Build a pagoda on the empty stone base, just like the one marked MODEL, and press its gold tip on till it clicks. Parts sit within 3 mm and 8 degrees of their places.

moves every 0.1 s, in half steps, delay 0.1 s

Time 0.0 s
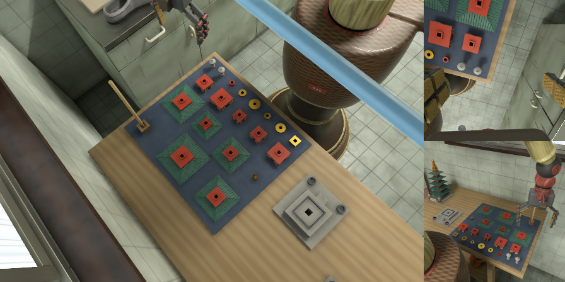C569 R460682408500600500413500550132e534538412

R503496501
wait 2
Re502506499
hold
Re506512500
Re508514499
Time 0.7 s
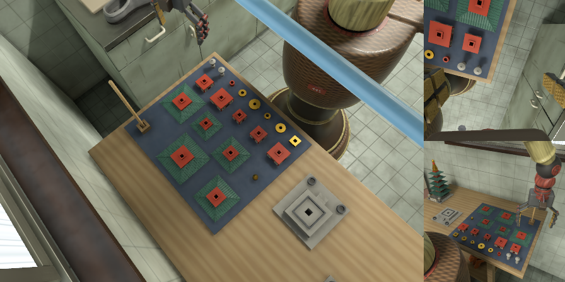C569 R460683408500600500413500550132e534539412

Re511518500
Re513516499
R503494501e513518499
Re515522499
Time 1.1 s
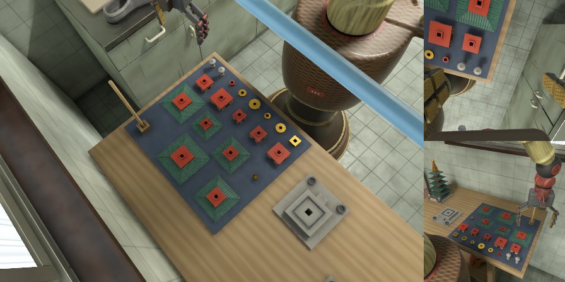C569 R460682408499600500413500550132e537542412

Re515524501
Re515526501
Re515526501
Re515528501
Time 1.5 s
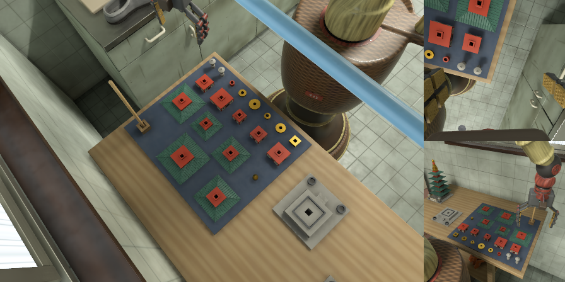C569 R460682408499600500413500550132e541546412

Re515528501
Re515528499
Re513526499
Re511526500
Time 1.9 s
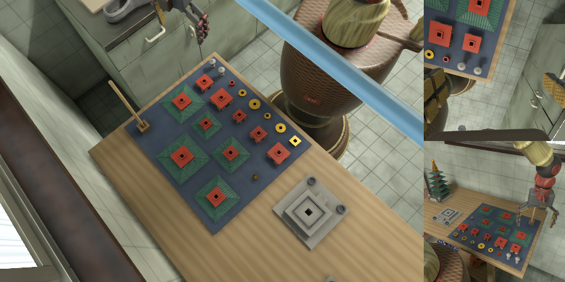C569 R460682408499600500413500550132e545551412

Re511526500
Re511526500
R503496501e511526500
Re509526501
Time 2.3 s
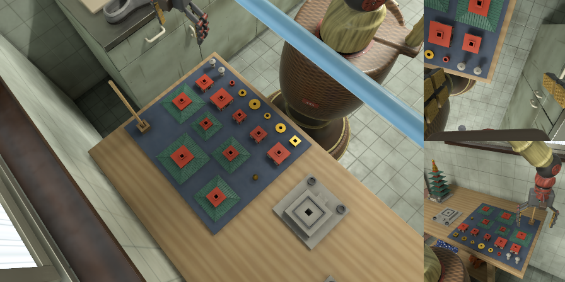C569 R460682408499600500413500550132e548556413

Re508526499
Re511526500
Re511528500
Re511528500
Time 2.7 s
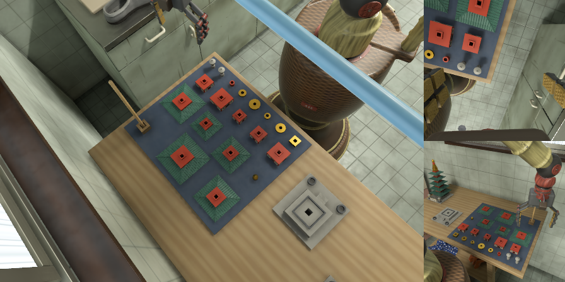C569 R460682408499600500413500550132e551561413

R502498499e509528501
Re508528499
Re509528501
Re509528501
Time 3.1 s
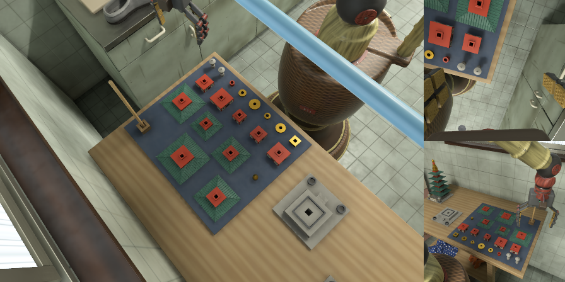C569 R460682408499600500413500550132e554566413

Re509528501
Re509528501
Re507528502
R503498501e506528500
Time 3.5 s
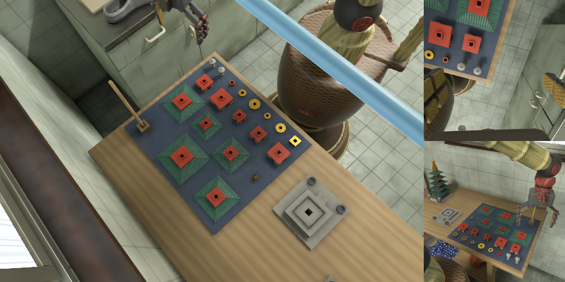C569 R460682408499600499413500550132e557571413

Re506528500
Re506528500
Re506526500
R503498501e504526500
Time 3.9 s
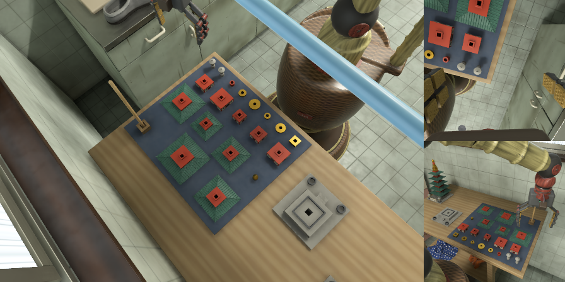C569 R460682408499600499413500550132e559577413

Re504526500
Re504526500
Re504526500
Re504526500
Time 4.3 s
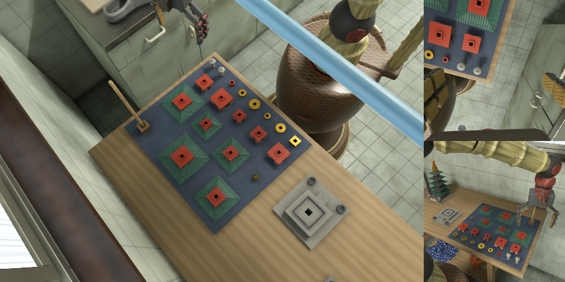C569 R460682408499600499413500550132e560582413

R503498501e504526500
Re502522499
Re500514500
Re498508501
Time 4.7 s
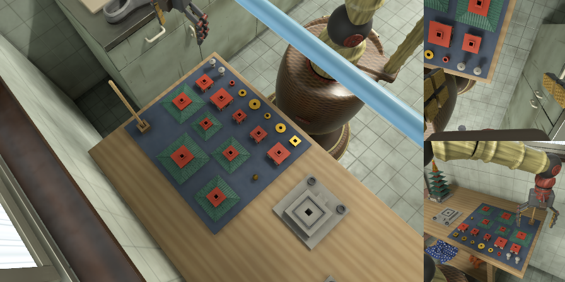C569 R460682408499600499413500550132e562587413

hold
hold
hold
R519514499500506500460
R539534496500512500460
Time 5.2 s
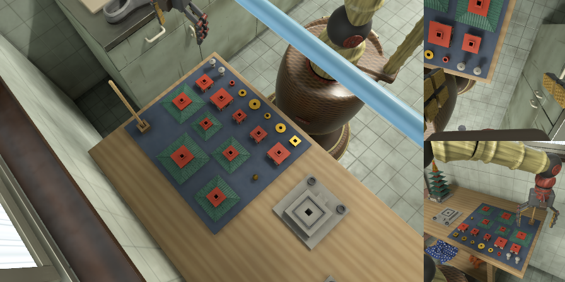C569 R460682408499600499413500550132e562588413

R561558491500518500460
R574574491500520500500
R576588492500524500500
R572592492500524500460
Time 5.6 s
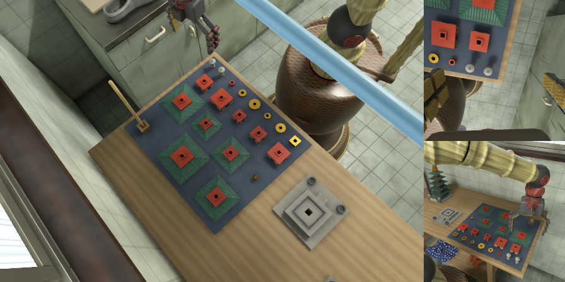C569 R470693406499600500419500559131e568587413

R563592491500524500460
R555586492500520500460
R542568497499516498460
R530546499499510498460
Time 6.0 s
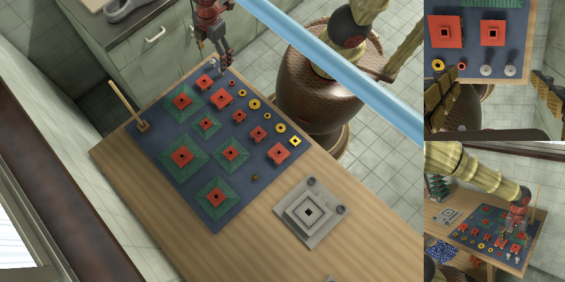C569 R483712404499600500430499572099e572588413

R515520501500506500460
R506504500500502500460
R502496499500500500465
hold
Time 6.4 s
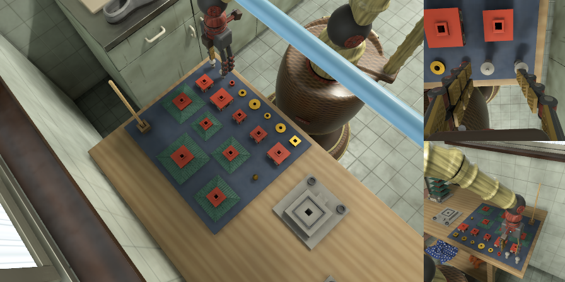C569 R486719404500600500434500575062e571589412

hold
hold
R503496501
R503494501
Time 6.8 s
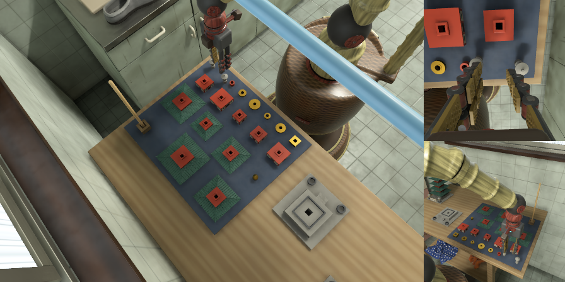C569 R486719404500600500434500575036e571589412

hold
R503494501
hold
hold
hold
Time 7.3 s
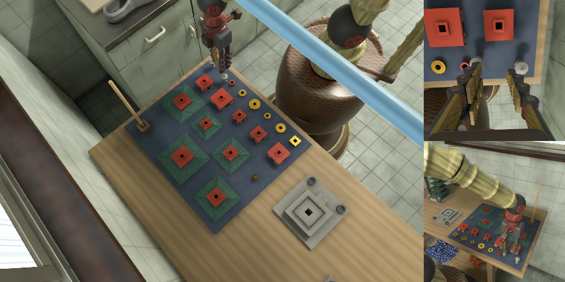C569 R486718404500600500434500575037e571589413

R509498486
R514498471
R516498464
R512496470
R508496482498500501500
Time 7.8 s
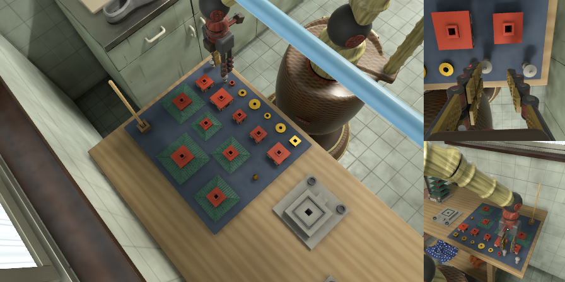C569 R488718399500600501434500575037e572589412

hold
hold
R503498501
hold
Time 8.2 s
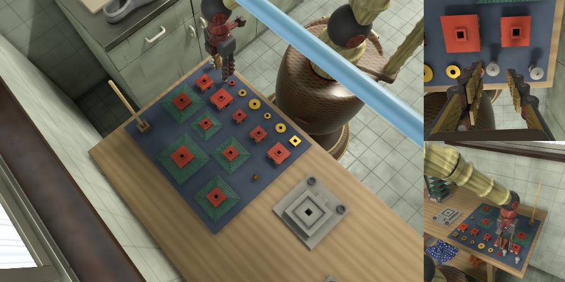C569 R489718397500600500434500575037e573589412

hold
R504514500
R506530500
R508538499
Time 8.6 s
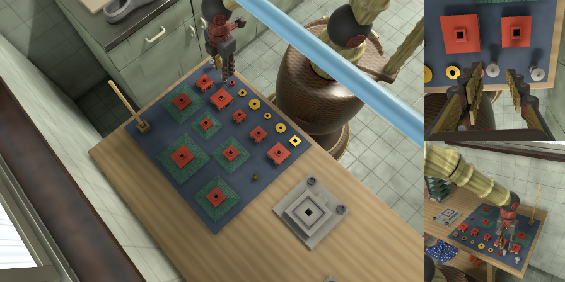C569 R489720397500600500434500575037e572589411

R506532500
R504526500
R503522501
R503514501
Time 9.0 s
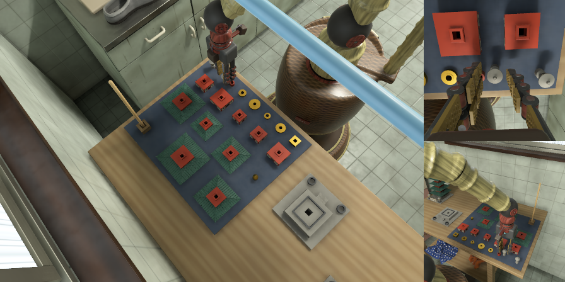C569 R490727397500600500434500575036e569590411

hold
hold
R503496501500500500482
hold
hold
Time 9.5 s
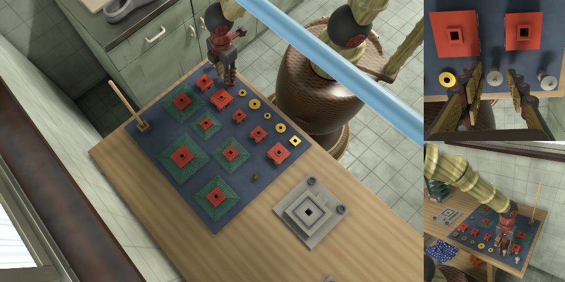C569 R490729397500600500434500575036e567591411

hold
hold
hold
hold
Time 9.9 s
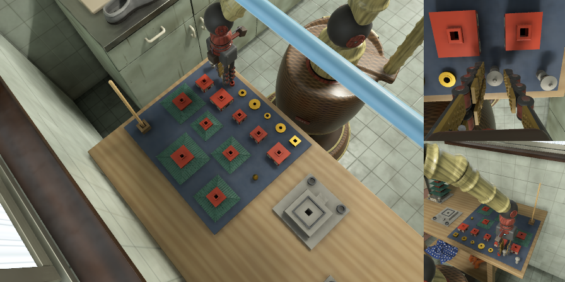C569 R490729397500600500434500575024e567591411

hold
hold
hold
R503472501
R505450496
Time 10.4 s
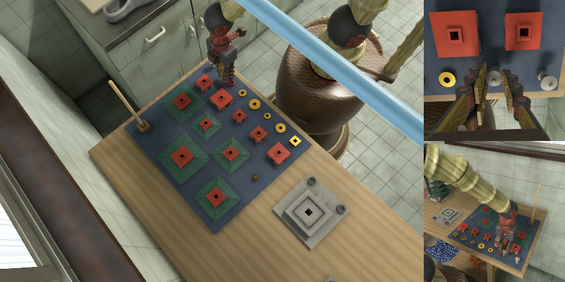C569 R490729397500600500434500575022e567591411

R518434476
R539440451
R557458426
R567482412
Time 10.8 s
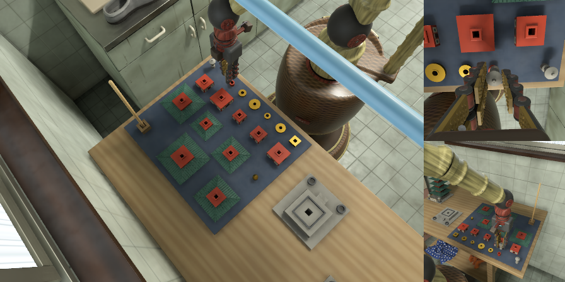C569 R495717390500600501434499575022e576588411

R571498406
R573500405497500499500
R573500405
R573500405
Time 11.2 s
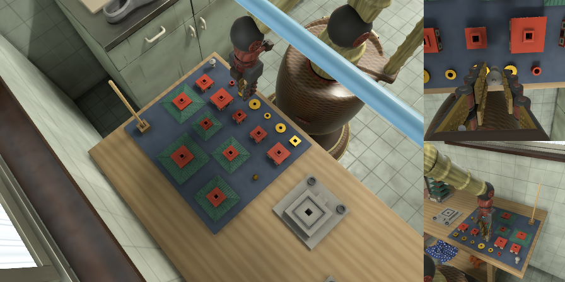C569 R509716371499600501434498575022e584588412

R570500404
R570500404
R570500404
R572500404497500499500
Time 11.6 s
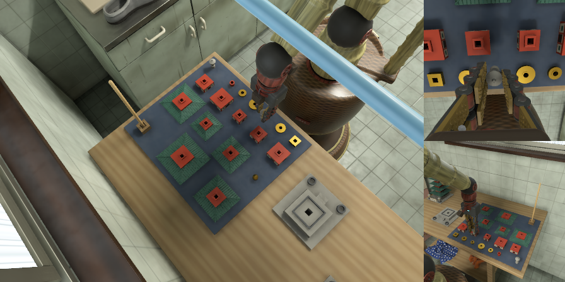C569 R523717352499600501434499575022e585588411

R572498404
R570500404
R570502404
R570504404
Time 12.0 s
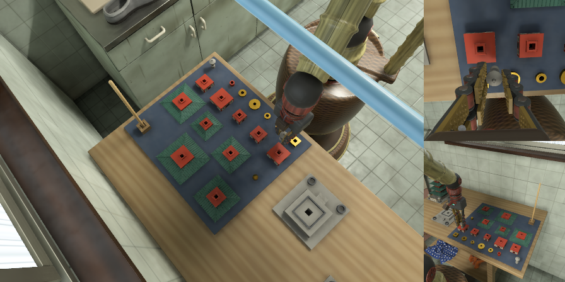C569 R537717332499600501434498575022e583588406

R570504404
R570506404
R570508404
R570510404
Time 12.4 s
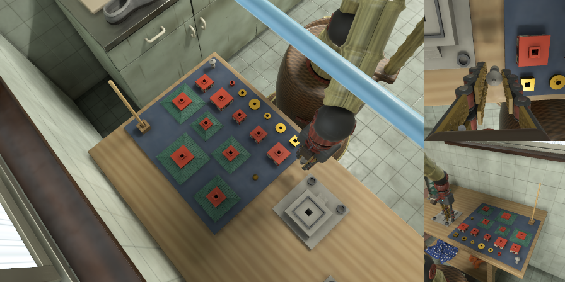C569 R551719313499600501434498575022e581590395

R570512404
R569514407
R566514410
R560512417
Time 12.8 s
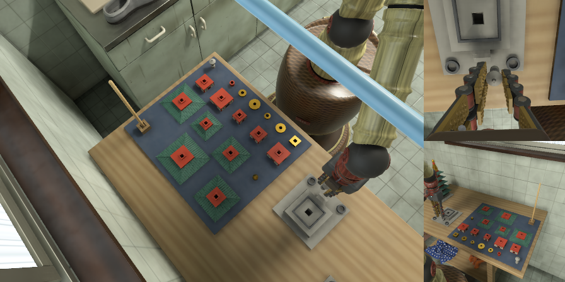C569 R566721293499600501434499575022e581593380

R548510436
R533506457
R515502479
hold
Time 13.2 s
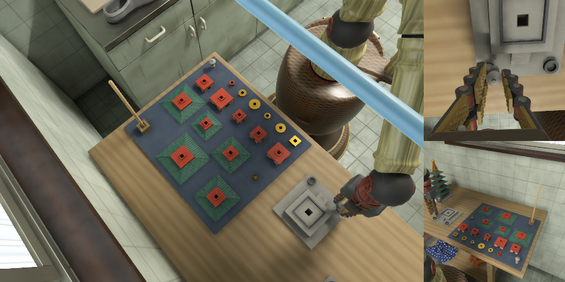C569 R575723281500600501434499575022e583597369

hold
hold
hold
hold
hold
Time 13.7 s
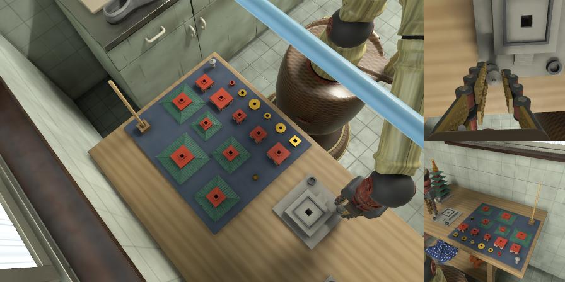C569 R575724281500600500434500575022e583597369

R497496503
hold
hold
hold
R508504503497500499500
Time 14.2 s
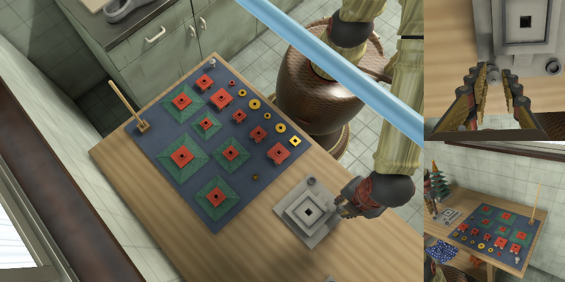C569 R574724281500600500434500575022e583597369

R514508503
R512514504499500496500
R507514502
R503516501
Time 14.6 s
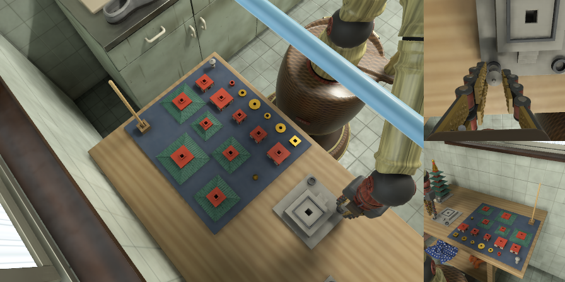C569 R577726281502600499434502575022e584598368

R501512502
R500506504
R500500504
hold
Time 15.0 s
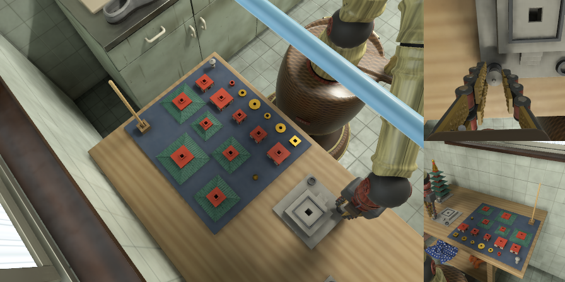C569 R577729281502600499434502575022e584599367

hold
R499496503500500500512
hold
hold
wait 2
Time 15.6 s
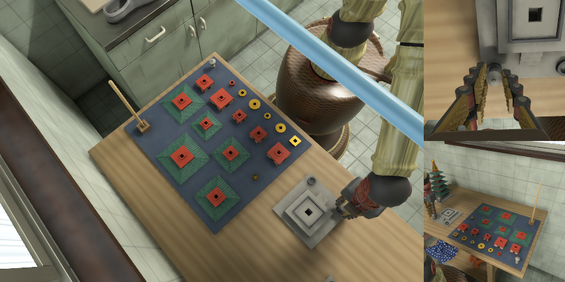C569 R577729281502600499434502575023e584599367

hold
hold
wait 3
R501474502
R496452506500500500503
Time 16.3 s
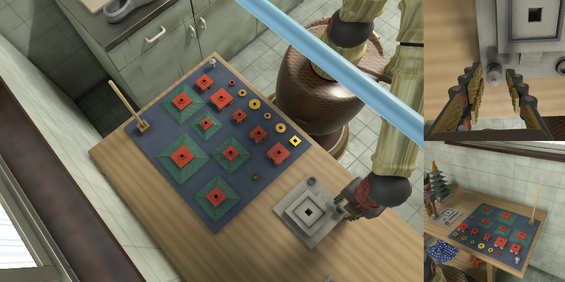C569 R577729281502600499434502575034e584599367

R479436528
R460442556
R442456578
R434476590500500500503
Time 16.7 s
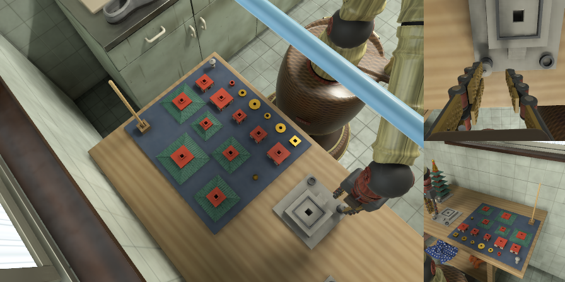C569 R573719286502600499434502575034e583594376

R430490596
R430490596
R430490598
R430490598
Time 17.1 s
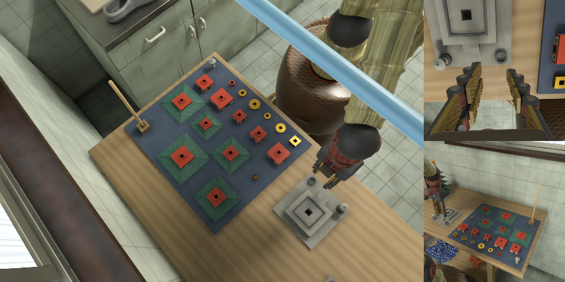C569 R559715304502600498434503575037e582590391

R430492598
R430492596503500503500
R430492596
R430492596
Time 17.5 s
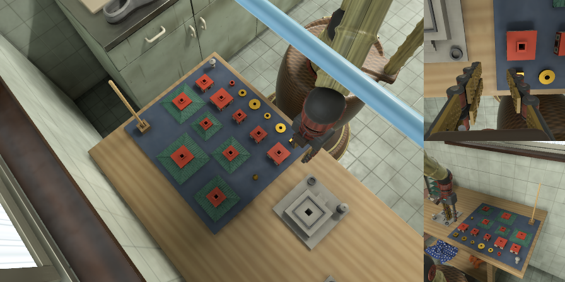C569 R545714323502600498434503575037e583588403

R428494596
R428496596
R428498596
R430500596
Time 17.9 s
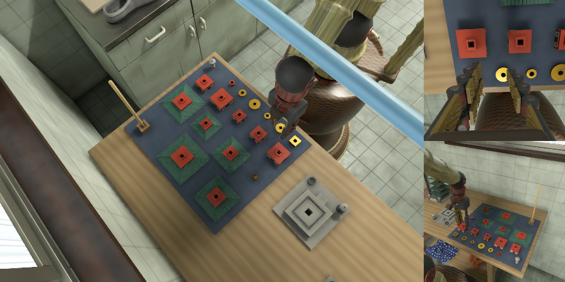C569 R531713342502600498434503575037e586587411

R430502596
R430502596
R430504596
R430506596
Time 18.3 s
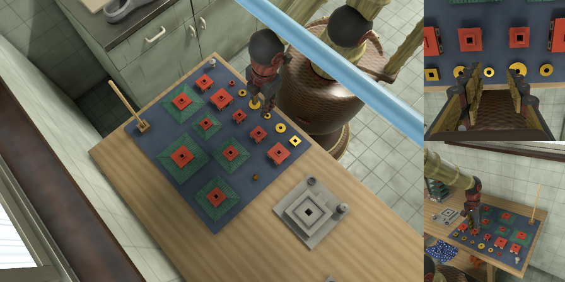C569 R517713361502600498434503575037e587587413

R430506596
R430506596
R430508596
R430508596
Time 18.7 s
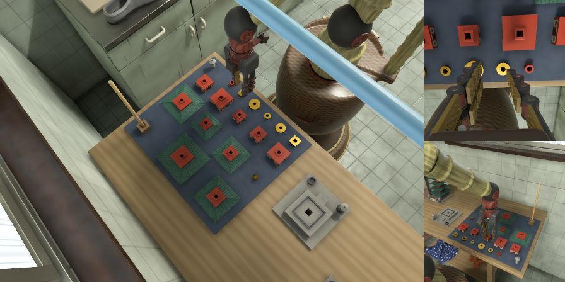C569 R503715380501600498434502575037e583588412

R430508596
R429508594
R432508591
R438506584
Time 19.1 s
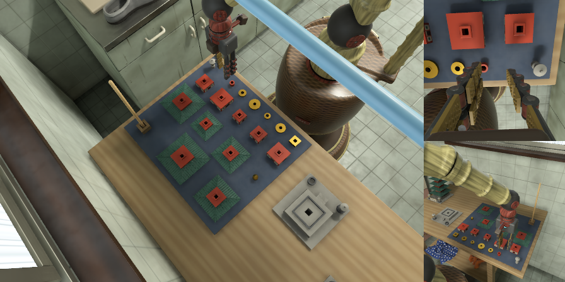C569 R489717399501600498434502575037e573589412

R452504566
R468502545
R485500523
hold
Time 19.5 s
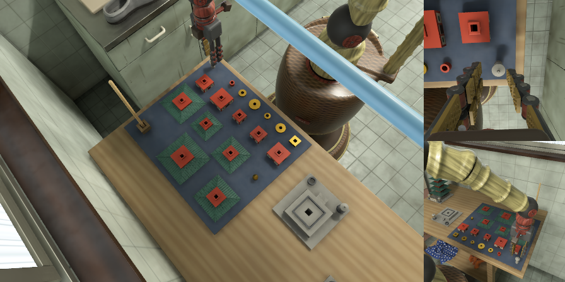C569 R479718413501600499434502575037e564590414

hold
hold
hold
hold
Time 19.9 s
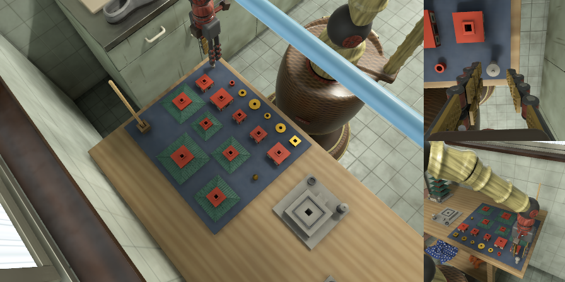C569 R478719414500600500434500575037e564590414

R504498499
hold
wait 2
R505512502
R507528502
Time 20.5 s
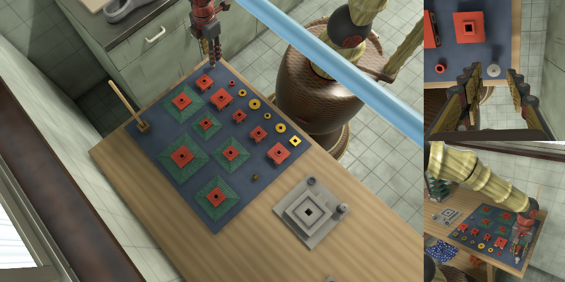C569 R478719413500600500434500575037e564590414

R507538502
R504532500
R504526500
R503520501
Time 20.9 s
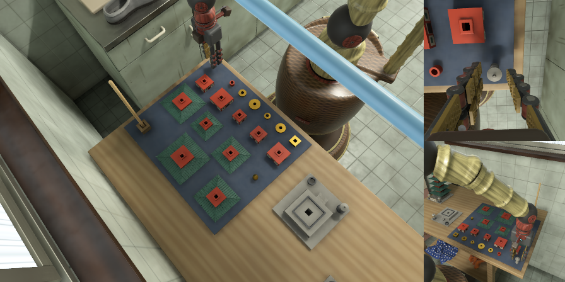C569 R479726414501600500434501575037e561592414

R503512501
hold
hold
R503496501501500502482
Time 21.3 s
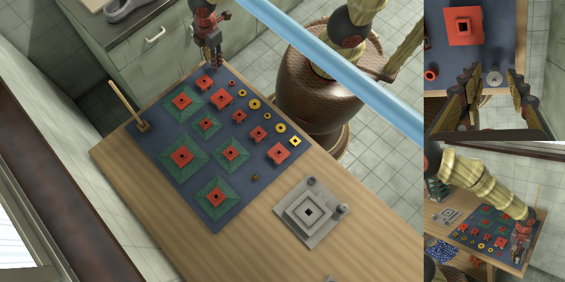C569 R479729414500600500434500575037e559593414

hold
hold
hold
hold
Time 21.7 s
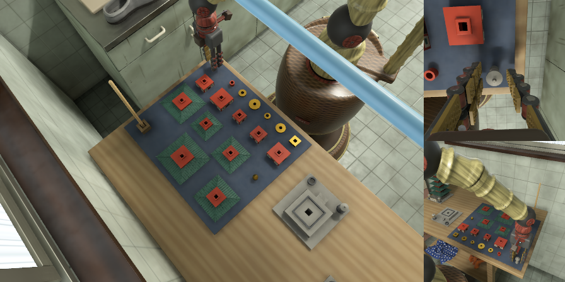C569 R479729414500600500434500575037e559593414

hold
hold
hold
hold
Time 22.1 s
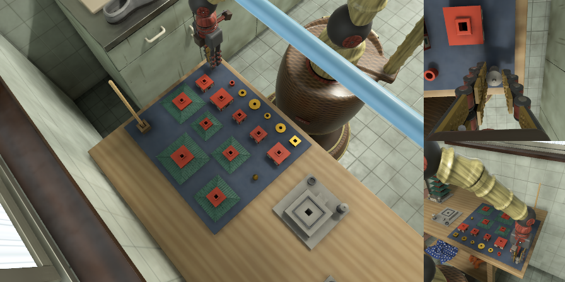C569 R479729414500600500434500575022e559593414

R502498499500500500496
hold
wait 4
R503476501
R506454498
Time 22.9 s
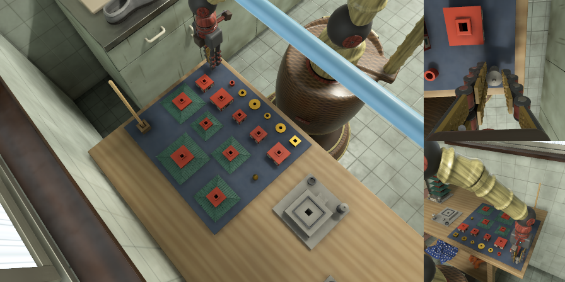C569 R479729413500600500434500575022e559593414

R518434480
R535434457
R551454431
R562482416
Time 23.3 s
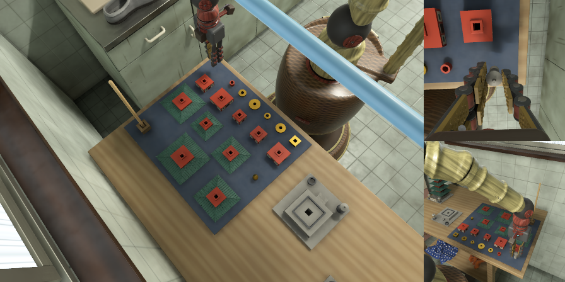C569 R482718409499600500434499575022e568590413

R568498409
R567500408
R569498407
R570498409
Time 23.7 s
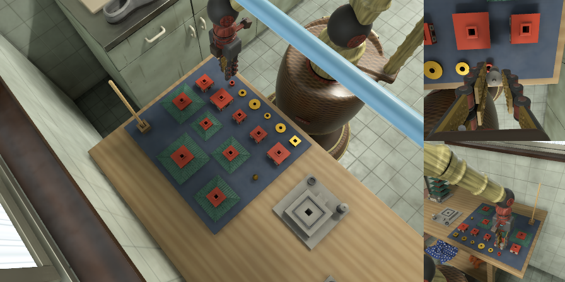C569 R494716392499600501434499575022e578588412

R570498409
R567498408
R567498408497500499500
R567500408
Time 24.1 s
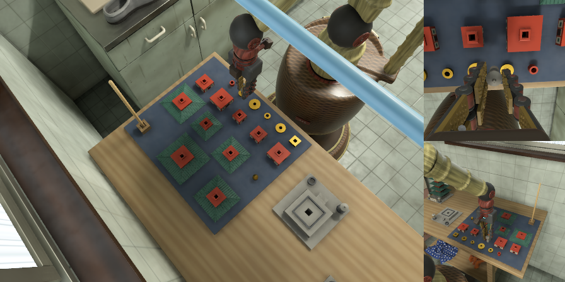C569 R508716373499600501434498575022e584588412

R567500408
R567500408
R567500408
R567504408
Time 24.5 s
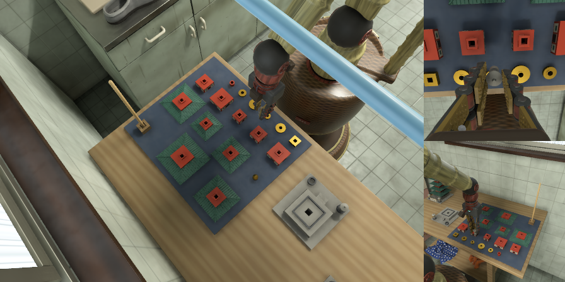C569 R521717354499600501434498575022e585588411

R567506408
R567506408
R567508408
R565510408497500499500
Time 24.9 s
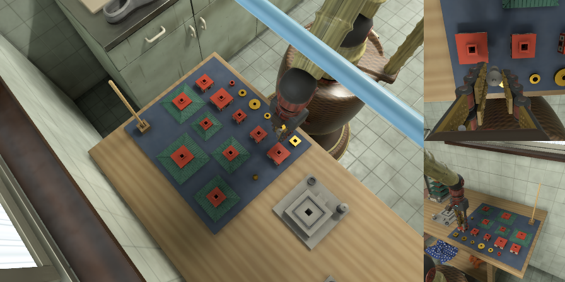C569 R535718335499600501434498575022e583588405

R566514410
R566514410
R563514413
R557512420
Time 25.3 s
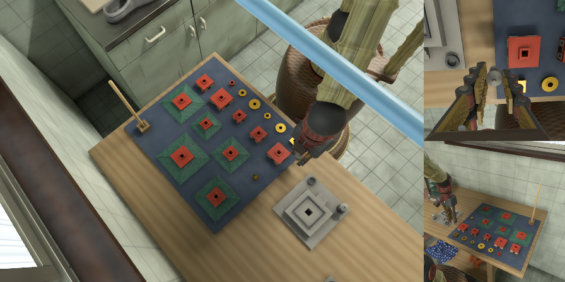C569 R548720317499600501434498575022e580590395

R543508438
R530506461
R514502482
hold
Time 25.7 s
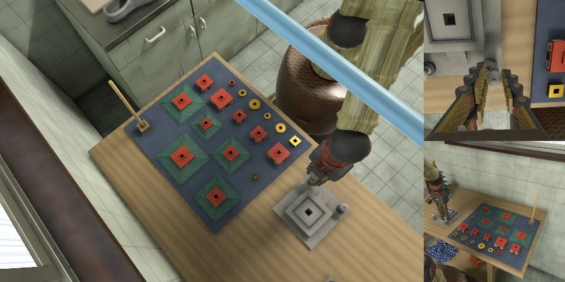C569 R557723303499600501434499575022e580592385

hold
hold
hold
hold
R497496503
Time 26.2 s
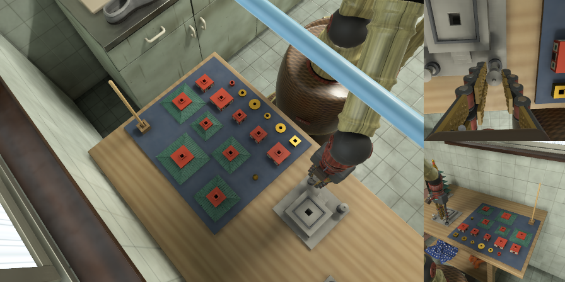C569 R558723302500600500434500575022e580592384

hold
hold
hold
R499506503
R497514503499500498500
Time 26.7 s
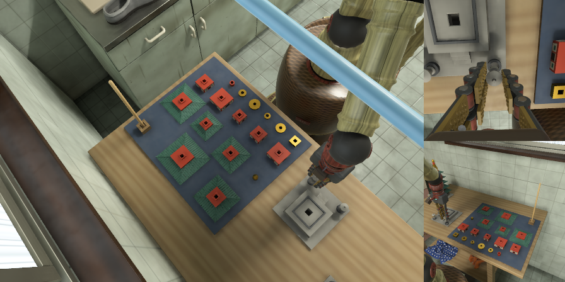C569 R558723303500600500434500575022e580592385

R497518503
R499516503
R501514502
R501512502
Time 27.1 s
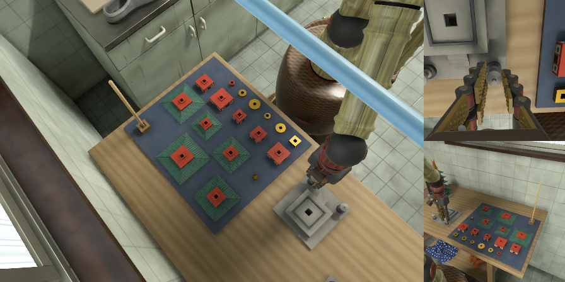C569 R557727303501600500434500575022e579593383

R499506503
hold
hold
hold
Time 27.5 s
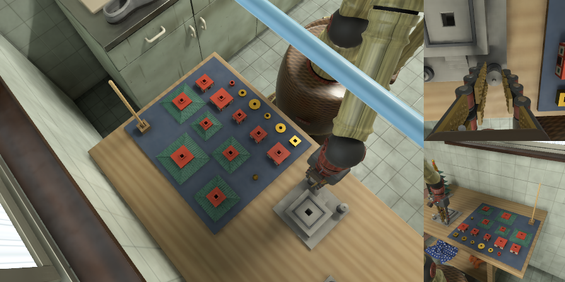C569 R557729303501600500434500575022e579594381

R501498502500500500512
hold
hold
hold
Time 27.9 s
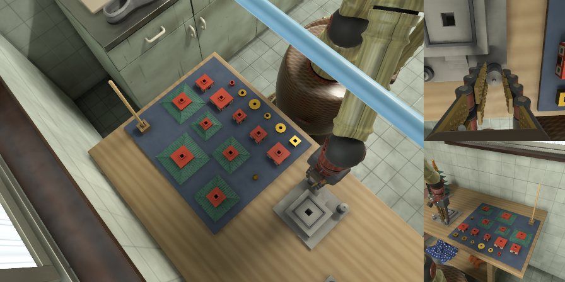C569 R558729303501600500434500575022e579594381

hold
hold
R499496503
hold
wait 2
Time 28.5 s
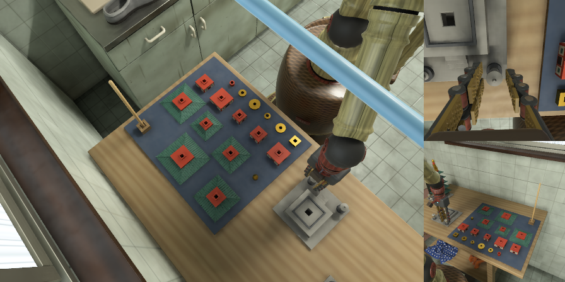C569 R557729303501600500434500575034e579594381

R499474503
R493452505498500501492
R470436516496500501500
R441440531495500504500
R414458544494500507500
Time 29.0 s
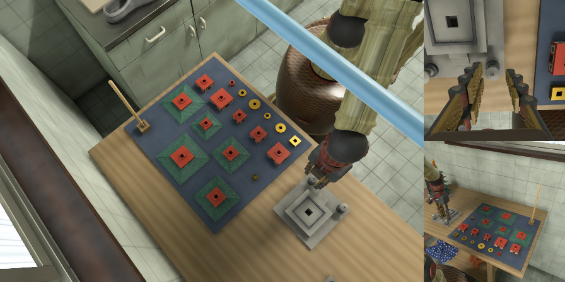C569 R556721304500600499434501575034e580592387

R402476551493500509500
R396488553494500511500
R394488554494500511500
R394490554494500511500
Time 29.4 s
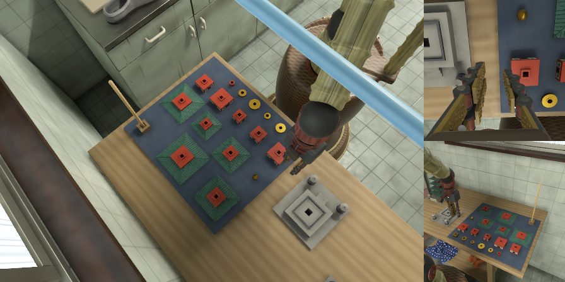C569 R537715313496600494434502575026e579590396

R394490554492500512500
R394492554492500512500
R394492554492500512500
R394494554494500513500
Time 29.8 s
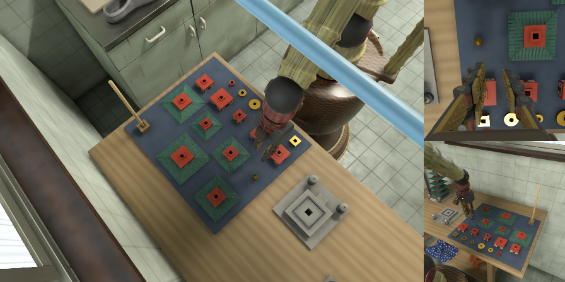C569 R516714323489599488434502575026e578589401

R394496554494500513500
R394498554492502512500
R394500554492502512500
R395502556494500511500
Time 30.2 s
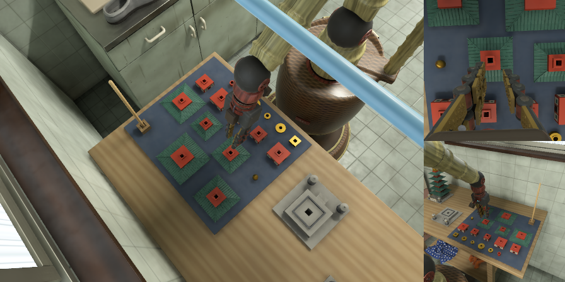C569 R495713333482597482434502575026e574590402

R394504554494500511500
R394506554492500512500
R394506554492502514500
R394508554492502514500
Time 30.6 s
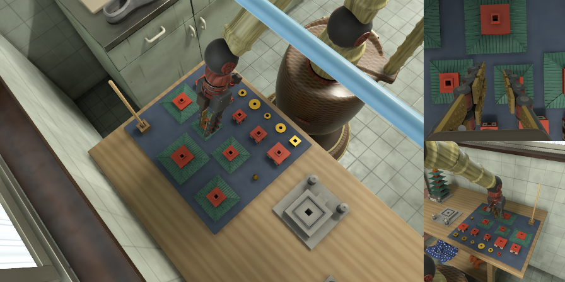C569 R473714344476594476434502575026e566591402

R396510553494500511500
R396510553494500511500
R395510551492500512500
R401510549492502512500
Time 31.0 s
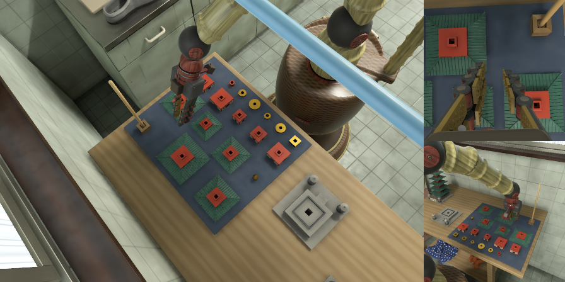C569 R452716355470591472433501575026e555595403

R410508545494502511500
R430504536495500508500
R454504524497500508500
R477502513
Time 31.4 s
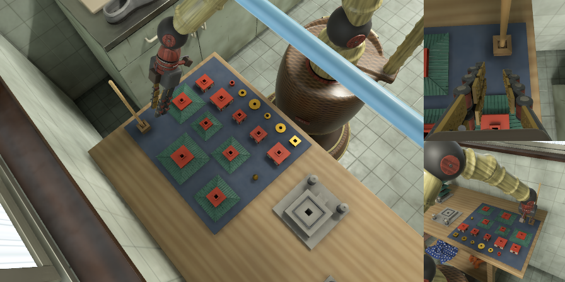C569 R434718364465588467434501575026e544600405

R495498504
hold
hold
hold
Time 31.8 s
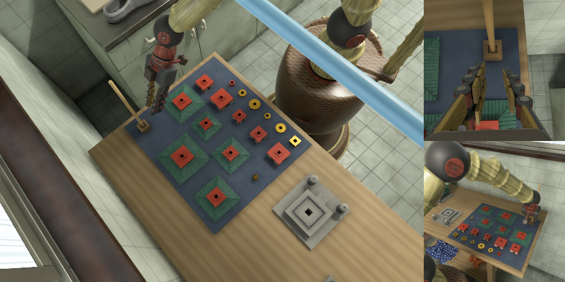C569 R431719365463587467434500575026e543601405

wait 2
R504496500
hold
R504496500
hold
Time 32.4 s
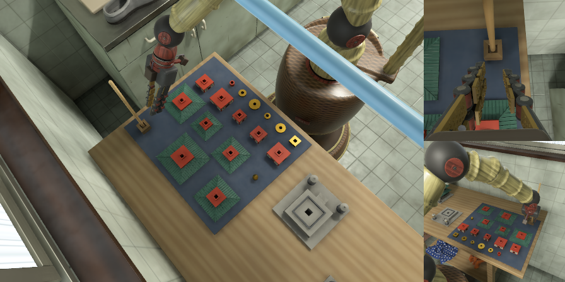C569 R431719365462586467434500575026e543601405

hold
R491500488
R479502478
R469506469
R466506468
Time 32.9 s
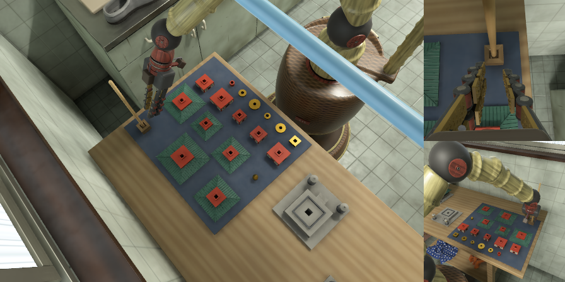C569 R428719362463587467434500575026e541602404

R470506471
R473504474
R476502477
R480502482
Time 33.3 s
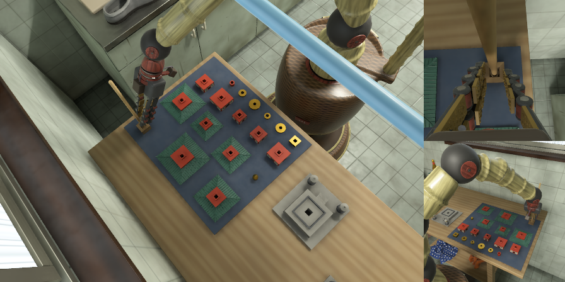C569 R421721356463587467434500575026e534606401

R487500490
hold
hold
R504494500500500500474
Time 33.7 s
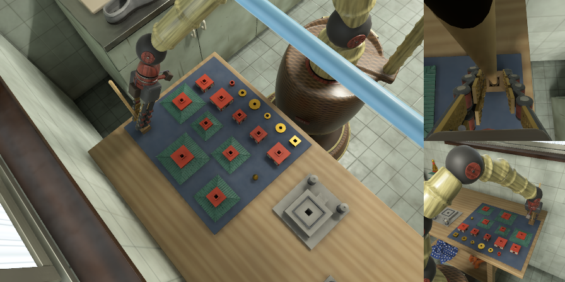C569 R419722354463587467434500575026e531607400

hold
hold
hold
hold
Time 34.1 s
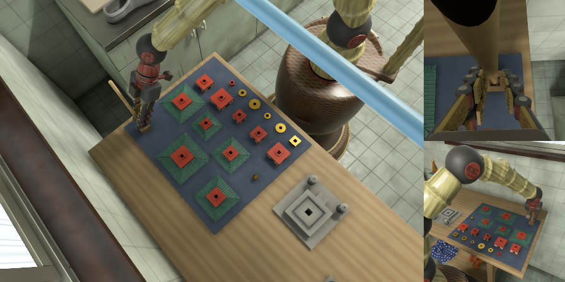C569 R419722354463587467434500575020e531607400

hold
hold
hold
hold
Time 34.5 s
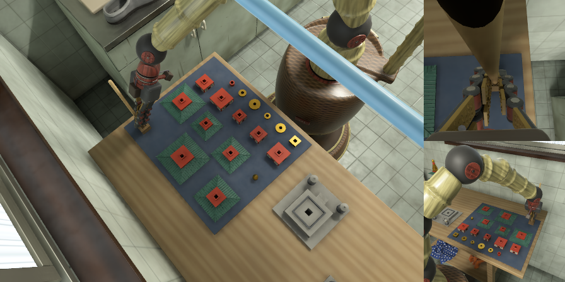C569 R419722354463587467434500575009e531607400

hold
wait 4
R503494501
hold
hold
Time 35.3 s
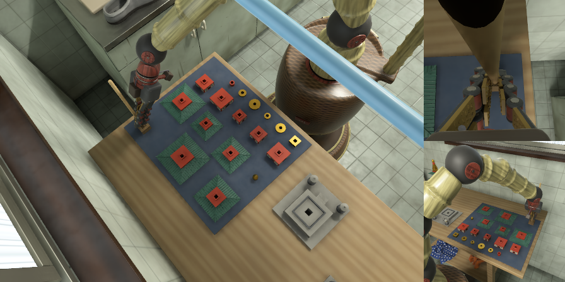C569 R419722354463587467434500575008e531607400

hold
R503474503
R506450500
R527430487
R556434472
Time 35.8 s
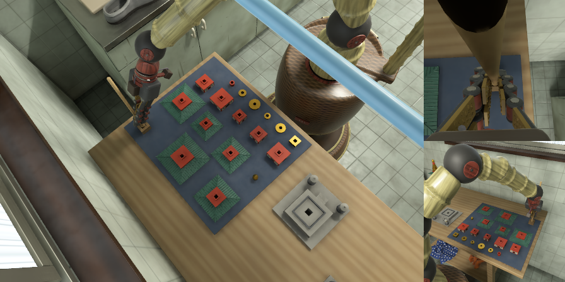C569 R419718354463587467434500575008e533605400

R581454456
R598478447
R604496443
R604498443
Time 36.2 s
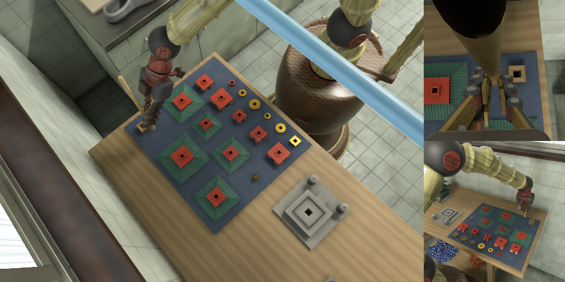C569 R433709346462587467434500575008e546598400

R604494443
R605494444
R605494444
R602494443
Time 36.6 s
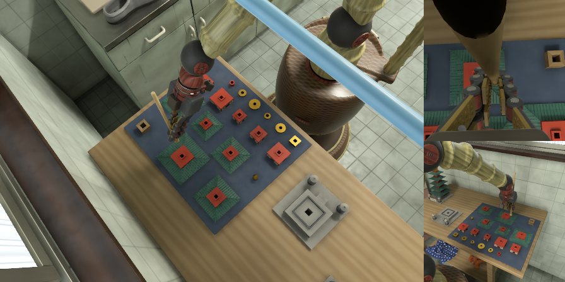C569 R454709335462587467434500575008e559594399

R602494443
R602494443
R604496443
R604494443
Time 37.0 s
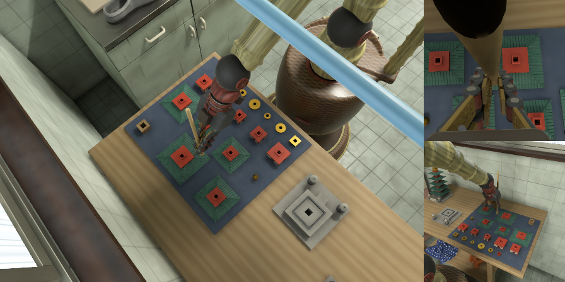C569 R475708323462587467434500575008e570591400

R605496444
R605496444
R602498443
R602500443
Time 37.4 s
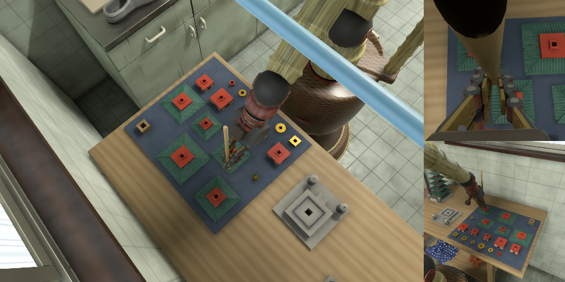C569 R496708311462587467434500575008e577590401

R602502443
R602504443
R602506443
R601510444
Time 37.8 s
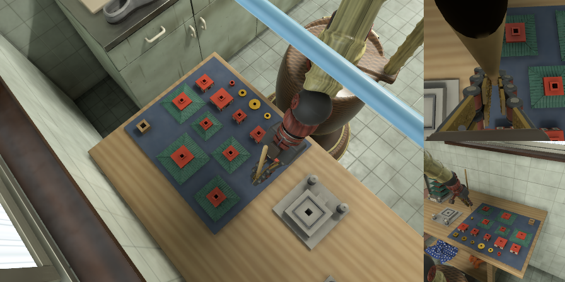C569 R516709299462587467434500575008e581591401

R601512444
R601512444
R598514447500500500500
R588512451
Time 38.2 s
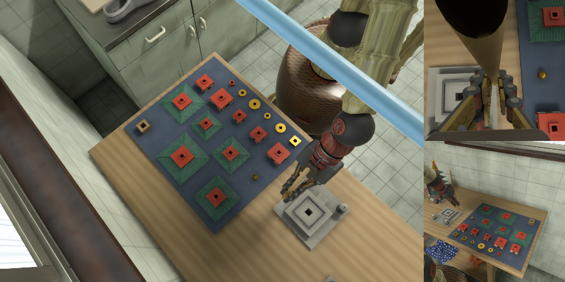C569 R537711288463587467434500575008e584594395

R567510463
R544504476
R522500489
hold
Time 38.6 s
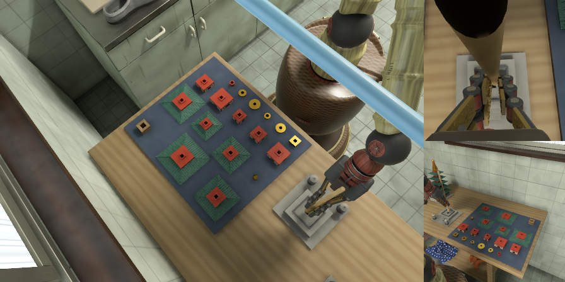C569 R552714279462587468434499575008e586596389

hold
hold
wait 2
R498498505
hold
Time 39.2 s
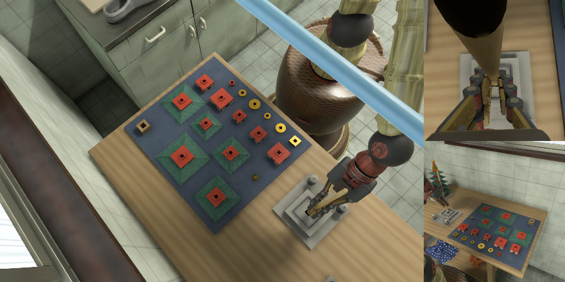C569 R553714279463587467434500575008e586596389

hold
hold
R498506501499500498500
R498516501500498496500
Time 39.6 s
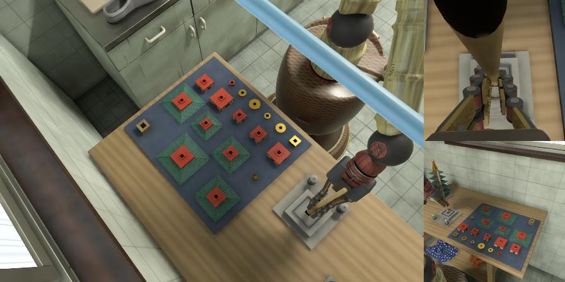C569 R552714279463587467434500575008e586596389

R499520503
R499518503
R499516503
R499516503
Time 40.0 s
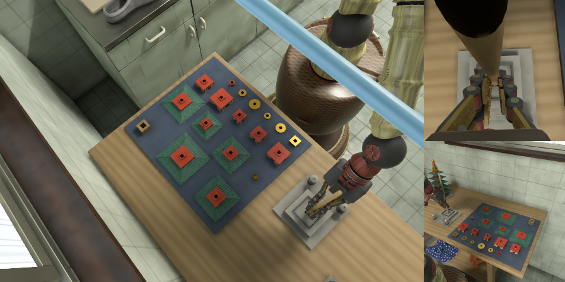C569 R552719279465588467433501575008e585597387

R499516503
R499512503
R499506503
hold
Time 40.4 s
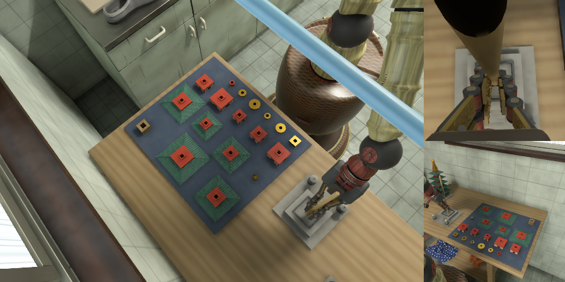C569 R552722279465588467433501575008e585598385

R501498502
hold
hold
R499498503500500500521
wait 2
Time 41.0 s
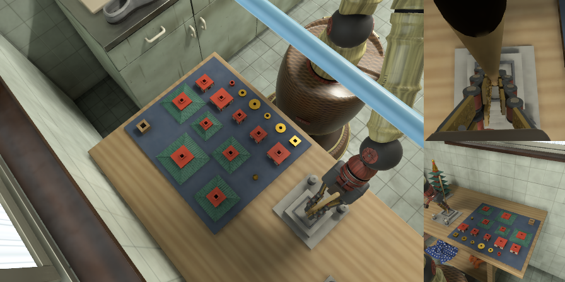C569 R552722279464588467433501575008e585598384

hold
hold
hold
hold
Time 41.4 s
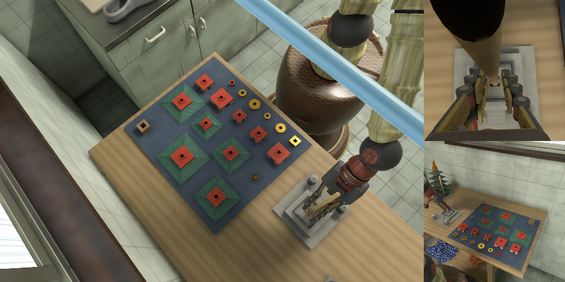C569 R552723279464588467433501575025e585598384

hold
hold
hold
hold
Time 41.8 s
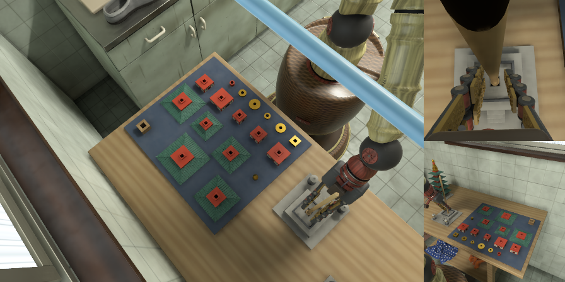C569 R552722279464588467433501575029e585598384

hold
hold
hold
hold
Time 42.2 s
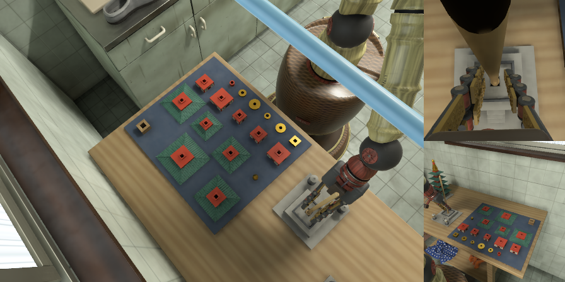C569 R552722279464588467433501575029e585598384

hold
hold
hold
R513486516
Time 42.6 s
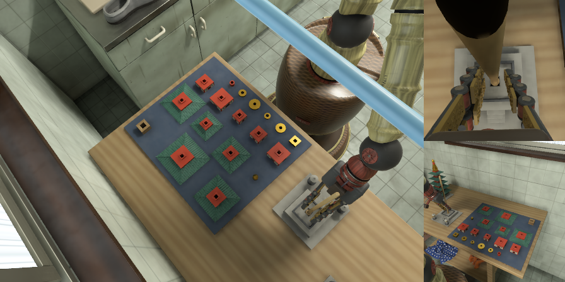C569 R552722279464588467433501575029e585598384

R527474530
R539458556
R536454576499500498540
R506464592501502497540
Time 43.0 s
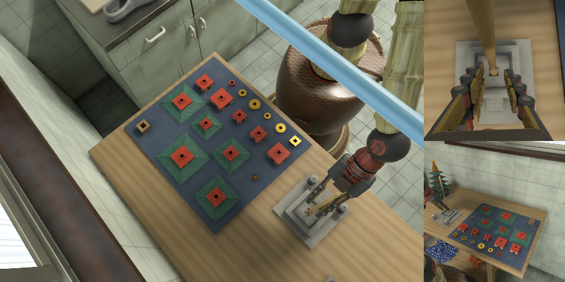C569 R557719284464587467433501575029e587596392

R472480601505500496540
R452492602505500496540
R448492604505500496540
R448492604506502498540
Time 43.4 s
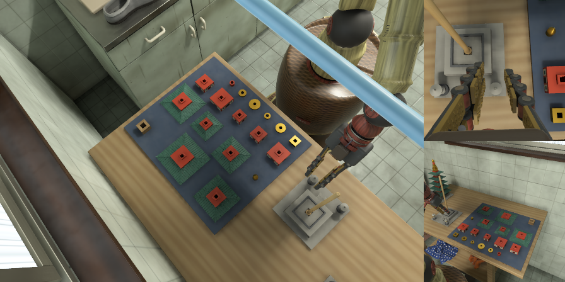C569 R554714303466588468433501574029e588593411

R448492604506502498540
R445494603506502498540
R440496600503500497538
R436498595503500497500
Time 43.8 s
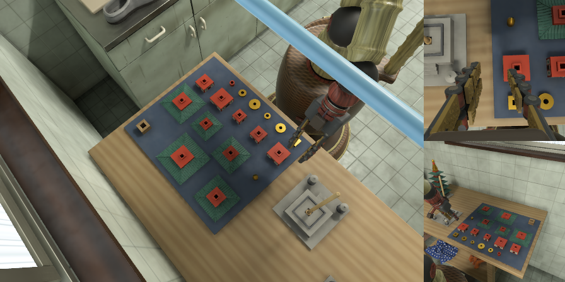C569 R544713324468590470433501575044e592592426

R432502595506502498500
R428502592506502498500
R426504591506502498500
R422506588506502498500
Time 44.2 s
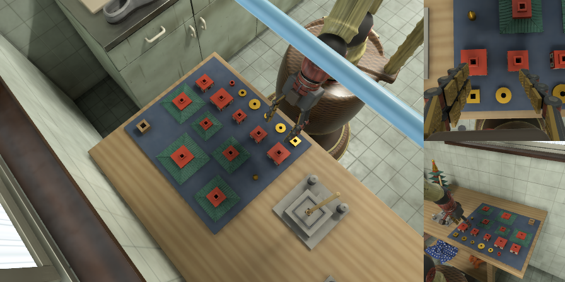C569 R531713342471591471433502574074e601591431

R419510585
R415512580506502500500
R413514579
R410514578506500498500
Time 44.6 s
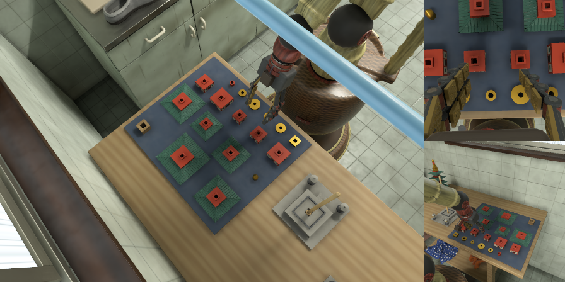C569 R515716358472592473433502575074e603590424

R412514577
R417514573504502499500
R425514567506502500500
R441510553
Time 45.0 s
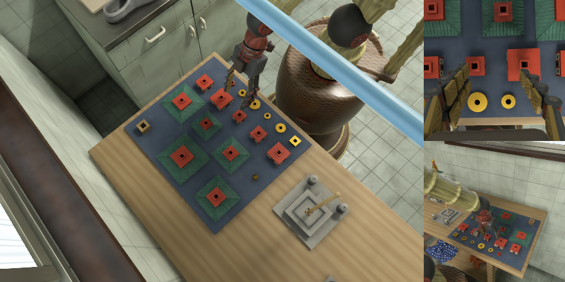C569 R498719373475593475433502574074e594590416

R458506536
R479502519
hold
hold
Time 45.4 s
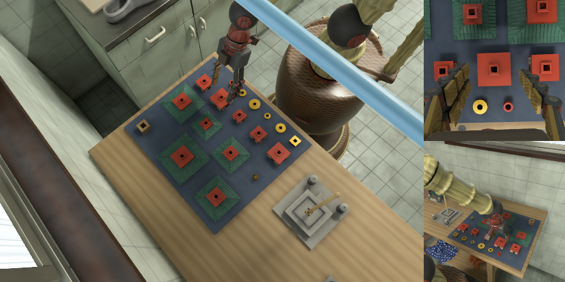C569 R489721380475594477433501575074e586590414

R501496502
hold
R501506502
R504522500500502500500
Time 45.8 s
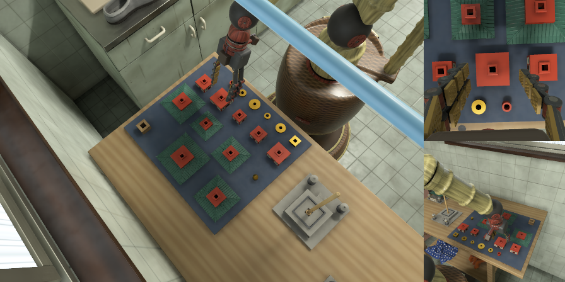C569 R489721381474594477434500575074e586590414

R507532502
R507532502
R504528500
R503526501
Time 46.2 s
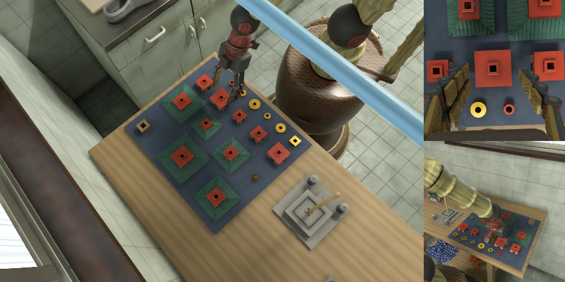C569 R490726381474594478434500575074e583591413

R503518501
R501506502
hold
hold
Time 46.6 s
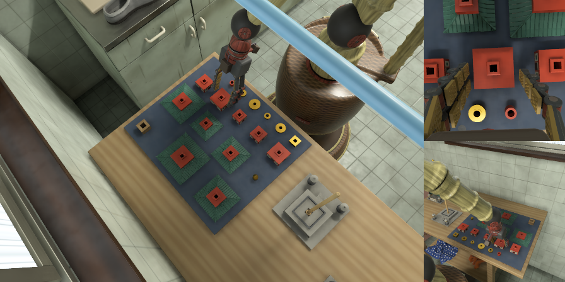C569 R490730381474594478434500575074e580592412

R503498501500500500477
hold
hold
hold
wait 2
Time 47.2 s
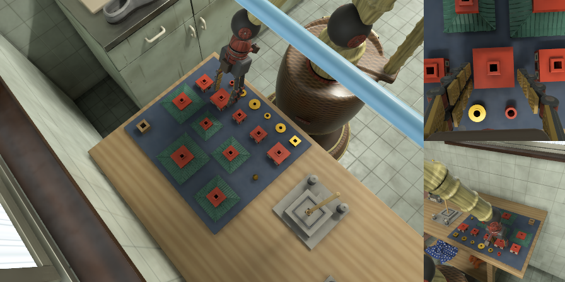C569 R490731381474594478434500575065e580592412

hold
hold
hold
hold
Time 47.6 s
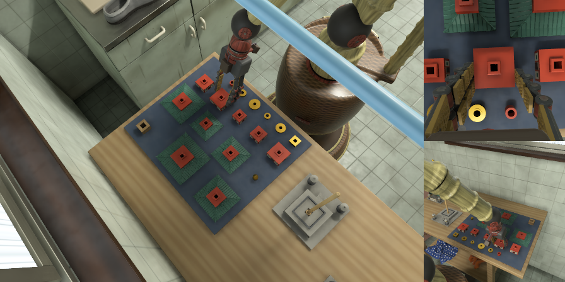C569 R490730381474594478434500575059e580592412

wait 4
R502498499
hold
hold
hold
R503476501
R504452499
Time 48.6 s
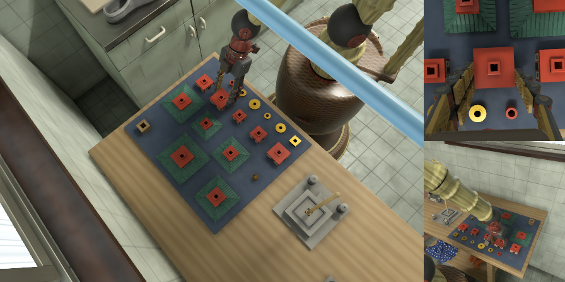C569 R490730380474594478434500575059e580592412

R509424486
R520412469
R529408448
R538414436
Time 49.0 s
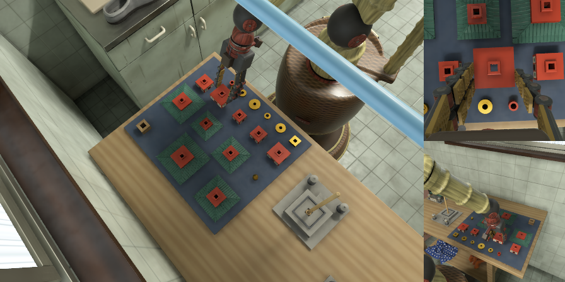C569 R492718377474594478434500575059e590590414

R542418430
R542420430
R541418428
R541420428
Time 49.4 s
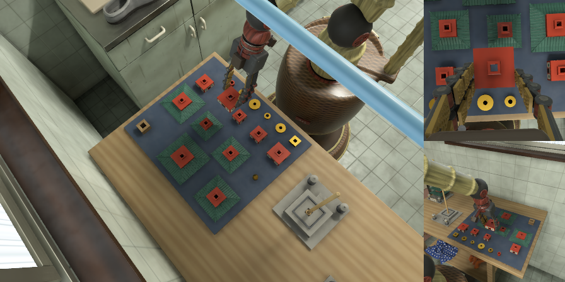C569 R500702364474594478434499576059e600588420

R539418429
R539418429
R542420430499500498500
R542420430
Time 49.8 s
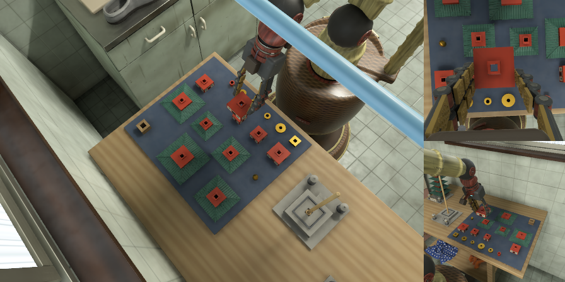C569 R508686350474594478434499575059e603587426

R541418428
R539418429
R539418429
R539420429
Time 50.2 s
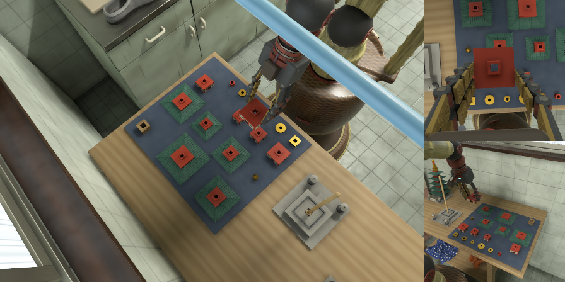C569 R516670335474594479435499576059e601586428

R541418428498500501500
R541422428
R543436428
R542456430
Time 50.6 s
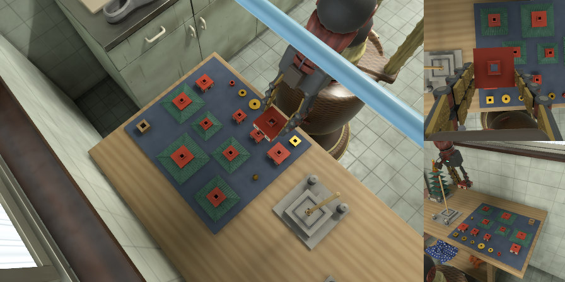C569 R524654321473594478435499576059e595585426

R535478441
R525492458497498499500
R512500480
hold
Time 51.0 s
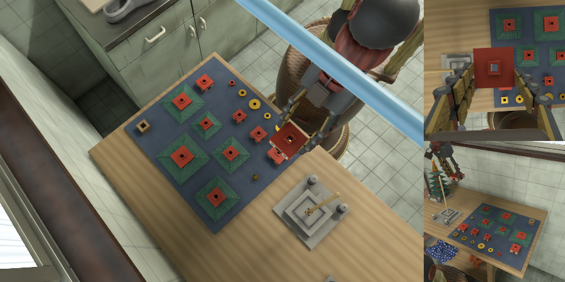C569 R532649308474594478435499576059e591584420

hold
hold
hold
hold
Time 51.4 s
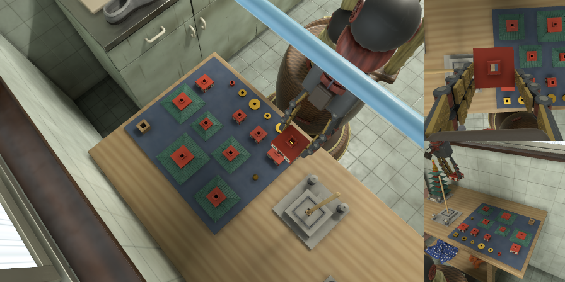C569 R532649308474594477434500575059e591584420

hold
R498496505
hold
hold
hold
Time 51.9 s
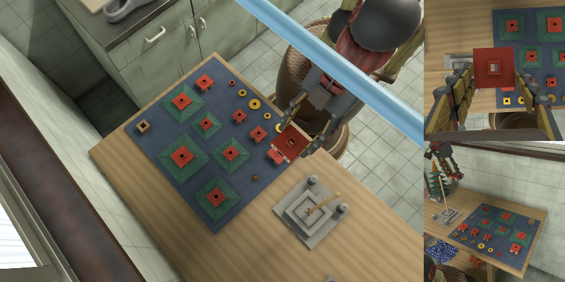C569 R532649308474594478434500575059e591584420

R509498490
R523498476
R542498454
R556498440
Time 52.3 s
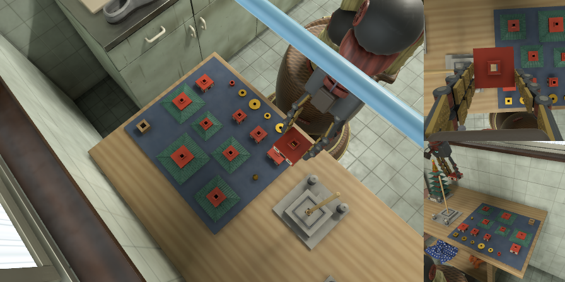C569 R534649305474594478434500575059e590584418

R565498430
R565498430
R559498436
R551498444
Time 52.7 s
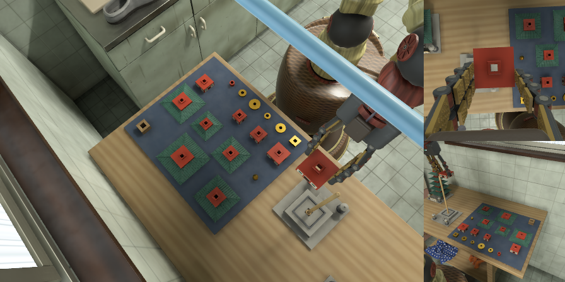C569 R546650292474594478434499575059e587584409

R537498458
R526496473
R513496491
hold
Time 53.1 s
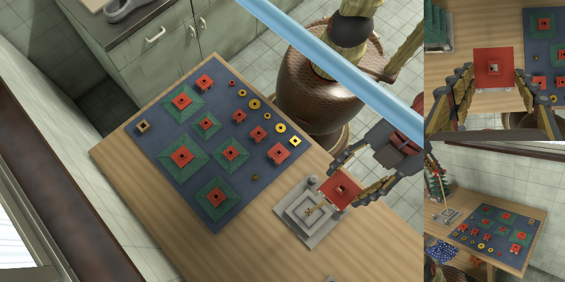C569 R555650282474594478434499575059e587584401

hold
hold
hold
R499510503
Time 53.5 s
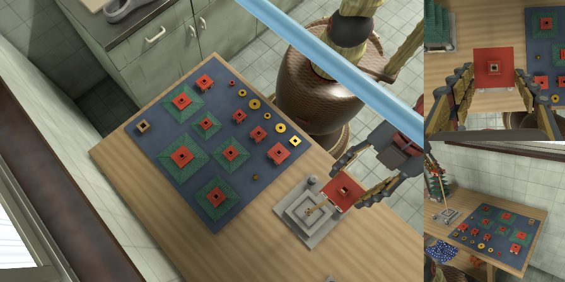C569 R555650282474594478434500575059e587584401

R499520503499500498500
R499526503
R499526503
R500538504
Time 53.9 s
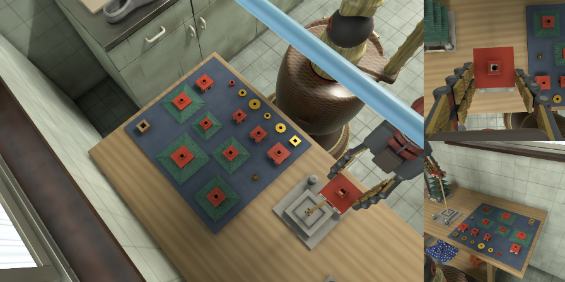C569 R555654281475594478434501575059e586585401

R500554504
R500572504
R499584503
R499590503
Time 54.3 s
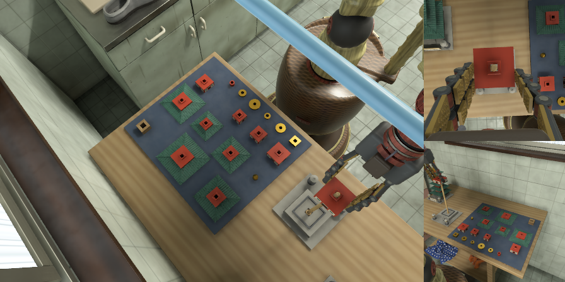C569 R555665281475594478434501575059e586585400

R500590504
R500588504
R500588504
R500590504
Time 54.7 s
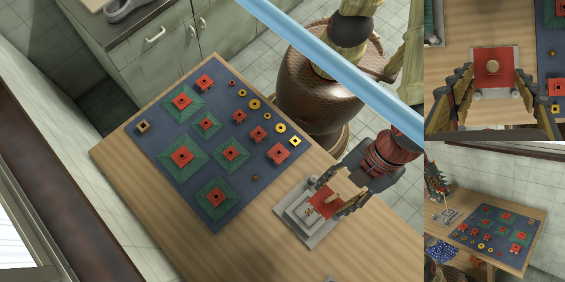C569 R555683281475594478434500575059e586587396

R500592504
R501590502
R501588504
R501588504
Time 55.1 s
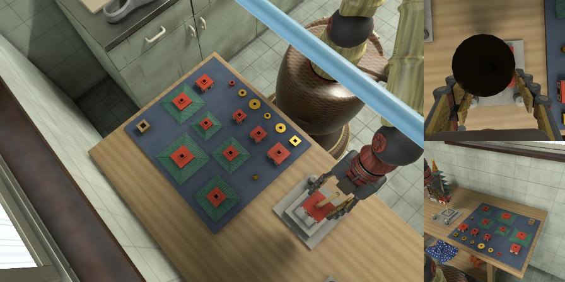C569 R555703281475594478434500576059e585590389

R500586504
R500572504
R499552503
R499532503
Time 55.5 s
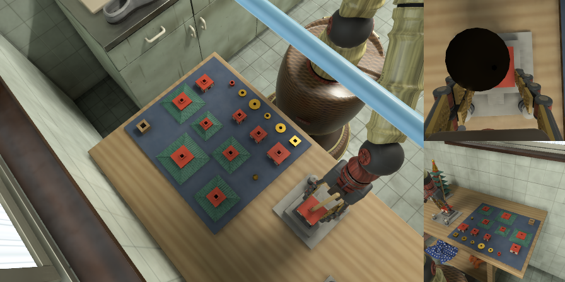C569 R555720281475594478435500576059e584594381

R499520503
hold
R501500502
hold
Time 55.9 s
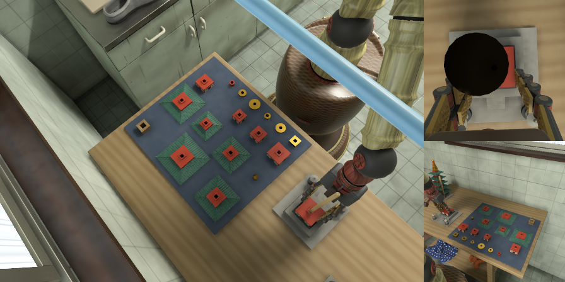C569 R555726281475594478434501576059e583595378

hold
R499496503
R499496503500498500511
hold
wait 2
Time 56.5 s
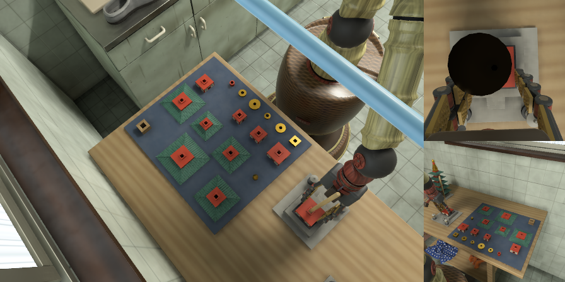C569 R555726281475594478434500575059e583595378

hold
hold
hold
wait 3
R512484515
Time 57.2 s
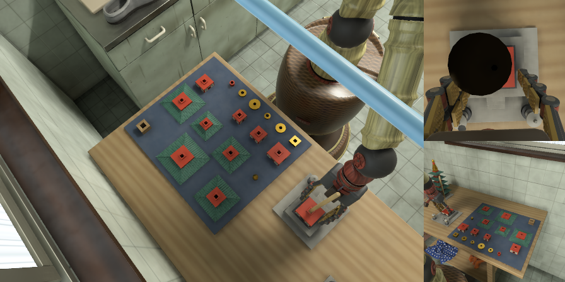C569 R555726281475594478434500575070e583595378

R522470530500500500503
R511454551
R488454569
R449464573
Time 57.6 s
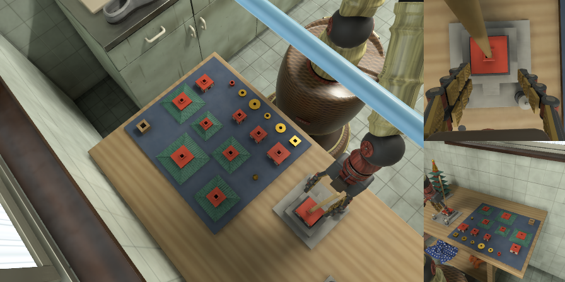C569 R558720288475594477434500575070e585593386

R422478569501502497500
R405486565
R402488563
R400488564503500501500
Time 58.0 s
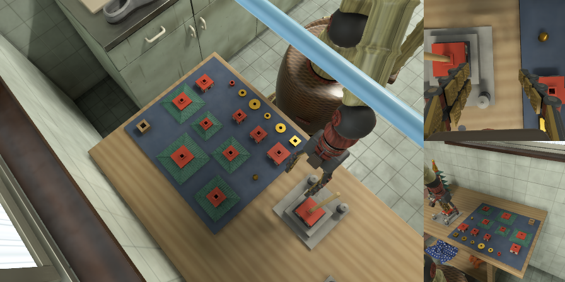C569 R542716302476594477434502575073e584590398

R400490562
R397492555
R395496549
R391498546503502501500
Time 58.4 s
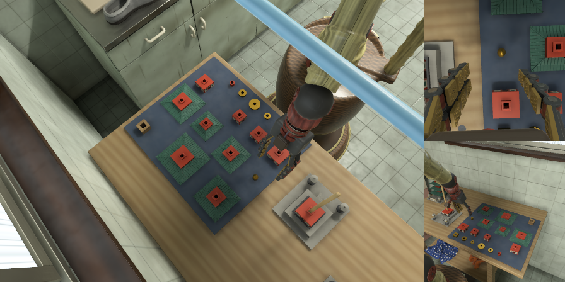C569 R522714313476595478434501575073e582589402

R390500543
R388504537
R386508531501500502500
R384510528
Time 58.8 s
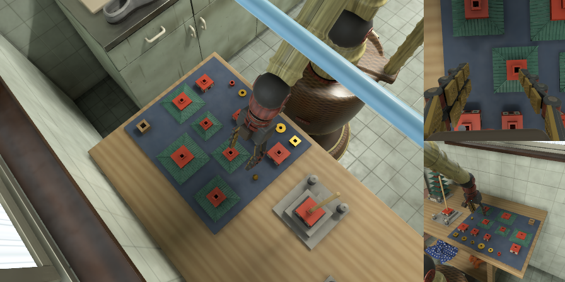C569 R500715321477595478434501575073e575589400

R385510525503500501500
R387510524
R387510524
R392510525
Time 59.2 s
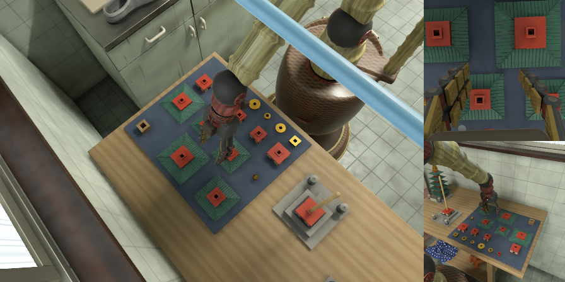C569 R478718325477595479433501575073e563592394

R402510523500502500500
R423506517
R449504511
R476498505
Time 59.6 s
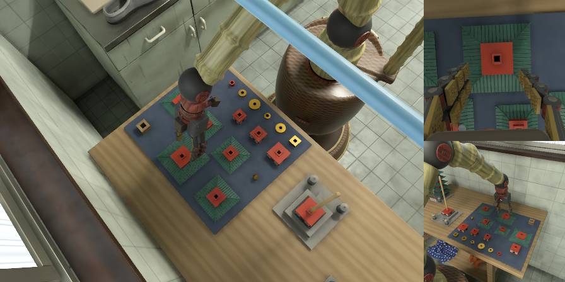C569 R459720329478595479434501575073e550597391

R494498502
hold
hold
hold
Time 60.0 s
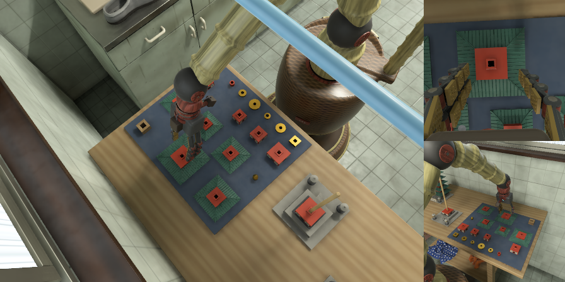C569 R457720330477595479434501575073e548598390

hold
R503496501
R504494500
hold
R504496499
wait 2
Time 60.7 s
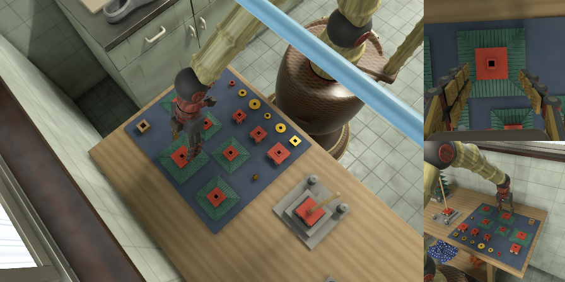C569 R458720329477595479434501575073e549598390

R503496501
R504504500
R506520500
R507532497
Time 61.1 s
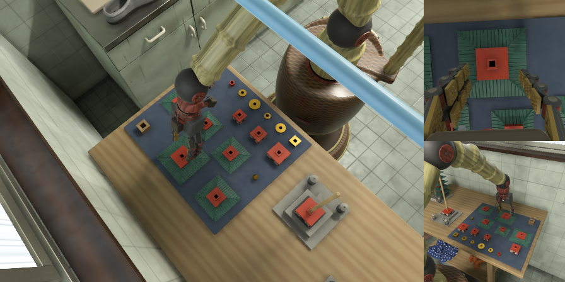C569 R458721329477595479434501575073e549598390

R506534498501500502500
R504530500
R505526502
R504518500
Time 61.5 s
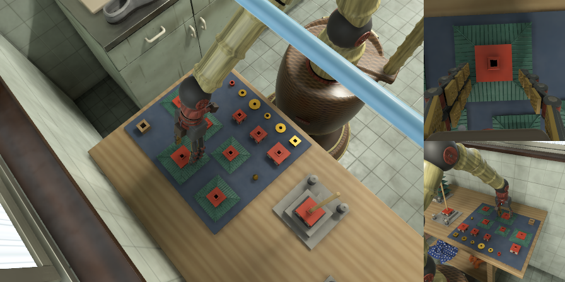C569 R459728329477595480434500575073e546600388

R503506501
hold
hold
R503496501500500500476
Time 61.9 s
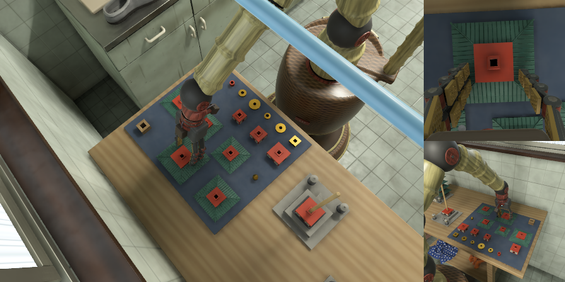C569 R459730329477595480434500575073e545601387

hold
hold
hold
hold
hold
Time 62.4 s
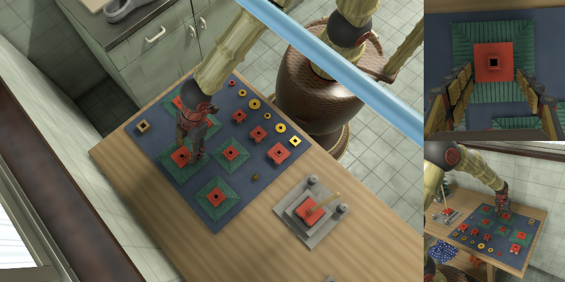C569 R459730329477595480434500575064e545601387

hold
hold
hold
hold
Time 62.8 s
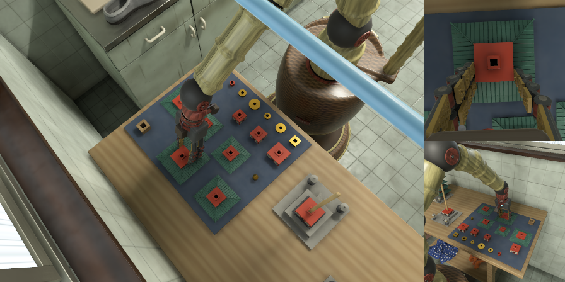C569 R459730329477595480434500575057e545601387

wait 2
R502472499
R506446498
R522414489
R547404482
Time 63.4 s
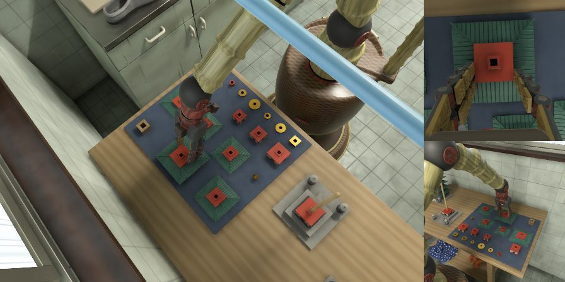C569 R459726328477595480434500575057e547599389

R566400472
R577408466
R582414462
R581414460
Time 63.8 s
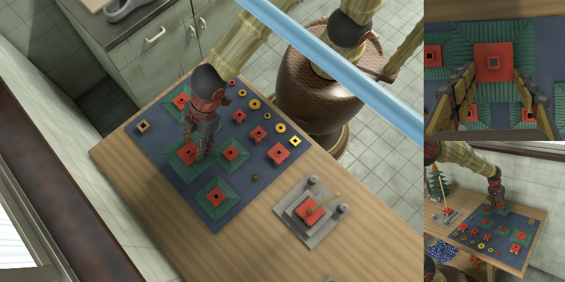C569 R470707324476595480434499575057e560592393

R580412463
R581412465
R583412464
R582414462
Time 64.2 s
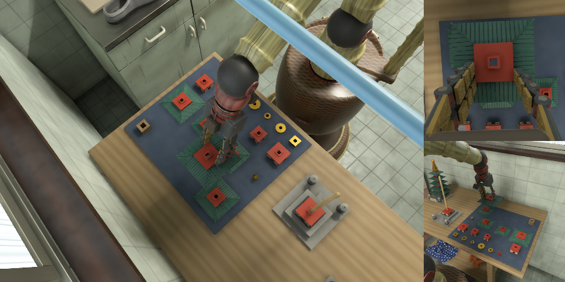C569 R486690316476595480434499575057e572588399

R580414463
R580414463
R580412463
R580412463
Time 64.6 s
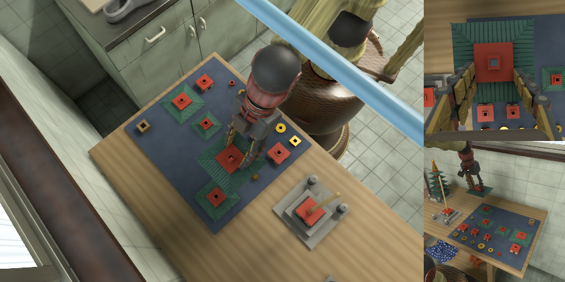C569 R502674308476595480434500575057e580585404

R584416461
R586422461500500500500
R593434458
R599446455
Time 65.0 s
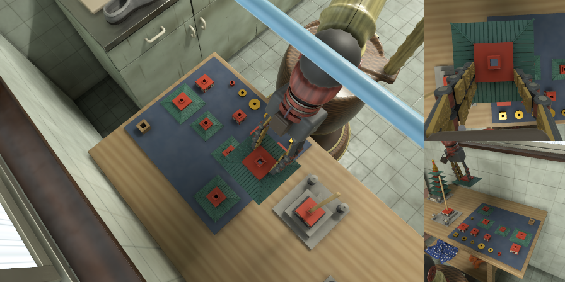C569 R519657300476595480434499575057e584584407

R603460451
R605474451
R603488451
R599498455
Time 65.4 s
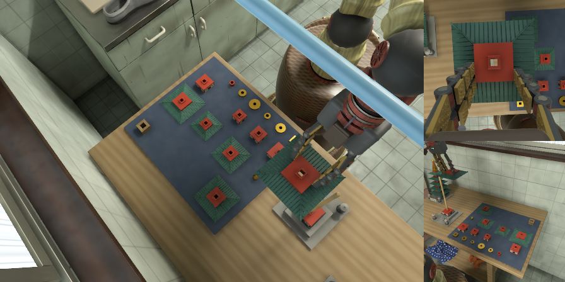C569 R540649291476595480434499575057e586584405

R577500466
R553500477
R524498491
R508498499
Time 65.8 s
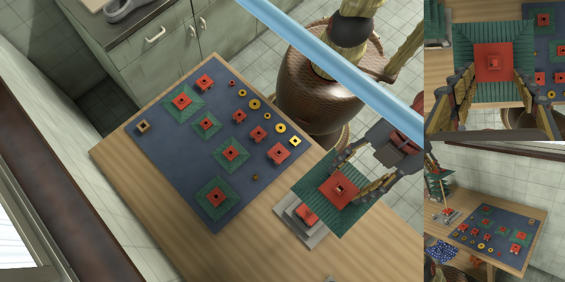C569 R556649283476595480434499575057e586584401

hold
hold
hold
hold
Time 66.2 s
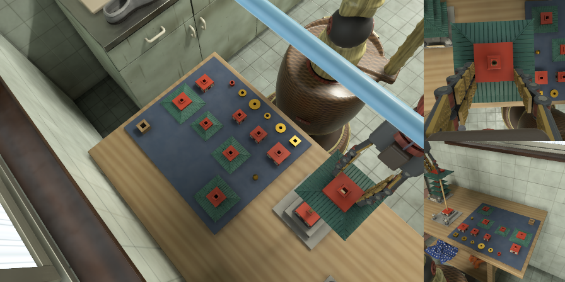C569 R557650283477595480434500575057e586584400

R497496503
hold
R498496505498500501500
hold
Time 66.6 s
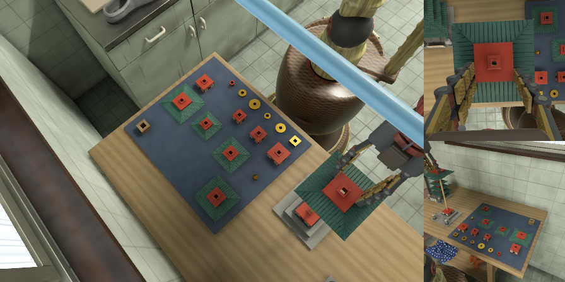C569 R557650283477595480434500575057e586584400

hold
hold
R498508501
R499520503501500497500
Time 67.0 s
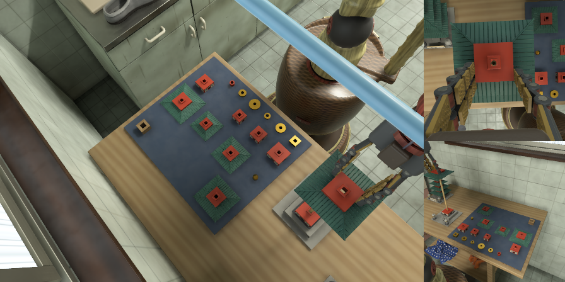C569 R557650283477595480434500575057e587584401

R499528503
R499530503
R500544504
R500562504
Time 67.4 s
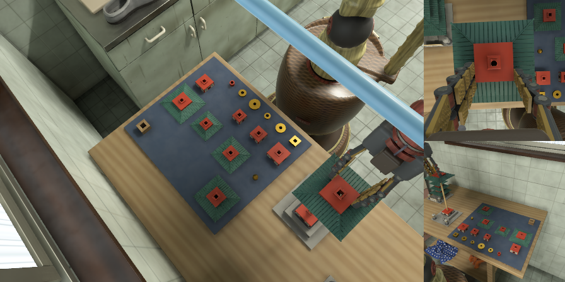C569 R556656282478595480434500575057e586585400

R500578504
R499588503
R500592504
R500594504
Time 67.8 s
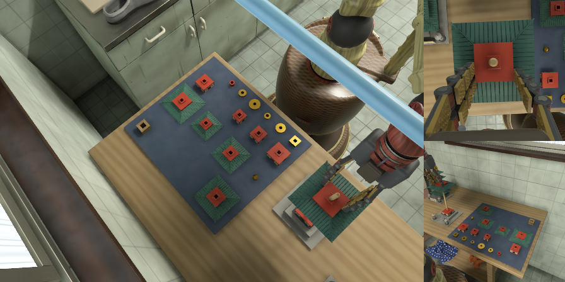C569 R556673282478596481434500575057e586586398

R500592504
R501592504
R501594504
R500592504500498500500
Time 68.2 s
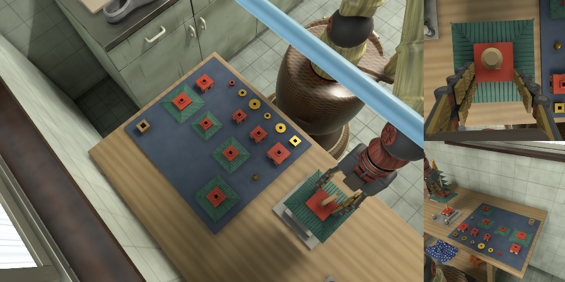C569 R557693282478595481434500575057e585588393

R499592503
R500590504
R500576504
R500556504
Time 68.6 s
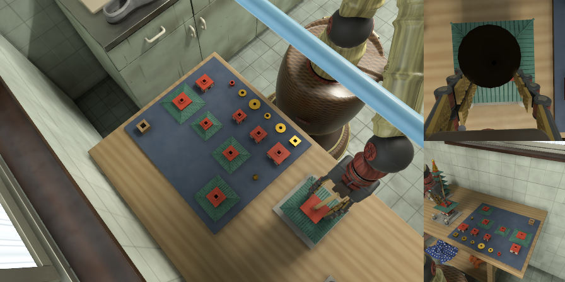C569 R556712282478596481434499575057e584591386

R501536504
R501522502
R499508503
hold
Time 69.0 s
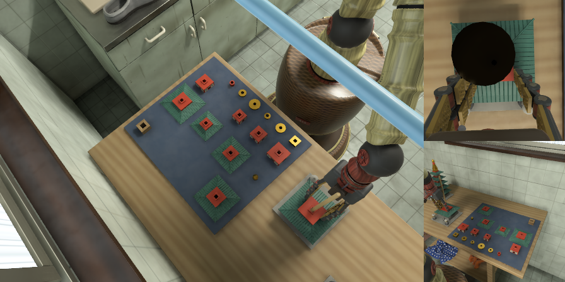C569 R557720282478596481434500575057e584593381

R499496503
hold
hold
hold
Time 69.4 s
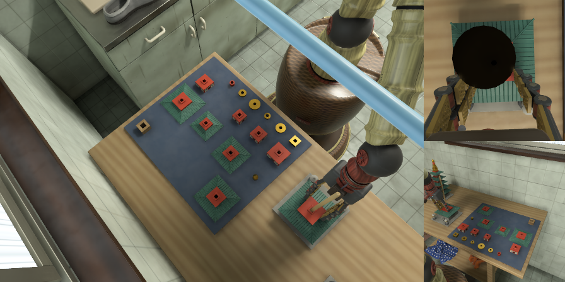C569 R557720282478595481434500575057e584593381

R499496503500500500511
hold
hold
hold
hold
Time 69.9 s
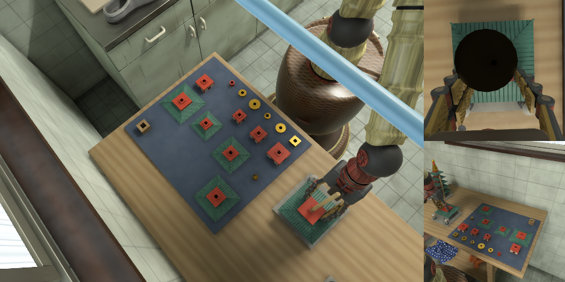C569 R556720282478596481434500575066e584593381

hold
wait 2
R511486513
R523472527
R523458553498500501500
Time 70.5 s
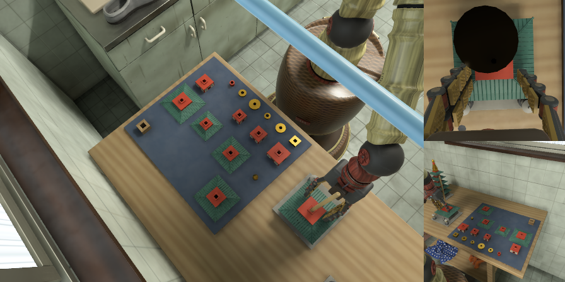C569 R558719284478596481434500575068e584593382

R509456574
R479466585498500501500
R452482587
R436500589
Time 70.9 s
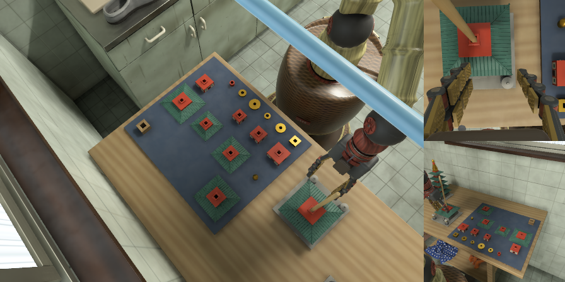C569 R558712298477595479434500575068e586589397

R433510588499502503500
R435520587
R437528587499500503500
R441532581499500503500
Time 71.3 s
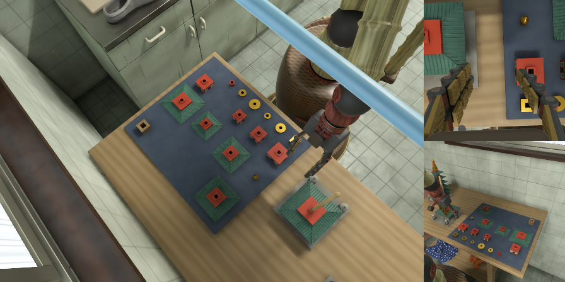C569 R545715315476595478434501575068e587588410

R448534571
R461526556
R472518539
R484506519
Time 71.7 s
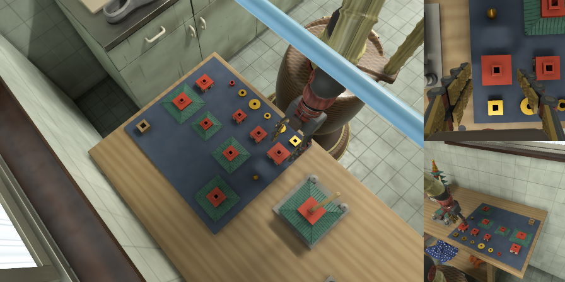C569 R535721328475594477434501575068e589589415

hold
R499498503
hold
hold
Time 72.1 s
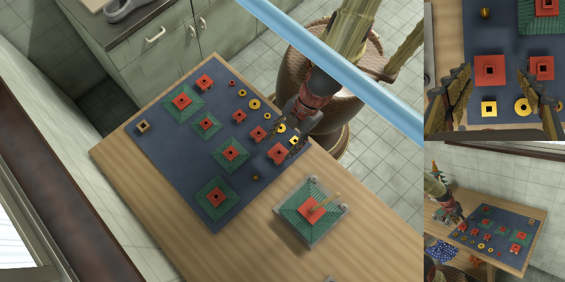C569 R534722329475594477434501575068e589589415

R508510499
R515524494
R514534497501500502500e487504471
R504534500e487504471
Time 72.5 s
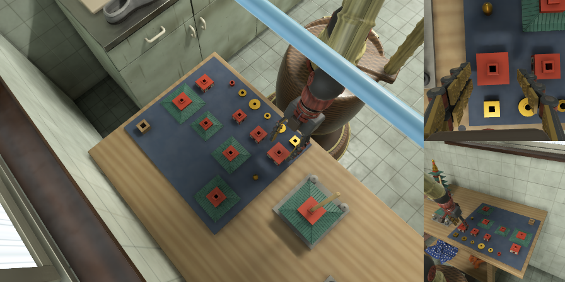C569 R536725328475594478434500575068e588589413

R501530502e487504473
R500526504
R499514503
hold
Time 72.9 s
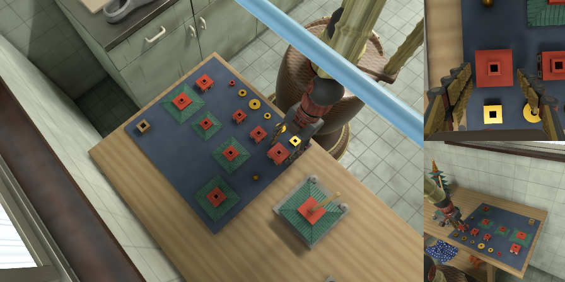C569 R536732328474594478434499575068e585590408

hold
R501496502499500498477
hold
hold
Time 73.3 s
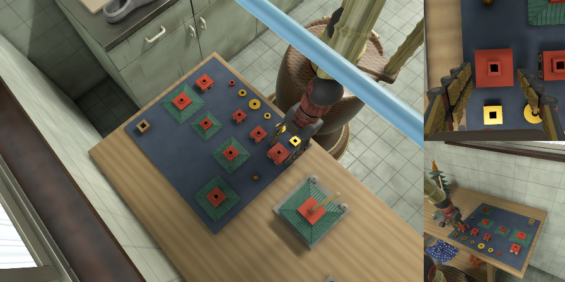C569 R536732328475594478434500575068e585590407

hold
hold
hold
hold
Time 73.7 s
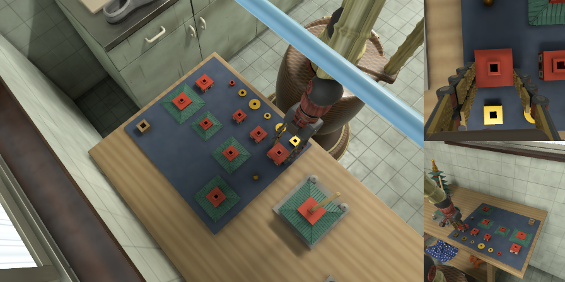C569 R536732328475594478434500575053e585590407

hold
hold
R499498503498500501490
hold
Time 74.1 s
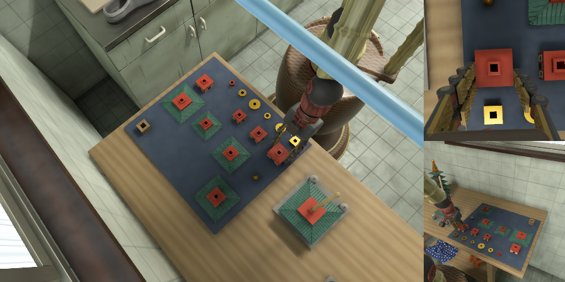C569 R536732328475594477434500575053e585590407

hold
hold
hold
hold
R499474503
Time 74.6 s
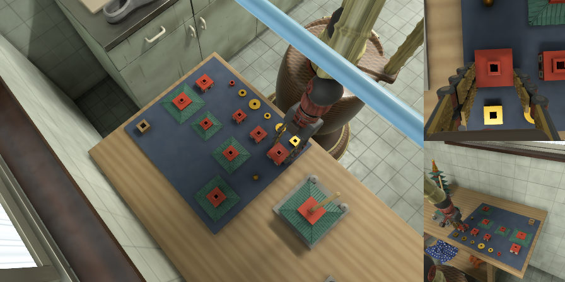C569 R536732328474594477434500575053e585590408

R500448500
R503416490
R509398479
R512388463
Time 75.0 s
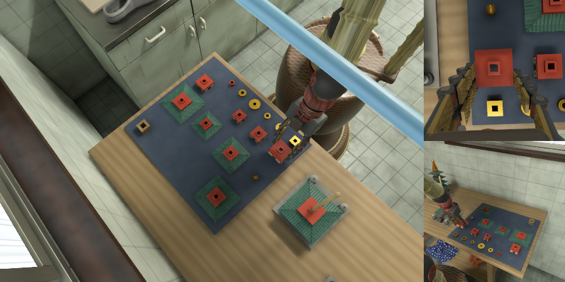C569 R537721327474594477434501575053e588589413

R516390453
R517394450
R518392452
R518390452500500500500
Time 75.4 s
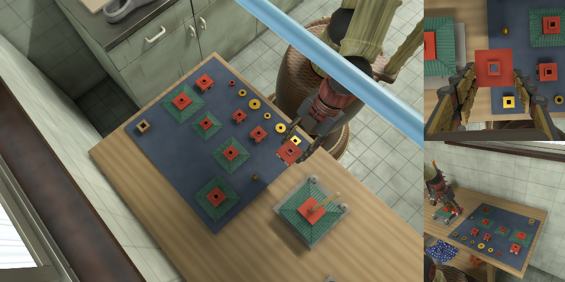C569 R540699318474594477434500575053e591586420

R518390452
R519392450
R517392450
R518392452
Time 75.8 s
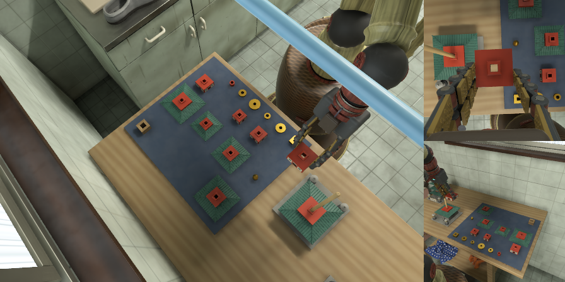C569 R544678308474594477434500575053e590585421

R518392452
R519396450
R523404442
R526432430
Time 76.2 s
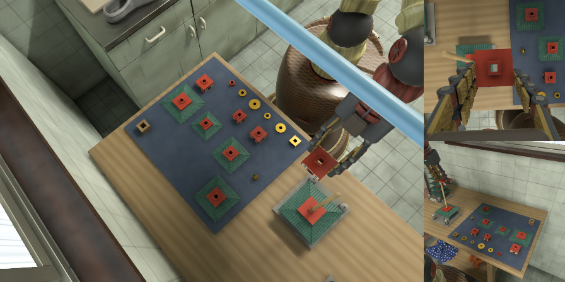C569 R549657298474594477434500575053e589584416

R532462421
R525492432
R518504452498500501500
R507504480
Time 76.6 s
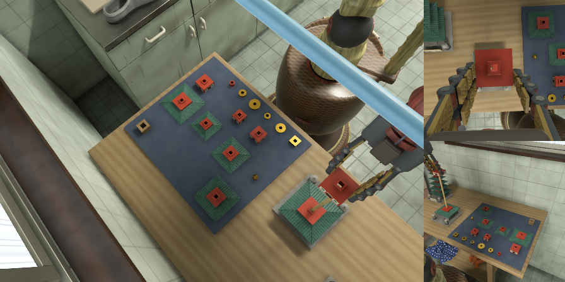C569 R554651283474594478434499575053e587584403

hold
R500496504
hold
hold
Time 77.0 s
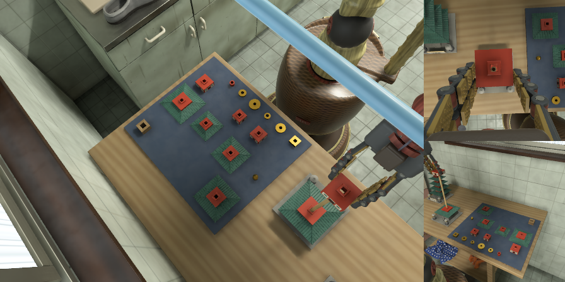C569 R555651282474594477434500575053e587584402

hold
R500508504
R500518506502500499500
R500526504
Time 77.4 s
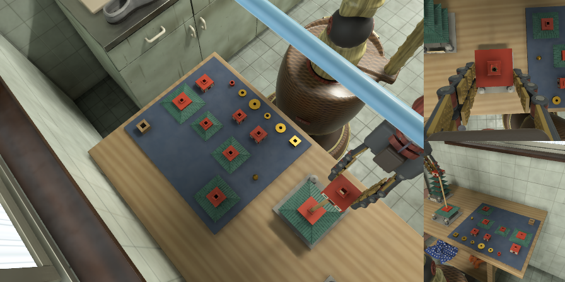C569 R555653281474594477434500575053e587584401

R501528502
R501540502
R500552504
R500570504
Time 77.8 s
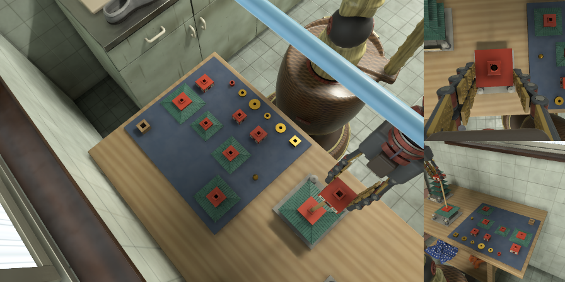C569 R555661281474594478434500575053e586584400

R499582503
R499588503
R499588503
R500586504
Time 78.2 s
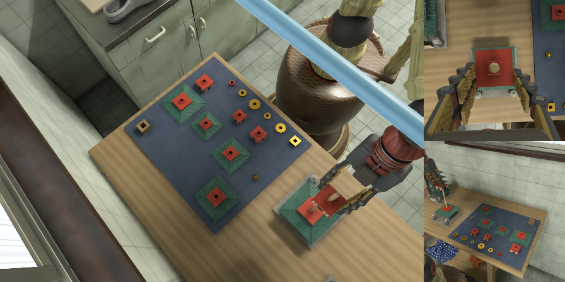C569 R555678281474594478434499575053e586586397

R500588504
R500588504
R500588504
R500586504
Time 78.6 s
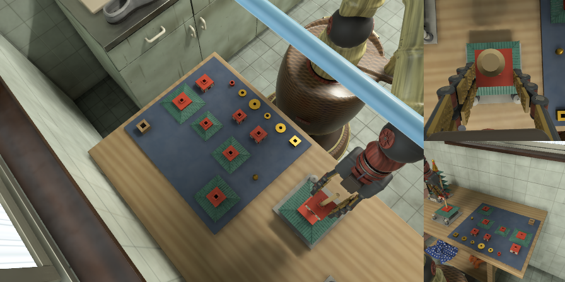C569 R555696281474594478434499575053e585588392

R500584504
R501568504
R501550502
R501530502
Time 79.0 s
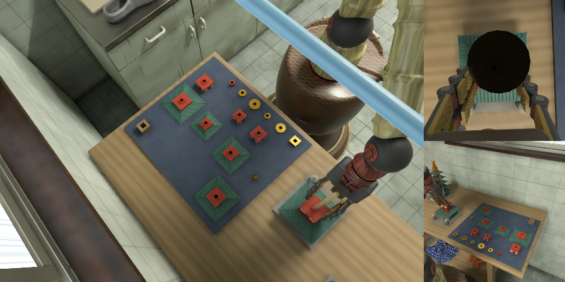C569 R555712281474594478434499575053e584591385

R500520504
R500508504
hold
hold
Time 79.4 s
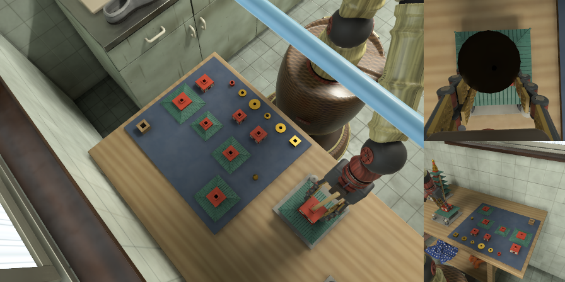C569 R555717281474594478434500575053e584592383

hold
R499496503500500500511
hold
hold
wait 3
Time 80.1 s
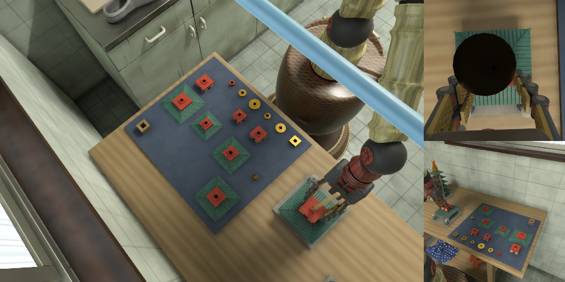C569 R555717281474594478434500575056e584592382

hold
hold
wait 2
R514484514
R524470529500500500503
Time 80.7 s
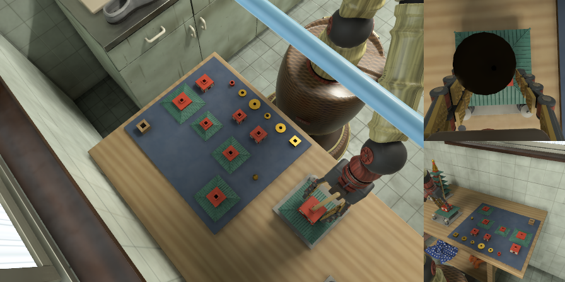C569 R555717281474594478434499575064e584592382

R513458555
R488458575
R451472583499500498500
R426486580
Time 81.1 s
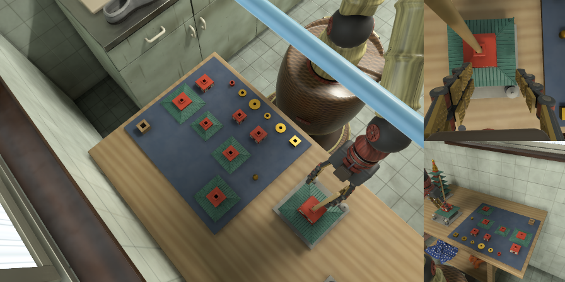C569 R556709293474594478434500575064e586589394

R410496578
R410496578502500499500
R411496580
R409496580
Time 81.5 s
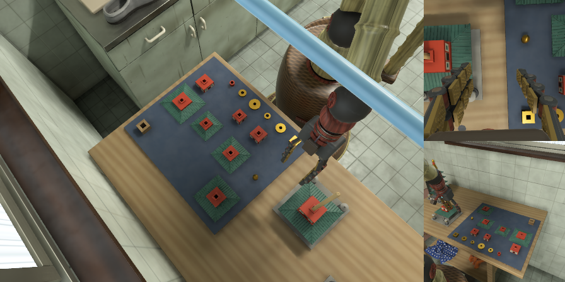C569 R539709308476594477433501575067e586587406

R409498580
R409500580503502501500
R411502580
R408504578503500501500
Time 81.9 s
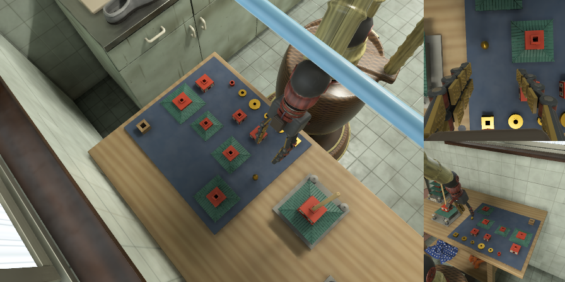C569 R521709324476594477434501575067e587587412

R409506580
R409508580
R411508580503502501500
R410510578
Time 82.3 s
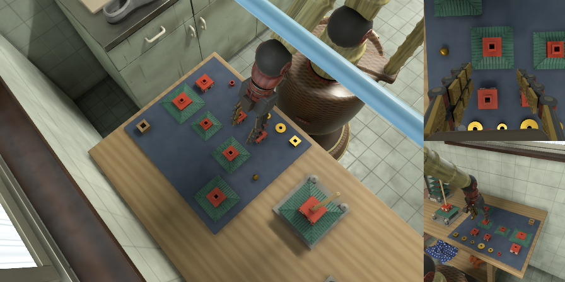C569 R503711340476595477433501574067e585587412

R408514578
R408516578503500501500
R411516580
R410516578
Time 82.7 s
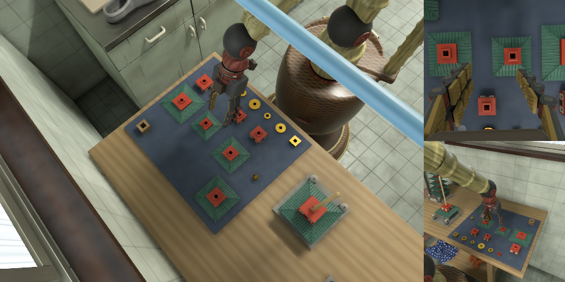C569 R484714355477595478433501574067e578588409

R410518578503502501500
R412518577
R416518576
R423516568
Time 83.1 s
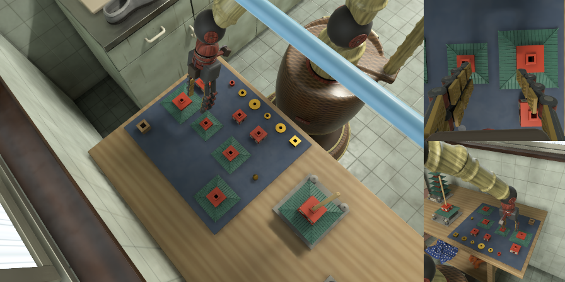C569 R467717370477595479433501575067e566590408

R441510553
R460506535
R481502518
R494498507500500500500
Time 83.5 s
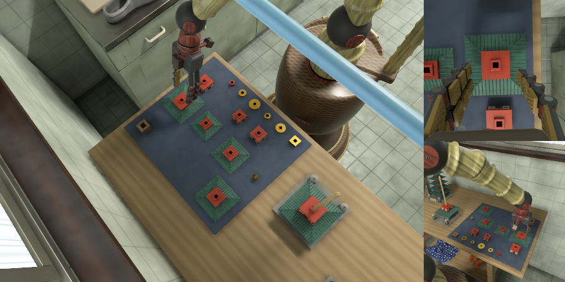C569 R455720380477595479433500575067e556593409

hold
hold
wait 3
R504498500
hold
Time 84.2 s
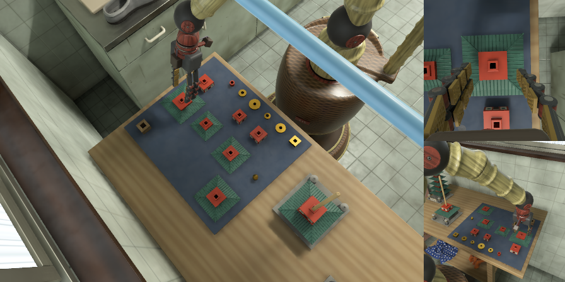C569 R455720380477595479433501575067e554593409

R504496499
hold
hold
hold
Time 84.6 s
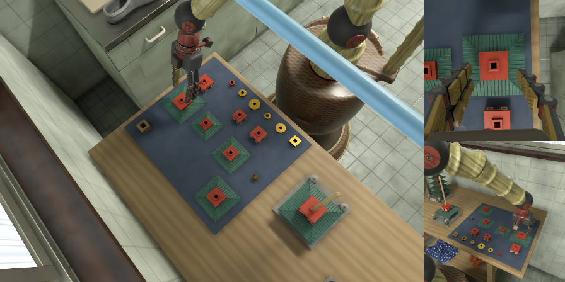C569 R455720380477595479433501575067e555593409

R504514500
R505528502501502502500
R507536502
R504530500
R504526500500500500500
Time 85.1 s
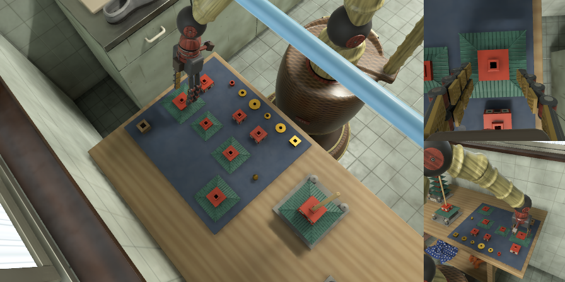C569 R456725380477595479434500575067e553594408

R503522501
hold
R503502501
hold
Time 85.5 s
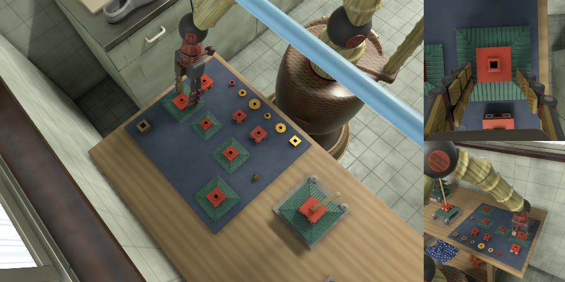C569 R456730380477595480434500575067e550596408

R502498499500500500476
hold
hold
R503496501
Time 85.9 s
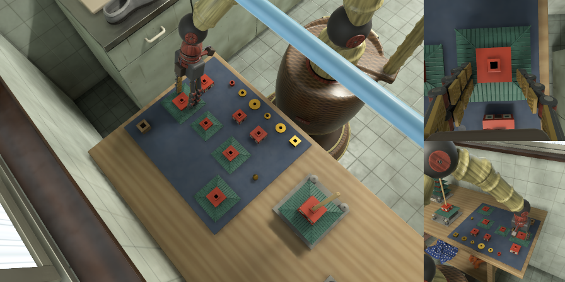C569 R456730380477595480434500575066e550596408

hold
hold
R503496501
hold
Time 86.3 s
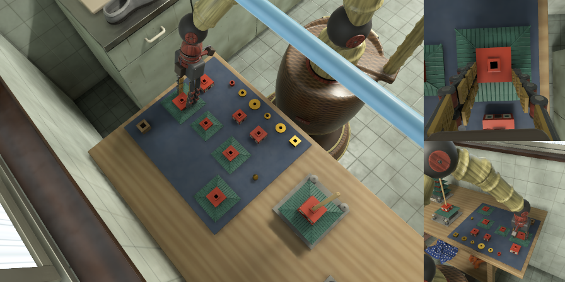C569 R456730380477595480434500575051e550596408

hold
hold
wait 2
R503474501
R506450498
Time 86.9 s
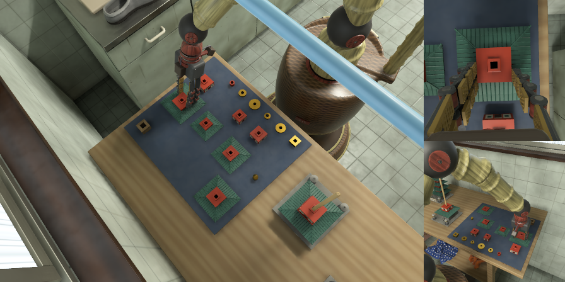C569 R456730380477595480434500575051e550596408

R520424484
R538416466
R553420449
R564428439
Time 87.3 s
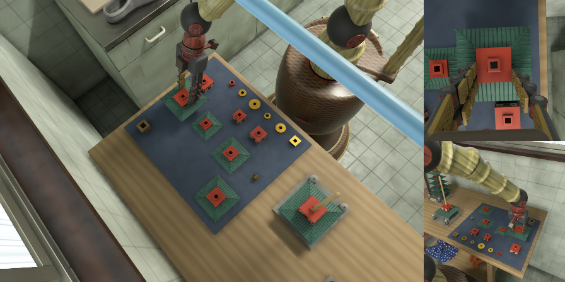C569 R460716375476595480434500575051e559592408

R569436435
R571436434
R571436434
R571434434
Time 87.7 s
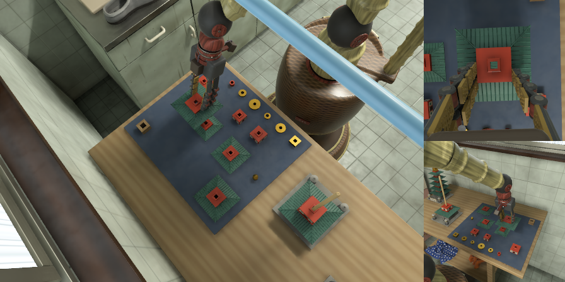C569 R474703362476595480434499575051e574587409

R570434432
R570436432
R568436433
R569436435
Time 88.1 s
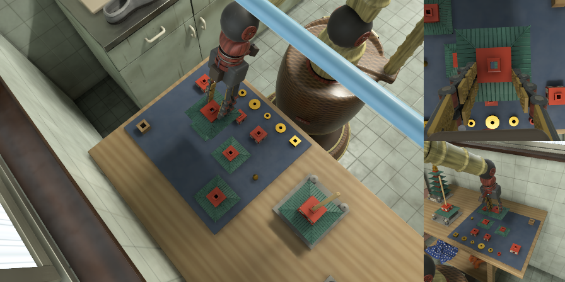C569 R488691349476595480434499575051e586585413

R569436435500500500500
R571436434
R568434433
R568436433
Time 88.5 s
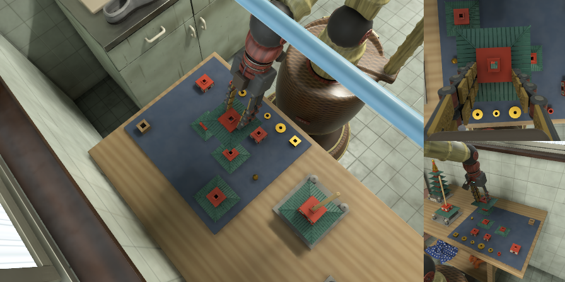C569 R502678335475595481434498576051e592585417

R568436433
R568436433
R568436433
R568436433
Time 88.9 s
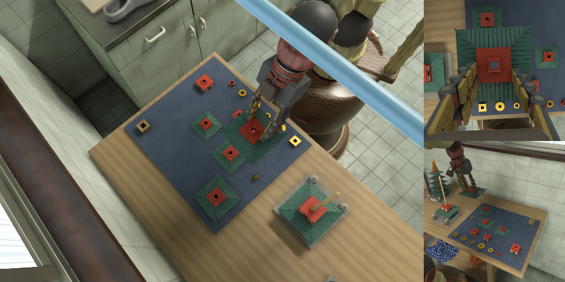C569 R516666322476595481434499575051e592584419

R570440432
R571444430
R573452429
R576458426
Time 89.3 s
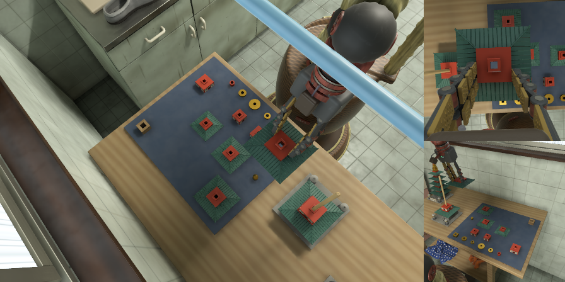C569 R530655308476595481434499575051e590583417

R578468425
R579478422
R576490426
R570496432
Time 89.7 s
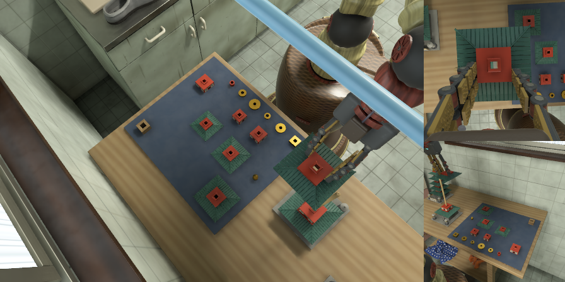C569 R546649292476595481434499575051e587583409

R553500449
R536500467
R516498487
R506496498
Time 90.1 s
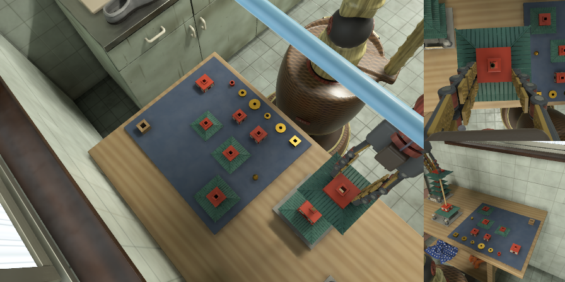C569 R556650282477595481434499575051e586584400

hold
R499498503498500501500
hold
hold
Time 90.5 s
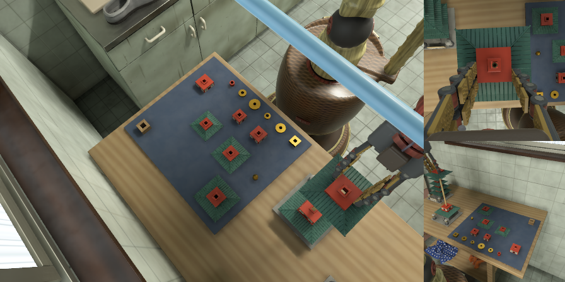C569 R556650282477595480434500575051e586584400

hold
hold
hold
R496496506
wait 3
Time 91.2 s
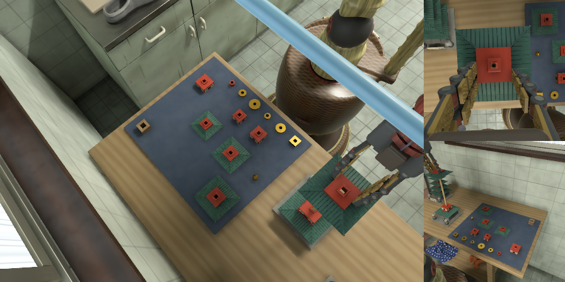C569 R556650282477595480434500575051e586584400

hold
R499508503
R499520503501498497500
R499528503
R499528503
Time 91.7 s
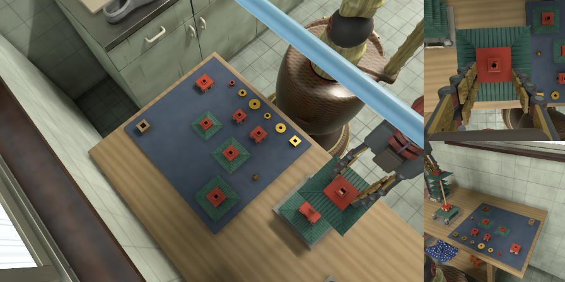C569 R556653282478595480434500575051e586584400

R500542504
R500558504
R500578504
R499588503
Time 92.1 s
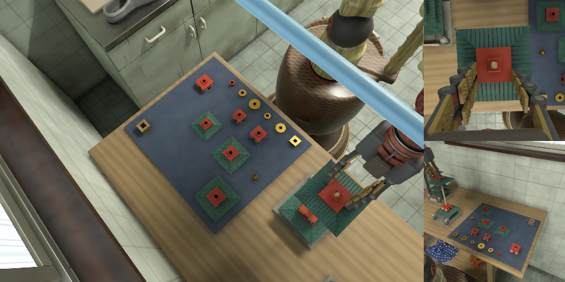C569 R556663282478595480434500575051e586585399

R499592503
R501592502
R500592504
R500592504
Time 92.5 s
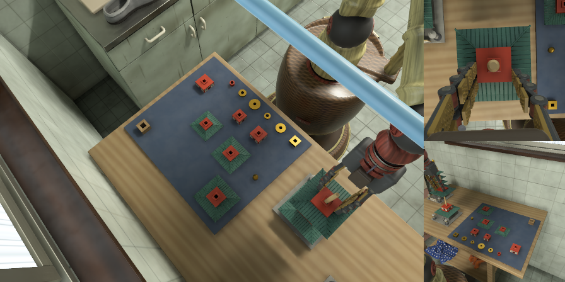C569 R556682282478595480434500575051e586586396

R500592504
R501590504
R501574504
R500556504
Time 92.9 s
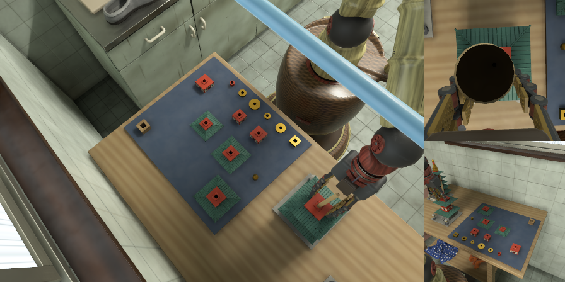C569 R556702282478596481434500575051e585589390

R500534504
R500522504
R499508503
hold
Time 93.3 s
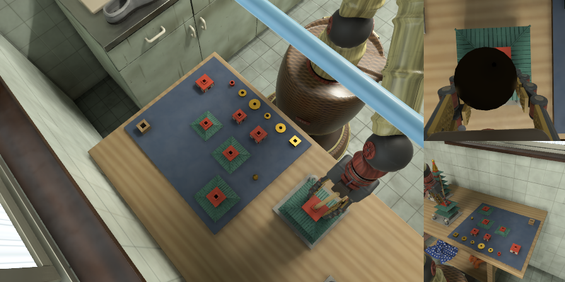C569 R556709282478595480434500575051e584590386

hold
hold
R501496502500500500511
hold
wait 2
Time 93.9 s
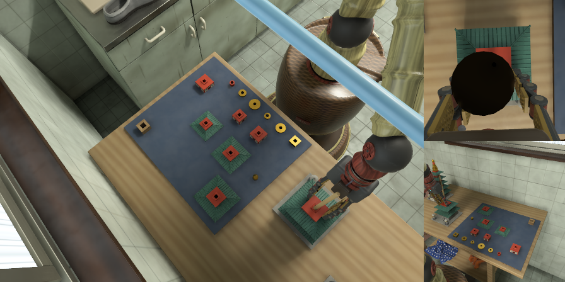C569 R556709282478595480434500575051e584591386

hold
hold
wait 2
R512484515
R523470532
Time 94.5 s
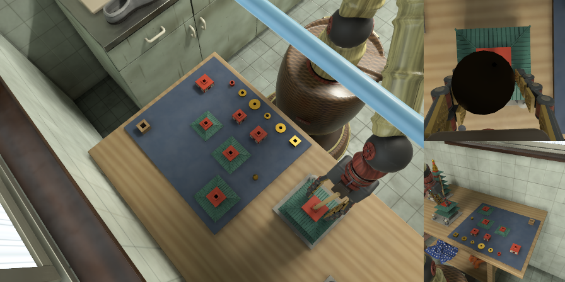C569 R556709282478595480434500575062e584591386

R517458560
R496462583
R463476594e504482578
R438494595500500500500e502486566
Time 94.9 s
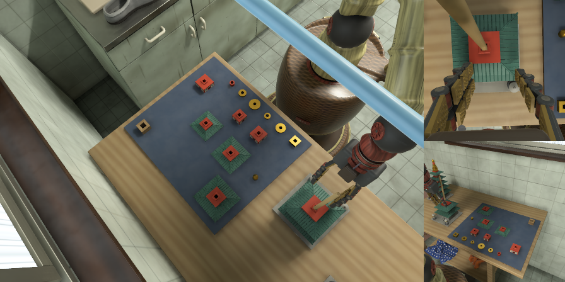C569 R558703292477595480433500575062e586588398

R425504593
R425506593
R425504593
R425504595501502502500
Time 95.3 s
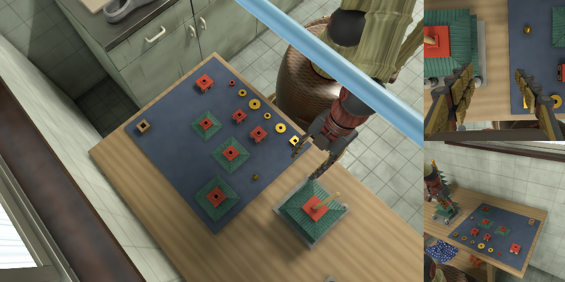C569 R545703311478595479433501574062e588586412

R423506596
R423506594
R423510594501500502500
R425510593
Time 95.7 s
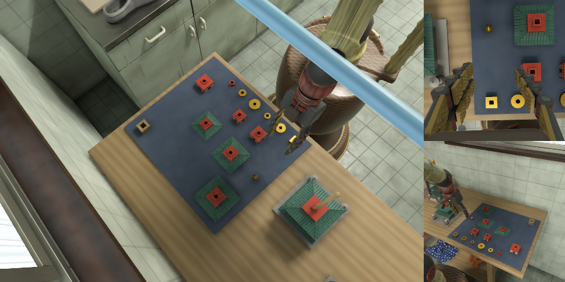C569 R530705329478595478433501575062e592586421

R425514595
R424514592501502504500
R425518593501502504500
R425518593
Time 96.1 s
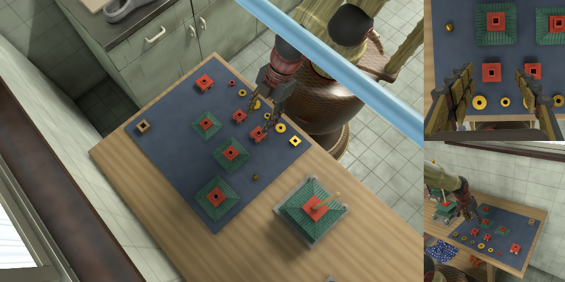C569 R515708347477595477433502574062e597586421

R425520593
R425522593
R425524593501500502500
R425526593
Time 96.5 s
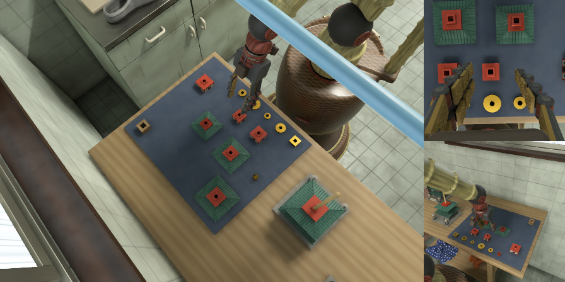C569 R500712366476594477433501574062e594587417

R425526593501502504500
R426526593
R429524588
R435522581
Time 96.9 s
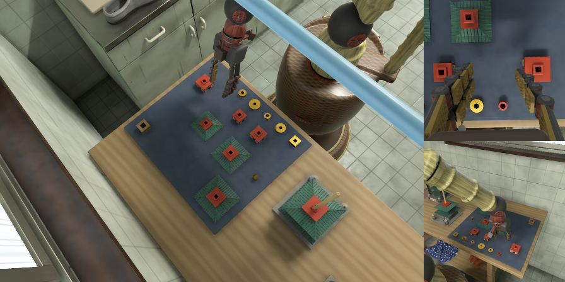C569 R485717384476594477433501574062e583588413

R449516563501500502500
R465510543
R483504524
hold
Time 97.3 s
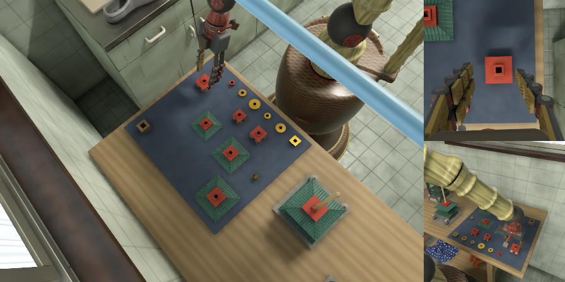C569 R474721397476594476433502574062e572590414

hold
hold
hold
hold
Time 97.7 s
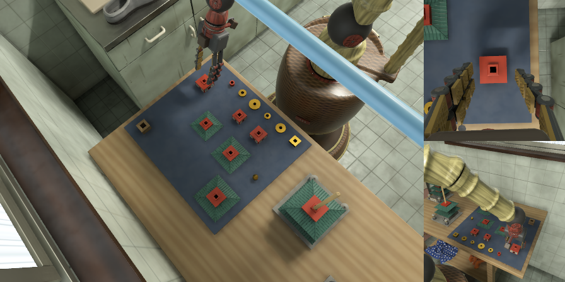C569 R474722398475594477433500574062e571590414

R504496499
hold
R504496499
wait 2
R504514500500502500500
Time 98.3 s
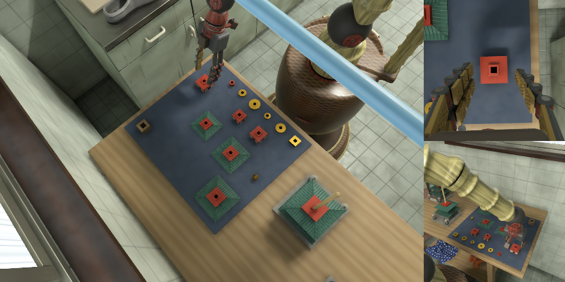C569 R474722398475594477433500575062e571590414

R507528502
R507536502
R505530502
R504526500
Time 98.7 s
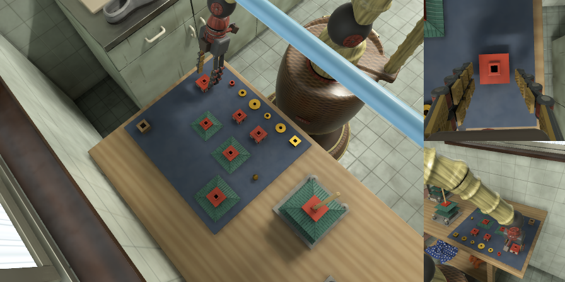C569 R474728398475594477434501575062e569591414

R504522500501502502500
R503514501
hold
hold
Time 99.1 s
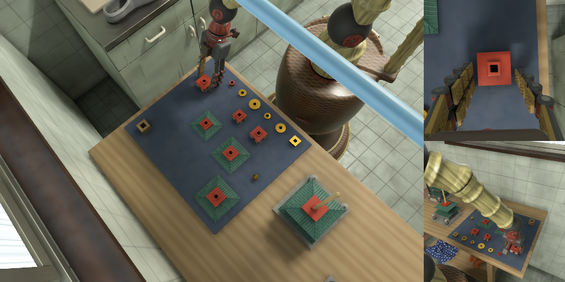C569 R474732398474594478435500576062e566593414

R503496501500500500477
hold
hold
hold
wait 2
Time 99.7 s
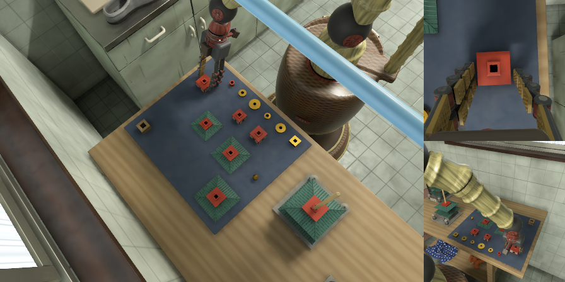C569 R475732398474594478435500576054e566593414

hold
hold
hold
hold
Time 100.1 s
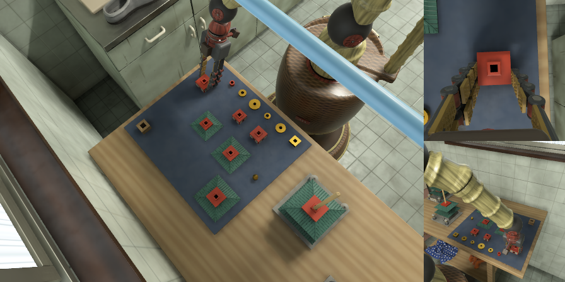C569 R475732398474594478435500576047e566593414

R502496499500500500490
hold
hold
hold
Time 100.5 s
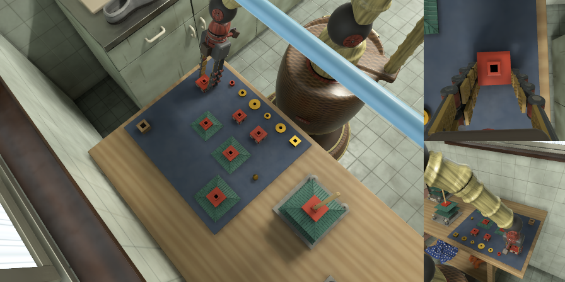C569 R474732398474594478435500576047e566593414

hold
hold
R503474501
R507448495
R520424475
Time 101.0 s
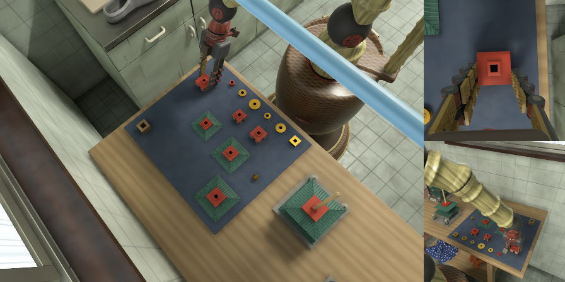C569 R474729398474594478435500576047e567592414

R537418451
R551422431
R559432419
R561440414
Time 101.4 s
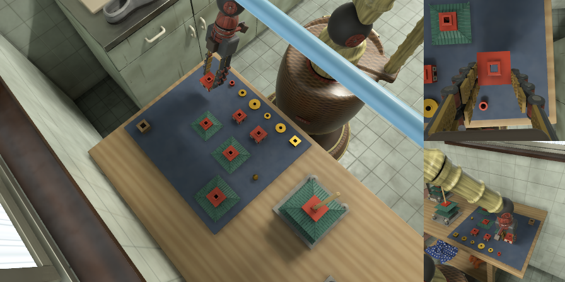C569 R482714387474594479435499576047e582588413

R560440412
R560440412497498499500
R560440412
R560440412
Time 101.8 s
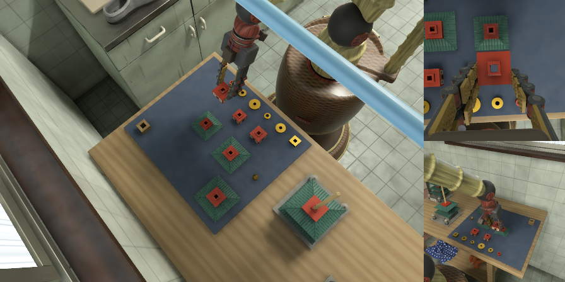C569 R494702369473594479435499576047e596586417

R562440412
R560440412
R560442412
R560442412
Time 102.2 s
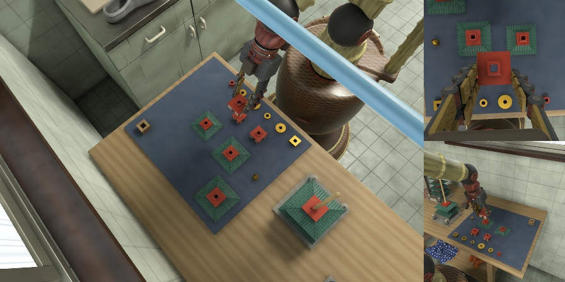C569 R507691351473594478435499576047e602586423

R560440412
R560440412
R560440412497500499500
R560440410
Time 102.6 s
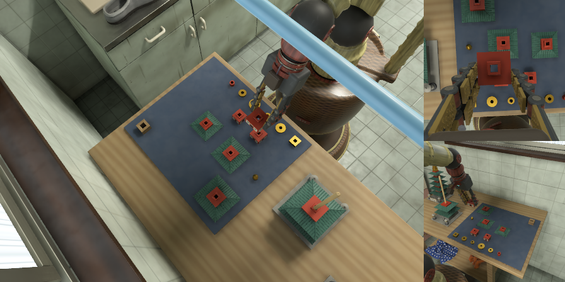C569 R519680334474594478435499576047e600585427

R560440410
R560440410
R560440412
R560440412
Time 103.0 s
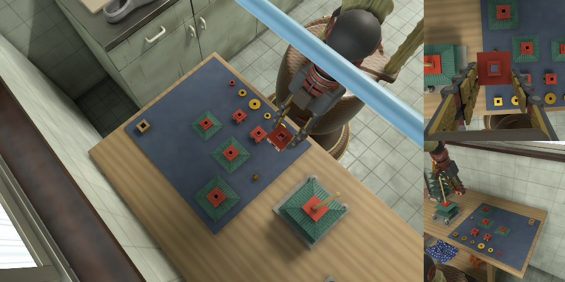C569 R531668316474594478435499576047e594584425

R560440412
R560440412
R560444412
R560452412
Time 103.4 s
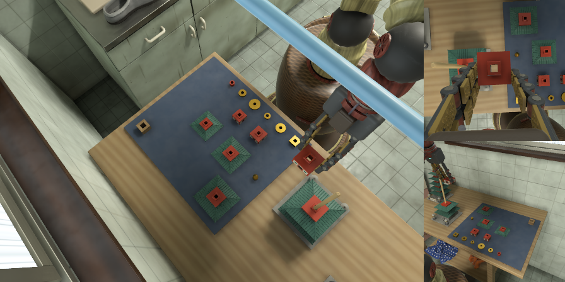C569 R543656298474594478435500576047e589583416

R556466418
R544484436
R530496456
R516500481
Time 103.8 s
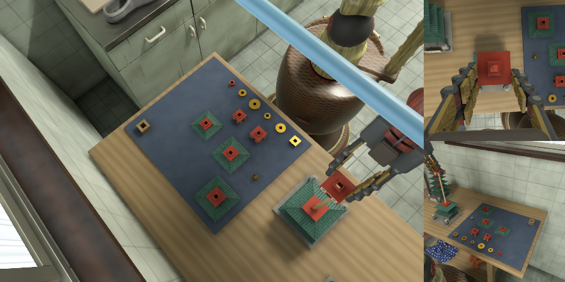C569 R554651283474594478435500576047e587583403

R505498496
hold
R497498503500500500500
hold
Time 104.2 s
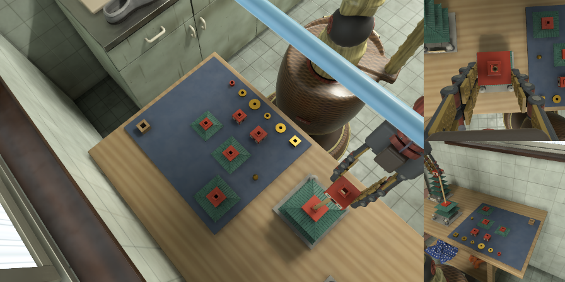C569 R555651281475594477434501575047e586583401

R501504502
R501514504501500502500
R500522504
R500524504
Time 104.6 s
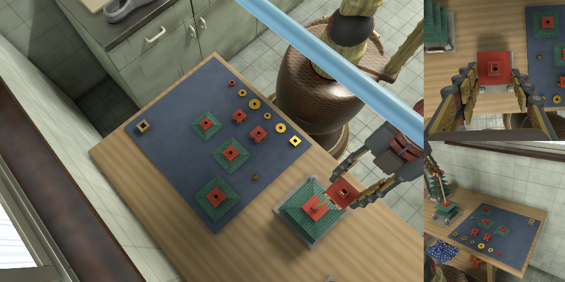C569 R555654281474594478434499576047e586583400

R499530503
R500542504
R500560504
R500574504
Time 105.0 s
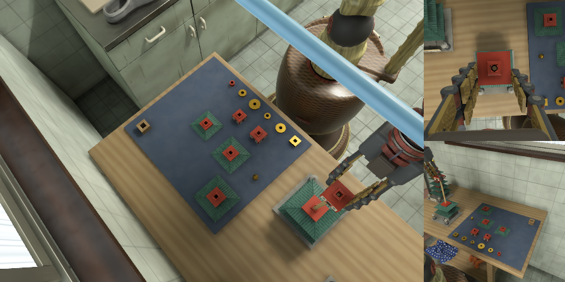C569 R555662281474594478435499576047e586584400

R499584503
R499588503
R500588504
R500586504
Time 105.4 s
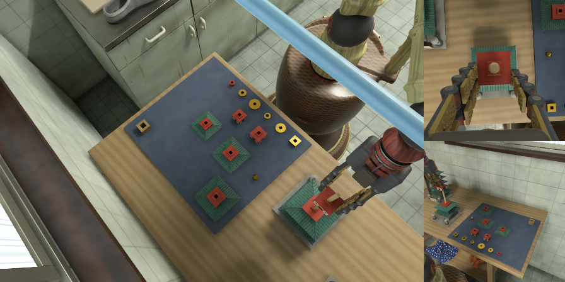C569 R555679281474594478435499576047e586585396

R500584504
R501584504
R501574504
R500558504
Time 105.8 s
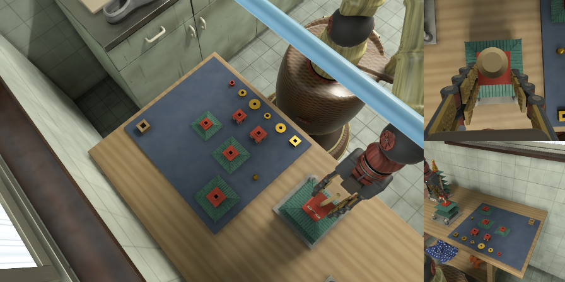C569 R555697281474594479435499576047e585587391

R499536503497498499500
R500524504
R499514503
hold
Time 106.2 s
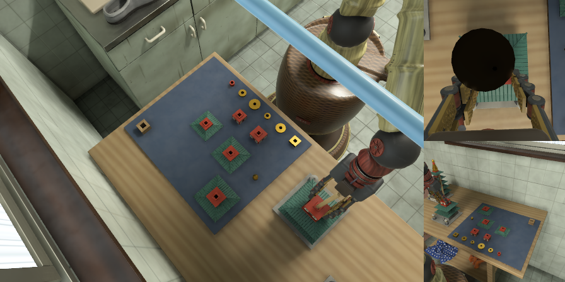C569 R555705281474594478434500575047e585589388

hold
hold
hold
R499498503500500500511
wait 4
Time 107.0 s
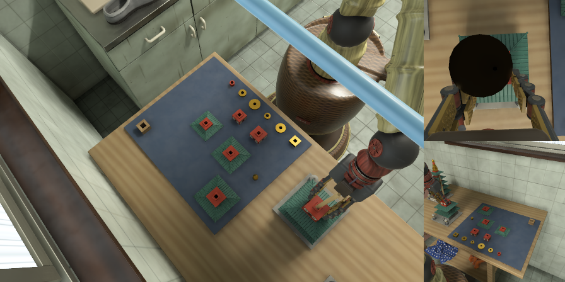C569 R555706281474594478434500575047e585589387

hold
hold
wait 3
R498496505
hold
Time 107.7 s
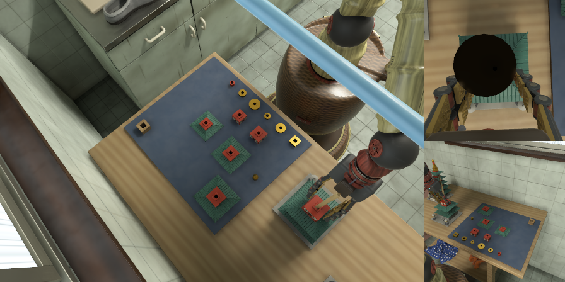C569 R555706281474594478434500575058e585589387

hold
hold
R511482513
R522470528500500500503
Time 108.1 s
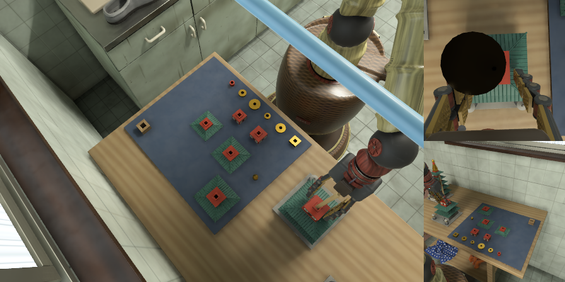C569 R555706281474594478434500575058e585589387

R513458551
R491460570
R452470574
R422488571502500499500
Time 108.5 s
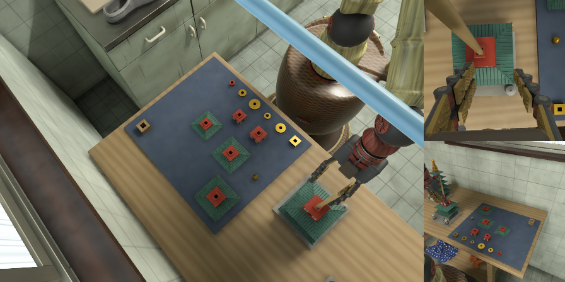C569 R556699292474594477434500575058e586587398

R405500565504500499500
R403504559
R399506550
R396514540502500499500
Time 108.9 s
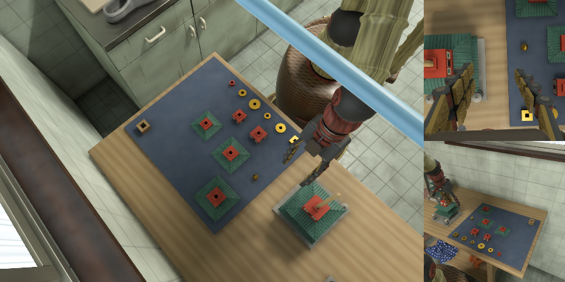C569 R537699304475594478434500575061e586586407

R392524520
R390530504
R394538487
R398542475
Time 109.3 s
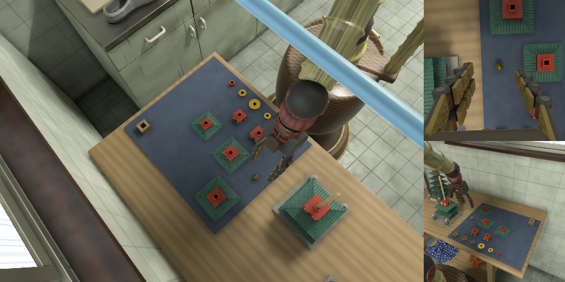C569 R516704307477595478434501575061e581586401

R401546465501500502500
R404546462
R408544463500500500500
R419540467
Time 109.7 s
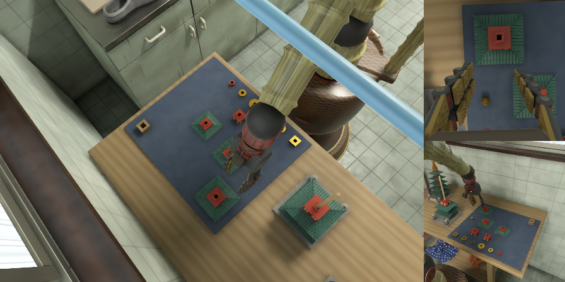C569 R496714300477595479434500575061e568591387

R437530475
R457520482
R477508492
R493502498501500502500
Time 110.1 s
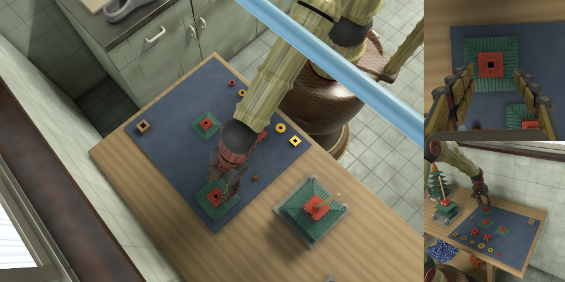C569 R485720295477595479434500575061e558597378

hold
hold
hold
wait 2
R502496499
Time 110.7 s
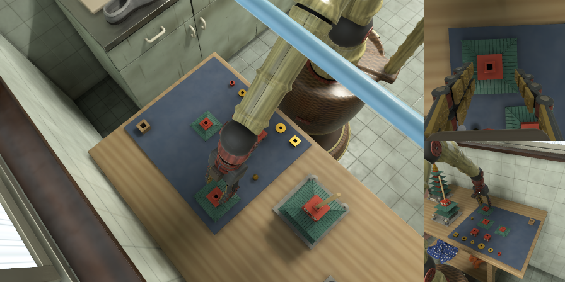C569 R484720295477595480434499575061e557597377

hold
hold
R501498502
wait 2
R506512498
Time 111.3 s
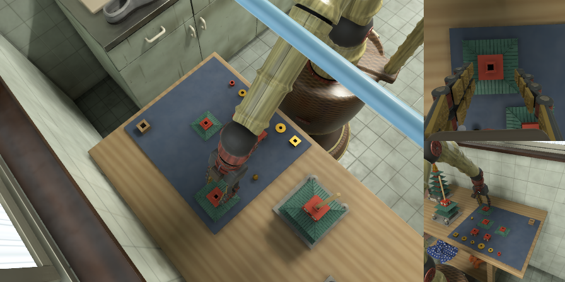C569 R484720295477595480434499575061e557597377

R511526496500502500500
R511536496
R504532499
R501528502
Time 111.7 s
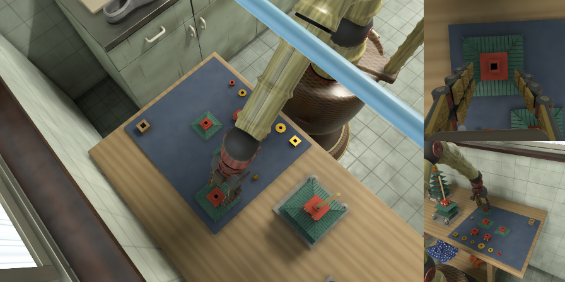C569 R486726294476595480434499575061e556599375

R501524502
R501514502
hold
R501496502
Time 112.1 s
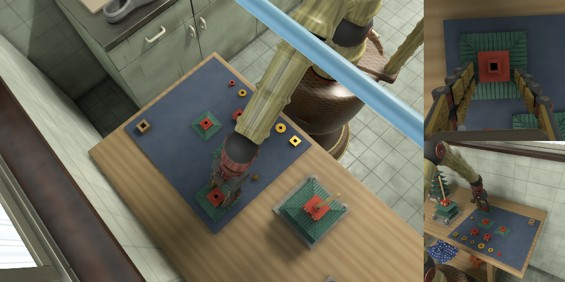C569 R486730294476595480434499575061e555601373

R501496502498500501477
hold
R501496502
hold
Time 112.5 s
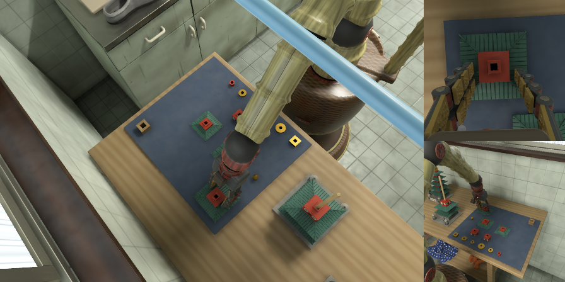C569 R486730294476595480434500575061e555601373

hold
hold
hold
hold
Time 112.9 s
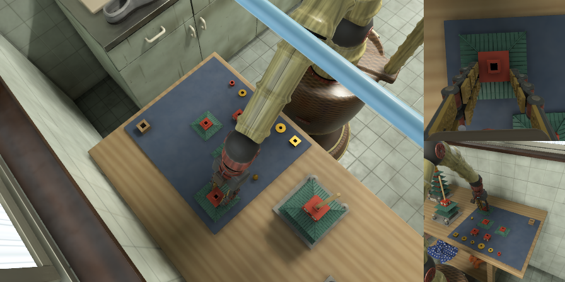C569 R486730294476595480434500575045e555601373

hold
hold
R501498502499500498490
hold
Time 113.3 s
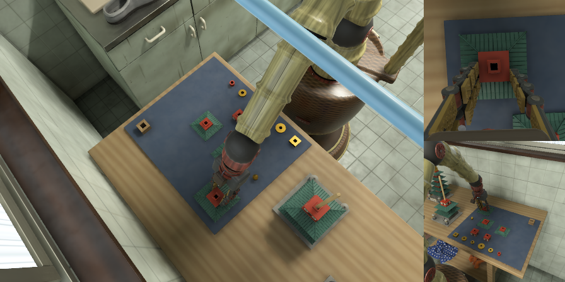C569 R486730294476595480434500575045e555601373

hold
hold
hold
R501498502500500500500
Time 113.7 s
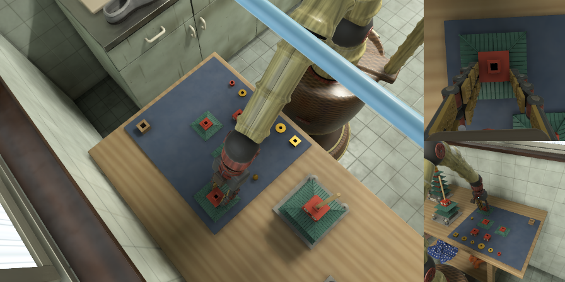C569 R486730294476595480434500575045e555601373

hold
hold
R501474502
R503448501
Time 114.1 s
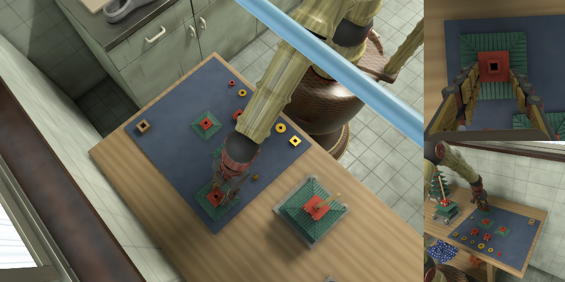C569 R486730294476595480434500575045e555601373

R515412501
R535398502
R551388499
R563394501
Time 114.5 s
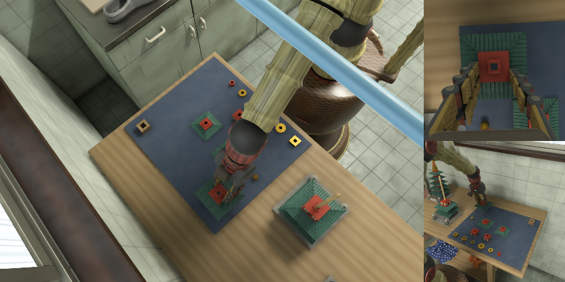C569 R490713294476595479434500575045e561595379

R566396500
R566398500
R564396499
R565396501
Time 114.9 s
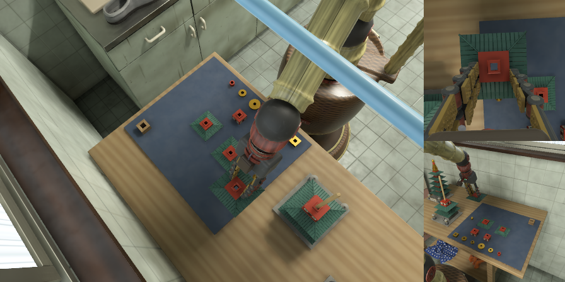C569 R504693294476595479434500575045e572589389

R565396501
R566396500
R566396498
R566396498
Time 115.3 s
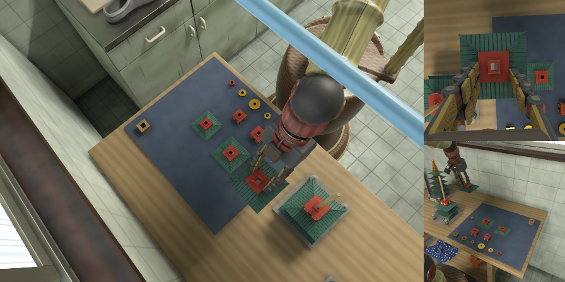C569 R517673293476595479434500575045e580585398

R569402497
R576406492500500500500
R587422481
R596440471
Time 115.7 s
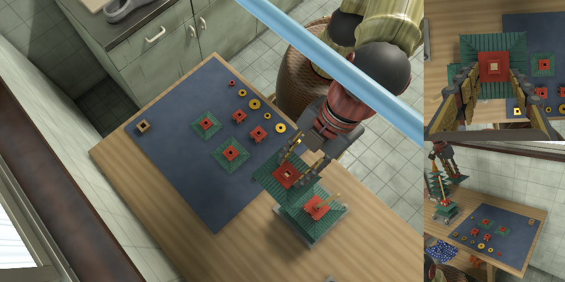C569 R532654292476595479434500575045e584583404

R599468462
R593486458
R572500466
R549504477
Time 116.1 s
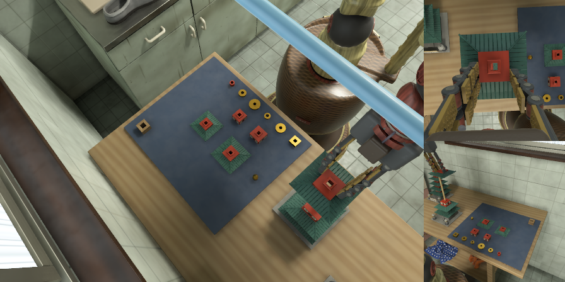C569 R551649284476595480434499575045e586583402

R522504491
hold
R501496502
hold
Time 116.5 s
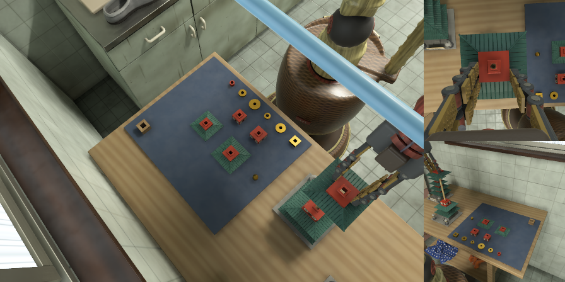C569 R555650282477595480434500575045e586583400

R501496502
R499502503
R499514503
R499524503502500499500
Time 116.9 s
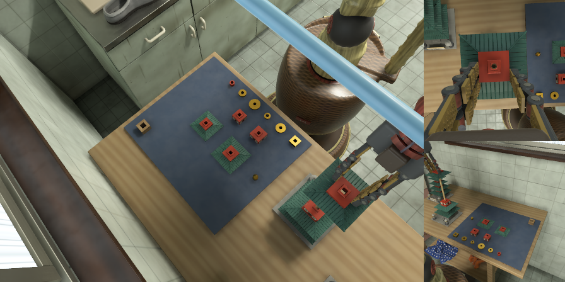C569 R556650282477595480434500575045e586583400

R499526503
R499534503
R499550503
R500568504
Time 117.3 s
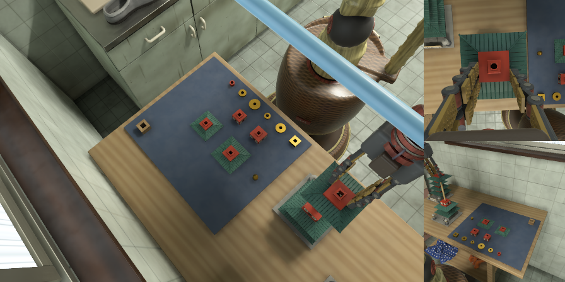C569 R556657281477595481434499575045e586584398

R500580504
R500588504
R499592503
R500592504
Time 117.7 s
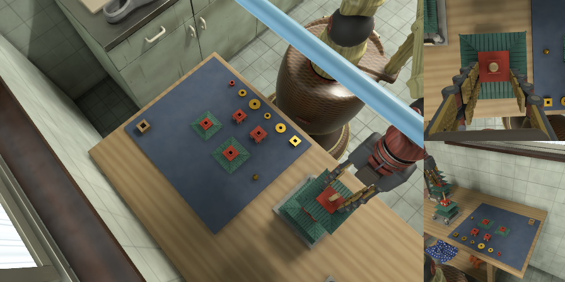C569 R556675281477595481434499575045e586585396

R500590504
R500580504
R500564504
R501544502
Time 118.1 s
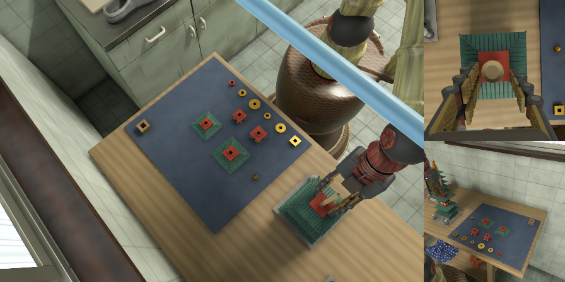C569 R555693281477595481434499575045e585587392

R501528504
R499512503
R499502503
R499498503
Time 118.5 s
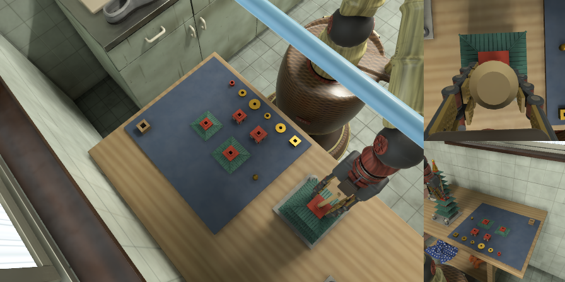C569 R555698281477595481434499575045e585588389

hold
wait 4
R498496505
hold
hold
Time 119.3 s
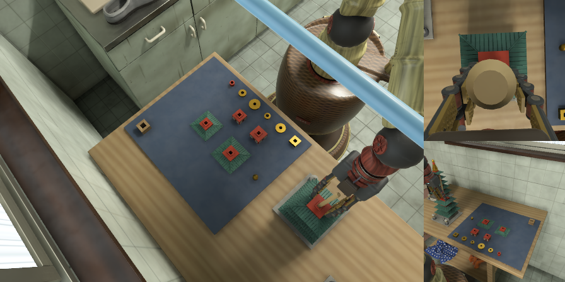C569 R555699282477595481434499575045e585588389

hold
R499496503500500500511
hold
hold
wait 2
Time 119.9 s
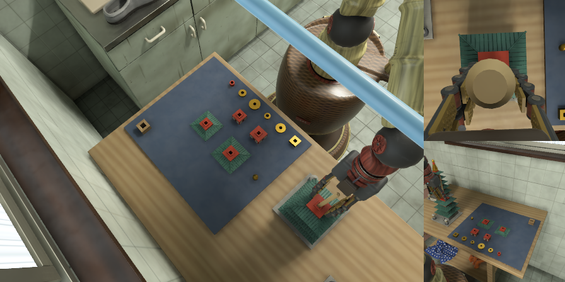C569 R555698282477595481434499575049e585588389

hold
R501498502
hold
hold
hold
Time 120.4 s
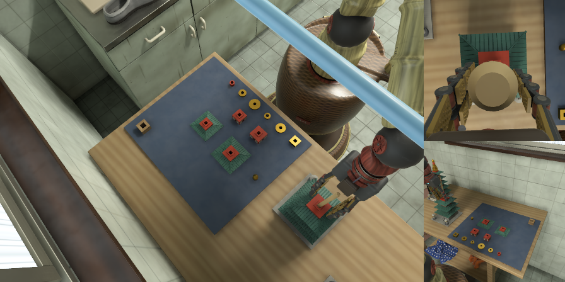C569 R555699281477595481434499575056e585588389

R512482515
R524470529
R520464557498500501500
R503474580
R471494593
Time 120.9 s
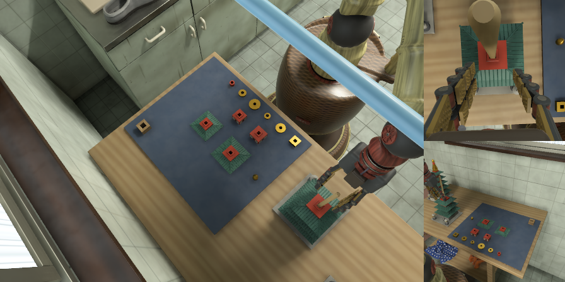C569 R559695287476595480434499575056e586587396

R445514592500500500500
R431528589
R431532589501500502500
R434534590499500503500
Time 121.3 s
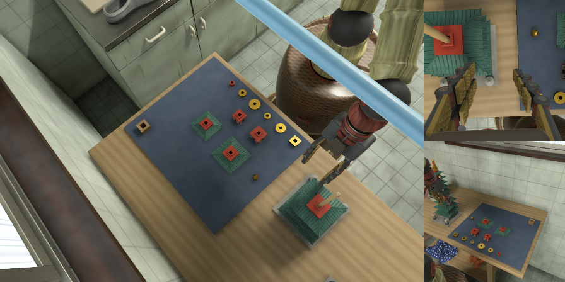C569 R550696305477595479434500575056e588585411

R436538589
R437544587
R436548585501500502500
R437552582
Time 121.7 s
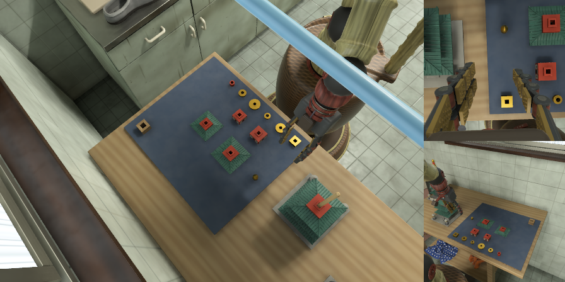C569 R537705322476595478434501575056e591586419

R439554581499500503500
R442552578
R446548572
R458536557
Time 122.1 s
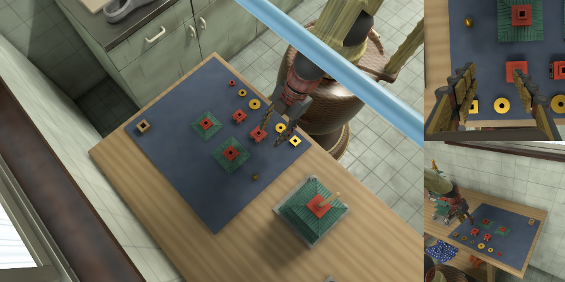C569 R525716338476594477433501575056e592587419

R470524539501500504500
R485510521
R495502508501500502500
hold
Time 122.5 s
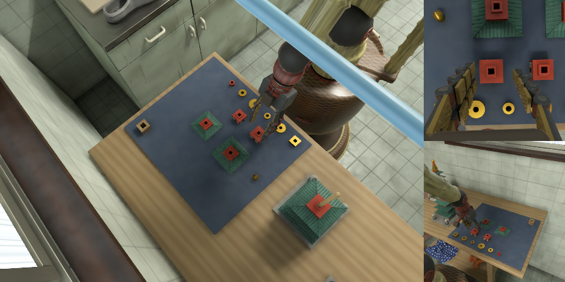C569 R519722346475594477433500574056e592588417

hold
hold
R508512499
R514524497500502500500
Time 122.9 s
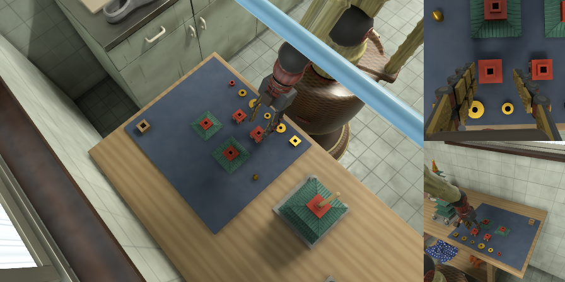C569 R518722346474594477433500575056e591588417

R512534498
R504532499
R501530502
R501524502
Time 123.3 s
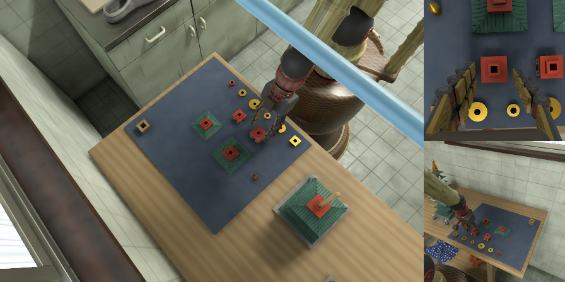C569 R520728345474594478434500575056e588589414

R501514504
hold
hold
R499496503500500500477
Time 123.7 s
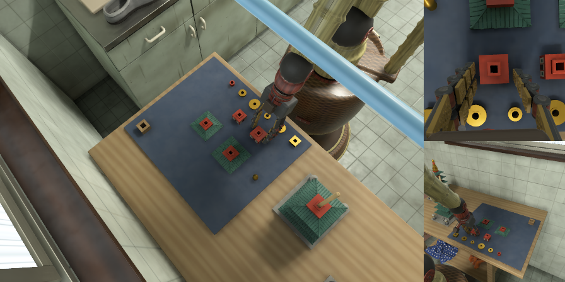C569 R520732345474594477434500575056e586589412

hold
hold
hold
hold
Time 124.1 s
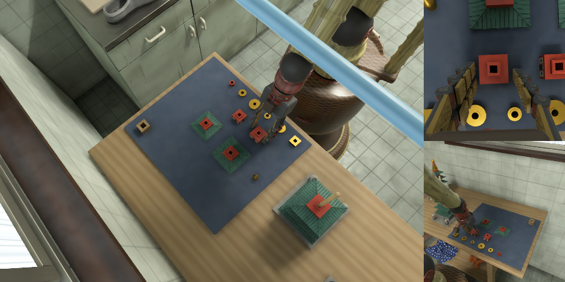C569 R520732345474594478434500575054e586589412

hold
hold
hold
hold
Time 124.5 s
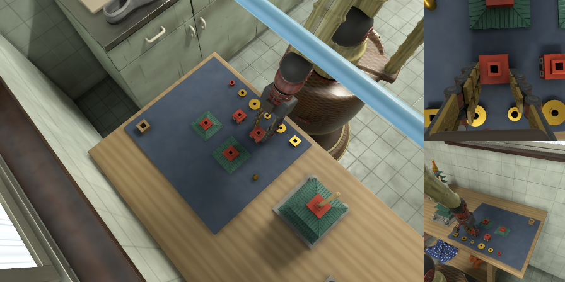C569 R520732345474594478434500575041e586589412

hold
hold
R501498502500500500490
hold
hold
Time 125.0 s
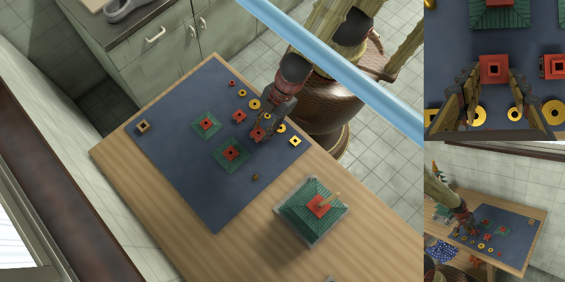C569 R520732345474594478434500575041e586589412

hold
hold
hold
R500474500
R501448497
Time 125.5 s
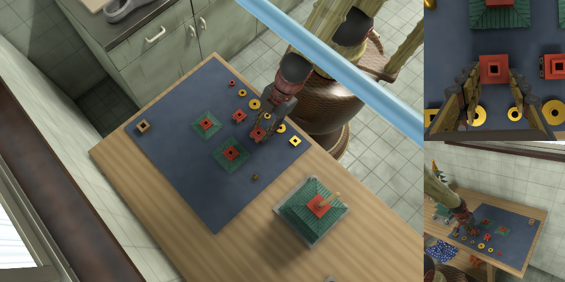C569 R520732345474594478434500575041e586589412

R509418484
R517406468
R525402449
R531406436
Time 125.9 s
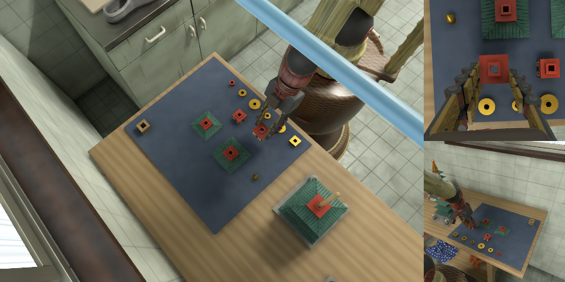C569 R523716341474594478434499575041e593588419

R535408431
R535408431
R536408432
R536408432
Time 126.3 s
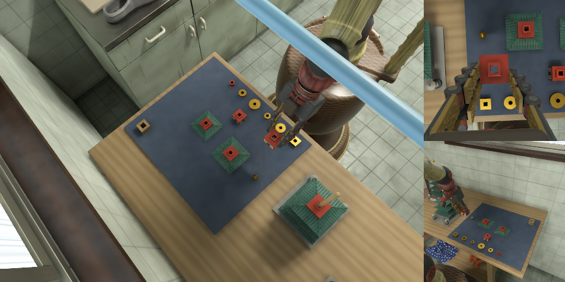C569 R530698327474594478434499575041e594586424

R535408431
R535408431
R535408431
R534408433498500501500
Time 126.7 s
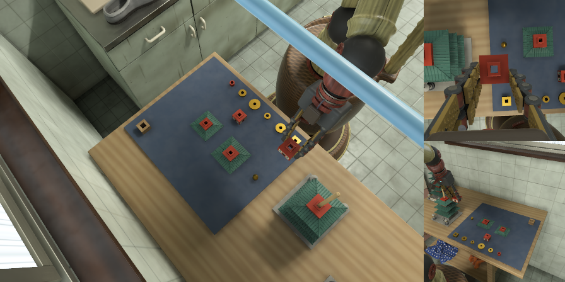C569 R537680313474594478434500575041e592585423

R534408433
R536408432
R536408432
R536414432
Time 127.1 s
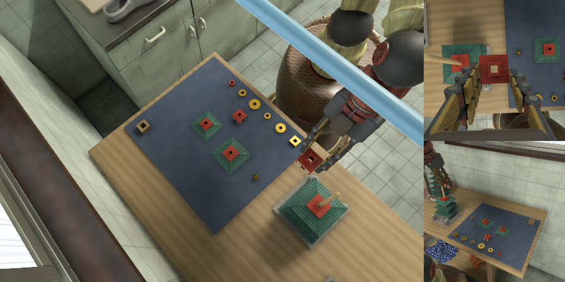C569 R545662300474594478434499575041e589583417

R537432428
R538456425
R532486438
R523506459
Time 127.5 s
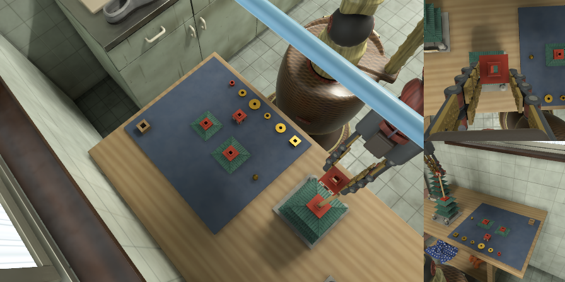C569 R552650285474594478434499575041e587583405

R511508483
hold
hold
hold
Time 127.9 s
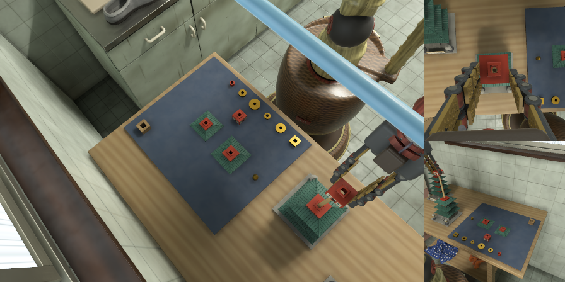C569 R555651281474594477434500575041e586583401

hold
hold
R501508502
R501518502501500502500
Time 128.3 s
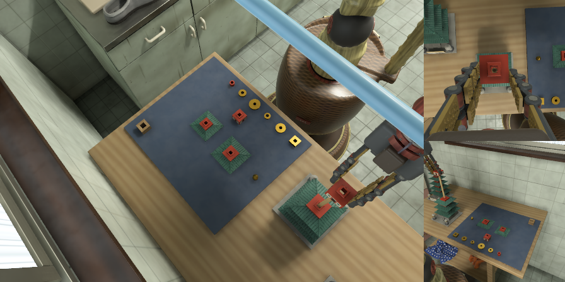C569 R555652281474594477434500575041e586583400

R499526503
R499526503
R500536504
R500546504
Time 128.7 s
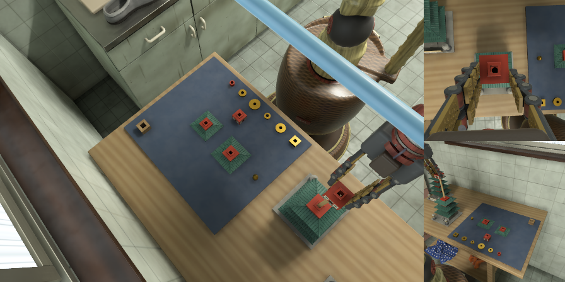C569 R555657281473594478434499575041e586584400

R500564504
R500576504
R500584504
R501584504
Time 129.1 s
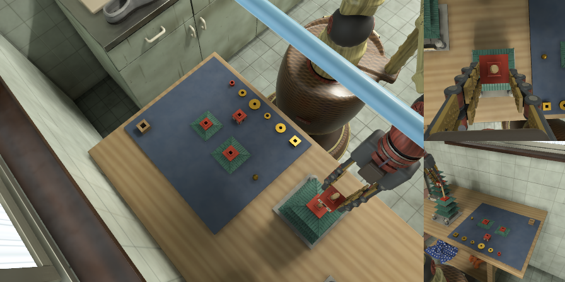C569 R555671281473594478434499575041e586585398

R500582504
R500578504
R500562504
R500546504
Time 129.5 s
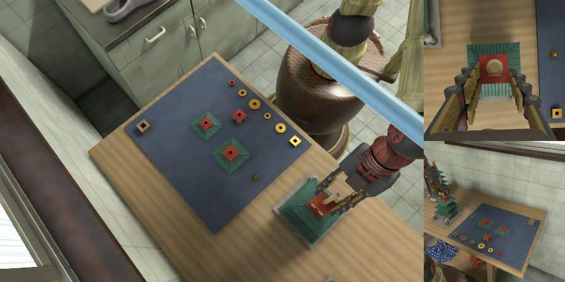C569 R555689281473594478434499575041e586586394

R499526503
R500518504
hold
R501502502
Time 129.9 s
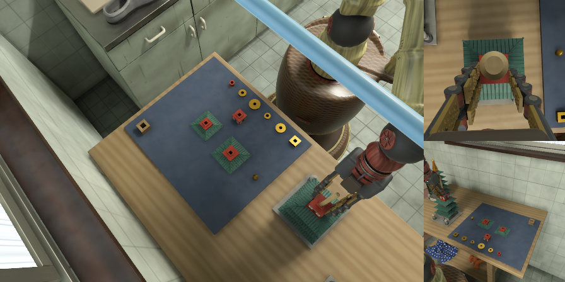C569 R555695281473594478434499575041e585587392

hold
hold
hold
R499498503500500500511
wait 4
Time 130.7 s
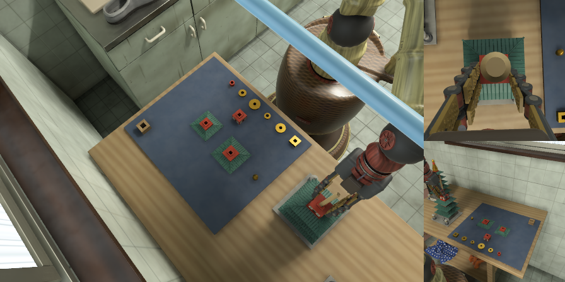C569 R555695281473594478434499575044e585588391

hold
hold
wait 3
R511484513
R522472528
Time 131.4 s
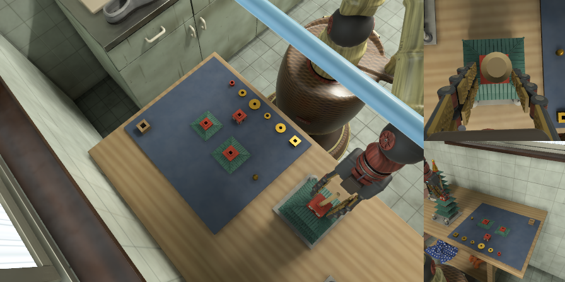C569 R555695281473594478434499575052e585588391

R521464554
R506470577501500497503
R474492587
R446514587
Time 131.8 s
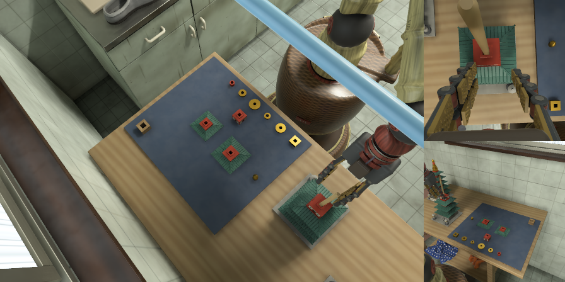C569 R558690290473594478434499575052e587586402

R430530585
R428530579502500499500
R424530576502500499500
R420534570
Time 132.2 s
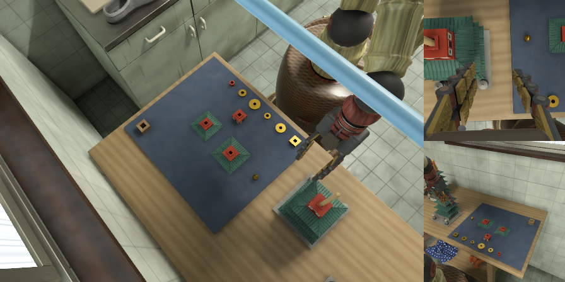C569 R546694307475594478434500575055e588585413

R414538561502500499500
R411542554
R408546544502500499500
R406548539
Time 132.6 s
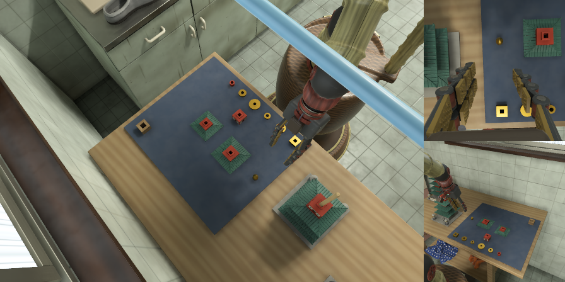C569 R529702319476595478433500575055e588586414

R403546533
R403546531503502501500
R409544531
R416540528500500500500
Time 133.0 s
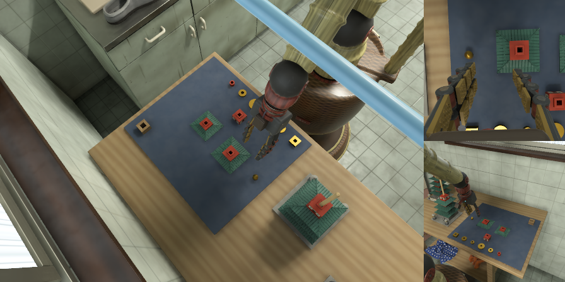C569 R510712326477595479434500575055e581587406

R436530523
R456520515501500502500
R479508506
hold
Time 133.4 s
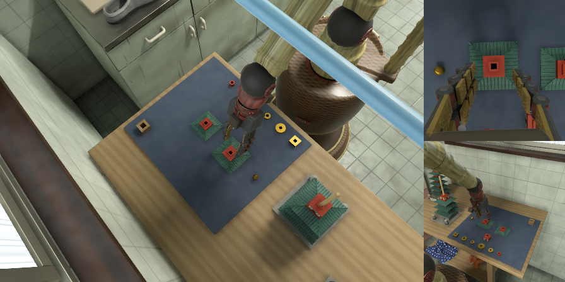C569 R497719330478595479433501575055e573589400

hold
hold
R501498502
hold
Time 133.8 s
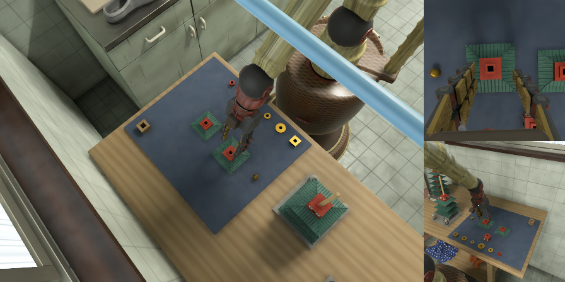C569 R496720330477595480434500575055e572589400

hold
hold
R503498501
hold
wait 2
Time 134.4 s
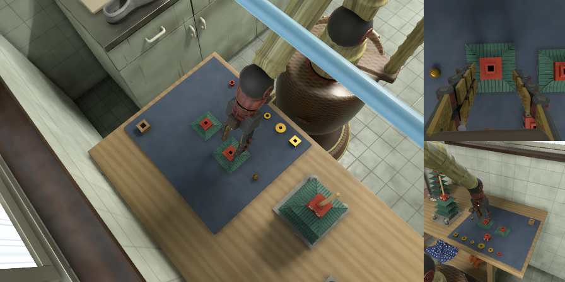C569 R496720330477595480434500575055e572589400

R504512499
R507528495
R507538497500502500500
R506532498
R504526500
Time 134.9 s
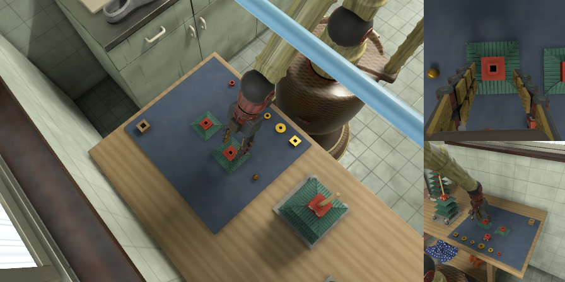C569 R497725329477595480434500575055e570591397

R503522501
R501512502
hold
hold
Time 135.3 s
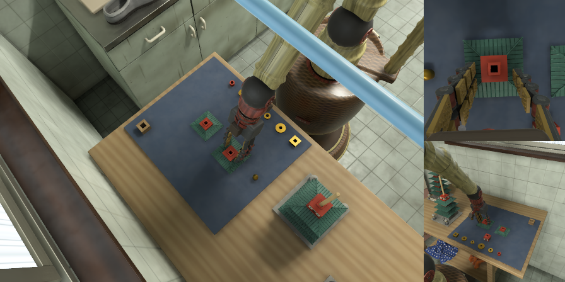C569 R497730329477595480434500575055e568592395

R501498502500500500476
R501498502
hold
hold
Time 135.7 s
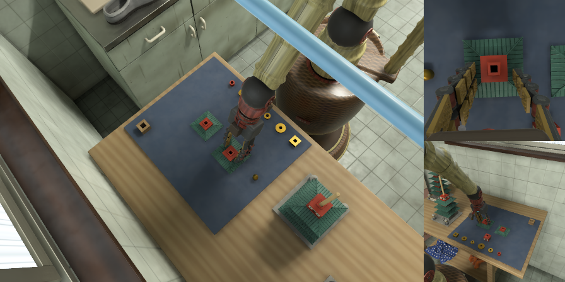C569 R497730329477595480434500575055e568592395

hold
hold
hold
hold
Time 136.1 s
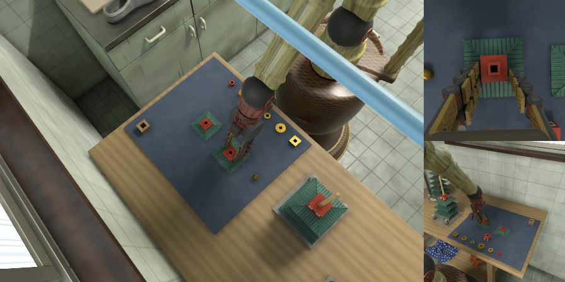C569 R497730329477595480434500575041e568592395

hold
hold
hold
hold
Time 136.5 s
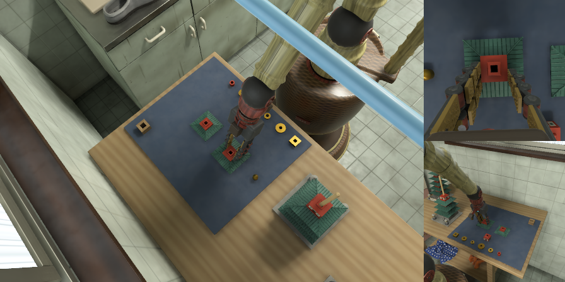C569 R497730329477595480434500575039e568592395

R501474502
R504448499
R515416488
R531400475
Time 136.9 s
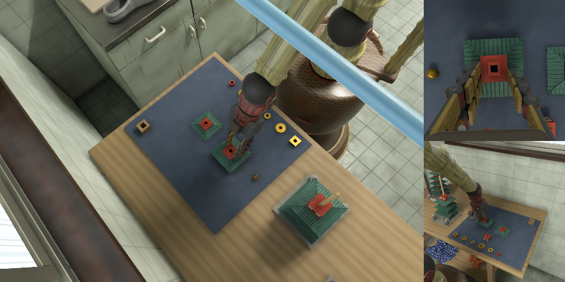C569 R497724329477595480434500575039e570591397

R546396463
R554400456
R557404452
R558404450
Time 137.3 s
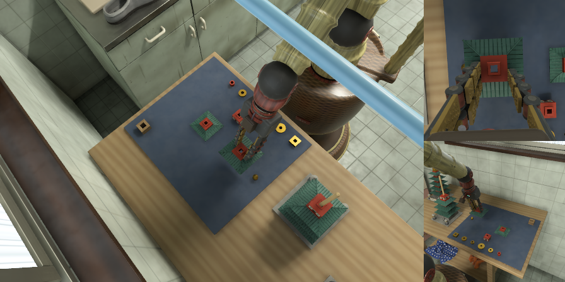C569 R507704321476595480434499575039e580587404

R559406452
R559404452
R559404452
R559404452
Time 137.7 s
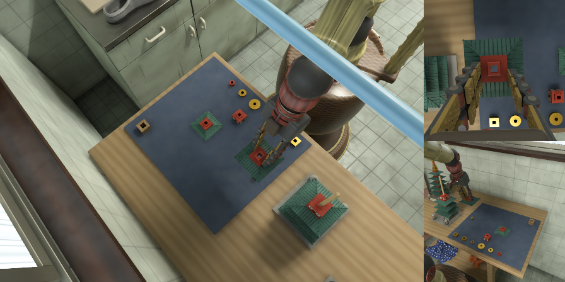C569 R519686311476595480434499575039e585585409

R558404450
R559404452
R559404452
R559404452
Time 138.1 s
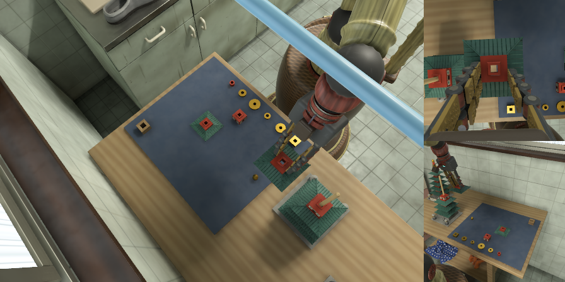C569 R531667301477595480434499575039e587583410

R560408449
R565418445
R571444440
R573472440
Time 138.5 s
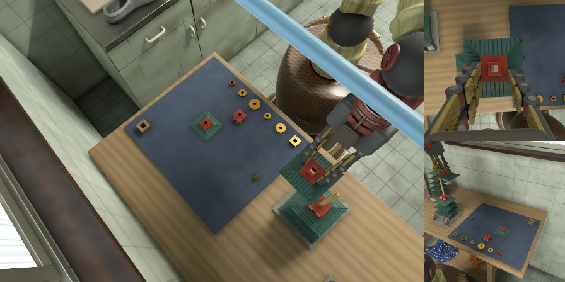C569 R543650291477595480434499575039e586583406

R560496451498500501500
R541504467
R520506486
hold
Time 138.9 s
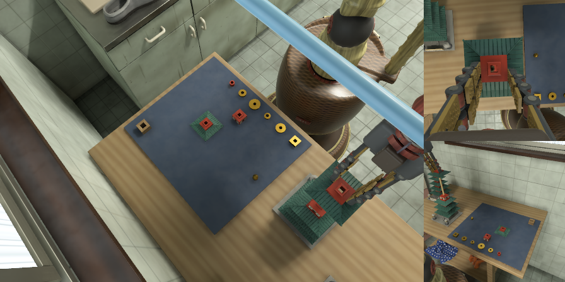C569 R554649281476595480434499575039e586583399

hold
hold
hold
R501508502502500499500
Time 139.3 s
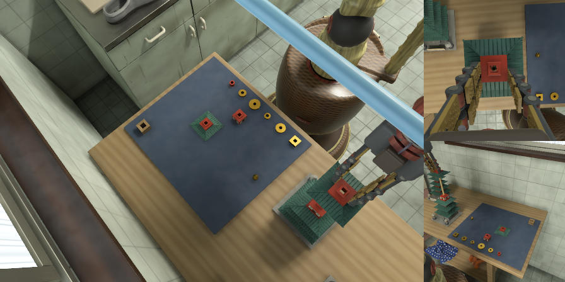C569 R555650281477595480434500575039e586583399

R499520503
R499528503
R499528503
R500538504499498498500
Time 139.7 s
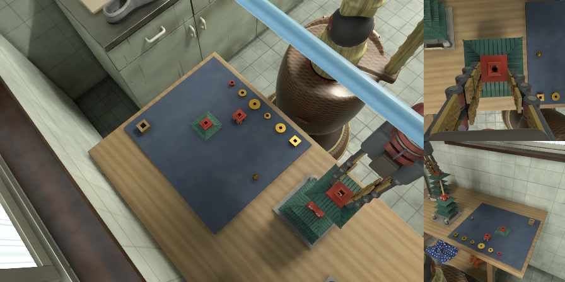C569 R555654281477595481434499575039e586584398

R500554504
R500572504
R500582504
R501588504
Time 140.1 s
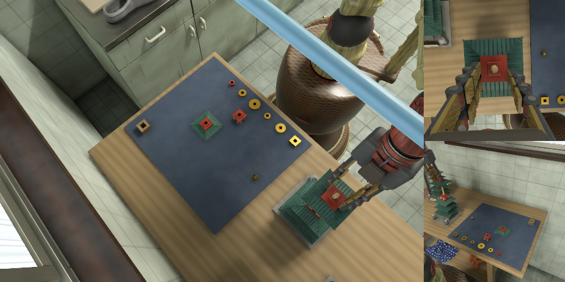C569 R555667281478596481434500575039e586584397

R501586504
R500572504
R500552504
R500532504
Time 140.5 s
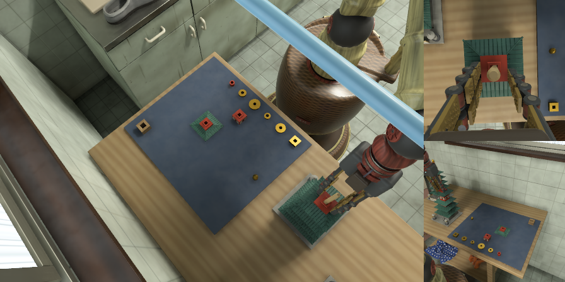C569 R555683281478596481434500575039e585586394

R500522504
hold
R499500503
hold
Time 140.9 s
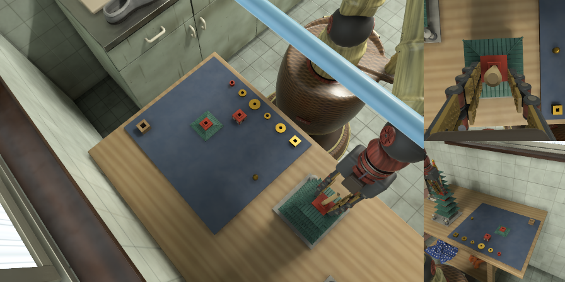C569 R555688281478595480434500575039e585587392

hold
hold
hold
hold
hold
R499496503500500500511
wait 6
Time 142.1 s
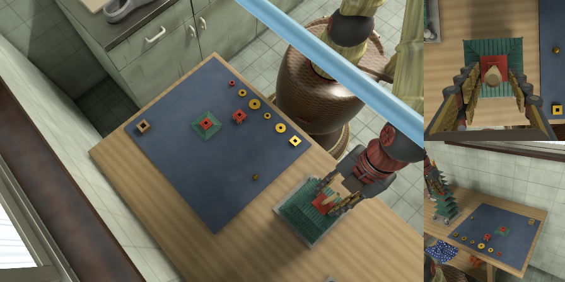C569 R555688281478596480434500575047e585587392

hold
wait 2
R513482516
R523470532
R519466559
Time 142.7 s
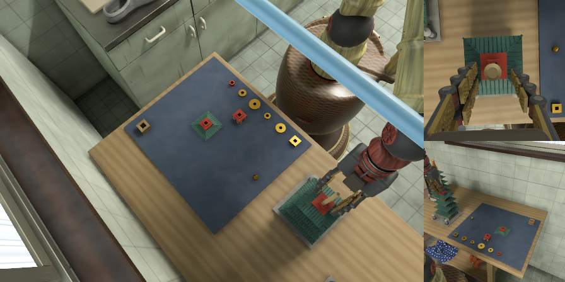C569 R556686282478596481434500575050e585586393

R499478582
R469500591500500500500
R445520592
R431532589501502502500
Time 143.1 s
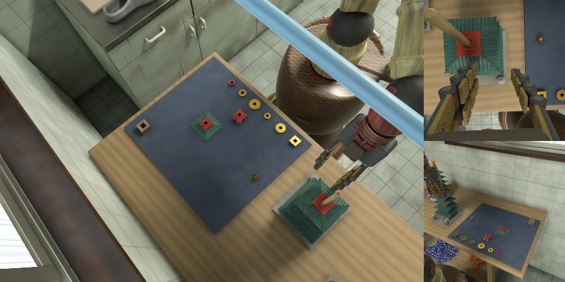C569 R554684298477595480433500575050e587585408

R429532588
R431534589501500502500
R432536591
R434538590499500503500
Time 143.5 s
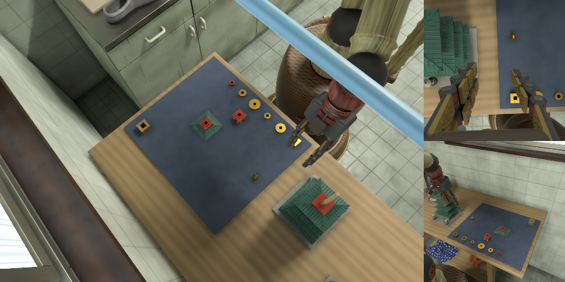C569 R540691315477595479434500575050e590585419

R433540588
R434544585
R434548584
R434552584
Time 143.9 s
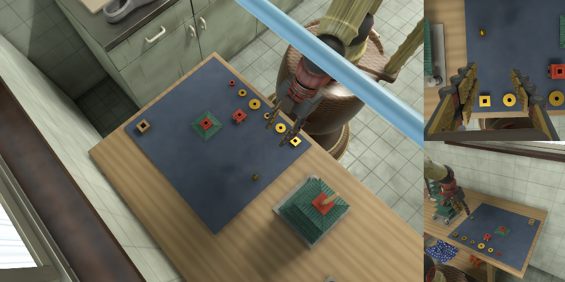C569 R527700332477595478434501575050e595586424

R436554585
R436552583499500503500
R437552582
R440552579
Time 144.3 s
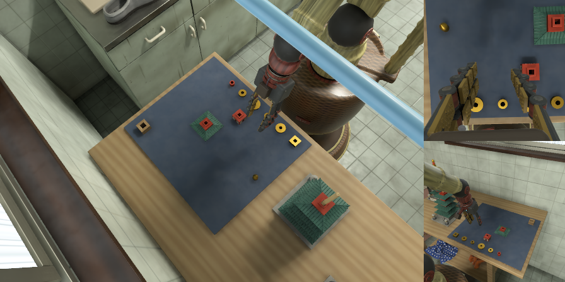C569 R514711348476594477433502575050e596587421

R445548573501502504500
R455538556
R470524539
R485510521
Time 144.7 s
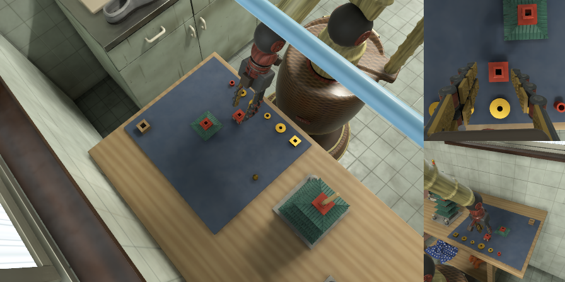C569 R504721361475594477434501575050e591588416

hold
R501498502501500502500
hold
hold
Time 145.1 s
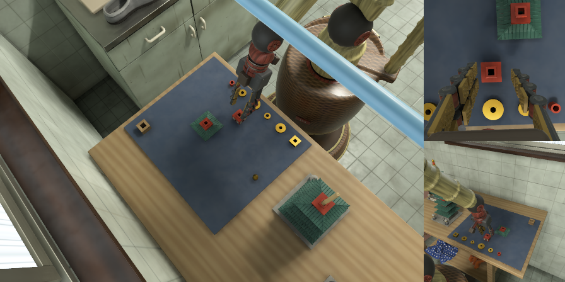C569 R503722363474594477434500575050e590588415

R503512501
R506528500
R508536499
R506532498
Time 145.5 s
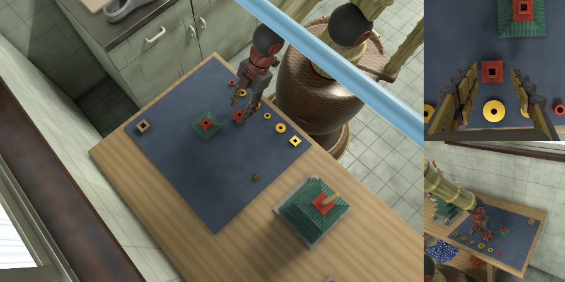C569 R504725362474594478434500575050e589589414

R504528500
R501522502
R501512502
hold
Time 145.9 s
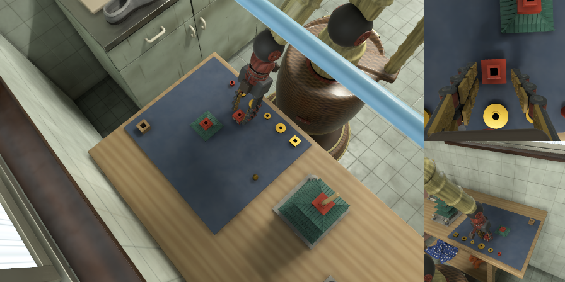C569 R504731362474594478434500575050e584590412

hold
R501496502500500500477
hold
hold
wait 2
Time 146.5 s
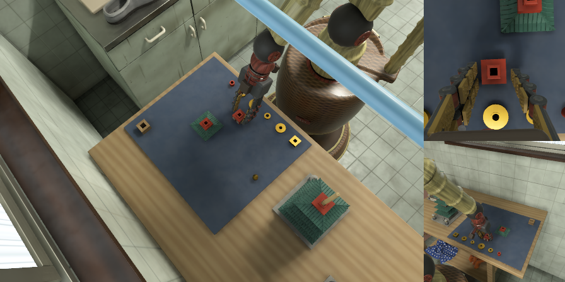C569 R504732362474594478434500575050e584590412

hold
hold
hold
hold
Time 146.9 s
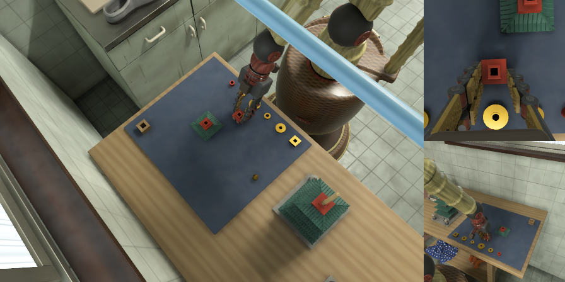C569 R504731362474594478434500575035e584590412

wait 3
R501498502500500500490
R501494502
R501474502
R504448499
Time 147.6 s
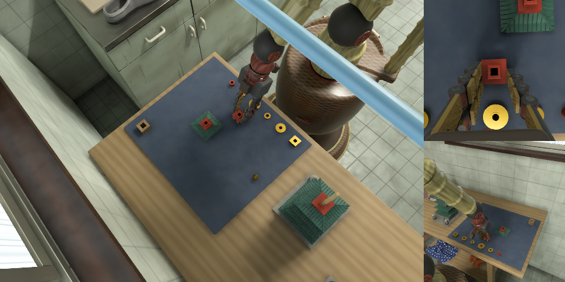C569 R504731362474594478434500575035e584590412

R514422480
R525410460
R536408439
R543414428
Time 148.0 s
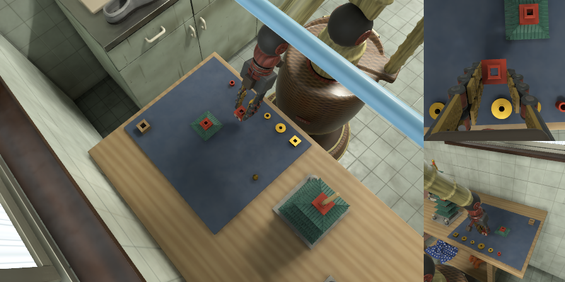C569 R507718358474594478434499575035e593588417

R547420422
R547420422
R547418422497500499500
R547418422
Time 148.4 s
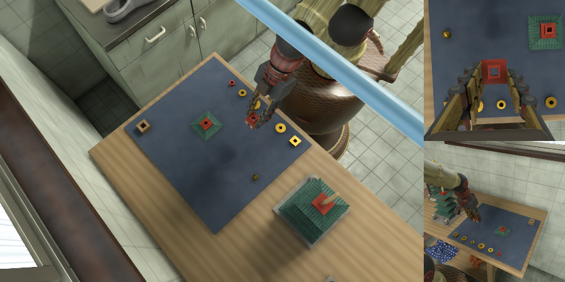C569 R516702343474594478434499575035e598586424

R547418422
R547420422
R547420422
R549420421
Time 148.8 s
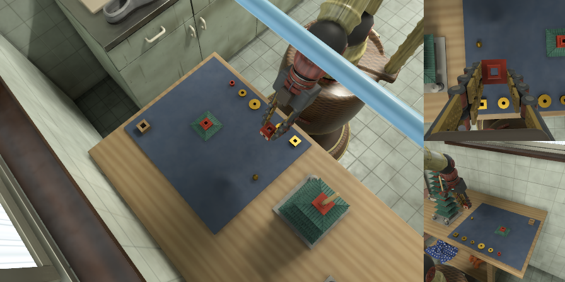C569 R525686328473594478434499575035e596585426

R549420421
R547418422
R548418424
R547418422
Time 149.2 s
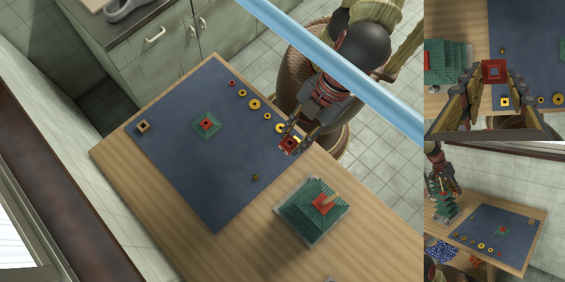C569 R535670312474594478434499575035e592584422

R549424421
R549430417
R553448415500500500500
R551466416
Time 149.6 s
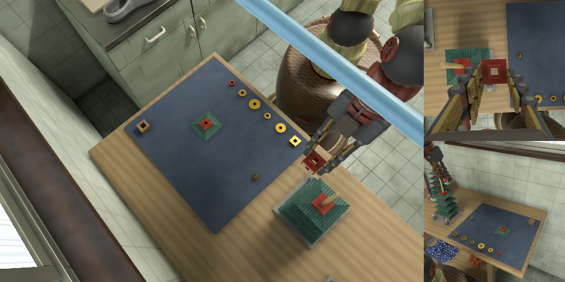C569 R545655296474594478434500575035e588583412

R542488432
R530496454
R514500480
hold
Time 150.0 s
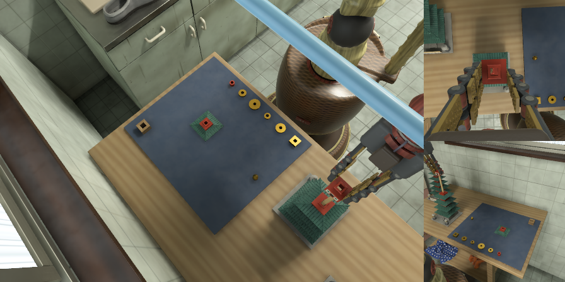C569 R553651281474594479434498575035e586583400

hold
hold
hold
R501508502
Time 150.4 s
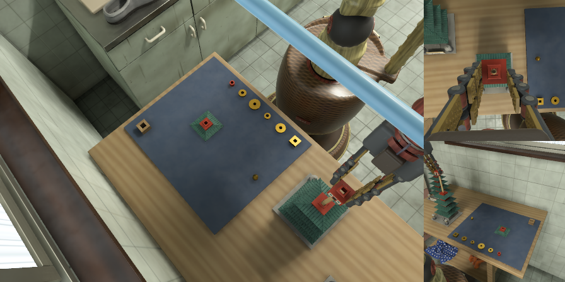C569 R554651280474594478434500575035e586583400

R501518502
R500524504
R499522503
R500530504
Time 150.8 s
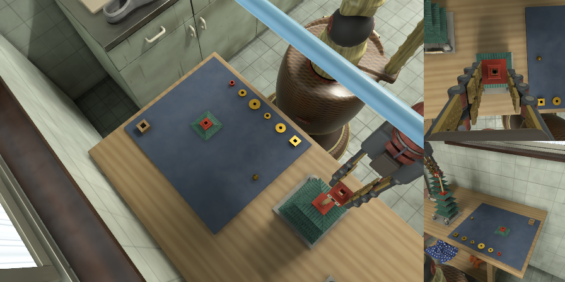C569 R554655280474594478434499575035e586584399

R500544504
R499562503
R499574503
R500580504
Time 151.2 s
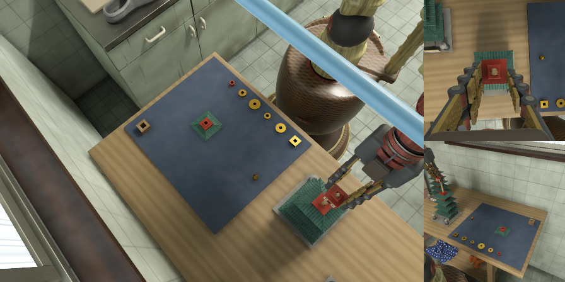C569 R554664280474594478434499575035e586584398

R500574504
R500558504
R501542504
R500526504
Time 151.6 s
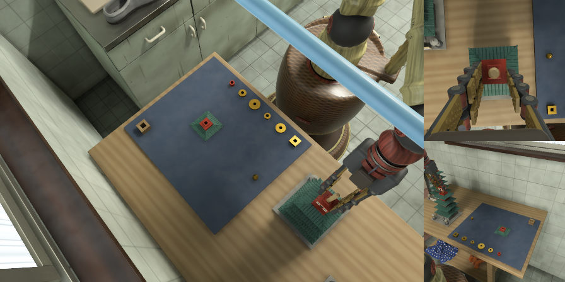C569 R554679280474594478434499575035e586586395

R500516504
R499506503
hold
hold
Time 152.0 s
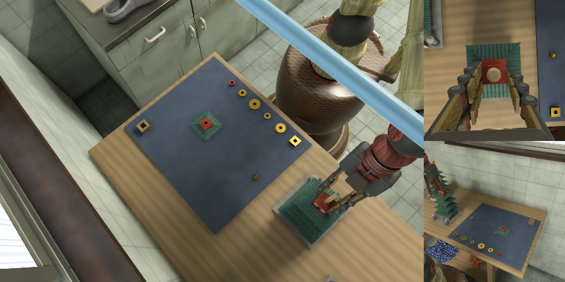C569 R554684280474594478434499575035e586586394

hold
R499496503500500500511
hold
hold
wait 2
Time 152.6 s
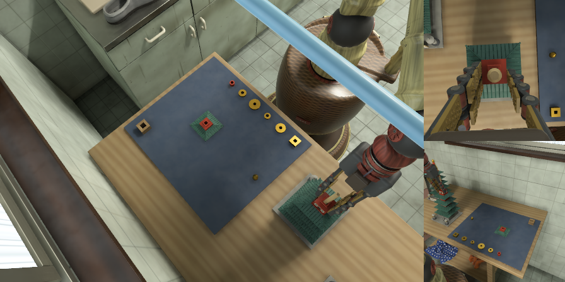C569 R554684280474594478434499575038e585586394

hold
hold
hold
R515484516
R526470533500500500503
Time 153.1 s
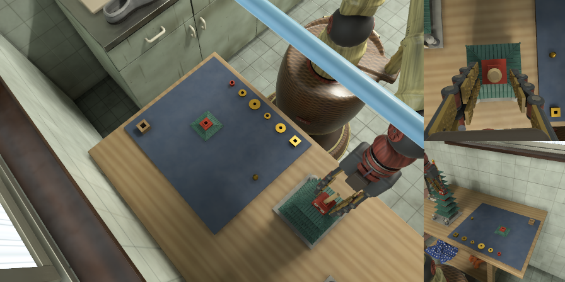C569 R554684280474594478434499575046e586586394

R517466562
R496478585
R464500595
R440518594
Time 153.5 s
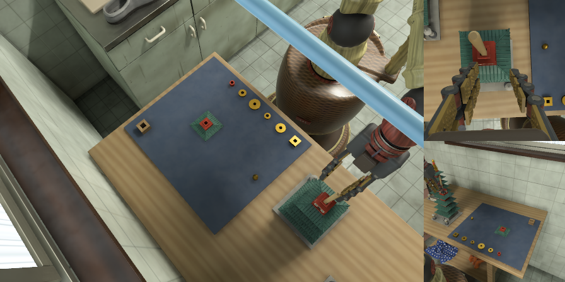C569 R557679291474594478434499575046e587584406

R428532592
R426532591502500499500
R426532591502500499500
R423532590502500499500
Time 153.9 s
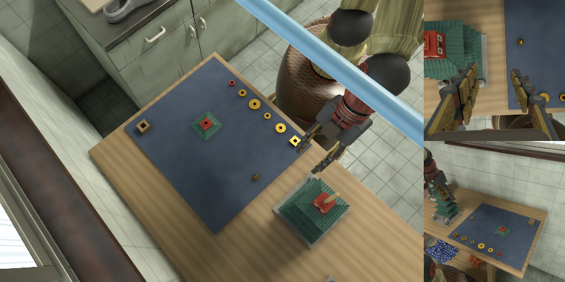C569 R544685309475594478434500575049e590585419

R421536584502500499500
R417538579
R413542574
R409542569
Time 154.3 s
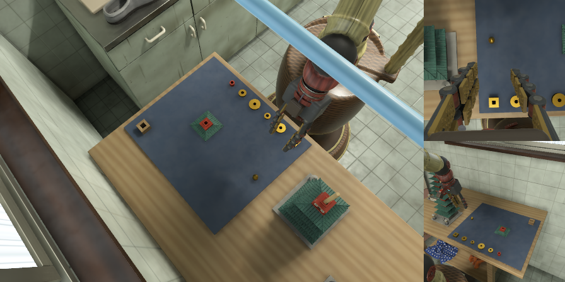C569 R528692326476594478433501575049e594585423

R407546566503500501500
R405546560
R404548556502502499500
R401548553
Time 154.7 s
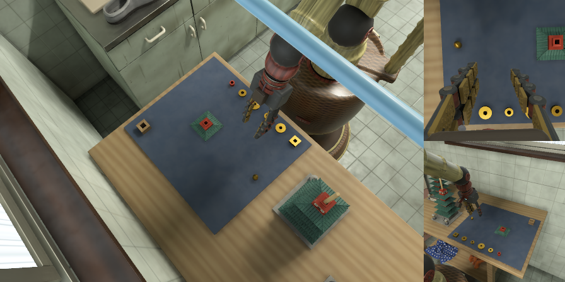C569 R510702339477595478433501574049e592586417

R400550552
R402548551
R407548549
R412544545503500501500
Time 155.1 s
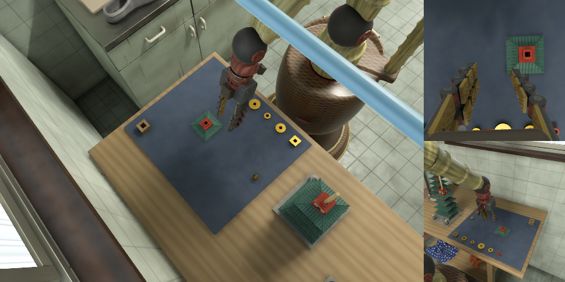C569 R490712349477595478434501575049e579587409

R432534535
R454522524
R479508512
R493500505
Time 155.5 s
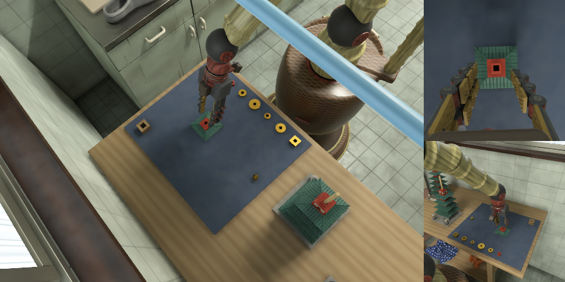C569 R476720356478595479434501575049e567590405

hold
hold
hold
hold
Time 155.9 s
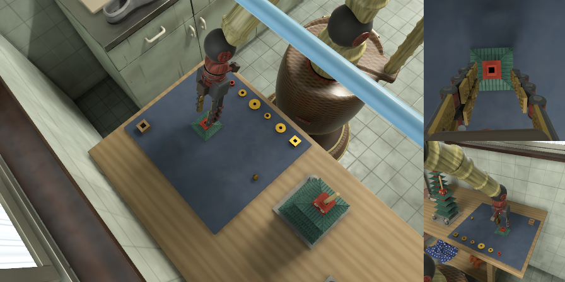C569 R475720357477595480434500575049e566590404

R502496499
R504496499
hold
hold
hold
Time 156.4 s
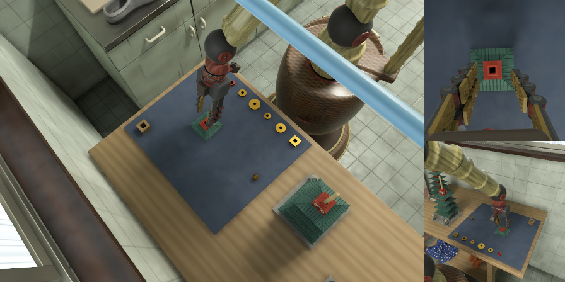C569 R475720356477595480434500575049e566590404

R504514500
R506528498
R507536497
R506532500
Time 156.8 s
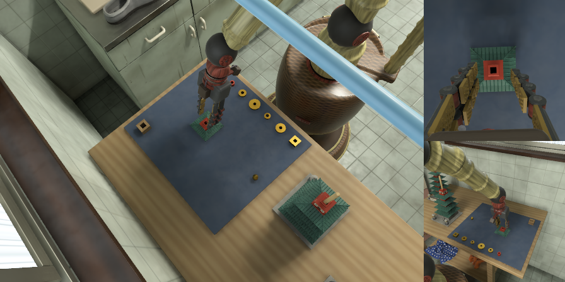C569 R475724356477595480434500575049e565591404

R505528502
R503522503
R501512502
hold
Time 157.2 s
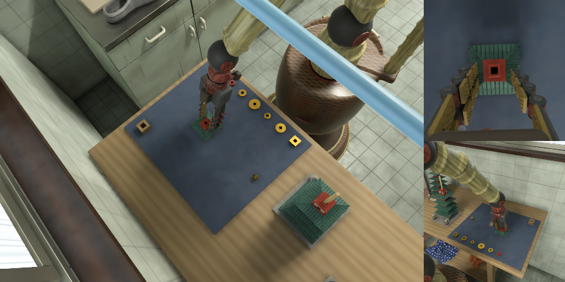C569 R476730356477595480434500575049e562592402

hold
R503496501498500501476
hold
hold
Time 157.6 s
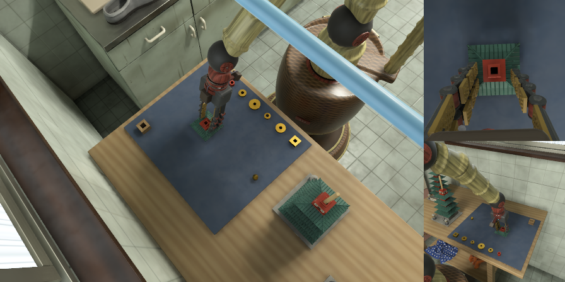C569 R476730356477595479434500575049e561593402

hold
hold
hold
hold
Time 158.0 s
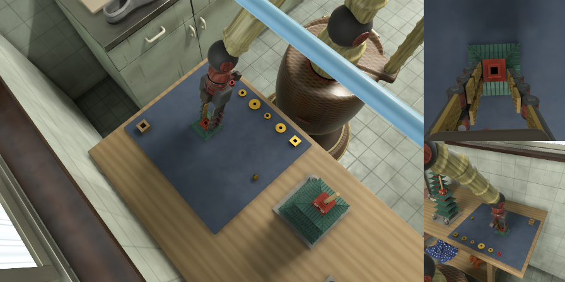C569 R476730356477595479434500575034e561593402

hold
hold
hold
hold
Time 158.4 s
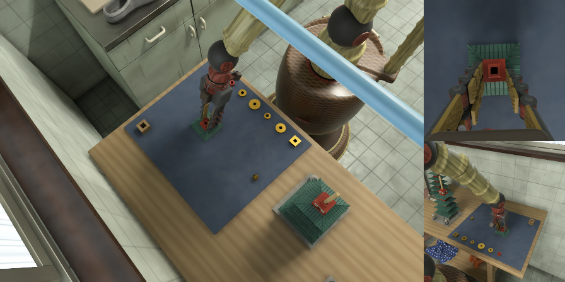C569 R476730356477595479434500575033e561593402

hold
R502472499
R506448498
R521420483
R540412465
R554410447
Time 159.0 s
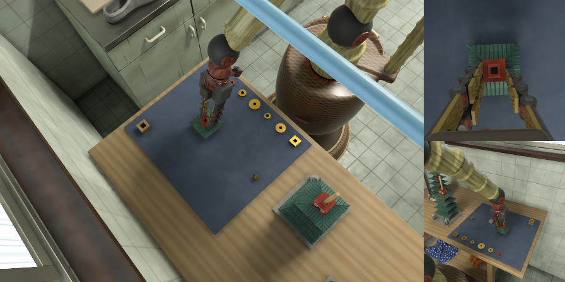C569 R477722355477595479434501575033e567590404

R566420438
R571426434500500500500
R571426434
R571424434
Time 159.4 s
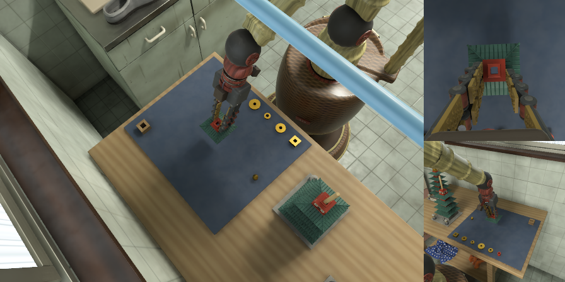C569 R490706343476595480434499575033e580586408

R571426434
R568424433
R568426433
R568426433
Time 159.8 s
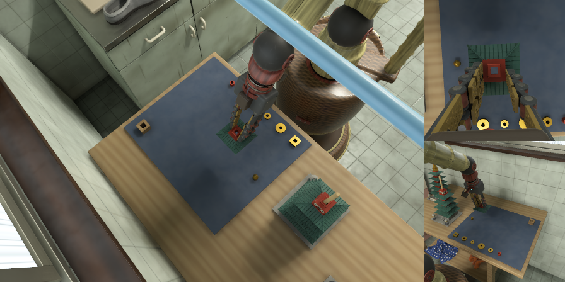C569 R504691329476595480434499575033e587585413

R571426434
R571424434
R571424434
R568426433
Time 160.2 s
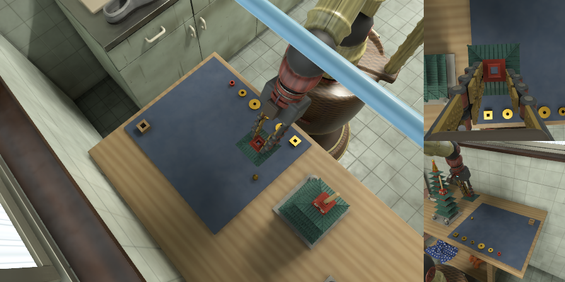C569 R518676316476595480434499575033e589584415

R568428433499500498500
R568426433
R571426434
R571424434
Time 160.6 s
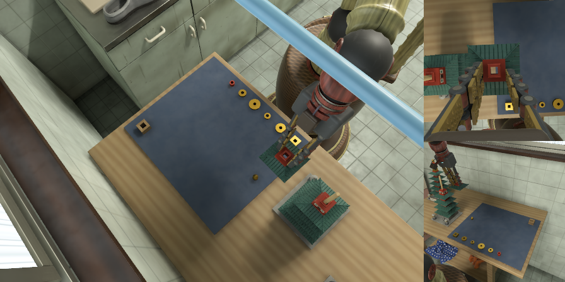C569 R532662302476595480434499575033e588583412

R571430434
R570448432
R569472435
R555494449
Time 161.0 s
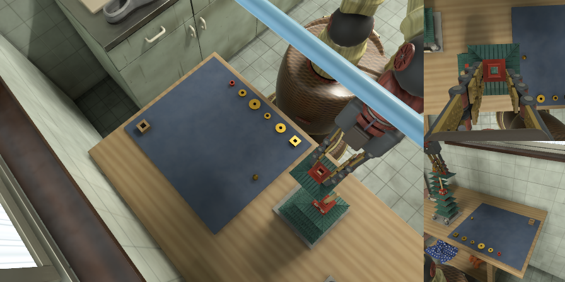C569 R546649289476595480434499575033e586583405

R536508467
R516510487
R506502498
hold
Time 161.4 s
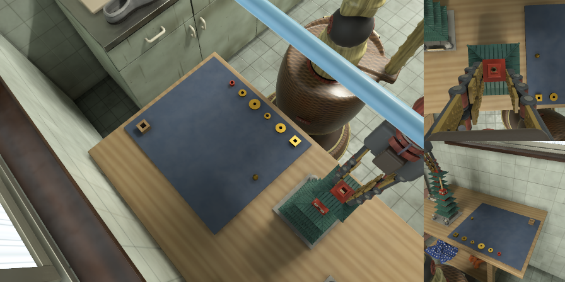C569 R554650281476595480434500575033e586583399

hold
hold
hold
hold
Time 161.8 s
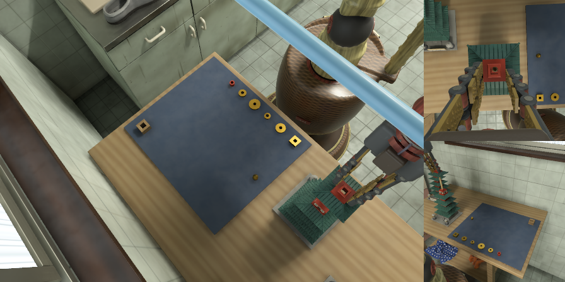C569 R555650281477595479434500575033e586583399

R496496506
hold
hold
hold
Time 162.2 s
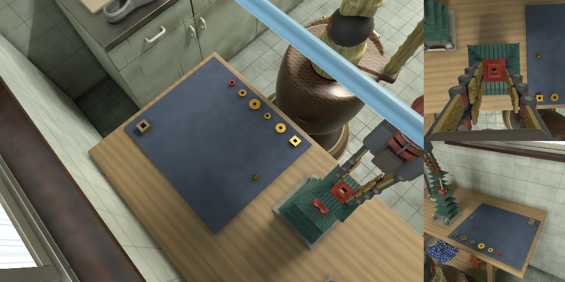C569 R554650281477595479434500575033e586583399

hold
R501508502
R501520502
R499528503
R499526503
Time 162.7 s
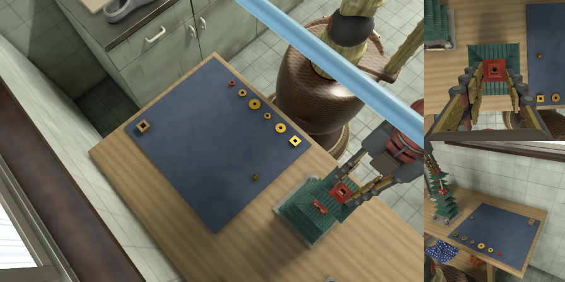C569 R554653281477595480434500575033e586584399

R500536504
R500550504
R500568504
R500576504
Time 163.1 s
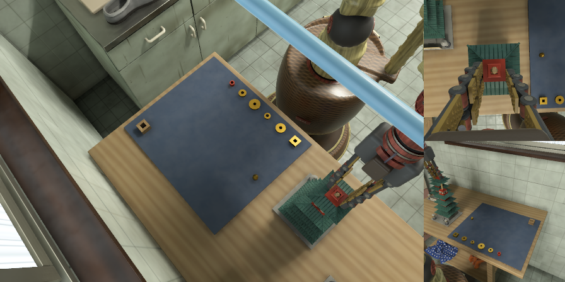C569 R554662281477595479434500575033e586584398

R500568504
R499550503
R500532504
R500520504
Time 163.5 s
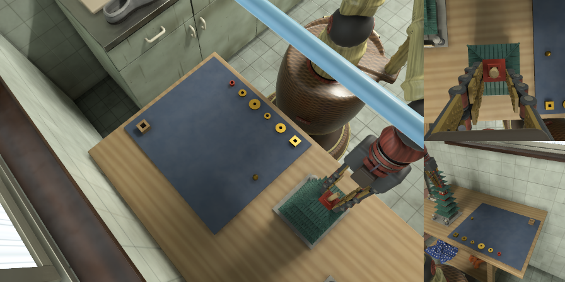C569 R554675281477595480434500575033e586585396

hold
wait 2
R499498503500500500511
hold
hold
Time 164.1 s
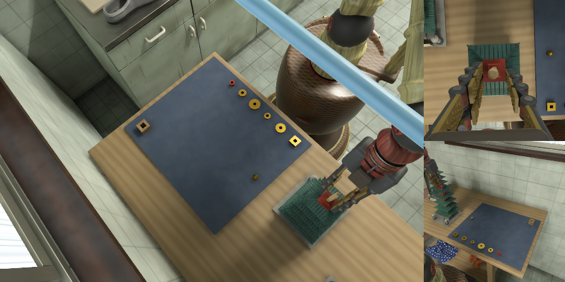C569 R554677281477595479434500575033e585585396

hold
hold
hold
hold
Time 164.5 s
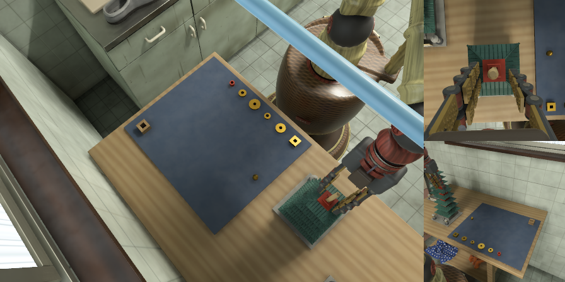C569 R554677281477595480434500575044e585585396

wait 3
R511484513
R523472527
R531470557
R523484581501500497496
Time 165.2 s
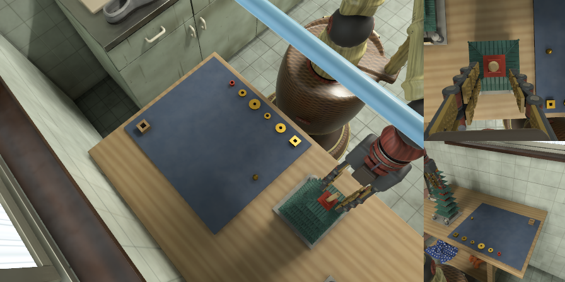C569 R557675283477595479434500575044e586585398

R502512594504500494500
R480536593
R471558591507500495500
R473564590507500495500
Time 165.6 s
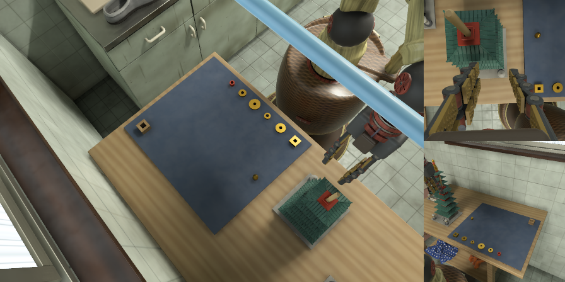C569 R558677299479596480434501575044e588584413

R475568585505502496500
R475574580505502496500
R477580573505500496500
R478586566505500496500e504502499
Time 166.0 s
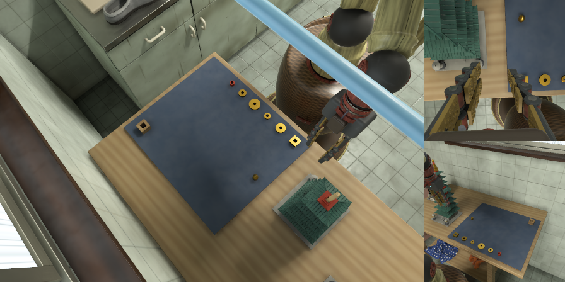C569 R553691316482597483434501575040e590585421

R480588564505500496500e501502491
R481586563505502496500e499502485
R483584562505500496500e495506482
R485574555503500497500e495504481
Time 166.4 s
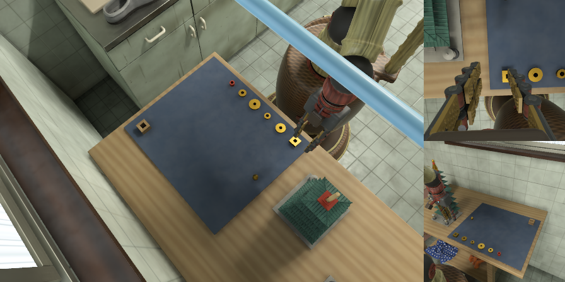C569 R548709329485598487434500575040e591586420

R489558543e493504481
R492536529502500499500
R496516517
hold
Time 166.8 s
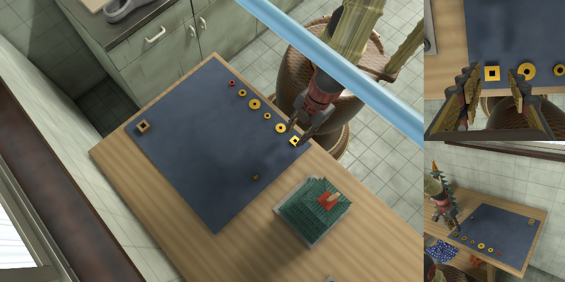C569 R546722337487598488434501575040e590587417

hold
hold
R507510497500502500500
R514524492
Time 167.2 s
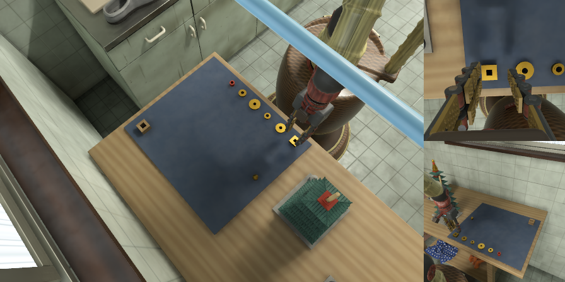C569 R546723338487598489434500575040e590587417

R513534495
R504534499
R501532504
R499524503
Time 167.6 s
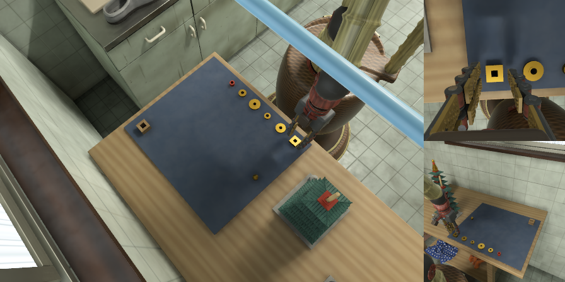C569 R548729337487599489435500576040e587588412

R501512502
hold
hold
R500498504500500500479
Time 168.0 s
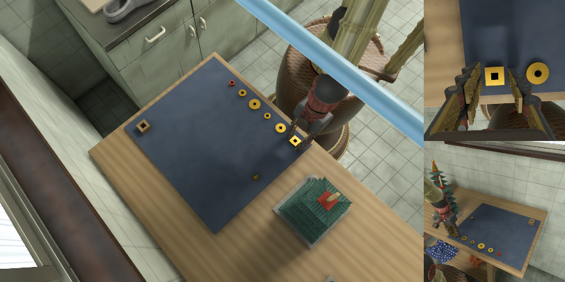C569 R548733336487599489435500576040e586588409

hold
R499498503
hold
hold
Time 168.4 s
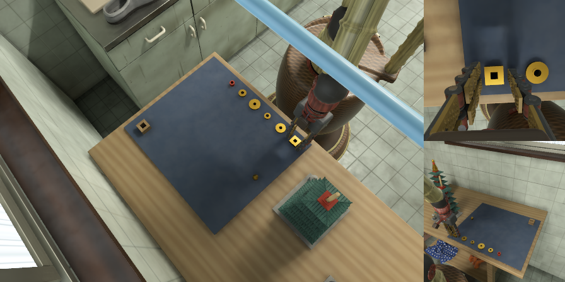C569 R548733337487599489435500576040e586588409

hold
hold
hold
hold
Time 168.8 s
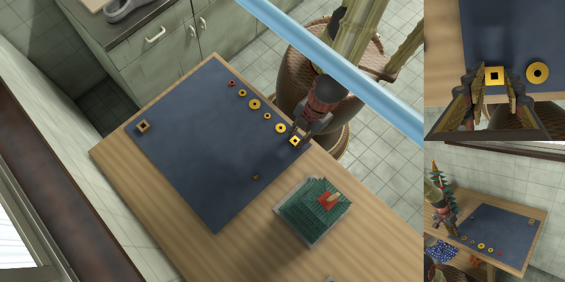C569 R548733337487599489435500576028e586588409

hold
hold
hold
R499474503
R499446498
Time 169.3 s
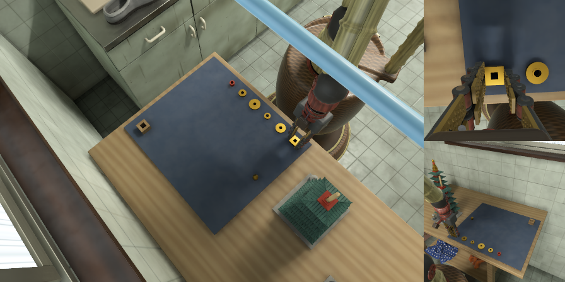C569 R548733337487599489435500576027e586588409

R499414485
R499400468
R498394449
R496396439
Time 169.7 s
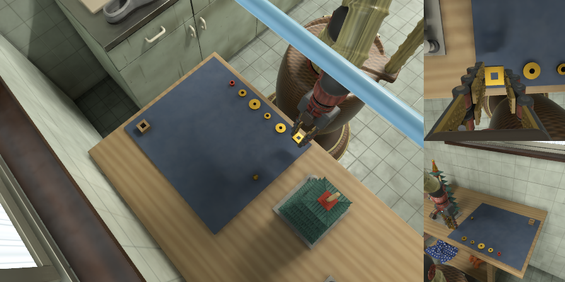C569 R548716333487598489435500576027e590586417

R497396437500500500500
R497396437
R499396436
R499398436
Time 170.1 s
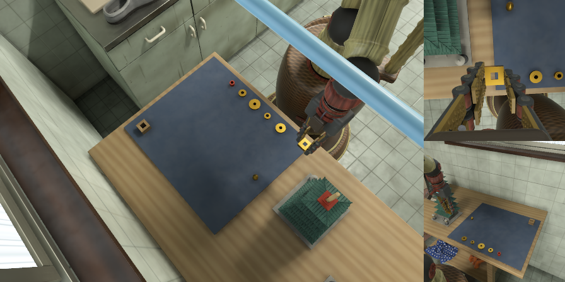C569 R548696320487598489435500576027e590584417

R497398437
R497396437
R497396437
R499398436
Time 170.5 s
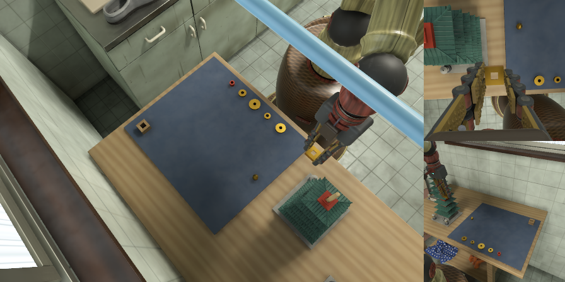C569 R547675307487599489435500576027e588583412

R500400434
R502406428
R512426420
R521452417500498500500
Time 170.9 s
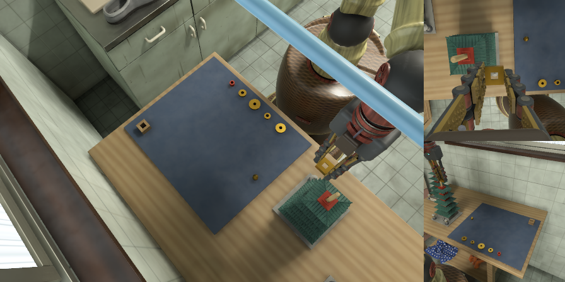C569 R548656293487599489434500576027e585583403

R522478429
R517492450
R508498477
hold
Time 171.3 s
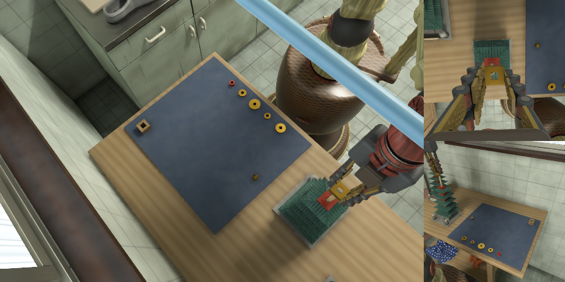C569 R552652279487599490434499575027e583584390

hold
hold
R501500502
hold
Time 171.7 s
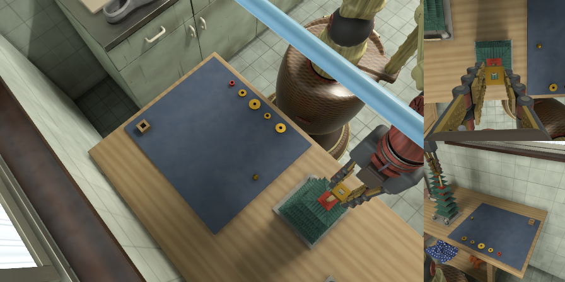C569 R552652279487599489434500575027e583584390

hold
hold
R499498503
hold
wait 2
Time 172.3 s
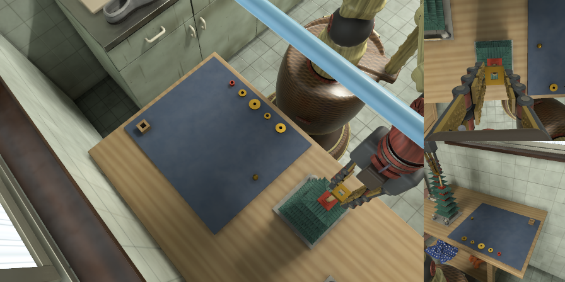C569 R552653279487599489434500575027e583584389

hold
R500508504
R499520503501500497500
R499528503
R498530501
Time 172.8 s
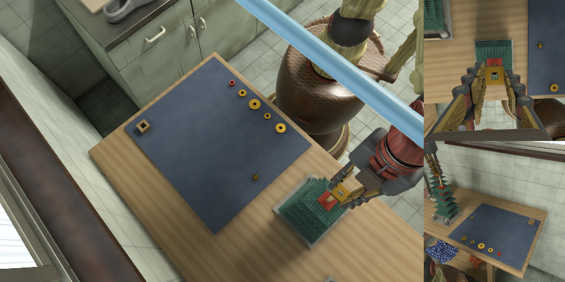C569 R553655279488599489434500575027e583585389

R500546504
R500562506
R500566506
R501554504
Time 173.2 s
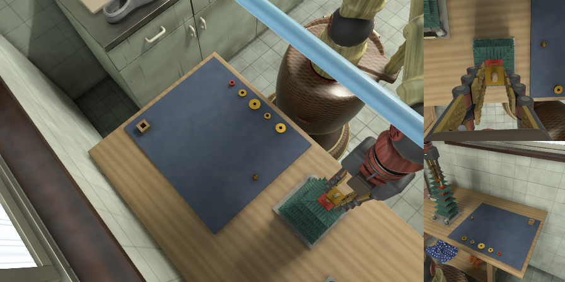C569 R552665279488599490434500575027e583585388

R501538504
R500524504
R499508503
hold
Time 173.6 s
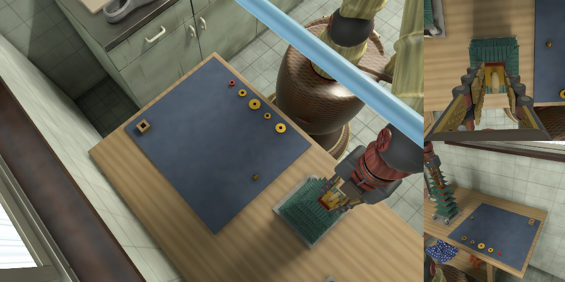C569 R553674279488599490434500575027e582586387

hold
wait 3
R498494505
hold
hold
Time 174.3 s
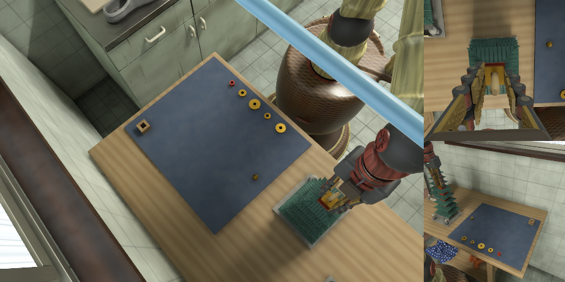C569 R552674279488599490434500575027e582586387

hold
R499496503500500500511
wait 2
R499498503
hold
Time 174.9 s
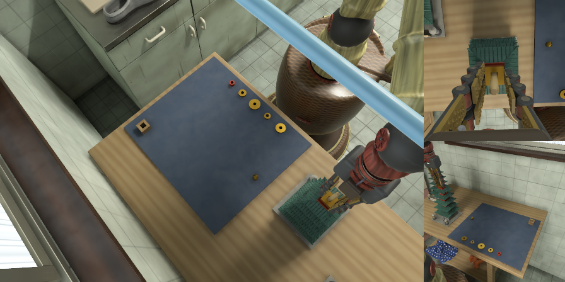C569 R552674279488599490434500575028e582586387

hold
hold
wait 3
R515488516
R530478533
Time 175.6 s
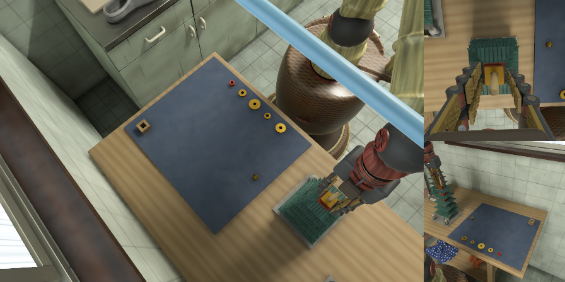C569 R552674279488599490434500575038e582586387

R541472561
R536478583500500500514
R504504595
R470528595
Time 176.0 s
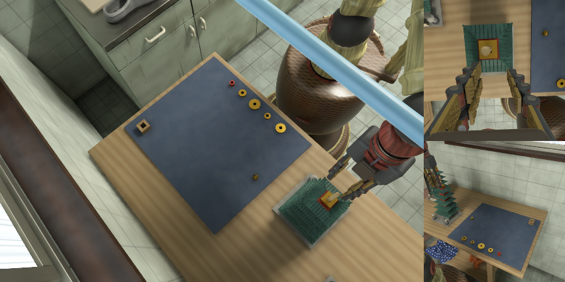C569 R559671289488599489434500575038e586584399

R448544593
R445542592
R447544596
R449544595
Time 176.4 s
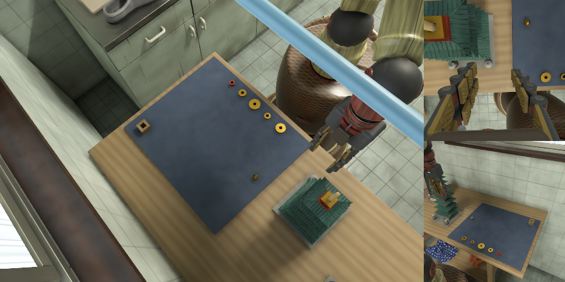C569 R551678308488599489434500575052e588583412

R451546594501500502500
R450548592
R449550590
R449554590
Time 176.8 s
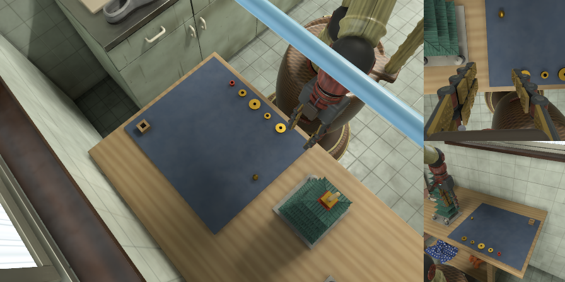C569 R541688326488599489434501575052e592584422

R450556588
R452558587
R452558587501500502500
R454560586
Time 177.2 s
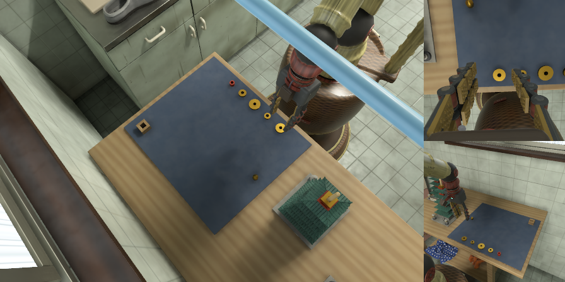C569 R531700344488599489434501575052e597586425

R454562586
R453562584
R454560580
R458554574
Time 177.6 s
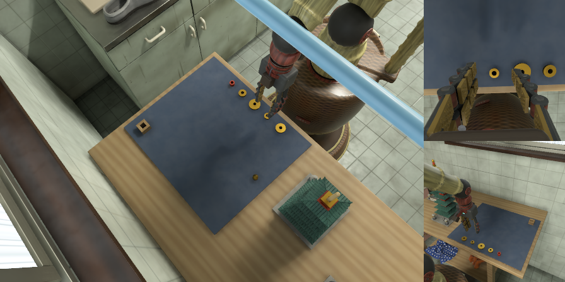C569 R522713361488599488434501575052e598587422

R468542557
R479526540
R489512521
R495502508501500502500
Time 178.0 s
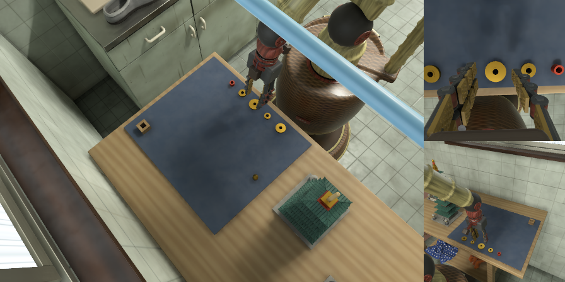C569 R515722372488599488434501575052e595587417

hold
hold
hold
hold
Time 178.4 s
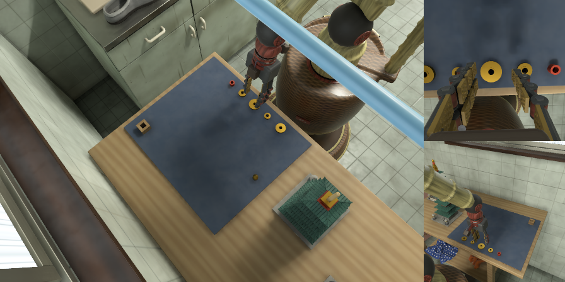C569 R515723373487599489434500575052e594587417

hold
R503498501
hold
hold
R500498500
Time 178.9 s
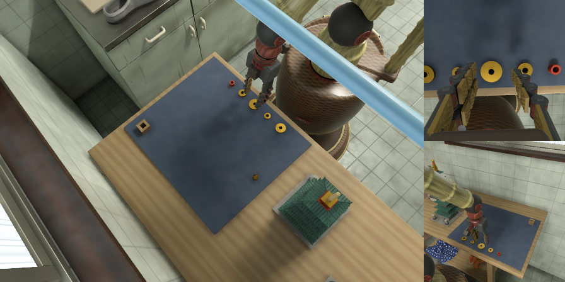C569 R515723373487599489434500575052e595587417

hold
hold
R504514500
R508530499
R508538499
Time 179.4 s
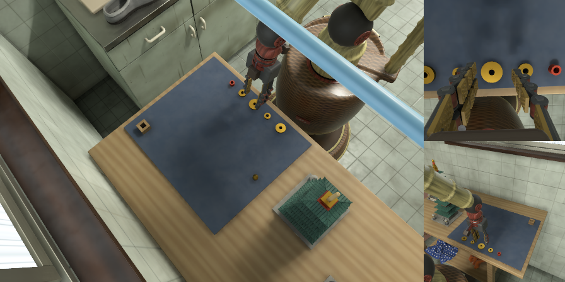C569 R515723373487598489434500575052e594587417

R504532499
R503526501
R503522503
R501512502
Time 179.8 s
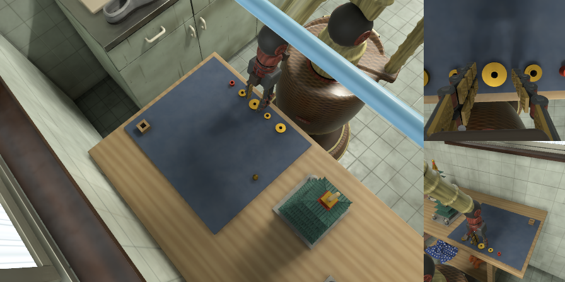C569 R516731372487599489434500575052e589588414

hold
hold
R501496502498500501479
hold
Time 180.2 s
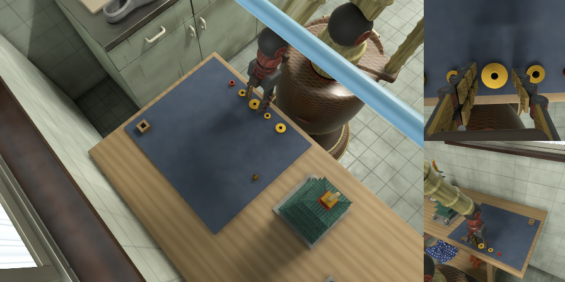C569 R516733372487599489434500575052e587588414

R501498502
hold
hold
hold
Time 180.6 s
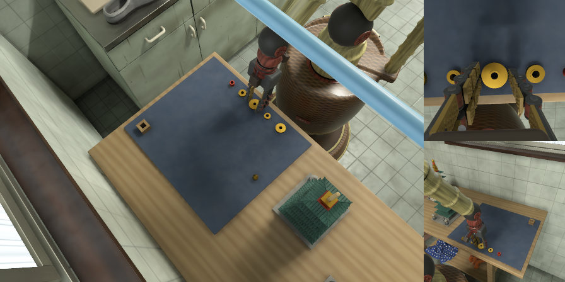C569 R516733372487598488434500575038e588589414

hold
R501498502500500500492
hold
hold
hold
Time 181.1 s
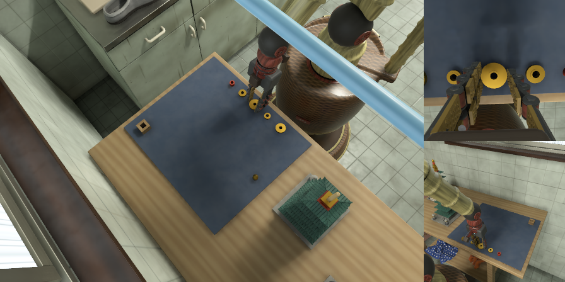C569 R516733372487598488434500575037e588589414

hold
hold
R501476502
R502452499
R507426480
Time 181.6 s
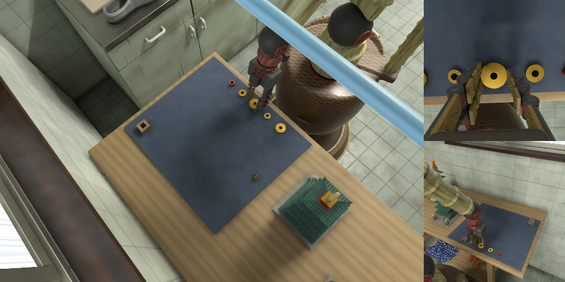C569 R516731372487598488434500575037e589588414

R515414460
R523414438
R529422425
R533428419499500498500
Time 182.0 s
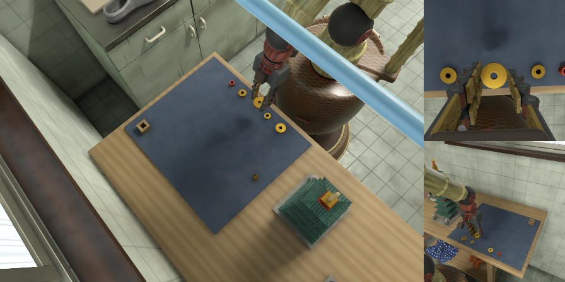C569 R520715363486598489434499575037e598587421

R532428417
R530428418
R532428417
R532428417
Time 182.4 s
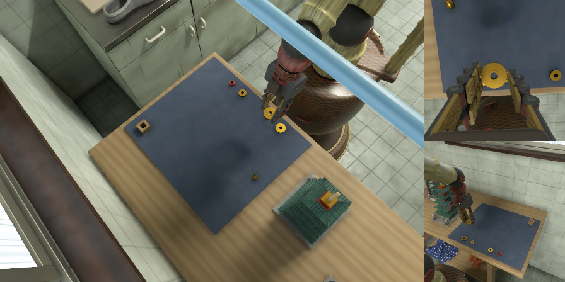C569 R526701346486598489434499575037e597586424

R532428417
R532428417
R532428417
R532428417
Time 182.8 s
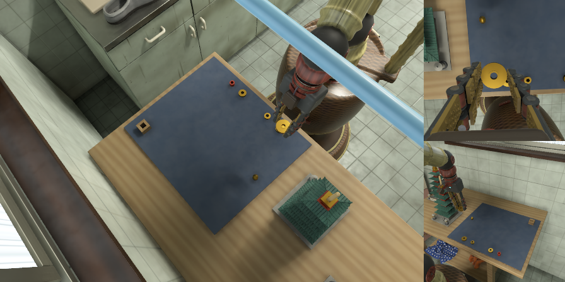C569 R533686330487598489434499575037e594584422

R532428417498500501500
R532428417
R532428417
R530428418
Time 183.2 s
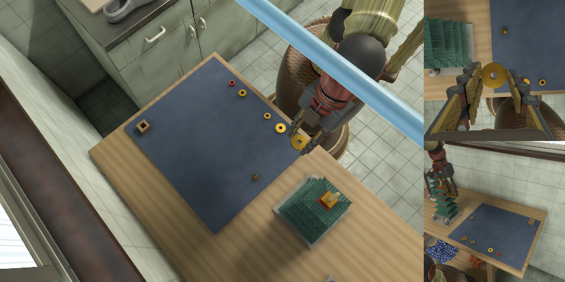C569 R540672313486598489434499575037e589583416

R530428418
R531428419
R533430419
R533444419
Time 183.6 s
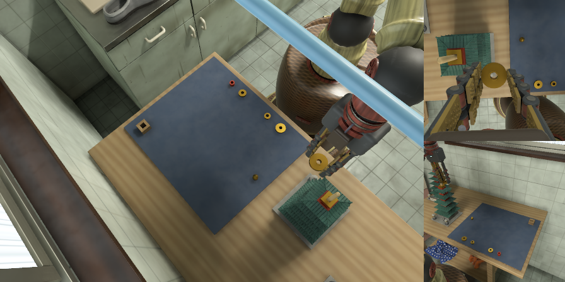C569 R546658296486598489434499575037e585583405

R529462420
R522484436
R516496457
R508498482
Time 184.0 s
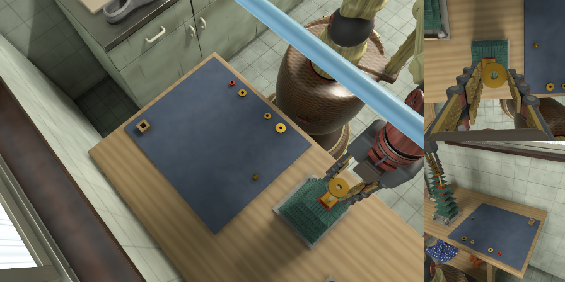C569 R552652281486598489434499575037e583584392

R503496497
hold
hold
hold
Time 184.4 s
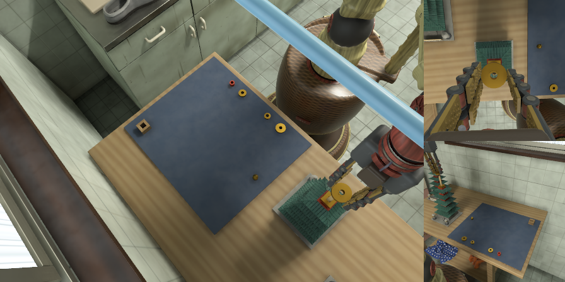C569 R553652279487598488434500575037e583584390

hold
hold
R498496505
hold
hold
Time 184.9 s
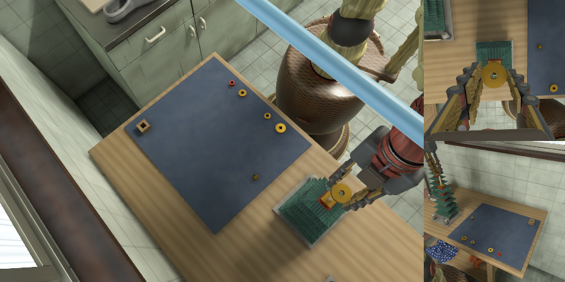C569 R552652279487598488434500575037e583584390

hold
R499508503
R500520504501500497500
R500528504
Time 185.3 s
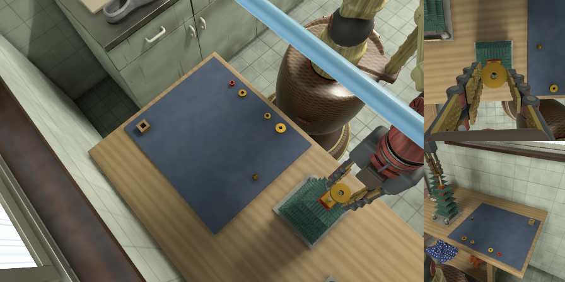C569 R552654279487598488434500575037e583584390

R499528503
R500538504
R500550504
R500554504
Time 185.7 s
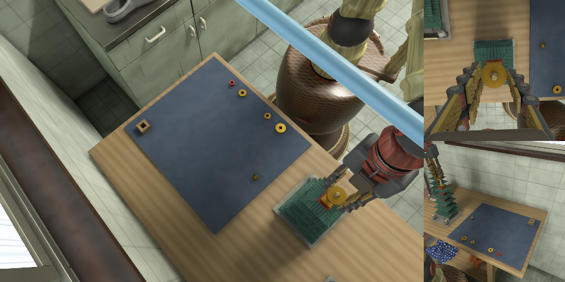C569 R552662279488599489434500575037e583585389

R499544503
R500532504
R500520504
R500508504
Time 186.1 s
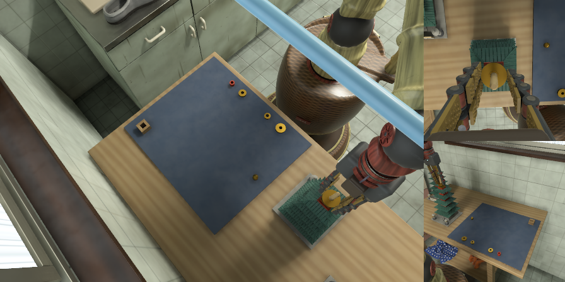C569 R552671279488599489434500575037e583586388

hold
hold
R499498503500500500513
hold
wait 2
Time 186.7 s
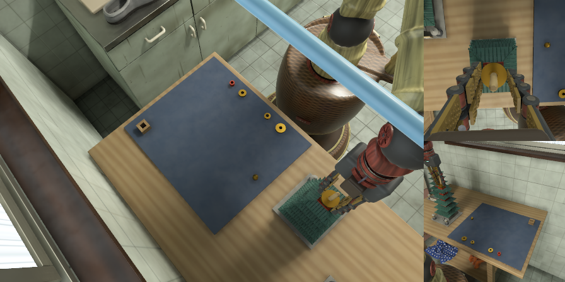C569 R552672279488599489434500575037e583586388

hold
hold
hold
hold
R515488516
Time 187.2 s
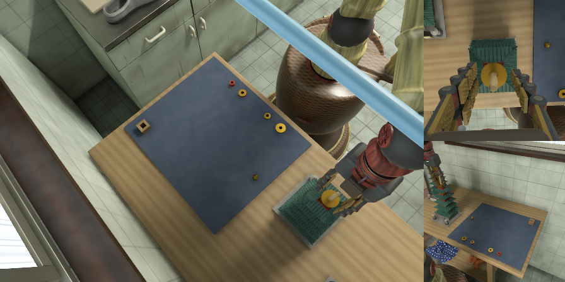C569 R552672279488599489434500575050e583586388

R530480533
R543476561
R540486581500500500496
R512514592
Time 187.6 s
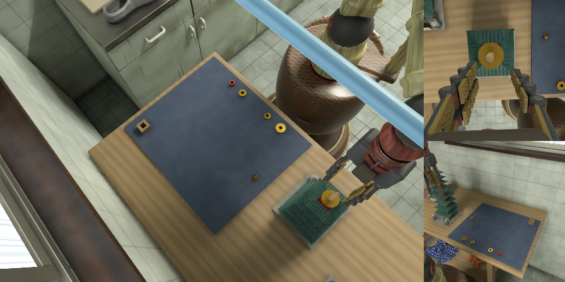C569 R558669287487599489434500575050e585584395

R480542591
R460560591
R459562589
R464564589
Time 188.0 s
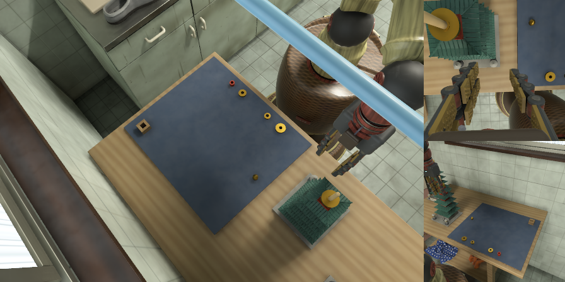C569 R555678305488599489434501575046e587583410

R465566586
R464570585
R463572583
R465574580
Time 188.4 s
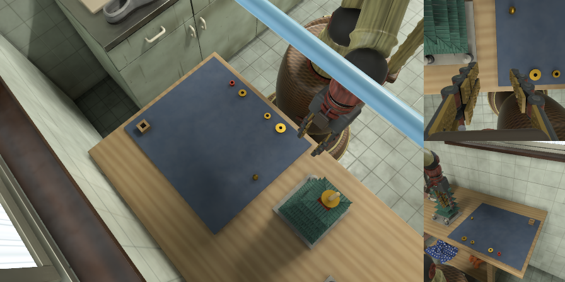C569 R548692322488599489434501575046e590584419

R466576579
R468578577
R468578577
R470574572
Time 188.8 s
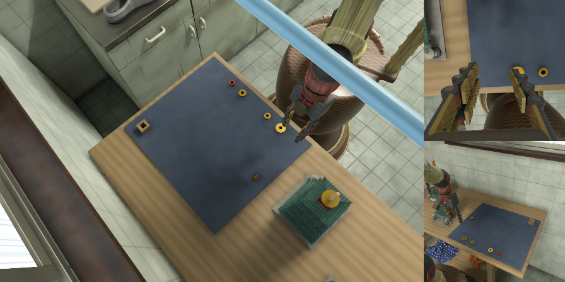C569 R541708337488599489434501575046e593586423

R472568567
R479552551
R486534535
R492514518499500503500
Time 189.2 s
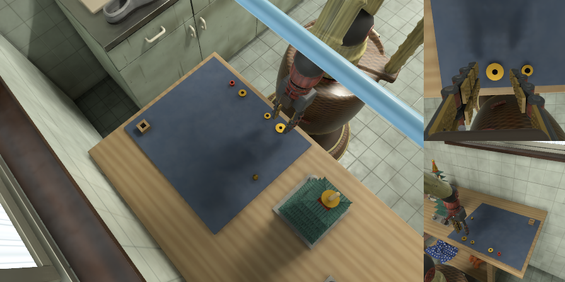C569 R536721349488599489434500575046e593587421

hold
hold
hold
hold
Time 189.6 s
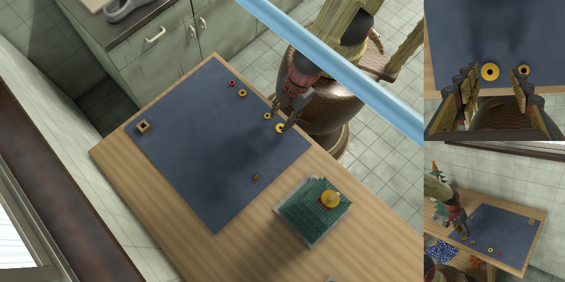C569 R535723350487598488434500575046e594587421

hold
R506512498
R513526495e481498479
R512536498e477500473
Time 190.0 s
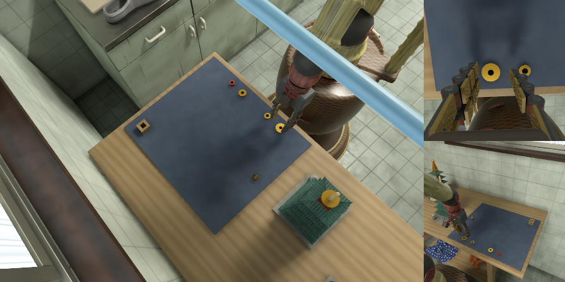C569 R536724350487598488434500575046e593587420

R506532498500500500500e479502474
R501530502e482506477
R501524504e486504480
R500514504e491502487
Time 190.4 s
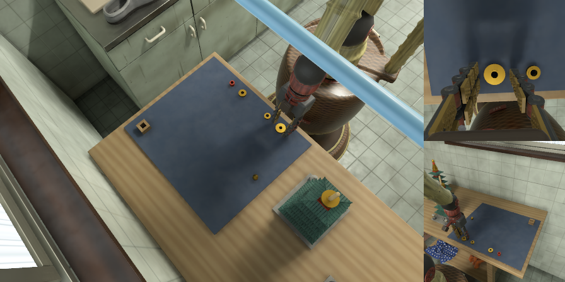C569 R537731349487598489434500575046e589588415

Re495500493
hold
R501496502500500500479
R501498502
hold
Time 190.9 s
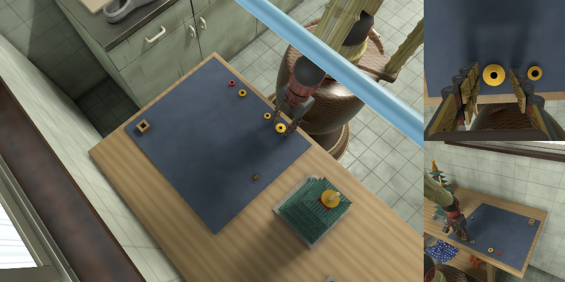C569 R537733349487599489434500575046e588588414

hold
hold
hold
hold
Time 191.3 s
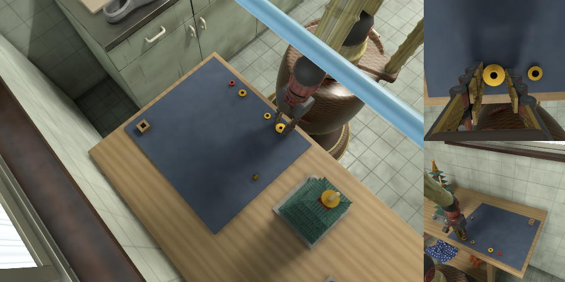C569 R537733349487599489434500575032e588588413

hold
R501496502500500500491
hold
hold
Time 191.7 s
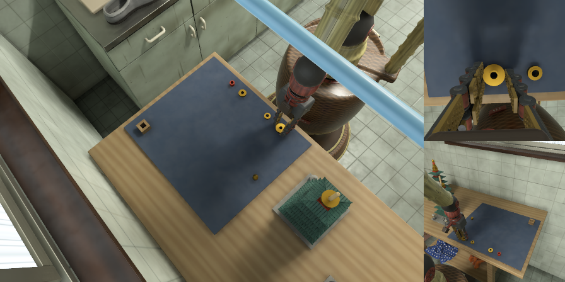C569 R537733349487599489434500575031e588588413

R499498503
hold
hold
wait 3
R500476500
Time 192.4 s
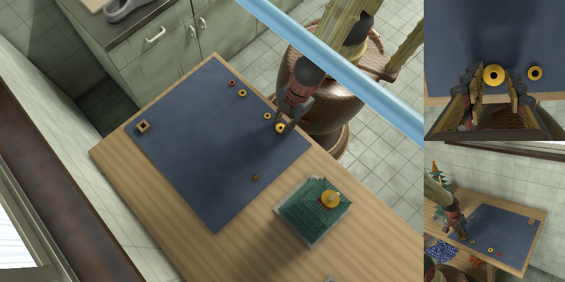C569 R537733349487599489434499575031e588588413

R499450498
R502420484
R507406467
R511402446
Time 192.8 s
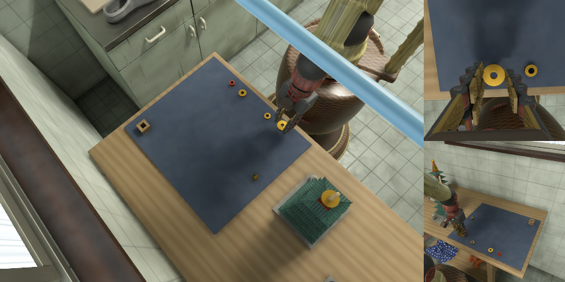C569 R537722347486598489434500575031e592587419

R513406435
R513408428
R515408428
R515408428
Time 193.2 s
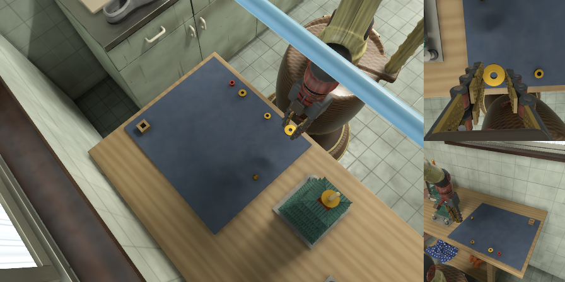C569 R540703334486599489434499575031e593585422

R516408430
R515408428
R515408428
R516408430
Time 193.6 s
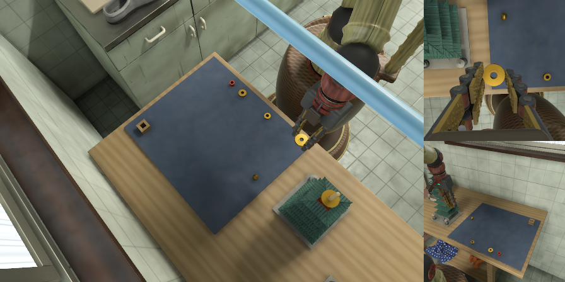C569 R544685319487599489434499575031e590584419

R514408430
R514408430
R515410428
R516412425
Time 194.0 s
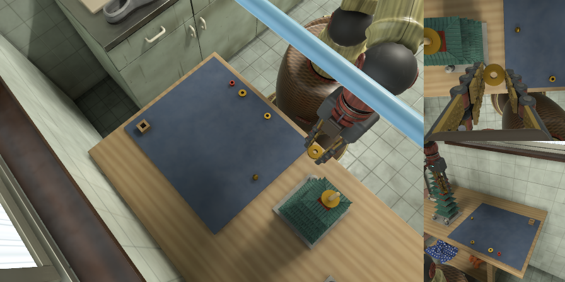C569 R547667305487599489434500575031e588582412

R517420421
R517442416498502501500
R518464414
R515484428
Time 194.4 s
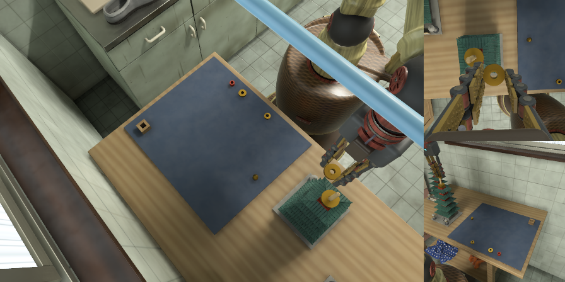C569 R551653288487599489435499576031e585583400

R510494449
R505500479
R501498497
hold
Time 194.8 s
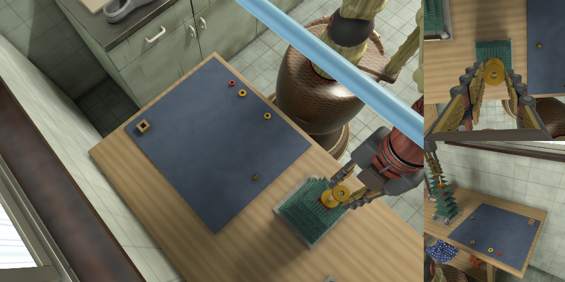C569 R553652279487599489435500576031e583584390

hold
hold
hold
R499508503502498499500
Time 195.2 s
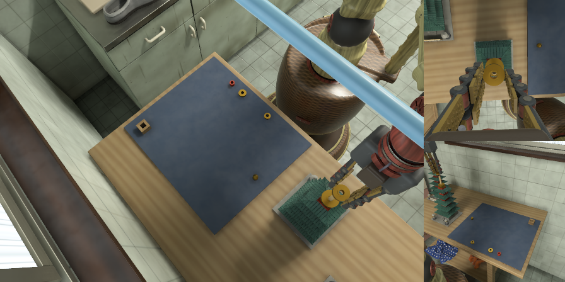C569 R553652279487599489435500576031e583584390

R498518505
R498526505
R499524503
R499530503
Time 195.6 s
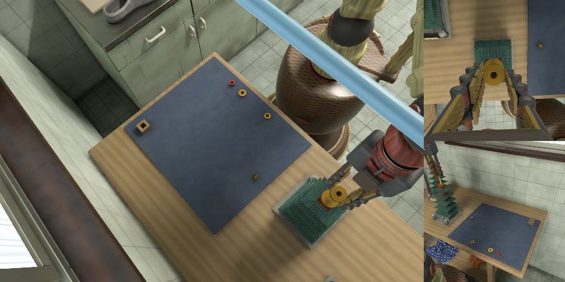C569 R552657279487599490434499575031e583585389

R500540504
R500544504
R501538502
R501528502
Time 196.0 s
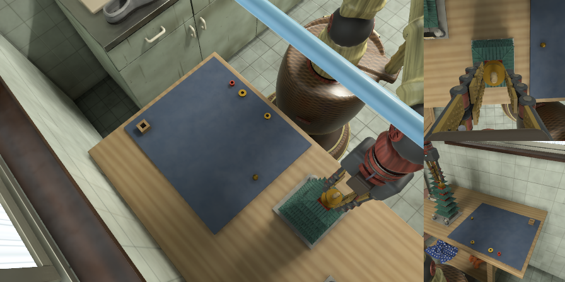C569 R552665279487599490434499575031e583585389

R499518503
R500508504
hold
hold
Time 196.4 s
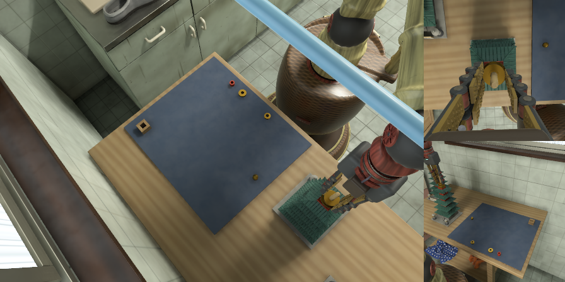C569 R552669279487599490434499575031e583585388

hold
R499496503500500500513
hold
hold
hold
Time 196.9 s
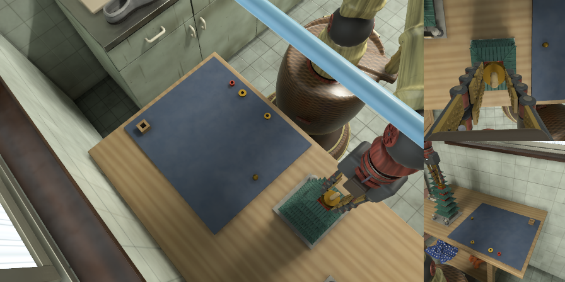C569 R552669279487599490434499575033e583585388

hold
hold
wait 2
R515488516
R528480534499500498496
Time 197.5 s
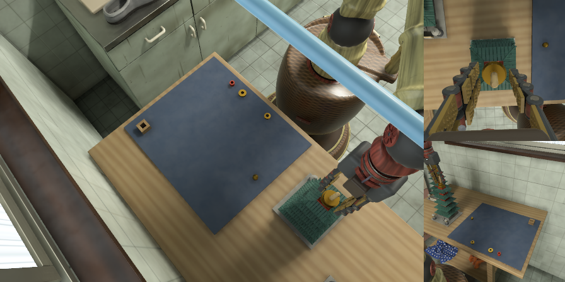C569 R552669279487599490434499575044e583585388

R525480565
R505492590
R475508602500500500500
R453520602
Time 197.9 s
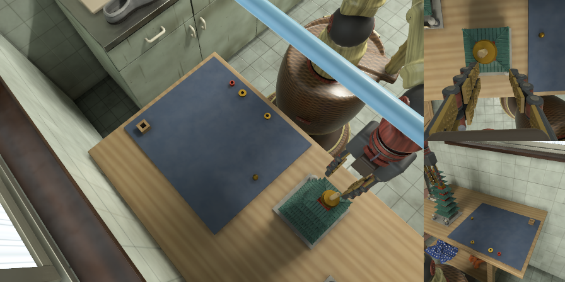C569 R557667290488599489434500575043e585583400

R444528599
R445528601
R446528600
R446532600
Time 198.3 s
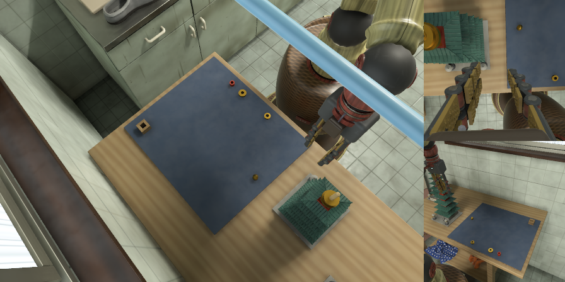C569 R547672310488599489434501575040e589583415

R446538598
R445542596
R447544596
R448548593
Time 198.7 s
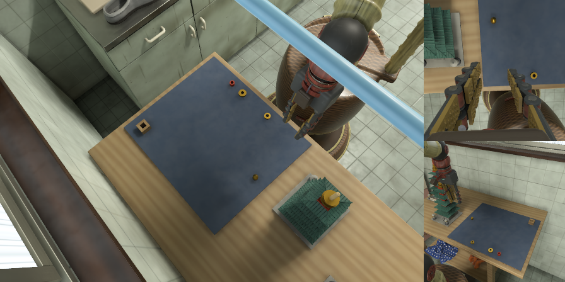C569 R536680329488599488434501575040e594584425

R450554592
R449558590
R450562588
R451564585501500502500
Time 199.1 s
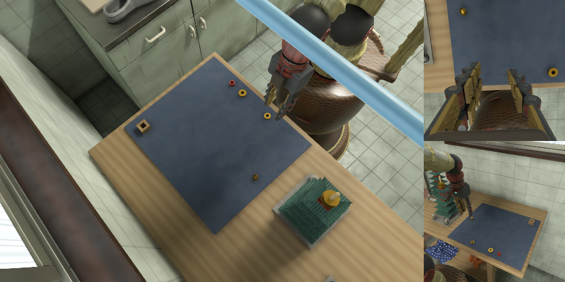C569 R526691347488599488434501575040e600585427

R454568582
R455570584
R455570584
R453568583
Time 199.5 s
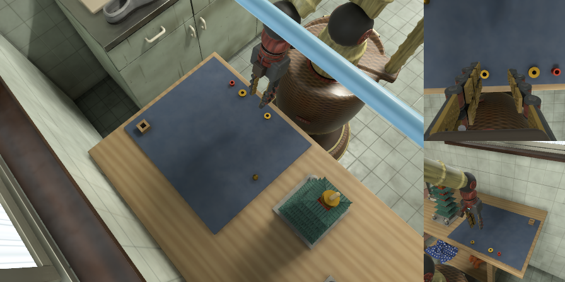C569 R516705364488599488434501575040e601586422

R456566579
R460558573501500502500
R468544557
R478530538
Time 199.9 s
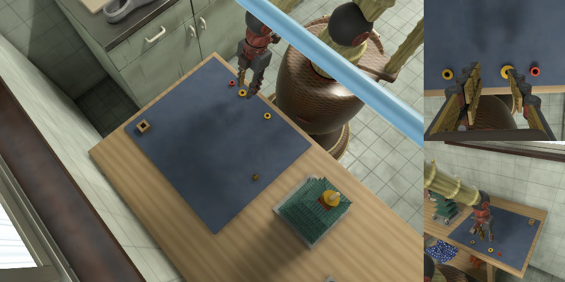C569 R508718379488598488434501575040e594587416

R488514520
hold
hold
hold
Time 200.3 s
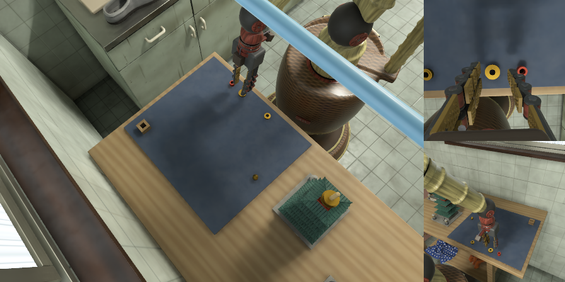C569 R504723385487598488434501575040e590587415

hold
hold
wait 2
R504514500
R508530499
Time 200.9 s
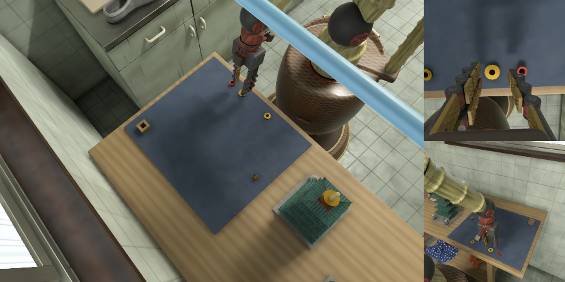C569 R504723384487598488434500575040e590587415

R508538499
R504530500
R504526500
R503522501500500500500
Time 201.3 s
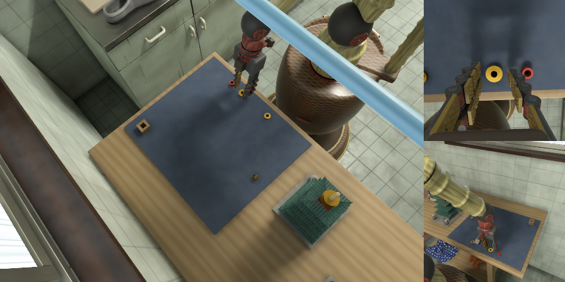C569 R506730384487598489434500575040e585588413

R503514501
hold
hold
R501496502500500500479
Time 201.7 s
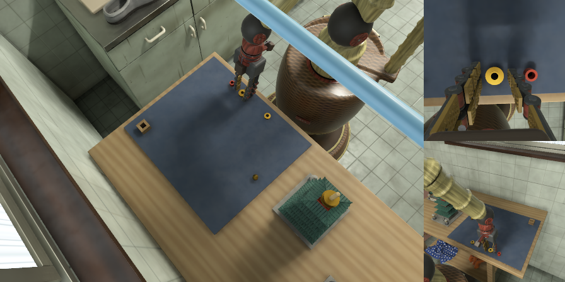C569 R506733384487599489434500575040e583589412

hold
hold
hold
hold
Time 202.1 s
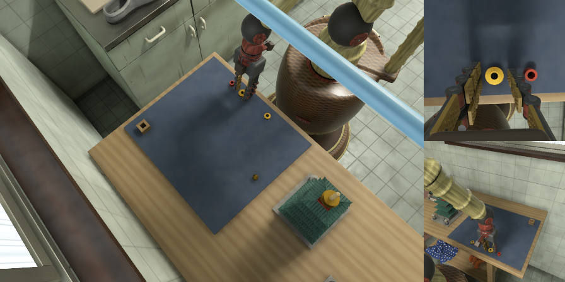C569 R506733384487599489434500575037e583589412

hold
hold
hold
R503498501500500500492
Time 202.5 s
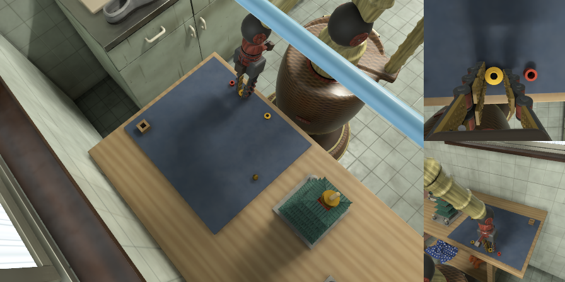C569 R506733384487599489434500575025e583589412

hold
hold
hold
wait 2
R501476502
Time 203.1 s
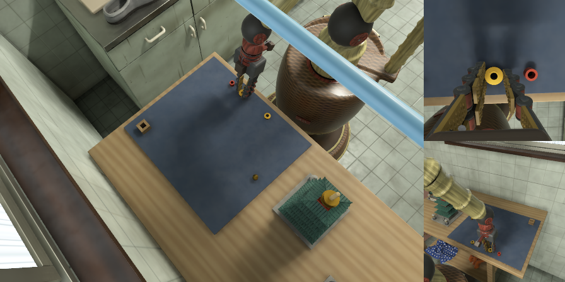C569 R506733384487599489434500575025e583589412

R501452497
R509426479
R520418458
R529420435
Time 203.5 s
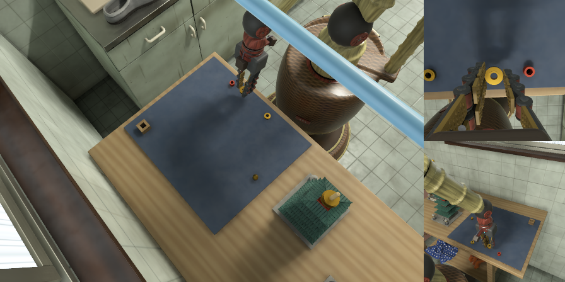C569 R507723381487599489434500575025e589587414

R534430422
R538434415
R538434415
R538434415
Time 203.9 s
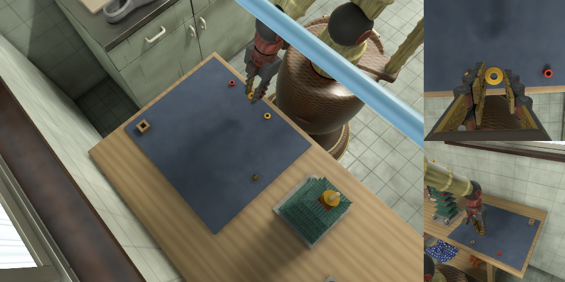C569 R514709366487599490434499575025e598586420

R538436415
R537434413497500499500
R537436413
R537434413
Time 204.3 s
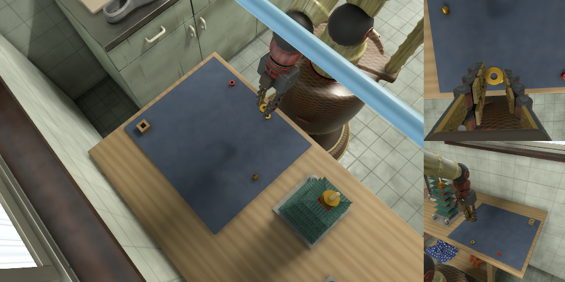C569 R522696348486599490434499575025e598585423

R538436415
R538434415
R540434414
R539434412
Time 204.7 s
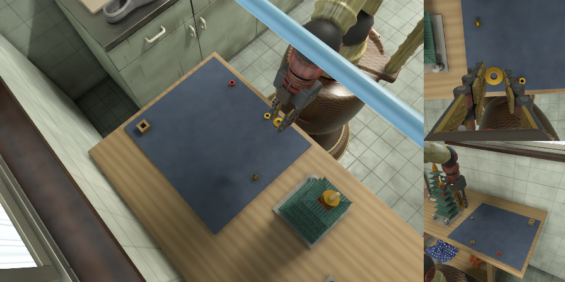C569 R529683331487599489434499575025e594584422

R537436413
R537436413
R538434415
R538434415
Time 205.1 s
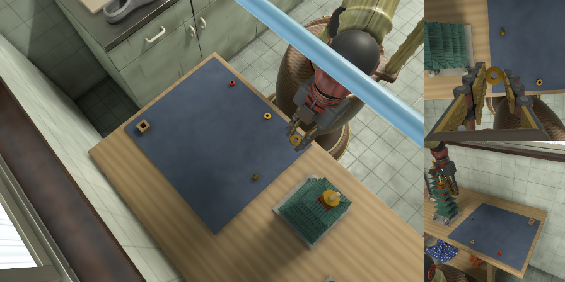C569 R537671313487599489434499575025e589583415

R538434415
R538436415
R538438415
R536450415
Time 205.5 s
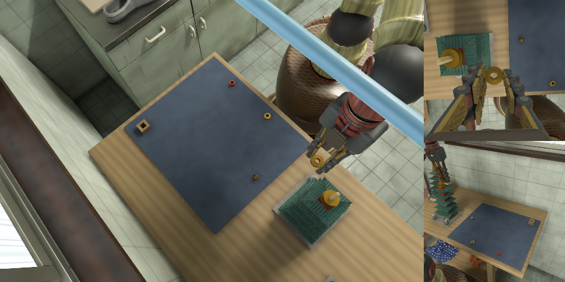C569 R545658296487599489434500575025e585582405

R535466418
R529486435
R519498456
R508500482
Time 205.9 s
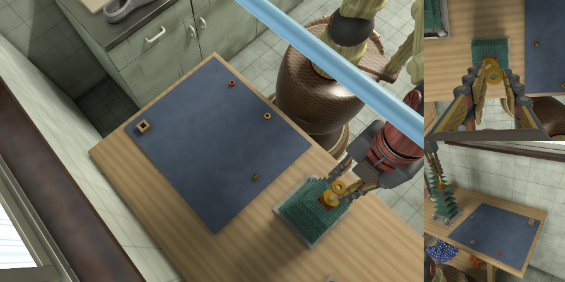C569 R552652281488599490434500575025e583584392

hold
R499496503
hold
hold
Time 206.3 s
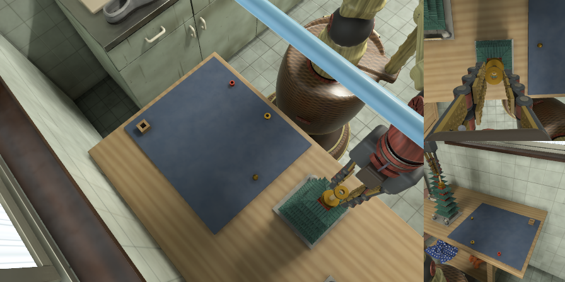C569 R552652279488599489434501575025e583584390

R499508503
R497518503502502499500
R497524503
R499522503
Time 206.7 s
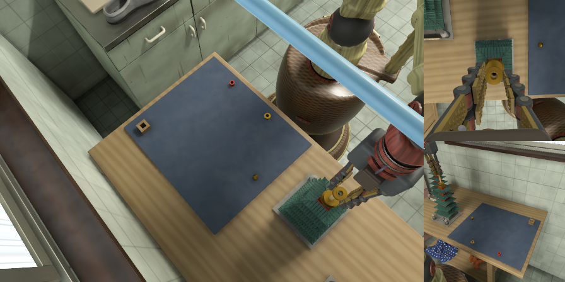C569 R552655279488599490434500576025e583585389

R499526503
R500530504
R500534504
R500530504
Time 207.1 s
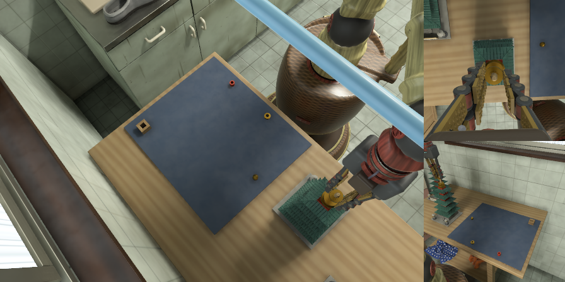C569 R552662279488599490435500576025e583585388

R499522503
R499516503
hold
hold
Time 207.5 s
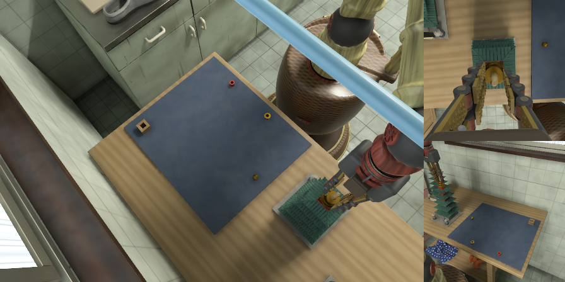C569 R552667279488599490435500576025e582585388

hold
hold
hold
R500496504
hold
hold
hold
R499496503500500500513
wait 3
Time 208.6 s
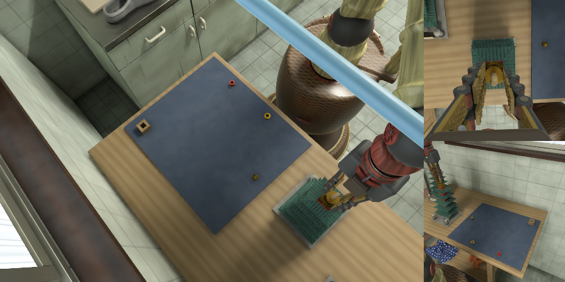C569 R552667279488599490435500576025e583585388

hold
hold
hold
hold
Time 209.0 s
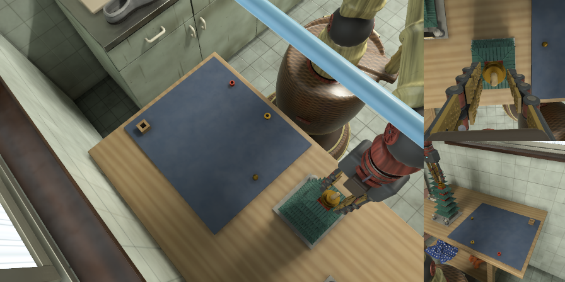C569 R552667279488599490435500576038e583585388

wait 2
R515488518
R529480536499500498496
R526482567
R509496591
R482516603500498500500
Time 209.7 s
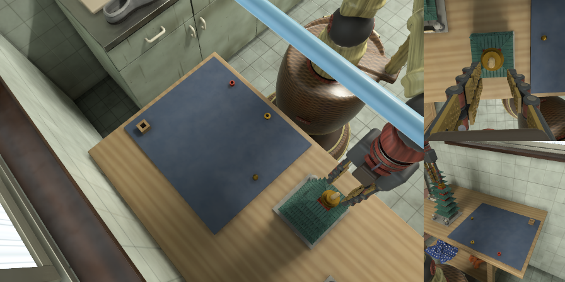C569 R556664285488599489434500576038e584584395

R463530604
R453540602
R455542599
R456546596
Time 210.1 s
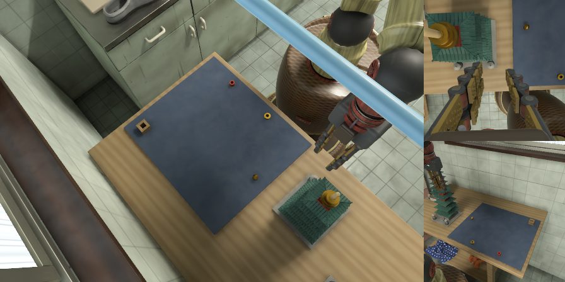C569 R551670306489599488434501575034e588583412

R458552596501500502500
R458558591
R461564588
R463572583
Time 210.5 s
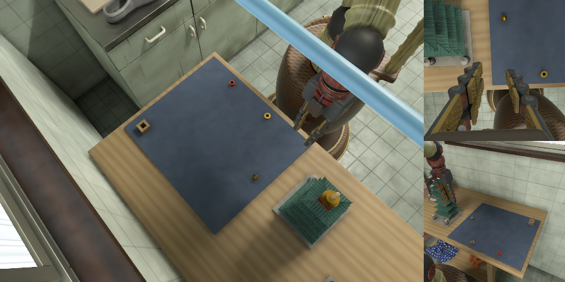C569 R542681324488599488434501575034e593584423

R464578578
R465582576
R467582575
R469582574
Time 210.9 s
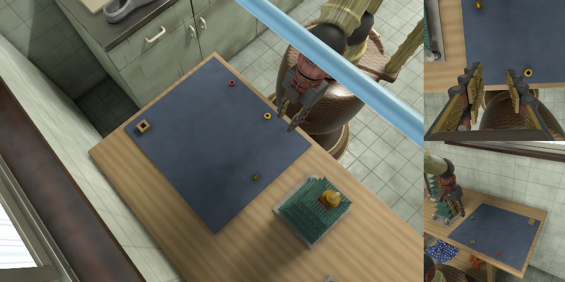C569 R535697340488599488434501575034e597586426

R468582572
R469580570
R471574565501500502500
R479556551
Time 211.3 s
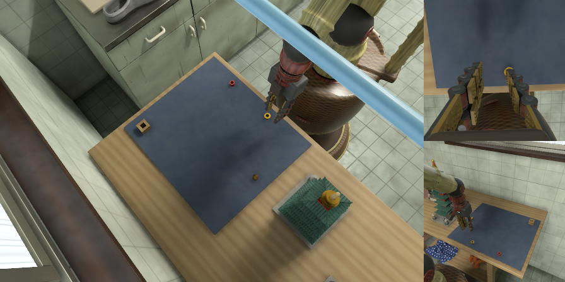C569 R528714354488599488434501575034e597587423

R483536534
R489516517
R497504508501500502500
hold
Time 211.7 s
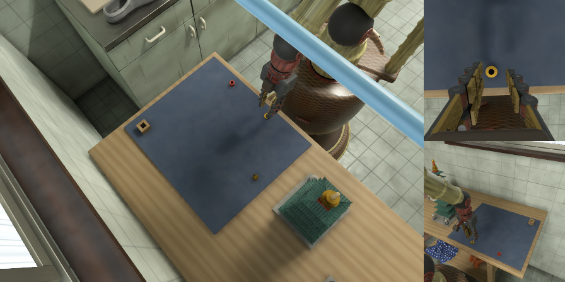C569 R525723362488599488434501575034e595588420

hold
hold
hold
hold
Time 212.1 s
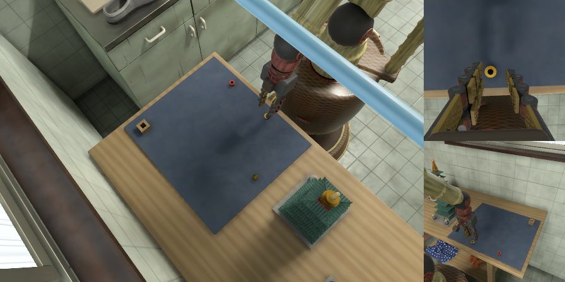C569 R525723362487599488434500575034e596588420

R500500500
hold
hold
hold
R506510500
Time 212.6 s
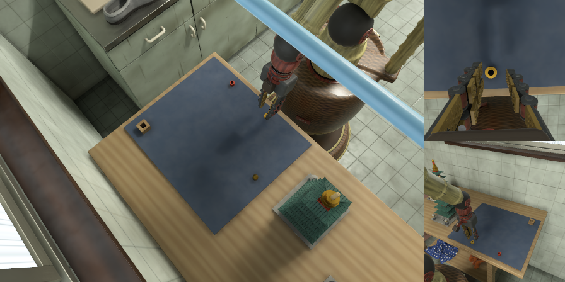C569 R525723361487599489434500575034e595588420

R512524498
R512534498
R504532499
R501530502
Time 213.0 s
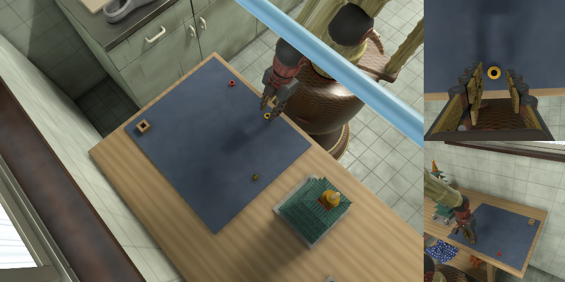C569 R526728361487599489434500575034e593588418

R501526502
R501514504
R501504504
hold
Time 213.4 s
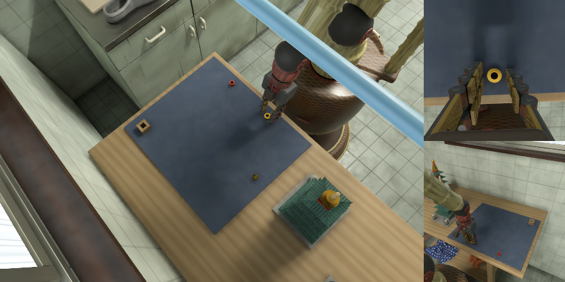C569 R526733361487599489434500575034e589589415

R501498502498500501479
hold
R501496502500500500500
R501496502
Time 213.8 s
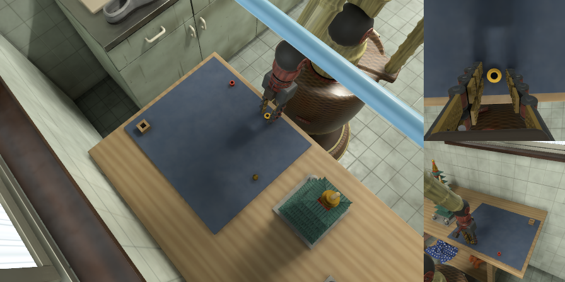C569 R527733361487598488434500575034e589589415

hold
hold
hold
hold
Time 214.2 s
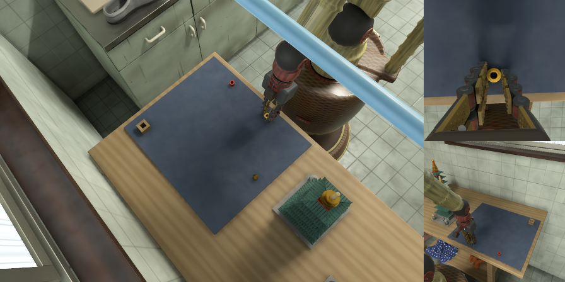C569 R527733361487598488434500575020e589589415

hold
R501498502500500500492
hold
hold
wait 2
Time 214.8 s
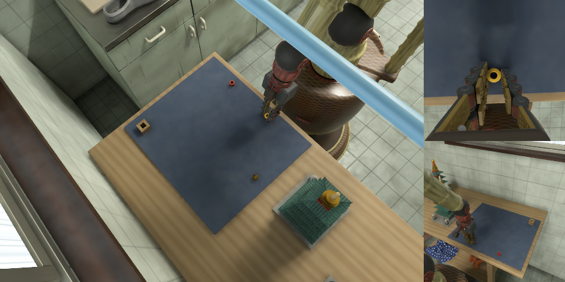C569 R527733361487598488434500575019e589589415

hold
R498476501
R499452498
R504424483
R512412463
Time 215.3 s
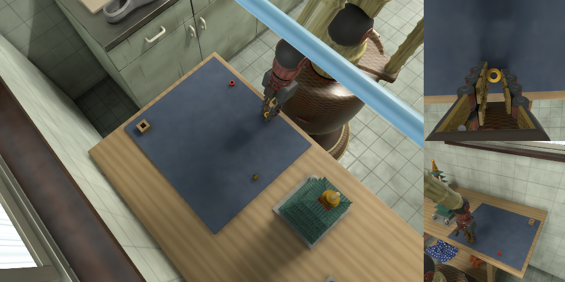C569 R526729360487598488434500575019e592588417

R518410442
R521416427
R523422420
R525422420
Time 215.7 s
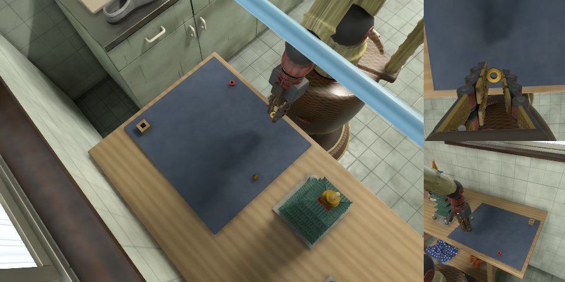C569 R530712350486598489434499575019e596587423

R525420422
R525420422
R525420420
R525422420
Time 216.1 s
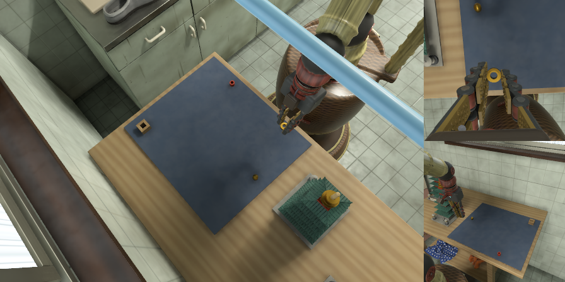C569 R535696334487598489434500575019e594585423

R525420420
R524420422
R524420422498500501500
R525422422
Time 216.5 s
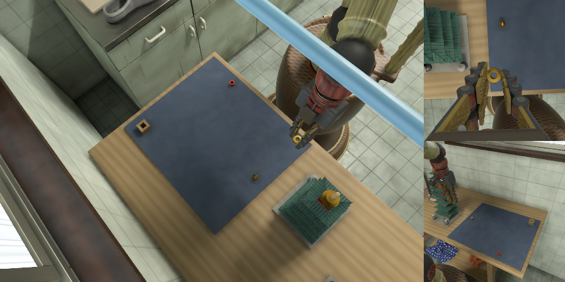C569 R540681318487599489434500575019e590584417

R525422422
R525420420
R523420420
R523424420
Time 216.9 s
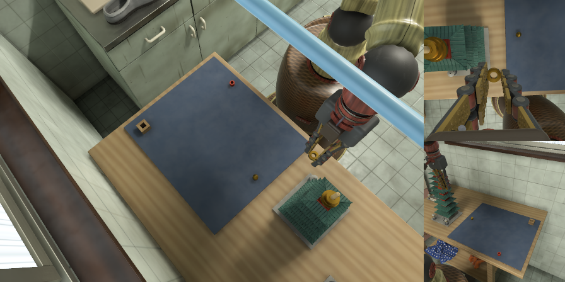C569 R546665302487598489434500575019e586583408

R525438422
R525456422
R520478436
R512494454
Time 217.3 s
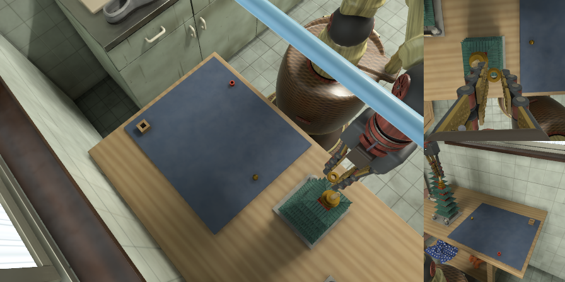C569 R551653286487598489434500575019e584583395

R505500479
hold
hold
hold
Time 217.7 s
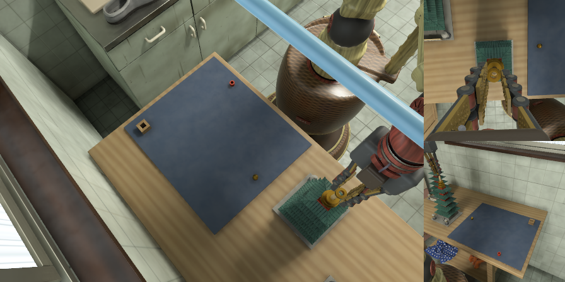C569 R553653279487598489434500575019e583584390

hold
R498510501501500497500
R499520503
R497528503501500497500
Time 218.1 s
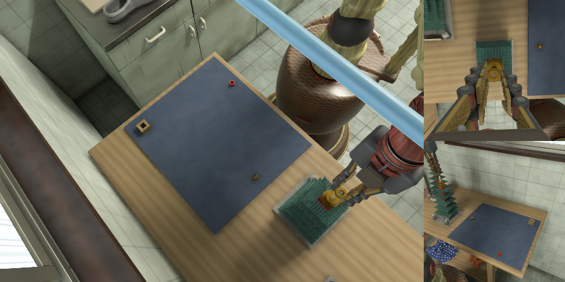C569 R553653279487599488434500575019e583584390

R500526504
R500528504
R499528503
R499526503
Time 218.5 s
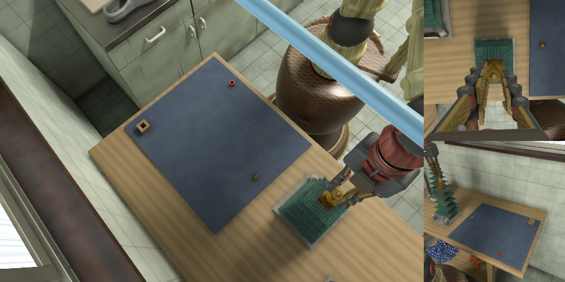C569 R552660279488599489434501575019e583585389

R499520503
hold
R500500504
hold
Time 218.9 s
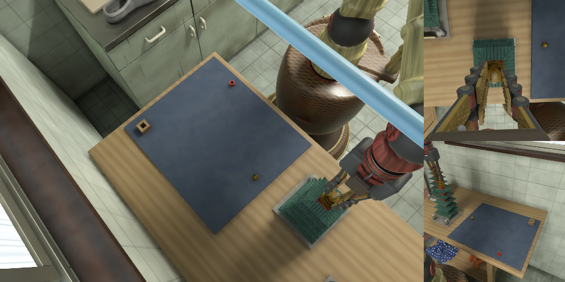C569 R552664279488599489434501575019e583585389

hold
hold
R499498503500500500513
hold
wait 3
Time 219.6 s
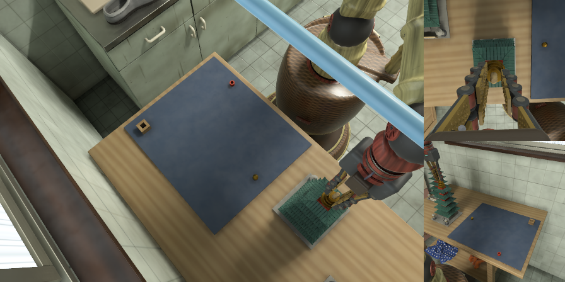C569 R552664279488599489434501575019e583585389

hold
hold
hold
hold
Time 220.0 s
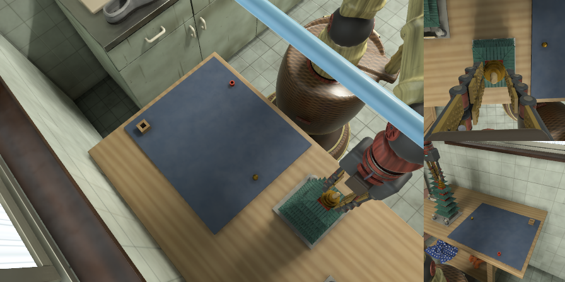C569 R552664279488599489434501575032e583585389

hold
hold
hold
R500494504
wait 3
R515488518
R527482537500500500497
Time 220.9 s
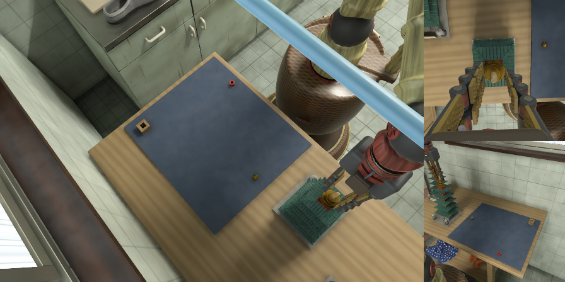C569 R552664279488599489434501575032e583585389

R529484568
R513498594
R490516607
R471530608
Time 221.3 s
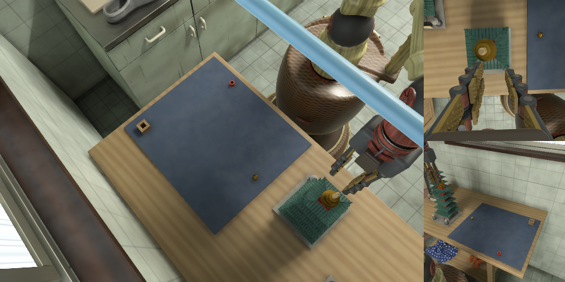C569 R557663291488599489434501575032e586583401

R461540605
R461540605
R461540605
R462540607
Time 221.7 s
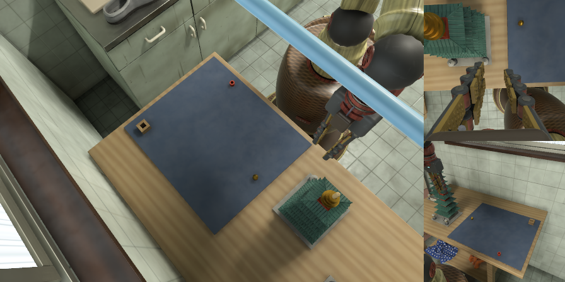C569 R550670312489599488434501575029e590583418

R459540604
R456542603
R453546600
R451548596
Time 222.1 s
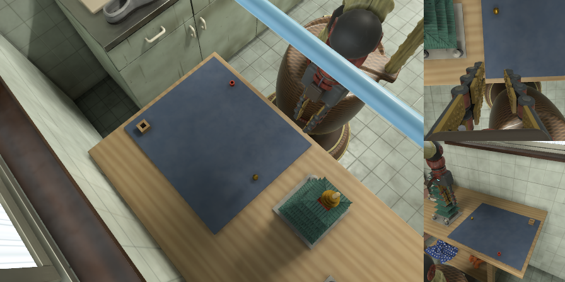C569 R542679332489599488434501575029e597585430

R448548593
R445550592
R443552591
R440554588
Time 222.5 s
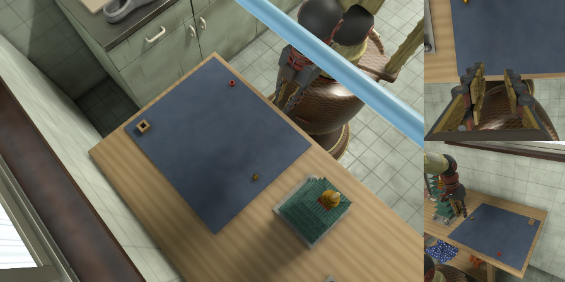C569 R532689351489599488434502575029e605587433

R438556584
R435556581
R434558579
R431558578
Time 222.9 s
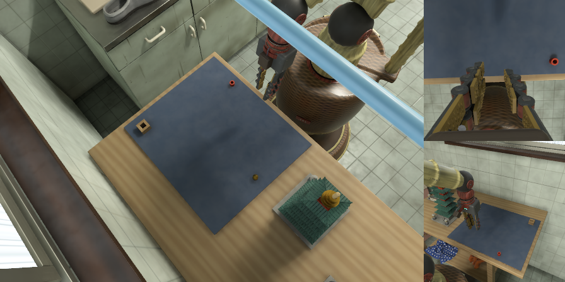C569 R520701368489599488434502575029e607587426

R431558578
R431558576
R434556575501502504500
R441552568
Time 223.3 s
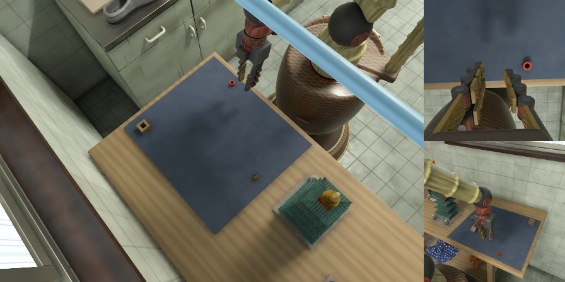C569 R506713383489599488434501575029e596587417

R454540552
R469526536
R481510518
hold
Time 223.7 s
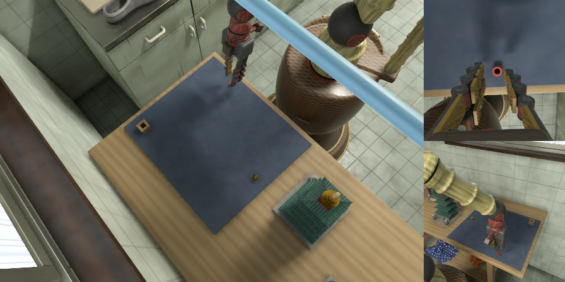C569 R497722394488599488434501575029e585588414

hold
hold
hold
hold
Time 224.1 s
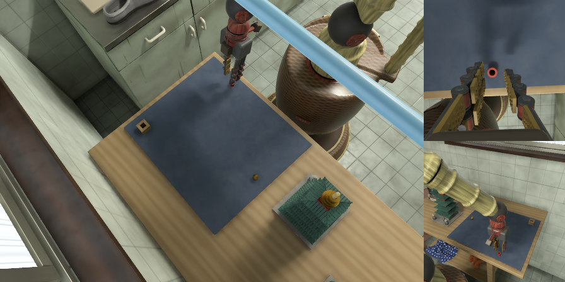C569 R496723395487599489435500576029e584588414

R502498499
hold
hold
hold
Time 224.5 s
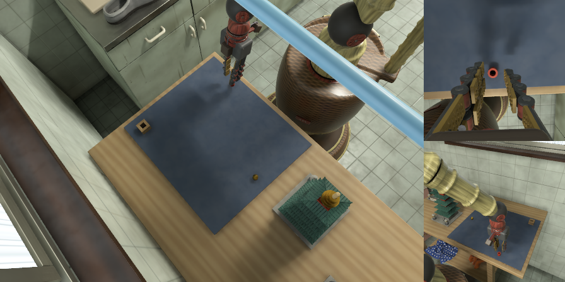C569 R496723394487599489435500576029e584588413

R505514502
R507530502
R509538501497498499500
R504530500
R503526501500500500500
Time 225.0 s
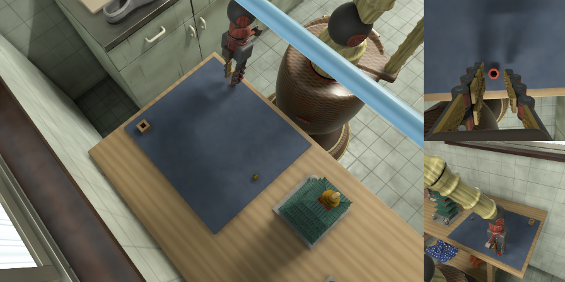C569 R496728394487599489434500575029e580589413

R503522501
R503512501
R503504501
hold
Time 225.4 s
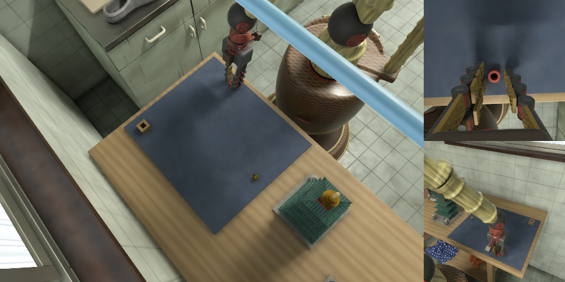C569 R497733394487599489434500575029e577590413

R503498501500500500480
hold
hold
hold
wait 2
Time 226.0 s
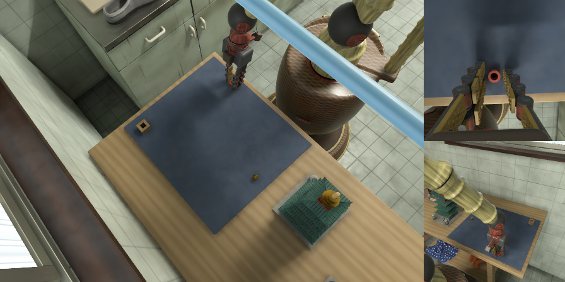C569 R497733394487599489434500575024e577590413

hold
hold
hold
hold
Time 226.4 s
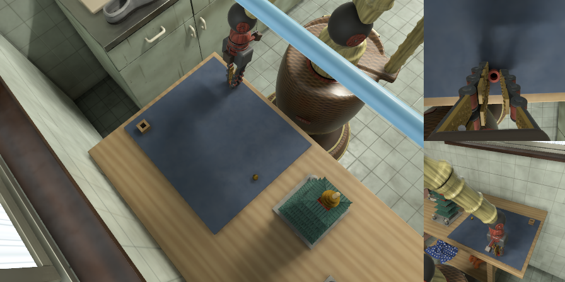C569 R497733394487599489434500575015e577590413

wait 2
R500476500
R503452497
R511428479
R524418456
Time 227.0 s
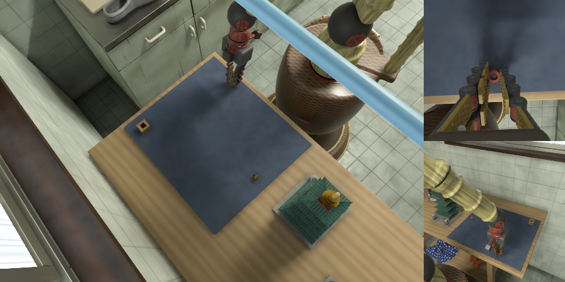C569 R497729394487599489434500575015e580589413

R532422434
R540432420
R542440415
R543440412
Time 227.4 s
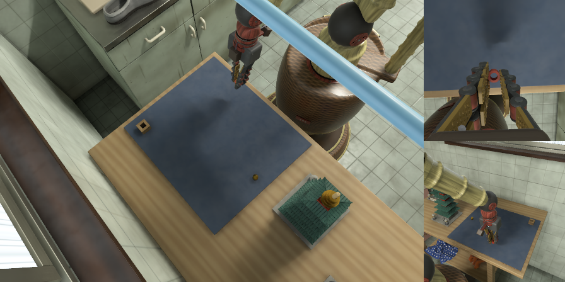C569 R503715382487599490434499575015e593587416

R543440412
R543440412497500499500
R542440413
R542438413
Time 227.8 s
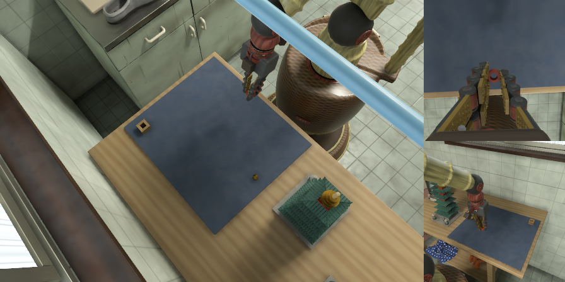C569 R511703365486599490434499575015e599586421

R543440412
R543440411
R541440411
R541438411
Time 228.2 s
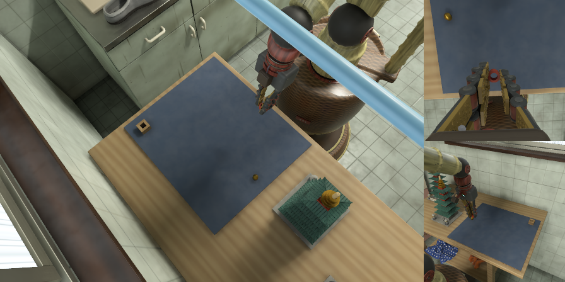C569 R520691347486599490434499575015e597585423

R542440413
R543440412
R543440412
R543440412
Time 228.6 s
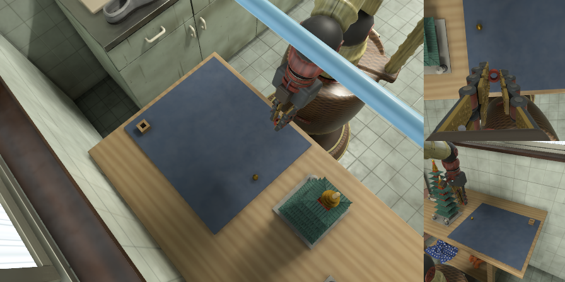C569 R528679329487599489434499575015e593584421

R542440413
R542440413
R543438411
R543440411
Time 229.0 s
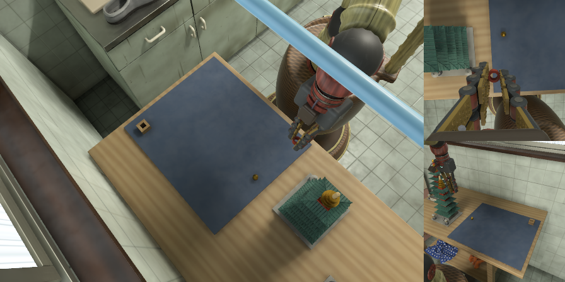C569 R537668312487599489434500575015e588583413

R543440412498500501500
R542442413
R542454415
R537470419
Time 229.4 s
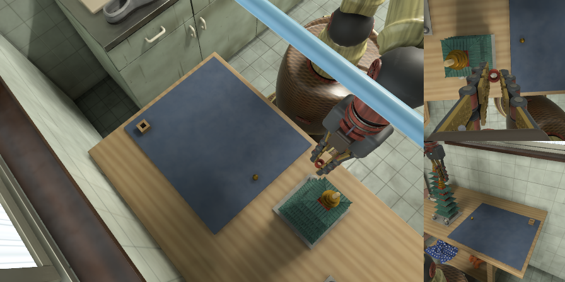C569 R546656294486598489434499575015e585583402

R531488436
R521496455
R510500481
hold
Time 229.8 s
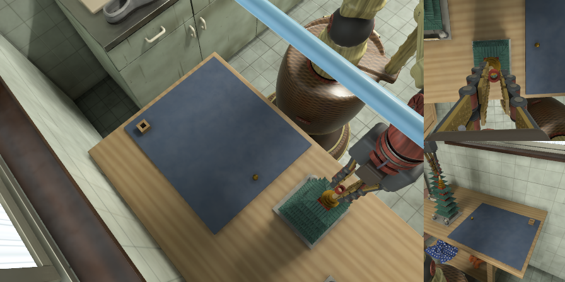C569 R552653280487599489434499575015e583584390

hold
hold
hold
hold
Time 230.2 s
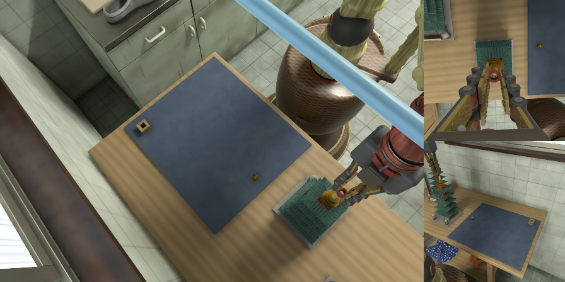C569 R553653279487598489434500575015e583585390

R497498503
hold
hold
hold
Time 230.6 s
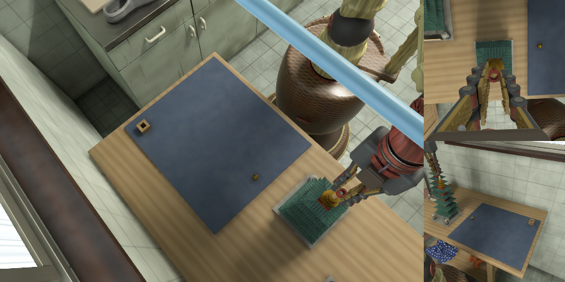C569 R552653279487599489434500575015e583585390

R500506504502500499500
R500516504504500499500
R499524503
R499522503
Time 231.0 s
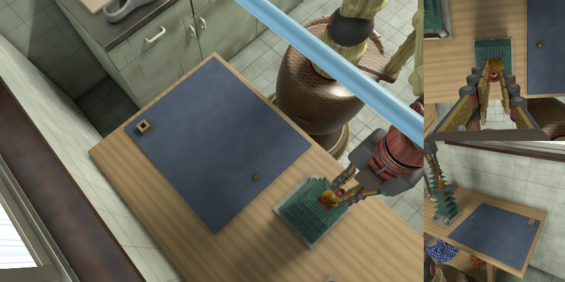C569 R552655279488599490434499575015e583585389

R500520504
R500518504
R500516504
R499514503
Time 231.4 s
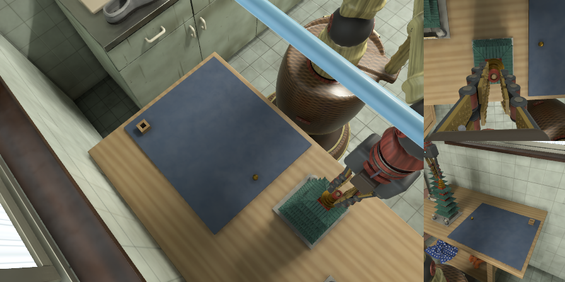C569 R552660279488599490434499575015e583585388

hold
hold
hold
hold
hold
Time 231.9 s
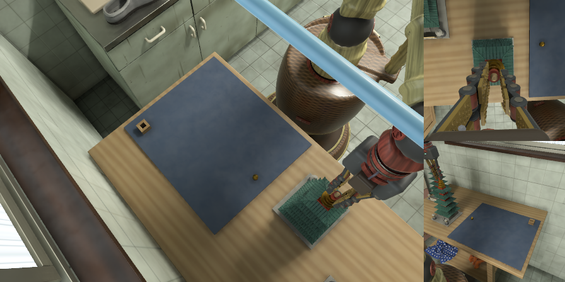C569 R552662279488599490434499575015e583585388

R499498503
R499498503500500500512
hold
hold
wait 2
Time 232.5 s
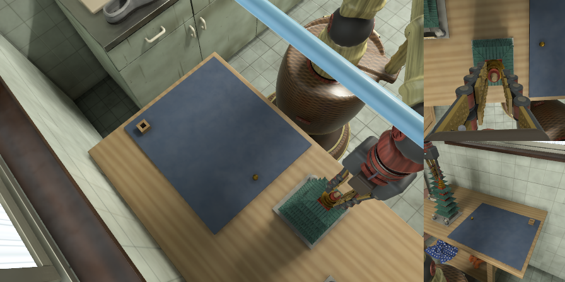C569 R552662279488599491434499575025e583585388

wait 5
R500496504
hold
hold
hold
R515488516
R532478528
R555464547
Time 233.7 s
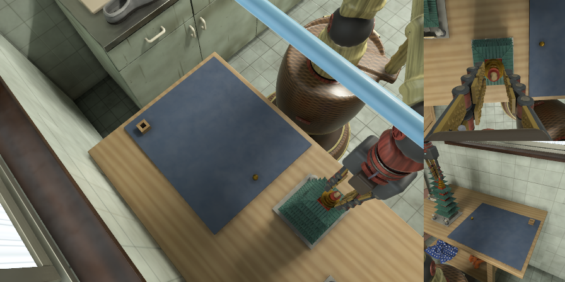C569 R553662280488599491434499575027e583585389

R562466560499500498503
R535498568
R496540568
R462570562502500499500
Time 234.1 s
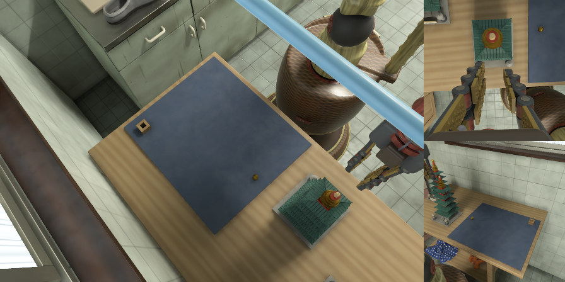C569 R564657291488599490434500575028e586583401

R451578555
R444580549500500500500
R442582544
R437580537
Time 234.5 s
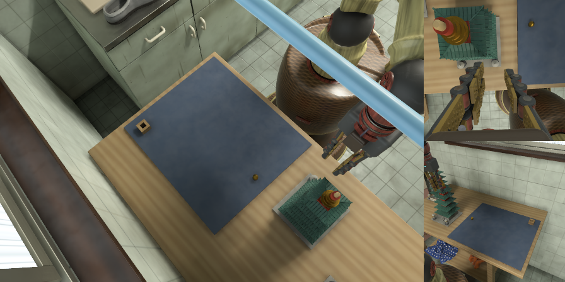C569 R555673301488599490434500575030e587583408

R434582530
R431582520
R430582514
R428580508
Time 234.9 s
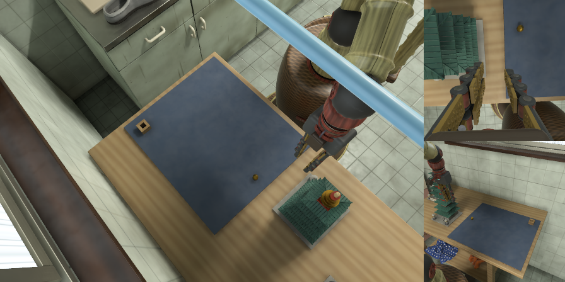C569 R542690307488599490434500575031e585585405

R427578505
R425580505496500501500
R426578503
R429574504
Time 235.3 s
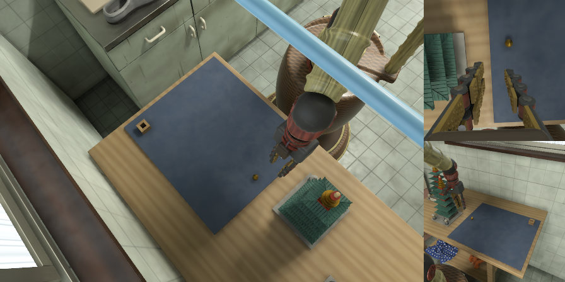C569 R527707308488599490434500575031e578587396

R436566501
R449550502
R467532502
R484514502
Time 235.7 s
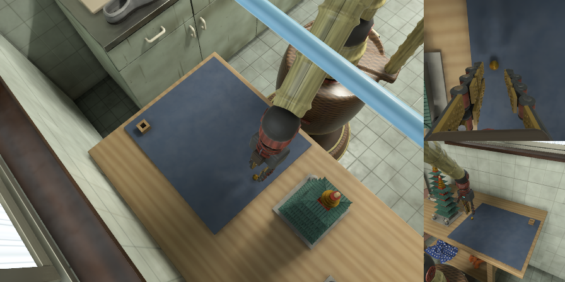C569 R514721308488599489434501575030e570592387

hold
hold
hold
hold
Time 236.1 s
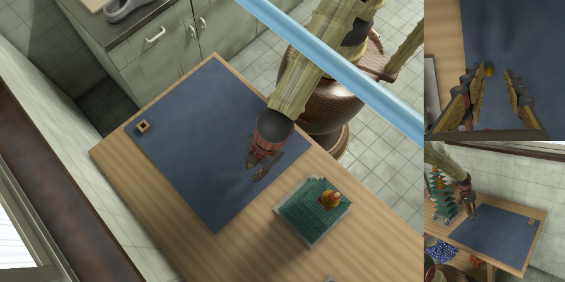C569 R512723308488599489434500575030e569592386

R500498500
hold
R500498500
R500496500
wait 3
R508512499
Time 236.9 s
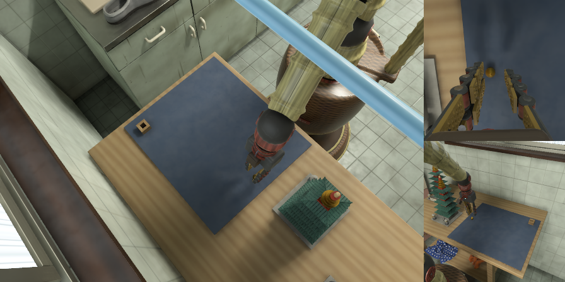C569 R512723308487599489434500575030e568593385

R513524495501498502500
R512534498
R504532499
R501532504
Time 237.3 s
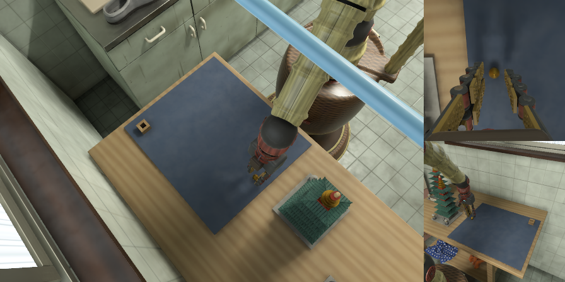C569 R514728307487599489434499575030e568594383

R501526504
R501514502
R501502502
hold
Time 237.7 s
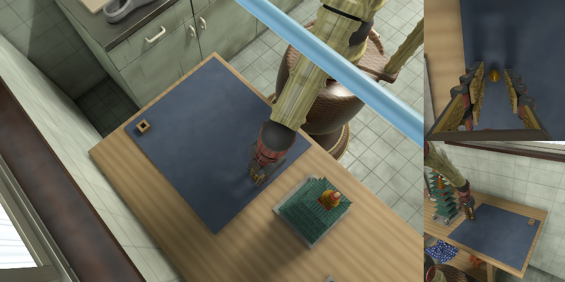C569 R514733307487599489434499575030e566596380

R499496503497500499479
hold
R499498503500500500500
hold
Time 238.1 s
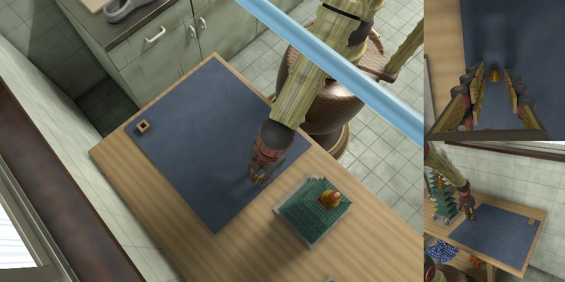C569 R514733307487598488434500575028e566596381

hold
R501496502
hold
hold
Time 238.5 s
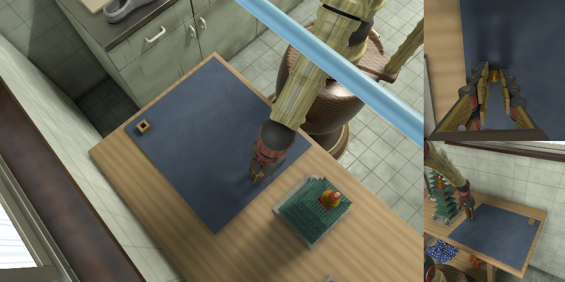C569 R514733307487598489434500575016e566596381

hold
hold
R501476502
R502450499
R509418495
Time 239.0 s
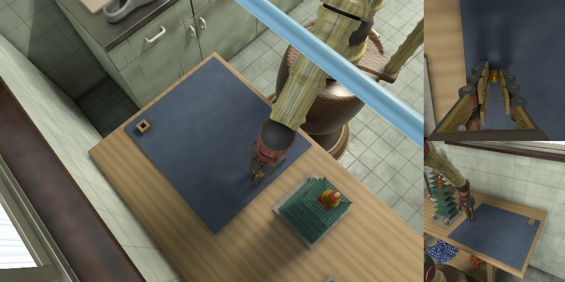C569 R514732307487599489434500575016e566595381

R517402489
R527394481
R535392474
R539394472
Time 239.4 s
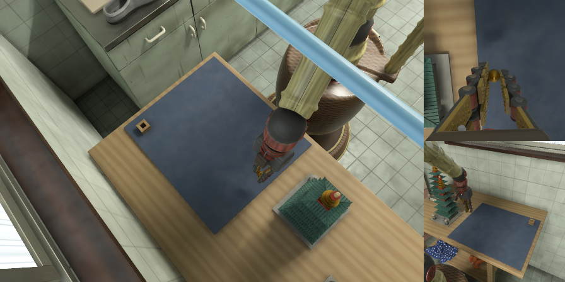C569 R517714305487598488434500575016e573590389

R540396472
R539396472
R539394472
R539394472
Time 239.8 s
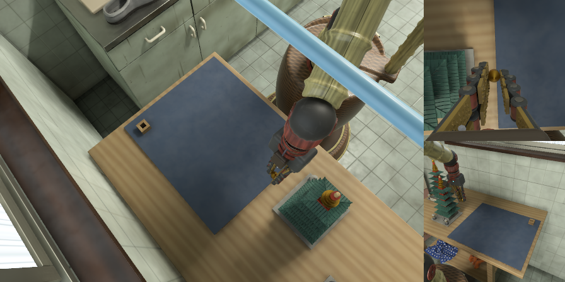C569 R526694299487598489434500575016e578587394

R539394472
R540396472
R540396472
R544400470
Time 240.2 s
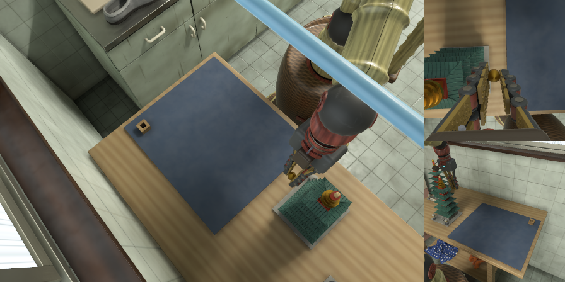C569 R534673293487598488433500575016e581585396

R549406466500500500500
R557428459
R564452454
R555478459
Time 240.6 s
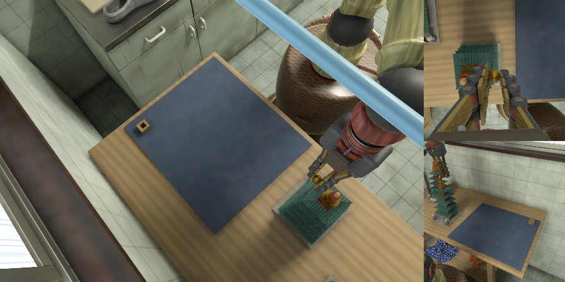C569 R544655286486598489433499575016e582584394

R539494472
R519500488
hold
hold
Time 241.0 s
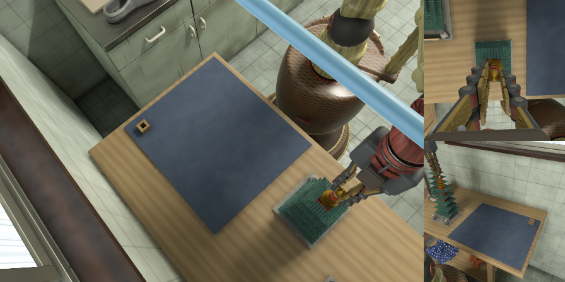C569 R552653279487598489433499575016e583585390

R500496504
hold
hold
hold
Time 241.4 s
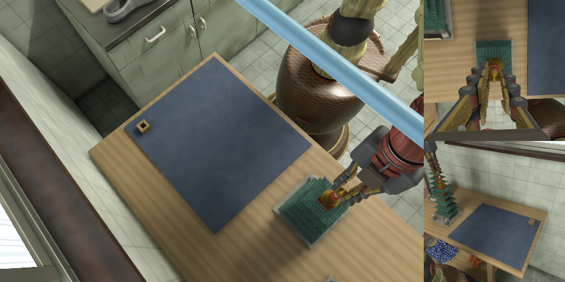C569 R553653279487598489433500575016e583585390

R498496505
hold
hold
hold
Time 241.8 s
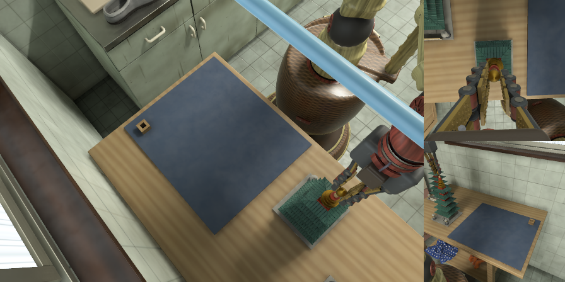C569 R553653279487598489433500575016e583585390

R499508503
R499516503
R499520503
R499514503
R500512504
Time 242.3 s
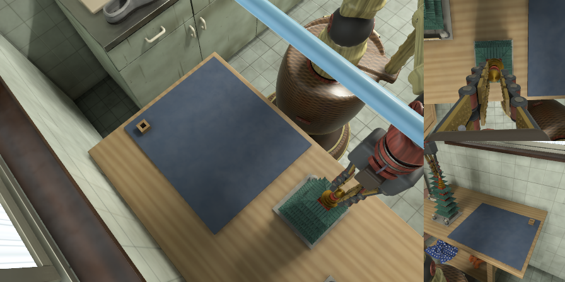C569 R552656279487598489433500575016e583585390

R500510504
R500508504
R499506503
R499510503
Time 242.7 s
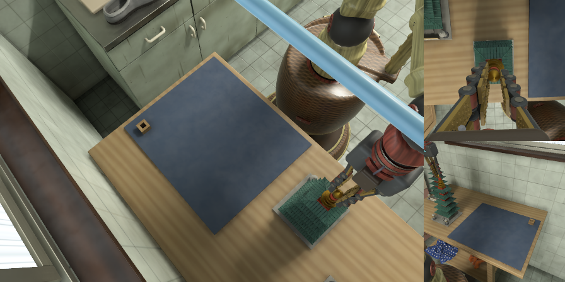C569 R552658279487598488433500575016e583585390

R499512503
R499512503
hold
R499508503
R499504503
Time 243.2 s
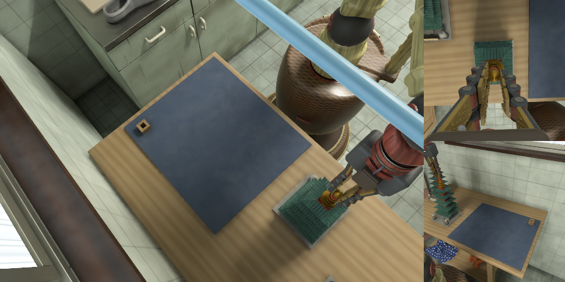C569 R552658279486598488433500575016e583585390

R499500503
R500498504
hold
hold
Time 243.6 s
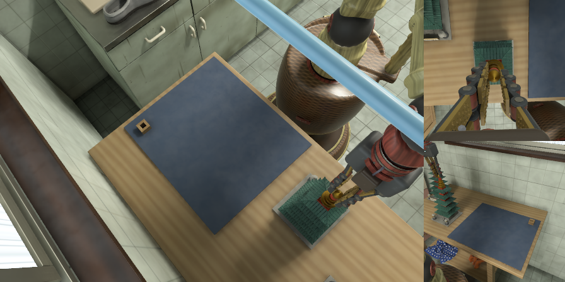C569 R552658279487598489433499575016e583585390

R501498504499500498512
hold
hold
hold
R499496503
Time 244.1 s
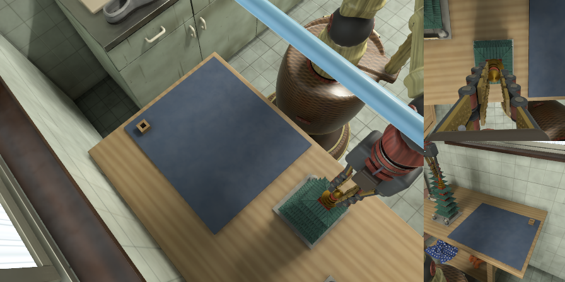C569 R553658279487599489433500575018e583585390

hold
hold
hold
R509490513
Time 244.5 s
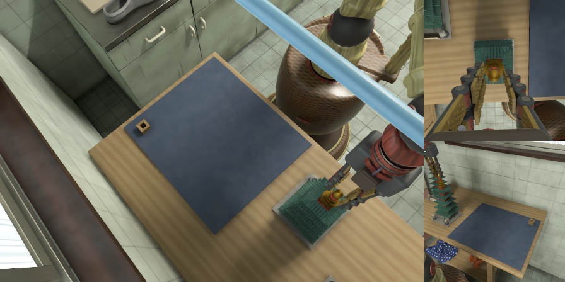C569 R552658279487599489433500575028e583585390

R525482525
R545472545
R561470558
R571478567
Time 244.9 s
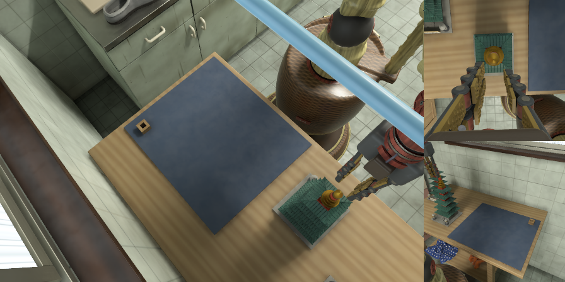C569 R559655285487598488433500575028e585584395

R572488569
R566496565
R558498557
R544498543502500499500
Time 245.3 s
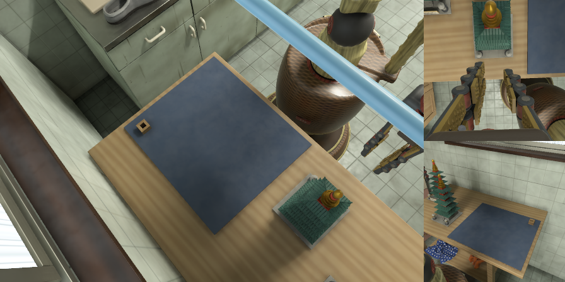C569 R573653298487598488433500575028e588582409

R531498531
R515498516
hold
hold
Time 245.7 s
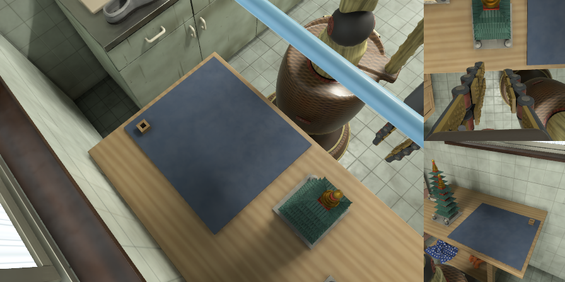C569 R579653303487598489433500575028e588582415

R499496503
hold
hold
hold
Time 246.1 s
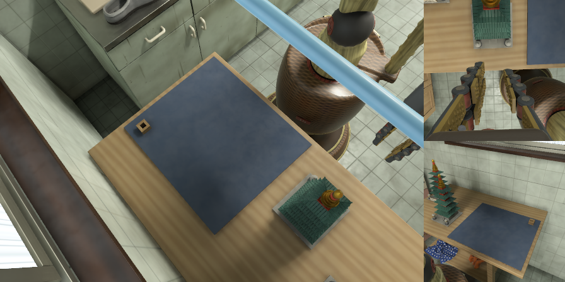C569 R579653302487599489433500575028e588582415

hold
hold
hold
hold
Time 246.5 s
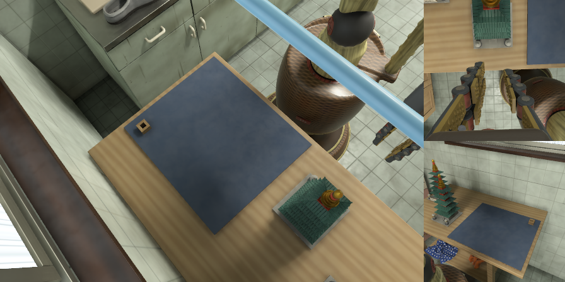C569 R579653302487599489433500575028e588582415

hold
hold
hold
hold
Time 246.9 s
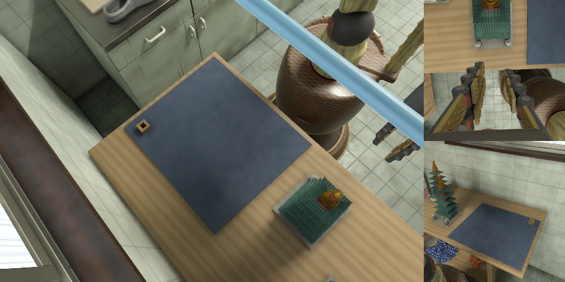C569 R579653302487599489433500575028e588582415

done
